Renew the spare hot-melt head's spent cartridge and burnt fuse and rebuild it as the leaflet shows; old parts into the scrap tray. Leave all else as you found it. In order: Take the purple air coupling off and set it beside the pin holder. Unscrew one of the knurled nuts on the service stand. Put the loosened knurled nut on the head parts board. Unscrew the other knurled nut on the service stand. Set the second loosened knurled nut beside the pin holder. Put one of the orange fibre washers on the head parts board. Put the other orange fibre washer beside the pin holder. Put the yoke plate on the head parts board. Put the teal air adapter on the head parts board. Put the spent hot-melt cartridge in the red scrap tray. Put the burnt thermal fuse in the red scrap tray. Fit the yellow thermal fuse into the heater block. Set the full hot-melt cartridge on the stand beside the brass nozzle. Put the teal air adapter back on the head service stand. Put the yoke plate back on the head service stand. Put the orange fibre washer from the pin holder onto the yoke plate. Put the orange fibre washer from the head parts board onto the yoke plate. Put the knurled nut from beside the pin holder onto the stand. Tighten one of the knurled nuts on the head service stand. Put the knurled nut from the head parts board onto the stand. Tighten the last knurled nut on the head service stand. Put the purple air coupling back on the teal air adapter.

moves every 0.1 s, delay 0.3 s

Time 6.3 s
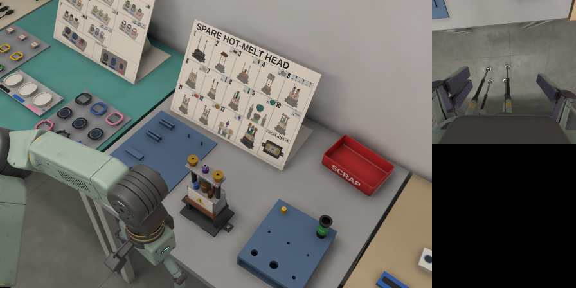C549 R470700346500600500574500433120e396669389

hold
B504498500
B513493500
B525486500
B537480500
B545476500
B551473500
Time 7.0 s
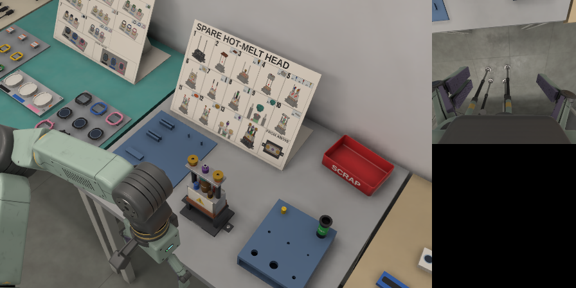C549 R475700348500600500574500433120e402669392

B553471500
B551472499
B546475499
B538480500
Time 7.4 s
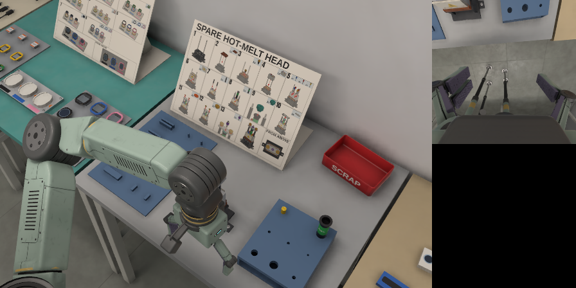C549 R498700356500600500574500433120e425669400

B528485500
B515492500
hold
hold
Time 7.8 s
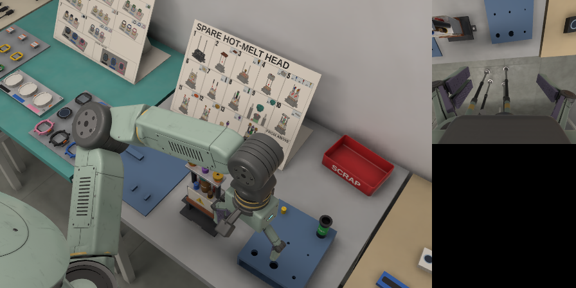C549 R517700363500600500574500433120e444669406

hold
hold
hold
hold
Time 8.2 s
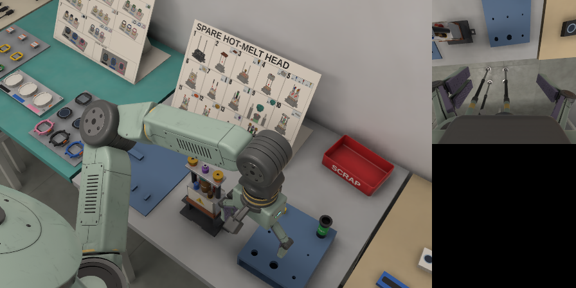C549 R518700363500600500574500433120e445669406

R498498504500496500460
R496495509500491500460
R493495514500486500460
R491497517500483500460
R490499519500482500460
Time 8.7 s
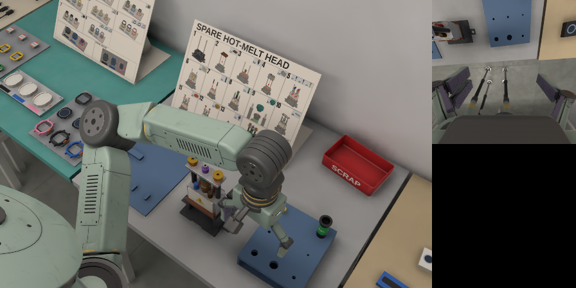C549 R517699364500600500577500436119e443669406

R490499520500482500460
R490500521500482500460
R490500520500482500460
R490500520500482500460
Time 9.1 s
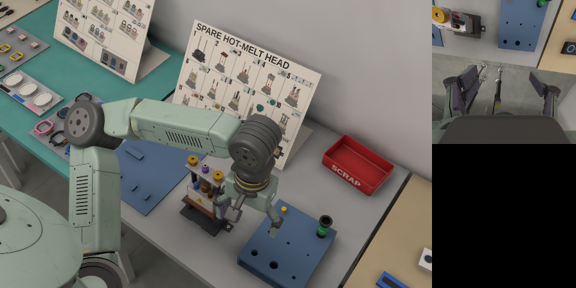C549 R513698372500600500591500458089e434668405

R490501520501482500462e481495493
R490501520501482501500e482494493
R490501520500482501500e484496494
R490501520500482500500e484497494
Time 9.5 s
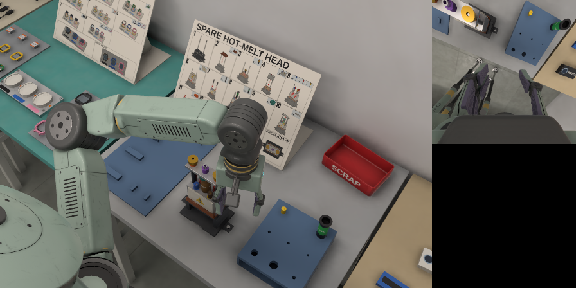C549 R509698381501600500599499484052e425667403

R490502520500482500500e484498493
R490502520500482500500
R490502520500482500500
R490502520501482500500
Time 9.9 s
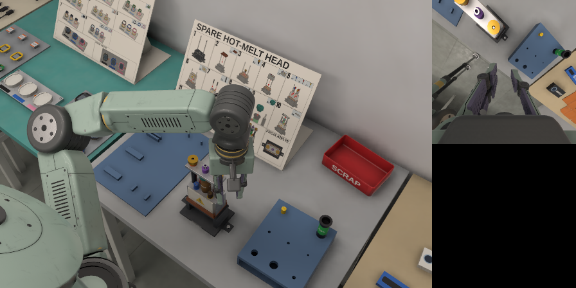C549 R504699389500600500599500512028e418665400

R490502520501482500500
R490502520500482500500
R490503520500482500500
R490504520500482500500
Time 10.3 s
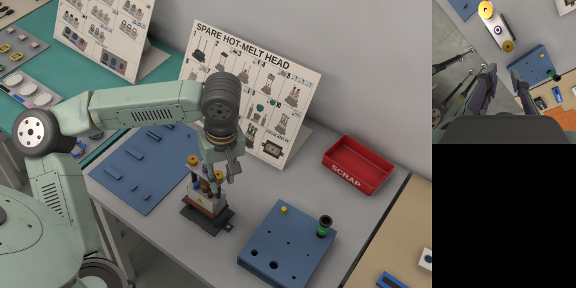C549 R500700398500600500592500539028e413665397

R490504520500482500500e492503499
R491505518501482500500e495510504
R492506517501484500500e495508502
R494506513500487500500e495504499
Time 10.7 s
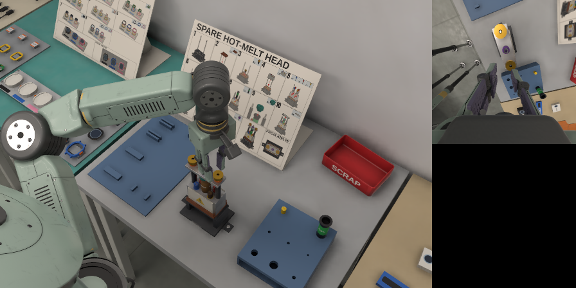C549 R495701407500600500578500562028e409665396

R496505508500491500500
R498503503500496500500
hold
R500500500
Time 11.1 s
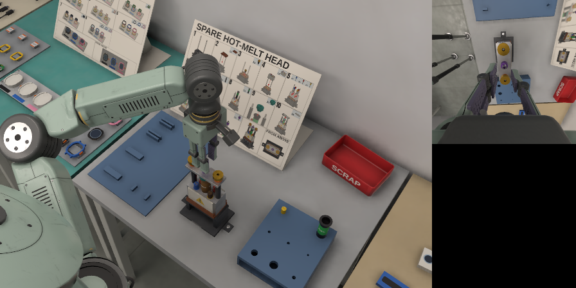C549 R492704413500600500562500578028e407668396

hold
R500501500
R500509500
R500517500501500501500
R500519500
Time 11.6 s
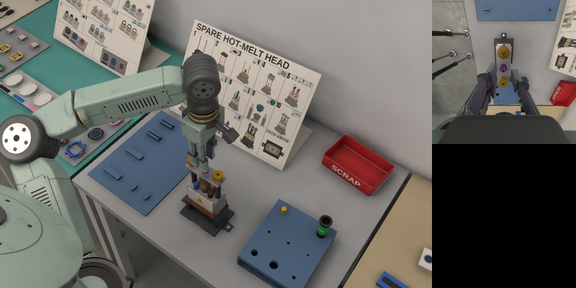C549 R492704414500600500561500579028e406668396

R500516500
R500510499
hold
hold
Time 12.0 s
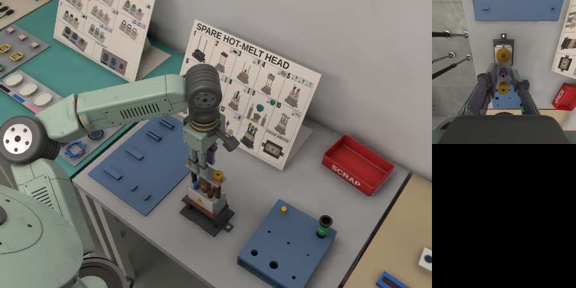C549 R492712414499600501561500579028e406670397

R500499500500500500481
hold
R500500500
hold
hold
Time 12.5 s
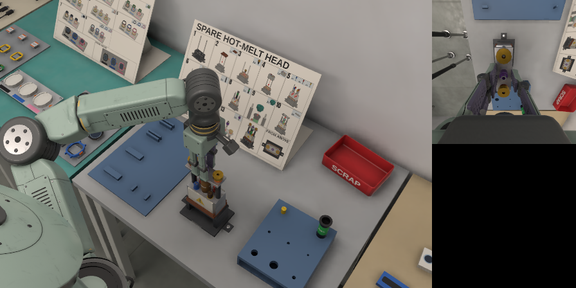C549 R492712414499600501561500579026e405671397

hold
hold
R500500500500500500504
hold
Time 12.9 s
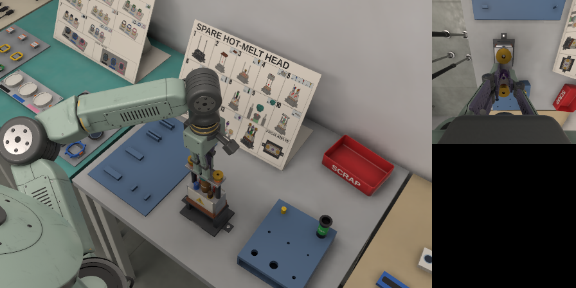C549 R492712414499600501561500579015e405671397

hold
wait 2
R500492500
R500483500
R500474500500503499500
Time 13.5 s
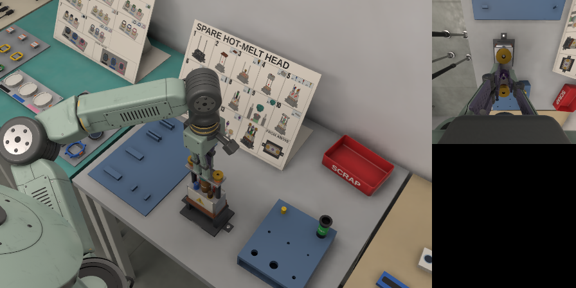C549 R492712414499600501561500579015e405671397

R502469498500507499500
R510468491500512500500
R519469482500516501500
R527482473500518501500
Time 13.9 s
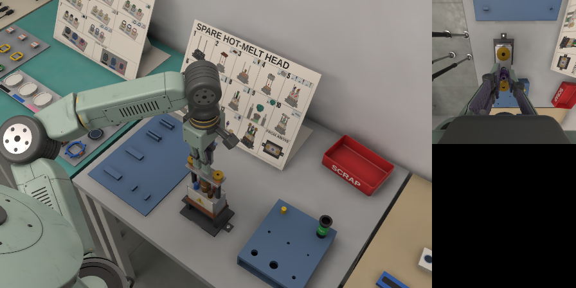C549 R492704414500600500563499577015e407668396

R533500467500518500500
R535516467500518500500e528500510
R534523468499518500500
R532527469499519499500
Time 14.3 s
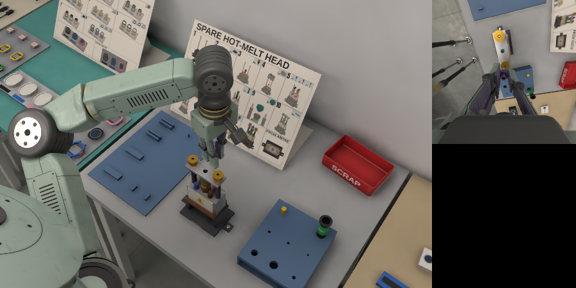C549 R501694405500600501580500560015e418664399

R531531469500519499500
R530533470500519499500
R529534471499518500500
R528534473499518500500
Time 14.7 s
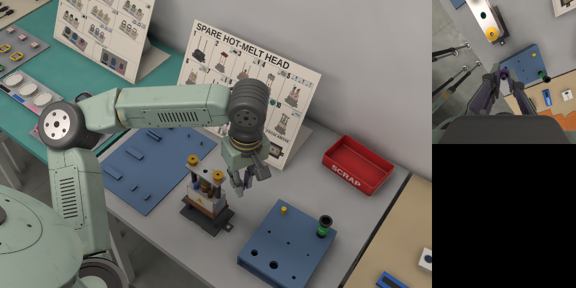C549 R516705391500600501593500536015e431667404

R527534473500518499500
R527536473500518499500
R526536474500518499500
R525537476499518499500
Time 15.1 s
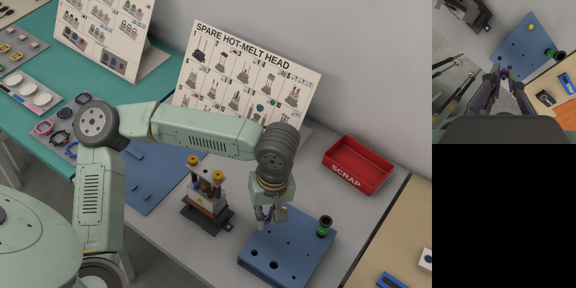C549 R529720378499600500600501508015e447673408

R523535479499517499500
R518529484500513499500
R511520489500509499500
R505510495
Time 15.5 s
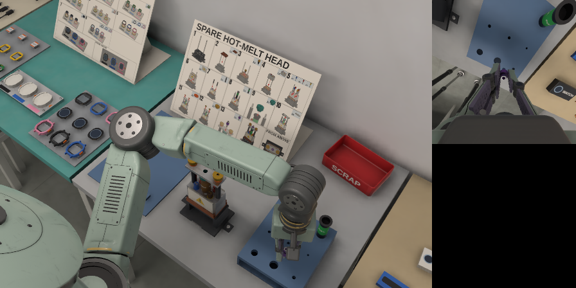C549 R540736367499600500598501481015e462681409

R501503499500501500500
hold
hold
hold
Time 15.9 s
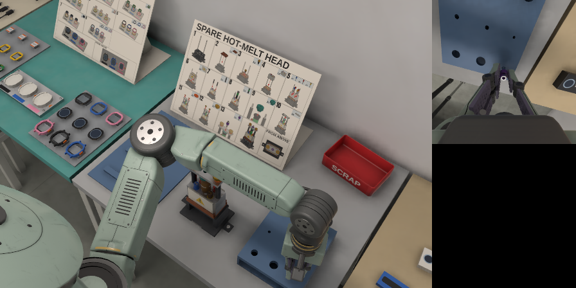C549 R544743363500600500595500470015e466684409

hold
R500501500
R499503500
R499505500
R500506500
R500506500
R500506499
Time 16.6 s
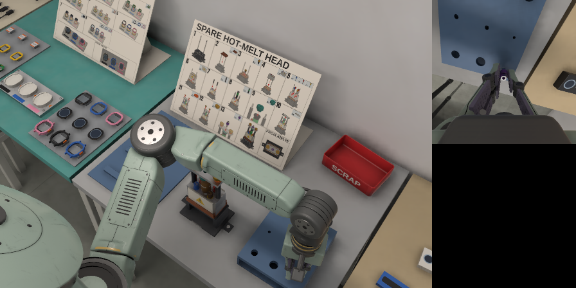C549 R544744363500600500595500470015e466684409

R500508500
R500506500
R500505500
R500505500
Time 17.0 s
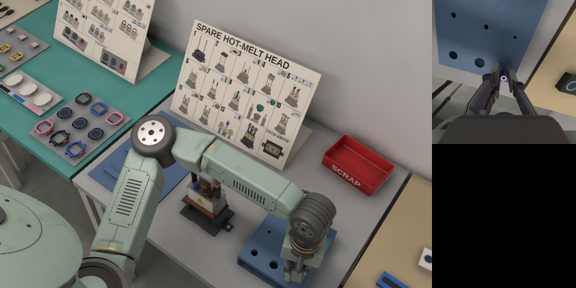C549 R544747363500600500595500470015e466686410

R500505500
R500503500
hold
hold
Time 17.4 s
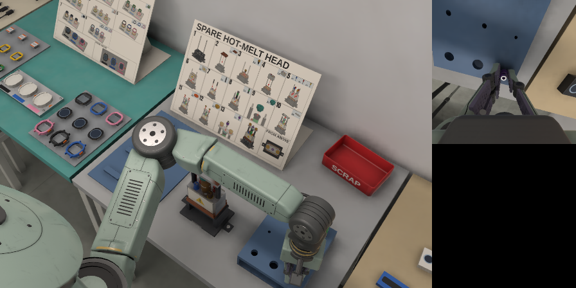C549 R544749363500600500595500470015e467687410

R500501500500500500513
hold
hold
hold
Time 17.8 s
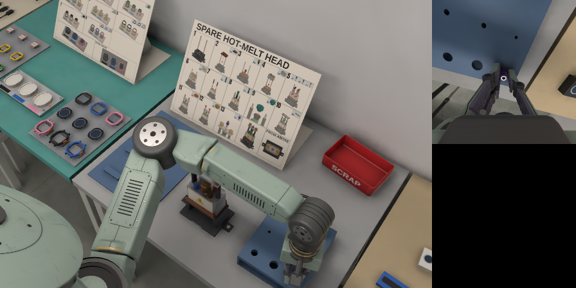C549 R544749363500600500595500470015e467687410

hold
hold
hold
hold
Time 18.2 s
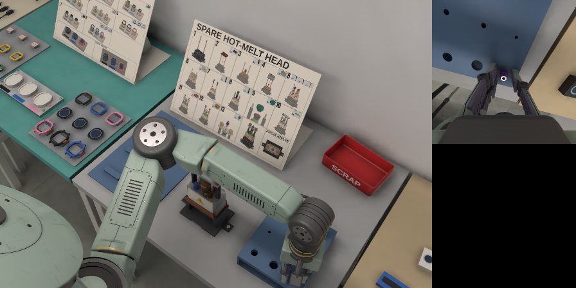C549 R544750363500600500595500470028e467687410

R500487500500500500507
R499473501500501500500
R497461503500504500500
R493454507500507500500
R486455514500508500500
R478460520500509500500
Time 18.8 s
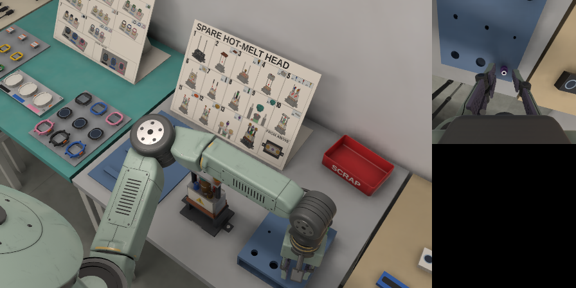C549 R543739364500600500595500467035e465682409

R473463526500509500500
R471466528500509501500
R470468529500509501500
R469470530500508501500
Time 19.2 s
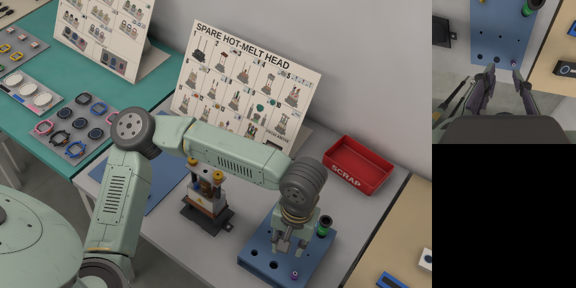C549 R535721372501600500590499455035e454678409

R467470531500508501500e463489495
R468471532500509501500e461482490
R468472531501509501500e467490492
R467474532500509501500e468491491
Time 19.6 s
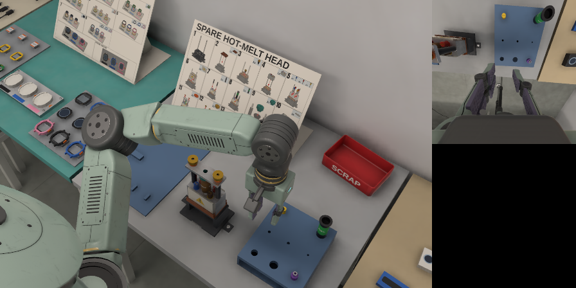C549 R521707385501600500583499444035e439675409

R467475532500509500500e468488488
R466475532501508500500e471492489
R466478533501508501500e473491487
R465482534500508501500e475493488
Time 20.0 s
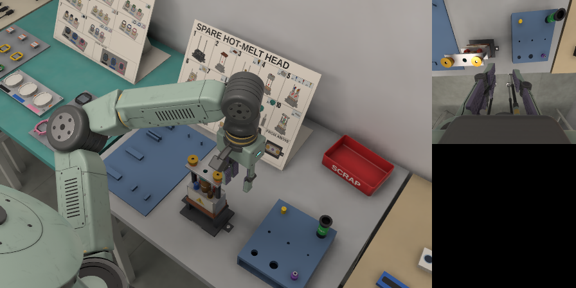C549 R507695398501600500575499433035e424670404

R466491532500508501500e477500491
R468502532501508500500e476506493
R477522523501508500500e479516498
R486538514500508501500e479517498
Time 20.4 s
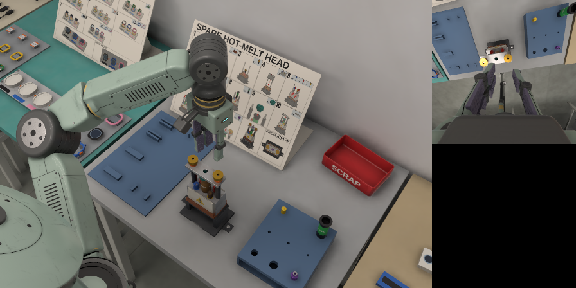C549 R491688413500600500566499425035e412669399

R494543506500507501500e483511496
R498540502501506500500e487512498
R500531500
R500521500500501500500
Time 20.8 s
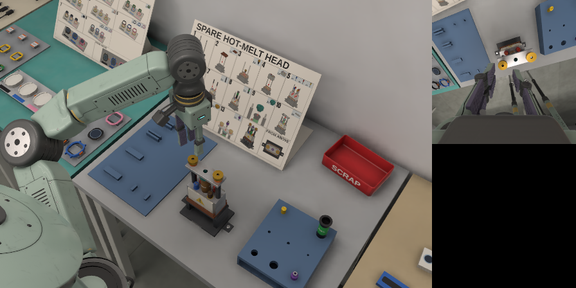C549 R484701420500600500556500417035e404675398

R500511500
hold
hold
R500499499500500500481
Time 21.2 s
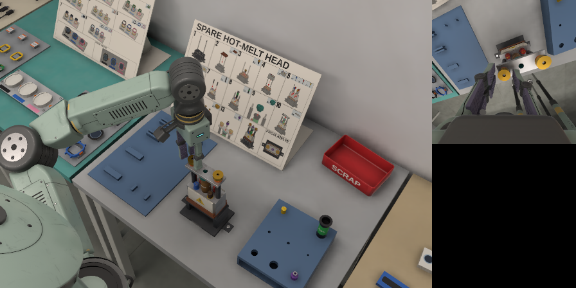C549 R484711420500600500554500416035e401679398

hold
R500500500
hold
hold
hold
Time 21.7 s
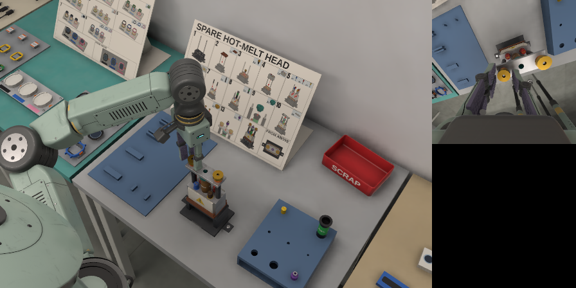C549 R484711419500600500554500416026e401679398

hold
hold
hold
hold
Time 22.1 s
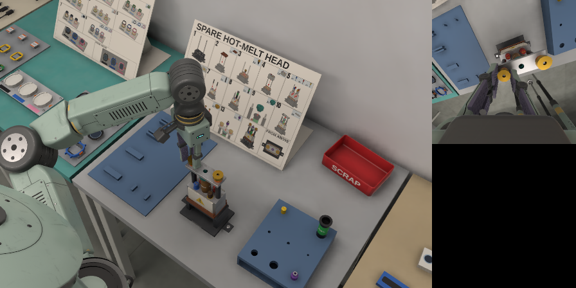C549 R484711419500600500554500416023e401679398

R500500500500477500500
R500500500500454500500
R500500500500444500500e496475486
R500500500500444500500
R500500500500444500500e499489494
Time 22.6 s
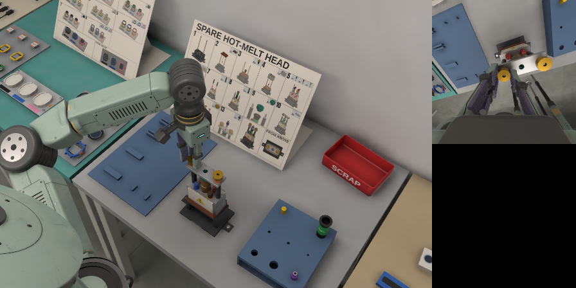C549 R484711419500600500572500430023e400676396

R500500500500446500500e500501501
R500500500500446500500e500499500
R500501500500444500500e500501500
R500501500500444500500e500499499
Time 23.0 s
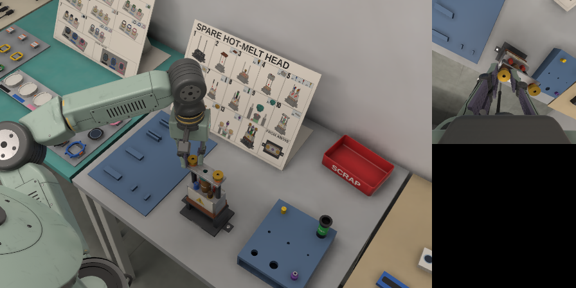C549 R484711419500600500600500506023e400670393

R500501500500444500500e500500500
R500501500500444500500e500501501
R500501500500444500500e500502501
R500501500500445500500e500503501
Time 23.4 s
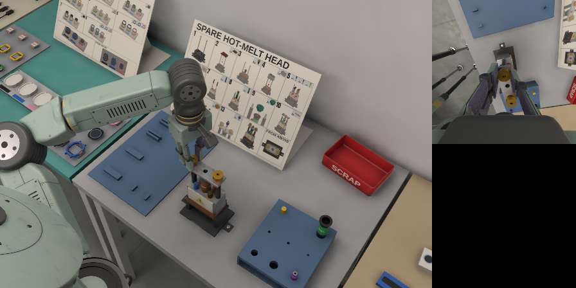C549 R484711419500600500562500578023e400669393

R500501500500444500500e500504502
R500501500500444500500e499499499
R500501500500445500500e500501501
R500501500500445500500e500500500
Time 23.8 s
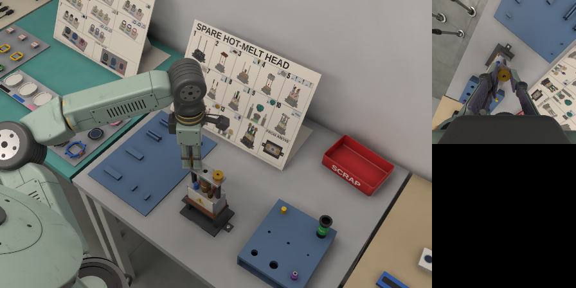C549 R484711419500600500483500599023e400670393

R500501500500444500500e500500500
R500501500500445500500e500501500
R500501500500446500500e500498499
R500501500500445500500e500500500
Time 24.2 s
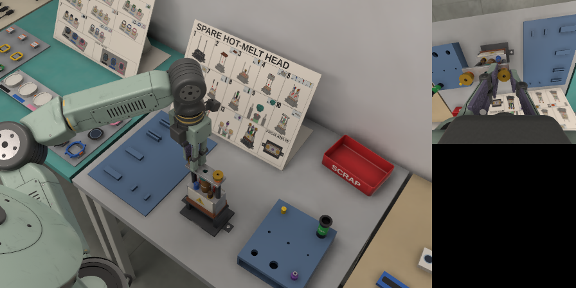C549 R484711419500600500415500553023e400670393

R500501500500444500500e500500500
R500501500500444500500e500500500
R500501500500445500500e500501501
R500501500500446500500e500502501
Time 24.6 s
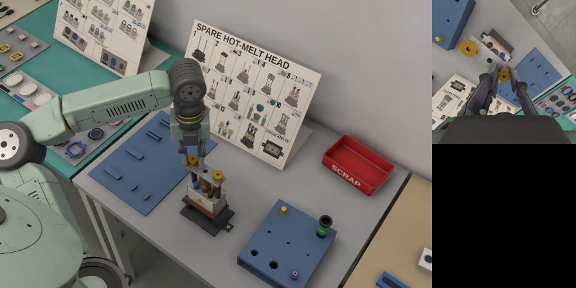C549 R484711419500600500404500473023e400670393

R500501500500448500500e500504502
R500501500500467500500
R500501500500489500500
hold
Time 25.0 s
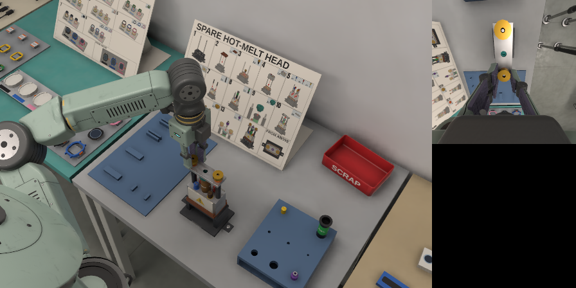C549 R484711419500600500455500411023e400670393

hold
R500501500500522500510e501513507
R500501500500545500508
R500501500500552500500
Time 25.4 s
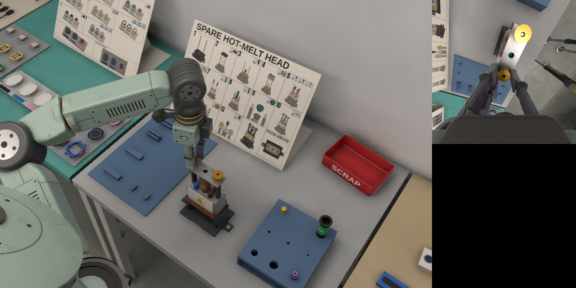C549 R484711419500600500472500404023e400670393

R500500500500553500500e502508505
R501500500500552500500e500497499
R500500500500553500500e500498499
R500500500500552500500e500500500
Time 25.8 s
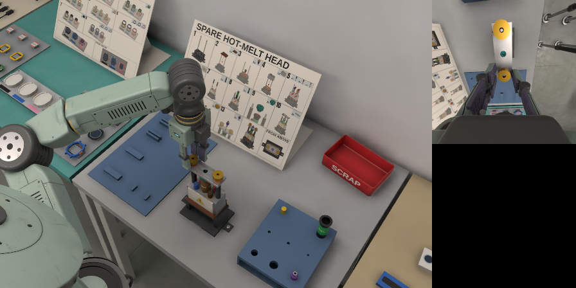C549 R484711419500600500422500437031e401677397

R500500500500552500500e500502501
R500500500500552500500e499498499
R500500500500552500500e500502501
R500500500500552500500e500500500
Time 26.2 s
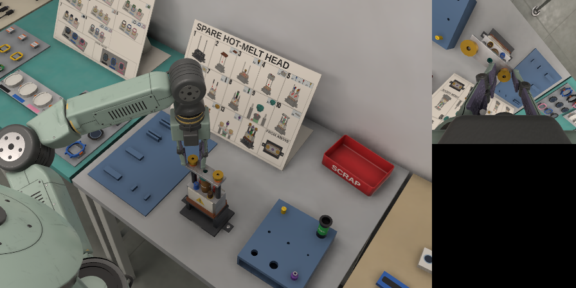C549 R484711420500600500401500512031e401677397

R500500500500553500500e500500500
R500500500500552500500e499498499
R500500500500553500500e500502501
R500500500500552500500e499501500
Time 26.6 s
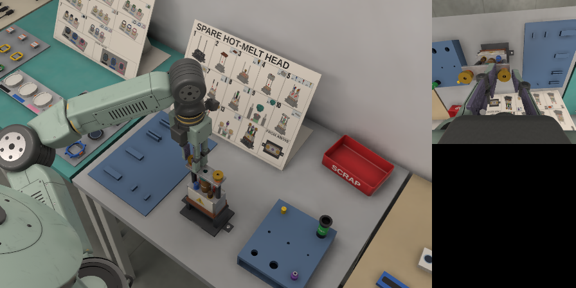C549 R484712420500600500439500579031e401677397

R500500500500552500500e499498498
R500500500500553500500e499500499
R500500500500552500500e500500500
R500500500500553500500e500502501
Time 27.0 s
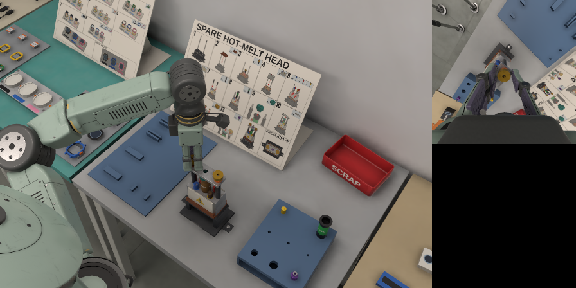C549 R484711419500600500514500599031e401676397

R500500500500552500500e499498499
R500500500500553500500e500502501
R500500500500552500500e500500500
R500500500500552500500e500500500
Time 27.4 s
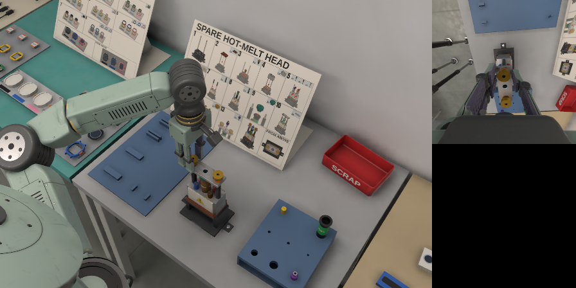C549 R484712419500600500580500559031e401677397

R500500500500552500500e500498499
R500500500500552500500e501502501
R500500501500548500485e500498499
R500500500500527500500
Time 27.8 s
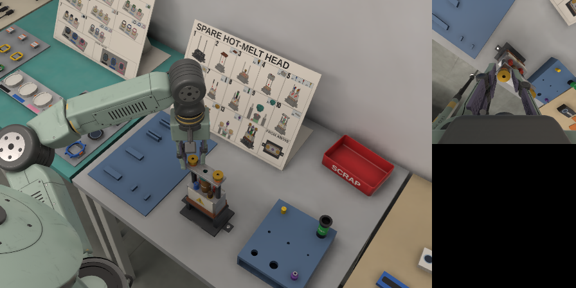C549 R484711419500600500599500485031e400677397

R500499500500502500500
R500499500500475500500
R500499500500455500500e498478488
R500499500500446500500e499482490
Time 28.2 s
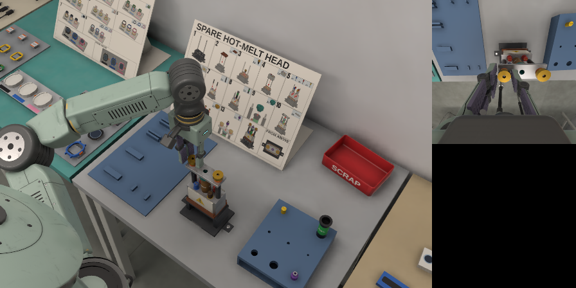C549 R484711419500600500578500437024e400676397

R499499500500444500493e499490494
R499499500500444500500e500499500
R500499500500446500500e501499500
R500499500500446500500e501499500
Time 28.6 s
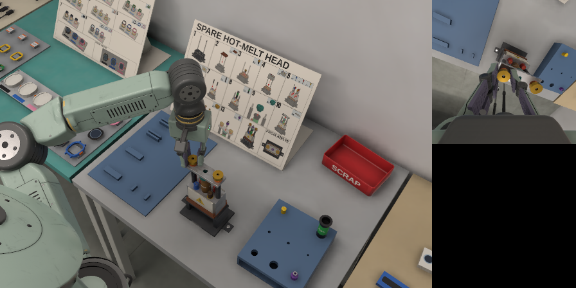C549 R484711420500600500600500499023e400670393

R500499500500445500500e501501501
R500499500500445500500e500498499
R500499500500445500500e500500500
R500499500500446500500e500505503
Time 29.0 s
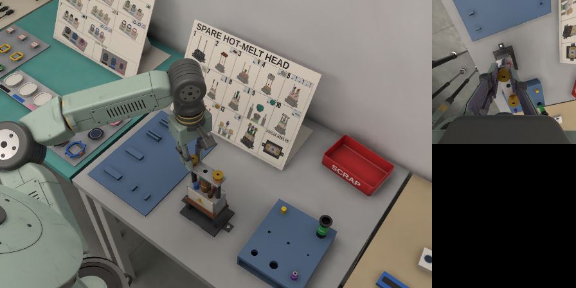C549 R484711420500600500569500572023e400670393

R500499500500444500500e500501501
R501499500500446500500e500500500
R501499500500445500500e500499499
R501499500500445499500e500500500
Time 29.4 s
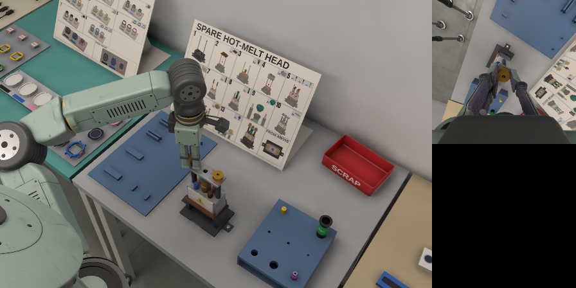C549 R484711420500600500494500600023e400670393

R501500500500444499500e500501501
R501500500500445499500e500498499
R501500501500445500500e500501500
R501500501500445500500e500500500
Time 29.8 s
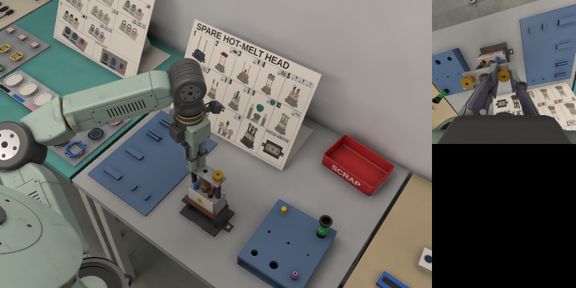C549 R484711419500600500422500562023e400670393

R501500501500446500500e500500500
R501500501500446500500e500501501
R501500501500445500500e500498499
R501500501501445500500e500500500
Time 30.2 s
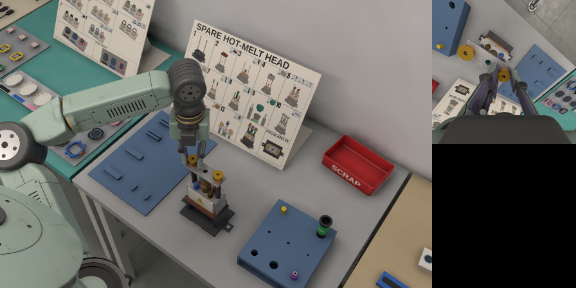C549 R484711419500600500401500485023e400670393

R501500501501446500500e500500500
R500500501500444500500e500500500
R500500501500448500500e500499499
R500500501500469500500
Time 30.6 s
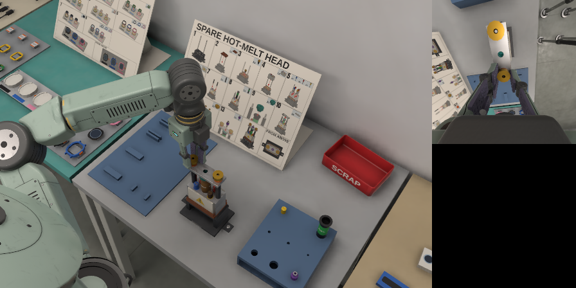C549 R484711419500600500443500418023e400670393

R500500501500488500500
hold
hold
R500500501500524500510e501513508
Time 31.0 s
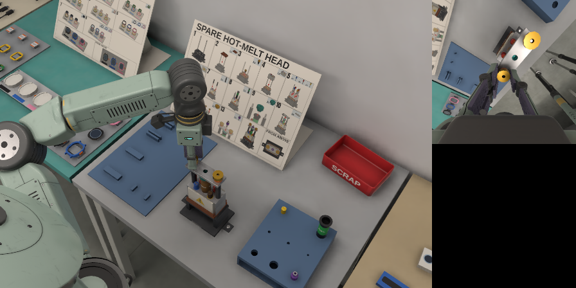C549 R484711419500600500500500400023e400669393

R500500501500547500508
R500500501500555500500
R500500500500555500500e501509505
R500500500500556500500e499499499
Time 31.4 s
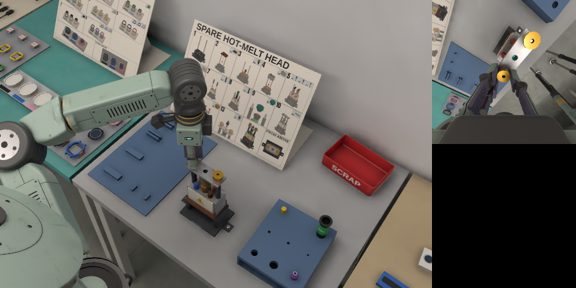C549 R484711419500600500477500403025e400674395

R499500500500556500500e500501500
R500500500500556500500e500502501
R500500500500554500500e500503502
R500500500500555500500e499498499
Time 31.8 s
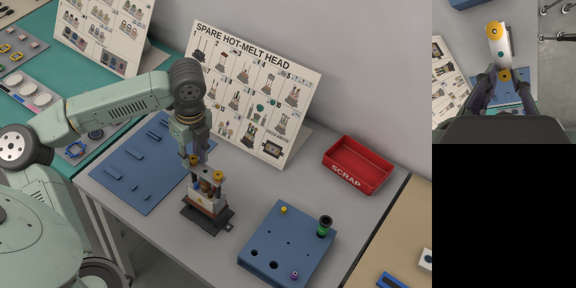C549 R484711420500600500412500452031e401677397

R500500500500555500500e500499499
R500500500500556500500e500499499
R500500500500555500500e499498499
R500500500500556500500e498501500
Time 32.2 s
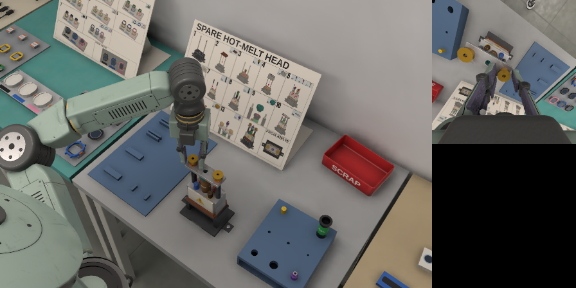C549 R484711420500600500406500533031e401677397

R500500500500555500500e499499499
R500500500500555500500e500505502
R500500500500555500500e500500500
R501501500500555500500e500500500
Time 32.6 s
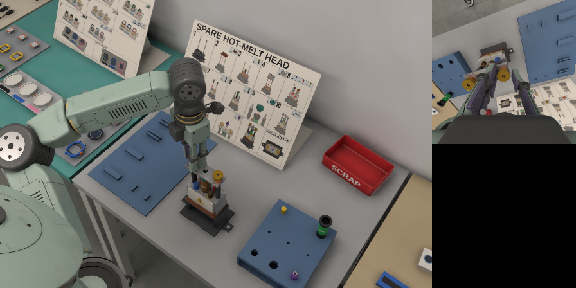C549 R484711420500600500461500592031e401676397

R500500500500556500500e500500500
R500500500500554500500e499498499
R500500500500556500500e499500500
R500500500500556500500e499499499
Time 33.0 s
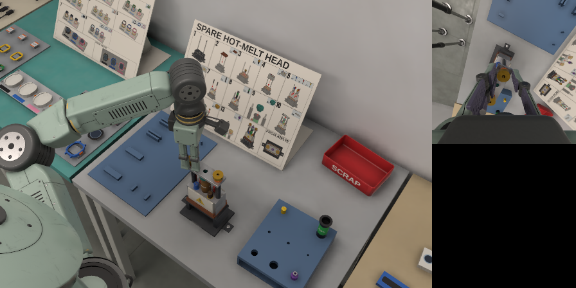C549 R484711420500600500542500591031e401677397

R500500500500556500500e500501500
R500499500500554500500e500499499
R500500500500556500500e501502501
R500500500500555500500e500501501
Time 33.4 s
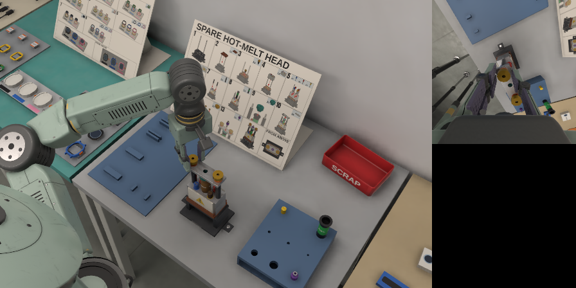C549 R484711420500600500595500530031e401677397

R500500500500555500500e501505503
R500500500500555500500e501502501
R500501500500552500485
R500500500500529500500
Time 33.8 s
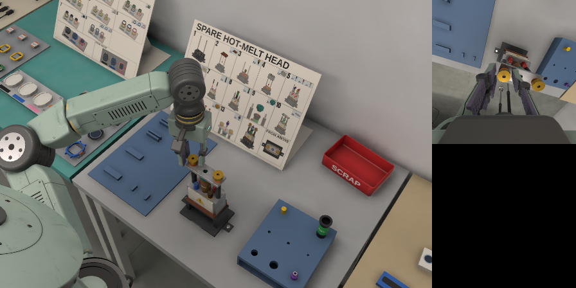C549 R484711420500600500586500449031e401678398

R500499500500502500500e500497499
R500499500500475501500e498484493
R500499501501454500500
R500499501500446500500
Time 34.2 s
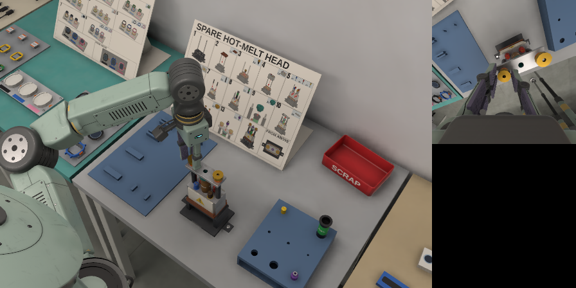C549 R484711419501600499546499411024e401679398

R500499501500445500500
R499499501500445500500e499488493
R499499500500444500504e500497498
R499499500500445500500e500497498
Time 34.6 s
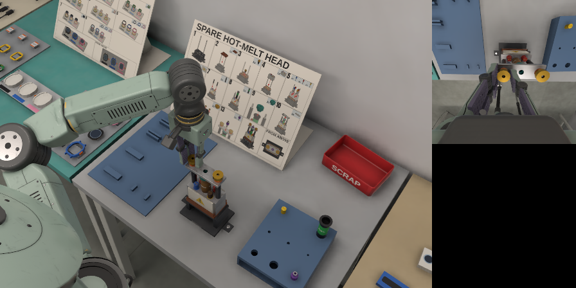C549 R484711419500600500591500458023e400671394

R500499500500444500500e501500500
R500499500500444500500e501499500
R500499500500446500500e500500500
R500499500500446500500e501504503
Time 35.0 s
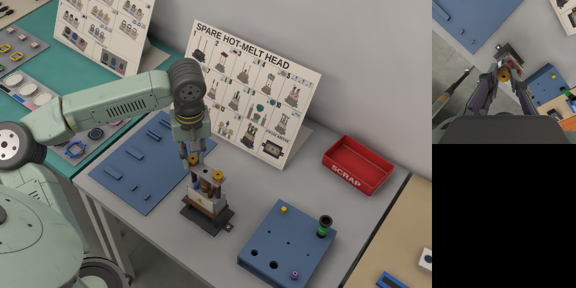C549 R484711420500600500592500539023e400670393

R500499500500444500500e501502502
R500499500500445500500e500500500
R500499500500445500500e500500500
R500499500500445500500e500498499
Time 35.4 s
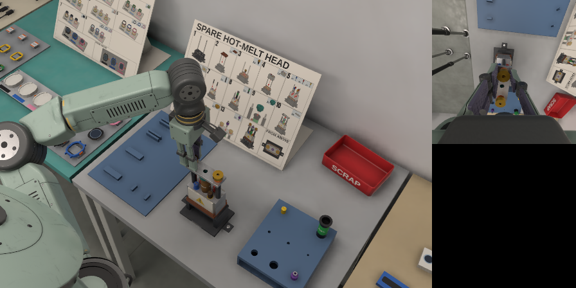C549 R484711420500600500534500594023e400670393

R501499500500445500500e500501501
R501499500500444500500e500499500
R501499500500446500500e500498499
R501499500500445499500e500500500
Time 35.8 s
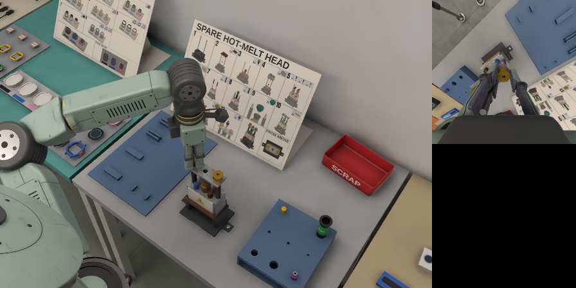C549 R484711420500600500453500588023e400670393

R501499500500446499500e500498499
R501499500500445500500e500500500
R501500501500444500500e500500500
R501500501500444500500e500500500
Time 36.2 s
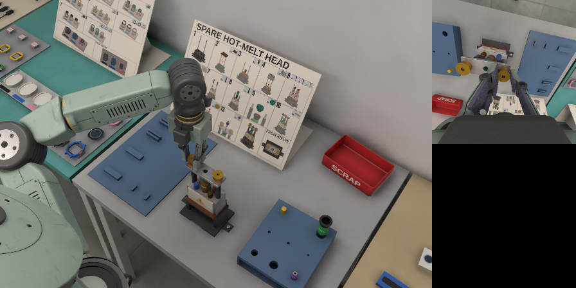C549 R484711419500600500403500526023e400670393

R501500501500445500500e500500500
R501500501500446500500e500498499
R501500501500446500500e501501501
R501500501500445500500e501501501
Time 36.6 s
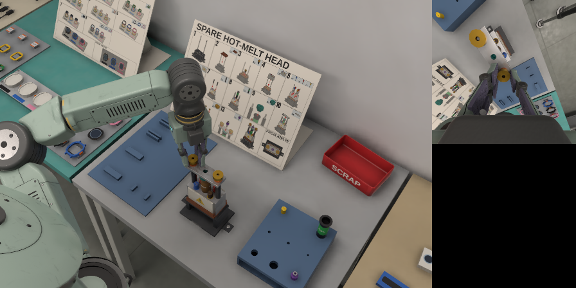C549 R484711419500600500416500446023e400670393

R501500501500449500500e501500500
R500500501500467500500
Re500501501
hold
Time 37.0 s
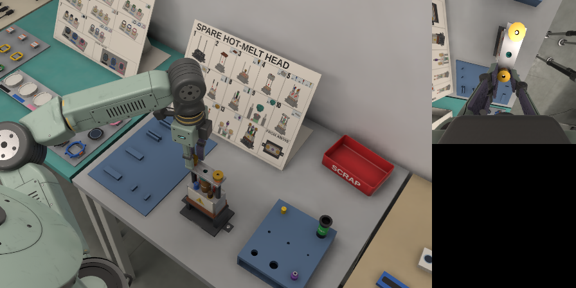C549 R484711419500600500482500402023e400670393

R500500501500500500500
hold
R500500501500504500510
R500500501500522500508
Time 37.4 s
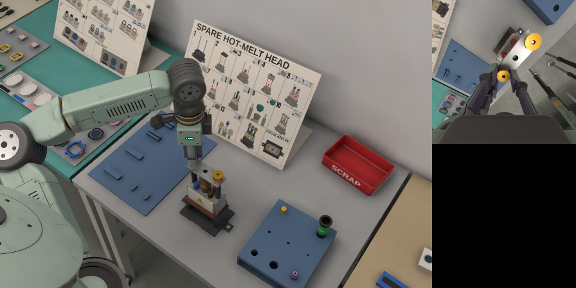C549 R484711419500600500501500400023e400670393

R500500501500542500500
R500500500500550500500
R500500500500552500500e502510506
R500500500501551500500e501503502
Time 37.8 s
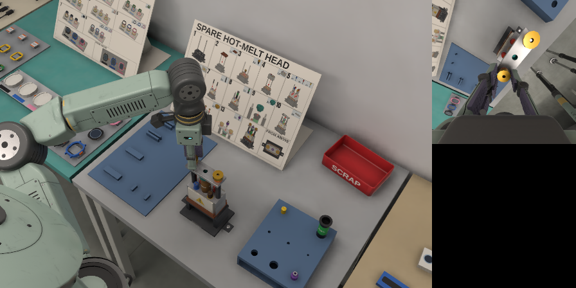C549 R484711420500600500479500402031e400674395

R500500500501551500500e500499499
R500500500500553500500e501502501
R500500500500552501500e502500501
R500500500500551500500e500496498
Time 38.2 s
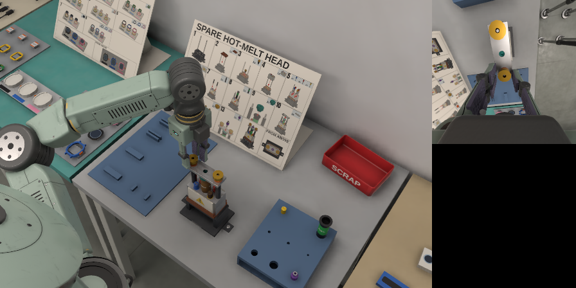C549 R484711420500600500416501445031e400676397

R500500500500551500500e499499499
R500500500500552500500e499501500
R500500500500552500500e500502501
R500500500500551500500e499497498
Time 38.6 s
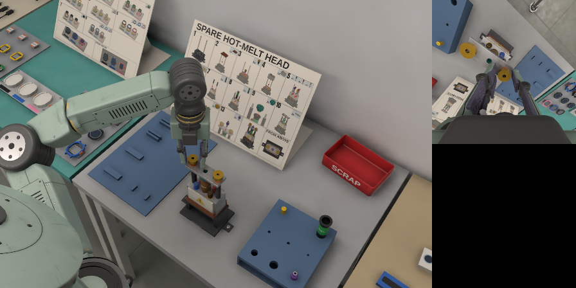C549 R484711420500600500402500520031e401676397

R500500500500552500500e500502501
R500500500500551500500e500500500
R500500500500551500500e501503502
R500500500500551500500e499500500
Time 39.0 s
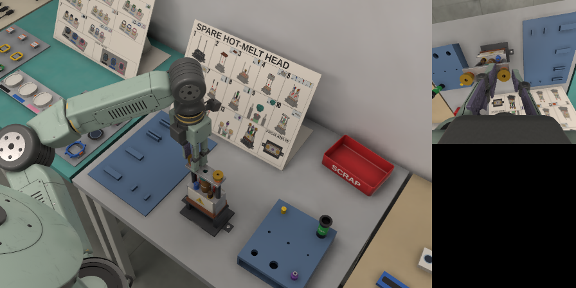C549 R484711420500600500445500584031e401677397

R500500500500551500500e500499500
R500500500500552500500e499497498
R500500500500552500500e501502501
R500500500500551500500e500501500
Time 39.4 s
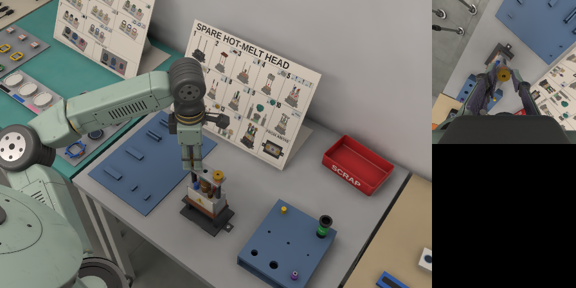C549 R484711420500600500519500598031e401677397

R500500500500551500500e499497498
R500500500500551500500e500500500
R500500500500552500500e500501501
R500500500500552500500e500502501
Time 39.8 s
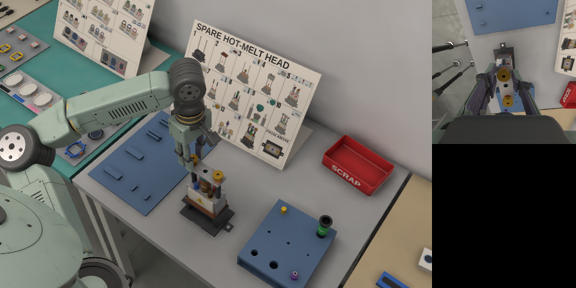C549 R484711420500600500583500556031e401676397

R500500500500551500500e499497498
R500500500500552500500e501501501
R500500500500552500500e500499500
R500500500500551500500e501503502
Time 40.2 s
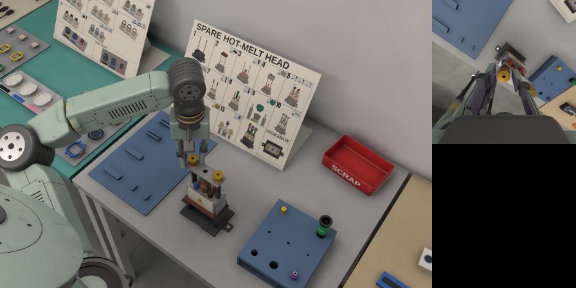C549 R484711420500600500598500482031e401676397

R500500500500548500485
R500500500500526500500
R500500500500501500500
R500499499500475500500
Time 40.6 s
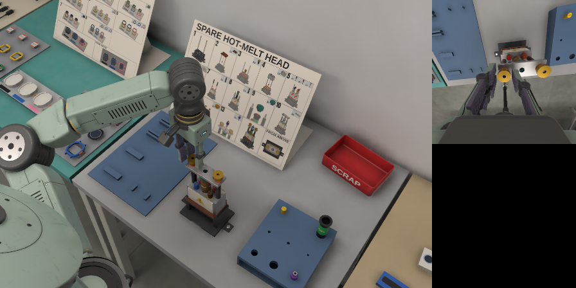C549 R484711420500600500557500418031e401679398

R500499500500455500500e497479489
R500499500500447500500
R500499500500446500500
R500499500500446500500e500489494
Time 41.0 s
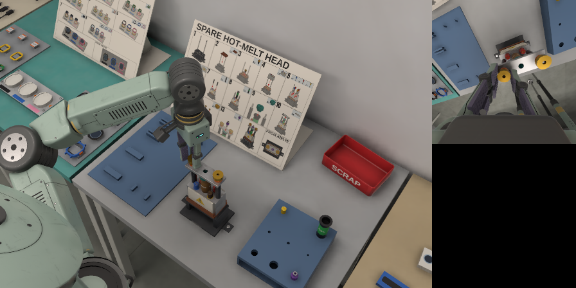C549 R484711420500600500566500425023e400676396

R500499500500445500500e501499500
R500499500500445500500e501498500
R500499500500445500500e501500501
R500499500500445500500e501498499
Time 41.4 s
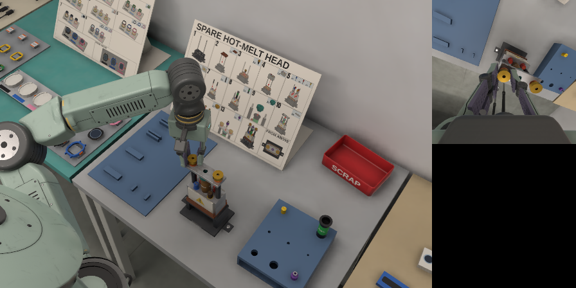C549 R484711420500600500600500498023e400671393

R500499500500445500500e501499500
R501499500500445500500e501501501
R501499500500446500500e501498499
R501499500500445500500e501499500
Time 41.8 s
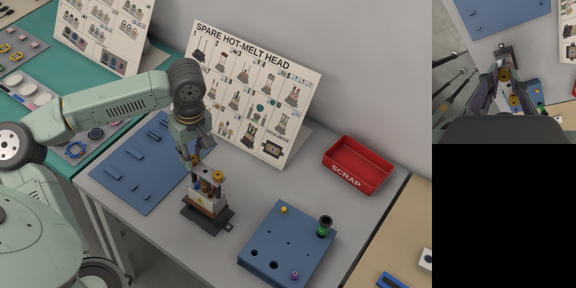C549 R484711420500600500569500573023e400670393

R500499501500446500500e500499500
R500499501500445499500e500499500
R501499501500445499500e500501500
R501499501500445500500e500502501
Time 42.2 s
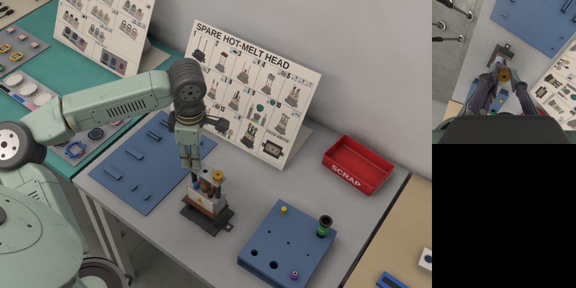C549 R484711419500600500494500600023e400670393

R501499501500445500500e500503502
R500499501500445499500e500503502
R500499501500445499500e499498498
R500500501500445500500e500500500
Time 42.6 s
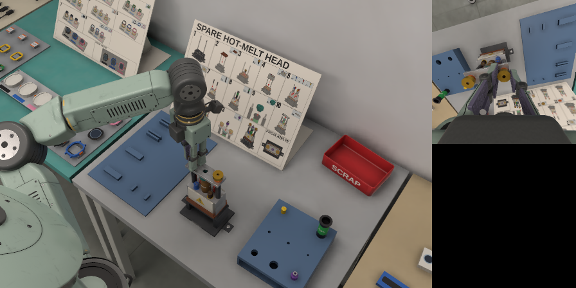C549 R484711419500600500422500563023e400670394

R500500501500445500500e500500500
R500500501500444500500e500500500
R500500501500445500500e500501500
R500500501500446500500e500498499
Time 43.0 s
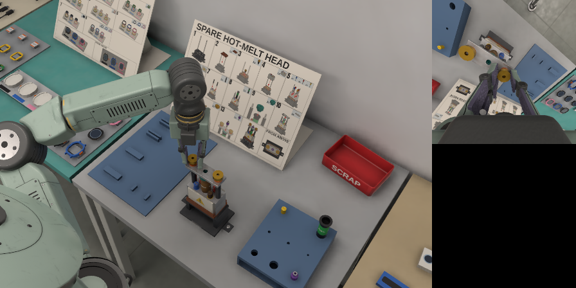C549 R484711419500600500401500486023e400670393

R500500501500446500500e500500500
R500500501500445500500e500498499
R500500501500449500500e500500500
R500500500500468500500e500502501
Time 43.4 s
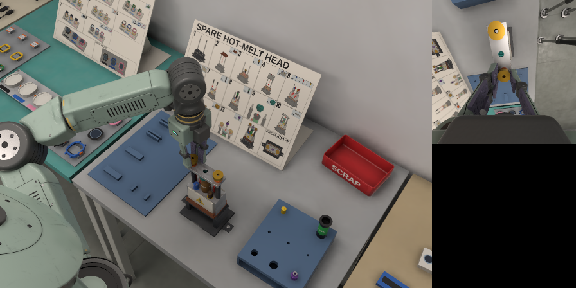C549 R484711419500600500444500417023e400670393

hold
R500500500500498500500
hold
hold
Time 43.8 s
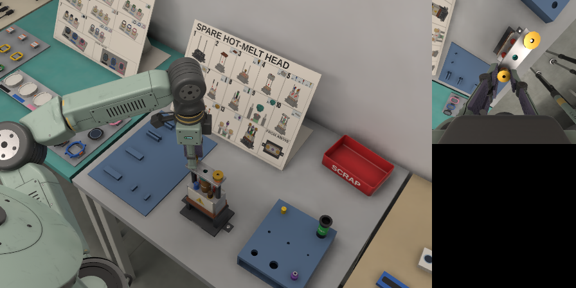C549 R484711419500600500500500400023e400670393

R500500500500522500510
R500500500500544500508
R500500501500552500500
R500500500500552500500e502508505
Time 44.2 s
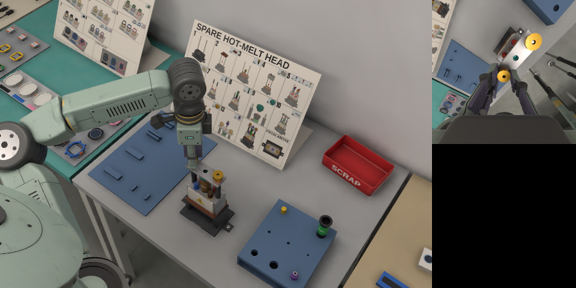C549 R484711419500600500497500400023e400671394

R500500500500550500500e501503502
R500500500501551500500e500500500
R500500500500551500500e500497499
R500500500500552500500e500500500
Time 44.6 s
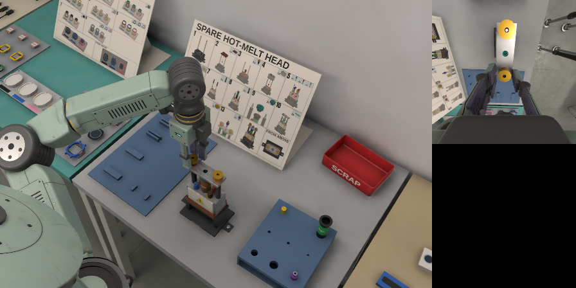C549 R484711420500600500428500431031e401677397

R500500500500552500500e500501500
R500500500500552500500e500502501
R500500500500551500500e499497498
R500500500500552500500e501501501
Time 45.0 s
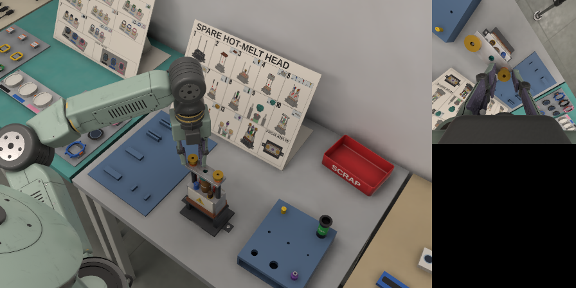C549 R484711420500600500400500501031e401677397

R500500500500552500500e499500500
R500500500500551500500e498499499
R500500500500551500500e498498498
R500500500500552500500e500502501
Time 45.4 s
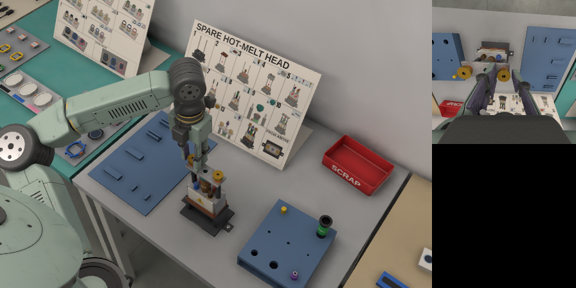C549 R484711420500600500430500572031e401676397

R500500500500551500500e499501500
R500500500500552500500e498498498
R500500500500551500500e500500500
R500500500500551500500e500500500
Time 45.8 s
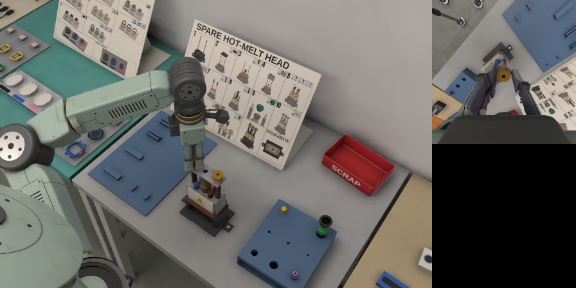C549 R484711420500600500501500600031e401676397

R500500500500552500500e500502501
R500500500500552500500e499499499
R501500500500551500500e500502501
R500500500500551500500e500499499
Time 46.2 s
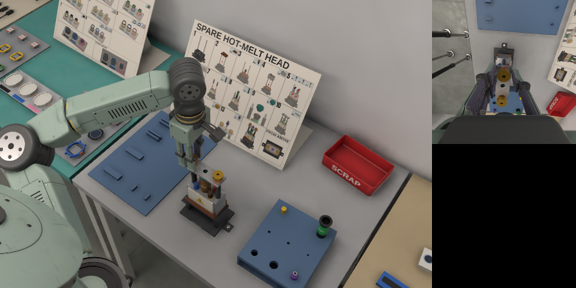C549 R484711420500600500571500570031e401676397

R500500500500551500500e500503501
R500500500500551500500e500500500
R500500500500551500500e500499500
R500500500500548500485e499496498
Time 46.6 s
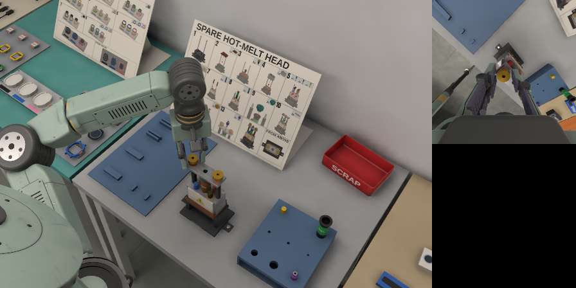C549 R484711420500600500600500501031e401677397

R500499500500526500500
R500499500500501500500
R500499500500476500500
R500500500500458500500e498479488
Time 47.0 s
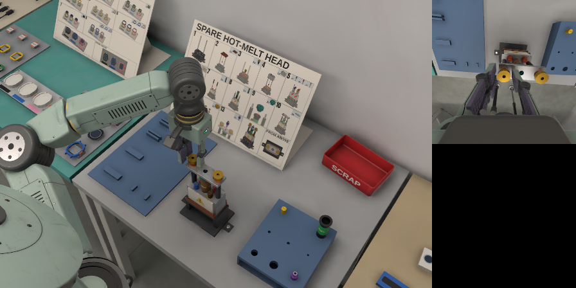C549 R484711420500600500576500435030e401676397

R500500501500450500500e499484491
R500500501500448500500e500492496
R500500501500449500500e500500500
R500500501500448500504e500501500
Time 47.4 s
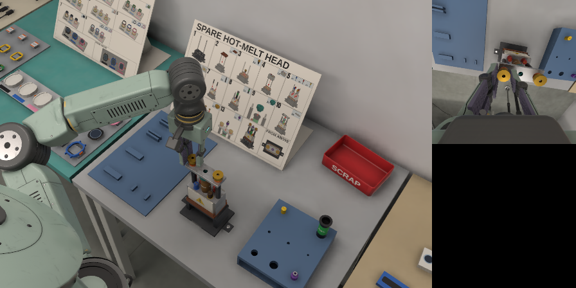C549 R484711419500600500596500472023e400670393

R500500501500449500500e501501501
R500500500500448500500e500503502
R500500500500449500500e500499500
R500500500500448500500e500498499
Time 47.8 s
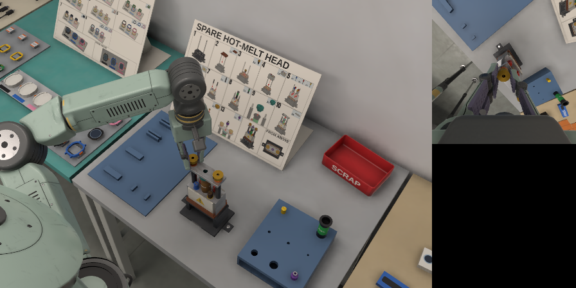C549 R484711419500600500588500548023e400670393

R500500500500449500500e500497498
R500500500500450500500e501502501
R500500500500448500500e500501501
R500500500500448500500e500501501
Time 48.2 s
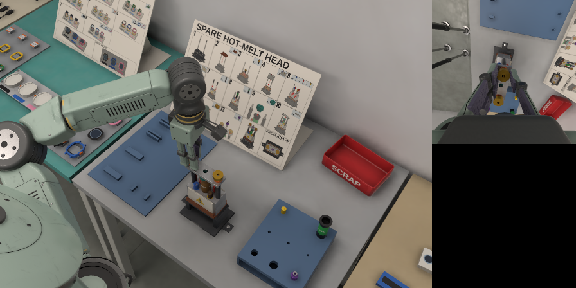C549 R484711420500600500529500596023e400670393

R500500500500449500500e500502501
R500500500499450500500e500499499
R500500500500449500500e500498499
R500500500500450500500e500498499
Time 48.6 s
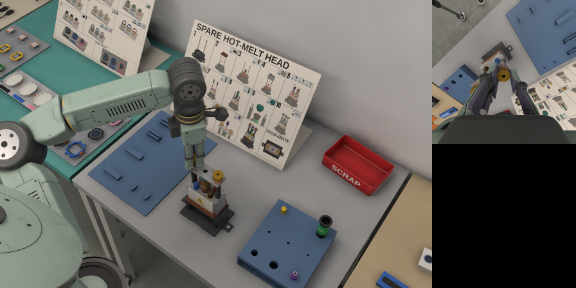C549 R484711420500600500454500589023e400670394

R500500500500449500500e500502501
R500500500500453500500e500498499
R500499500500471500500
R501498500500489500500
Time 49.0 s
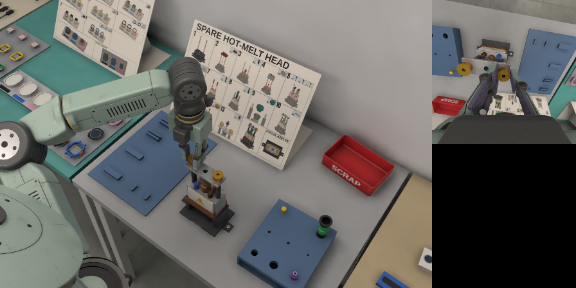C549 R484711420500600500405500532023e400670393

R501498500
hold
hold
hold
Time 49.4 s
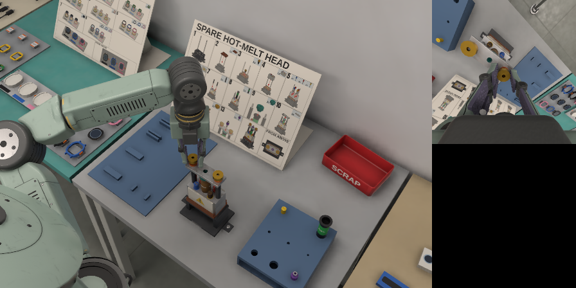C549 R484710420500600500400500496023e400668392

R499487500500503499500e502505504
R497476502500507499500e503504504
R490477508500510500500
R483487514500512501500
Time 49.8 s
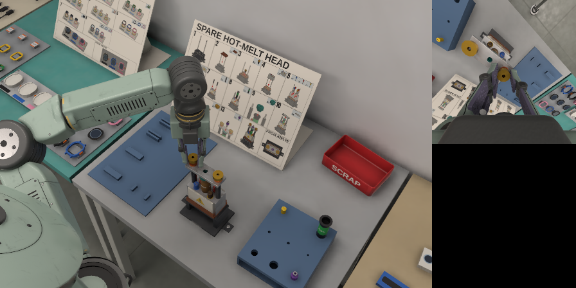C549 R484708420500600500400500498023e400669393

R477508519500515501500
R474527521500518500500
R475538521500519500500e479522496
R478541518500518500500e481509490
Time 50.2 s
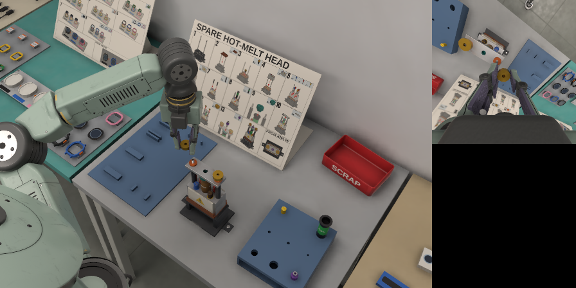C549 R477703425500600500401500516023e398672393

R480543516501519500500e483513492
R482545514501519500500
R485547512501519500500
R486548511500519500500
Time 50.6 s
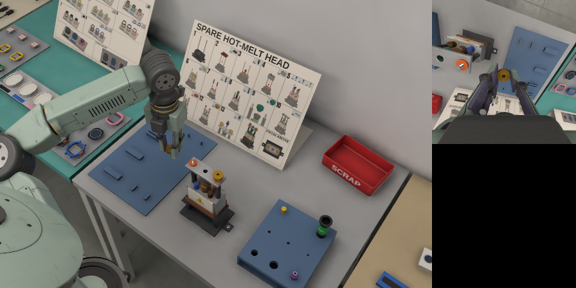C549 R467721433500600500410500543023e390680391

R490548509500519500500
R492548507501519500500
R495542504501516500500
R497536502500513500500
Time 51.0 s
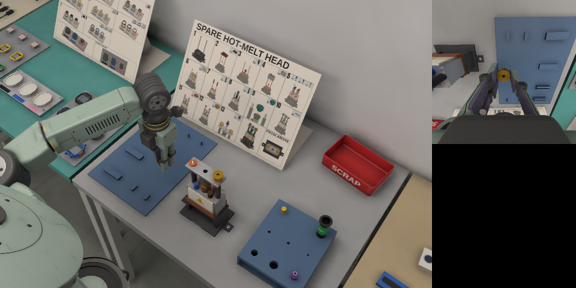C549 R461742438500600499426500567023e385693391

R499527501500507500500
R500517500
R500508499
hold
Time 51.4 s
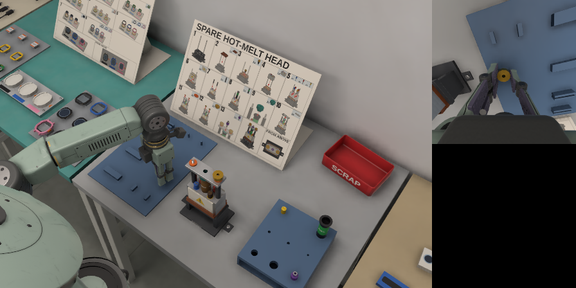C549 R460758439500600500440500580023e384702391

R500501500
hold
R500500500
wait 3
R500500500500500500512
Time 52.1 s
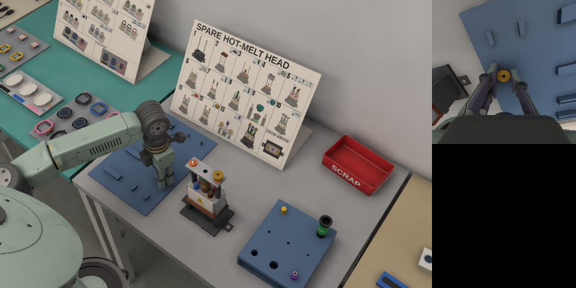C549 R460760439500600500440500580023e383703391

hold
hold
hold
hold
hold
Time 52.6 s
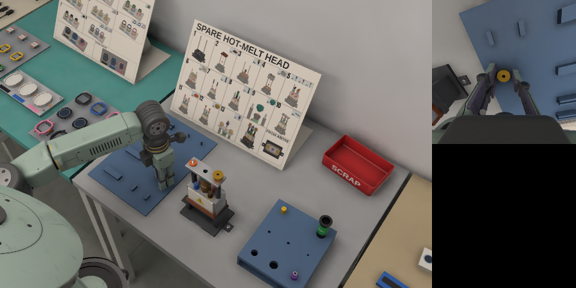C549 R460760439500600500440500580035e383703391

R500488500500501500500
R500475500500503500500
R501462499500508500500
R502454498500513500500
R504450496500516500500
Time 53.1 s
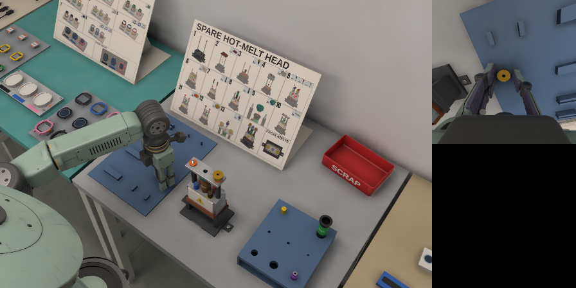C549 R460757439500600500441500581035e384700391

R506450494500516500500e508464498
R509451493500516500500e510461497
R512451491500516500500
R515453488499515500500
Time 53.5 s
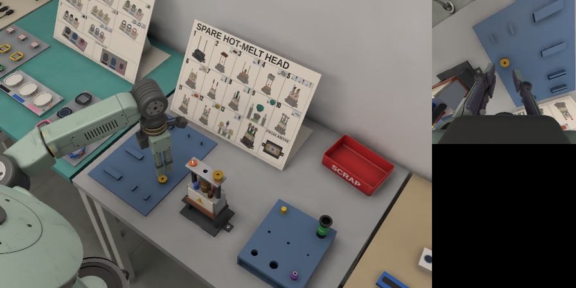C549 R461737438500600500458500591035e386688390

R517454486499515500500
R520458484500516500500
R523459482500516500500
R526462479500515501500
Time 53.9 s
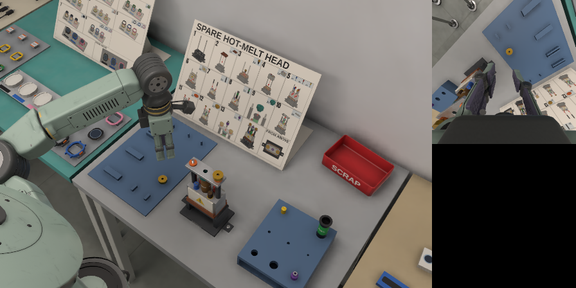C549 R467715433500600500481500598035e391677391

R529466477500515501500
R532471475499516500500
R534477473499516500500
R537487471500516500500
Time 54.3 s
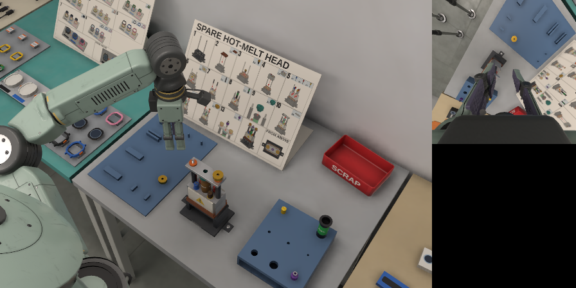C549 R477697425500600501505499600035e401668393

R534501473500514500500
R527520479499515500500
R517536486499515499500
R508542494500513499500
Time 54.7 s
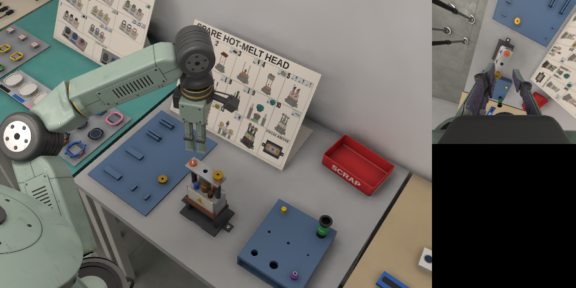C549 R492689413500600501528499596035e413664397

R502539498500511499500
R500530500
R500520501500502500500
R500510500
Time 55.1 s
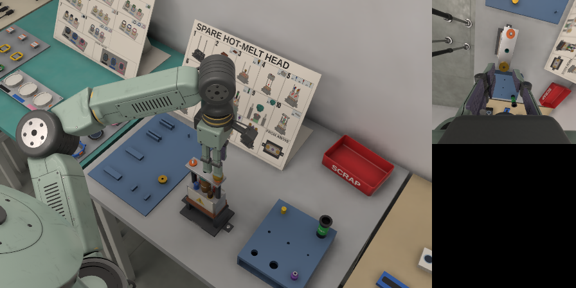C549 R499704408500600501548500588035e413673402

R500503500
hold
R500500500500500500481
hold
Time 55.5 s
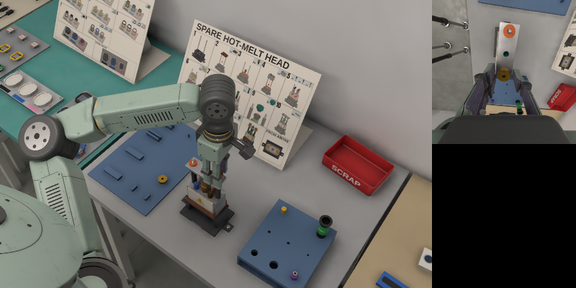C549 R499711408500600500551500586035e413676403

hold
hold
R499500500
hold
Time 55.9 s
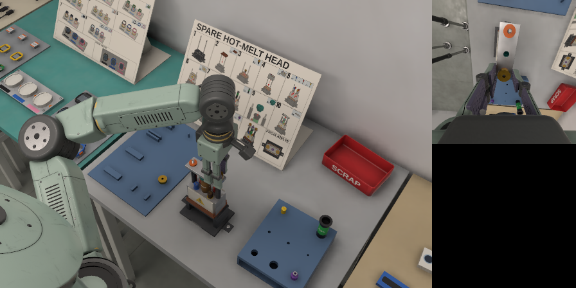C549 R499711408500600501551500586025e413676403

hold
hold
hold
hold
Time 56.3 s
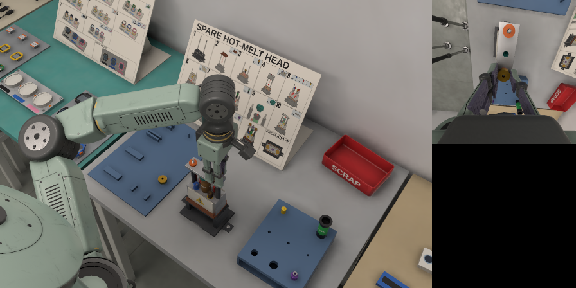C549 R499711408500600500551500586023e413676403

R499500500500476500504
R499500500500453500500
R499500500500445500500
R500500500500445500500e497486492
R500500500500445500500e500497498
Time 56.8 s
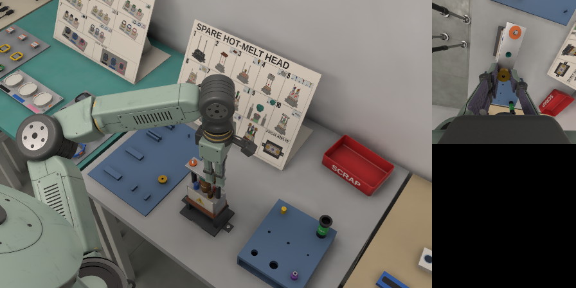C549 R499711408500600500519500598023e411672401

R500500500500444500500e500497498
R500500500500445500500e500498499
R500500500500444500500e500503502
R500500500500444500500e500500500
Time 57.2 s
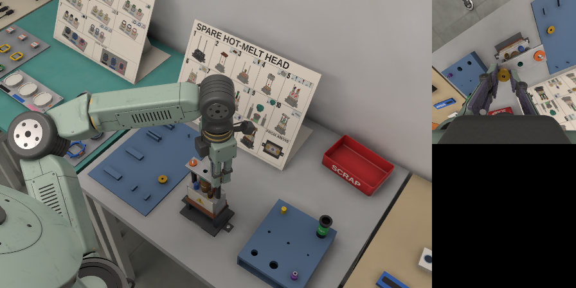C549 R499711408500600500441500580023e411668398

R500500500500445500500e500500500
R500500500500445500500e500503502
R500500500500445499500e499499499
R500500501500444499500e499500500
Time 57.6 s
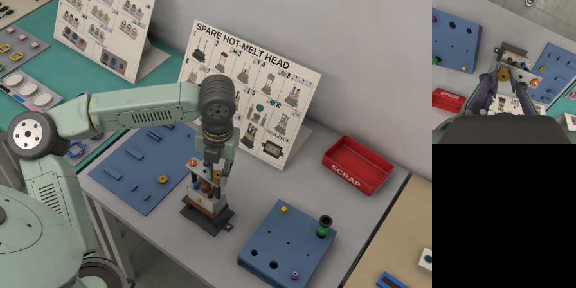C549 R499711408500600500400500509023e411668398

R500500501500444500500e500498499
R500500501500445500500e500497498
R500500501500449500500
R500500501500468500500e499491494
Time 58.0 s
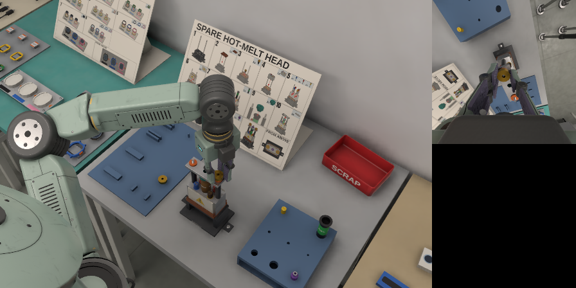C549 R499711408500600500427500432023e411668398

hold
hold
hold
R500500500500500500500
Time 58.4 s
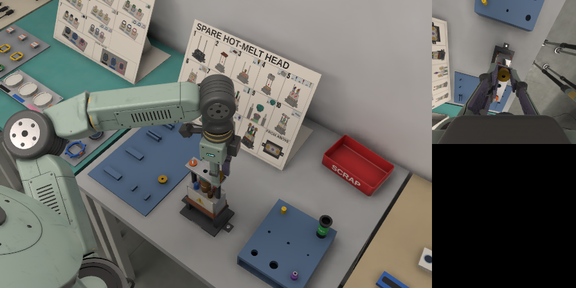C549 R499711408500600500467500405023e411665396

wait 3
R500500501500523500510
R500500501500545500508
R500501501500552500500
R500501500500555500500e506528515
R500500500500554500500e504519510
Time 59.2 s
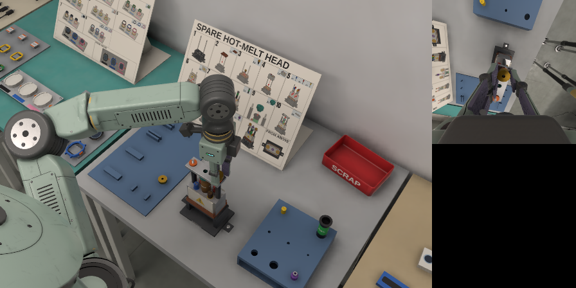C549 R499711408500600500447500415026e411669399

R500500500500554500500e503509505
R500500500501555500500e500498499
R500500500501554500500e500498499
R499500500500553500500e500500500
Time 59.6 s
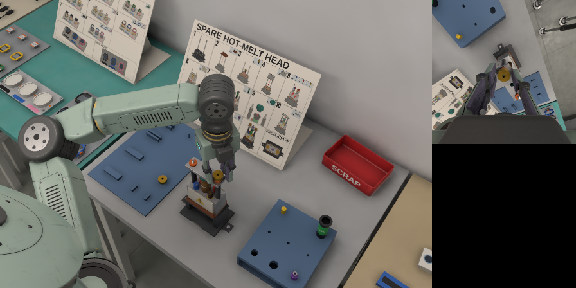C549 R499711408500600500402500480031e413677403

R500500500500554500500e500498499
R500500500500553500500e501500500
R500500500500553500500e500498499
R500500500500553500500e500500500
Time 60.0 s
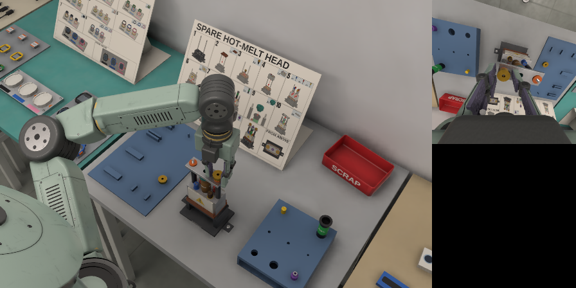C549 R499711408500600500419500558031e412677403

R500500500500555500500e500500500
R500500500500554500500e500497499
R500500500500554500500e500501501
R500500500500553500500e500499500
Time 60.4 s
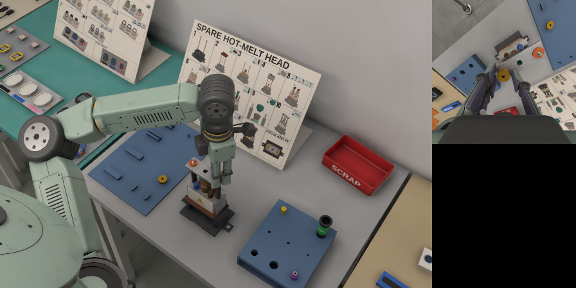C549 R499711408500600500485500599031e413677403

R500501500500554500500e500500500
R500500500500554500500e500500500
R500500500500553500500e501504502
R500500500500554500500e501502501
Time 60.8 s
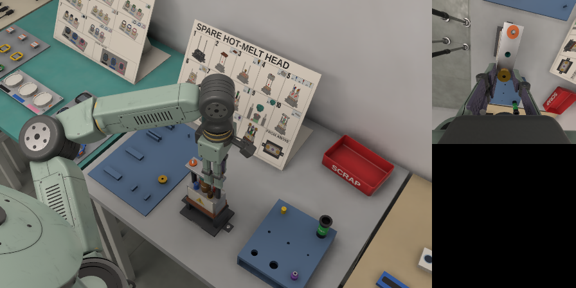C549 R499711408500600500562500578031e413676403

R500500500500554500500e499499499
R500500500500554500500e500501500
R500500500500555500500e499498499
R500500500500553500500e500500500
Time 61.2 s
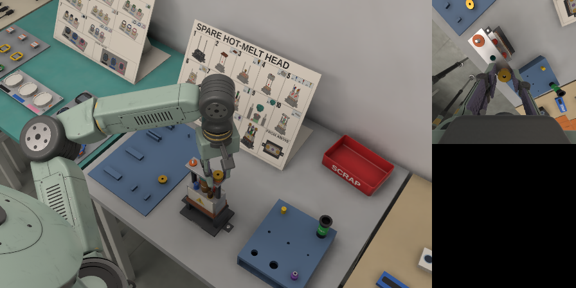C549 R499712408500600500600500510031e413677403

R500500500500554500500e500500500
R500500500500553500500
R500500500500550500485e505516508
R500500500500528500500
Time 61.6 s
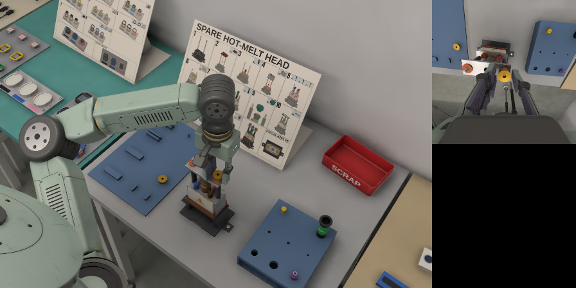C549 R499711408500600500575500434031e413677403

R500500500500501500500
R500499500500474500500
R500499501500454500500
R500499501500445500500e493473486
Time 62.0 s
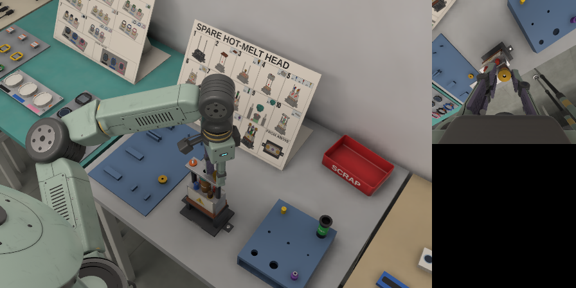C549 R499711408500600500529500404025e414681405

R499499501500444500500
R499499501500444501500
R499499501500445501500e498487493
R499499501501443500500e499497498
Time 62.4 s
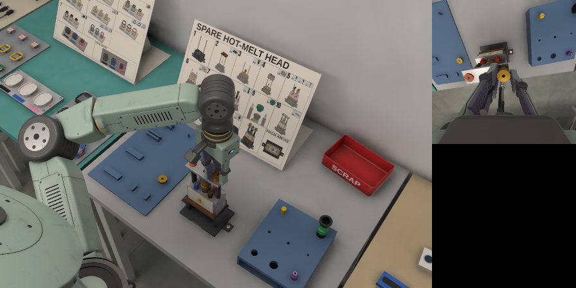C549 R499711408501600500582499443023e411672400

R499499501501444500500e500499500
R499499501500445501500e500500500
R499500500500444500500e500501500
R499500500500444500500e499497498
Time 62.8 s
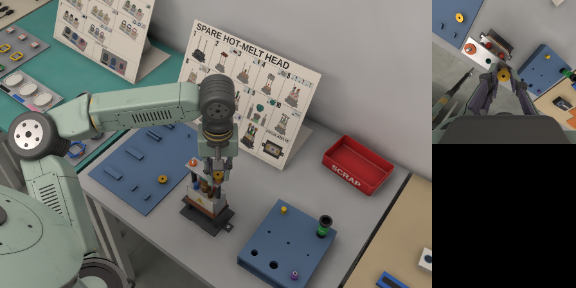C549 R499711408501600500598499522023e411668398

R499500500500443500500e499498499
R499500500500444500500e500502501
R499500500500444500500e500499499
R499500500500444500500e500500500
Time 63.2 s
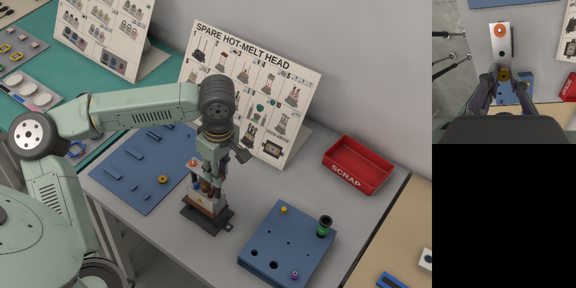C549 R499711408500600500550500586023e411668398

R499500500499445500500e500503502
R499500500499445500500e500500500
R499500499500445500500e500500500
R500500500500446500500e500498499
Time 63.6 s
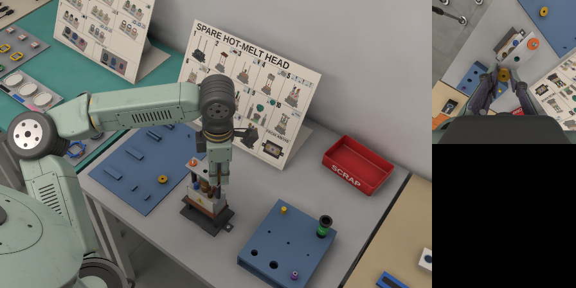C549 R499711408500600500470500595023e411669399

R500500500500445500504e500498499
R500500500500445500500e501503502
R500500500500445500500e500501500
R500500500500445500500e500498499
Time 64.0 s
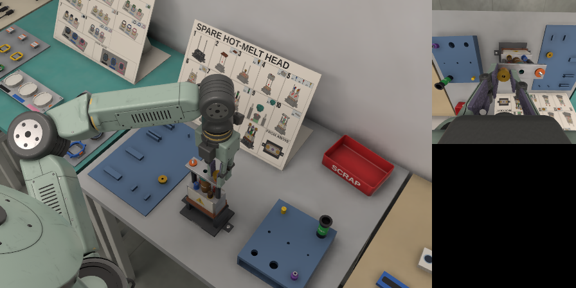C549 R499711408500600500409500542023e411668398

R500500500500445500500e500499500
R500500500500445500500e500496498
R500500500500445500500e500499499
R500500501500446500500e499494496
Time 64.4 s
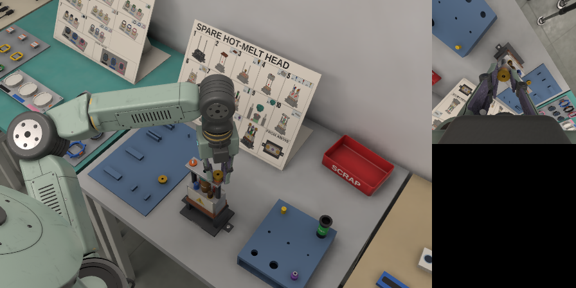C549 R499711408500600500408500462023e411668398

R500500501500449500500e499490494
R500500501500468500500
R500500501500489500500
hold
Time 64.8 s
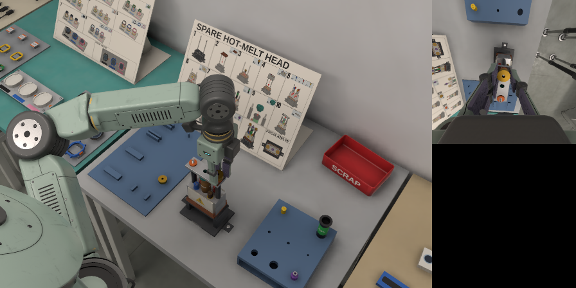C549 R499711408500600500465500406023e411665397

R500500501500500500500
R500500501500504500510
R500500501500523500508e501515509
R500500500500544500500
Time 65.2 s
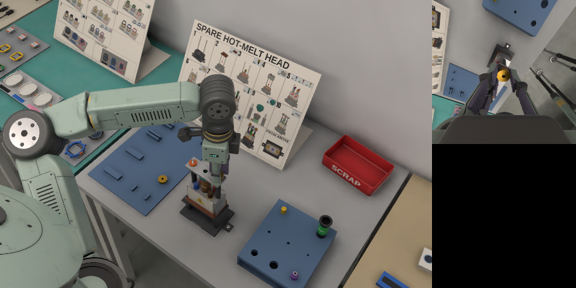C549 R499711408500600500483500401023e411664396

R500501500500555500500
R500500500500556500500
R500500500500556500500e505517509
R500500500500555500500e503509505
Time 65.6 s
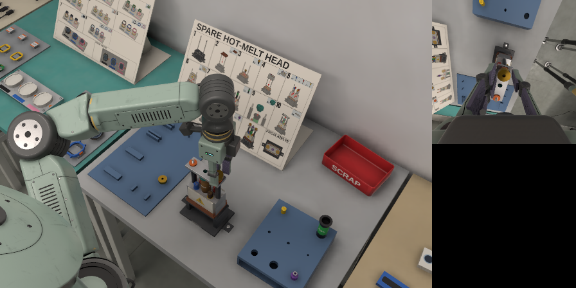C549 R499711408500600500443500418031e411672401

R500500500500556500500e501501501
R500500500500554500500e501500500
R500500500501555500500e500498499
R500500500501555500500e500498499
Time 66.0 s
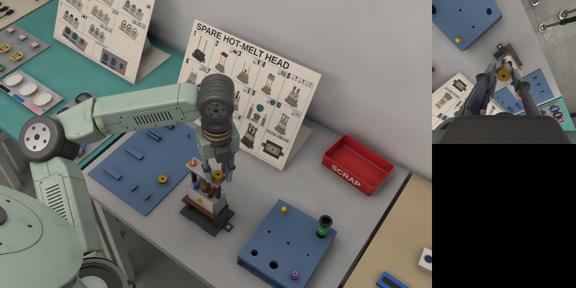C549 R499711408500600500401500488031e413677403

R500500500500556500500e501502501
R500501500500556500500e500500500
R500500500500555500500e499495498
R500500500500555500500e500498499
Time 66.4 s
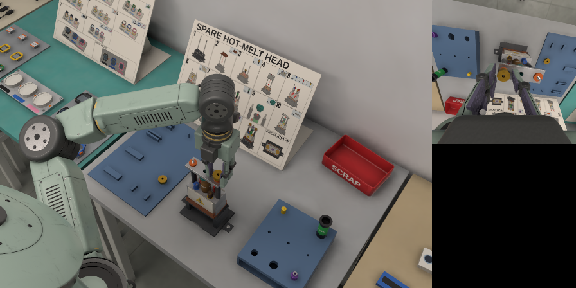C549 R499711408500600500424500565031e413677403

R500500500500554500500e500498499
R500500500500555500500e500500500
R500500500500556500500e499500500
R500500500500555500500e500500500
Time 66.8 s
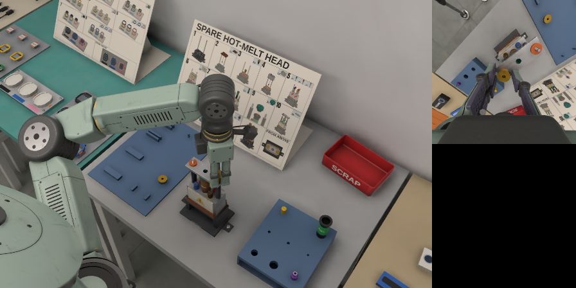C549 R499711408500600500497500600031e412676403

R500500500500554500500e501502501
R500500500500556500500e500500500
R500500500500556500500e500502501
R500500500500555500500e500500500
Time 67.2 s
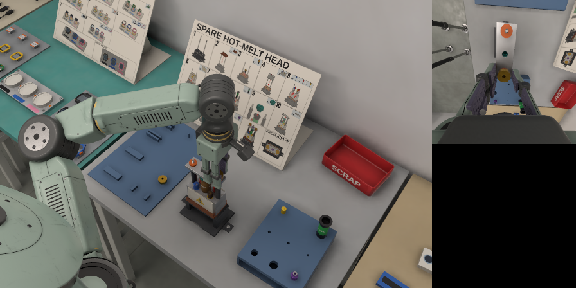C549 R499711408500600500572500569031e413677403

R500500500500556500500e500498499
R500500500500555500500e501501501
R500500500500555500500e500500500
R500500500500555500500e501505502
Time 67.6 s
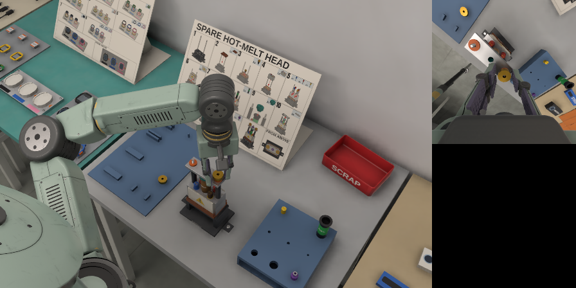C549 R499711408500600500600500492031e413677403

R500500500500555500500e502506503
R500500500500551500485e501504502
R500499500501529500500
R500499500500502500500
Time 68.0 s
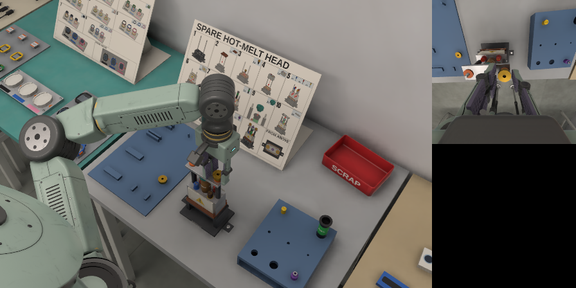C549 R499711408500600500562500421031e413678404

R500499500500475500500
R500500501500454500500e494477488
R500500501500445500500
R500500501500444500500
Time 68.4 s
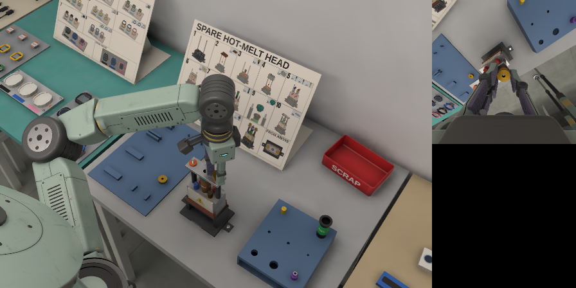C549 R499711408500600500536500407024e413677403

R499500501500443500504e498488493
R499500501500443500500e500498499
R499500501500445500500e500500500
R499500501500443500500e500500500
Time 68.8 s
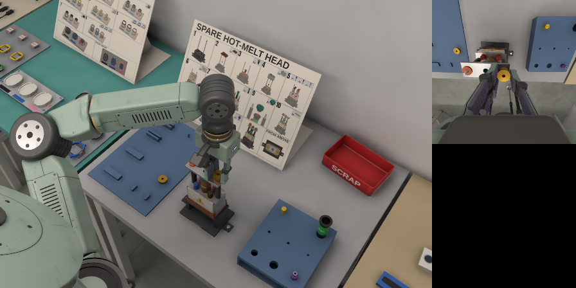C549 R499711408500600500592500462023e411668398

R499500501500444500500e500502501
R499500501500444500500e500501500
R499500500500445500500e500500500
R499500500500444500500e500501501
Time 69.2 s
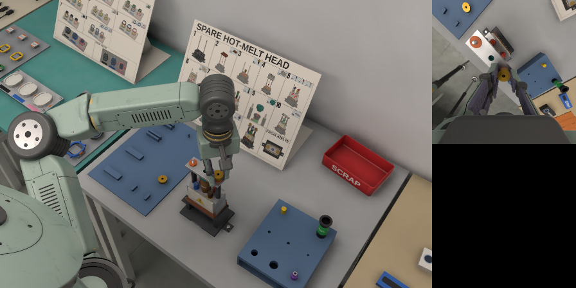C549 R499711408500600500591500542023e411669399

R499500500500443500500e499497498
R499500500500444500500e499499499
R499500500499444500500e500503501
R499500500499444500500e499499499
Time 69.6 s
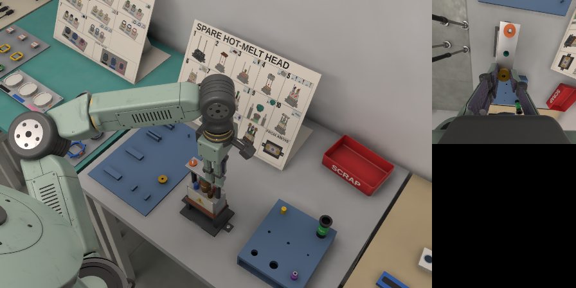C549 R499711408500600500531500595023e411668398

R499500500500445500500e499500500
R499500500500445500500e499498499
R499500500500445500500e500498499
R499500500500444500500e500504502
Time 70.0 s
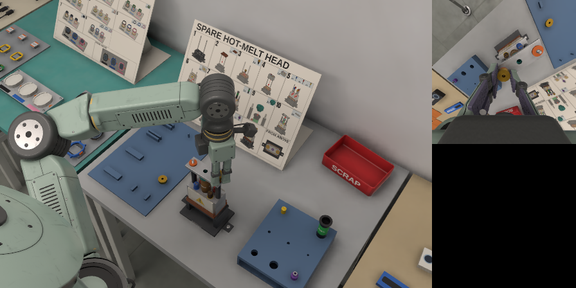C549 R499711408500600500450500587023e411668398

R500500500500445500500e500501500
R500500500500445500500e500499499
R500500500500446500500e500503502
R500500500500444500500e500500500
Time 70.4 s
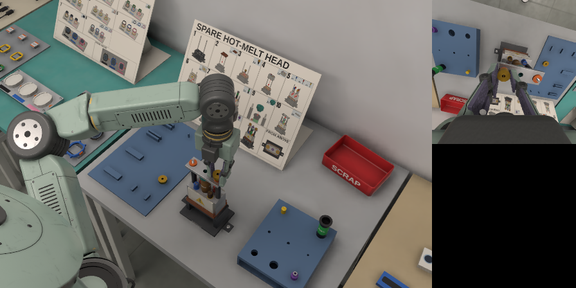C549 R499711408500600500402500522023e411668398

R500500500500446500500e500498499
R500500500500445500500
R500500500500446500500e499493496
R500500500500450500500e499495497
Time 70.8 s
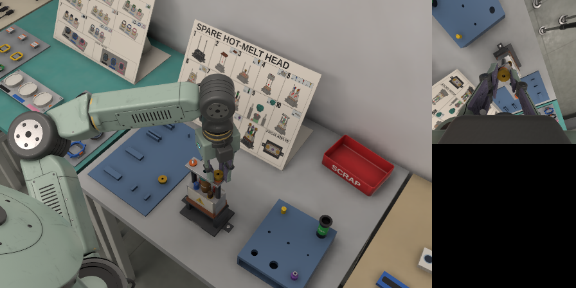C549 R499711408500600500418500443023e411668398

R500500501500469500500
R500500501500489500500
hold
hold
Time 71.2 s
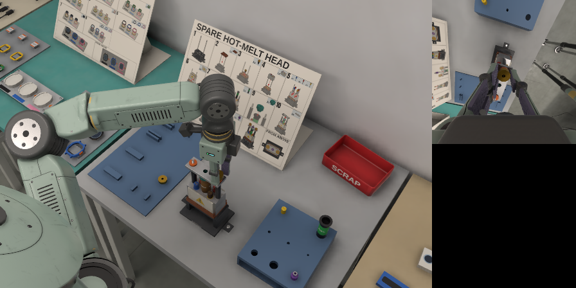C549 R499711408500600500480500402023e411664396

R500500501500523500510
R500500501500546500508
R500501500500555500500e504528516
R500501499500555500500
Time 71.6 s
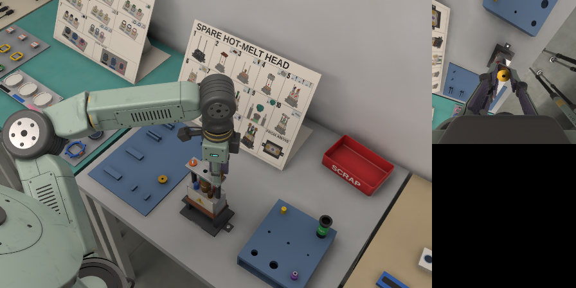C549 R499711408500600500480500402023e411666397

R500500500500555500500e504516509
R500500500500556500500e503508505
R500500500500555500500e502501501
R500500500500554500500e501500500
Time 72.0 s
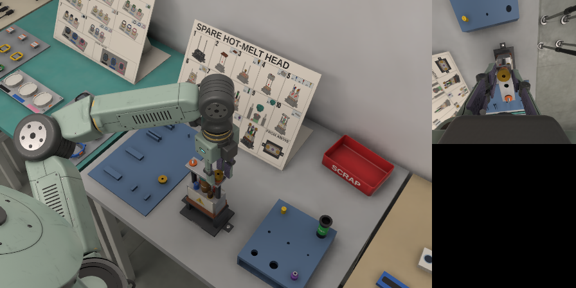C549 R499711408500600500415500448031e412676403

R500500500501554500500e500500500
R500500500501556500500e500500500
R500500500500556500500e501502501
R500500500500555500500e500499499
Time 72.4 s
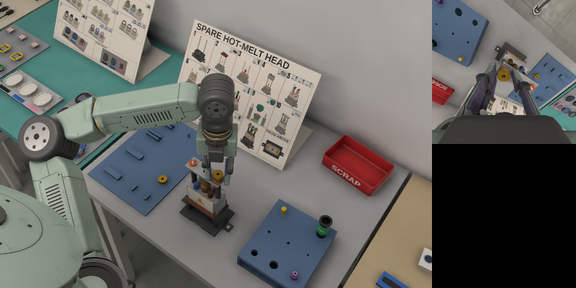C549 R499711408500600500404500528031e413677403

R500500500500556500500e500500500
R500500500500554500500e500500500
R500500500500555500500e500499500
R500500500500555500500e501502501
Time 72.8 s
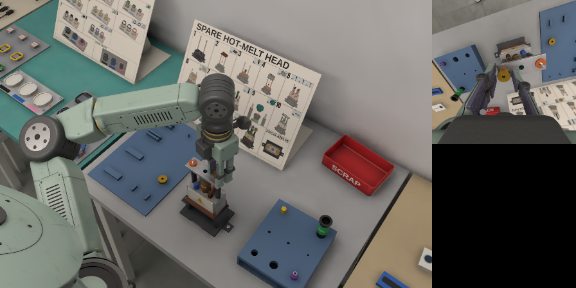C549 R499711408500600500457500590031e413677403

R500500500500554500500e500500500
R500500500500555500500e500500500
R500500500500555500500e500500500
R500500500500556500500e500500500
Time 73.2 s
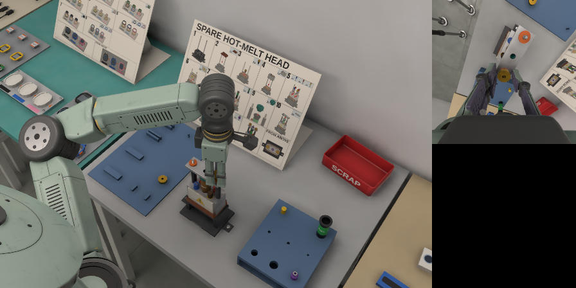C549 R499711408500600500538500592031e413677403

R500500500500555500500e501501501
R500500500500555500500e499498499
R500500500500554500500e500500500
R500500500500556500500e500501500
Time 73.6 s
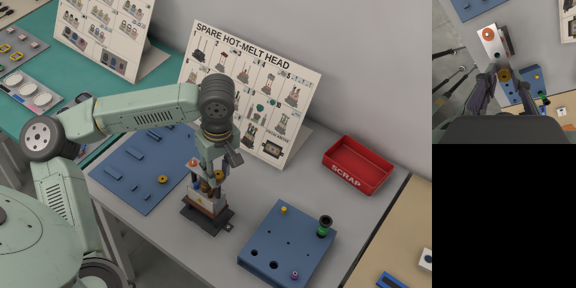C549 R499711408500600500594500533031e413677403

R500500500500556500500e500500500
R500500500500555500500e501502501
R500500500500556500500e502508504
R500500500500550500485e501503502
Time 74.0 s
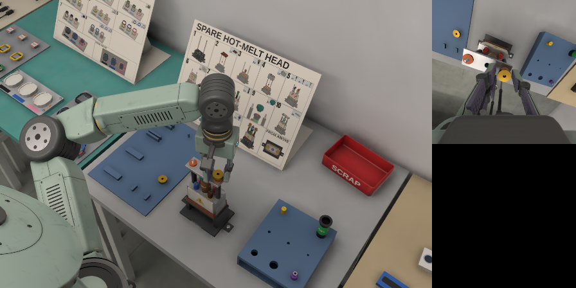C549 R499711408500600500588500453031e413677403

R500500500500529500500
R500499500500501500500
R500500500500474500500e496487493
R500499500501455500500
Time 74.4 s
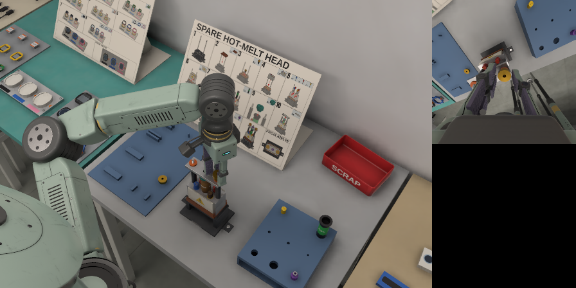C549 R499711408500600500532500405029e413678404

R500499500501447500500
R500499500500444500500e496481489
R500500500500444500500e498487492
R499500501500445500500e499497498
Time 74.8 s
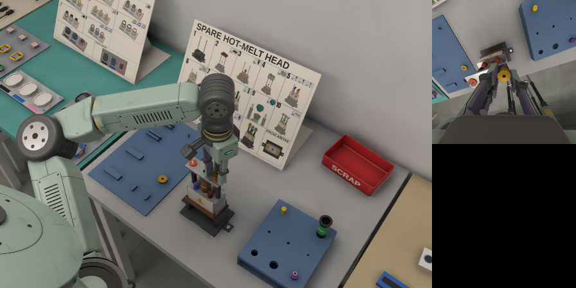C549 R499711408500600500569500428023e411671400

R499500501500445500500e499498499
R500500500500446500500e500498499
R500500500500446500500e500504502
R499500500500445500500e500501500
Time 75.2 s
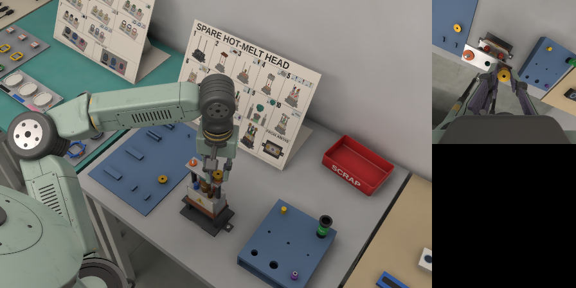C549 R499711408500600500600500504023e411668398

R499500501500445500500e499499499
R499500501500445500500e500503502
R499500500500445500500e499501500
R499500500500446500500e499499499
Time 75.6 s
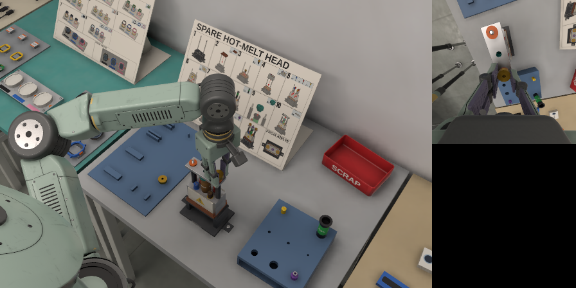C549 R499711408500600500565500576023e411668398

R499500500500445500500e499500500
R499500500500445500500e499500500
R499500500500445500500e499501500
R499500500500446500500e499501500
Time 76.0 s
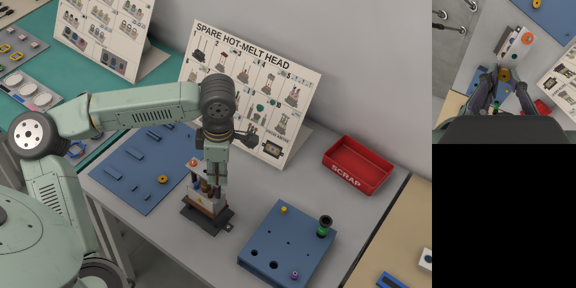C549 R499711408500600500489500599023e411668398

R499500500500444500500e499501500
R499500500500446500500e500501500
R499500500500445500500e500502501
R499500500500444500500e499497498
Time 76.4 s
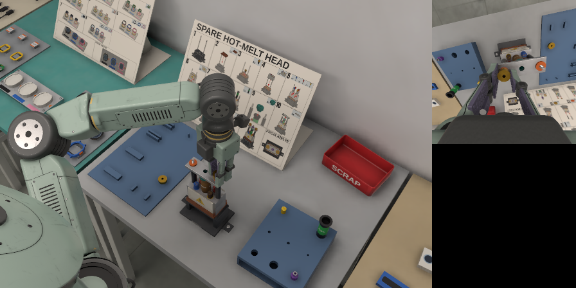C549 R499711408500600500419500559023e411668398

R499500500500445500500e499498499
R499500500500445500500e500503502
R499500500500445500500e500499499
R499500500500446500500e499496497
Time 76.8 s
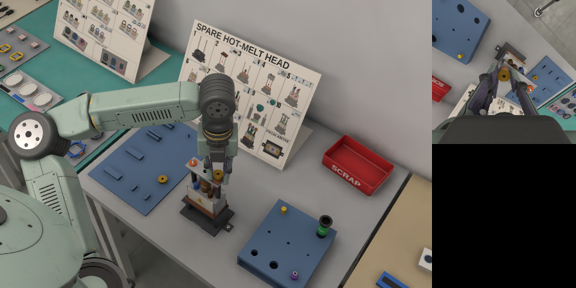C549 R499711408500600500402500480023e411668398

R500500500500445500500e499493496
R500500500500448500500
R499500500500468500500
hold
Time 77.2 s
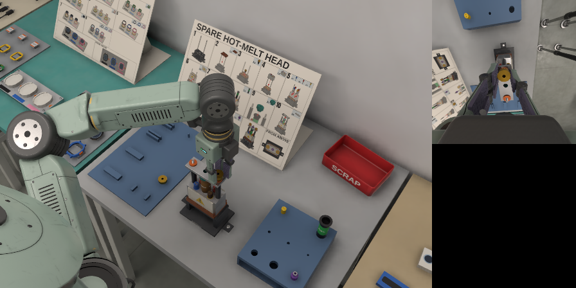C549 R499711408500600500448500415023e411666397

hold
R500500500500500500500
hold
R500500500500504500510
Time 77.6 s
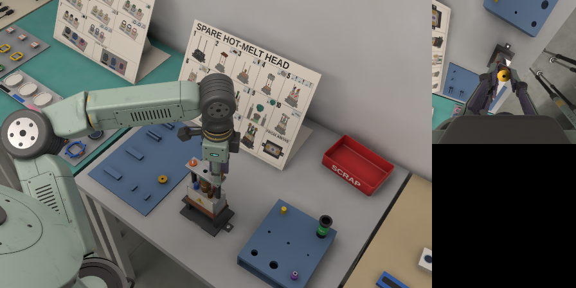C549 R499711408500600500484500401023e410663395

R500500500500522500508
R500500500500541500500e502523514
R500500500500549500500
R500501500500552500500
R500500500500552500500
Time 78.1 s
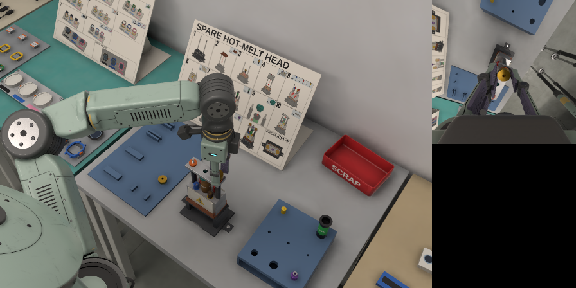C549 R499711408500600500463500407031e411668398

R500500500500551500500e503511506
R500501500500551500500e502504502
R500500500501551500500e501500500
R500500500501551500500e502503502
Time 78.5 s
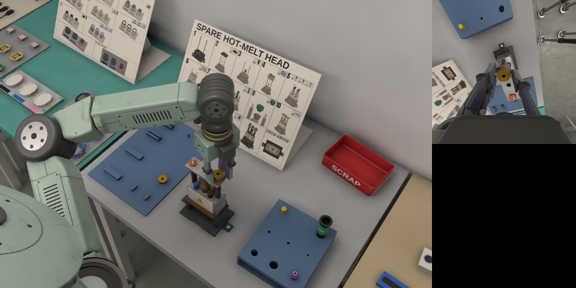C549 R499711408501600500408500460031e412676403

R500500500500552500500e501501501
R500500500500553500500e500498499
R500500500500551500500e500500500
R500500500500552500500e499498499
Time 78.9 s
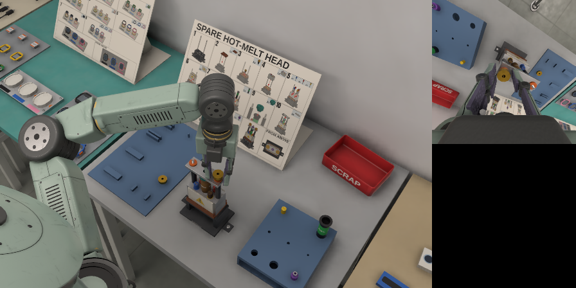C549 R499711408500600500407500536031e413677403

R500500501500551500500e499498499
R500500500500551500500e499499499
R500500500500552500500e501504502
R500500500500552500500e500502501
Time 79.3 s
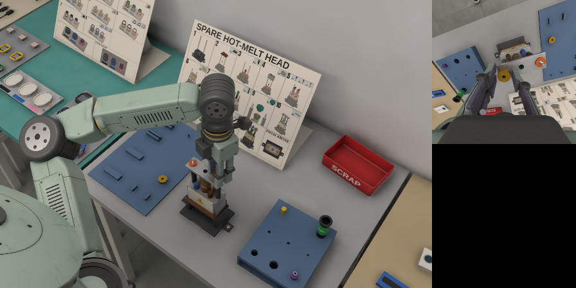C549 R499711408500600500459500591031e413676403

R500500500500552500500e499498499
R500500500500552500500e500500500
R500500500500552500500e499498499
R500500500500551500500e500499500
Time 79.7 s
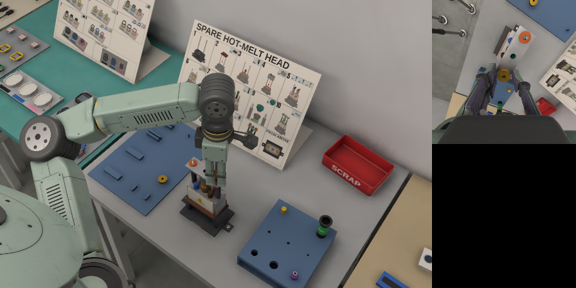C549 R499711408500600500535500594031e413676403

R500500500500552500500e499499499
R500500500500551500500e501503501
R500500500500551500500e500502501
R500500500500552500500e499498499
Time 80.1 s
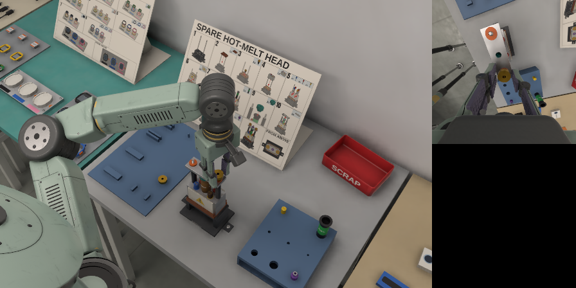C549 R499711408500600500591500541031e413676403

R500500500500551500500e500500500
R500500500500551500500e499498499
R500500500500551500500e501503502
R500500500500552500500e503510505
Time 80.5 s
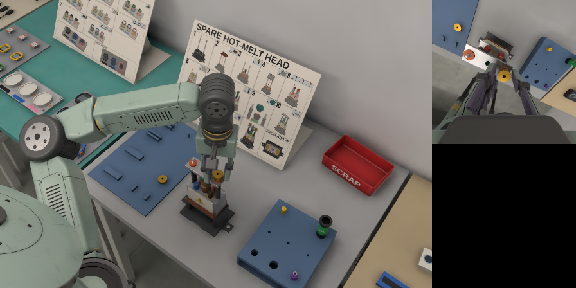C549 R499711408500600500594500466031e413677403

R501500500500548500485e501504502
R500500500500526500500
R500499499500501500500
R499499501500475500500e496486493
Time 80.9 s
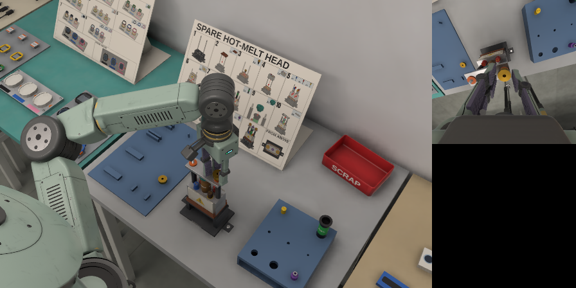C549 R499711408500600500544500410031e413678404

R499499501500456500500
R499499501501448500500
R499499501500448501500
R499499501500447501500e499488493
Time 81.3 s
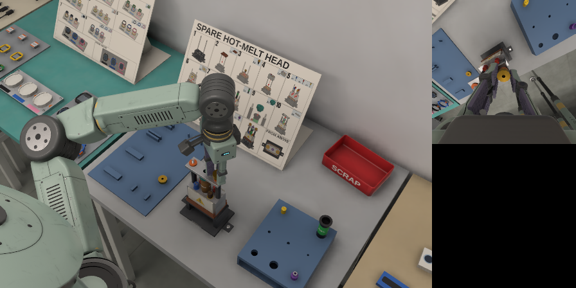C549 R499711408500600500553499415023e412673401

R499499501500446500504e500501500
R499499501500446500500e500501500
R499499500500447501500e501499500
R499499500500446500500e500500500
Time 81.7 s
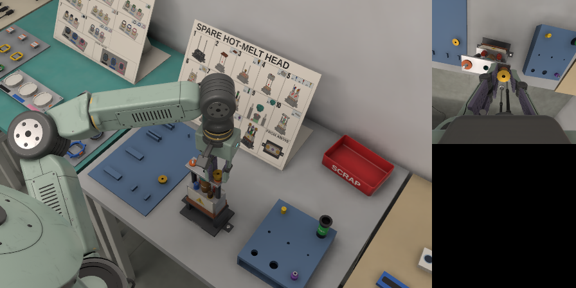C549 R499711408500600500597500477023e411669399

R499499500500446500500e499497498
R499499500500447501500e500499500
R499500500500447500500e500498499
R499500500500448500500e500499499
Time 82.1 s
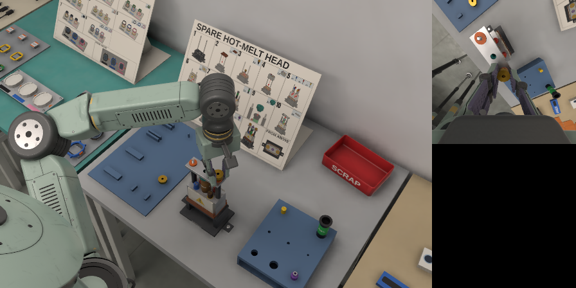C549 R499711408501600500585500553023e411668398

R499500500500446500500e501504502
R499500500500447500500e500502501
R499500500500448500500e500499500
R499500500500447500500e500500500
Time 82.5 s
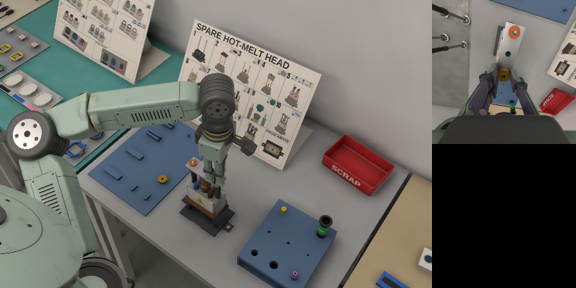C549 R499711408500600500521500598023e411668398

R500500500499447500500e500498499
R500500500499448500500e500500500
R500500500500448500500e500499499
R500500500500448500500e500500500
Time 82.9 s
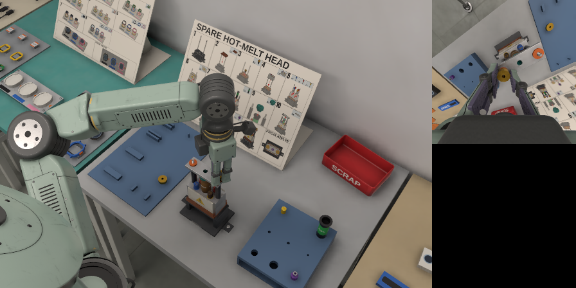C549 R499711408500600500445500583023e411668398

R500500500500447500500e500505503
R500500500500448500500e500501501
R500500500500448500500e500499499
R500500500500447500500e500500500
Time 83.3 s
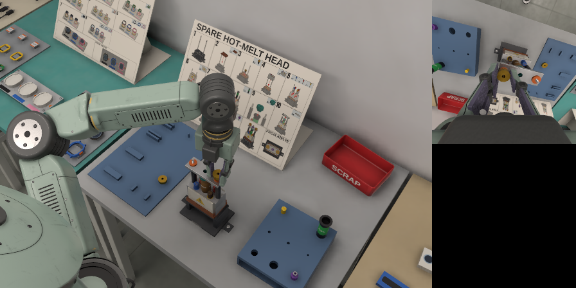C549 R499711408500600500402500519023e411668399

R500500501500448500500e500497498
R500500500500448500500e499496498
R500500500500450500500e499496497
R500499500500470500500
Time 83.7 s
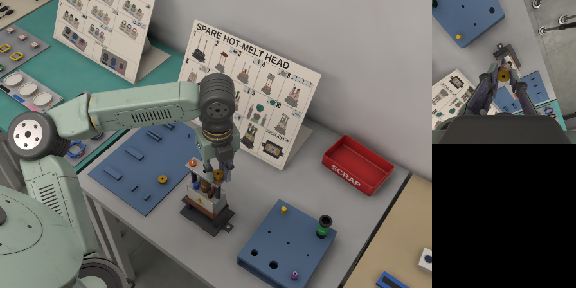C549 R499711408500600500417500444023e411668398

R500497501500490500500
hold
hold
hold
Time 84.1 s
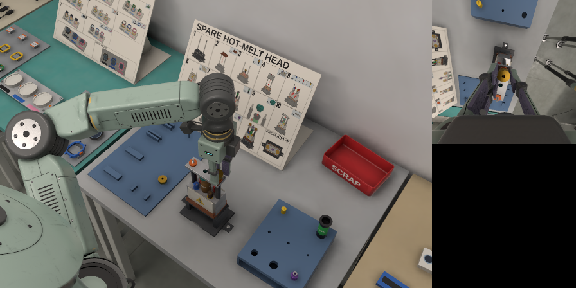C549 R499710408500600500460500408023e411666397

R500490500500502500500
R502482499500505500500
R508487494501508500500
R515499488500511500500
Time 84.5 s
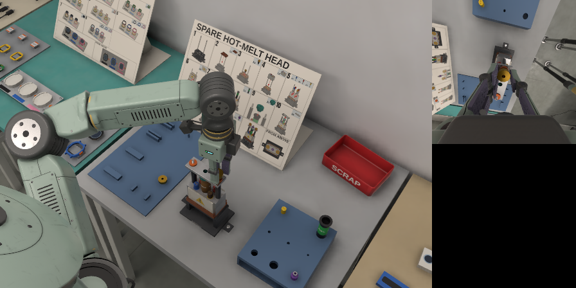C549 R499708408500600500459500409023e411665397

R521512484500514500500e518507512
R524522482500516500500e521512515
R524527482500517500500
R523529482500518500500
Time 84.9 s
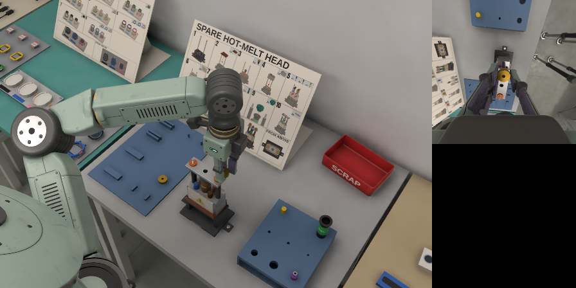C549 R505707404500600500445500417023e417665399

R522530484500518499500
R520532485500517499500
R518533487500517499500
R516535488500518500500
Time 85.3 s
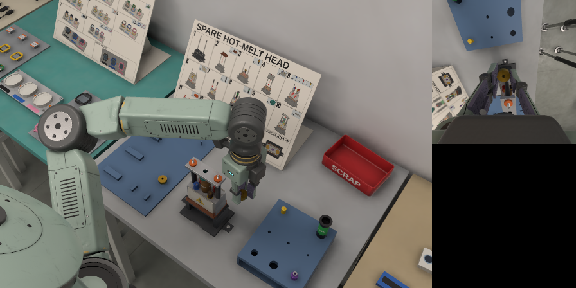C549 R515720396500600500425500434023e426671405

R513537490500518500500
R510536492500516499500e512524509
R507533495500514499500
R504527497500511500500
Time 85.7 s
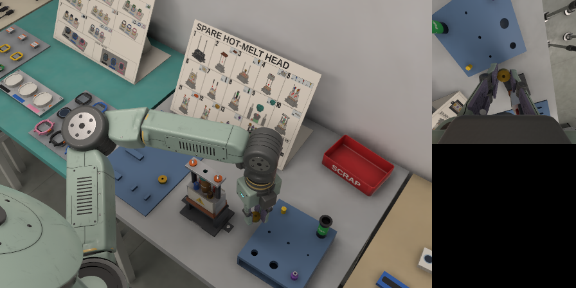C549 R522735391499600500410500456023e434678409

R501521499500506500500
R500515500
R499507500
R499502500
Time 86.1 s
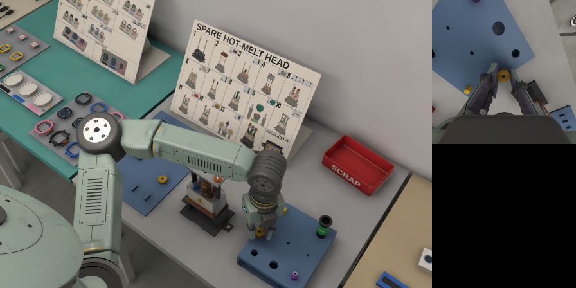C549 R524748389500600500404500472023e437686412

hold
hold
R500501500500500500512
hold
hold
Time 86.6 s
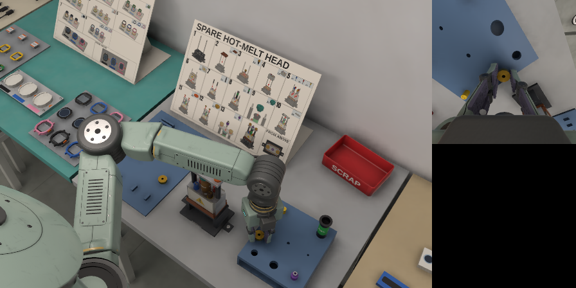C549 R524750389500600500404500471023e437687412

hold
hold
hold
hold
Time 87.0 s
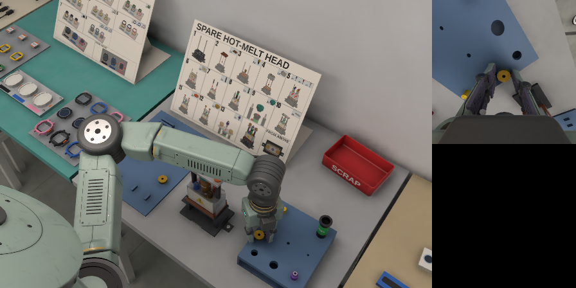C549 R524750389500600500404500471035e437687412

hold
R500488500500501500493
R499474501500503500500
R497460503500508500500
R494452504500513500500
R490451508500515500500e492487495
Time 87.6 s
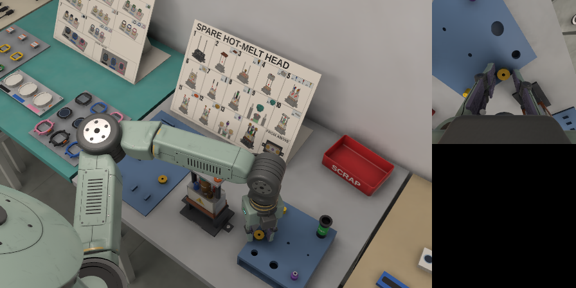C549 R524744390500600500404500474032e436685412

R485451511500515501500e489489495
R480454515500515501500e486492495
R477455518500515500500e483492494
R474459521500515500500
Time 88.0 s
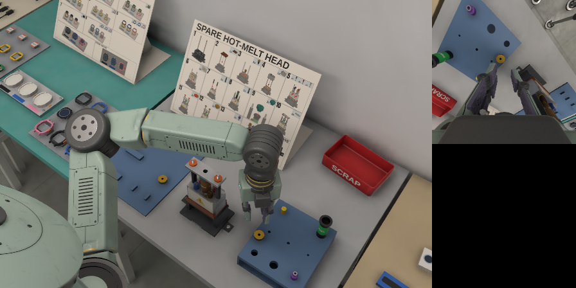C549 R520723393500600500400500494028e432678409

R471463523500515501500e478488490
R468467525500515501500e475485487
R465470526500515501500e472484484
R463476528500515501500e472488485
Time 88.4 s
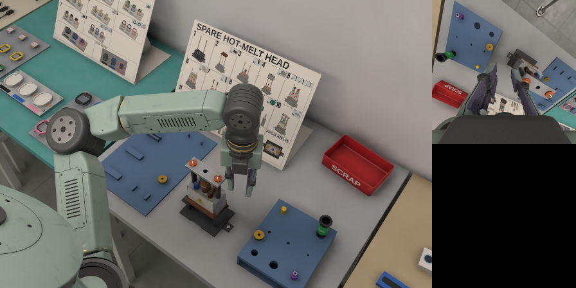C549 R508705401501600500401501517028e423675406

R462483530500515501500e472492485
R466500527500514500500e473499487
R472517522501514500500e475509492
R483533513501514501500e479510494
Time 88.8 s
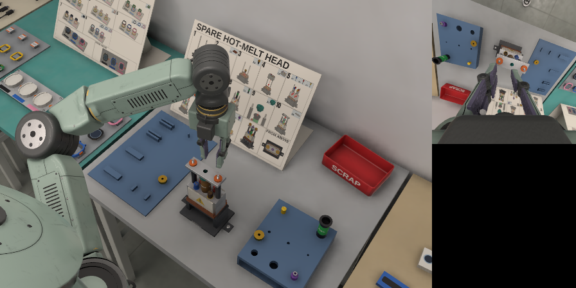C549 R492694413500600500408501539028e411670399

R493541505500513501500e485513498
R498536502500509500500e490515501
R500525501500504500500e494513502
R500513500
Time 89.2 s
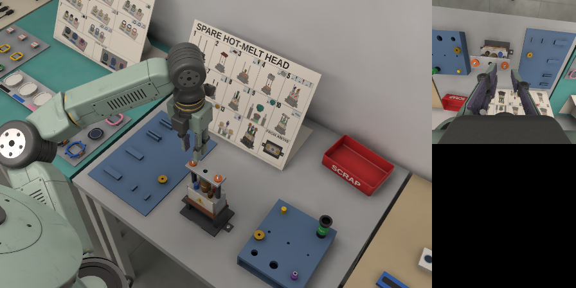C549 R484707420500600500418500558028e402674396

R500503499500501500500
R500502500500500500487
R500503500500500500500
hold
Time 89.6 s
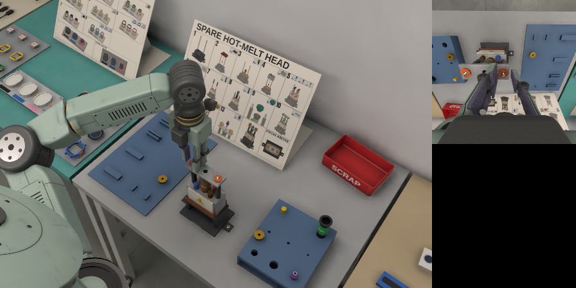C549 R484713420500600500421500561028e400677397

hold
hold
R500502500
hold
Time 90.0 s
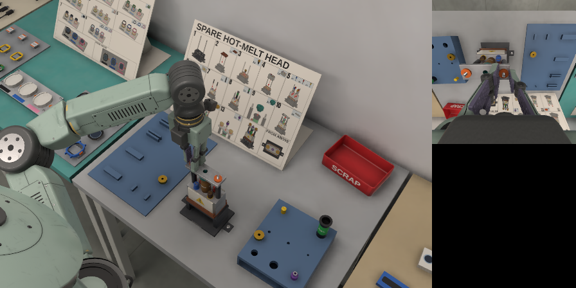C549 R484713420501600500421501561018e400678397

hold
R500491500
R499480501500502501500
R498470503500507500500
R496470507500511500500
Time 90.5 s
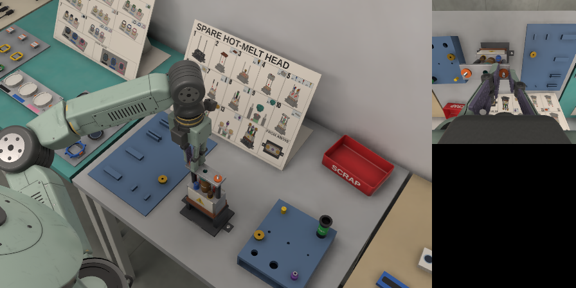C549 R484712420500600500421500561018e400677397

R493486515500512500500e502496500
R490506522500513500500e496498497
R488524525500515500500e492509499
R488535525501517500500e490513500
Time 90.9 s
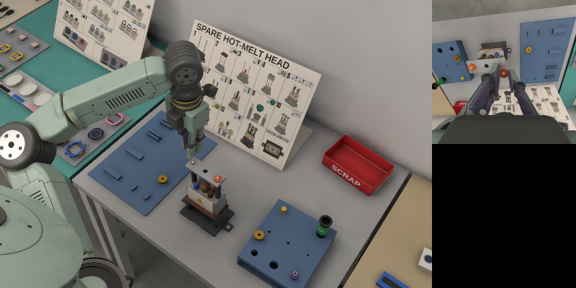C549 R482701423500600500430500572018e402674397

R489542524501518500500e489513499
R490542522501518500500
R490544520500518500500
R491544519500518500500
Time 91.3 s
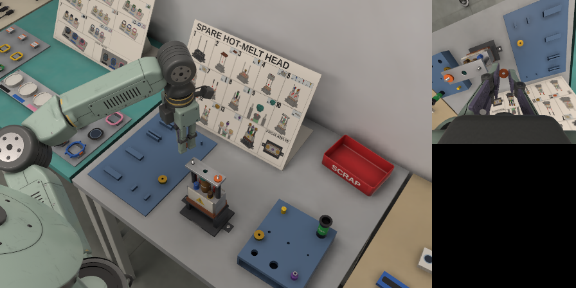C549 R477715434500600500450500586018e399678396

R491545518501518500500
R492543517501518500500
R493545516501518500500
R493545514500517500500
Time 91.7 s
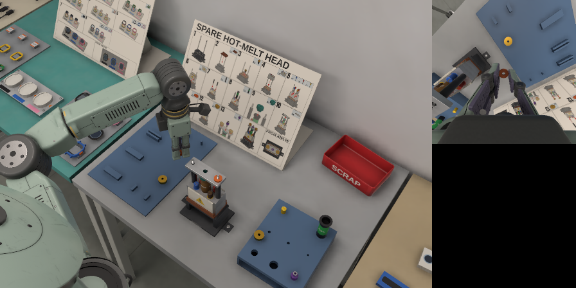C549 R473734442500600500475500597018e396690398

R495539510500515499500
R497532507501512499500
R499523503501506500500
R500516500
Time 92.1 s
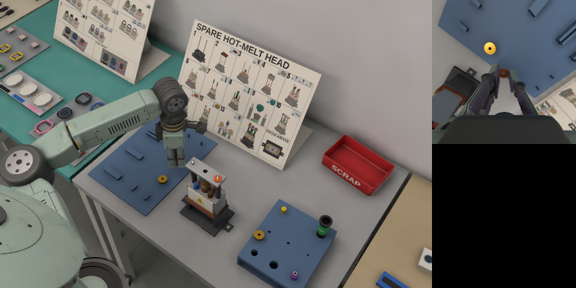C549 R470753448500600499501501600018e394700399

R500508500
R499502500500500500500
hold
hold
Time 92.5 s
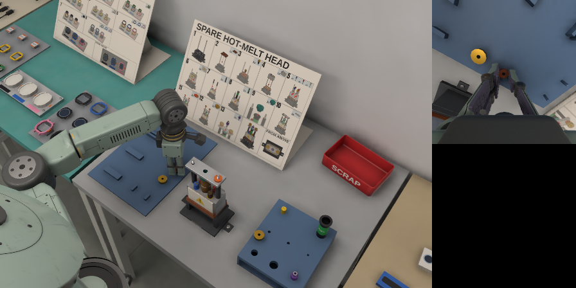C549 R470760449500600500506500600018e394704399

R500500500
hold
hold
hold
R500500500500500500510
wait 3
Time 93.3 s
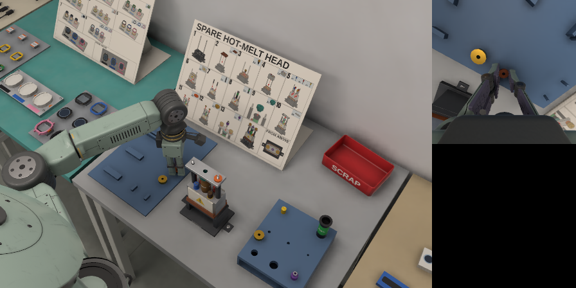C549 R470760449500600500506500600019e394704399

hold
hold
R500489500
R500475500500501500500
R500461500500503500500
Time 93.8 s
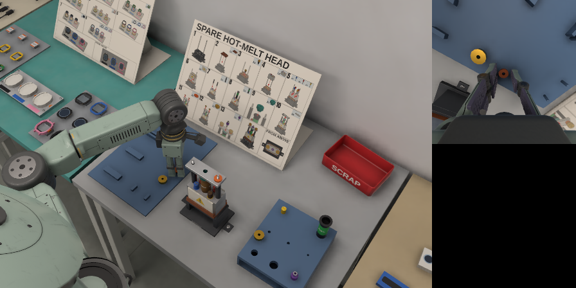C549 R470760449500600500506500600028e394704399

R500453499500504500500
R502449497500504500500
R504449495500504500500e507462496
R507451491500504500500e507460494
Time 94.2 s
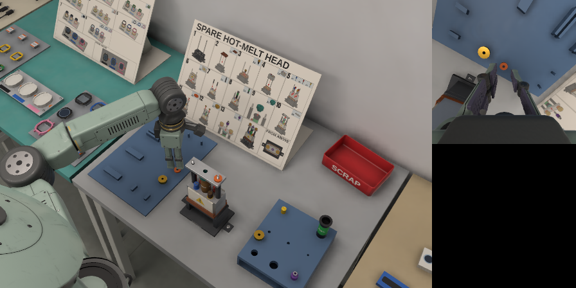C549 R469745449500600500510500600028e395696399

R510451486500504500500
R513456480499504500500
R517458476499504500500
R520464472500504500500
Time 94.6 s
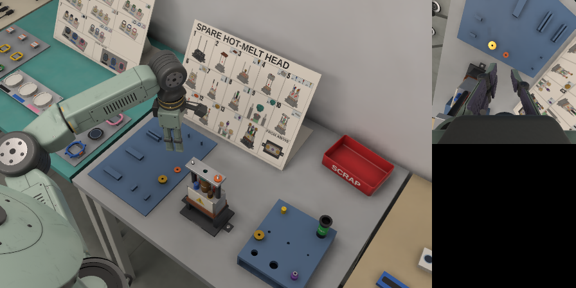C549 R472723445500600501516499599028e398681397

R523467469500504500500
R524470466499504500500
R525473464499504500500
R527477462500504500500e518489503
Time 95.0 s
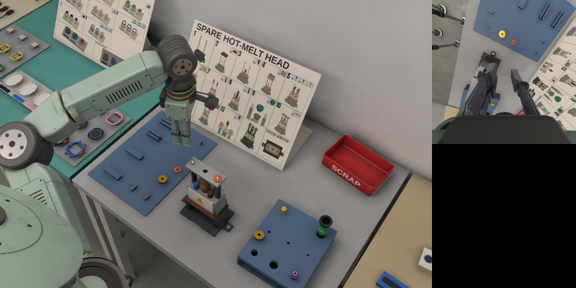C549 R481706433500600501522499598028e403672396

R527483462500504500500
R524498466499503500500
R520512472499503500500
R513529483499504500500
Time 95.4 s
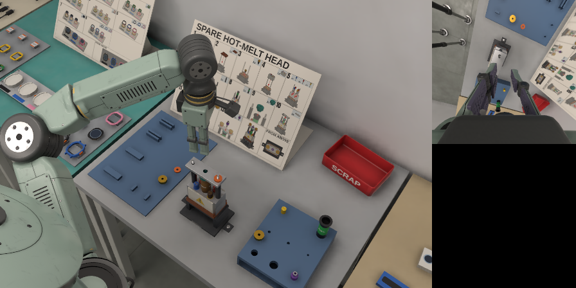C549 R493696417500600501528499596028e410666397

R506540492499504500500
R502536498
R500525499
R500511500
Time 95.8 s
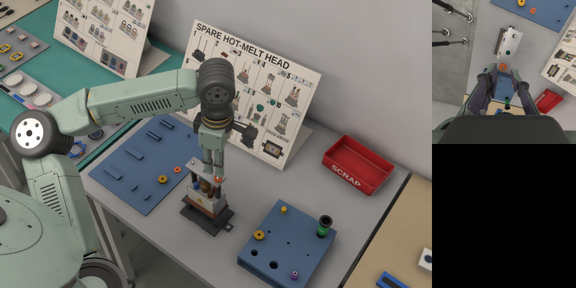C549 R499707408500600500533500594028e412669399

R500504500
R500502500500501500490
R500502500500501500490
R500502501500500500490
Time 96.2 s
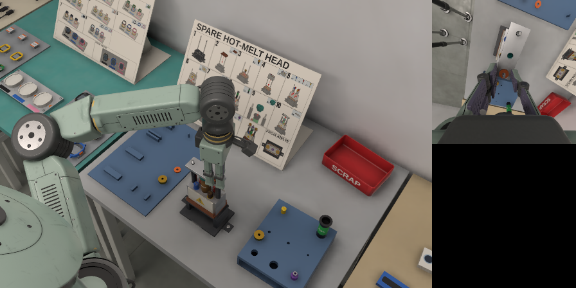C549 R499713408500600500533500594028e411672400

hold
R499502501500500500497
hold
hold
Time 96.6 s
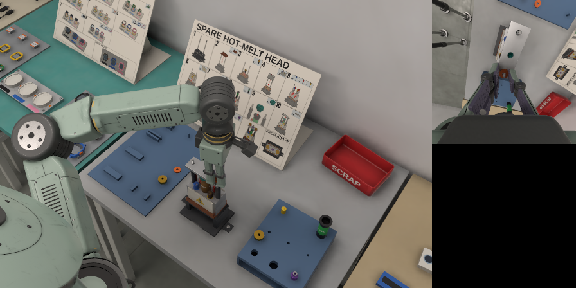C549 R499713408500600500534500594018e411672400

hold
R500491501
R500479501
R503469499500502500500
R507469497500504500500
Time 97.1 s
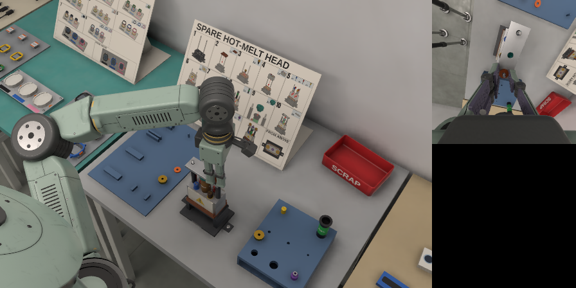C549 R499713408500600500534500594018e411672400

R517487493500505500500
R527507490500505500500
R533523488500506501500
R536533487500506500500
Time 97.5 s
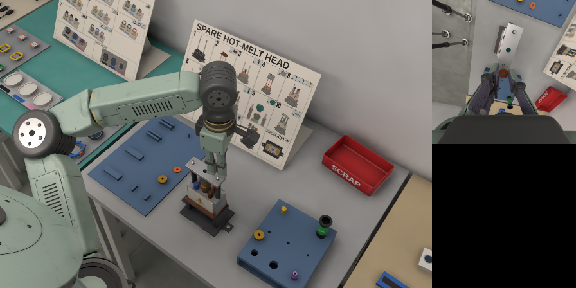C549 R501701407501600500538500593018e416667400

R536538486500507500500
R534539487500507499500
R534541487500507499500
R532541488500506499500
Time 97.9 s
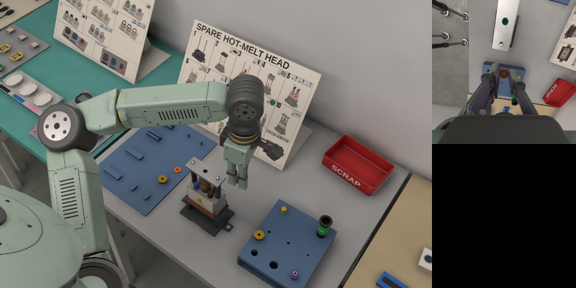C549 R516712402500600500546500589018e429670405

R530543489500506499500
R525543491501506499500
R517542494501506499500
R508536497500505499500
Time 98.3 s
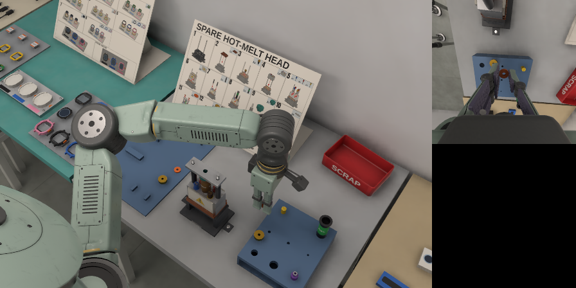C549 R530730397499600500554501584018e443677410

R502527499
R501518500
R500509500
hold
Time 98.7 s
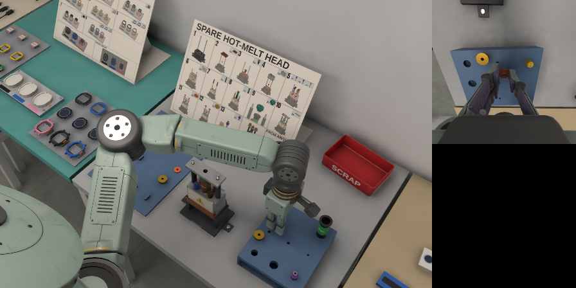C549 R537747394500600500561500579018e448685412

hold
R500500500
hold
hold
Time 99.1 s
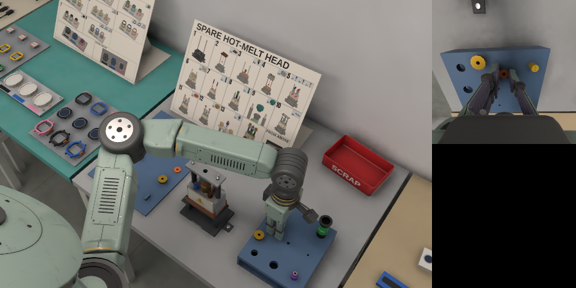C549 R537750394500600500561500579018e448686412

hold
R500500500500500500510
hold
hold
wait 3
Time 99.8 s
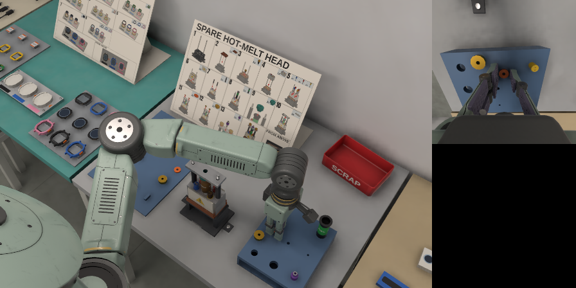C549 R537750394500600500561500579028e448686412

R500489500500500500518
R498476501
R491464504
R483459507
R476457511
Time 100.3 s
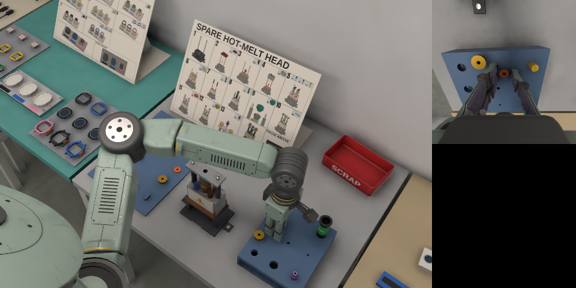C549 R537746394500600500561500579031e447683412

R471459513
R469462514
R467462515
R466463515
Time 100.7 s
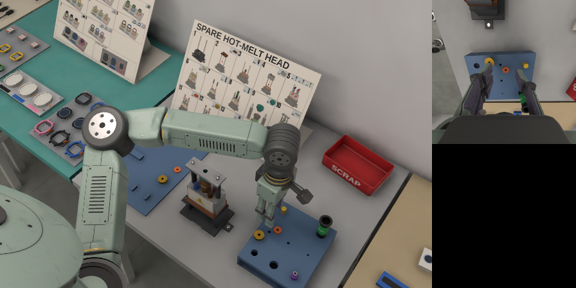C549 R528729398501600500561499579046e437676409

R466464515
R466467515
R465469516
R464473517
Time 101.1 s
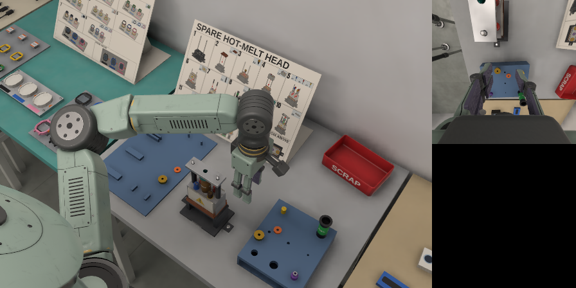C549 R514712404501600500561499579046e424671404

R465482516
R472502513
R482522509
R491534504
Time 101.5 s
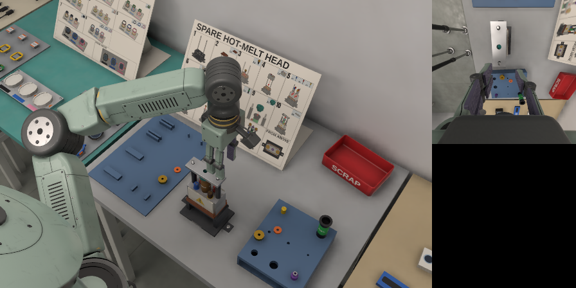C549 R498699411501600500561499579046e413670400

R497535501
R500529500
R500521500
R500510500
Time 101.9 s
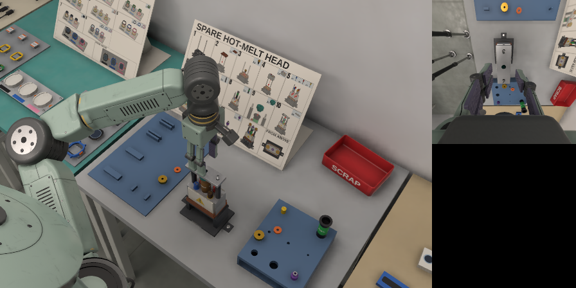C549 R491709414500600500561500579046e406677400

R500503500
hold
R500500500500500500479
hold
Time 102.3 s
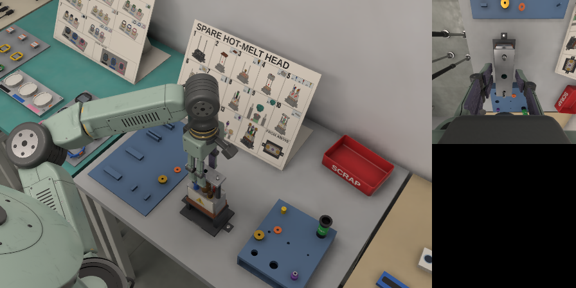C549 R491716414500600500561500579046e405680401

hold
hold
hold
hold
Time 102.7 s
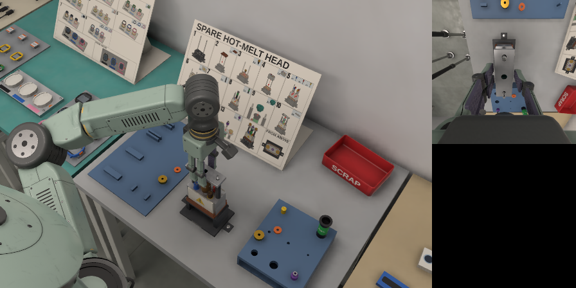C549 R491716414500600500561500579034e405680401

hold
hold
hold
hold
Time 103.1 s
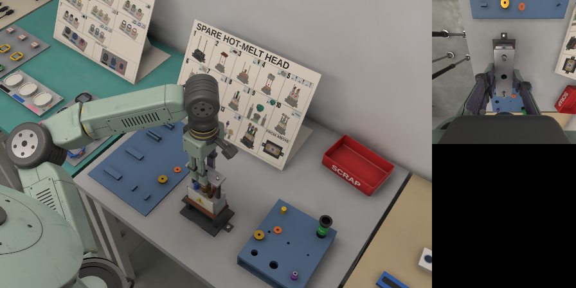C549 R491716414500600500561500579033e405680401

R500488500
R500476500
R499464501
R497459503
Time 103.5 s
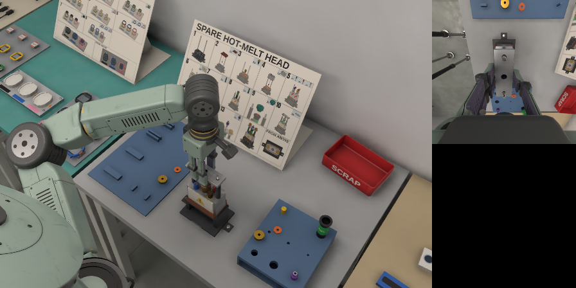C549 R491715414500600500561500579033e406679401

R489466511
R480480519500501500500e491493492
R471499527e480494486
R466515532e475503487
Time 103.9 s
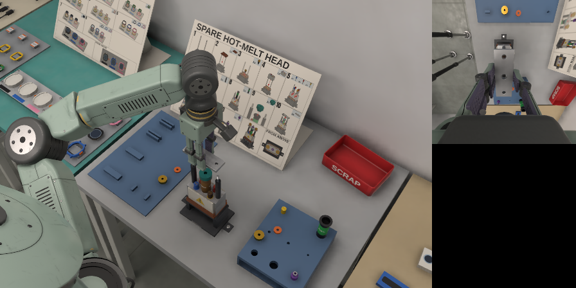C549 R489699416500600500561500579033e407672399

R464525534e476515493
R466529533e479512492
R466530532e480505488
R466530530
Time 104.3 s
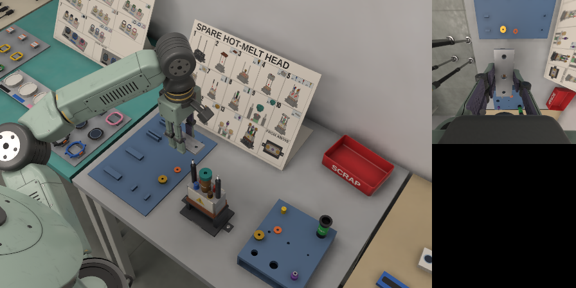C549 R475703429500600500562500579033e398674394

R467532531
R468533531
R469534530
R469535529
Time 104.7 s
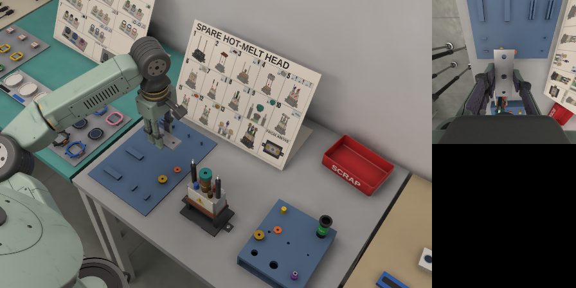C549 R460717442500600500562500579033e390680391

R470536528
R471538527
R474541524
R478544521
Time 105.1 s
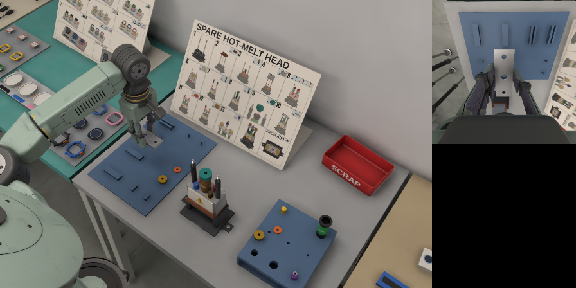C549 R447732455500600499562500579033e386689391

R487543513
R495537506
R499529502
R500519500
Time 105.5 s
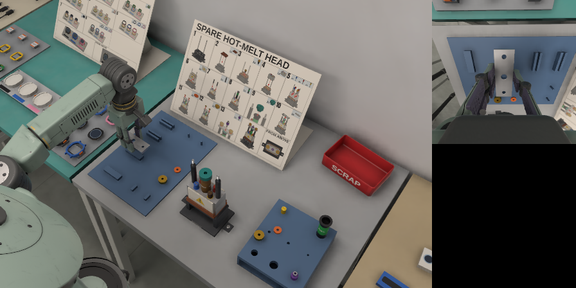C549 R437751464500600499562500579033e384699391

R501509500
hold
hold
R501501500500500500513
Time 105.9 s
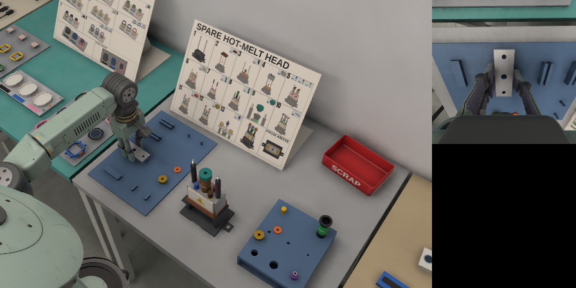C549 R437760464500600500562500579033e384703391

hold
R500500500
hold
hold
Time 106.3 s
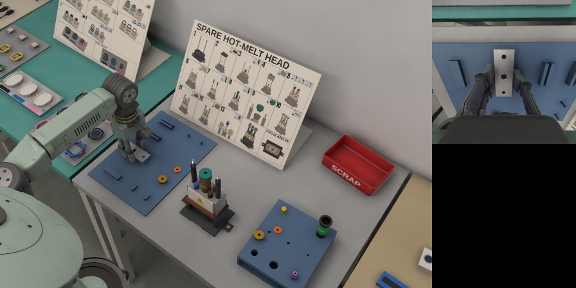C549 R437760464500600500562500579040e384703391

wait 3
R500487499500500500496
R502473498
R509464491
R518460484
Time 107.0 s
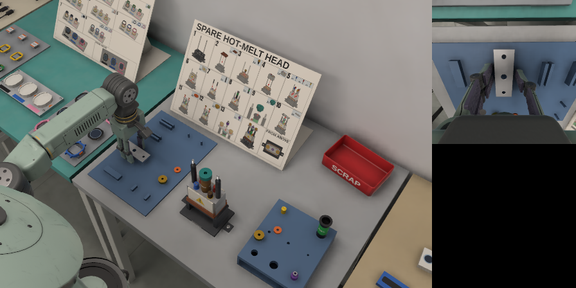C549 R437759464500600500562500579046e384702391

R523460479
R527460475
R528462474
R528464474
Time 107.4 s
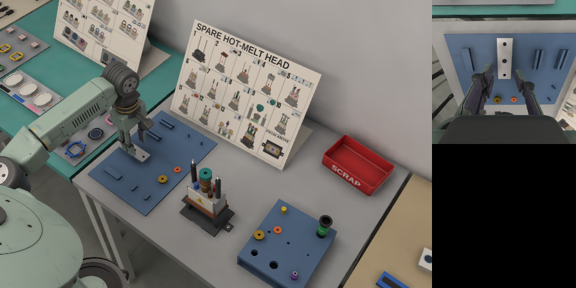C549 R442743459500600501562500579042e385693390

R529464473
R530464472
R530465473
R529466473
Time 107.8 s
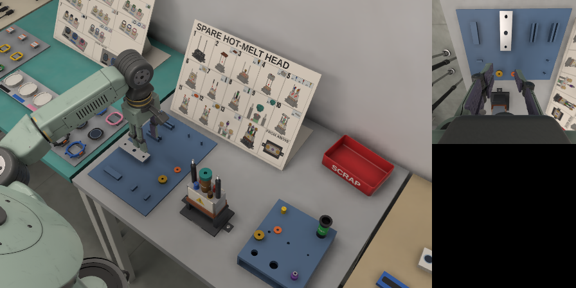C549 R454727448500600501562500579042e388684390

R530467472
R531467471
R532468471
R532470471e522484506
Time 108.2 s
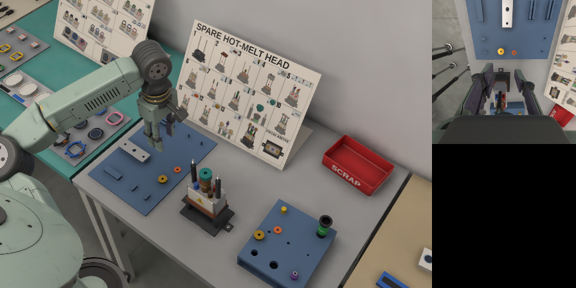C549 R468711436500600501562500579042e394675391

R532477470e522488507
R531488471e521495509
R525509477e514505511
R517530485
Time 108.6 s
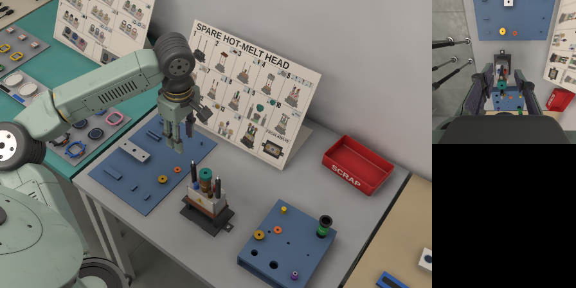C549 R482698423500600501562500579042e403667394

R508541493
R503543497
R500533499
R500523500
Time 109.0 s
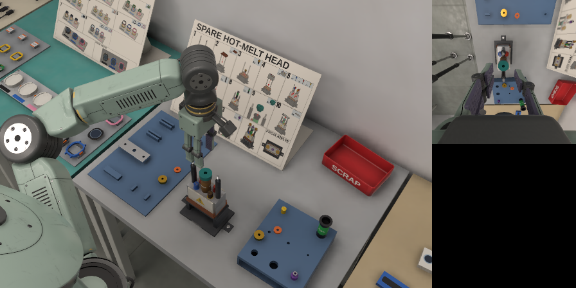C549 R491704414500600500562500579042e407671398

R500511500
hold
hold
R500500500500500500480
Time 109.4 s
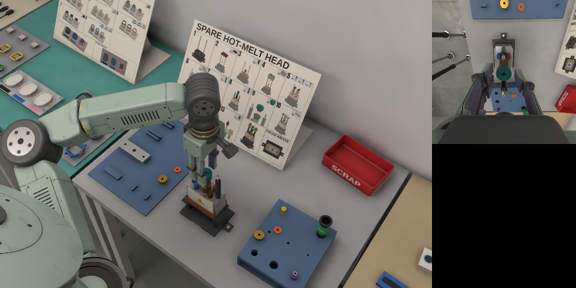C549 R492717414500600500562500579042e405676399

hold
hold
hold
hold
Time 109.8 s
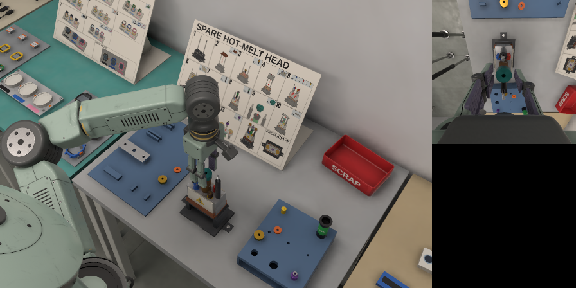C549 R492717414500600500562500579039e405676399

hold
hold
hold
hold
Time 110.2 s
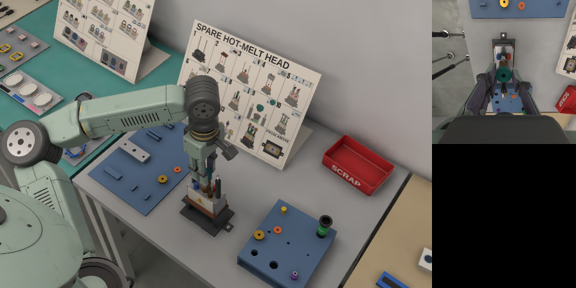C549 R492717414500600500562500579030e405676399

hold
R500489501
R499477503
R498470510
R496469521
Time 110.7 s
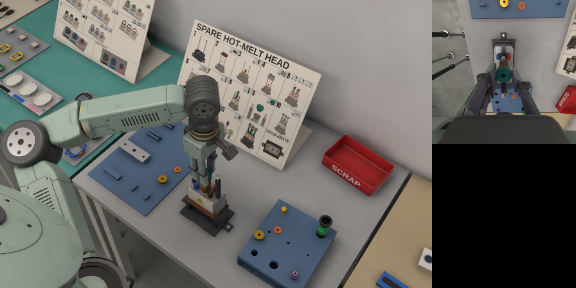C549 R492717414500600500562500579029e405675399

R493481534
R490497542
R490512545
R491523543
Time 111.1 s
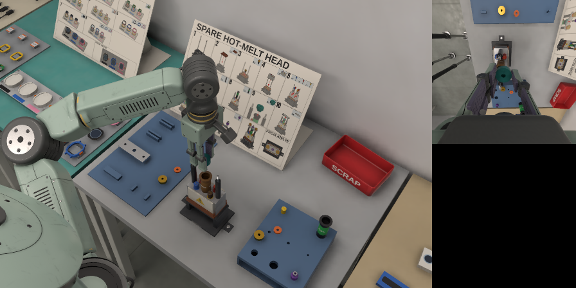C549 R490704421500600500562500579029e407672399

R492530539
R492535536
R493539533
R494542529
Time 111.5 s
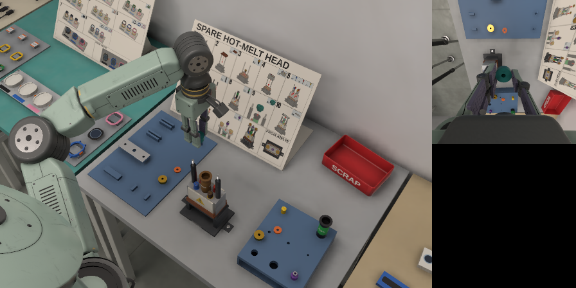C549 R486710439500600499562501579029e409678402

R495545524
R496546519
R497548515
R497547511
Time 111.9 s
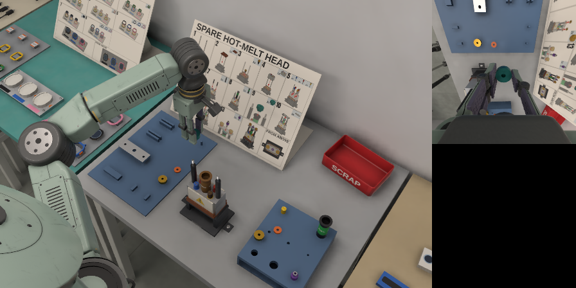C549 R483727453500600499562501579029e409687405

R498542506
R499534502
R500524500
R500516500
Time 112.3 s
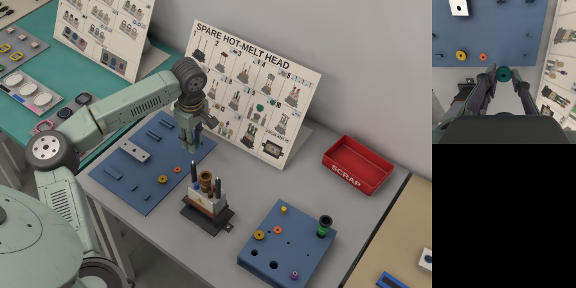C549 R481748459500600500562500579029e408697407

R500508500
hold
hold
R500501500500500500513
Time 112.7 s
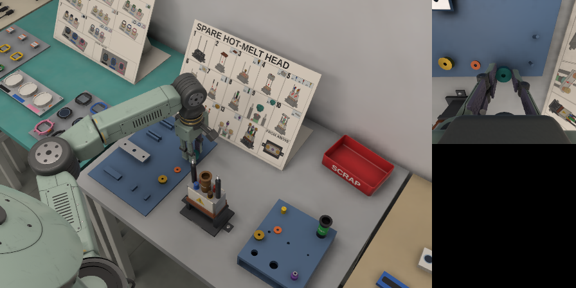C549 R481757459500600500562500579029e408701407

hold
hold
hold
hold
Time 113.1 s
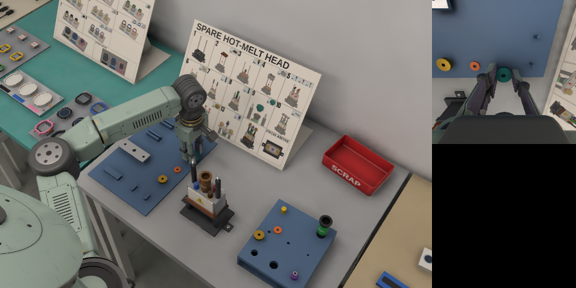C549 R481757459500600500562500579033e408701407

hold
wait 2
R500488499
R501475498
R502463493
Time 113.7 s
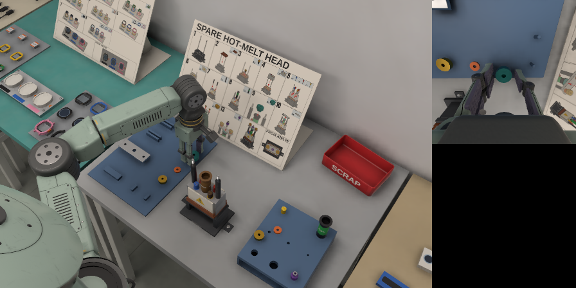C549 R481758459500600500562500579042e407701407

R503456488
R503453483
R504454480
R505456478
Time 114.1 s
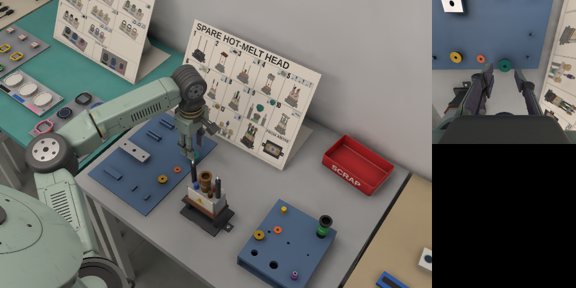C549 R482743456500600500562500579042e408694406

R505457476
R505458475
R506457473
R507459471
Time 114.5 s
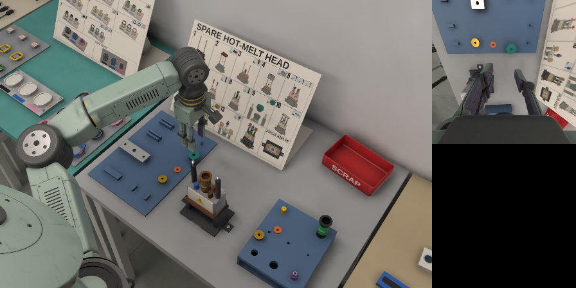C549 R484723447500600501562499579042e407683403

R507462469
R507466465
R508472462
R508488463
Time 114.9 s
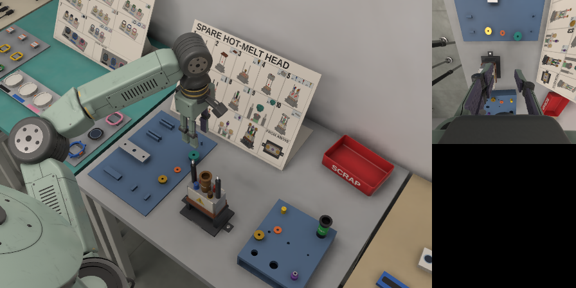C549 R487705434500600501562499579042e408673400

R507508468
R506529477
R504541485
R501541493
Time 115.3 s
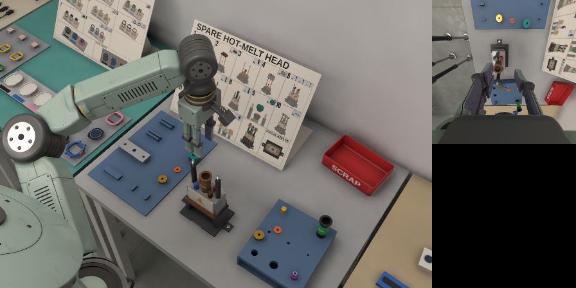C549 R490700418500600501562499579042e408669397

R500535498
R500527499
R501519500
R500511500
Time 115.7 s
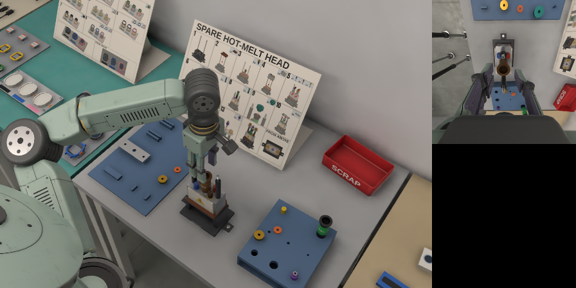C549 R491717414500600500562500579042e405676399

hold
hold
R500499500500500500479
hold
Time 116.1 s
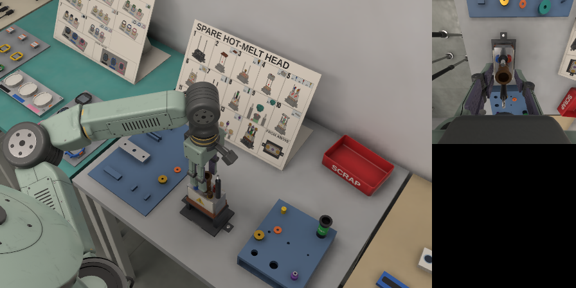C549 R491722414500600500562500579042e404679400

hold
hold
hold
hold
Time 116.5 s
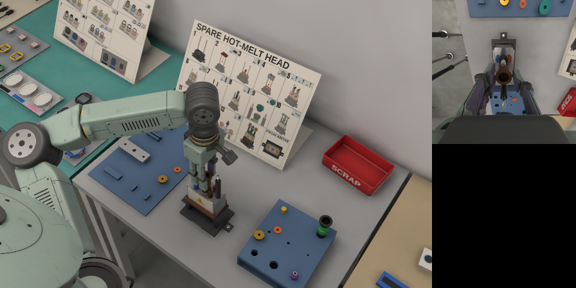C549 R491722414500600500562500579030e404679400

R500500500500500500492
hold
hold
hold
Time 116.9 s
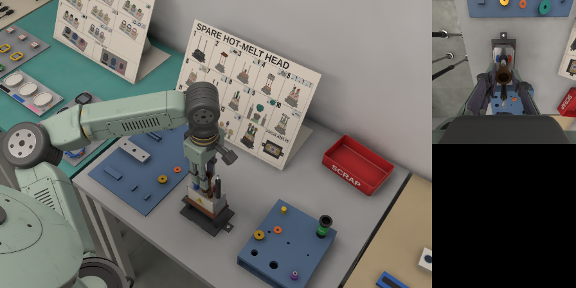C549 R491722414500600500562500579029e404679400

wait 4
R500489500
R500477500
R500471500
R500469500
R501463501502503503500
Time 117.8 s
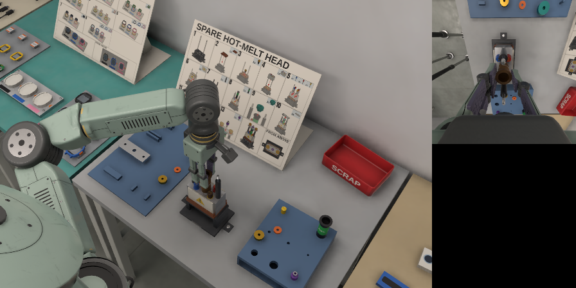C549 R491717414500600500562500579029e405677399

R503458501504506505500
R514462504506508506500e528471496
R527471509507509507500
R539487513508510508500
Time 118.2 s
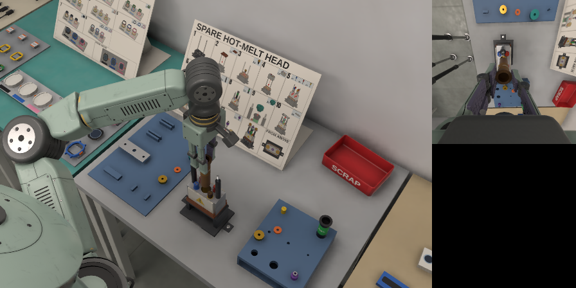C549 R492701414496600503565500576029e410668398

R547502515509510507500
R551512516509510507500
R550516516509511506500
R549519516510511505500
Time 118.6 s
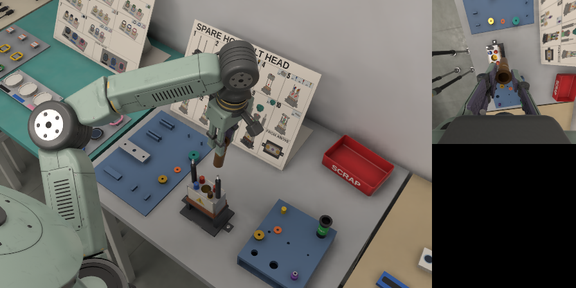C549 R507694419486598514575501566029e430660399

R548520516510511505500
R549521516511511505500
R548522516511511504500
R549523516511511504500
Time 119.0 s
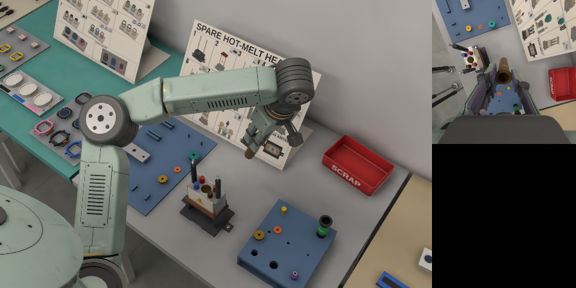C549 R529701427480594529585501553029e452661401

R548523516511511504500
R548523515511511503500
R549524516511512502500
R549525516511512502500
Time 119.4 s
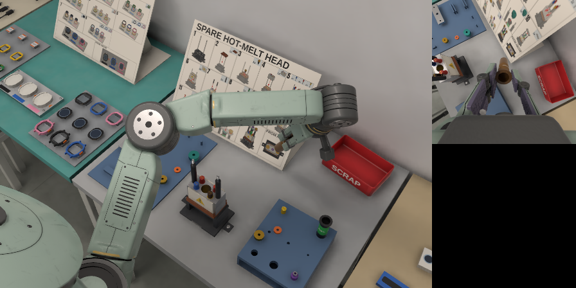C549 R549710433479586546592501540029e472666400

R547525516511511502500
R548525515512511502500
R547525515512511501500
R546525514511512501500
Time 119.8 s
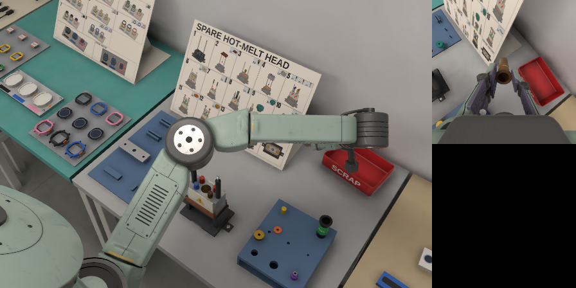C549 R570720441484577561597501525029e490674395

R542525513511511501500
R533522510509509500500
R523517507506507499500
R511509504503504499500
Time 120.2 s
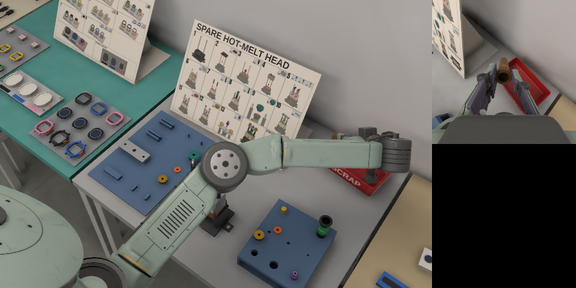C549 R590730447492566575600501510029e505684388

R503504502
R500502501
hold
R500502500
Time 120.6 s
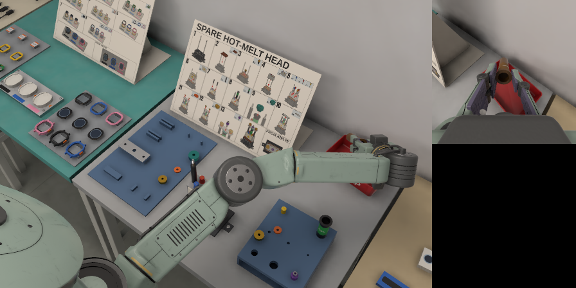C549 R596734449497562579600500504029e508689386

R500508500
R500515501
R500520502
R500520501
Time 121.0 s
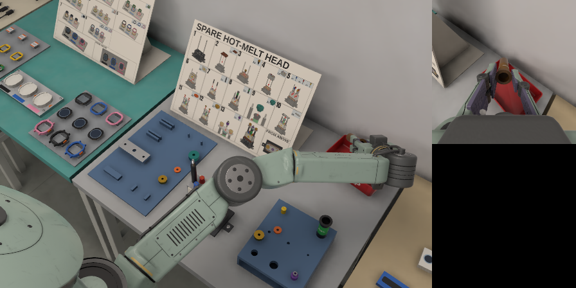C549 R596736449497562579600500504029e508689386

R499518501
R499514501
R500508501
hold
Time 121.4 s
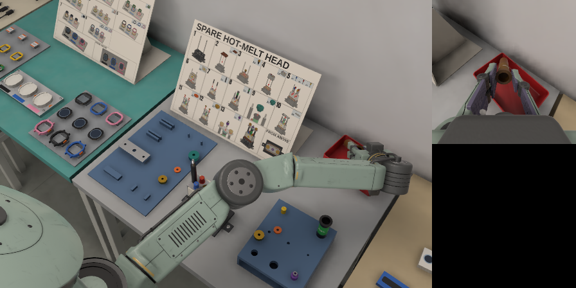C549 R596744449497562579600500504029e509693387

hold
hold
R500500500500500500514
hold
hold
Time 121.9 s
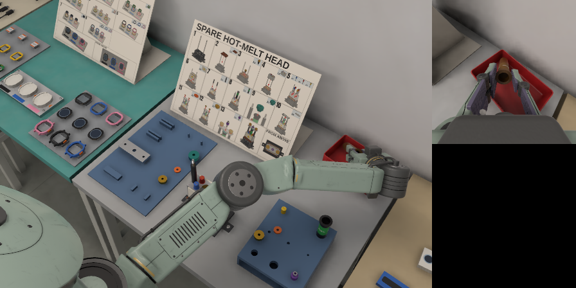C549 R596746450497562579600500504029e509694387

hold
hold
hold
hold
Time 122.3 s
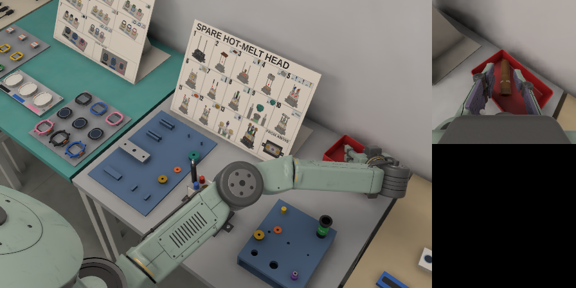C549 R596746450497562579600500504043e509694387

hold
R499488500499501500478
R498475499497503500500
R492463496493507500500
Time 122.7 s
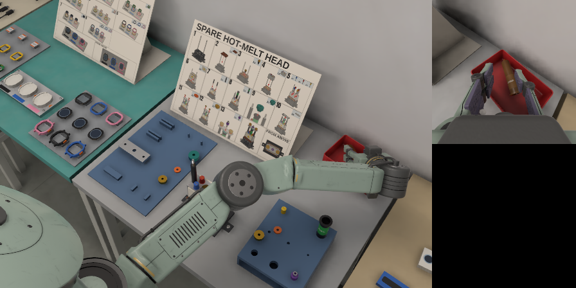C549 R596746450497562579600500504043e509694387

R485459492489510501500
R476459489487512501500
R470465486486513502500e452473523
R463470484486513503500e450487526
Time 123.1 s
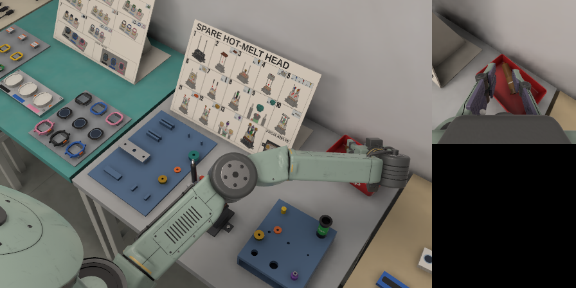C549 R593734448503567574600500496024e500683392

R460474482486512503500e452500525
R458478482486512504500e454501520
R457481482487512505500e457496514
R455482480487513506500e458493510
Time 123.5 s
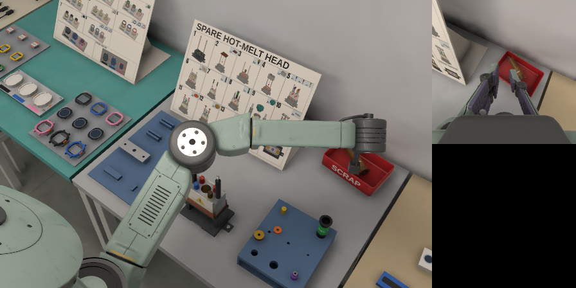C549 R579719441514580558597500477021e478676403

R454485480487513506500e461496508
R454488480487512507500
R454490480488512507500
R453491480488512508500
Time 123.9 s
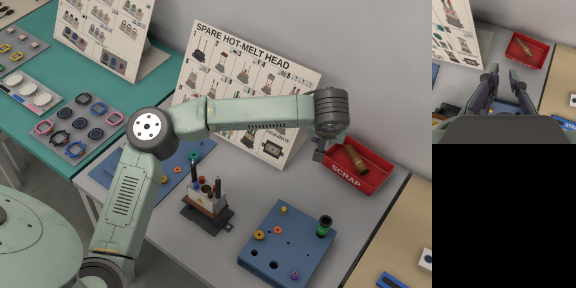C549 R560711433518591539591500459021e459674407

R452492481488512509500
R453493481488512509500e471498499
R452495480490512509500e470497497
R451496480494507506500
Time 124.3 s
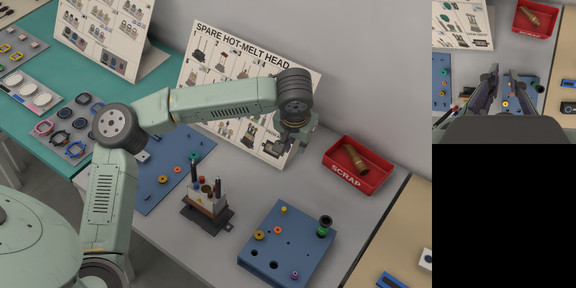C549 R540706424514597520582500443021e444674408

R449498481
R450501482498500501500
R450505483
R452512485e454511489
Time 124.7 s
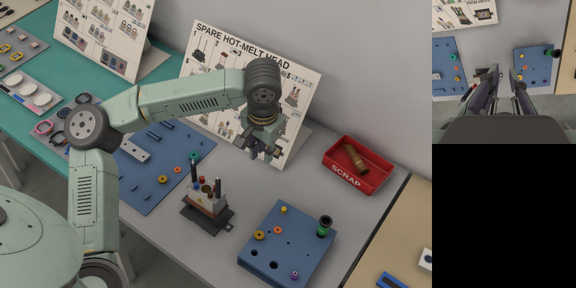C549 R520704415507599508573500432021e428674407

R458521488499500501500e454502482
R472533493e465506486
R484541497e478517495
R494536500e490518501
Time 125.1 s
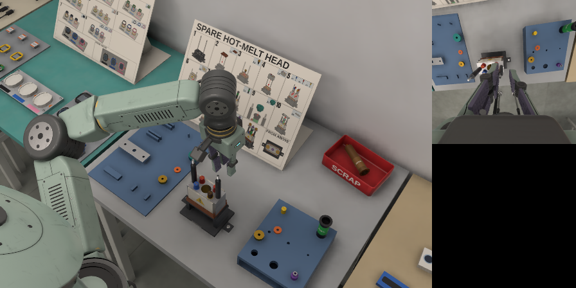C549 R499707408507599507573500432021e407677401

R498525501e497512502
R499512500e499505501
R500504500
hold
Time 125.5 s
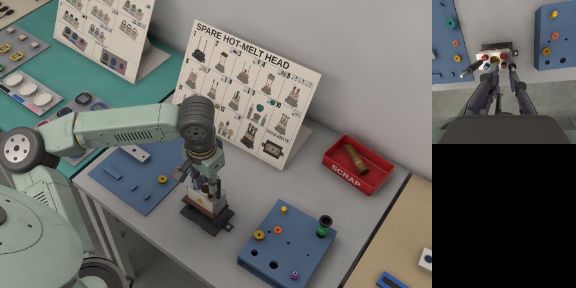C549 R493723407506600507573500432021e401683400

hold
R500507500
R500513500
R501515500500499500500
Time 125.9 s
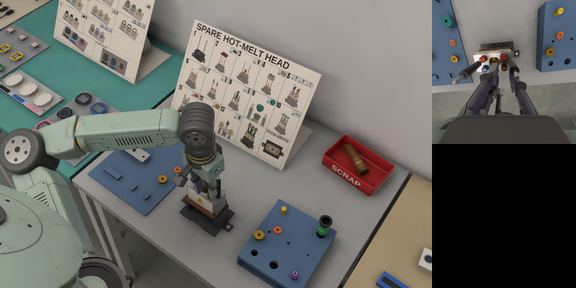C549 R493725407506600507573500432021e401684400

R501512500
R500507500
hold
hold
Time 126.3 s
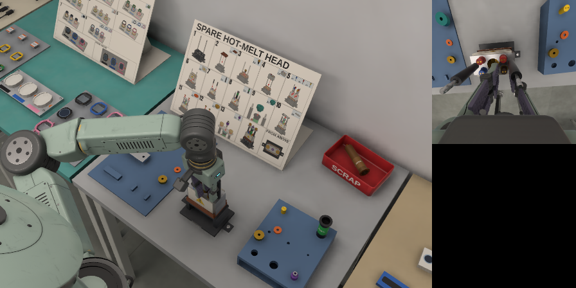C549 R493730407506600506574500433021e401686400

R500499499500500500486
hold
R500500500
hold
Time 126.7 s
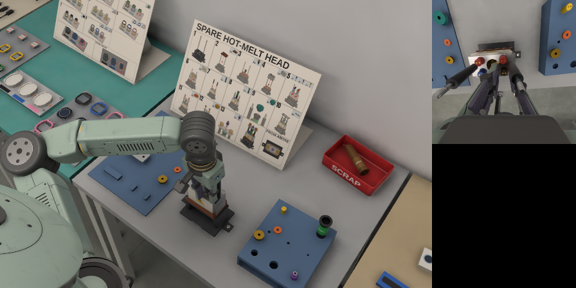C549 R493731407506600506574500433019e400687400

hold
hold
hold
hold
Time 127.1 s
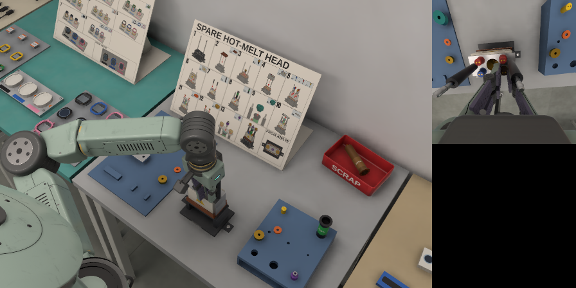C549 R493731407506600506574500433012e400687400

R500499502
R499498503
R499494503
R499490502
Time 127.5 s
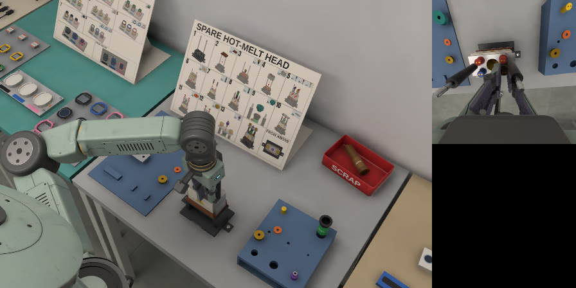C549 R493731407506600506574500433011e400687400

R499486501
R499485501
R499485501
R499486501501500501500
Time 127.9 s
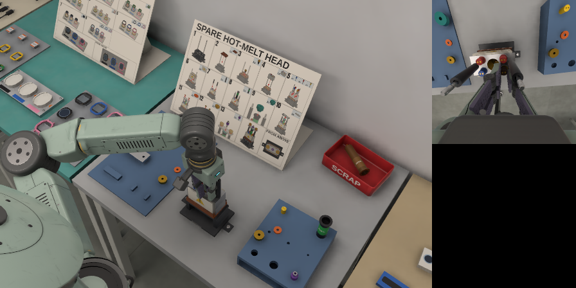C549 R493728407506600506574499433012e400686400

R499492501
hold
hold
R499487500501499500500
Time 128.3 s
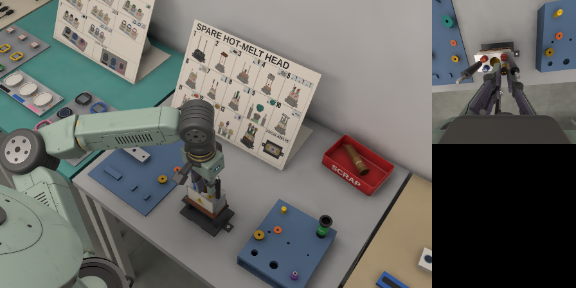C549 R493723407506600506574500432012e401683400

R500473500503498499500
R500460500505496497500
R503454500506494495500
R512460501506494495500e507476493
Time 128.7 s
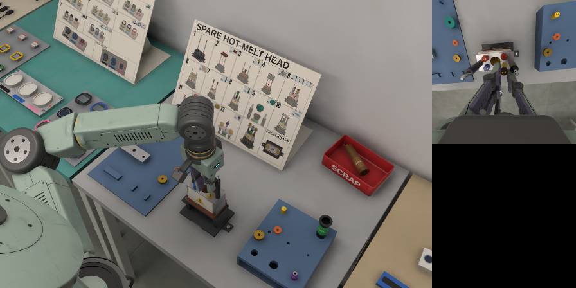C549 R492717407507599508575500434012e401681399

R523474503505494496500e515478498
R537492506506494495500e524483504
R546506510507494494500e531492511
R549513513508493494500e538506519
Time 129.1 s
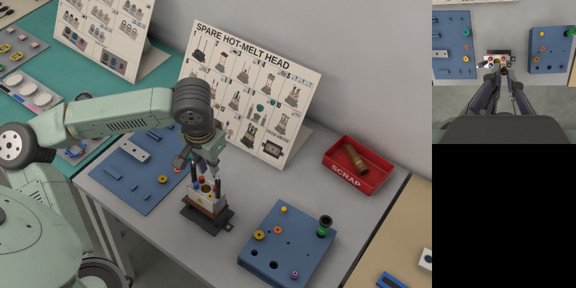C549 R498701408512598517580500440012e405671397

R550516513508493494500e540508518
R550518513509493495500e542511517
R549517514509493495500e544513516
R551519514509493495500e544510512
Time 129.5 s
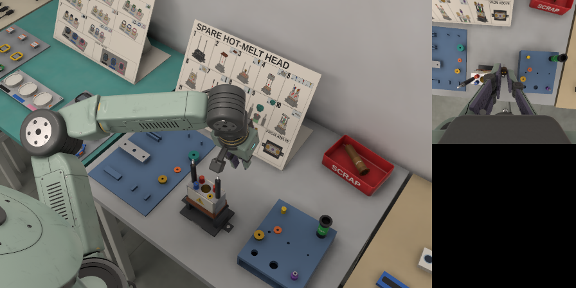C549 R518705413517594529586500449012e421670403

R550519515509493495500
R549518515509494495500
R550518515509494495500e545512504
R549519515509493495500e548521504
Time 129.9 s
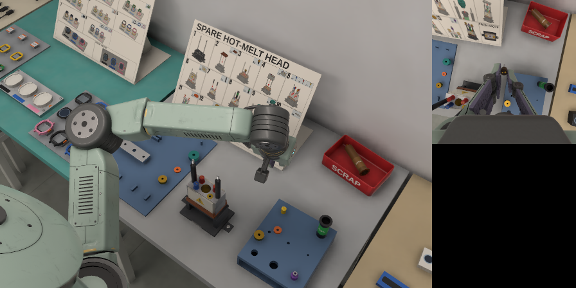C549 R540713420518589542591501459012e441673408

R549520515509493496500e549518499
R548519515506496498500e546515495
R549519515503499499500
R549520516
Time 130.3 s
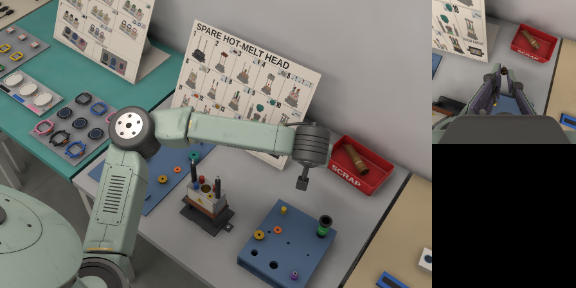C549 R561721427518582555595500469012e461679409

R549520515
R549521515
R548521515
R546521515
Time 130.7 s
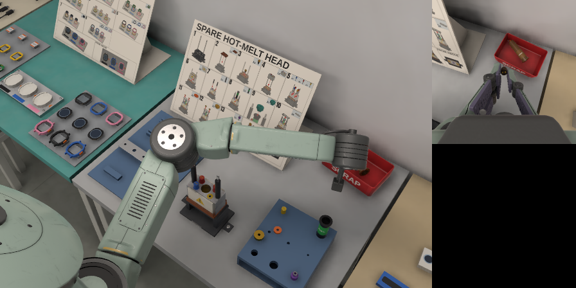C549 R582729433517581557595501470012e481685404

R544520514
R534517511
R522514508
R511508504
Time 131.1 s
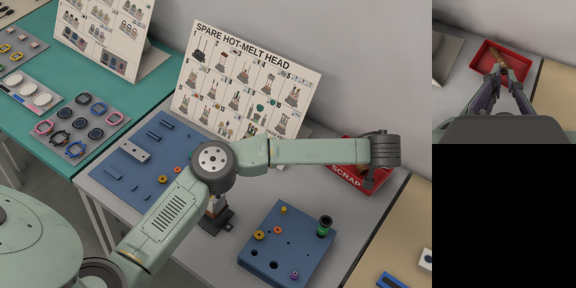C549 R602737440517581556595501470012e502693393

hold
hold
hold
R500501500
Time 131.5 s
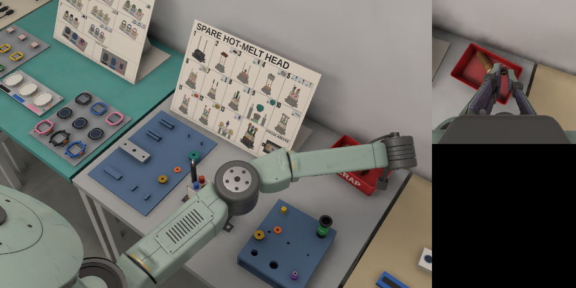C549 R608741442518580557595500470012e509696387

hold
R500501500
R500501500
R500501500
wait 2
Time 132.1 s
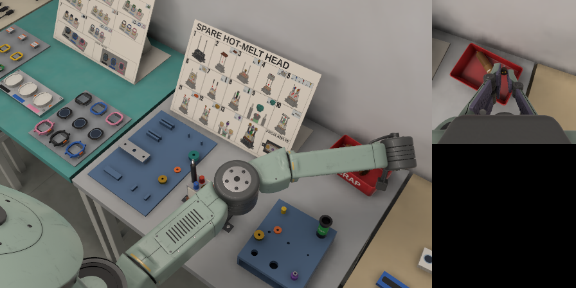C549 R608741442518580557595500469012e509697388

R500507501
R500515501
R500520501
R499519501
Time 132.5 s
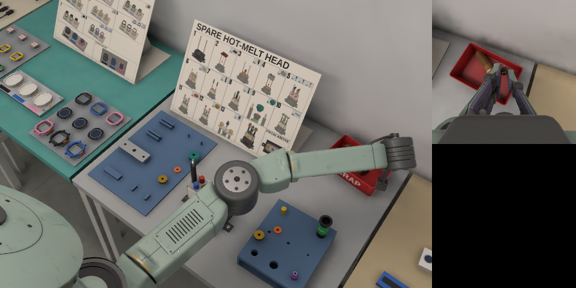C549 R608742442518580557595500469012e509697388

R499517502
R499513502
R500508501
hold
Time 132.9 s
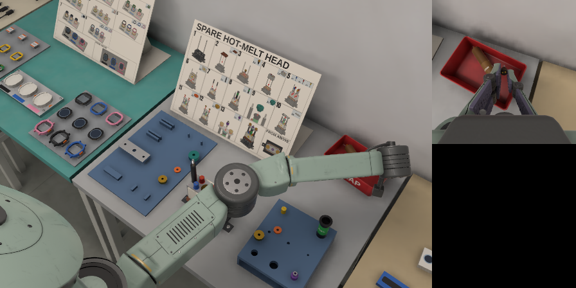C549 R608750443518580557595500469012e509701389

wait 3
R500499500
hold
R500499500
hold
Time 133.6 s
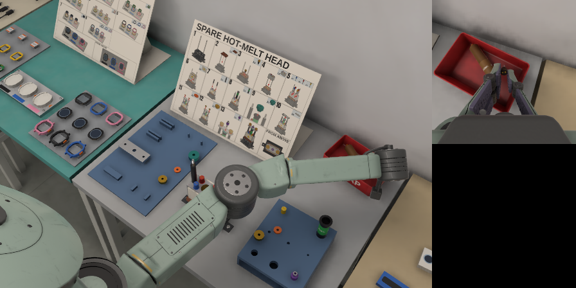C549 R608752443518580557595500469012e509702389

hold
R500500500500500500510
R500500500500500500509
hold
hold
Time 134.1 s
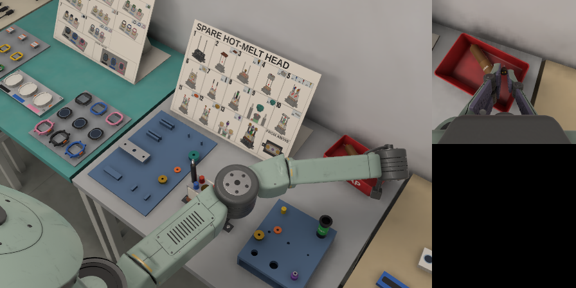C549 R608752443518580557595500469012e509702389

hold
hold
hold
hold
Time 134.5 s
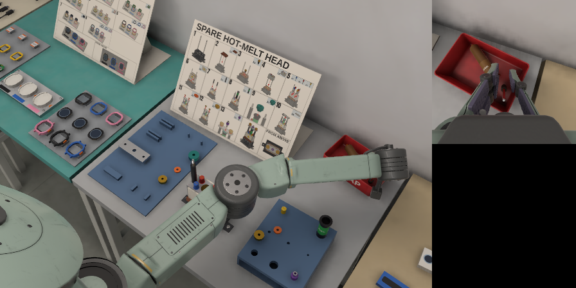C549 R608752443518580557595500469021e509702389

hold
R498489499499501500500
R493478496498502501500
R479475489495504502500
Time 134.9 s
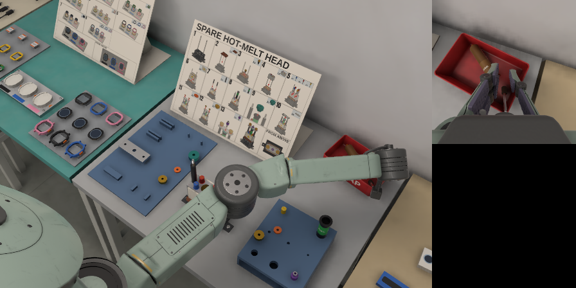C549 R608752443518580557595500469021e509702389

R465480481491507503500
R455486478490508504500e450490534
R451490475489509505500
R450495474489509506500
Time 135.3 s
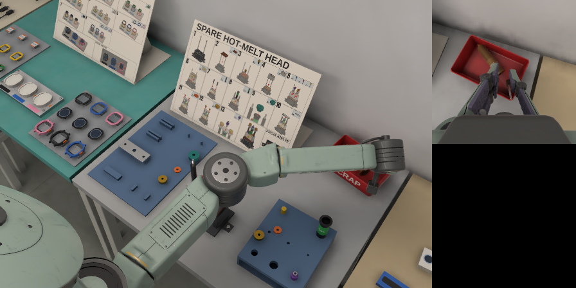C549 R600743438520584550593500463021e498695397

R451497475489508506500
R451498474489508507500
R449499473489509507500
R450500473489509507500
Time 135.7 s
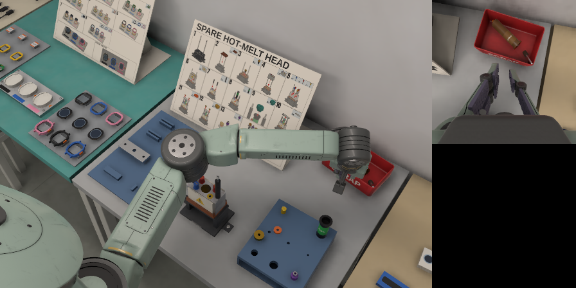C549 R579739427520592535587500451021e477692408

R450502474490509508500
R452504475490509508500e469506506
R453506476491508508500e471508505
R463507481493506507500e477509504
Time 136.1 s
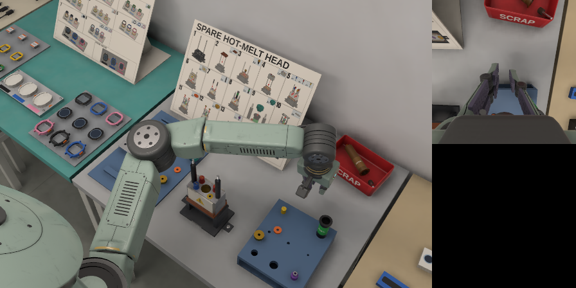C549 R557739415514597519580500440021e459692413

R476507487494504505500e486506502
R488506493496502503500e493505501
hold
hold
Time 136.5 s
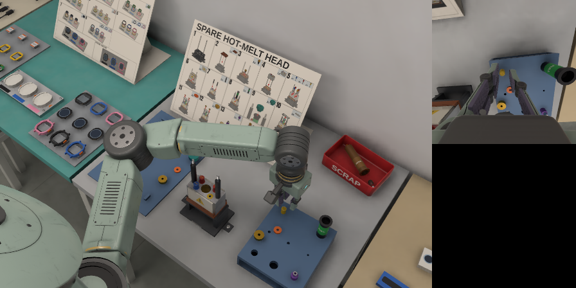C549 R541742407507599508574500433021e448695414

hold
R500507500500500501500
R500514500
R501516500
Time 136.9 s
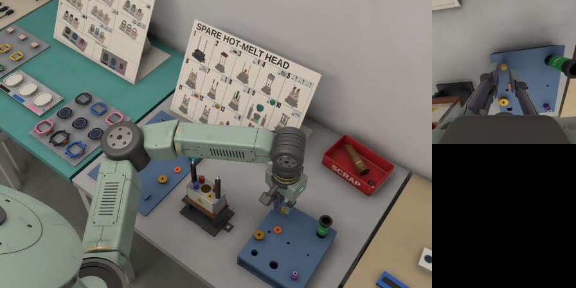C549 R540742406506600506574500432021e448696414

R500513500
R500508500
hold
hold
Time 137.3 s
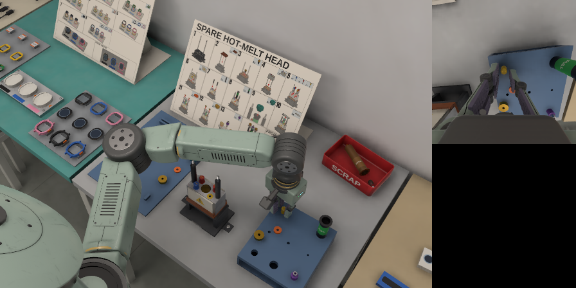C549 R540748406505600507574500432021e448698415

R500499500500500500486
hold
R500500500
hold
hold
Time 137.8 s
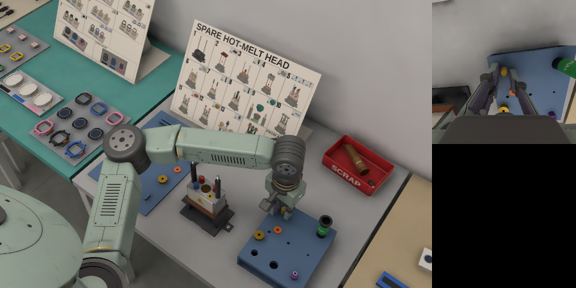C549 R540749406505600507574500432019e448699415

hold
hold
hold
hold
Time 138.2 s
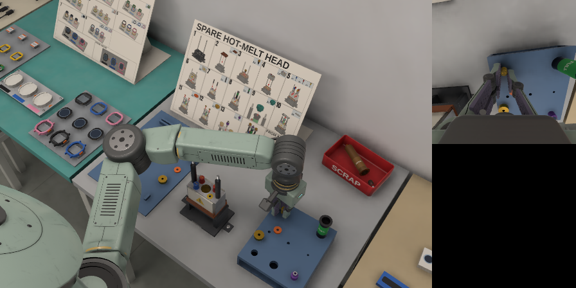C549 R540749406506600507574500432012e448699415

hold
R500492500
R500484500
R500480500
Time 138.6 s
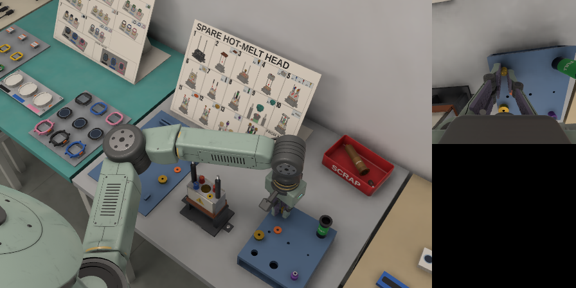C549 R540749406506600507574500432012e448699415

R500480500
R500478500
R498474500
R489466499e491474495
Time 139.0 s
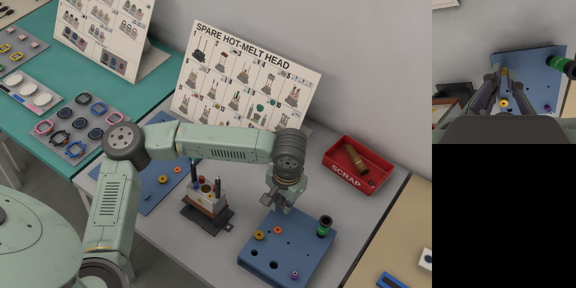C549 R540741406506600507574500432012e448695414

R480460498e481465492
R471458497e474471492
R465462496
R462465497
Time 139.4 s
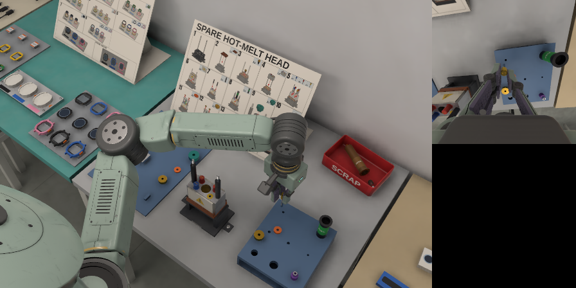C549 R536727406506600507574501432012e444684412

R461466498
R460466499
R460466500
R458466501e467489487
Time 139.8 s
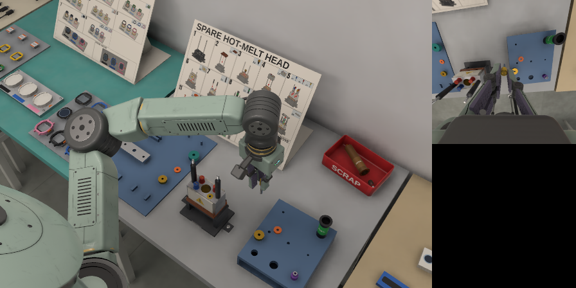C549 R519710404506600507574500432012e430677408

R458469502e463481480
R463479504e467485481
R469492506e473499488
R482516507e481513498
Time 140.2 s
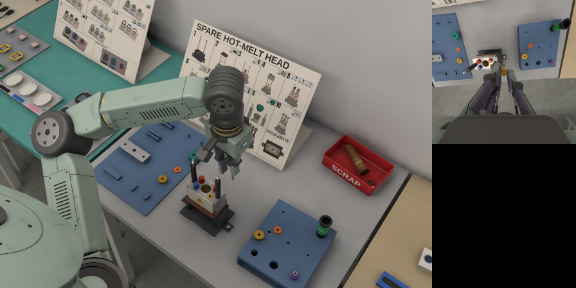C549 R502696404506600507574500432012e415672402

R492536506e484518501
R498546503e484509496
R499547501e485509496
R499538500e490512500
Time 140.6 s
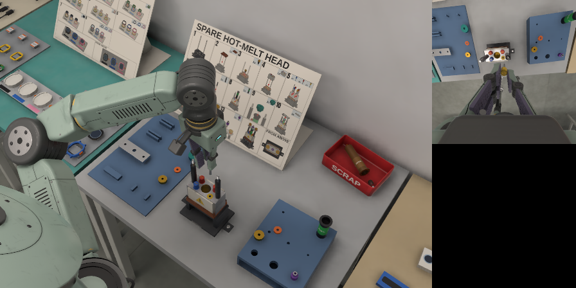C549 R493701407506600506574500432012e406675399

R500526500500500499500e494513502
R500513501e497507501
Re499502500
R500500500
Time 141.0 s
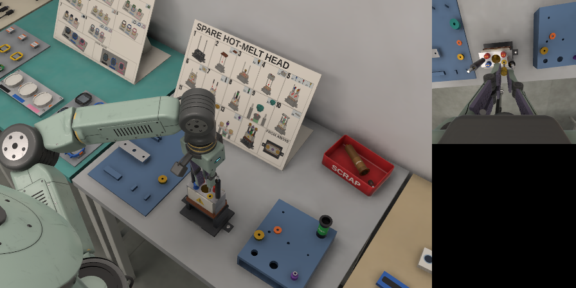C549 R493718407506600507574500432012e402679399

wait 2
R501502500
R501505500
R500506500
R500506500
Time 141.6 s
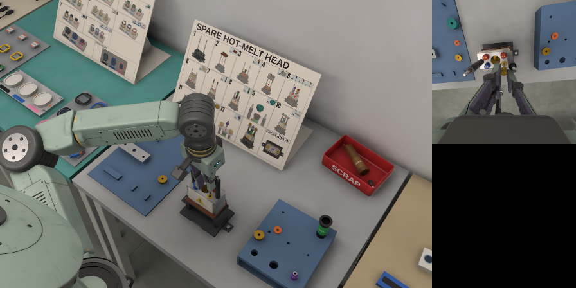C549 R493719407506600507574500432012e402680399

R500505500
R500505500
hold
hold
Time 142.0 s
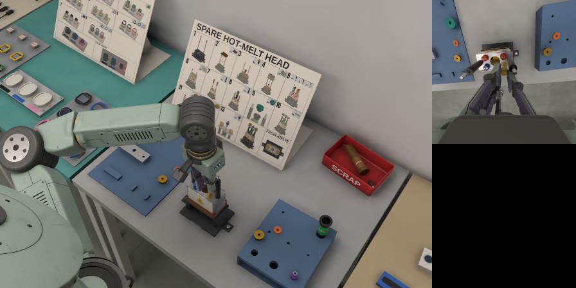C549 R493721407506600507574500432012e401681399

R500504500
R500509500
R500512500
R500512500
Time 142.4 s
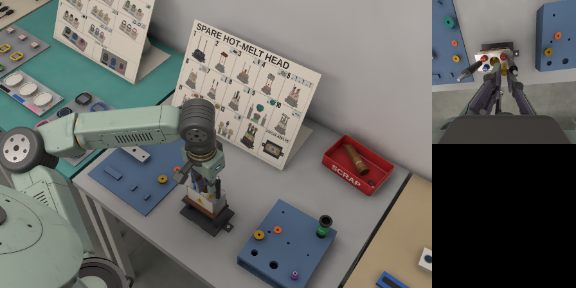C549 R493722407506600507573500432012e401682399

R500513500
R500513500
R500515500
R500514500
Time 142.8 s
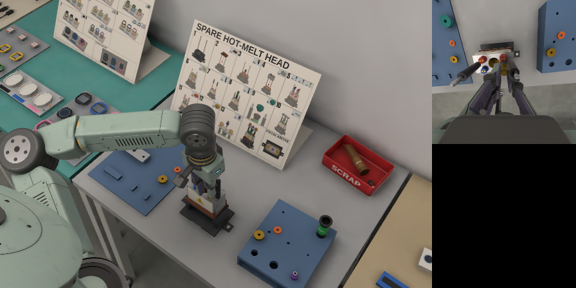C549 R493727407506600507573500432012e401684400

R500509500
hold
hold
R500501500
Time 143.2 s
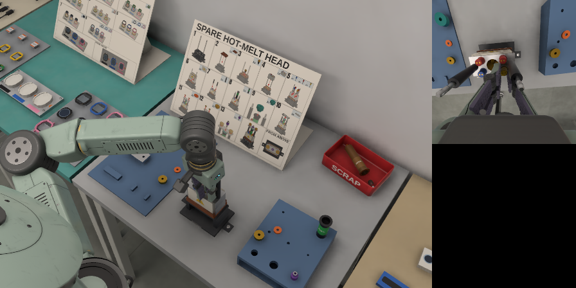C549 R493731407506600507573500432012e400686400

R500499500
R500498500
hold
hold
hold
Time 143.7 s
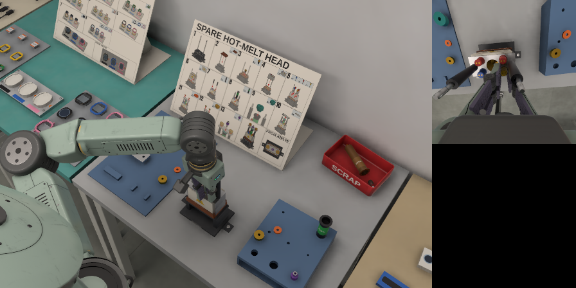C549 R493731407506600507573500432012e400686400

R500499500500500500510
R500499500500500500508
hold
hold
hold
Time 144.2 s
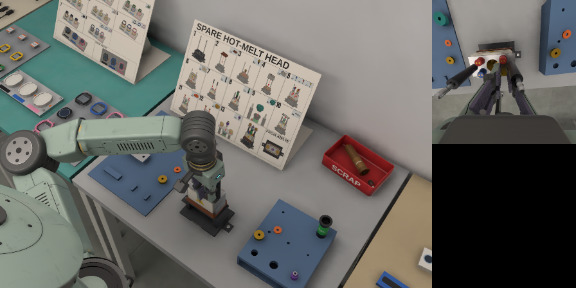C549 R493731407506600507573500432016e400685400

hold
R500487500500498500523
R500473499500497500500
R500460498499493500500
R502452496499488501500e509467492
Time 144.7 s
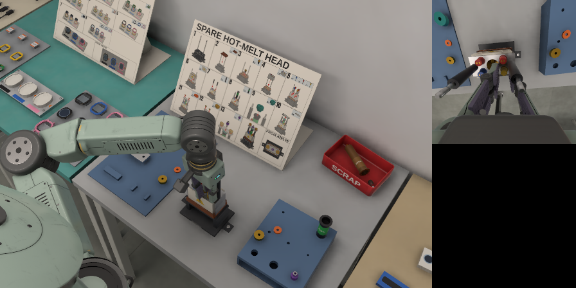C549 R493728407506600507574500433020e401684400

R510453492499486501500e517463493
R520461488499486501500e525466496
R534479486498485501500e535474503
R545496485498485501500e547489513
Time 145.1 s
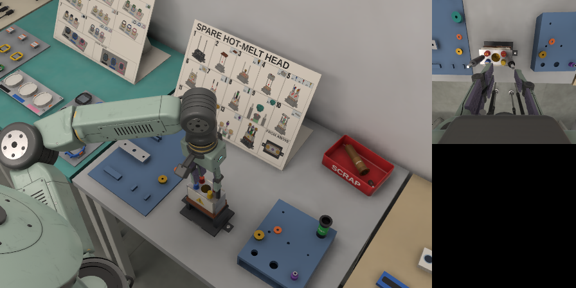C549 R494709405504600506584500445043e405672397

R549508487499486500500e550500517
R551514488499485500500e552508518
R550517489499485500500e551507513
R549519491499486500500e548505508
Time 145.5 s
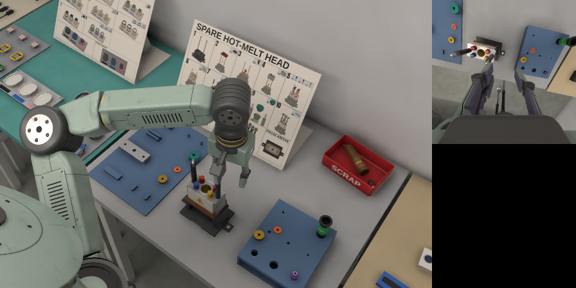C549 R512705399501600505594500465043e424665401

R550521492499485499500e550514509
R549522492499485499500e549517506
R548523493499485499500
R548523494499486499500
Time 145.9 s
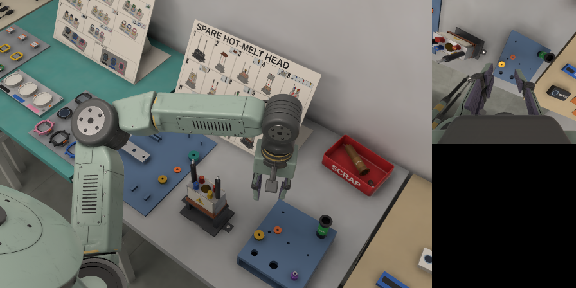C549 R534713395500600503599501487043e446669406

R547523494499486499500
R543524495500487499500
R530522497500489499500
R518519499500492499500
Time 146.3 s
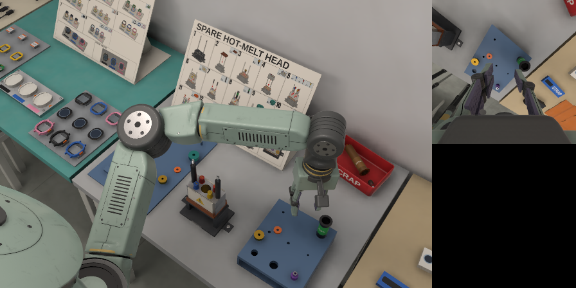C549 R555723392499600500600501509043e467674405

R508512500
hold
R500501500500500499500
R499500501
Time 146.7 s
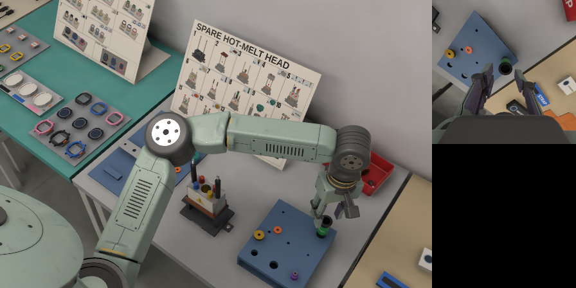C549 R564730391499600500598501521043e476677404

R500501501
R500504502
R500507502500499499500
R500509502
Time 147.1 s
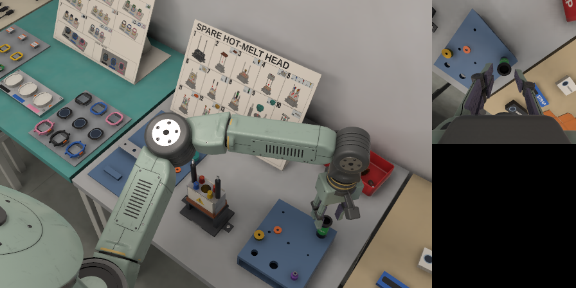C549 R564730391500600500598500521043e475677404

R500510501
R500511500
R500512500
R500508500
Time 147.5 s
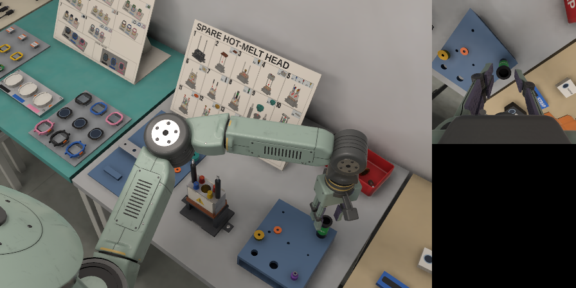C549 R564734392501600500598499522043e474679405

hold
hold
R500500500500500500478
hold
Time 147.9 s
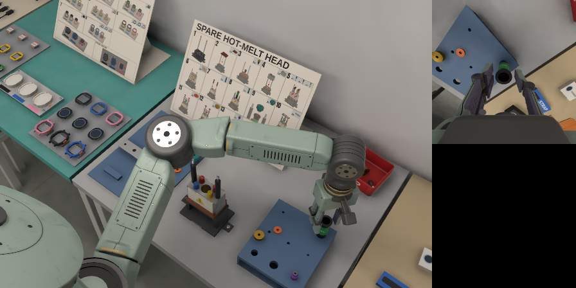C549 R564737392501600500598499522043e474680406

hold
hold
hold
hold
hold
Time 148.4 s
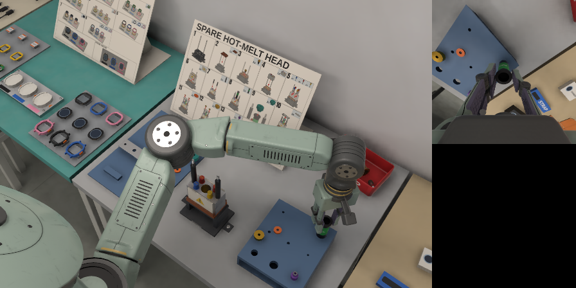C549 R564737392501600500598499522029e474680406

hold
hold
hold
R500488500
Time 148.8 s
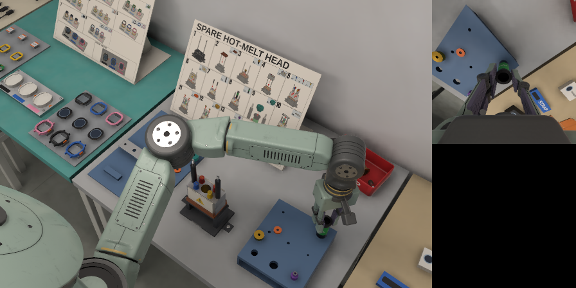C549 R564737392501600500598499522028e474680406

R500477500
R500470500
R500466500500499500500
R498459501500496500500
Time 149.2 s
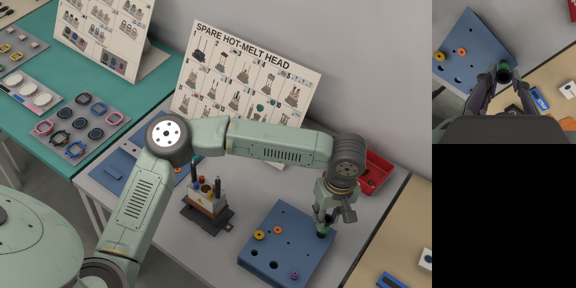C549 R564732392501600500598499522028e474678405

R494452501500493500500
R485451504500491501500
R476455507500491501500
R468460510500492500500e474486501
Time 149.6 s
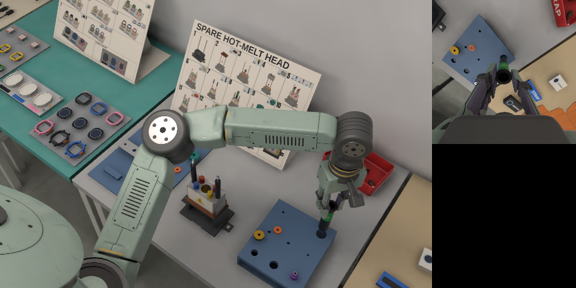C549 R563715393501600500596499527028e474670402

R462464512500491500500e470494506
R457469514500491501500
R456473515499491501500
R455474514499491501500
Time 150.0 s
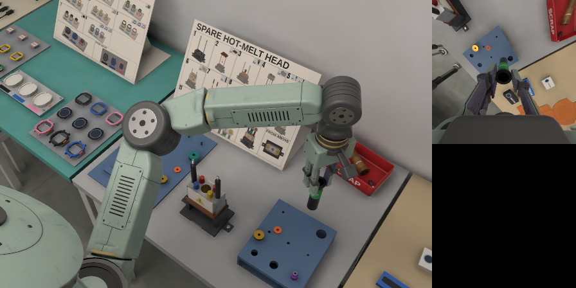C549 R549696396501600501592499540028e463664402

R454475515500491501500
R453478515500492501500
R453480515500492501500
R450483516500491501500
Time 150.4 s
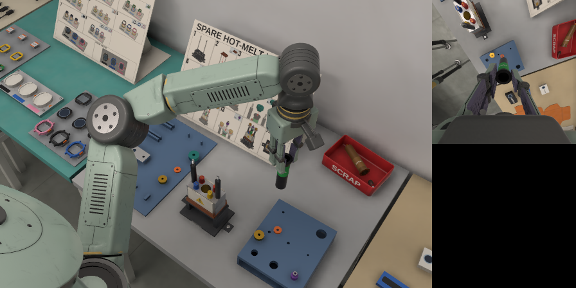C549 R530685402501600500585499552028e446660401

R450488516500491501500
R451498516499492501500
R453510515499491501500e455505490
R465528512500491501500e460508491
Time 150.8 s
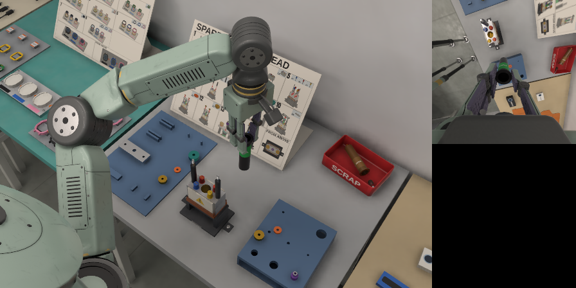C549 R509677409501600501578499563028e429658399

R478543508500491500500e468516497
R489550504500492500500
R495550502500492500500
R499539500500494500500
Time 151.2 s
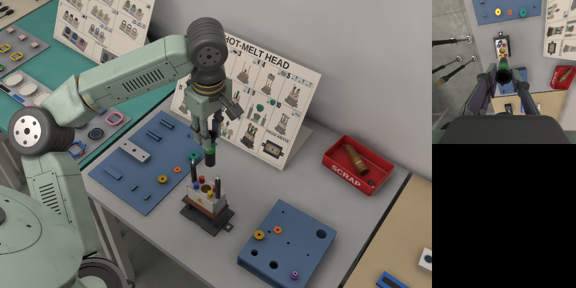C549 R493688414500600501569499572028e412663396

R500527500499496500500
R500513500
R499503500500499500500
hold
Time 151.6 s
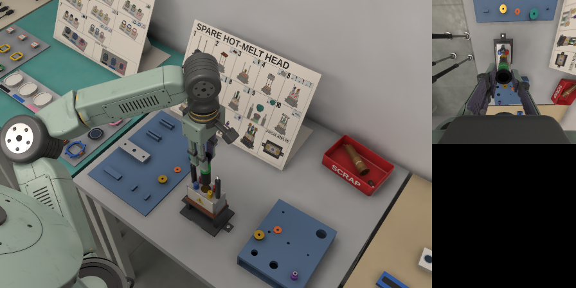C549 R492706414500600500562500579028e407670397

hold
hold
R500502500
R500505500
R500506501
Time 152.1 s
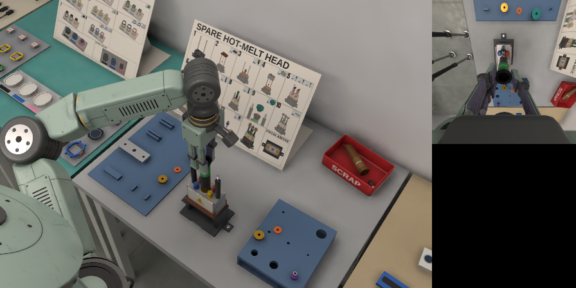C549 R491707414500600500561500579028e406671397

R500505500
R500505500
R500506500
R500506500
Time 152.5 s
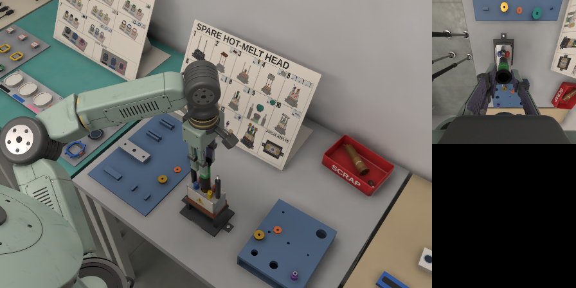C549 R491709414500600500561500579028e406672398

R500505500
R500505500
R500506500
R500506500
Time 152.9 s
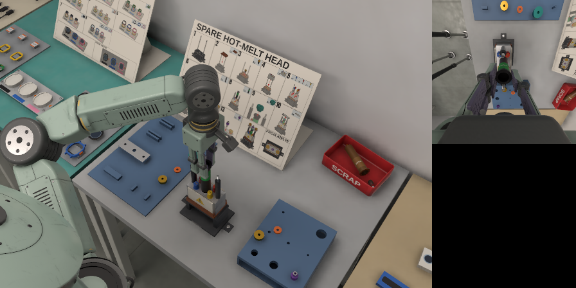C549 R491711414500600500561500579028e406673398

R500505500
R500505500
R500506500
R500506500
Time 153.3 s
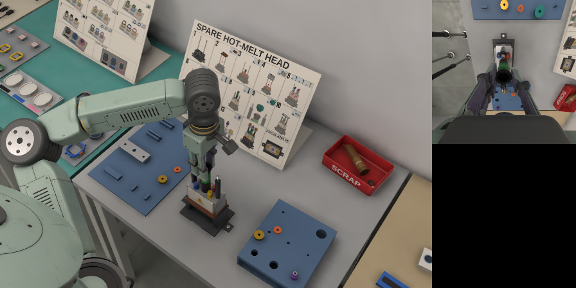C549 R491714414500600500561500579028e405674398

R500505500
R500505500
R500506500
R500506500
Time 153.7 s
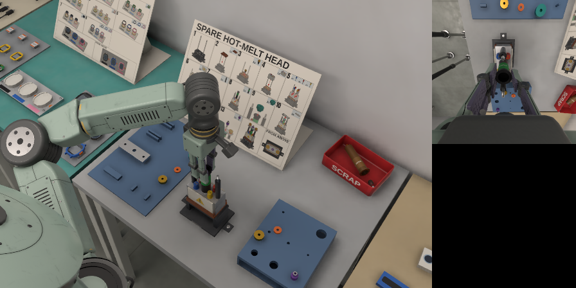C549 R492716414500600500561500579028e405675399

R500506500
R500505500
R500505500
R500505500
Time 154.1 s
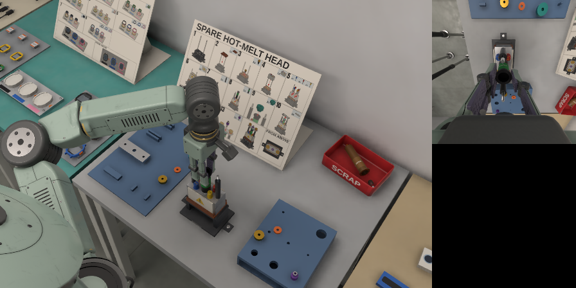C549 R491719414500600500561500579028e404676399

R500506500
R500505500
hold
hold
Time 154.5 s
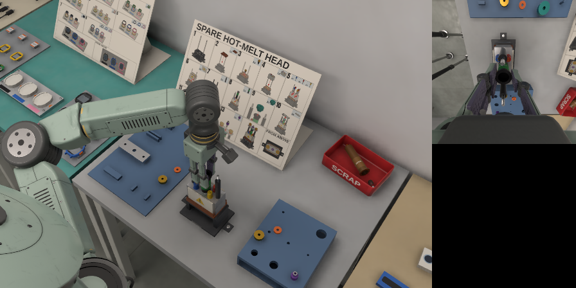C549 R492721414500600500561500579028e404677399

R500501500500499500514
hold
R499500500500500500500
hold
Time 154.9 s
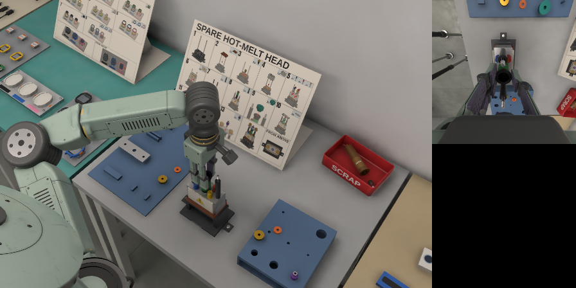C549 R492722414500600500561500579030e404678399

R500500500
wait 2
R500487500
R500472501
R499459505
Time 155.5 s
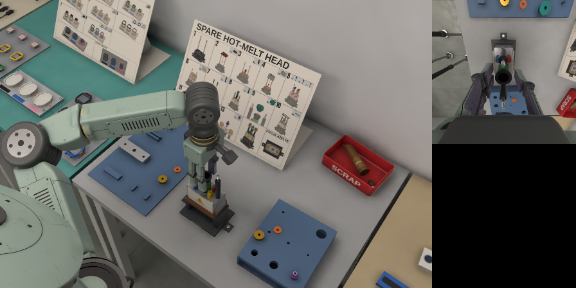C549 R491722414500600500561500579043e404678399

R498455510
R496465523
R493481535
R491504542
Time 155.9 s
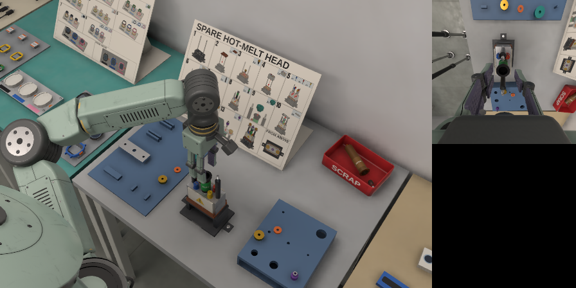C549 R491709416500600500561500579043e406671398

R491522544
R492534542
R492540539
R493543535
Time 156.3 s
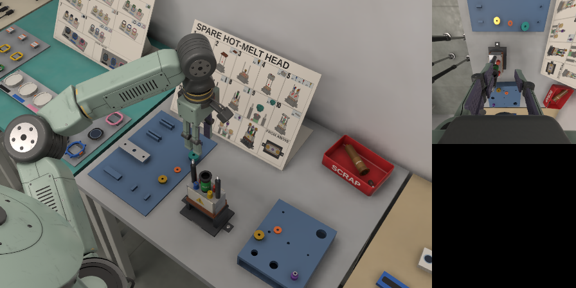C549 R488704431500600499561500579043e409674400

R493546532
R494546528501501500500
R495549526
R496550522
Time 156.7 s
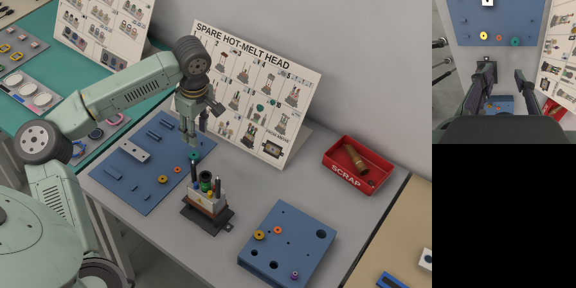C549 R484721447500600499561501579043e409684404

R497549517
R498540510
R499528504
R499513501
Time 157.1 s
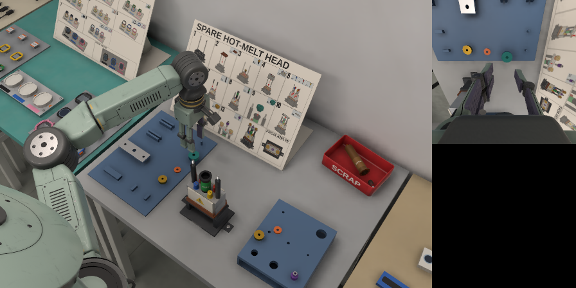C549 R482742457500600499561501579043e409694406

R499505500
hold
hold
R500506500
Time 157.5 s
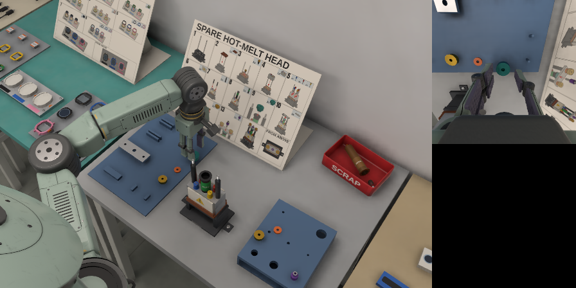C549 R482752459500600500561500579043e408698407

R500512500500499500500
R499514500
R499511500
R499506500
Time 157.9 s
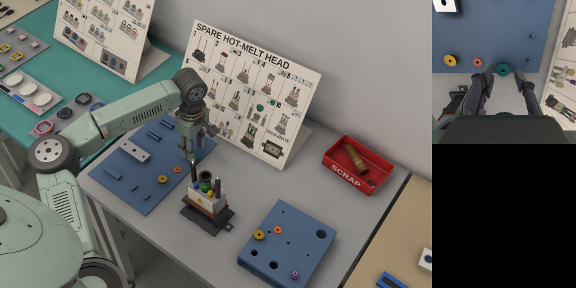C549 R482753459500600500561500579043e408699407

R500502500
hold
R501500500500500500479
hold
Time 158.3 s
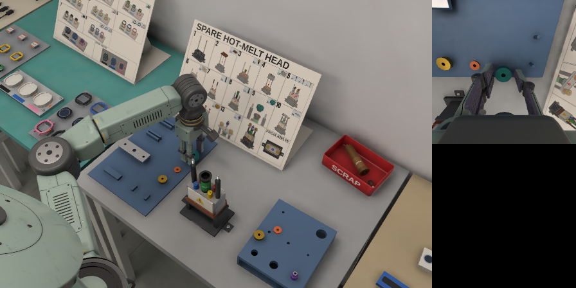C549 R481757459500600500561500579043e408701407

hold
hold
hold
hold
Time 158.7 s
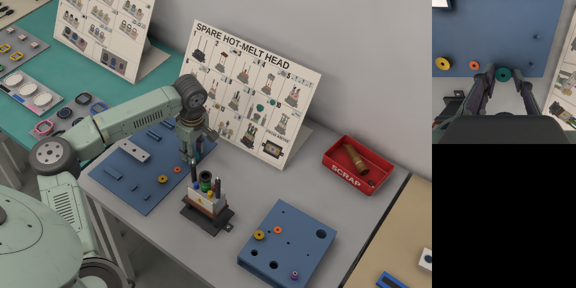C549 R481757459500600500561500579030e408701407

hold
hold
hold
hold
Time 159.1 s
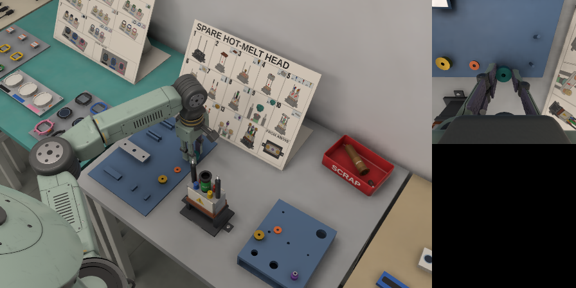C549 R481757459500600500561500579029e408701407

R500488500
R500474500
R500461497
R501453494
R502451488
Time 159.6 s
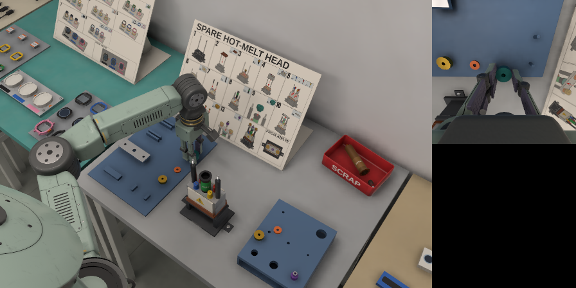C549 R482754459500600500561500579029e408698407

R504453482
R506455476
R507458471
R507462468
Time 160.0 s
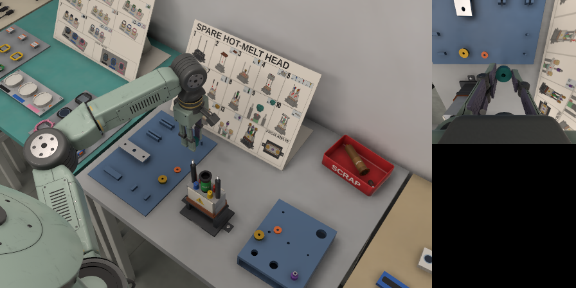C549 R482734455500600500561500580029e408687405

R507463465
R508466462
R509469460
R510476458
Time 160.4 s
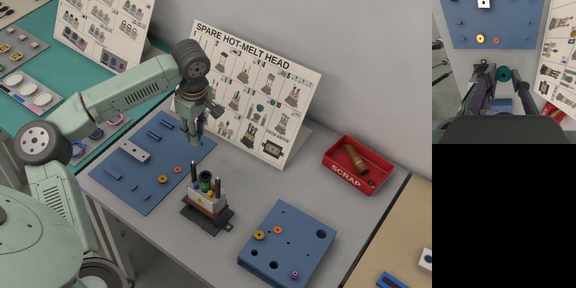C549 R485716442500600501561499579029e408678401

R510485457499501500500
R508503463
R506519472
R504525483
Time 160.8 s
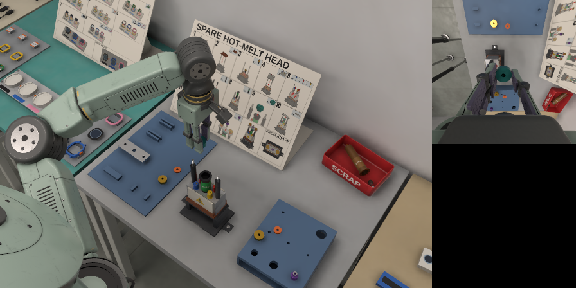C549 R489704424500600501561499579029e408671398

R501522493
R500513498
hold
hold
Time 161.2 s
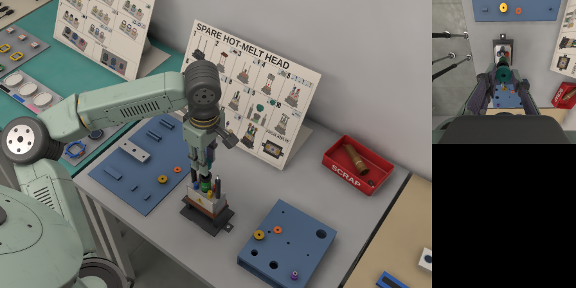C549 R492711414500600500561500579029e406674399

hold
R500501501
R500504501500499500500
R500505501e499499499
R500505501
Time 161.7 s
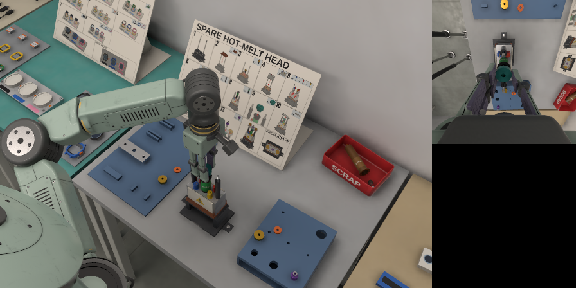C549 R492713414500600500561500579029e406674399

R500505500
R500506500
R500506500
R500505499
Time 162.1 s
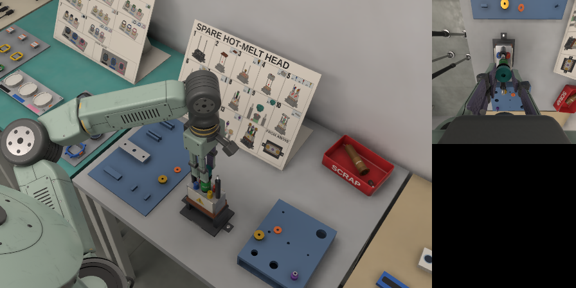C549 R492715414500600500561500579029e405674399

R500503499
hold
hold
R500500500500500500513
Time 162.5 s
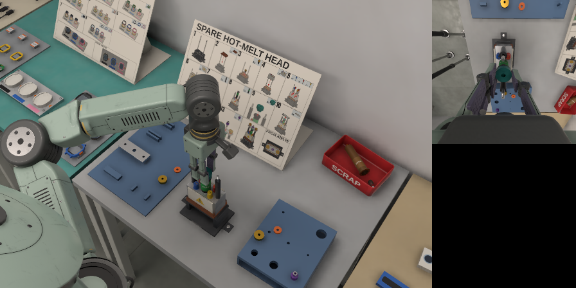C549 R492717414500600500561500579029e405675399

hold
hold
hold
hold
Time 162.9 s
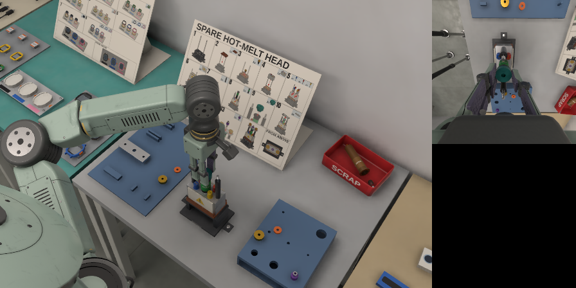C549 R492717414500600500561500579033e405675399

hold
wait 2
R500489501500500500504
R497479503
R487480511
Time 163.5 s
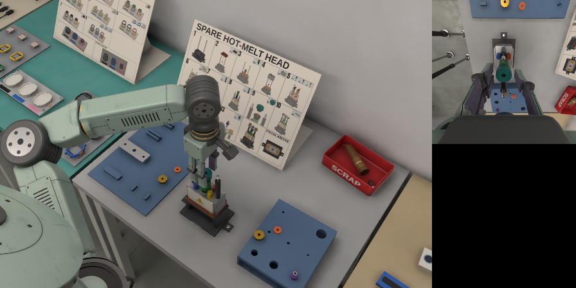C549 R492717414500600500561500579042e405675399

R477489521
R470500529
R466509532
R464515533
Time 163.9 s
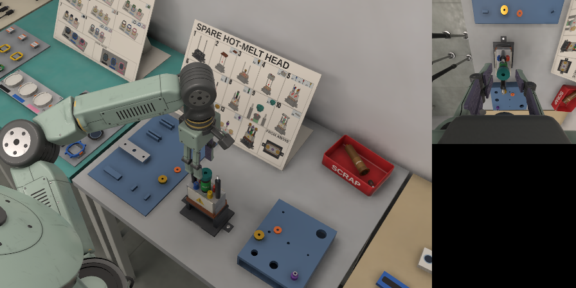C549 R486710419500600500561500579046e402674397

R465518533e481506489
R467521531e483498487
R467522531e485504490
R468524531
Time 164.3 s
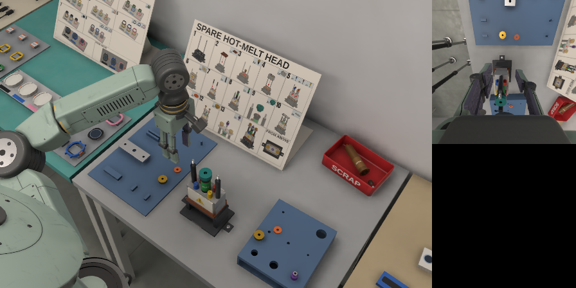C549 R471716433500600499561500579046e394679393

R469525530
R469526529
R469529529
R471531527
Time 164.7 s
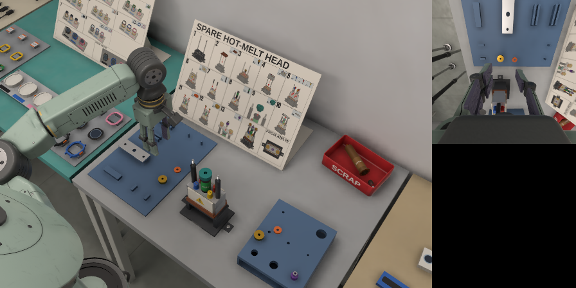C549 R457726446500600499561500579046e388684391

R472533526
R475534524
R479535521501501500500
R486529513
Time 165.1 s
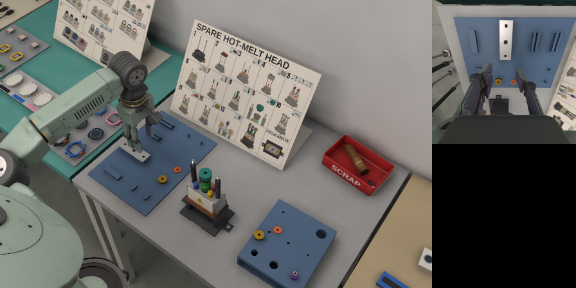C549 R444739458500600499561500579046e385692391

R493521506
R498511502
hold
hold
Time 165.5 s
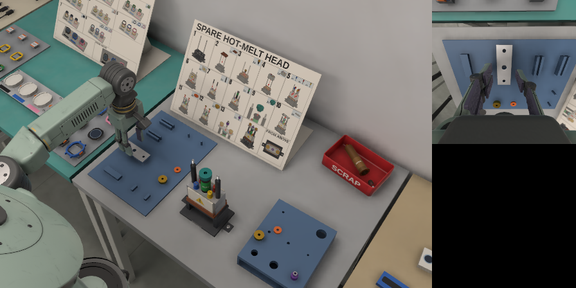C549 R437752464500600500561500579046e384698391

hold
R502500501
R502500502500501500500
R501500502
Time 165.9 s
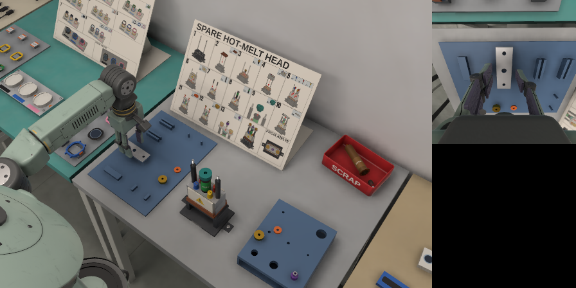C549 R437753464500600500561500579046e384699391

hold
hold
R500507499
R499514499
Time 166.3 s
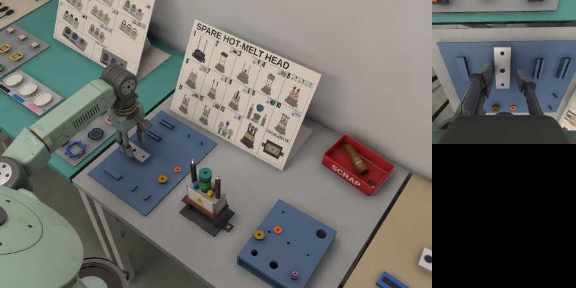C549 R437753465500600500562500578046e385699391

R499517499
R499514499
hold
R500502500
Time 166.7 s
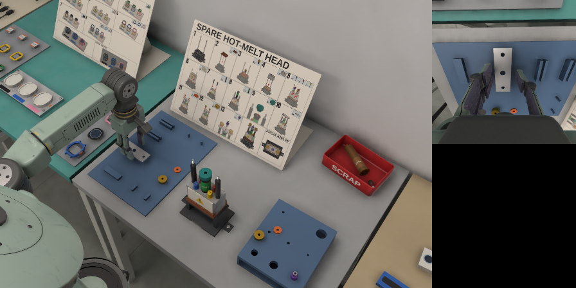C549 R437758464500600500562500578046e384701391

hold
R500500500500500500479
hold
hold
hold
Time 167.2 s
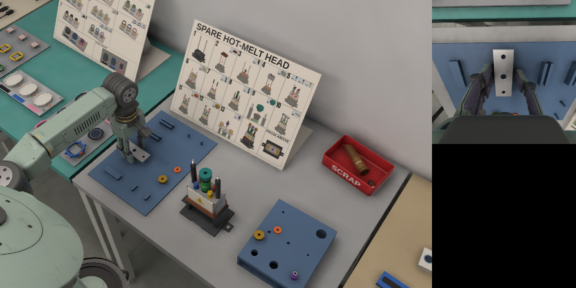C549 R437760464500600500562500578046e384702391

hold
hold
hold
hold
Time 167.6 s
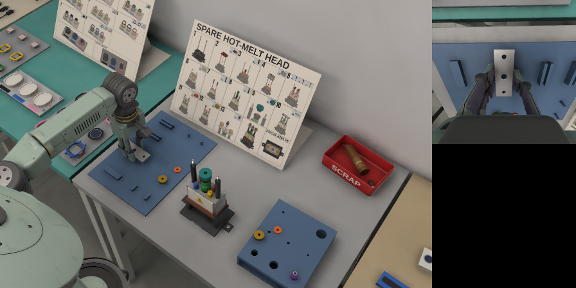C549 R437759464500600500562500578033e384702391

hold
hold
R502487499
R504474497
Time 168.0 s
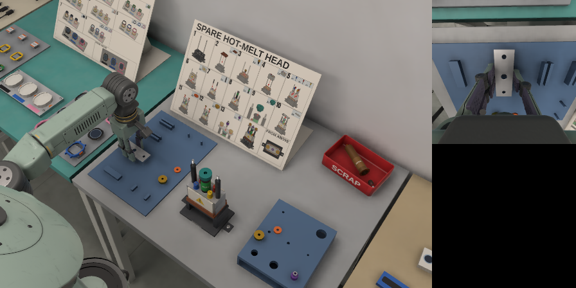C549 R437759464500600500562500578033e384702391

R510462491
R516457484
R521456480
R524458477
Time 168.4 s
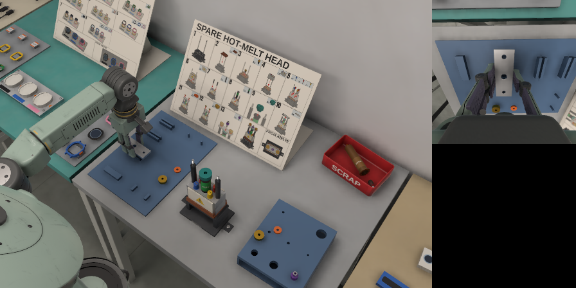C549 R439749462500600500562500578033e384697391

R527460475
R528463473
R529465472
R530467472
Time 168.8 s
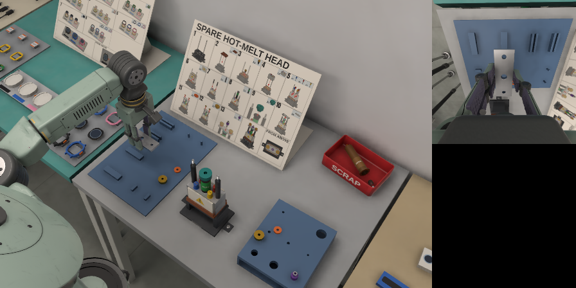C549 R449731453500600501562499578033e386687390

R532468471
R533469469
R533471468
R534474467
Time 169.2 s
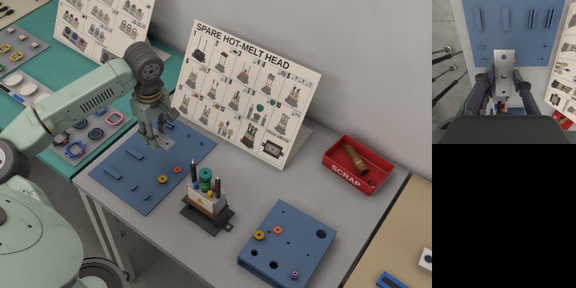C549 R463716441500600501562500578033e391678390

R535478468
R537482466e522490509
R535493467e521501514
R531505471e518503513
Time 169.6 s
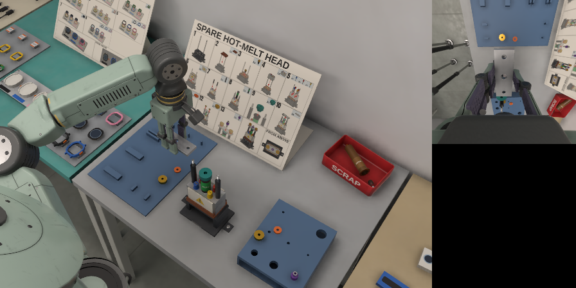C549 R478705426500600501562500578033e398669392

R521514481e511504509
R510517491
R503512497
hold
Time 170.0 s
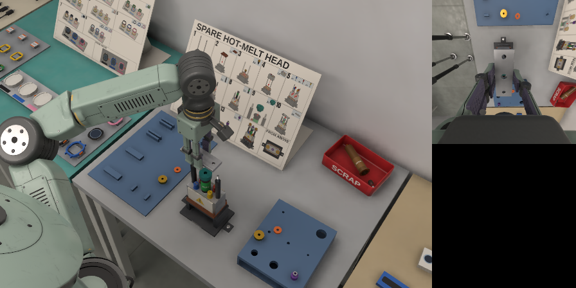C549 R491705415500600501562500578033e406669397

hold
hold
R499501500500499500500
R499504500
R499505500500499500500
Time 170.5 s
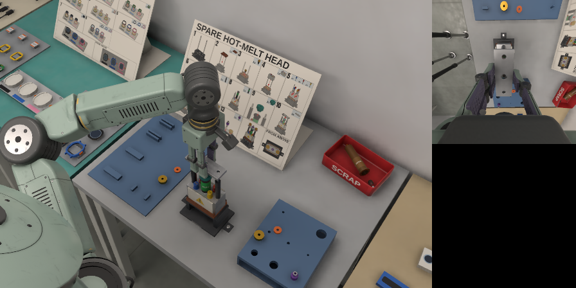C549 R492708414500600500562500578033e406671397

R500505501
R500505501
R500506500
R500506500
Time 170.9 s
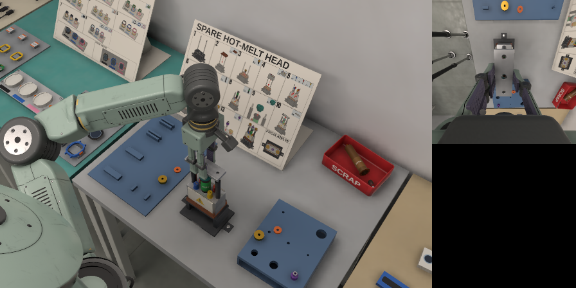C549 R491710414500600500561500579033e405672397

R500506500
R500505500
R500505500
R500505500
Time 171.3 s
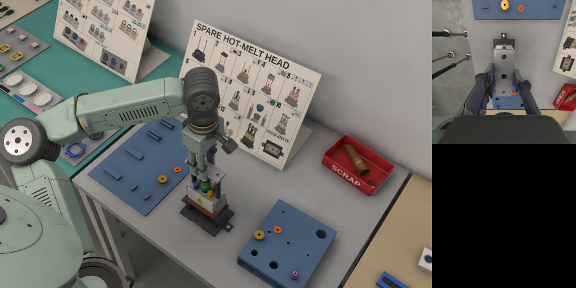C549 R491713414500600500561500579033e405673398

R500505500
R500505500
hold
R500501500
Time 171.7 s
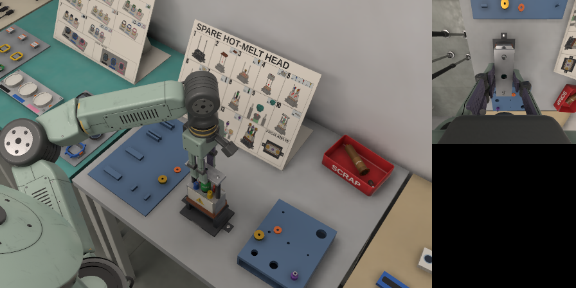C549 R491715414500600500561500579033e404674398

hold
hold
R500500500500500500513
hold
hold
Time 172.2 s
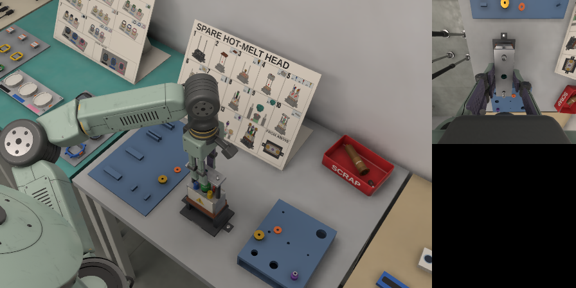C549 R491716414500600500561500579033e404674398

hold
hold
hold
R500489500500500500482
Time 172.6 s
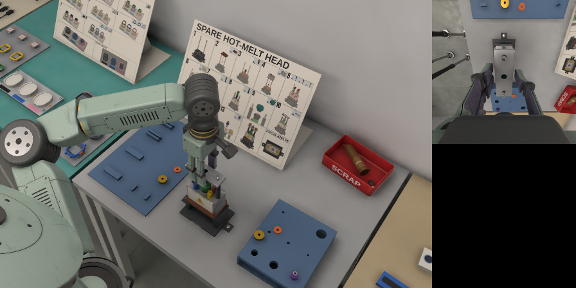C549 R491716414500600500561500579046e404674398

R501476499
R506467497
R514465493
R526478488
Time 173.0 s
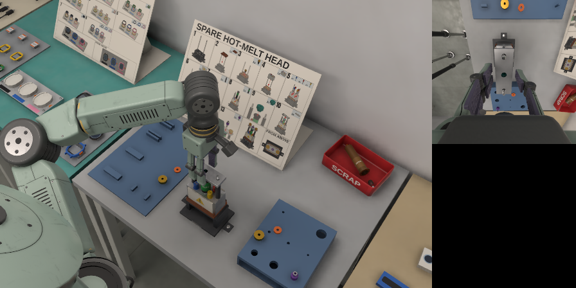C549 R491711414500600500561500579041e405672398

R535496484
R539514483
R538524483e532508514
R537530483e533518518
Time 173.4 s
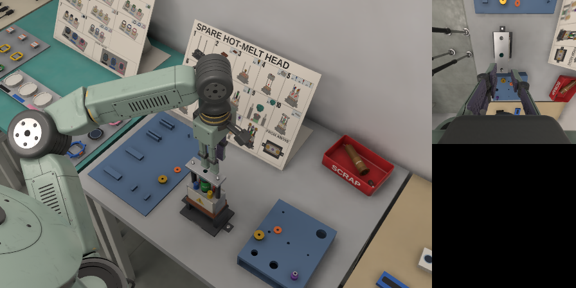C549 R502702409500600500561500579028e416665399

R535534484e531518516
R532536485
R530537485
R528538487
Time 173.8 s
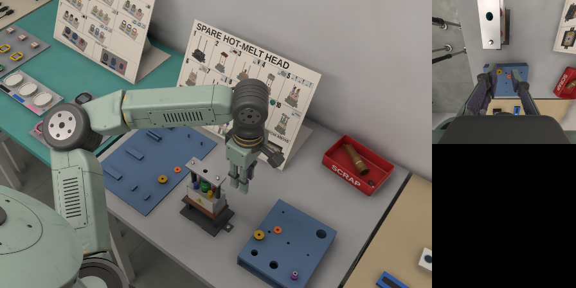C549 R518714402499600500561500579028e430671406

R527541488
R523542490
R518540492
R512533495
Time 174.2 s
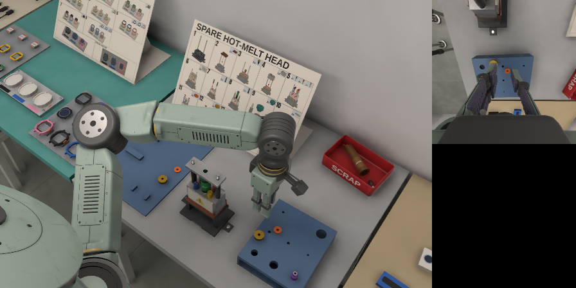C549 R531731396499600500561500579028e442676409

R506523497
R501511499
hold
R500500501
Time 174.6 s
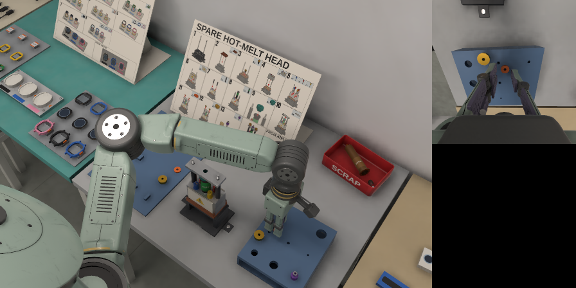C549 R536745394500600500561500579028e448682411

R500500501500501500500
hold
R500500500
R500501500
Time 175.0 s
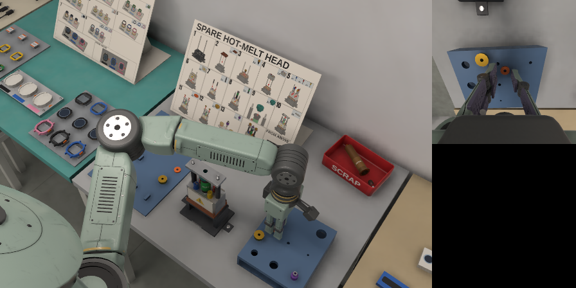C549 R536746394500600500561500579028e448683411

R501508501500499500500
R501514502
R500511501500499500500
hold
hold
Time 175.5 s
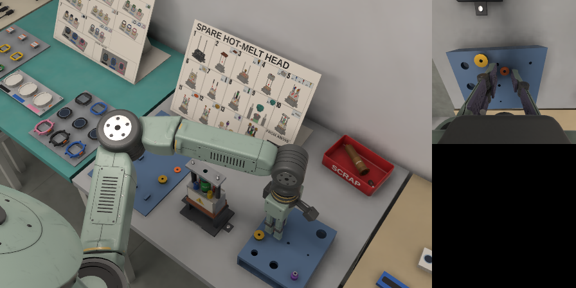C549 R537749394500600500561500579028e448684412

R500502500500500500487
hold
hold
hold
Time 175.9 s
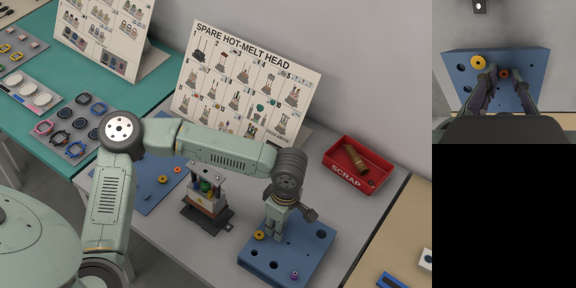C549 R537750394500600500561500580028e448684412

hold
hold
hold
hold
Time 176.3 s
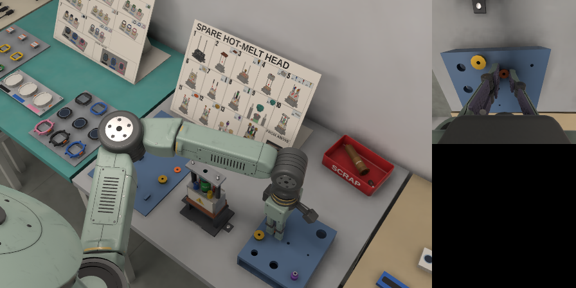C549 R537750394500600500561500580018e448684412

R498489501
R495475502
R488461505
R482455507
R476454509
R472455510
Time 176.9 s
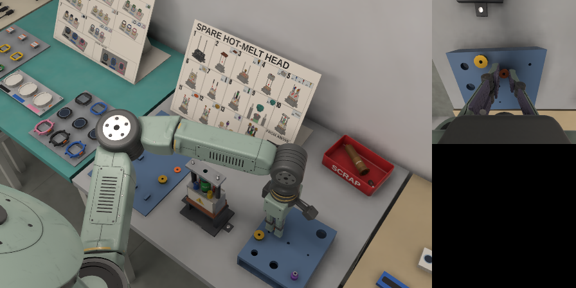C549 R535743395500600500561500580018e445680411

R469457512
R467460512500501501500
R464461513
R463465514
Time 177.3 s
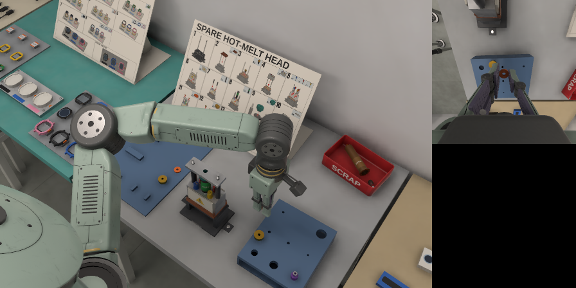C549 R524723399501600500560499580018e433672407

R463474514
R464484514
R474499510
R487510505
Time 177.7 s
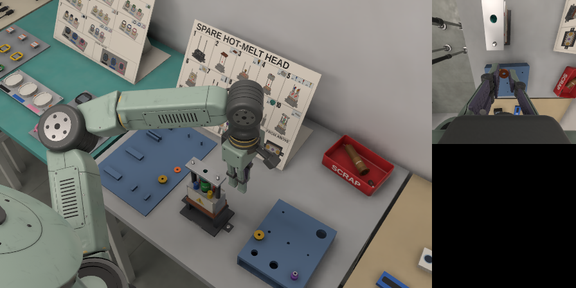C549 R509707404501600501561499579018e419669402

R496510502
hold
hold
R500500500
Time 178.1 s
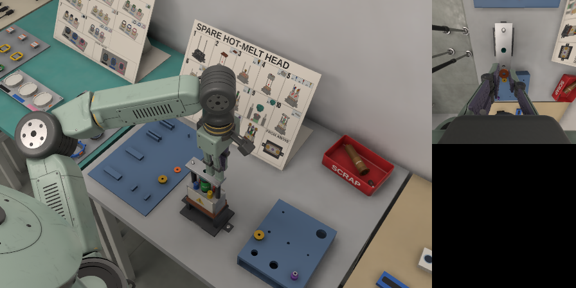C549 R499707408500600500561500579018e413672401

hold
R500503500
R499505500
R499506501
R500506501
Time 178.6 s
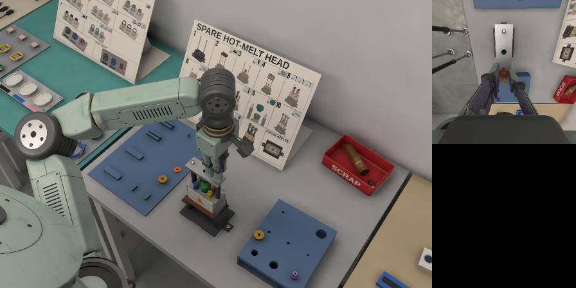C549 R499708408500600500561500579018e413672401

R500506500
R500506500
R500505500
R500506500
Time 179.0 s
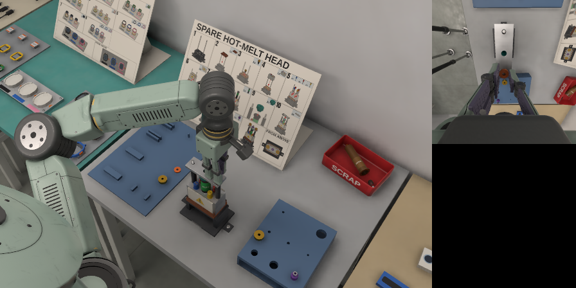C549 R499710408500600500561500579018e412673401

R500506500
R500503500499499500500
R500500500500500500500
hold
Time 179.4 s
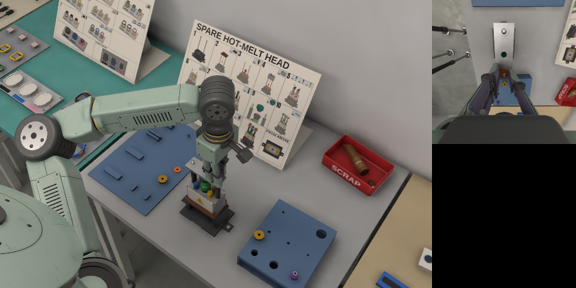C549 R499712408500600500561500579018e412674402

R500500500500500500500
hold
hold
hold
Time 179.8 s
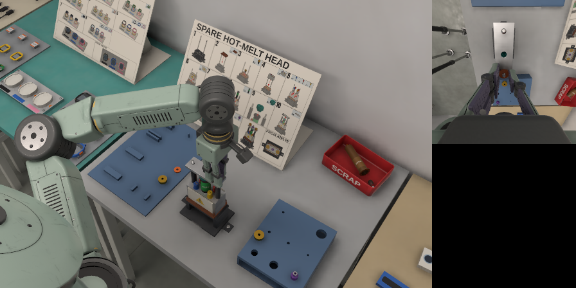C549 R499712408500600500561500579018e412674402

R500500500500500500510
hold
hold
hold
hold
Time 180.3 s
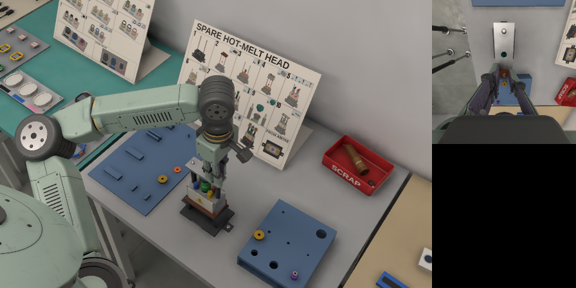C549 R499712408500600500561500579022e412674402

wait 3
R498487503
R495475508
R486471520
R477476533
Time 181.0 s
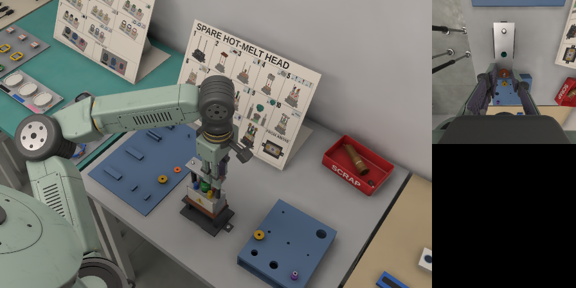C549 R499712408500600500561500579028e412673401

R472488541
R470502543e486507497
R471517542e483502492
R473527540e483505493
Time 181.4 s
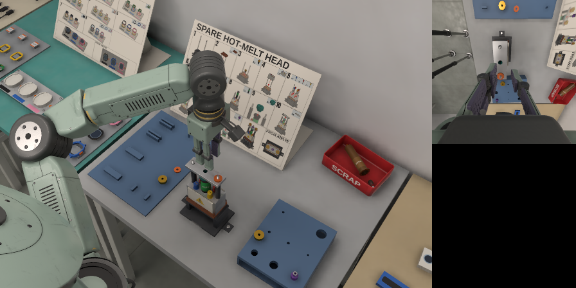C549 R491700419501600500561500579028e408673399

R476535536
R480541530
R483547524
R486551520
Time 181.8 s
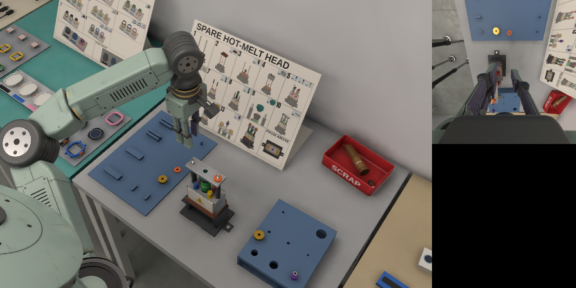C549 R479708436500600499561500579028e402677398

R490553515
R493553510
R495553507
R497551505
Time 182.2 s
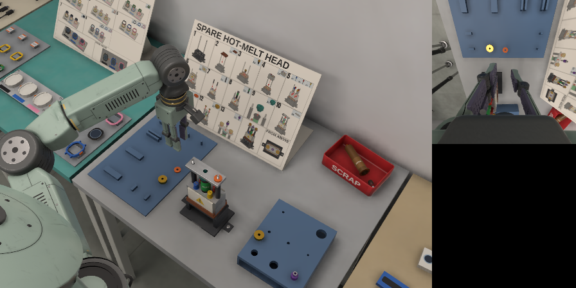C549 R472729446500600499561500579028e397688399

R499539502
R500528500
R500514500
hold
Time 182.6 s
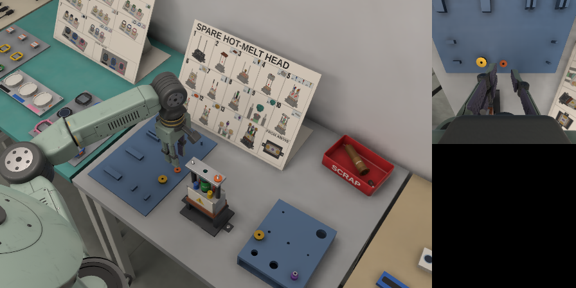C549 R470751449500600500561500579028e395699399

R500500500
hold
R500501500
R499507499
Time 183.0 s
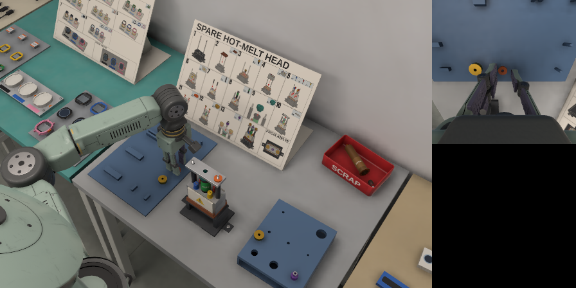C549 R470757449500600500561500579028e395700399

R499514499
R499511499
hold
hold
R499502500500500500487
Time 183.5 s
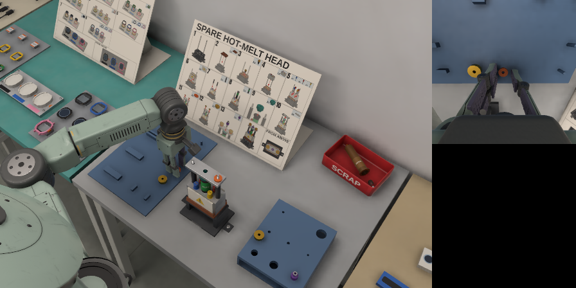C549 R470760449500600500561500579028e394702399

hold
hold
hold
hold
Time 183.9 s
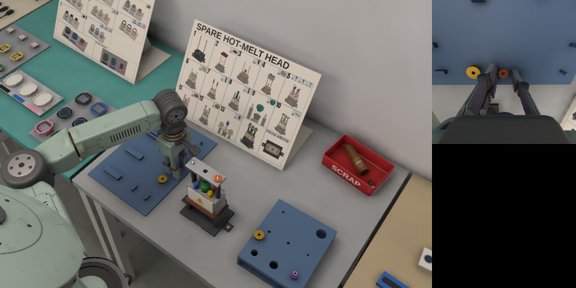C549 R470760449500600500561500579025e394702399

hold
R500490500
R501476500
R501462499
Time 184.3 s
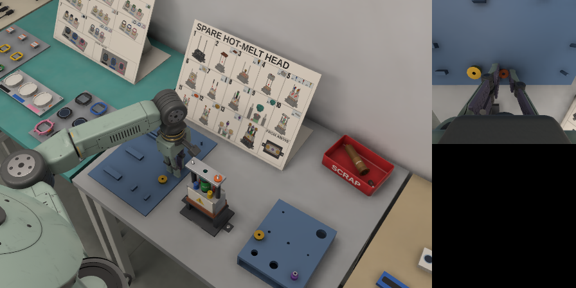C549 R469760449500600500561500579018e394702399

R501453498
R502451496
R503450494
R504451491
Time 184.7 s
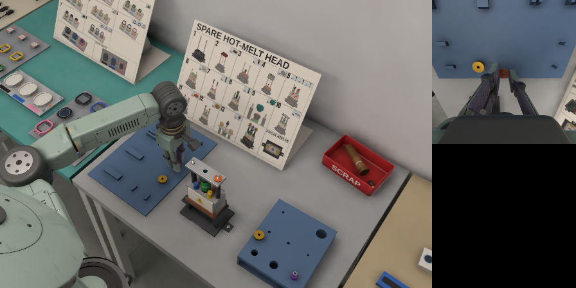C549 R470748449500600501561499579018e395694399

R506451488
R508454484
R510456480
R513461473
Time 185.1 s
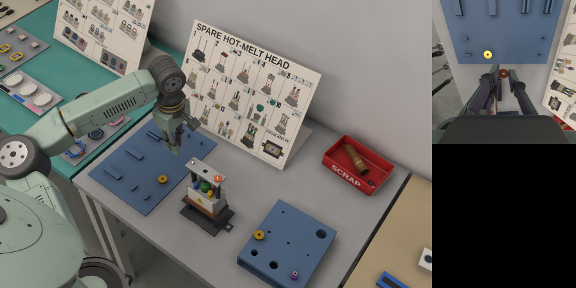C549 R471726445500600501561499579018e397683397

R516468466
R519481461
R519493461
R514504471
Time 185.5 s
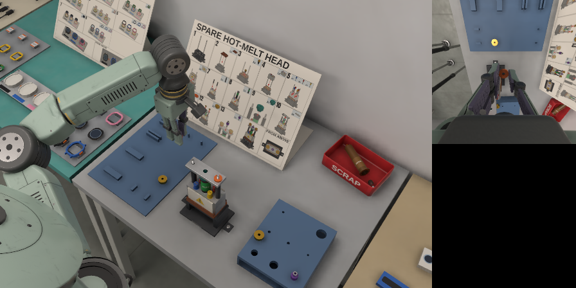C549 R476708435500600501561499579018e400674395

R509510481
R504509491
hold
hold
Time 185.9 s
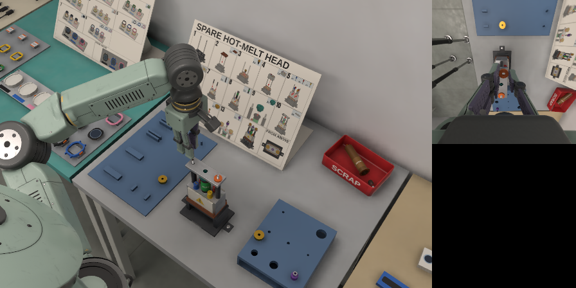C549 R483706421500600501561499579018e401671395

hold
R500501500
R500504500
R500506500
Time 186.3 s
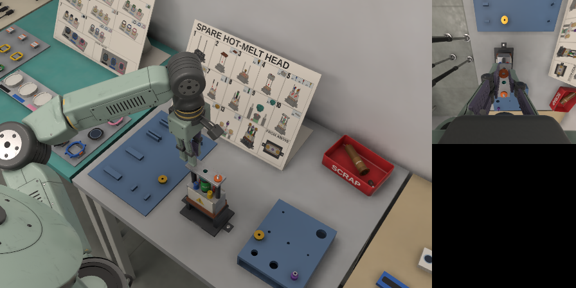C549 R484707420500600500561500579018e401672395

R500506500
R500505500
R500505500
R500506500
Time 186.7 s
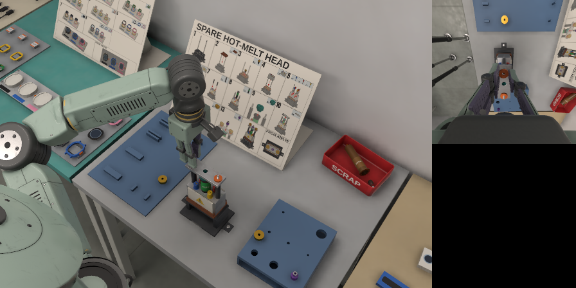C549 R484709420500600500561500579018e400673395

R500506500
R500506500
R500505500
hold
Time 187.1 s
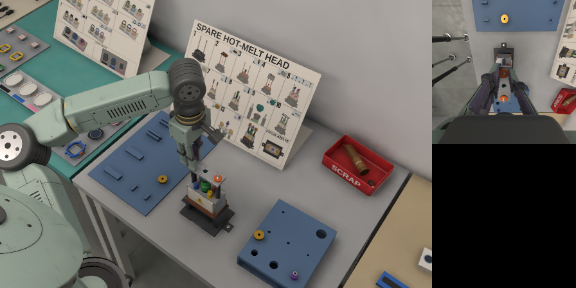C549 R484712420500600500561500579018e400674395

hold
R500500500
hold
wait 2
R500500500500500500510
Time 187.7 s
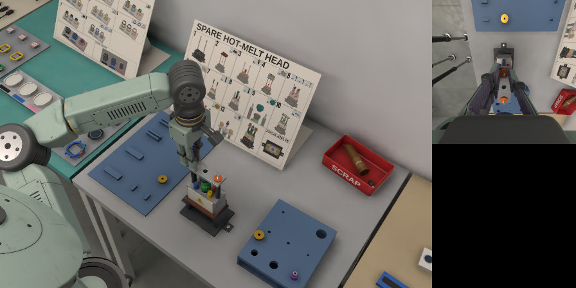C549 R484712419500600500561500579018e400674395

hold
hold
hold
hold
hold
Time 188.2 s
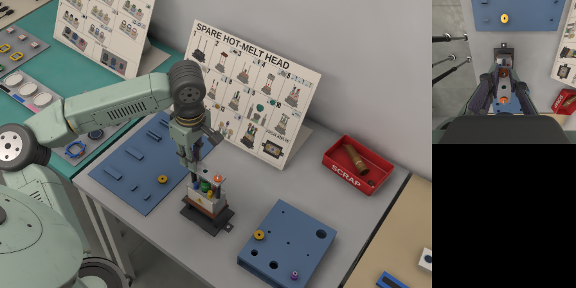C549 R484712419500600500561500579028e400674395

R501491500500497500507
R503482498500494500500
R513482490500490500500
R524487482500487500500
R532494476500484500500
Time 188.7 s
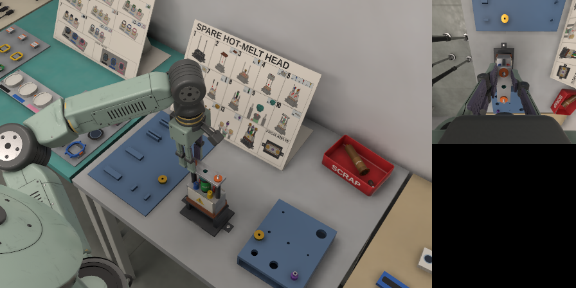C549 R484710419500600500559500581032e401672395

R534502473500482500500e526494510
R535509473499482500500e528502514
R535514474499482500500e530507516
R533518474500482500500e528507514
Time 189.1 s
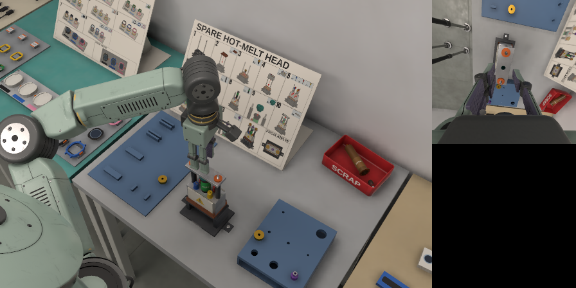C549 R495705411500600500540500592035e410666397

R531522476500482499500e529513515
R528527479500483499500e526512513
R526531481500483499500e524508509
R522535483500482499500e522518512
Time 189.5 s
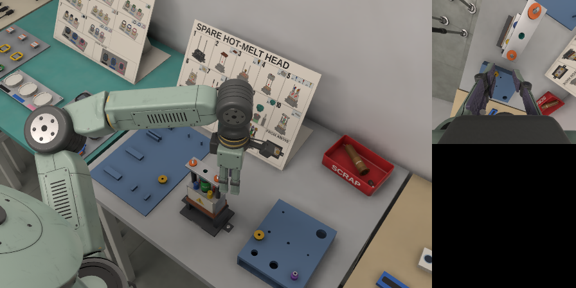C549 R510712400499600500514500599035e424669403

R517538487500482500500e518522512
R512541491500483500500
R508540493500484499500
R504531496500487499500
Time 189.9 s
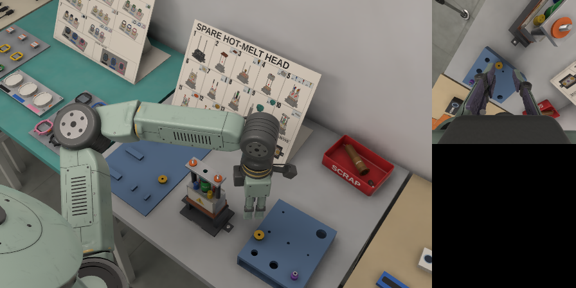C549 R521726392500600500487500599035e434676408

R501521499500491499500
R500511500
R500503500500499500500
R500500500
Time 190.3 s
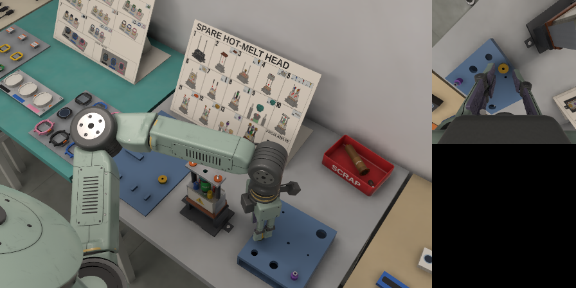C549 R524742390500600500466500594035e436679410

hold
R500501500
R500507501
R500513501500499499500
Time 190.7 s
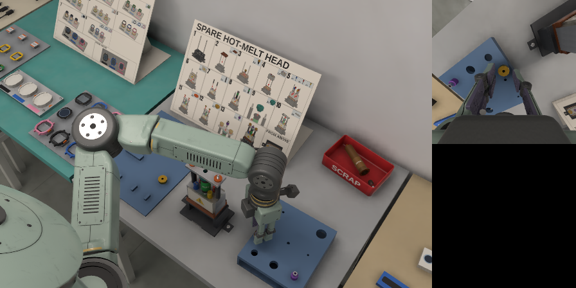C549 R524743389500600500464500593035e436679410

R500514500
R500512500
R501507500
hold
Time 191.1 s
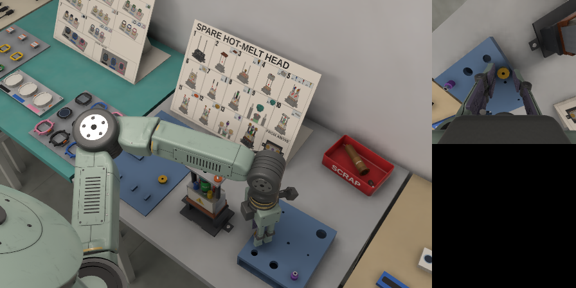C549 R524748390500600500463500593035e436681411

hold
R499500500499500500481
hold
R500500500
hold
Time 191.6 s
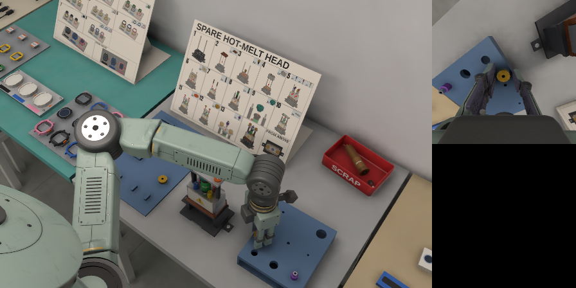C549 R524749390501600500463500593035e436682411

hold
hold
hold
hold
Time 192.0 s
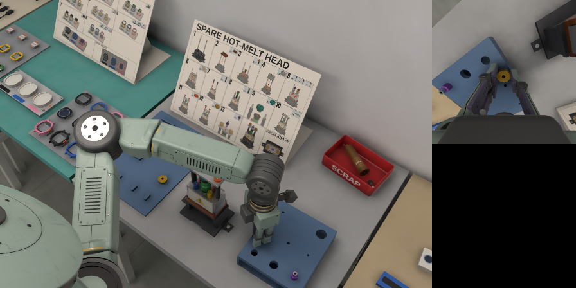C549 R524750390501600499463501593023e436682411

hold
hold
R500487500500496500504
R498474501500492500500
R494462504501487501500e493483494
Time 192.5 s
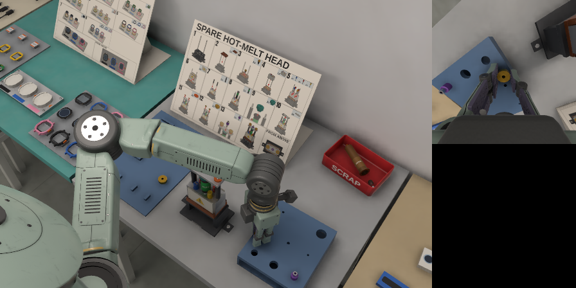C549 R524750390501600499463501593023e436682411

R491455507500484501500e490492496
R487452511500482500500e486492495
R483453513500481500500
R479454515500481501500
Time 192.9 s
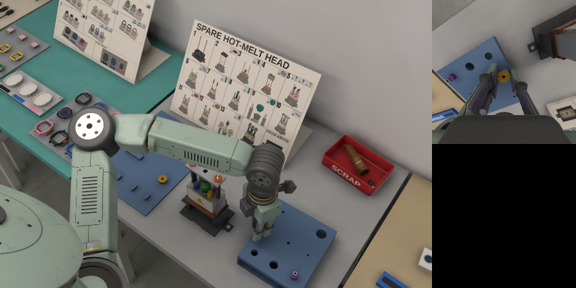C549 R523737391500600500450500587023e433677409

R477457517500481501500
R474460519500481501500
R473465520500482501500
R472475521500483500500
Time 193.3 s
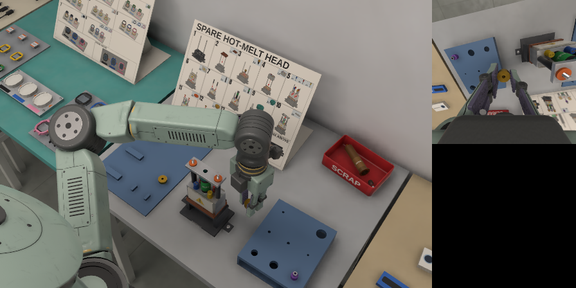C549 R514717397500600500428500569023e424669404

R474488520500486500500
R482503514500489501500
R491512507500492501500
R497510502500496500500
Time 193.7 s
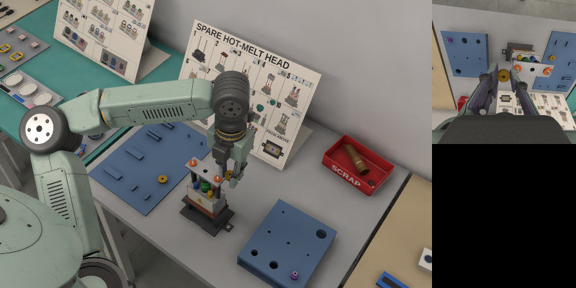C549 R503704405501600500412501548023e414665398

R499504500
hold
hold
hold
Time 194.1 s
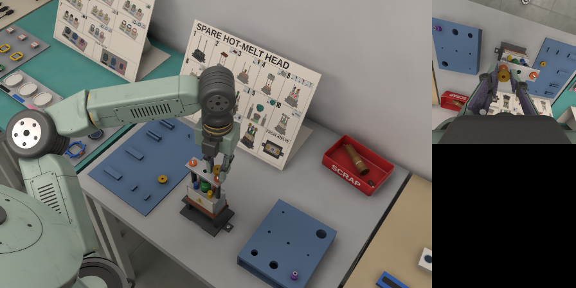C549 R499707408500600500408500539023e411666397

R501502500500499500500
R501504500
R501506500500499501500
R500506500
R500505499
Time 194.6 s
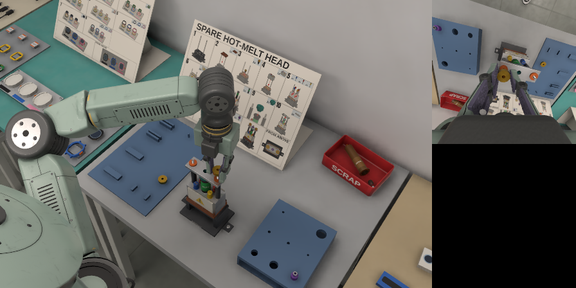C549 R499708408500600500408500538023e411666397

R500505500
R500505500
hold
hold
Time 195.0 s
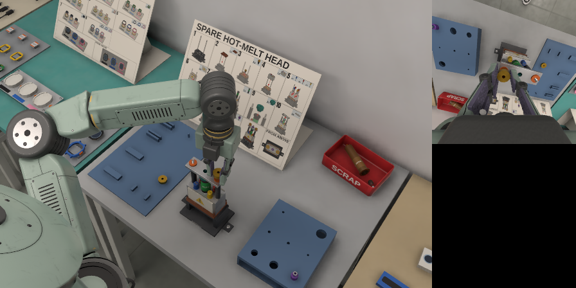C549 R499710408499600500407499538023e411666398

R501501500500523500500
R501501500500546499500
R501501500500556499500
R501501500500555500500e504519510
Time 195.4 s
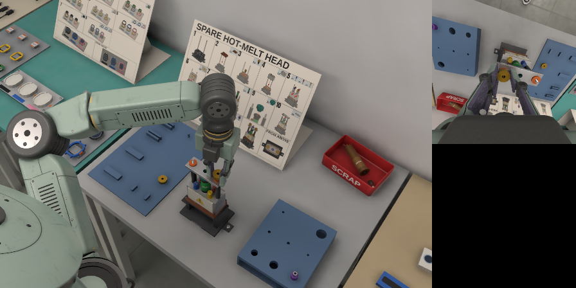C549 R499711408499600500409499541023e411668399

R501501500500555500500e503511506
R501501499499557500500e501502501
R501501499499557500500e501501501
R501501499500557500500e501502501
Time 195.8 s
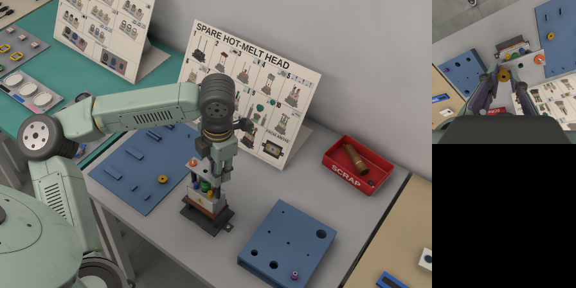C549 R499711408500600501467499594023e413676403

R501501499500556500500e500500500
R501501499499555500500e501502501
R500502498499555500500e501500500
R500502498499556500500e500501500
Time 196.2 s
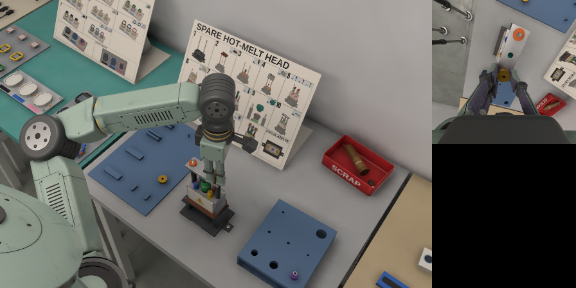C549 R499711408500600501549499587023e413676403

R500502498500557501500e500500500
R500502498500557501500e500499500
R500502498499556501500e499499500
R499502499499557501500e499499499
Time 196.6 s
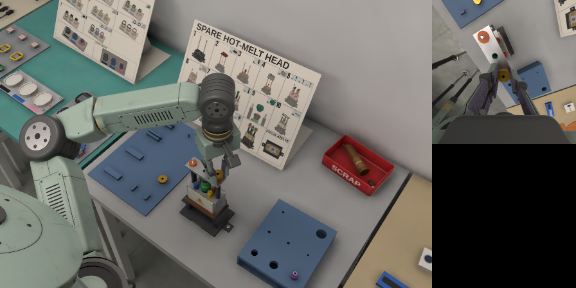C549 R499711408500600500597500523023e413677403

R499502499499555501500e500503501
R499502499499552501500e500502501
R499502499500534500500
R499501499500512500500
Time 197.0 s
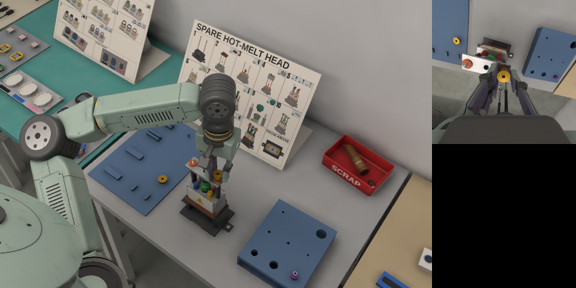C549 R499711408500600501582500443023e413677403

hold
hold
R500500500500500500500
hold
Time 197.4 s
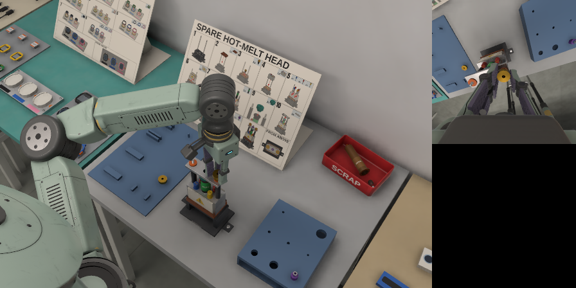C549 R499711408500600500554500416023e413677404

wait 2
R499501500500479501510
R499501500500457501508
R499501500500450500500e493477487
R500500499500449499500
R500500500500449499500e497491494
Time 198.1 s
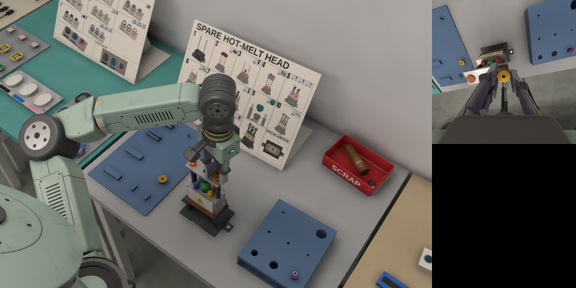C549 R499711408499600500577501437028e413673402

R500500500500449500500e500502501
R500500501500449500500e500500500
R500500500500449500500e500501500
R500500500500449500500e499499499
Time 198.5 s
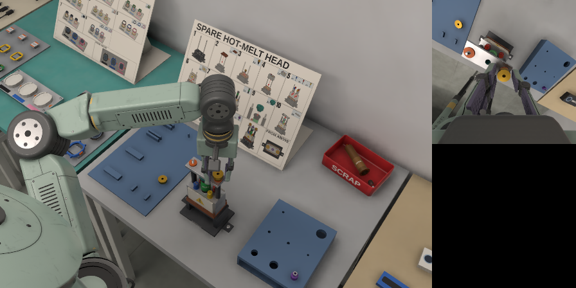C549 R499711408500600500600500509031e411668399

R500500500500449500500e500499500
R500500500500448500500e500501501
R500500500500449500500e499499499
R500500500501449500500e500501500
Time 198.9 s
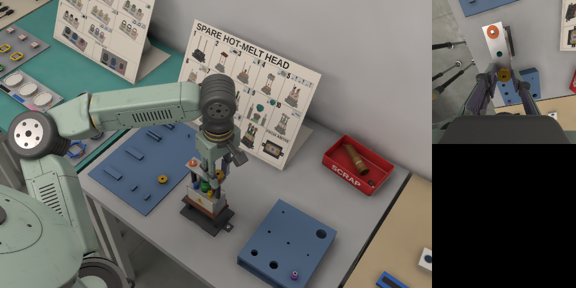C549 R499711408500600500565500576031e411668398

R500500500501449500500e499499499
R500500500500449500500e500499500
R500500500500449500500e500501501
R500500500500449500500e500502501
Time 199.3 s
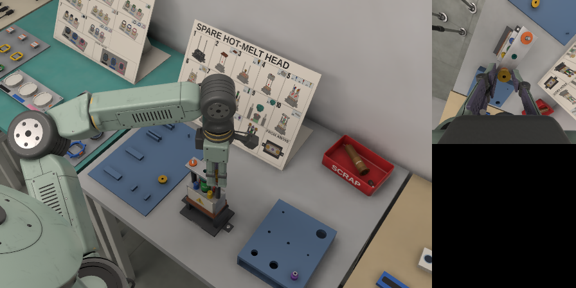C549 R499711408500600500492500600031e411668398

R500500500500449500500e500503501
R500500500500448500500e500503502
R500500500500449500500e499499499
R500500500500448500500e500500500
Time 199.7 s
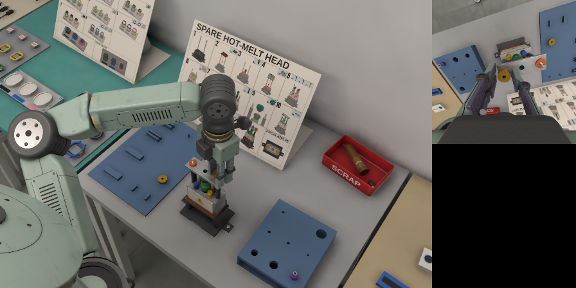C549 R499711408500600500424500565031e411668399

R500500500501448500500e500500500
R500500500501449500500e500499500
R500500500500449500500e500500500
R500500500500448500500e501498499
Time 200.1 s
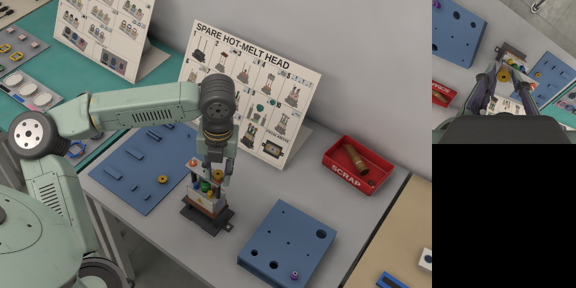C549 R499711408500600500400500494031e411668399

R500500500500449500500e500497498
R500500500500450500500e499495497
R500500500500453500485
R500499500500473500500
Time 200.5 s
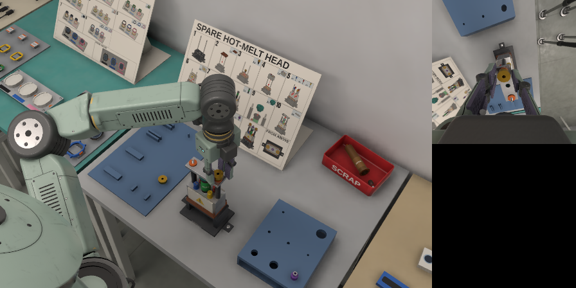C549 R499711408499600500434500425031e411667398

R500498501500498500500
R500499501500526499500
R500499501500546499500e502525515
R500499501500554500500
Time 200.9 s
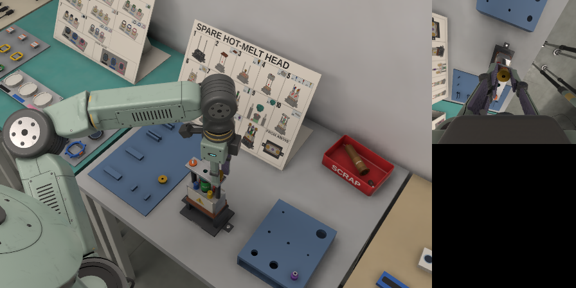C549 R499711408499600500468500405024e411664396

R500499501500555500500
R500499501500554500500e505517509
R501499501500555500504e503510505
R501499501500555500500e501500500
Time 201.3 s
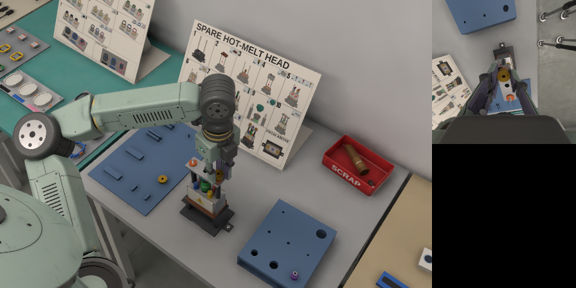C549 R499711408500600500412500452023e412674402

R501499500500555500500e500500500
R500499500500555500500e500500500
R500499500500556500500e500498499
R500499500500554500500e501501501
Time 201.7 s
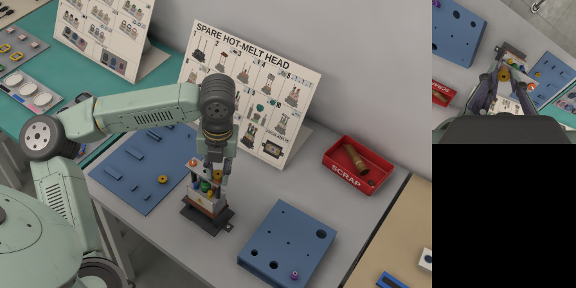C549 R499711408500600500405500532023e413677403

R500499500500555500500e500499500
R500499500500555500500e501499500
R500499500500555500500e501499500
R500499500500555500500e500498499
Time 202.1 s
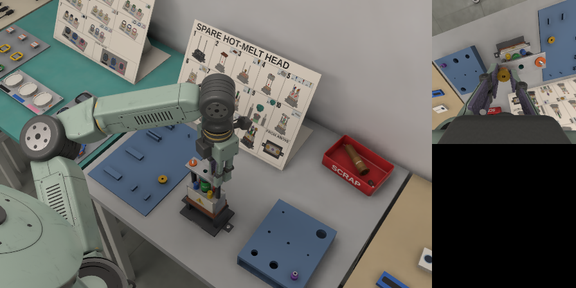C549 R499711408500600500460500592023e413677403

R500499500500554501500e502501501
R500499500500556501500e501499500
R499499500500554500500e500498499
R499499500500555500500e499499499
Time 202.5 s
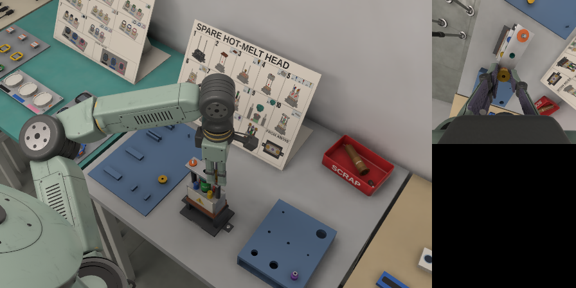C549 R499711408500600500541500591023e413677403

R499499500500555500500e500499499
R499499500500554500500e501501501
R499500500500555501500e500499500
R499500500500555501500e500500500
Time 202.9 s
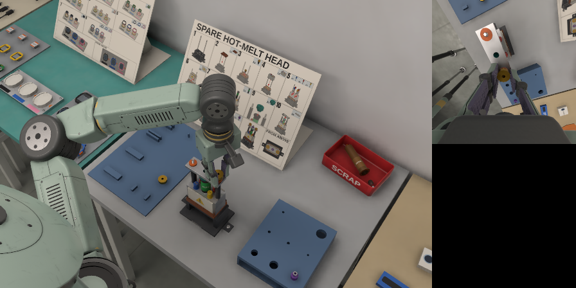C549 R499711408500600500595500532023e413677403

R499500501500555501500e500500500
R499500501500555501500e500498499
R499500501500554500500e501502501
R499500501500554500500
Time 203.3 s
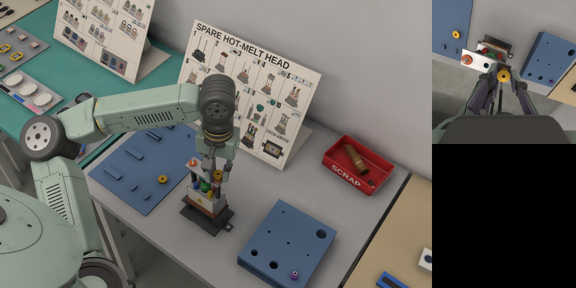C549 R499711408500600500587500451023e413677403

R499500501500551500500e504512506
R500500501500532500500
hold
hold
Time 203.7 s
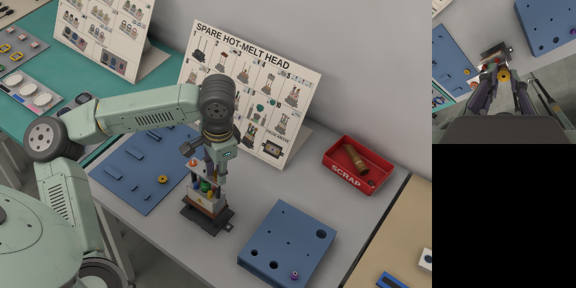C549 R499711408500600500526500403023e414680405

hold
R500500500500500500500
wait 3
R500500501500476500510
R500500501500453500508
R500499501500446500500e494474487
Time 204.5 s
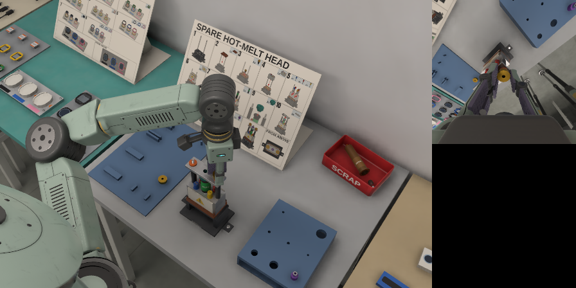C549 R499711408500600500516500401023e414681405

R500499500500445500500
R500500500500445500500
R500500500500445500500e498488493
R500500500500445500500e499498499
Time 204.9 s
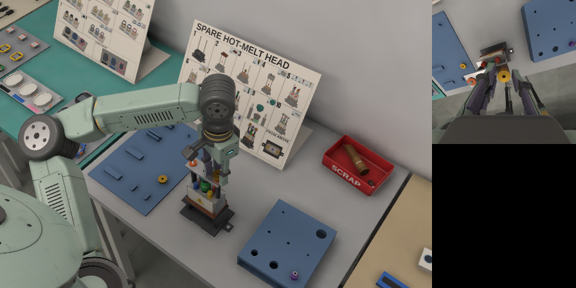C549 R499711408500600500573500432031e412671400

R500500500500445500500e500500500
R500500500501444500500e500502501
R500500500501444500500e500502501
R500500500500444500500e499497498
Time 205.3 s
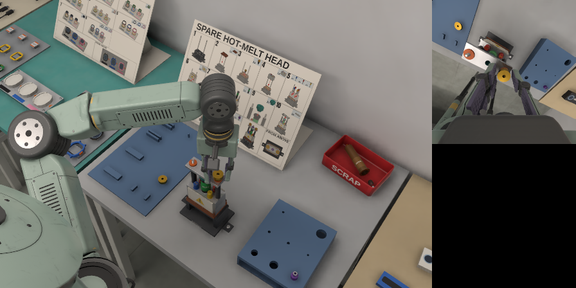C549 R499711408500600500600500507031e411668399

R500500500500444500500e499499499
R500500500500445500500e500503502
R500500500500445500500e499500500
R500500500500445500500e499500500
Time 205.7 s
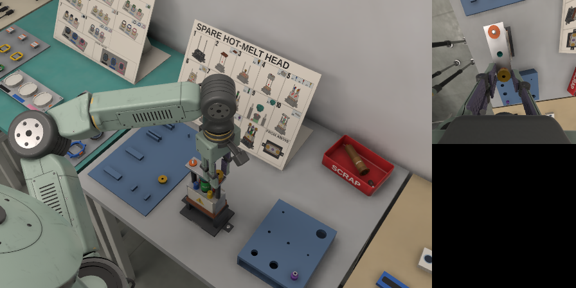C549 R499711408499600500561500579031e411667398

R500500500501445500500e500504502
R500500500501445500500e501500500
R500500500500444500500e499499499
R500500500500445500500e499497498
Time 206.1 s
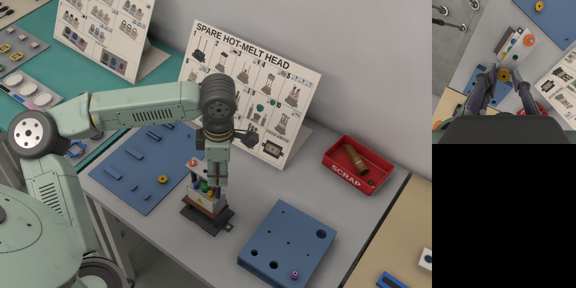C549 R499711408500600500483500599031e411668399

R500500500500446500500e499498499
R500500500500445500500e500503502
R500500500500444500500e500501500
R500500500500444500500e500499499
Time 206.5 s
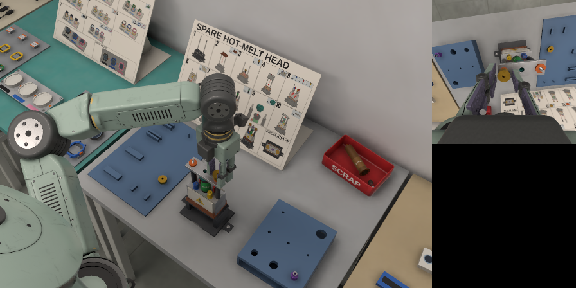C549 R499711408499600500416500554031e411667398

R500499500501445500500e500503502
R500500500501446500500e500500500
R500501500500445500500e500498499
R500500500500445500500
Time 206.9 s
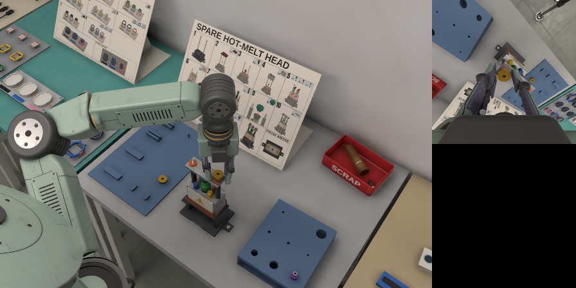C549 R499711408500600500404500473031e411668399

R500500500500449500485e499487492
R500499500500472500500
R500500500500499500500
R500500501500526500500e501516510
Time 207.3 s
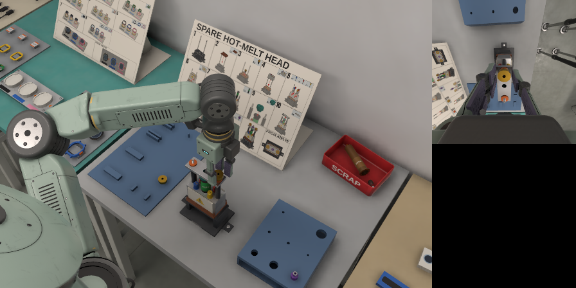C549 R499711408499600500455500411031e411664396

R500500501500545500500
R500500501499553500500
R500500501500555500500
R500500501500554500504e503514507
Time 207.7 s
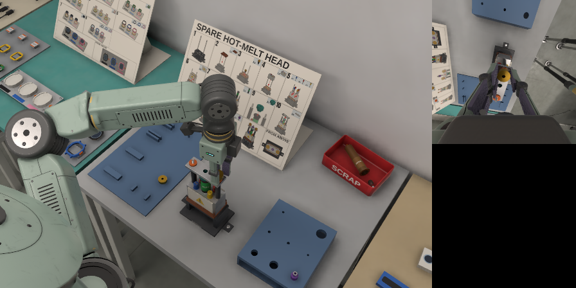C549 R499711408499600500445500416023e412670400

R500500501500555500500e501506503
R500500501500555500500e500502501
R500500501499556500500e499499499
R501500501499555500500e500500500
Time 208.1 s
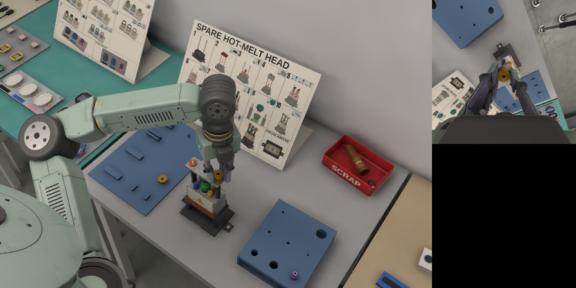C549 R499711408499600500402499482023e413676403

R501500500500556500500e500499500
R501500500500555500500e500501501
R500500500500554500500e500501500
R500500500500555500500e499499499
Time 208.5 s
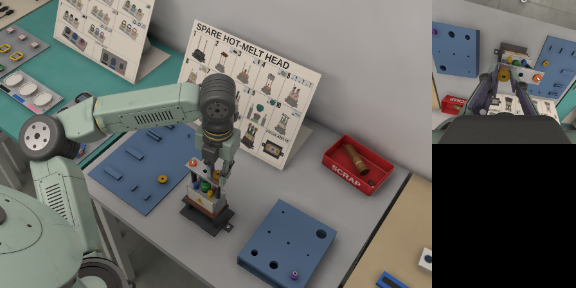C549 R499711408499600500421500562023e413676403

R500500500500555500500e501502501
R500500500500555500500e500500500
R500500500499555500500e500500500
R500500500499555500500e500500500
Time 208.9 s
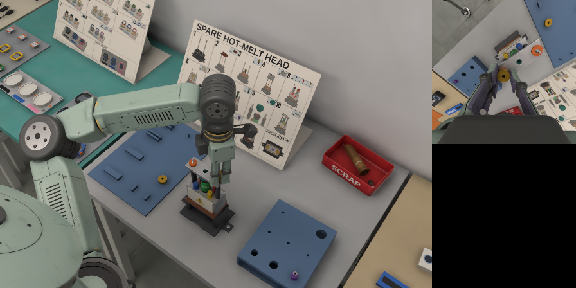C549 R499711408500600500491500600023e413677403

R500500500500554500500e500498499
R500500500500554500500e501501501
R500500500500555500500e500500500
R500500500500556500500e500500500
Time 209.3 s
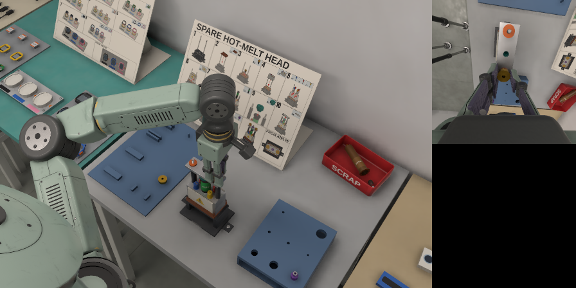C549 R499711408500600500567500574023e413676403

R500500500500555500500e501500500
R499500500500555501500e500498499
R499500500500555501500e500500500
R499500500500555500500e500498499
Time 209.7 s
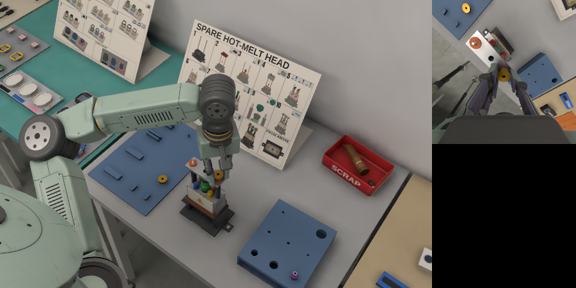C549 R499711408500600500600500500023e413677403

R499500500500554500500e502504502
R499501500500556501500
R499501501500552500500e503508504
R500500501500532500500e499495498
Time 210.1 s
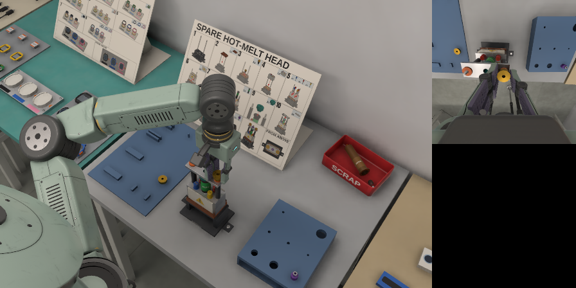C549 R499711408500600500568500427023e413677403

hold
hold
hold
R500500500500500500500
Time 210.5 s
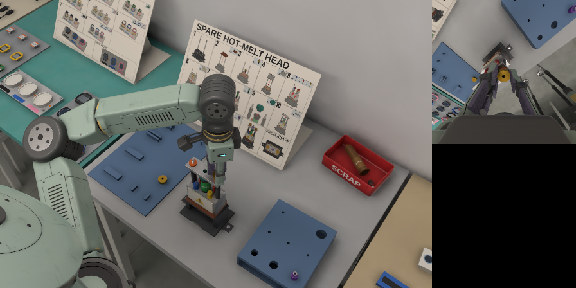C549 R499711408500600500515500401023e413678404

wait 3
R500500501500478500510
R500500501500456500508
R499500501501448500500e494474486
R499500500500448500500
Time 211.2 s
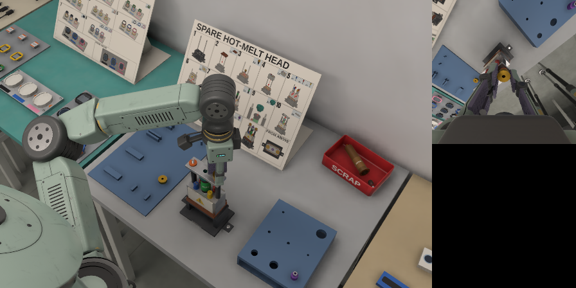C549 R499711408500600500527500404024e413677404

R500500500500448500500e498488493
R500500500500448500500e500496498
R500500500500449500500e500499500
R500500500500449500500e500500500
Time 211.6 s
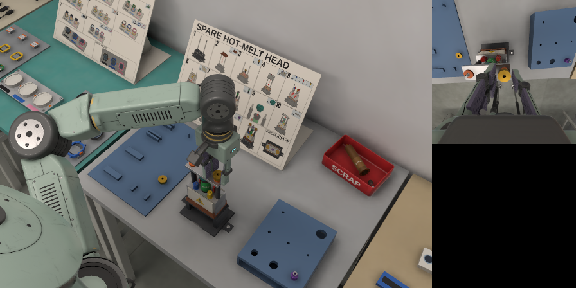C549 R499711408500600500587501451031e411669399

R500500500500448500500e499499499
R500500500500449500500e500502501
R500500500501448500500e499500500
R500500500501447500500e500499499
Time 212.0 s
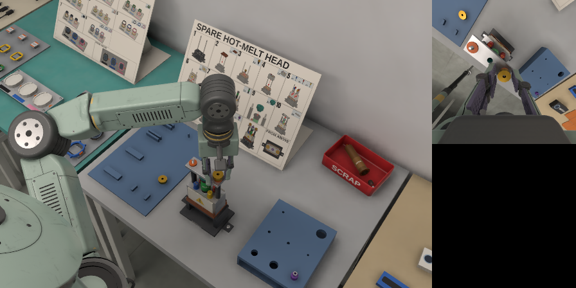C549 R499711408499600500597501526031e411668399

R500500500500448500500e500501500
R500500500500448499500e499499499
R500500500500448500500e500500500
R500500500500449500500e500499500
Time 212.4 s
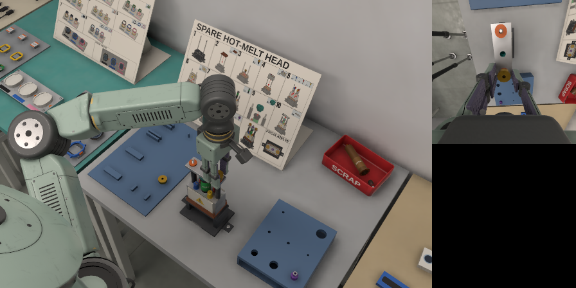C549 R499711408499600500550500586031e411668399

R501500500500449500500e500500500
R500500500500448500500e500500500
R500500500500449500500e499498499
R500500500500449500500e501501501
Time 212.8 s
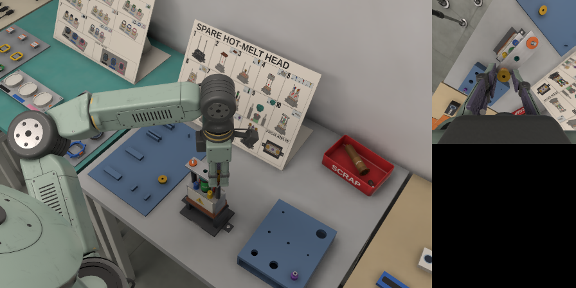C549 R499711408500600500474500597031e411668398

R500500500500448500500e501505503
R500500500500448500500e500501500
R500500500501448500500e500501501
R500500500501448500500e500500500
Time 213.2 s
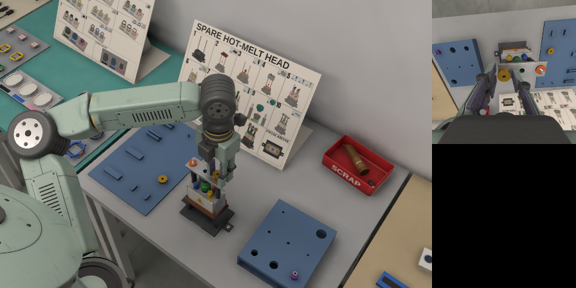C549 R499711408500600500414500551031e411668399

R500500500500447500500e500500500
R500500500499448500500e500501500
R500500500500448500500e500498499
R500500500500449500500e500497498
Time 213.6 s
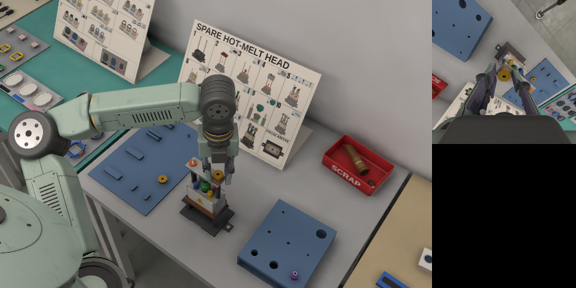C549 R499711408500600500403500475031e411668399

R500500500500448500500e499494497
R500500500500452500485
R500500500500473500500
R499500500500499500500
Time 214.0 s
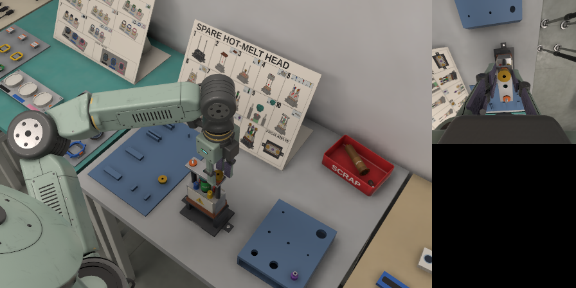C549 R499711408500600500449500414031e411667398

R500500500500526500500e501515509
R500500500500545500500
R500500500500554500500
R500500500500556500500
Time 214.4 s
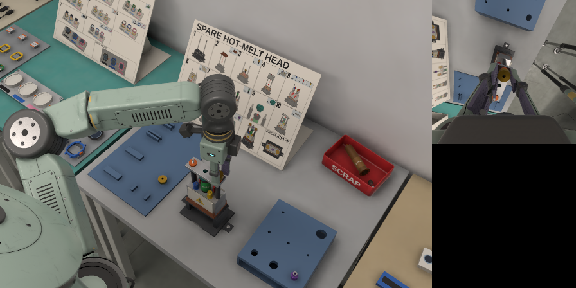C549 R499711408500600500455500411023e411666398

R500500500500555500500e504518509
R500500500500555500500e503511505
R500500500499555500500e500500500
R500500500499554500500e500500500
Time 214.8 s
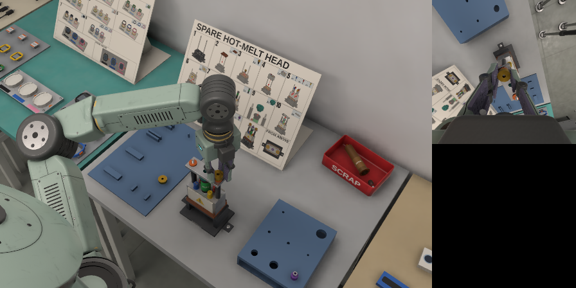C549 R499711408500600501404500471023e413676403

R500500500500554500500e500502501
R500500500500556500500e500499500
R500500500500554500500e500500500
R500500500500554500500e500499499
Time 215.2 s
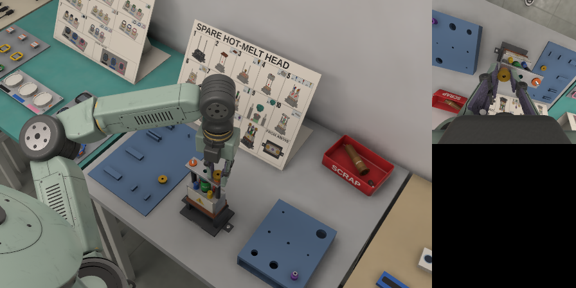C549 R499711408500600500414500552023e413677403

R500500500500555500500e500501500
R500500500500556500500e500500500
R500500500500555500500e499498499
R500500500500555500500e500501501
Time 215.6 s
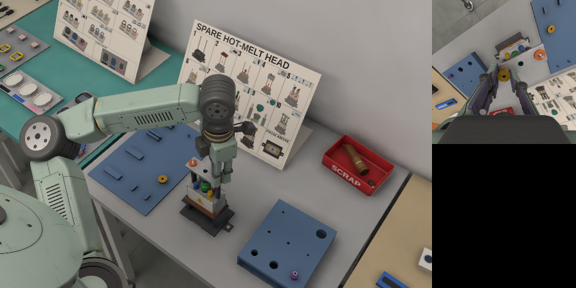C549 R499711408500600500479500598023e413677403

R500500501500554500500e500499500
R500500501500554500500e500500500
R500500501500554500500e500500500
R500500501500554500500e500498499
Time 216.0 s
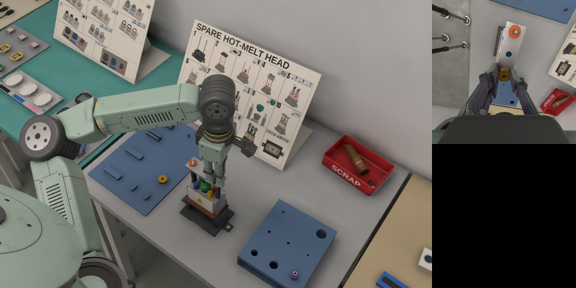C549 R499711408500600500559500581023e413677403

R500500501500555500500e501500500
R500501501500554500500e500499499
R500501501500556500500e501500500
R500501501500556500500e501499500
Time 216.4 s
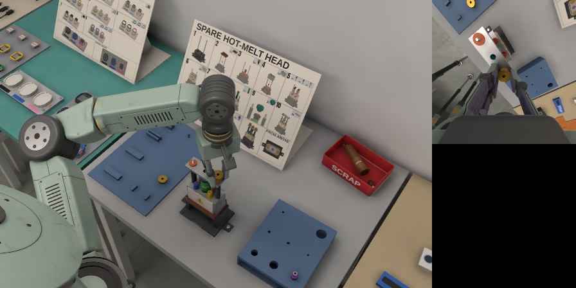C549 R499711408500600500599500513023e413677403

R500501501500554500500e500499500
R500501501500554500500e501502501
R500501501500555500500
R500501501500551500500
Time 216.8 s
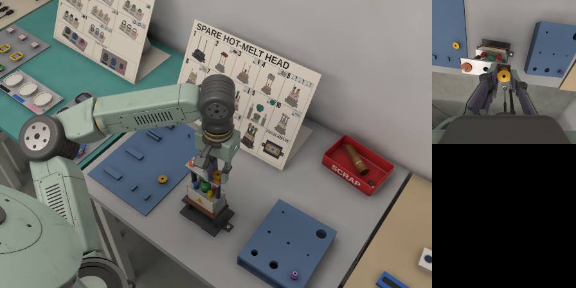C549 R499712408500600500576500435023e413676403

R500501500500533500500
hold
hold
hold
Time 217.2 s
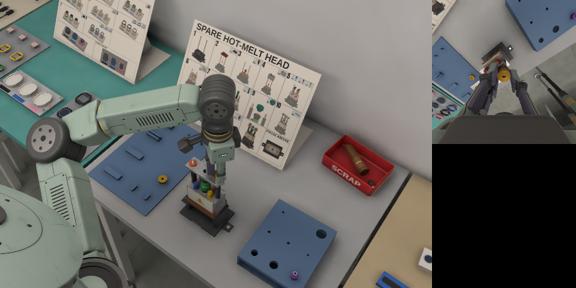C549 R499712408500600500518500402023e415683406

R500501500500477500510e496487494
R500501500500454500508
R500500501500446500500
R500499500500444500500
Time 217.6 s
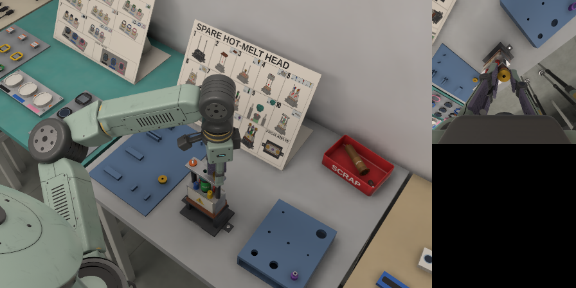C549 R499712408500600500530500405023e414681405

R500500500500444500500e494472485
R500500500500445500500e497481490
R500500500500444500500e499493496
R500500500500445500500e500501500
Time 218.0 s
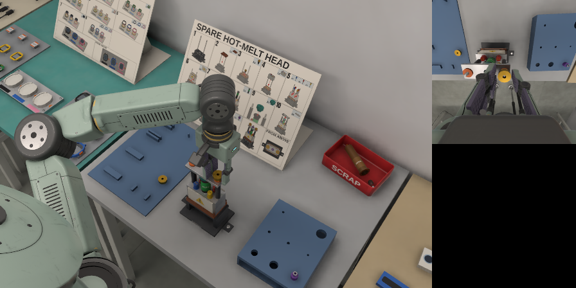C549 R499712408500600500590500456031e411670400

R500500500501445500500e500502501
R500500500501445500500e499497498
R500500500500446500500e499499499
R500500500500444500500e500504502
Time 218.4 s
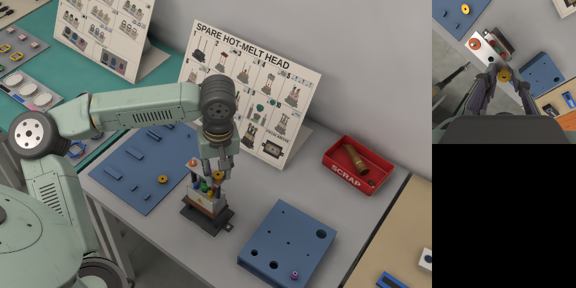C549 R499712408500600500592500539031e411669399

R500500500500445500500e500500500
R500500500500446500500e499500500
R500499500500446500500e499498499
R500500500500445500500e499499499
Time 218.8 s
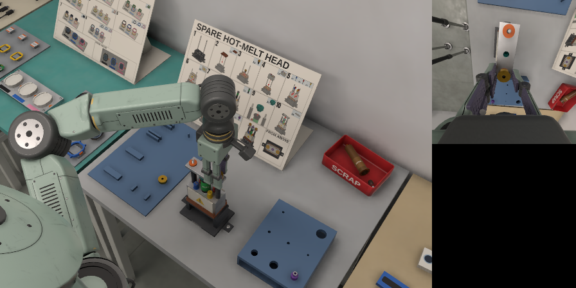C549 R499712408499600500533500594031e411668399

R500500500501444500500e500503502
R500500500501444500500e500500500
R500500500500446500500e500498499
R500500500500445500500e500500500
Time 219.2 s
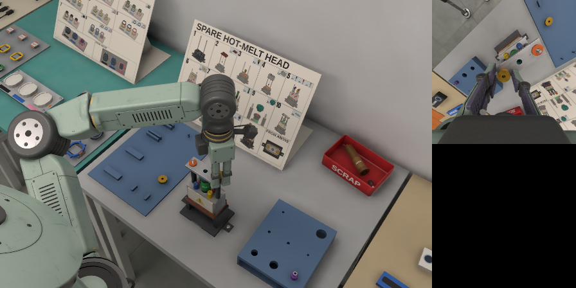C549 R499712408500600500452500588031e411668399

R500500500500445500500e500500500
R500500500500446500500e500501500
R500500500500445500500e500501501
R500500500500444500500e500501501
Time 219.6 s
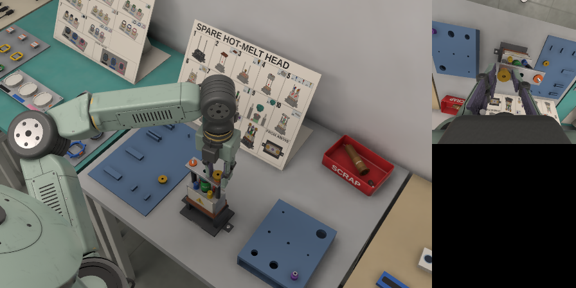C549 R499712408500600500403500524031e411668398

R500500500500444500500e500501501
R500500500500445500500e499496497
R500500500500446500500e499495497
R500500500501448500485e499490494
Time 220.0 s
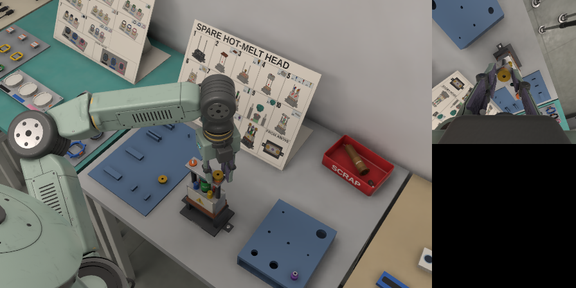C549 R499712408500600500417500444031e411668399

R500500500500471500500
R500500500500499500500
R500500501500524500500
R500500501500542500500
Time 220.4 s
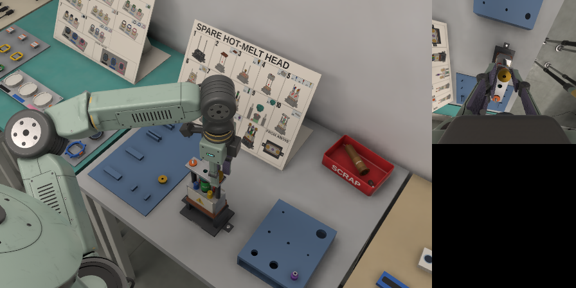C549 R499712408500600500469500405025e411665397

R500500501500551500500
R501500500500552500500e507527515
R501500500500552500504e504517509
R500500500500552500500e502508504
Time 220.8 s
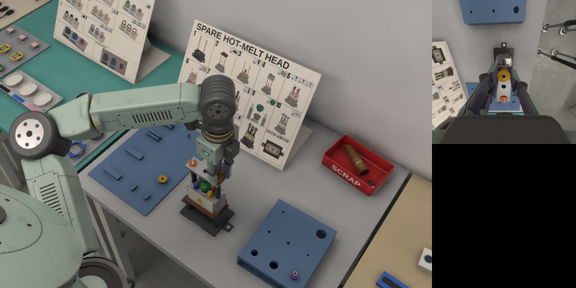C549 R499712408499600500425500434023e412671401

R500500500500553500500e500503501
R500500500499551500500e501502501
R500500500499551500500e500497499
R500500500500552500500e500499500
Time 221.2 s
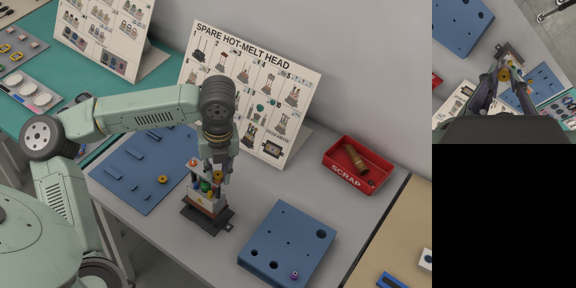C549 R499712408500600501400500506023e413677403

R500500500500552500500e500499499
R500500500500552500500e501502501
R500500500500551500500e500500500
R500500500500552500500e499498499
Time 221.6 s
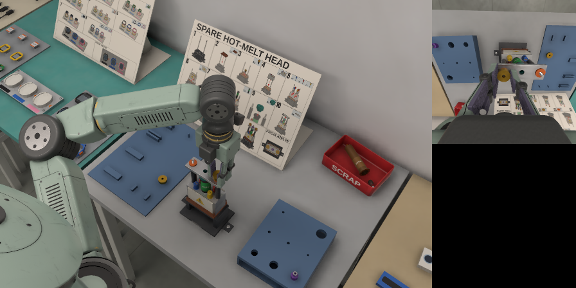C549 R499712408500600500433500575023e413676403

R500500500500551500500e500501500
R499500500500551500500e499498499
R499500500500552500500e501502501
R499500500500551501500e501500500
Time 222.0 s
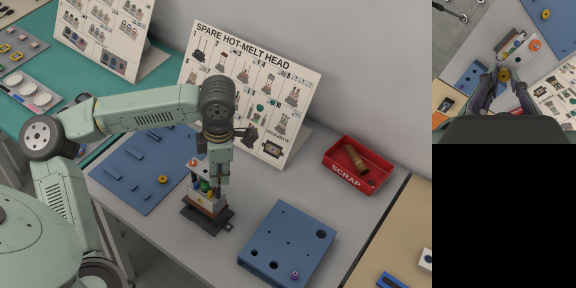C549 R499712408500600500504500600023e413677403

R499500500500551501500e501500500
R499500500500552500500e500498499
R499500500500551500500e501502501
R499500501500551501500e501501501
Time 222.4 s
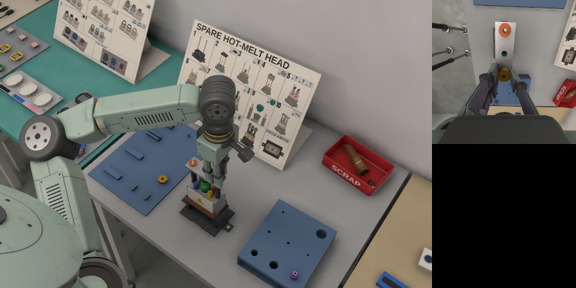C549 R499712408500600500573500568023e413677403

R499500501500552501500e500497499
R499500501500551500500e500500500
R499500501500553500500e499498499
R500500501500548500500e501501501
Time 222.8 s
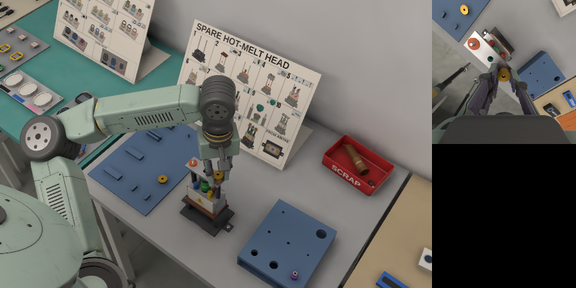C549 R499712408500600500600500498023e413677403

R500500501500531500500
hold
R500500501501503500500
hold
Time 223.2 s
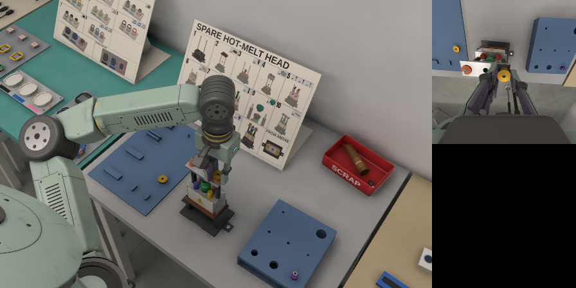C549 R499712408500600500579500439023e413678404

R501500501500501500510
R501500501500500500509
hold
hold
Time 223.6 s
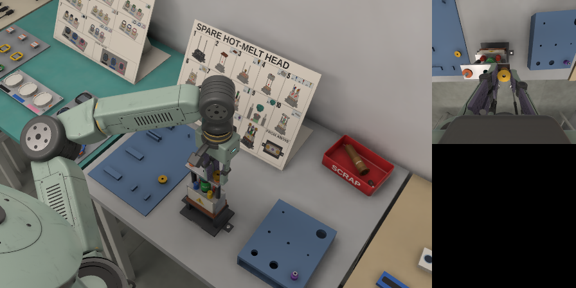C549 R499712408500600500578500437023e413678404

R500500500
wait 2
R500489500500499500503
R498477501500497500500
R490473508500492500500
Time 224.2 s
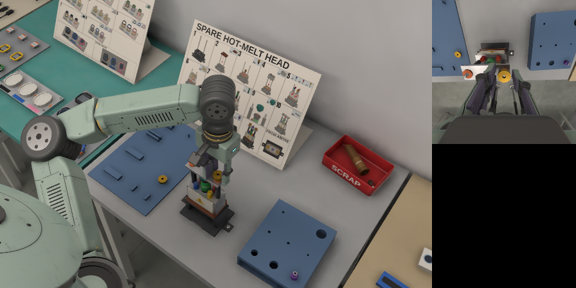C549 R499712408500600500578500437032e413678404

R480478516500487500500
R470487524500484500500
R465497529500482500500e474499486
R463507530500482500500
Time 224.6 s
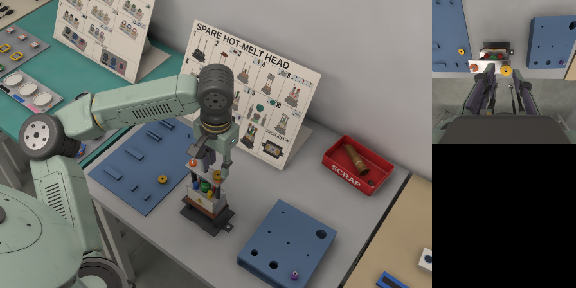C549 R496703410500600500583500444035e411673401

R464514529500482501500
R467521527500483501500e476502486
R470527525501483500500e476496482
R473532521501482500500e480503487
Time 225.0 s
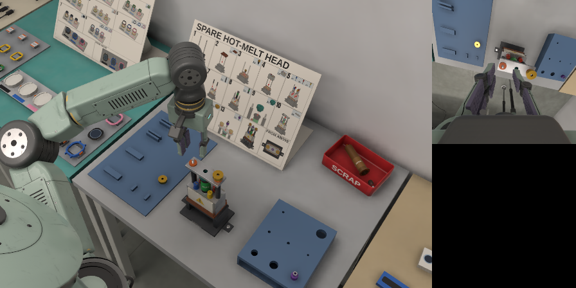C549 R481703422500600500595500468035e400675396

R477536519501482500500e483513493
R481541516500482500500e485516495
R484544513500482500500
R488546510501482500500
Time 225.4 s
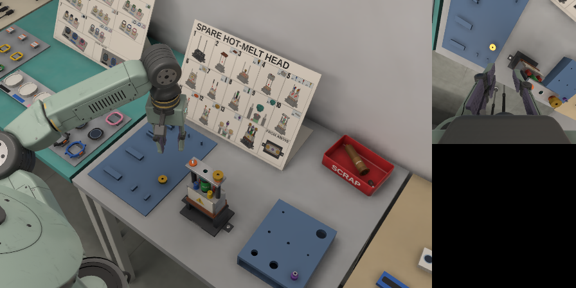C549 R468716433500600500600500494035e390677390

R491547508501483500500
R494546505500483500500
R496543503500484500500
R498534501501487500500
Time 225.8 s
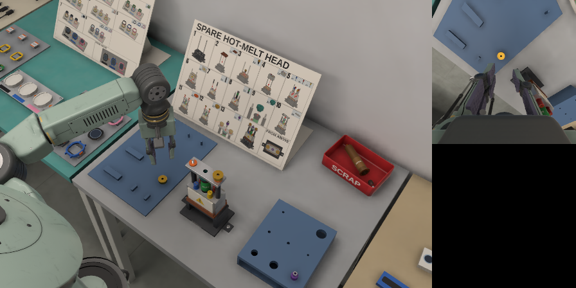C549 R461735438500600500598500522035e386685389

R499523500501491500500
R500511500
R500504500500499500500
R500500500
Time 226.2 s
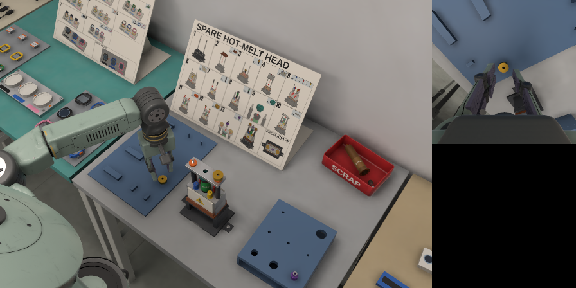C549 R460752439500600500591500542035e384691390

hold
R500501500
R500506500
R500512500
R500514500
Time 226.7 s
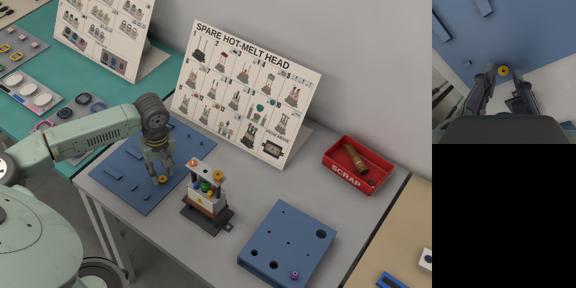C549 R460754439500600500590500544035e384692390

R500513500
R500507500
hold
hold
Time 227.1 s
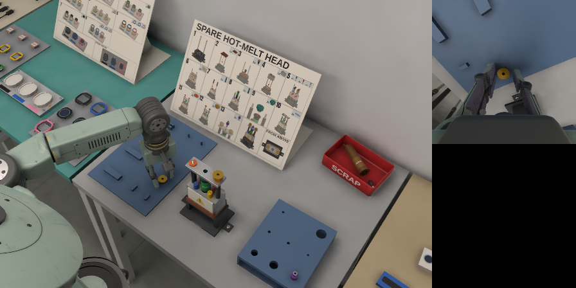C549 R460759439500600500590500544035e384694390

R500500500500499500481
hold
R500500500500500500500
hold
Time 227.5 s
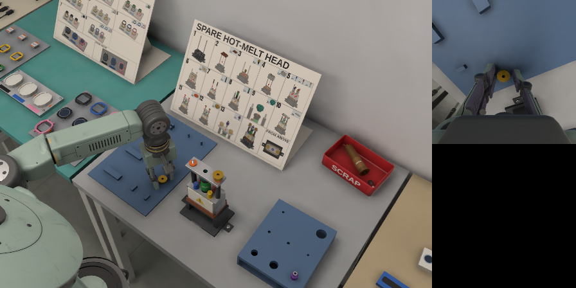C549 R460760439500600500590500544035e384695390

hold
hold
hold
hold
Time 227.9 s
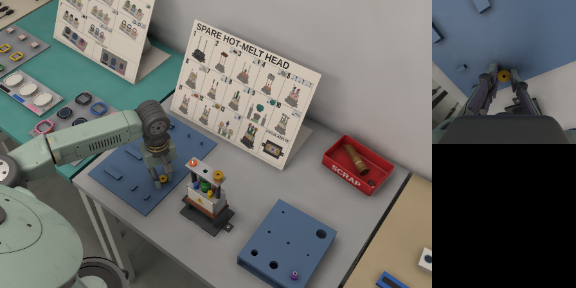C549 R460760439500600500590500544023e384695390

hold
hold
R500493500500497500500
R500485500500492500500
R500479499500487500500
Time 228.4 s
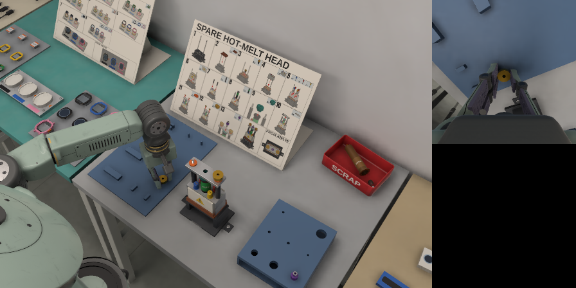C549 R460760439500600500590500544023e384695390

R501476499500484500500
R501474499500482500500
R501475499500482500500
R502476499500482500500
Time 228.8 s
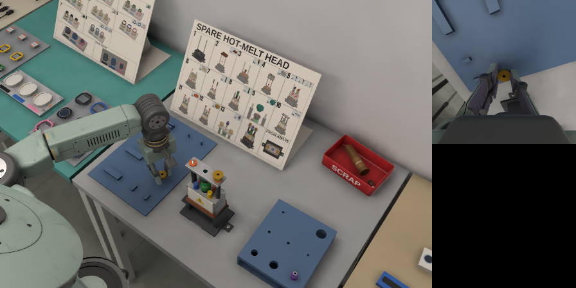C549 R460751439500600500580500559023e384690389

R503475498499481500500
R503475497499482500500
R504475497500482500500
R504475497500482500500
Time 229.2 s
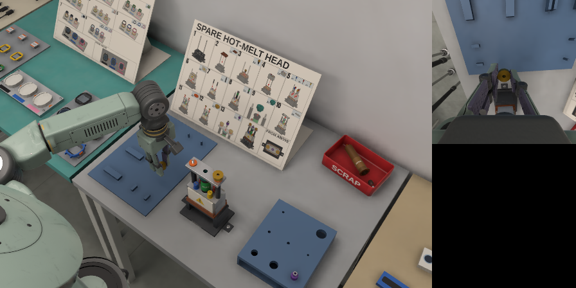C549 R461740438500600500560500580023e386683388

R505476496500482500500
R506477495500482500500e505487498
R507476494500482500500e504497502
R508476494500482500500e505496502
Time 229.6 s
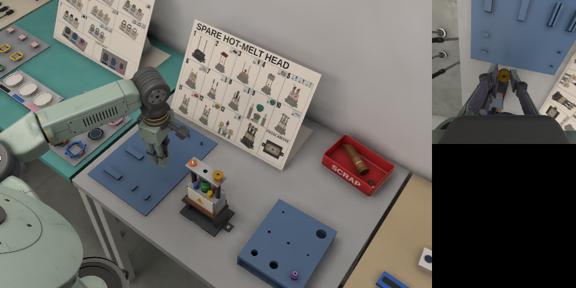C549 R463730437500600500536500593023e388675387

R509477494500481500500e506496503
R509478492500481500500e507498505
R510479491499482500500e508495504
R512481491499482500500e509497506
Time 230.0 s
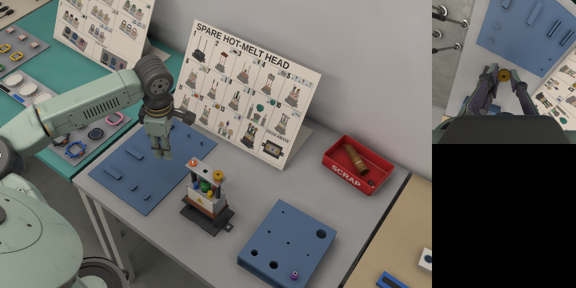C549 R466719434500600501509499600023e390673387

R513481490500482500500e509497505
R514483488500482500500e509495504
R515485487500482500500e510494504
R517487486500481500500e511495505
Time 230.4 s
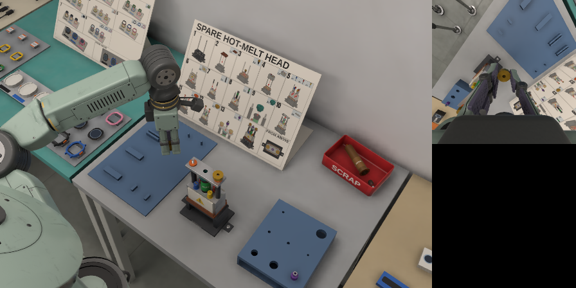C549 R471710430500600500481500598023e393671389

R518491486500482500500e511498507
R517496486500483500500e510498506
R516502486499484500500e509500506
R512505490499486500500e506501504
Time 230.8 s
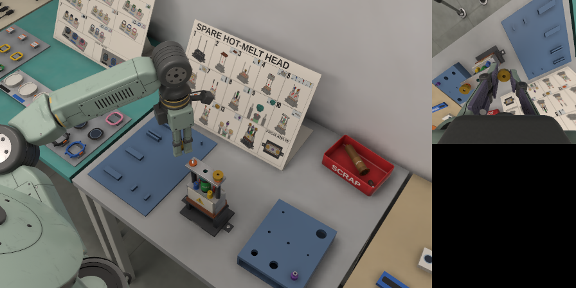C549 R479705424500600501455500589023e398669392

R506507495500491500500e502501502
R502505498500495500500
hold
hold
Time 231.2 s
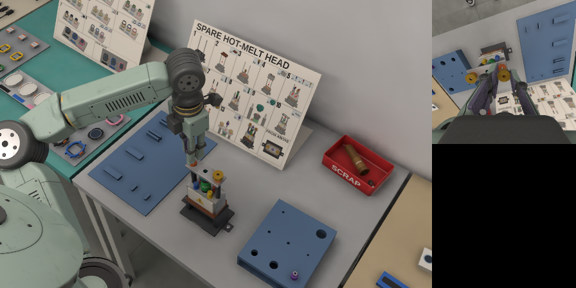C549 R484706420500600500438500578023e401669393

R500500500
hold
R500502499500500499500
R501504499
R500506499
R500506500
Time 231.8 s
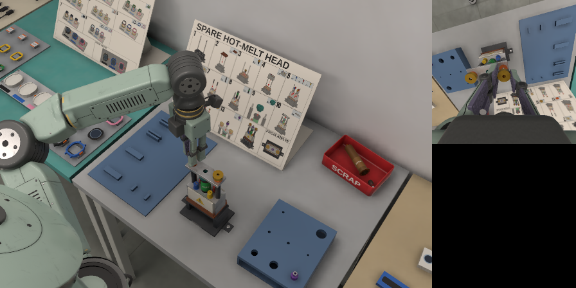C549 R484707420500600500437500577023e400669393

R500505500
R500505500
R500504500
hold
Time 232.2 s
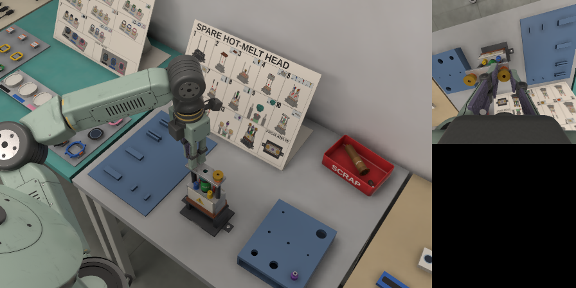C549 R484710419500600500437500577023e400671394

hold
R500501500500523500500
R500501500500546500500
R500501500500554500500e502514508
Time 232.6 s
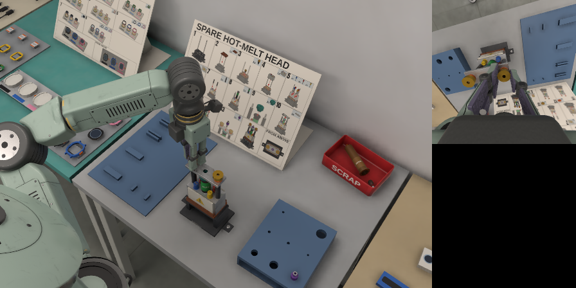C549 R484710419500600500437500577023e400671394

R501501500500556500500e501507504
R501501500500556500500e500500500
R500501500500557500500e500501500
R500501500501556500500e499500499
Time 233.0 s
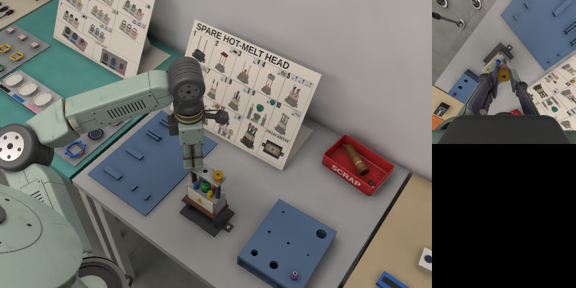C549 R484710419500600500506500600023e401676397

R500501499501554500500e499499499
R500501499500555500500e500502501
R500501499500555500500e499498499
R500501499500556500500e500503501
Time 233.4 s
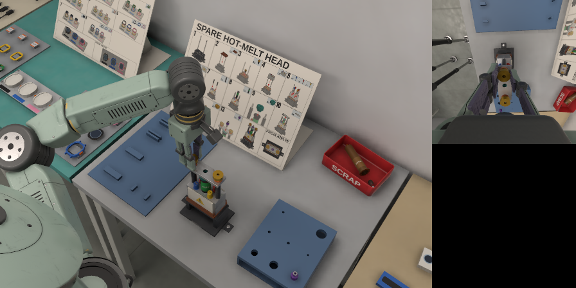C549 R484710420500600500579500562023e400676397

R500501499500557500500e500501500
R500501499500555500500e500501500
R500501499500555500500e499500500
R500501499500555500500
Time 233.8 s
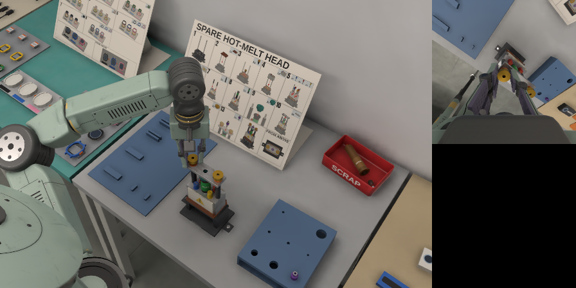C549 R484711420500600500599500483023e401677397

R500501499500551500504e503516508
R499501499500533500500
hold
hold
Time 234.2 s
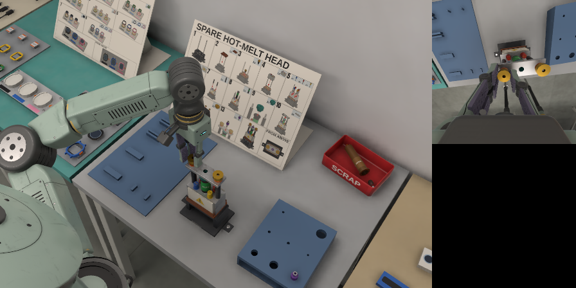C549 R484711420501600500556500417023e401680399

hold
hold
hold
R500500500500500500500
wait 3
R499501500500477501510
R499501499500454501508
R499501499500446500500e495476487
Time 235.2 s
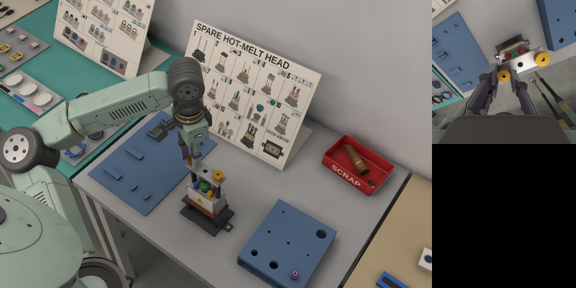C549 R484711420501600500546500411023e401681399

R499501500500445500500
R500500500500446500500
R500500500500445499500e499491494
R500499500500446499500e499502500
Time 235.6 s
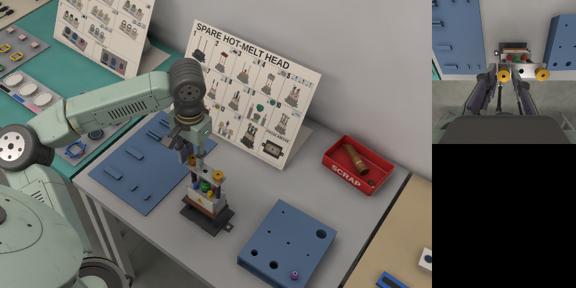C549 R484711419500600500590500457031e400672395

R500500501500445499500e500499499
R500500500500445500500e501499500
R500500500499447500500e500500500
R500500500499446500500e500501501
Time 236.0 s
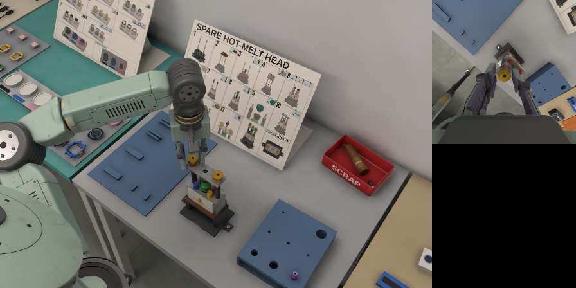C549 R484711419501600500593499537031e399669393

R500500500500445500500e500501501
R500500500500446500500e500498499
R500500500500446500500e500501500
R500500500500445500500e500505503
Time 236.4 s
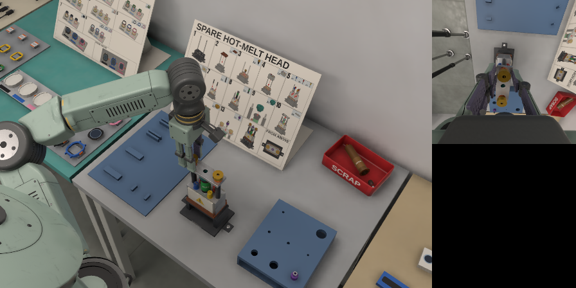C549 R484711419500600500537500593031e400670393

R500500500500445500500e500502501
R500500500500445500500e500502501
R500500500500447500500e500500500
R500500500500446500500e500499500
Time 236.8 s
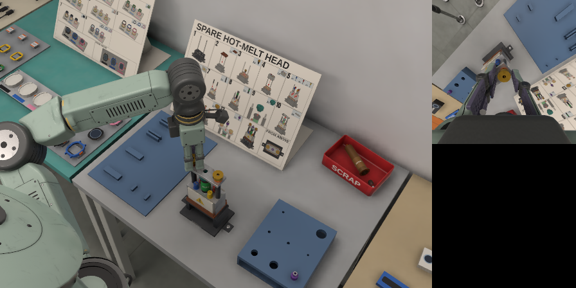C549 R484711419500600500457500590031e400670393

R500500500500445500500e500501500
R500500500500445500500e500499499
R500500500500447500500e500501501
R500500500500446500500e500499500
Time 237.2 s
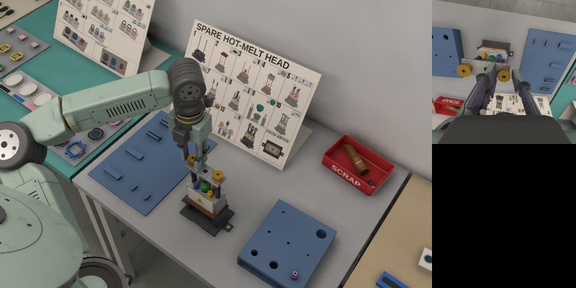C549 R484711419500600500405500531031e400670393

R500500500500445500500e500500500
R500500500500445500500e500501500
R500500500500445499500e500499499
R500500500499446499500e499496497
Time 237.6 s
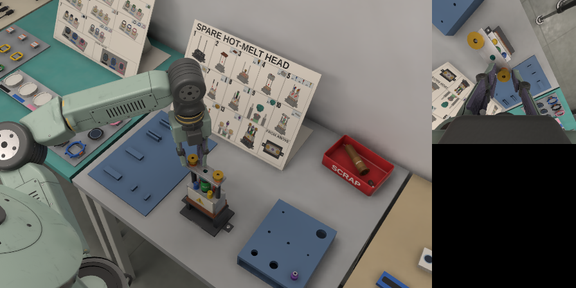C549 R484711419500600500412500452031e400670393

R500500500499450500485e500496498
R500500500500471500500
R500499501500498500500
R500499501500526500500
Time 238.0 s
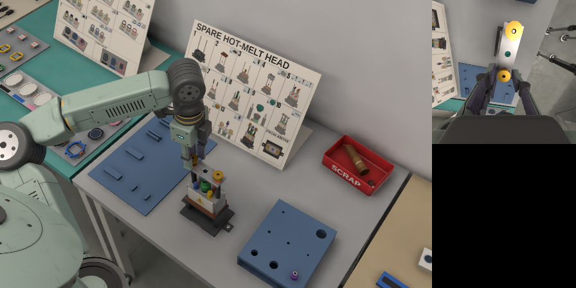C549 R484711419501600500474500403031e400669393

R500499501500545500500e503522513
R500499501500554500500
R500499501501556500500e502510506
R500499501501556500504e500503502
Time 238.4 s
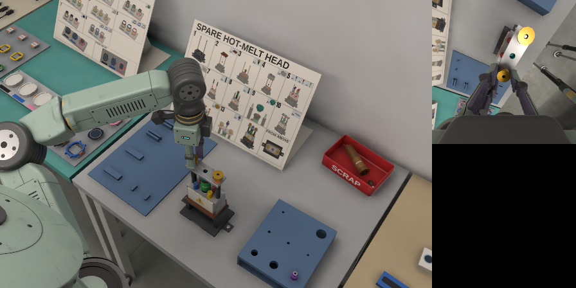C549 R484711419500600500465500406023e400674395

R500499501500556500500e500500500
R500499501500555500500e499499499
R500499501501556500500e500500500
R500499501500555500500e499497498
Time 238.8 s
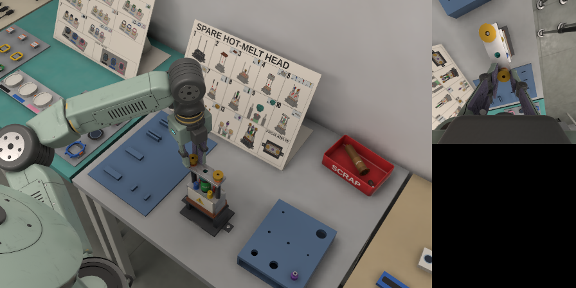C549 R484711419500600500407500462023e401677397

R500499501500555500500e499499499
R500499501500556499500e499499499
R500499500500555499500e499497498
R500499500501555500500e501501501
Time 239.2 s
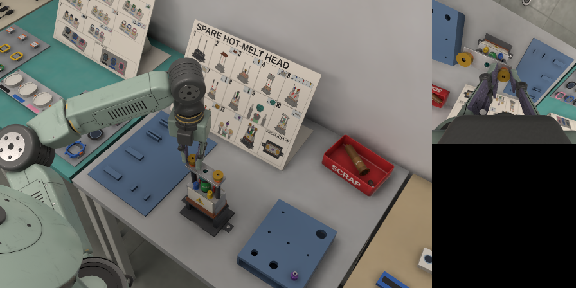C549 R484711419500600500410500543023e401676397

R500499500501555500500e501501501
R500499500500555500500e500502501
R500500500500555500500e500498499
R500500500500555500500e500499500
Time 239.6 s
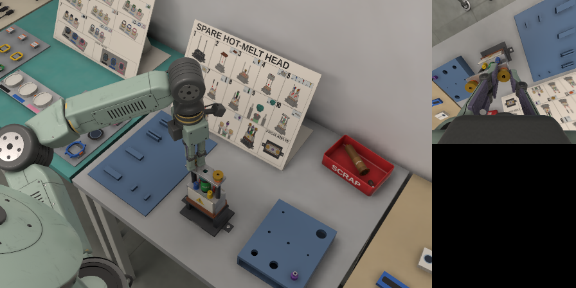C549 R484711420500600500471500596023e400677397

R500500500500555500500e500499500
R500500500500556500500e499499499
R500500500500556500500e500501500
R500500500500554500500e500501500
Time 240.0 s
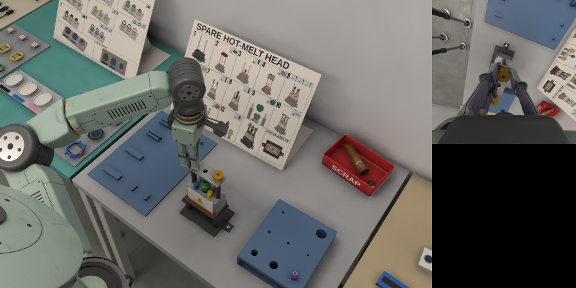C549 R484711420500600500550500587023e400676397

R500500500500555500500e500502501
R500500500501554500500e499499499
R499500500500555500500e499500500
R499500500500554500500e499499499
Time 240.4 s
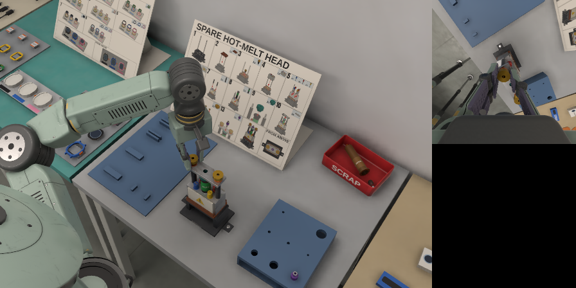C549 R484711420500600500598500521023e401677397

R499500500500554500500
R499500500500555500500e501508504
R499500501500550500500e500502501
R499500501500531500500
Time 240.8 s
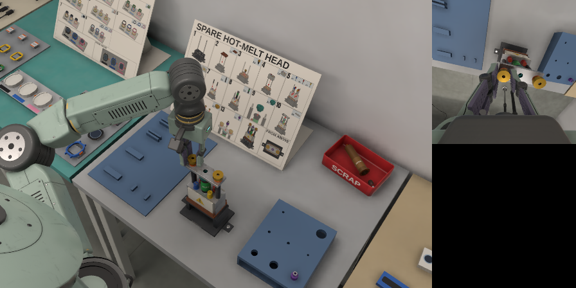C549 R484711419500600500582500442023e401678398

R499500501500512500500
hold
hold
R500500500500500500500
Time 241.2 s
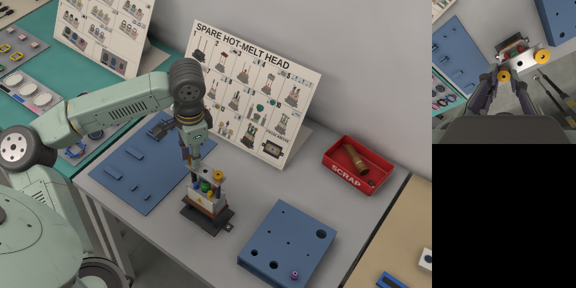C549 R484711419500600500535500406023e401679398

hold
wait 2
R499500501500477500510
R499500501500456500508
R499500500500448500500e496477487
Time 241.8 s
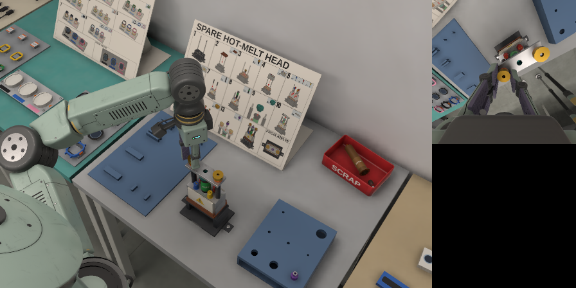C549 R484711419500600500534500406023e401679399

R500499500500449500500
R500499500500448500500e499489494
R500500500500449499500e499497498
R500501500500448499500e499501500
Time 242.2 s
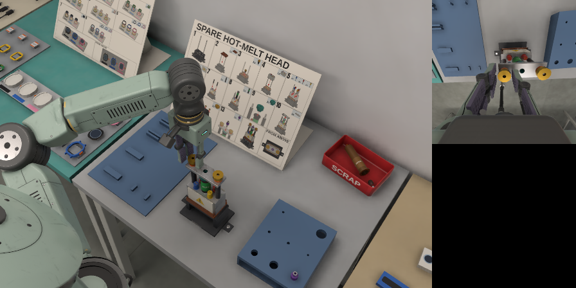C549 R484711420500600500588500452031e400671394

R500500500500448500500e500497498
R501500500500449500500e501498499
R500500500500448500500e501501501
R500500500500449500500e500500500
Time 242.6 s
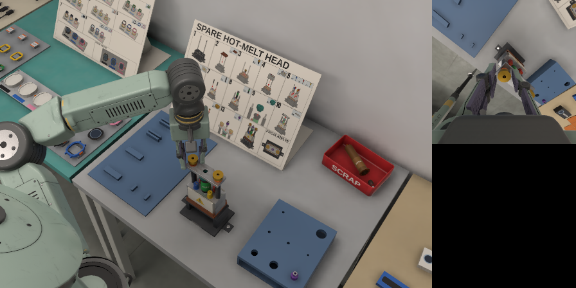C549 R484711420500600500596500528031e399670393

R500500500500449500500e500502501
R500500500500448500500e500501501
R500500500500448499500e500501501
R500500500500448499500e500503501
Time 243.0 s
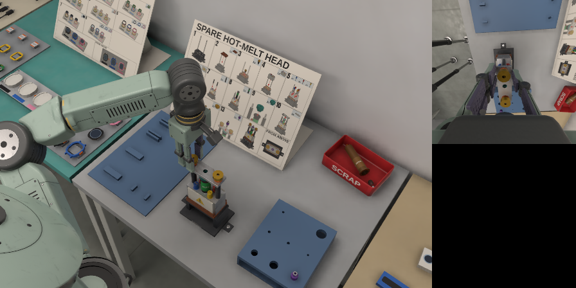C549 R484711420500600500549500587031e400670393

R500500500499449500500e500499499
R500500500499448500500e501498499
R500499500500449500500e500496498
R500500500500448500500e500502501
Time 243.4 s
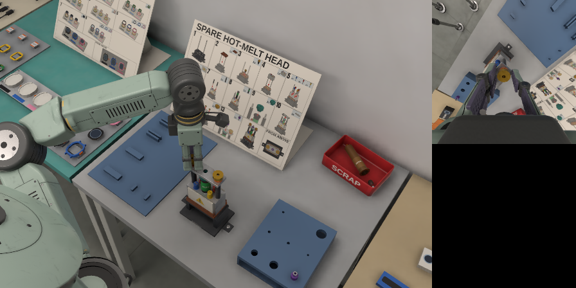C549 R484711420500600500473500596031e400670393

R500500500500449500500e500501501
R500501500500448500500e500501501
R500500500500449500500e500502501
R500500500500449500500e500500500
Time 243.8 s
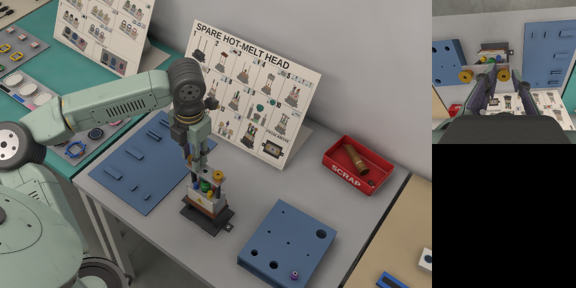C549 R484711420500600500413500549031e400670393

R500500500500448500500e500502501
R500500500500449500500e500497498
R500500500500448500500e500500500
R500499500500448500500e500499500
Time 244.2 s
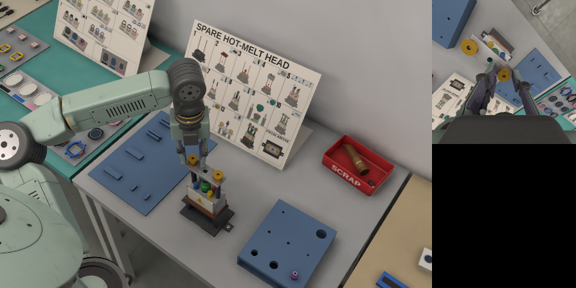C549 R484711420500600500403500474031e400670393

R500500500499448499500e500500500
R500500500499449500500e500499499
R500500500500453500485e500500500
R500500500500474500500
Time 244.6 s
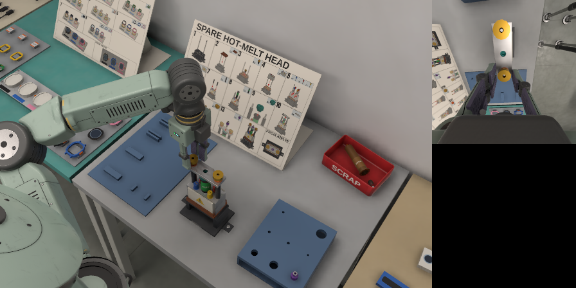C549 R484711420500600500451500413031e400670393

R500500500500499500500
R500500501500526500500
R500500501500546500500e503523513
R500500501500554500500
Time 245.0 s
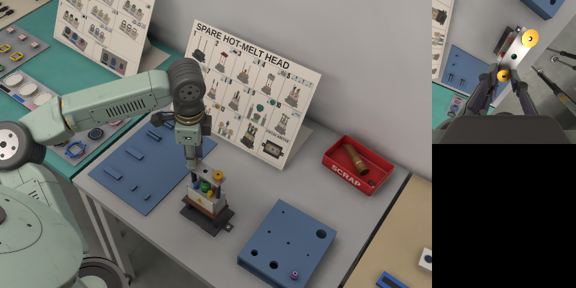C549 R484711419500600500488500401024e400670393

R500500501500556500500e501510505
R500500501501556500504e498497498
R500501500501555500500e499499499
R500501500500554500500e499498499
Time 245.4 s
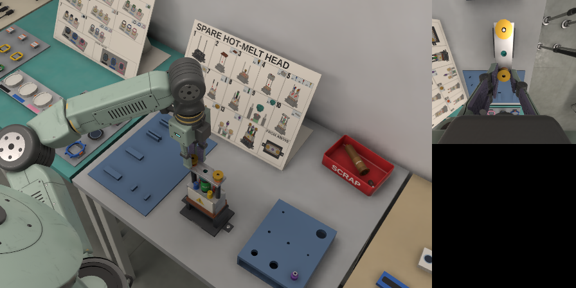C549 R484711420500600500424500435023e401677397

R500501500500554500500e498500499
R500501500500556500500e499500499
R500501500500554500500e501504502
R500501500500555500500e500502501
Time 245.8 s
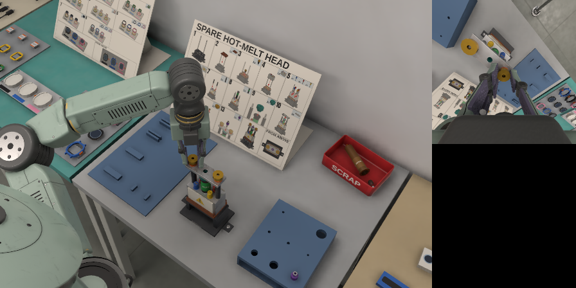C549 R484711420500600500401500513023e400676397

R500501500500554500500e499498499
R500501500500554500500e500501500
R500501500500555500500e499499499
R500501500500555500500e499499499
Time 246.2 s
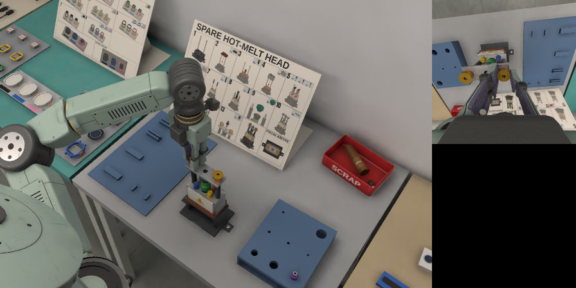C549 R484711420500600500442500581023e400676397

R499501500500555500500e499499499
R499501500500554500500e500504502
R499501500500554500500e500503501
R499501500501555500500e499499499
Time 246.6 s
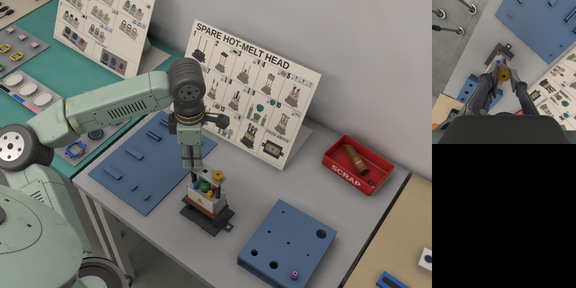C549 R484711420500600500521500598023e400676397

R499501501501555500500e499501500
R499501501501555500500e499499499
R499501501500555500500e499499499
R499501501500555500500e498498498
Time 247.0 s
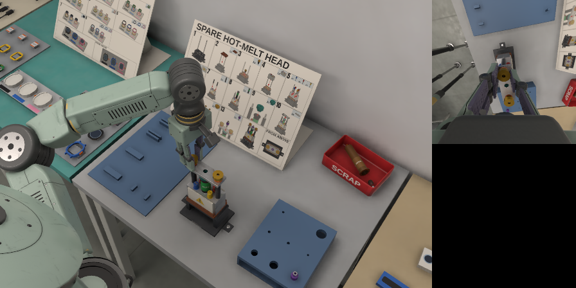C549 R484711419500600500586500551023e400677397

R499501501501555500500e500503501
R500501501501555500500e500503501
R500501501500555500500e501508504
R500501501500555500500e500504502
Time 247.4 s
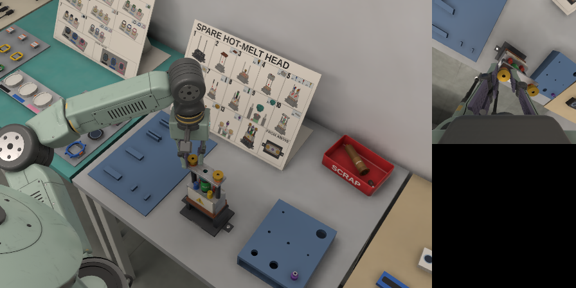C549 R484711419500600500596500471023e400677397

R500501501501551500500e500504502
R500501501501531500500
hold
hold
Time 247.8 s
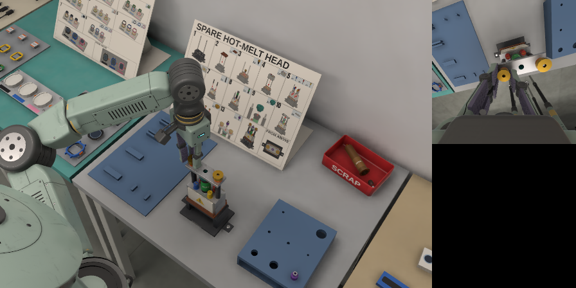C549 R484711419500600500546500411023e401679398

hold
R500501501500477500510
R500501501500453500508e496480489
R500501501500445500500
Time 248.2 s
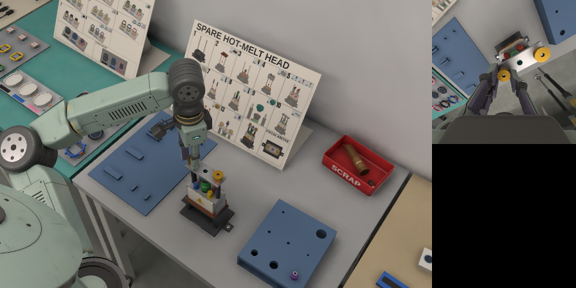C549 R484711419500600500536500407023e401680399

R500499500500445500500
R500499500500444500500e499486492
R500500500500444500500e499499499
R500500500500446499500e499501500
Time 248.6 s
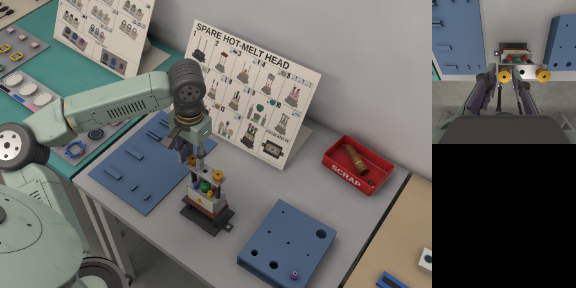C549 R484712420500600500590500456031e400671394

R500500500500445499500e499503501
R500500500500445500500e500500500
R500500500500445500500e501499500
R500500500500445500500e500500500
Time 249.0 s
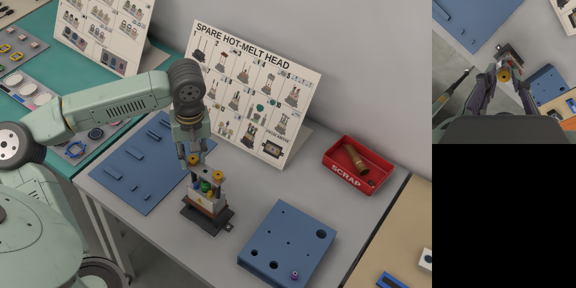C549 R484711420501600500592499539031e399670393

R500500500500444500500e500498499
R500500500499445500500e500501500
R500500500500446500500e500500500
R500500500500445500500e500500500
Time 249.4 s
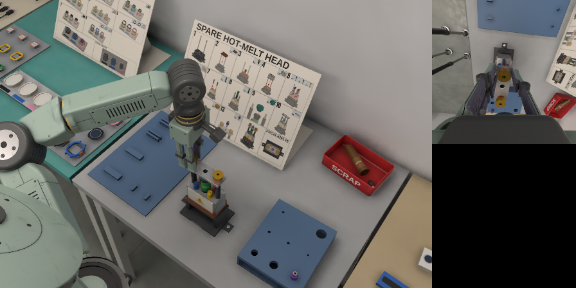C549 R484711420500600500533500594031e400670393

R500500500500445500500e500500500
R500500500500445499500e499498498
R500500500500445500500e500500500
R500500500500444500500e500505503
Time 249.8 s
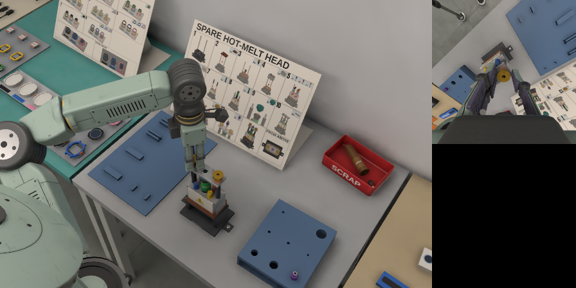C549 R484711420500600500452500588031e400670393

R500500500500446500500e500501501
R500500500500445500500e500501501
R500500500500444500500e500499499
R500500500500445500500e500500500
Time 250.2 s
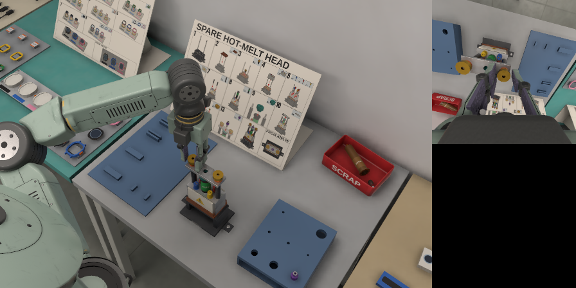C549 R484711420500600500403500524031e400670393

R500500500500446500500e500501501
R500500500500445499500e500498499
R500500500499444500500e500501500
R500500500499446500500e500499499
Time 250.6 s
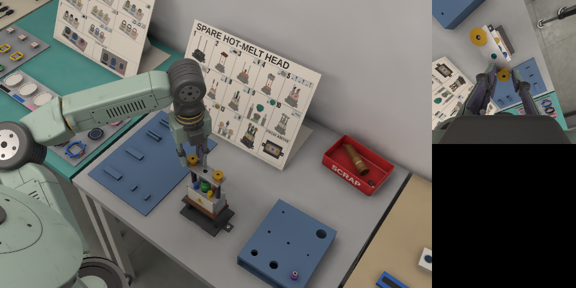C549 R484711420500600501417500445031e400670393

R501500500500449500485e500500500
R500500500500470500500
R500500500500498500500e500507504
R500500501500526500500
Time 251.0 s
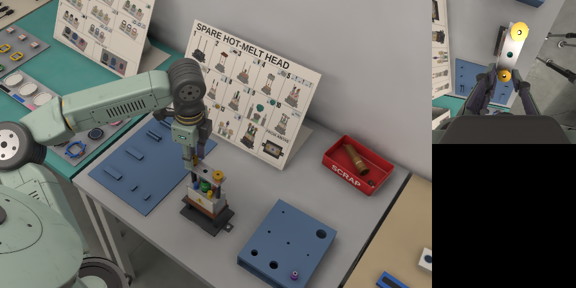C549 R484711420500600500483500401030e400670393

R500500501500546500500
R500500501500553500500e501514507
R500500501501556500500e501508504
R500500501501555500500e499500500
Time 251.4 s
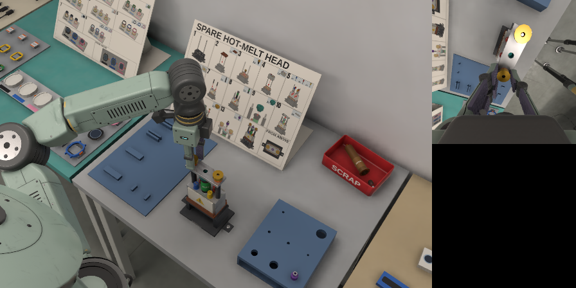C549 R484711419500600500457500410023e400675396

R500500501500555499504e500503501
R500500501500556499500e499501500
R501500501500555500500e500502501
R501500501501554500500e501499500
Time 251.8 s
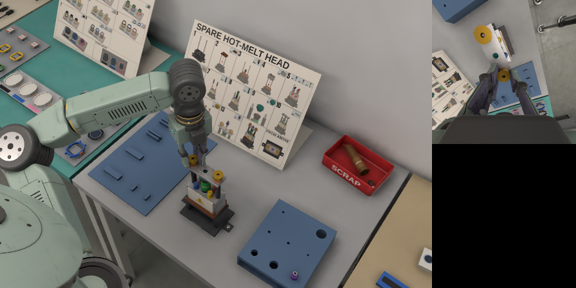C549 R484711419500600500404500472023e400677397

R501500501501556500500e499497498
R500501500500556499500e499499499
R500501500500555500500e499497498
R500501500500554500500e500503501
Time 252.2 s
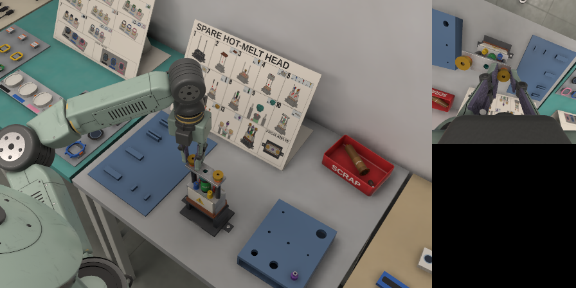C549 R484711420500600500414500552023e400677397

R500501500500554500500e500502501
R500501500500555500500e500502501
R500501500500556500500e499499499
R500501500500554500500e499497498
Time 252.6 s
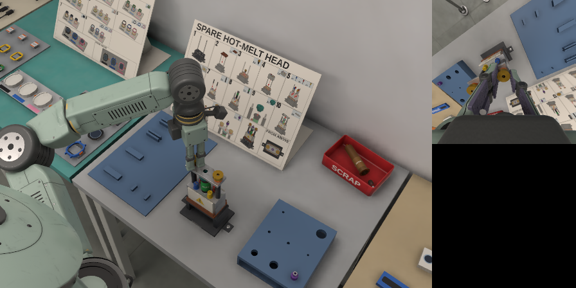C549 R484711420500600500480500598023e400677397

R500501500500555500500e499500500
R500501500500554500500e499499499
R499501500501555500500e499504501
R499501500501555500500e499502500
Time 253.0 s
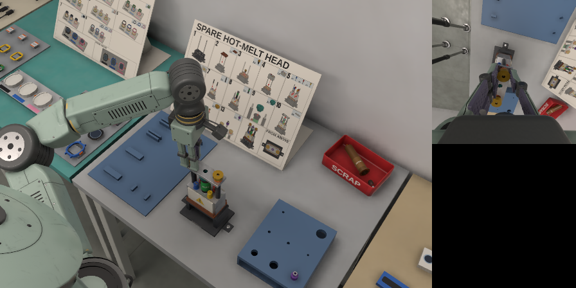C549 R484711420500600500559500581023e401676397

R499501500500554500500e499501500
R499501500500554500500e499499499
R499501501500555500500e499497498
R499501501500555500500e500501500
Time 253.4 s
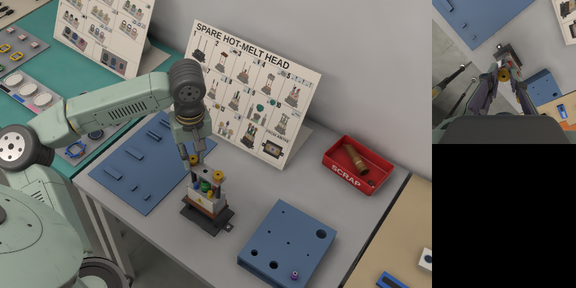C549 R484712419500600500599500512023e401677397

R499501501500555500500
R499501501501554500500e500507503
R499501501501550500500e500503501
R499501501500531500500
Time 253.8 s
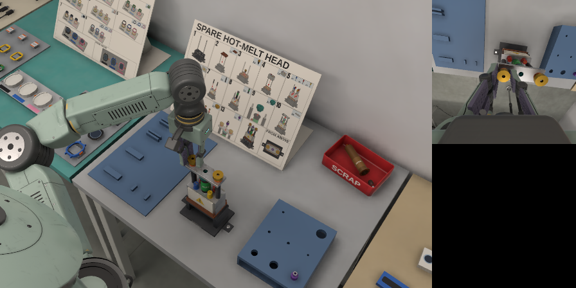C549 R484712419500600500575500434023e401679398

R499501501500512500500
hold
hold
R500500500500500500500
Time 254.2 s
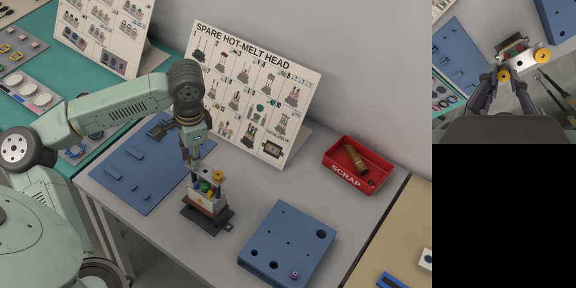C549 R484712419501600500535500407023e401680399

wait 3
R500500501500477500510
R500501501500455500508
R499501501500449500500e496478488
R500500500500448500500
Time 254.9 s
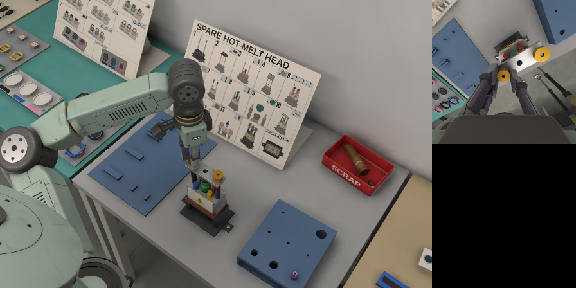C549 R484712419501600500548500412024e401679398

R500499500500448500500e499484491
R500499500500449500500e499493495
R500500501500448500500e500500500
R500500500500449499500e499502501
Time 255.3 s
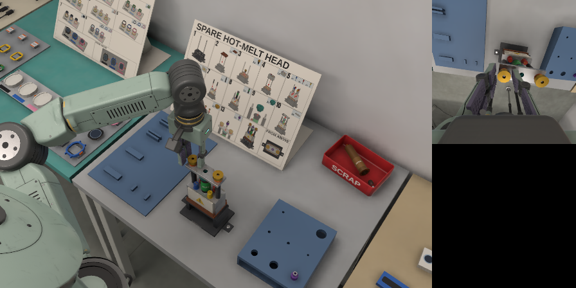C549 R484712419500600500595500470031e400670393

R500500500500448499500e499502501
R500500500500447500500e500498499
R500500500499448500500e500498499
R500500500499448500500e500501500
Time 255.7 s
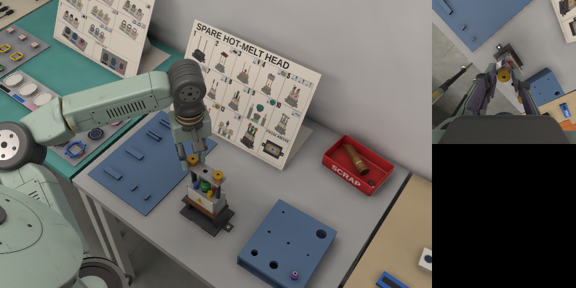C549 R484712420500600501589499546031e399670393

R500500500500449500500e500500500
R500500500500448500500e500502501
R500500500500448500500e499501500
R500501500500449500500e500502501
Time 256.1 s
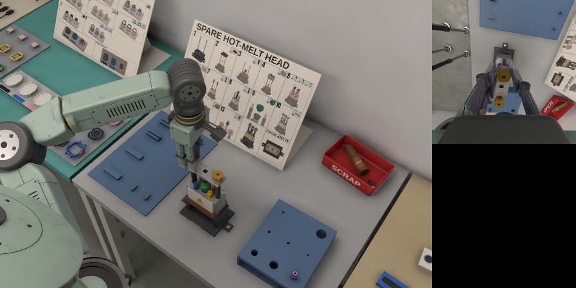C549 R484712420500600500531500595031e400670393

R500500500500449500500e500503502
R500500500500449500500e500498499
R500500500500449500500e500497498
R500500500500449500500e500497498
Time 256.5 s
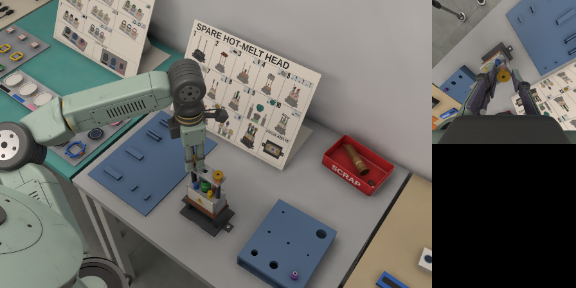C549 R484712420500600500454500589031e400671393

R500500500500448500500e500502501
R500500500500447500500e500501501
R500500500500449500500e500501501
R500500500500448500500e500502501
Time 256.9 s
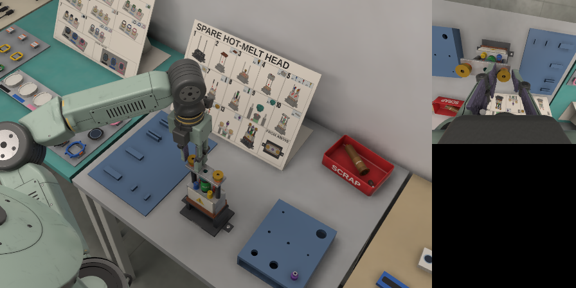C549 R484712420500600500405500530031e400670393

R500500500500449500500e500500500
R500500500500448500500e500502501
R500500500500448500500e500497498
R500500500500449500500e500499499
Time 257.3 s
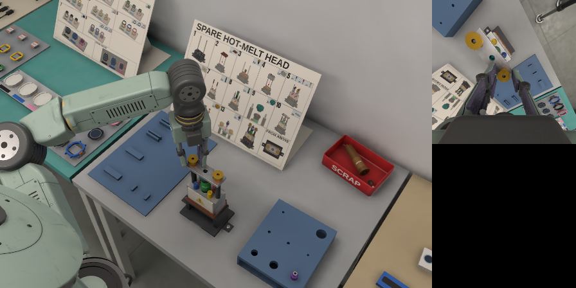C549 R484712420500600500411500455031e400670393

R500500500500449500500e500498499
R501500500500453499485e500502501
R500500500500473500500
R500500500499499500500e500507504
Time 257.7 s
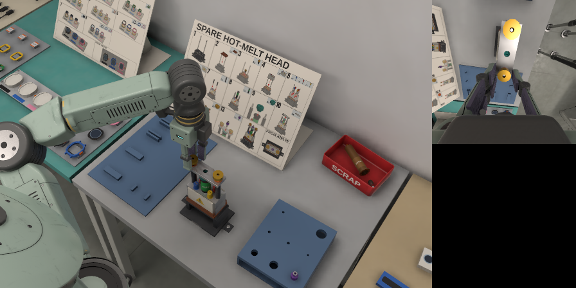C549 R484712420500600500468500405031e400670393

R500500501500524500500e501514508
R500500501500543500500
R500500501500550500500e501512507
R500500501500553500500e500507504
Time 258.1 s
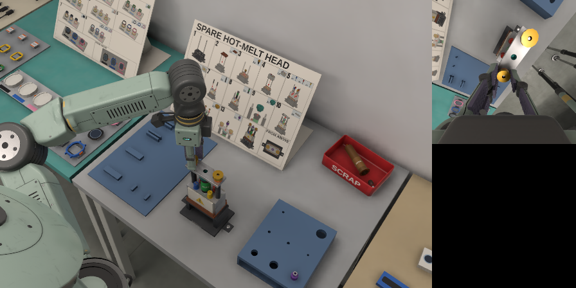C549 R484712419500600500476500403023e400673395

R500500501501553500504e500502501
R500500501501552500500e500503501
R500500501500552500500e499501500
R500500501500552500500e500501500
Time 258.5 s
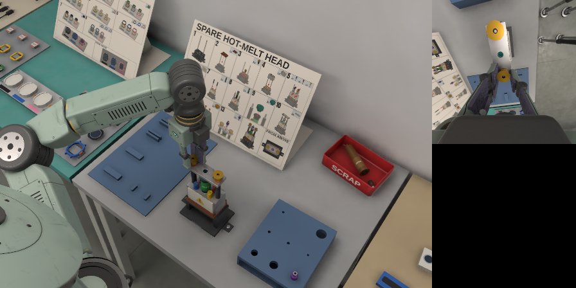C549 R484712419500600500415500447023e400677397

R500500501500552499500e499497498
R501500501500553499500
R501500501501552500500e500500500
R501500500501552500500e499497498
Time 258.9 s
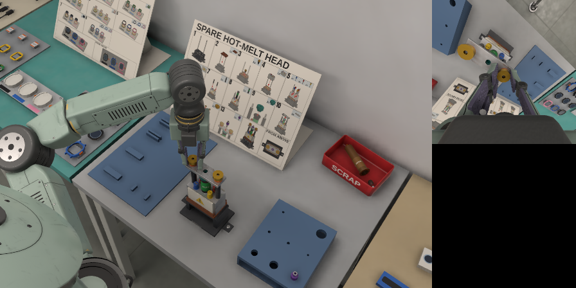C549 R484712419500600500403500522023e400677397

R500500500500551500500e499497498
R500500500500551500500e501501501
R500500500500551500500e500500500
R500500500500552500500e500502501
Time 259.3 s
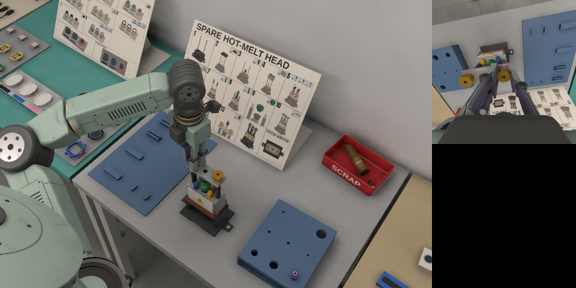C549 R484712420500600500447500585023e400677397

R500500500500552500500e500500500
R500500500500551500500e499497498
R500500500500553500500e500500500
R500500500500553500500e499501500
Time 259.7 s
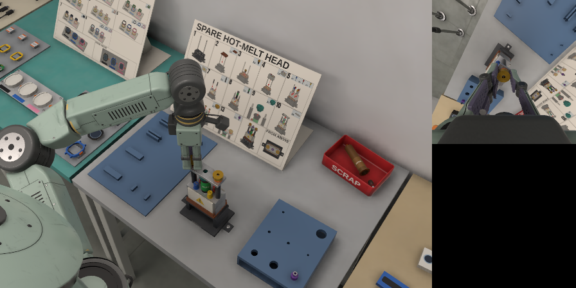C549 R484712420500600500521500598023e400677397

R500500500500552500500e500502501
R500500500500552500500e499497498
R500500500500552500500e499501500
R499500500500552500500e500500500
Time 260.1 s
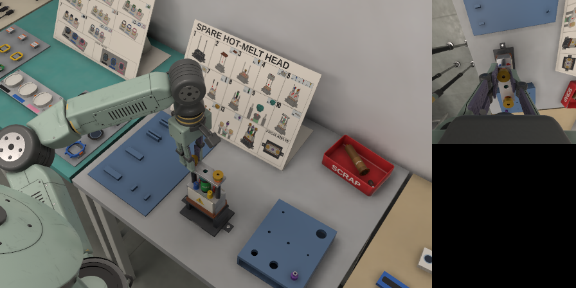C549 R484712420500600500584500554023e401677397

R499500500501551500500e499503501
R499501500501551500500e498500499
R499501500500552500500e501504502
R499501501500549500500e501506503
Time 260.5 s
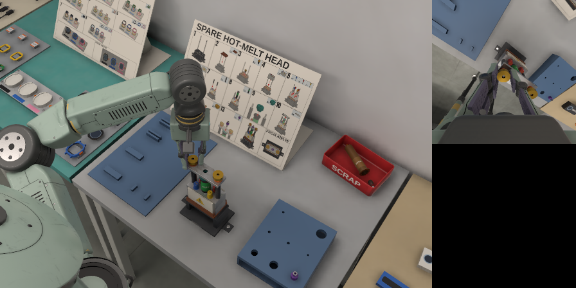C549 R484712419500600500598500479023e400677397

R499501501500530500500
R499500501500511500500
hold
hold
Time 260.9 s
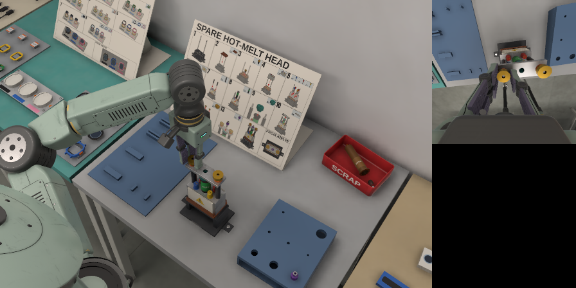C549 R484712419501600500566499425023e401679398

R500500501501517500500e502503502
R500500501501531500500
R500500501500523500500
R501500501500509500500
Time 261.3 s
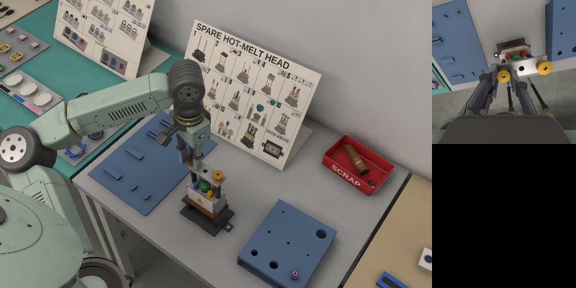C549 R484712419500600500556500417023e401680398

hold
hold
R501500501500500500510
R501500501500500500509
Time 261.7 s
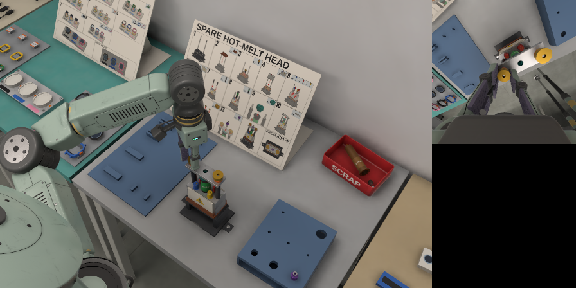C549 R484712419500600500538500408023e401682400

hold
hold
hold
hold
hold
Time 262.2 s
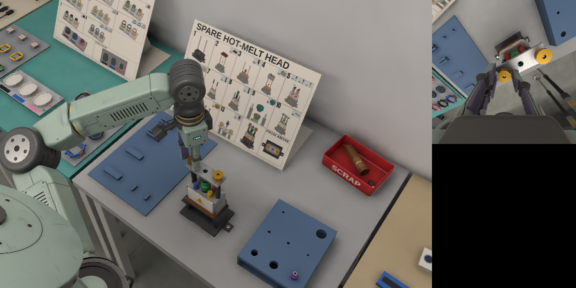C549 R484712420500600500538500408032e402682400

hold
R500488500500499500496
R502476498500496500500
R511472489500490500500
R520475480500485500500
R529486473500483500500e519473497
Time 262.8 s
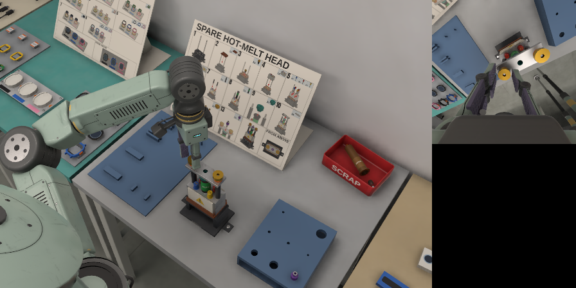C549 R484707419500600500541500409029e403679399

R533499469500482500500
R534507468500482500500
R534511468500482499500
R533515468500482499500e527497508
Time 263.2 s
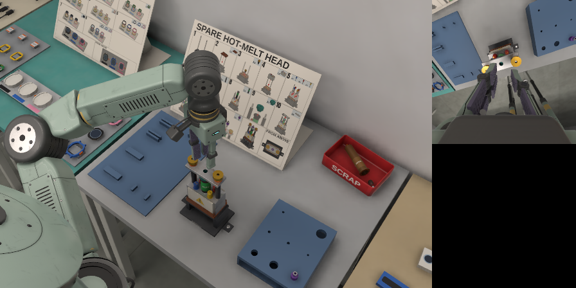C549 R496701408500600500562500422028e411668399

R533518468499482500500e532509515
R533520469499482500500e534510515
R532521469500481499500e535511513
R531521470500481499500e534510510
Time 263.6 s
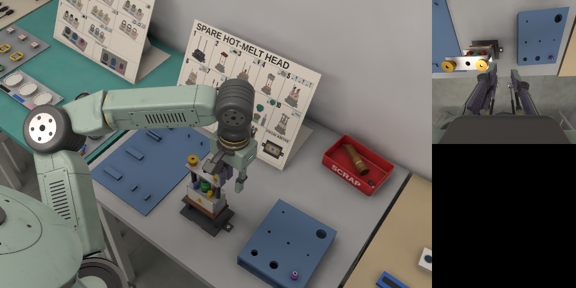C549 R511707395500600500581501441028e423666402

R531523470500481499500e538512509
R530525472500482499500e538513508
R529526472499482499500
R528527473499482500500e536509502
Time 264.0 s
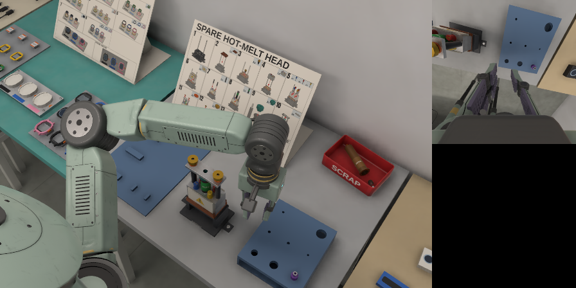C549 R525716382500600501594501466028e440670407

R528530474500481500500e538516503
R525532477500482499500e533515501
R521532480500484499500e526508498
R513527486500487499500
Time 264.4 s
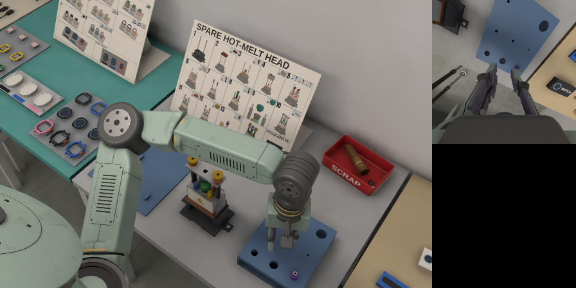C549 R537729370499600500600501494028e457675408

R507521493500491499500
R502511498500496499500
hold
hold
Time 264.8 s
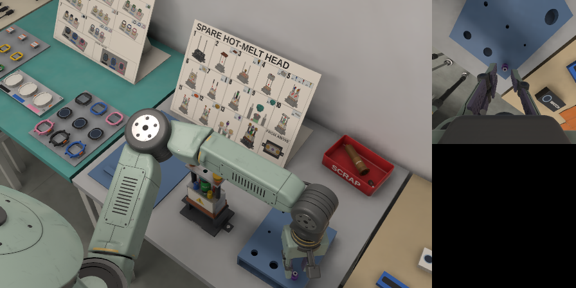C549 R544740363500600500599500513028e465678408

hold
R500508501499499500500
R500517501
R501520501
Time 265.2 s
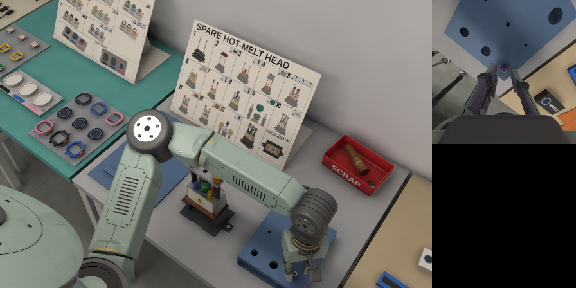C549 R544741363500600500599500514028e465678408

R500516500
R500509500
hold
hold
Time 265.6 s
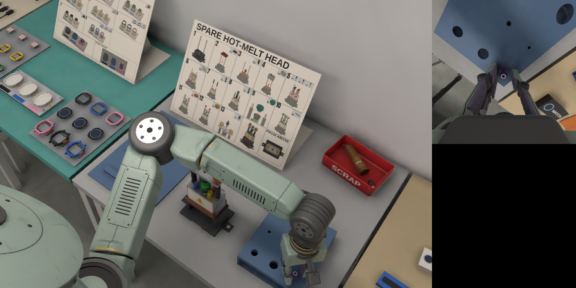C549 R544749364500600499599500515028e466682409

R500500500500500500481
hold
hold
hold
hold
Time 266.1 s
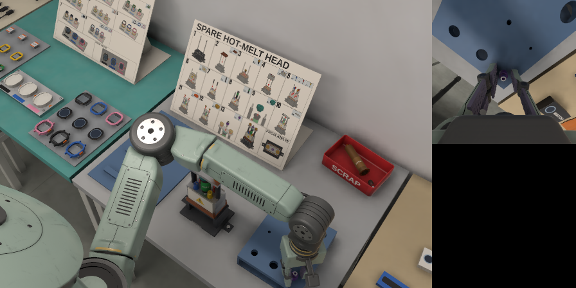C549 R544749364500600500599500515026e466682409

hold
hold
R500500500500500500504
hold
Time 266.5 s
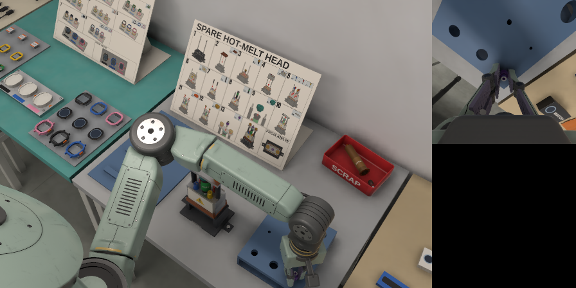C549 R544749364500600499599500515015e466682409

hold
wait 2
R500492500
R500483501
R499477501500498500500
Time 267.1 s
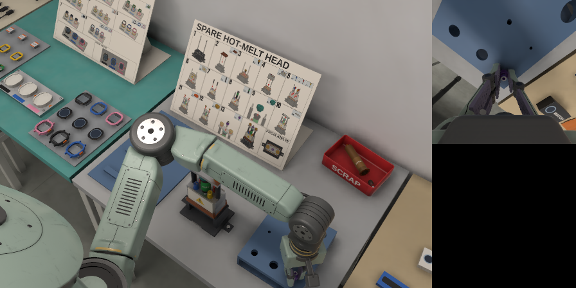C549 R544749364500600499599500515015e466682409

R498472502500495500500
R491466508500492500500
R484461516500490500500e480497503
R478461522500489500500e473501505
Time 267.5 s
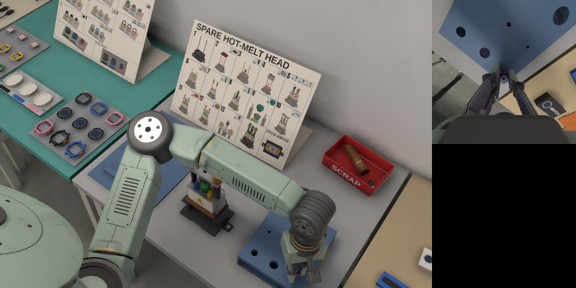C549 R544742364500600500598500517015e464678408

R474465526500488501500e468494502
R471467528501488501500
R470468529500489501500
R470470529500489501500
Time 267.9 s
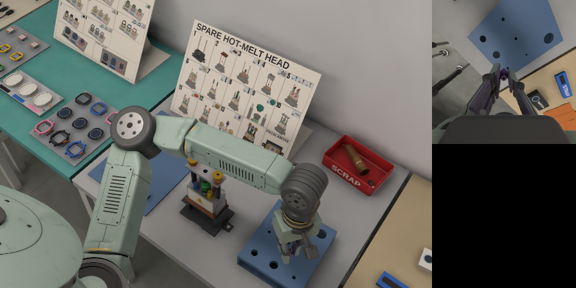C549 R536725371501600500595499532015e452675409

R470472530500488501500
R469473531500488501500
R468474532500488501500
R467476532500489501500e466489488
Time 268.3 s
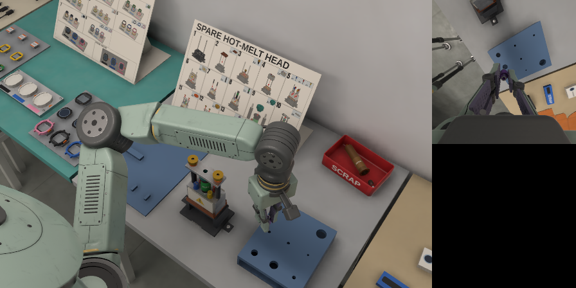C549 R523712384501600500588499548015e436671407

R466479532500489501500e467488486
R466484533501488500500
R465490535501488500500
R469504531500490501500
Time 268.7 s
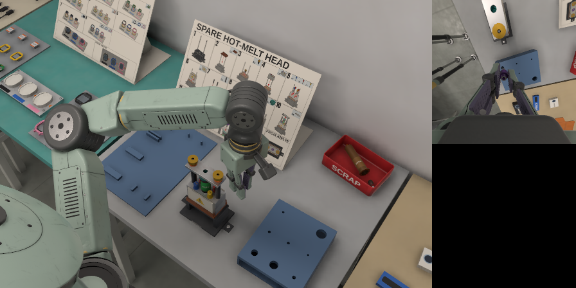C549 R509700397500600499578500563015e421668402

R475516525500490501500
R486522515501492501500
R494520506501495500500
R498513501500497500500
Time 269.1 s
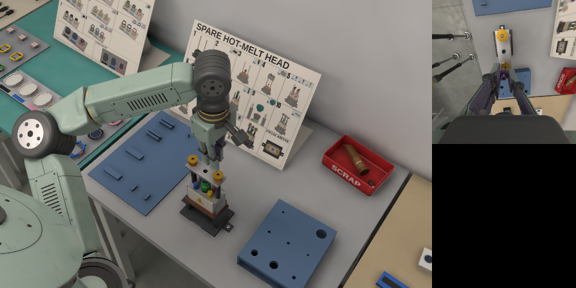C549 R494699411500600499566500575015e410671399

hold
hold
hold
R500501500
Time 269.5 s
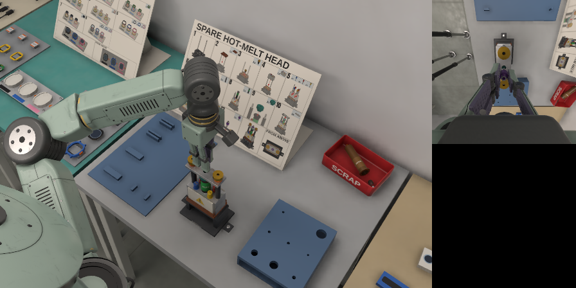C549 R491706414500600500561500580015e407673399

R500503501
R500505501
R500506500
R500506500
R500506500
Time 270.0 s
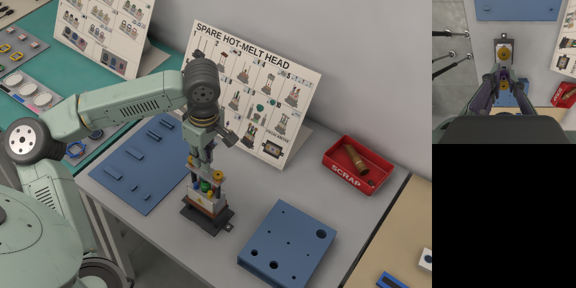C549 R491707414500600500561500580015e407674399

R500505500
R500506500
R500506500
hold
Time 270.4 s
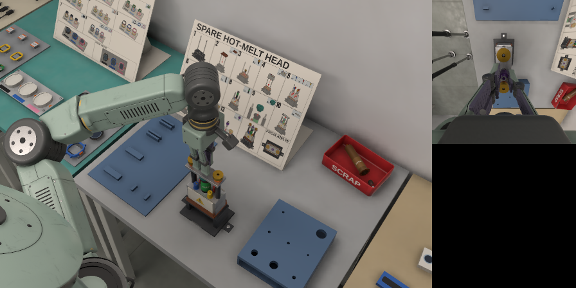C549 R491709414500600500561500580015e406675400

hold
hold
R500502500
R500505500
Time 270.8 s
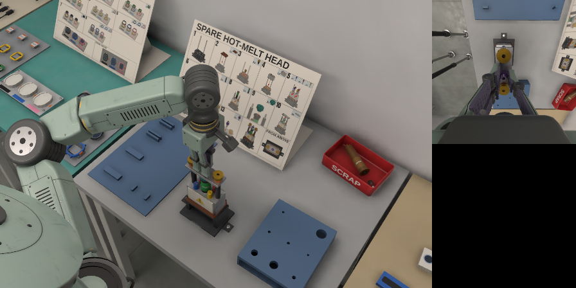C549 R491711414500600500561500580015e406676400

R500506500
R500508500
R500510500
R500510500
hold
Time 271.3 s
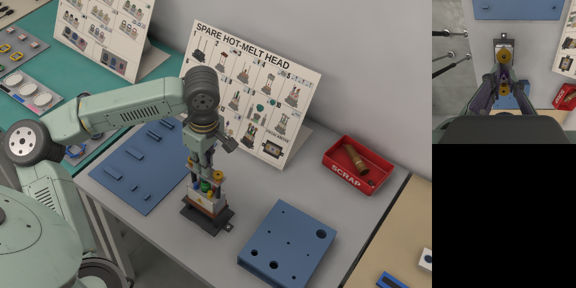C549 R492711414500600500561500580015e406676400

hold
R500502500
R500499500
R500498500
hold
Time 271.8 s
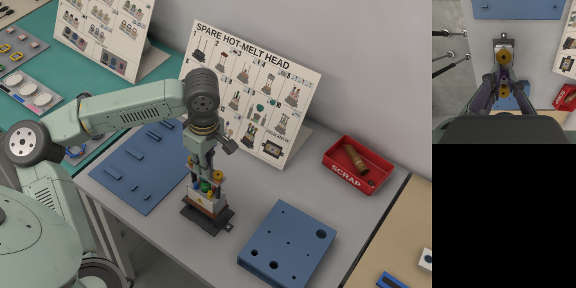C549 R492713414500600500560500580015e406677400

hold
R500498500500500500513
hold
hold
hold
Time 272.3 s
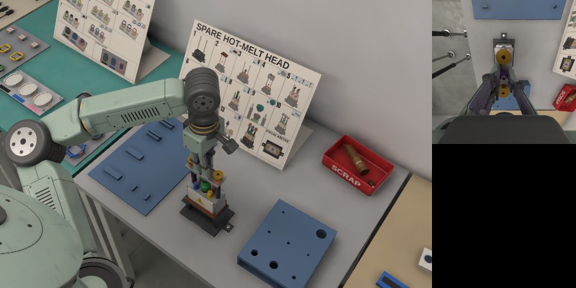C549 R492712414500600500561500580015e406677400

hold
hold
hold
hold
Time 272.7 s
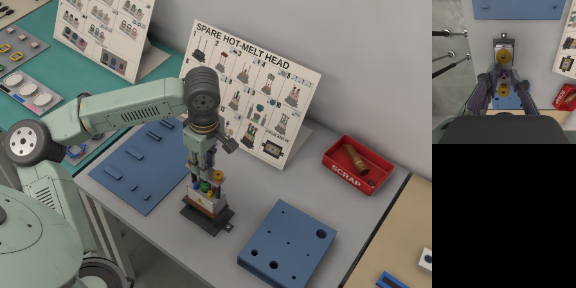C549 R492712414500600500561500580028e406676400

R500489500500500500532
R499477499
R497466496
R493460491
R488463485
R485470480
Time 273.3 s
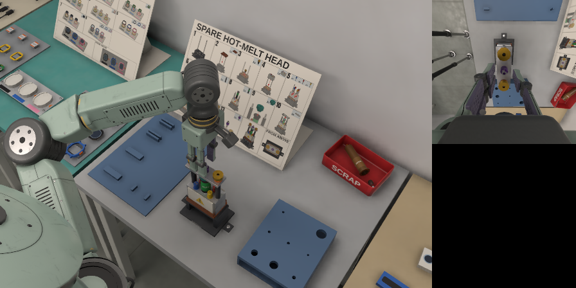C549 R491703413500600500561500580044e407672399

R486482482
R490494487
R494499493
hold
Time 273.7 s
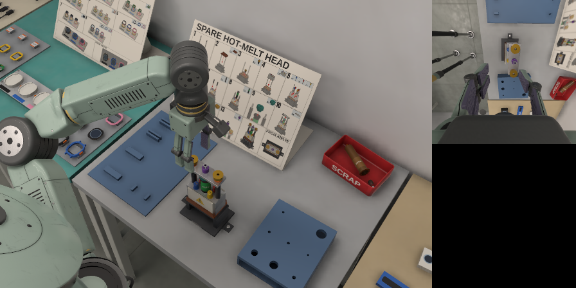C549 R485690406500600500561499580060e404667394

hold
hold
hold
hold
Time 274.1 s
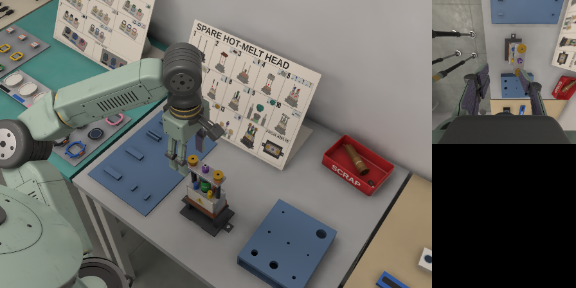C549 R484689404500600500561500580060e403667393

hold
hold
hold
hold
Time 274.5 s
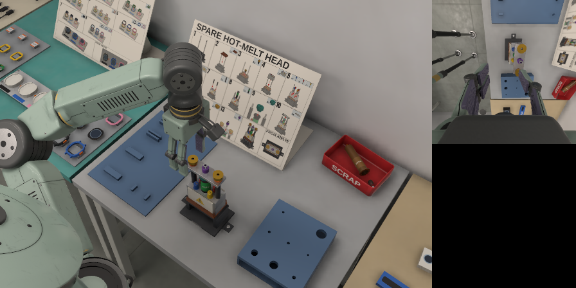C549 R484690404500600500561500580060e403667393

hold
hold
hold
hold
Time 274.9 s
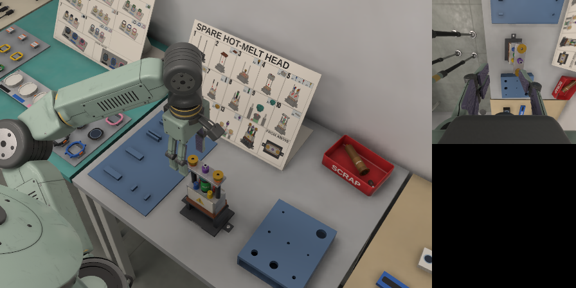C549 R484690404500600500561500580060e403667393

done
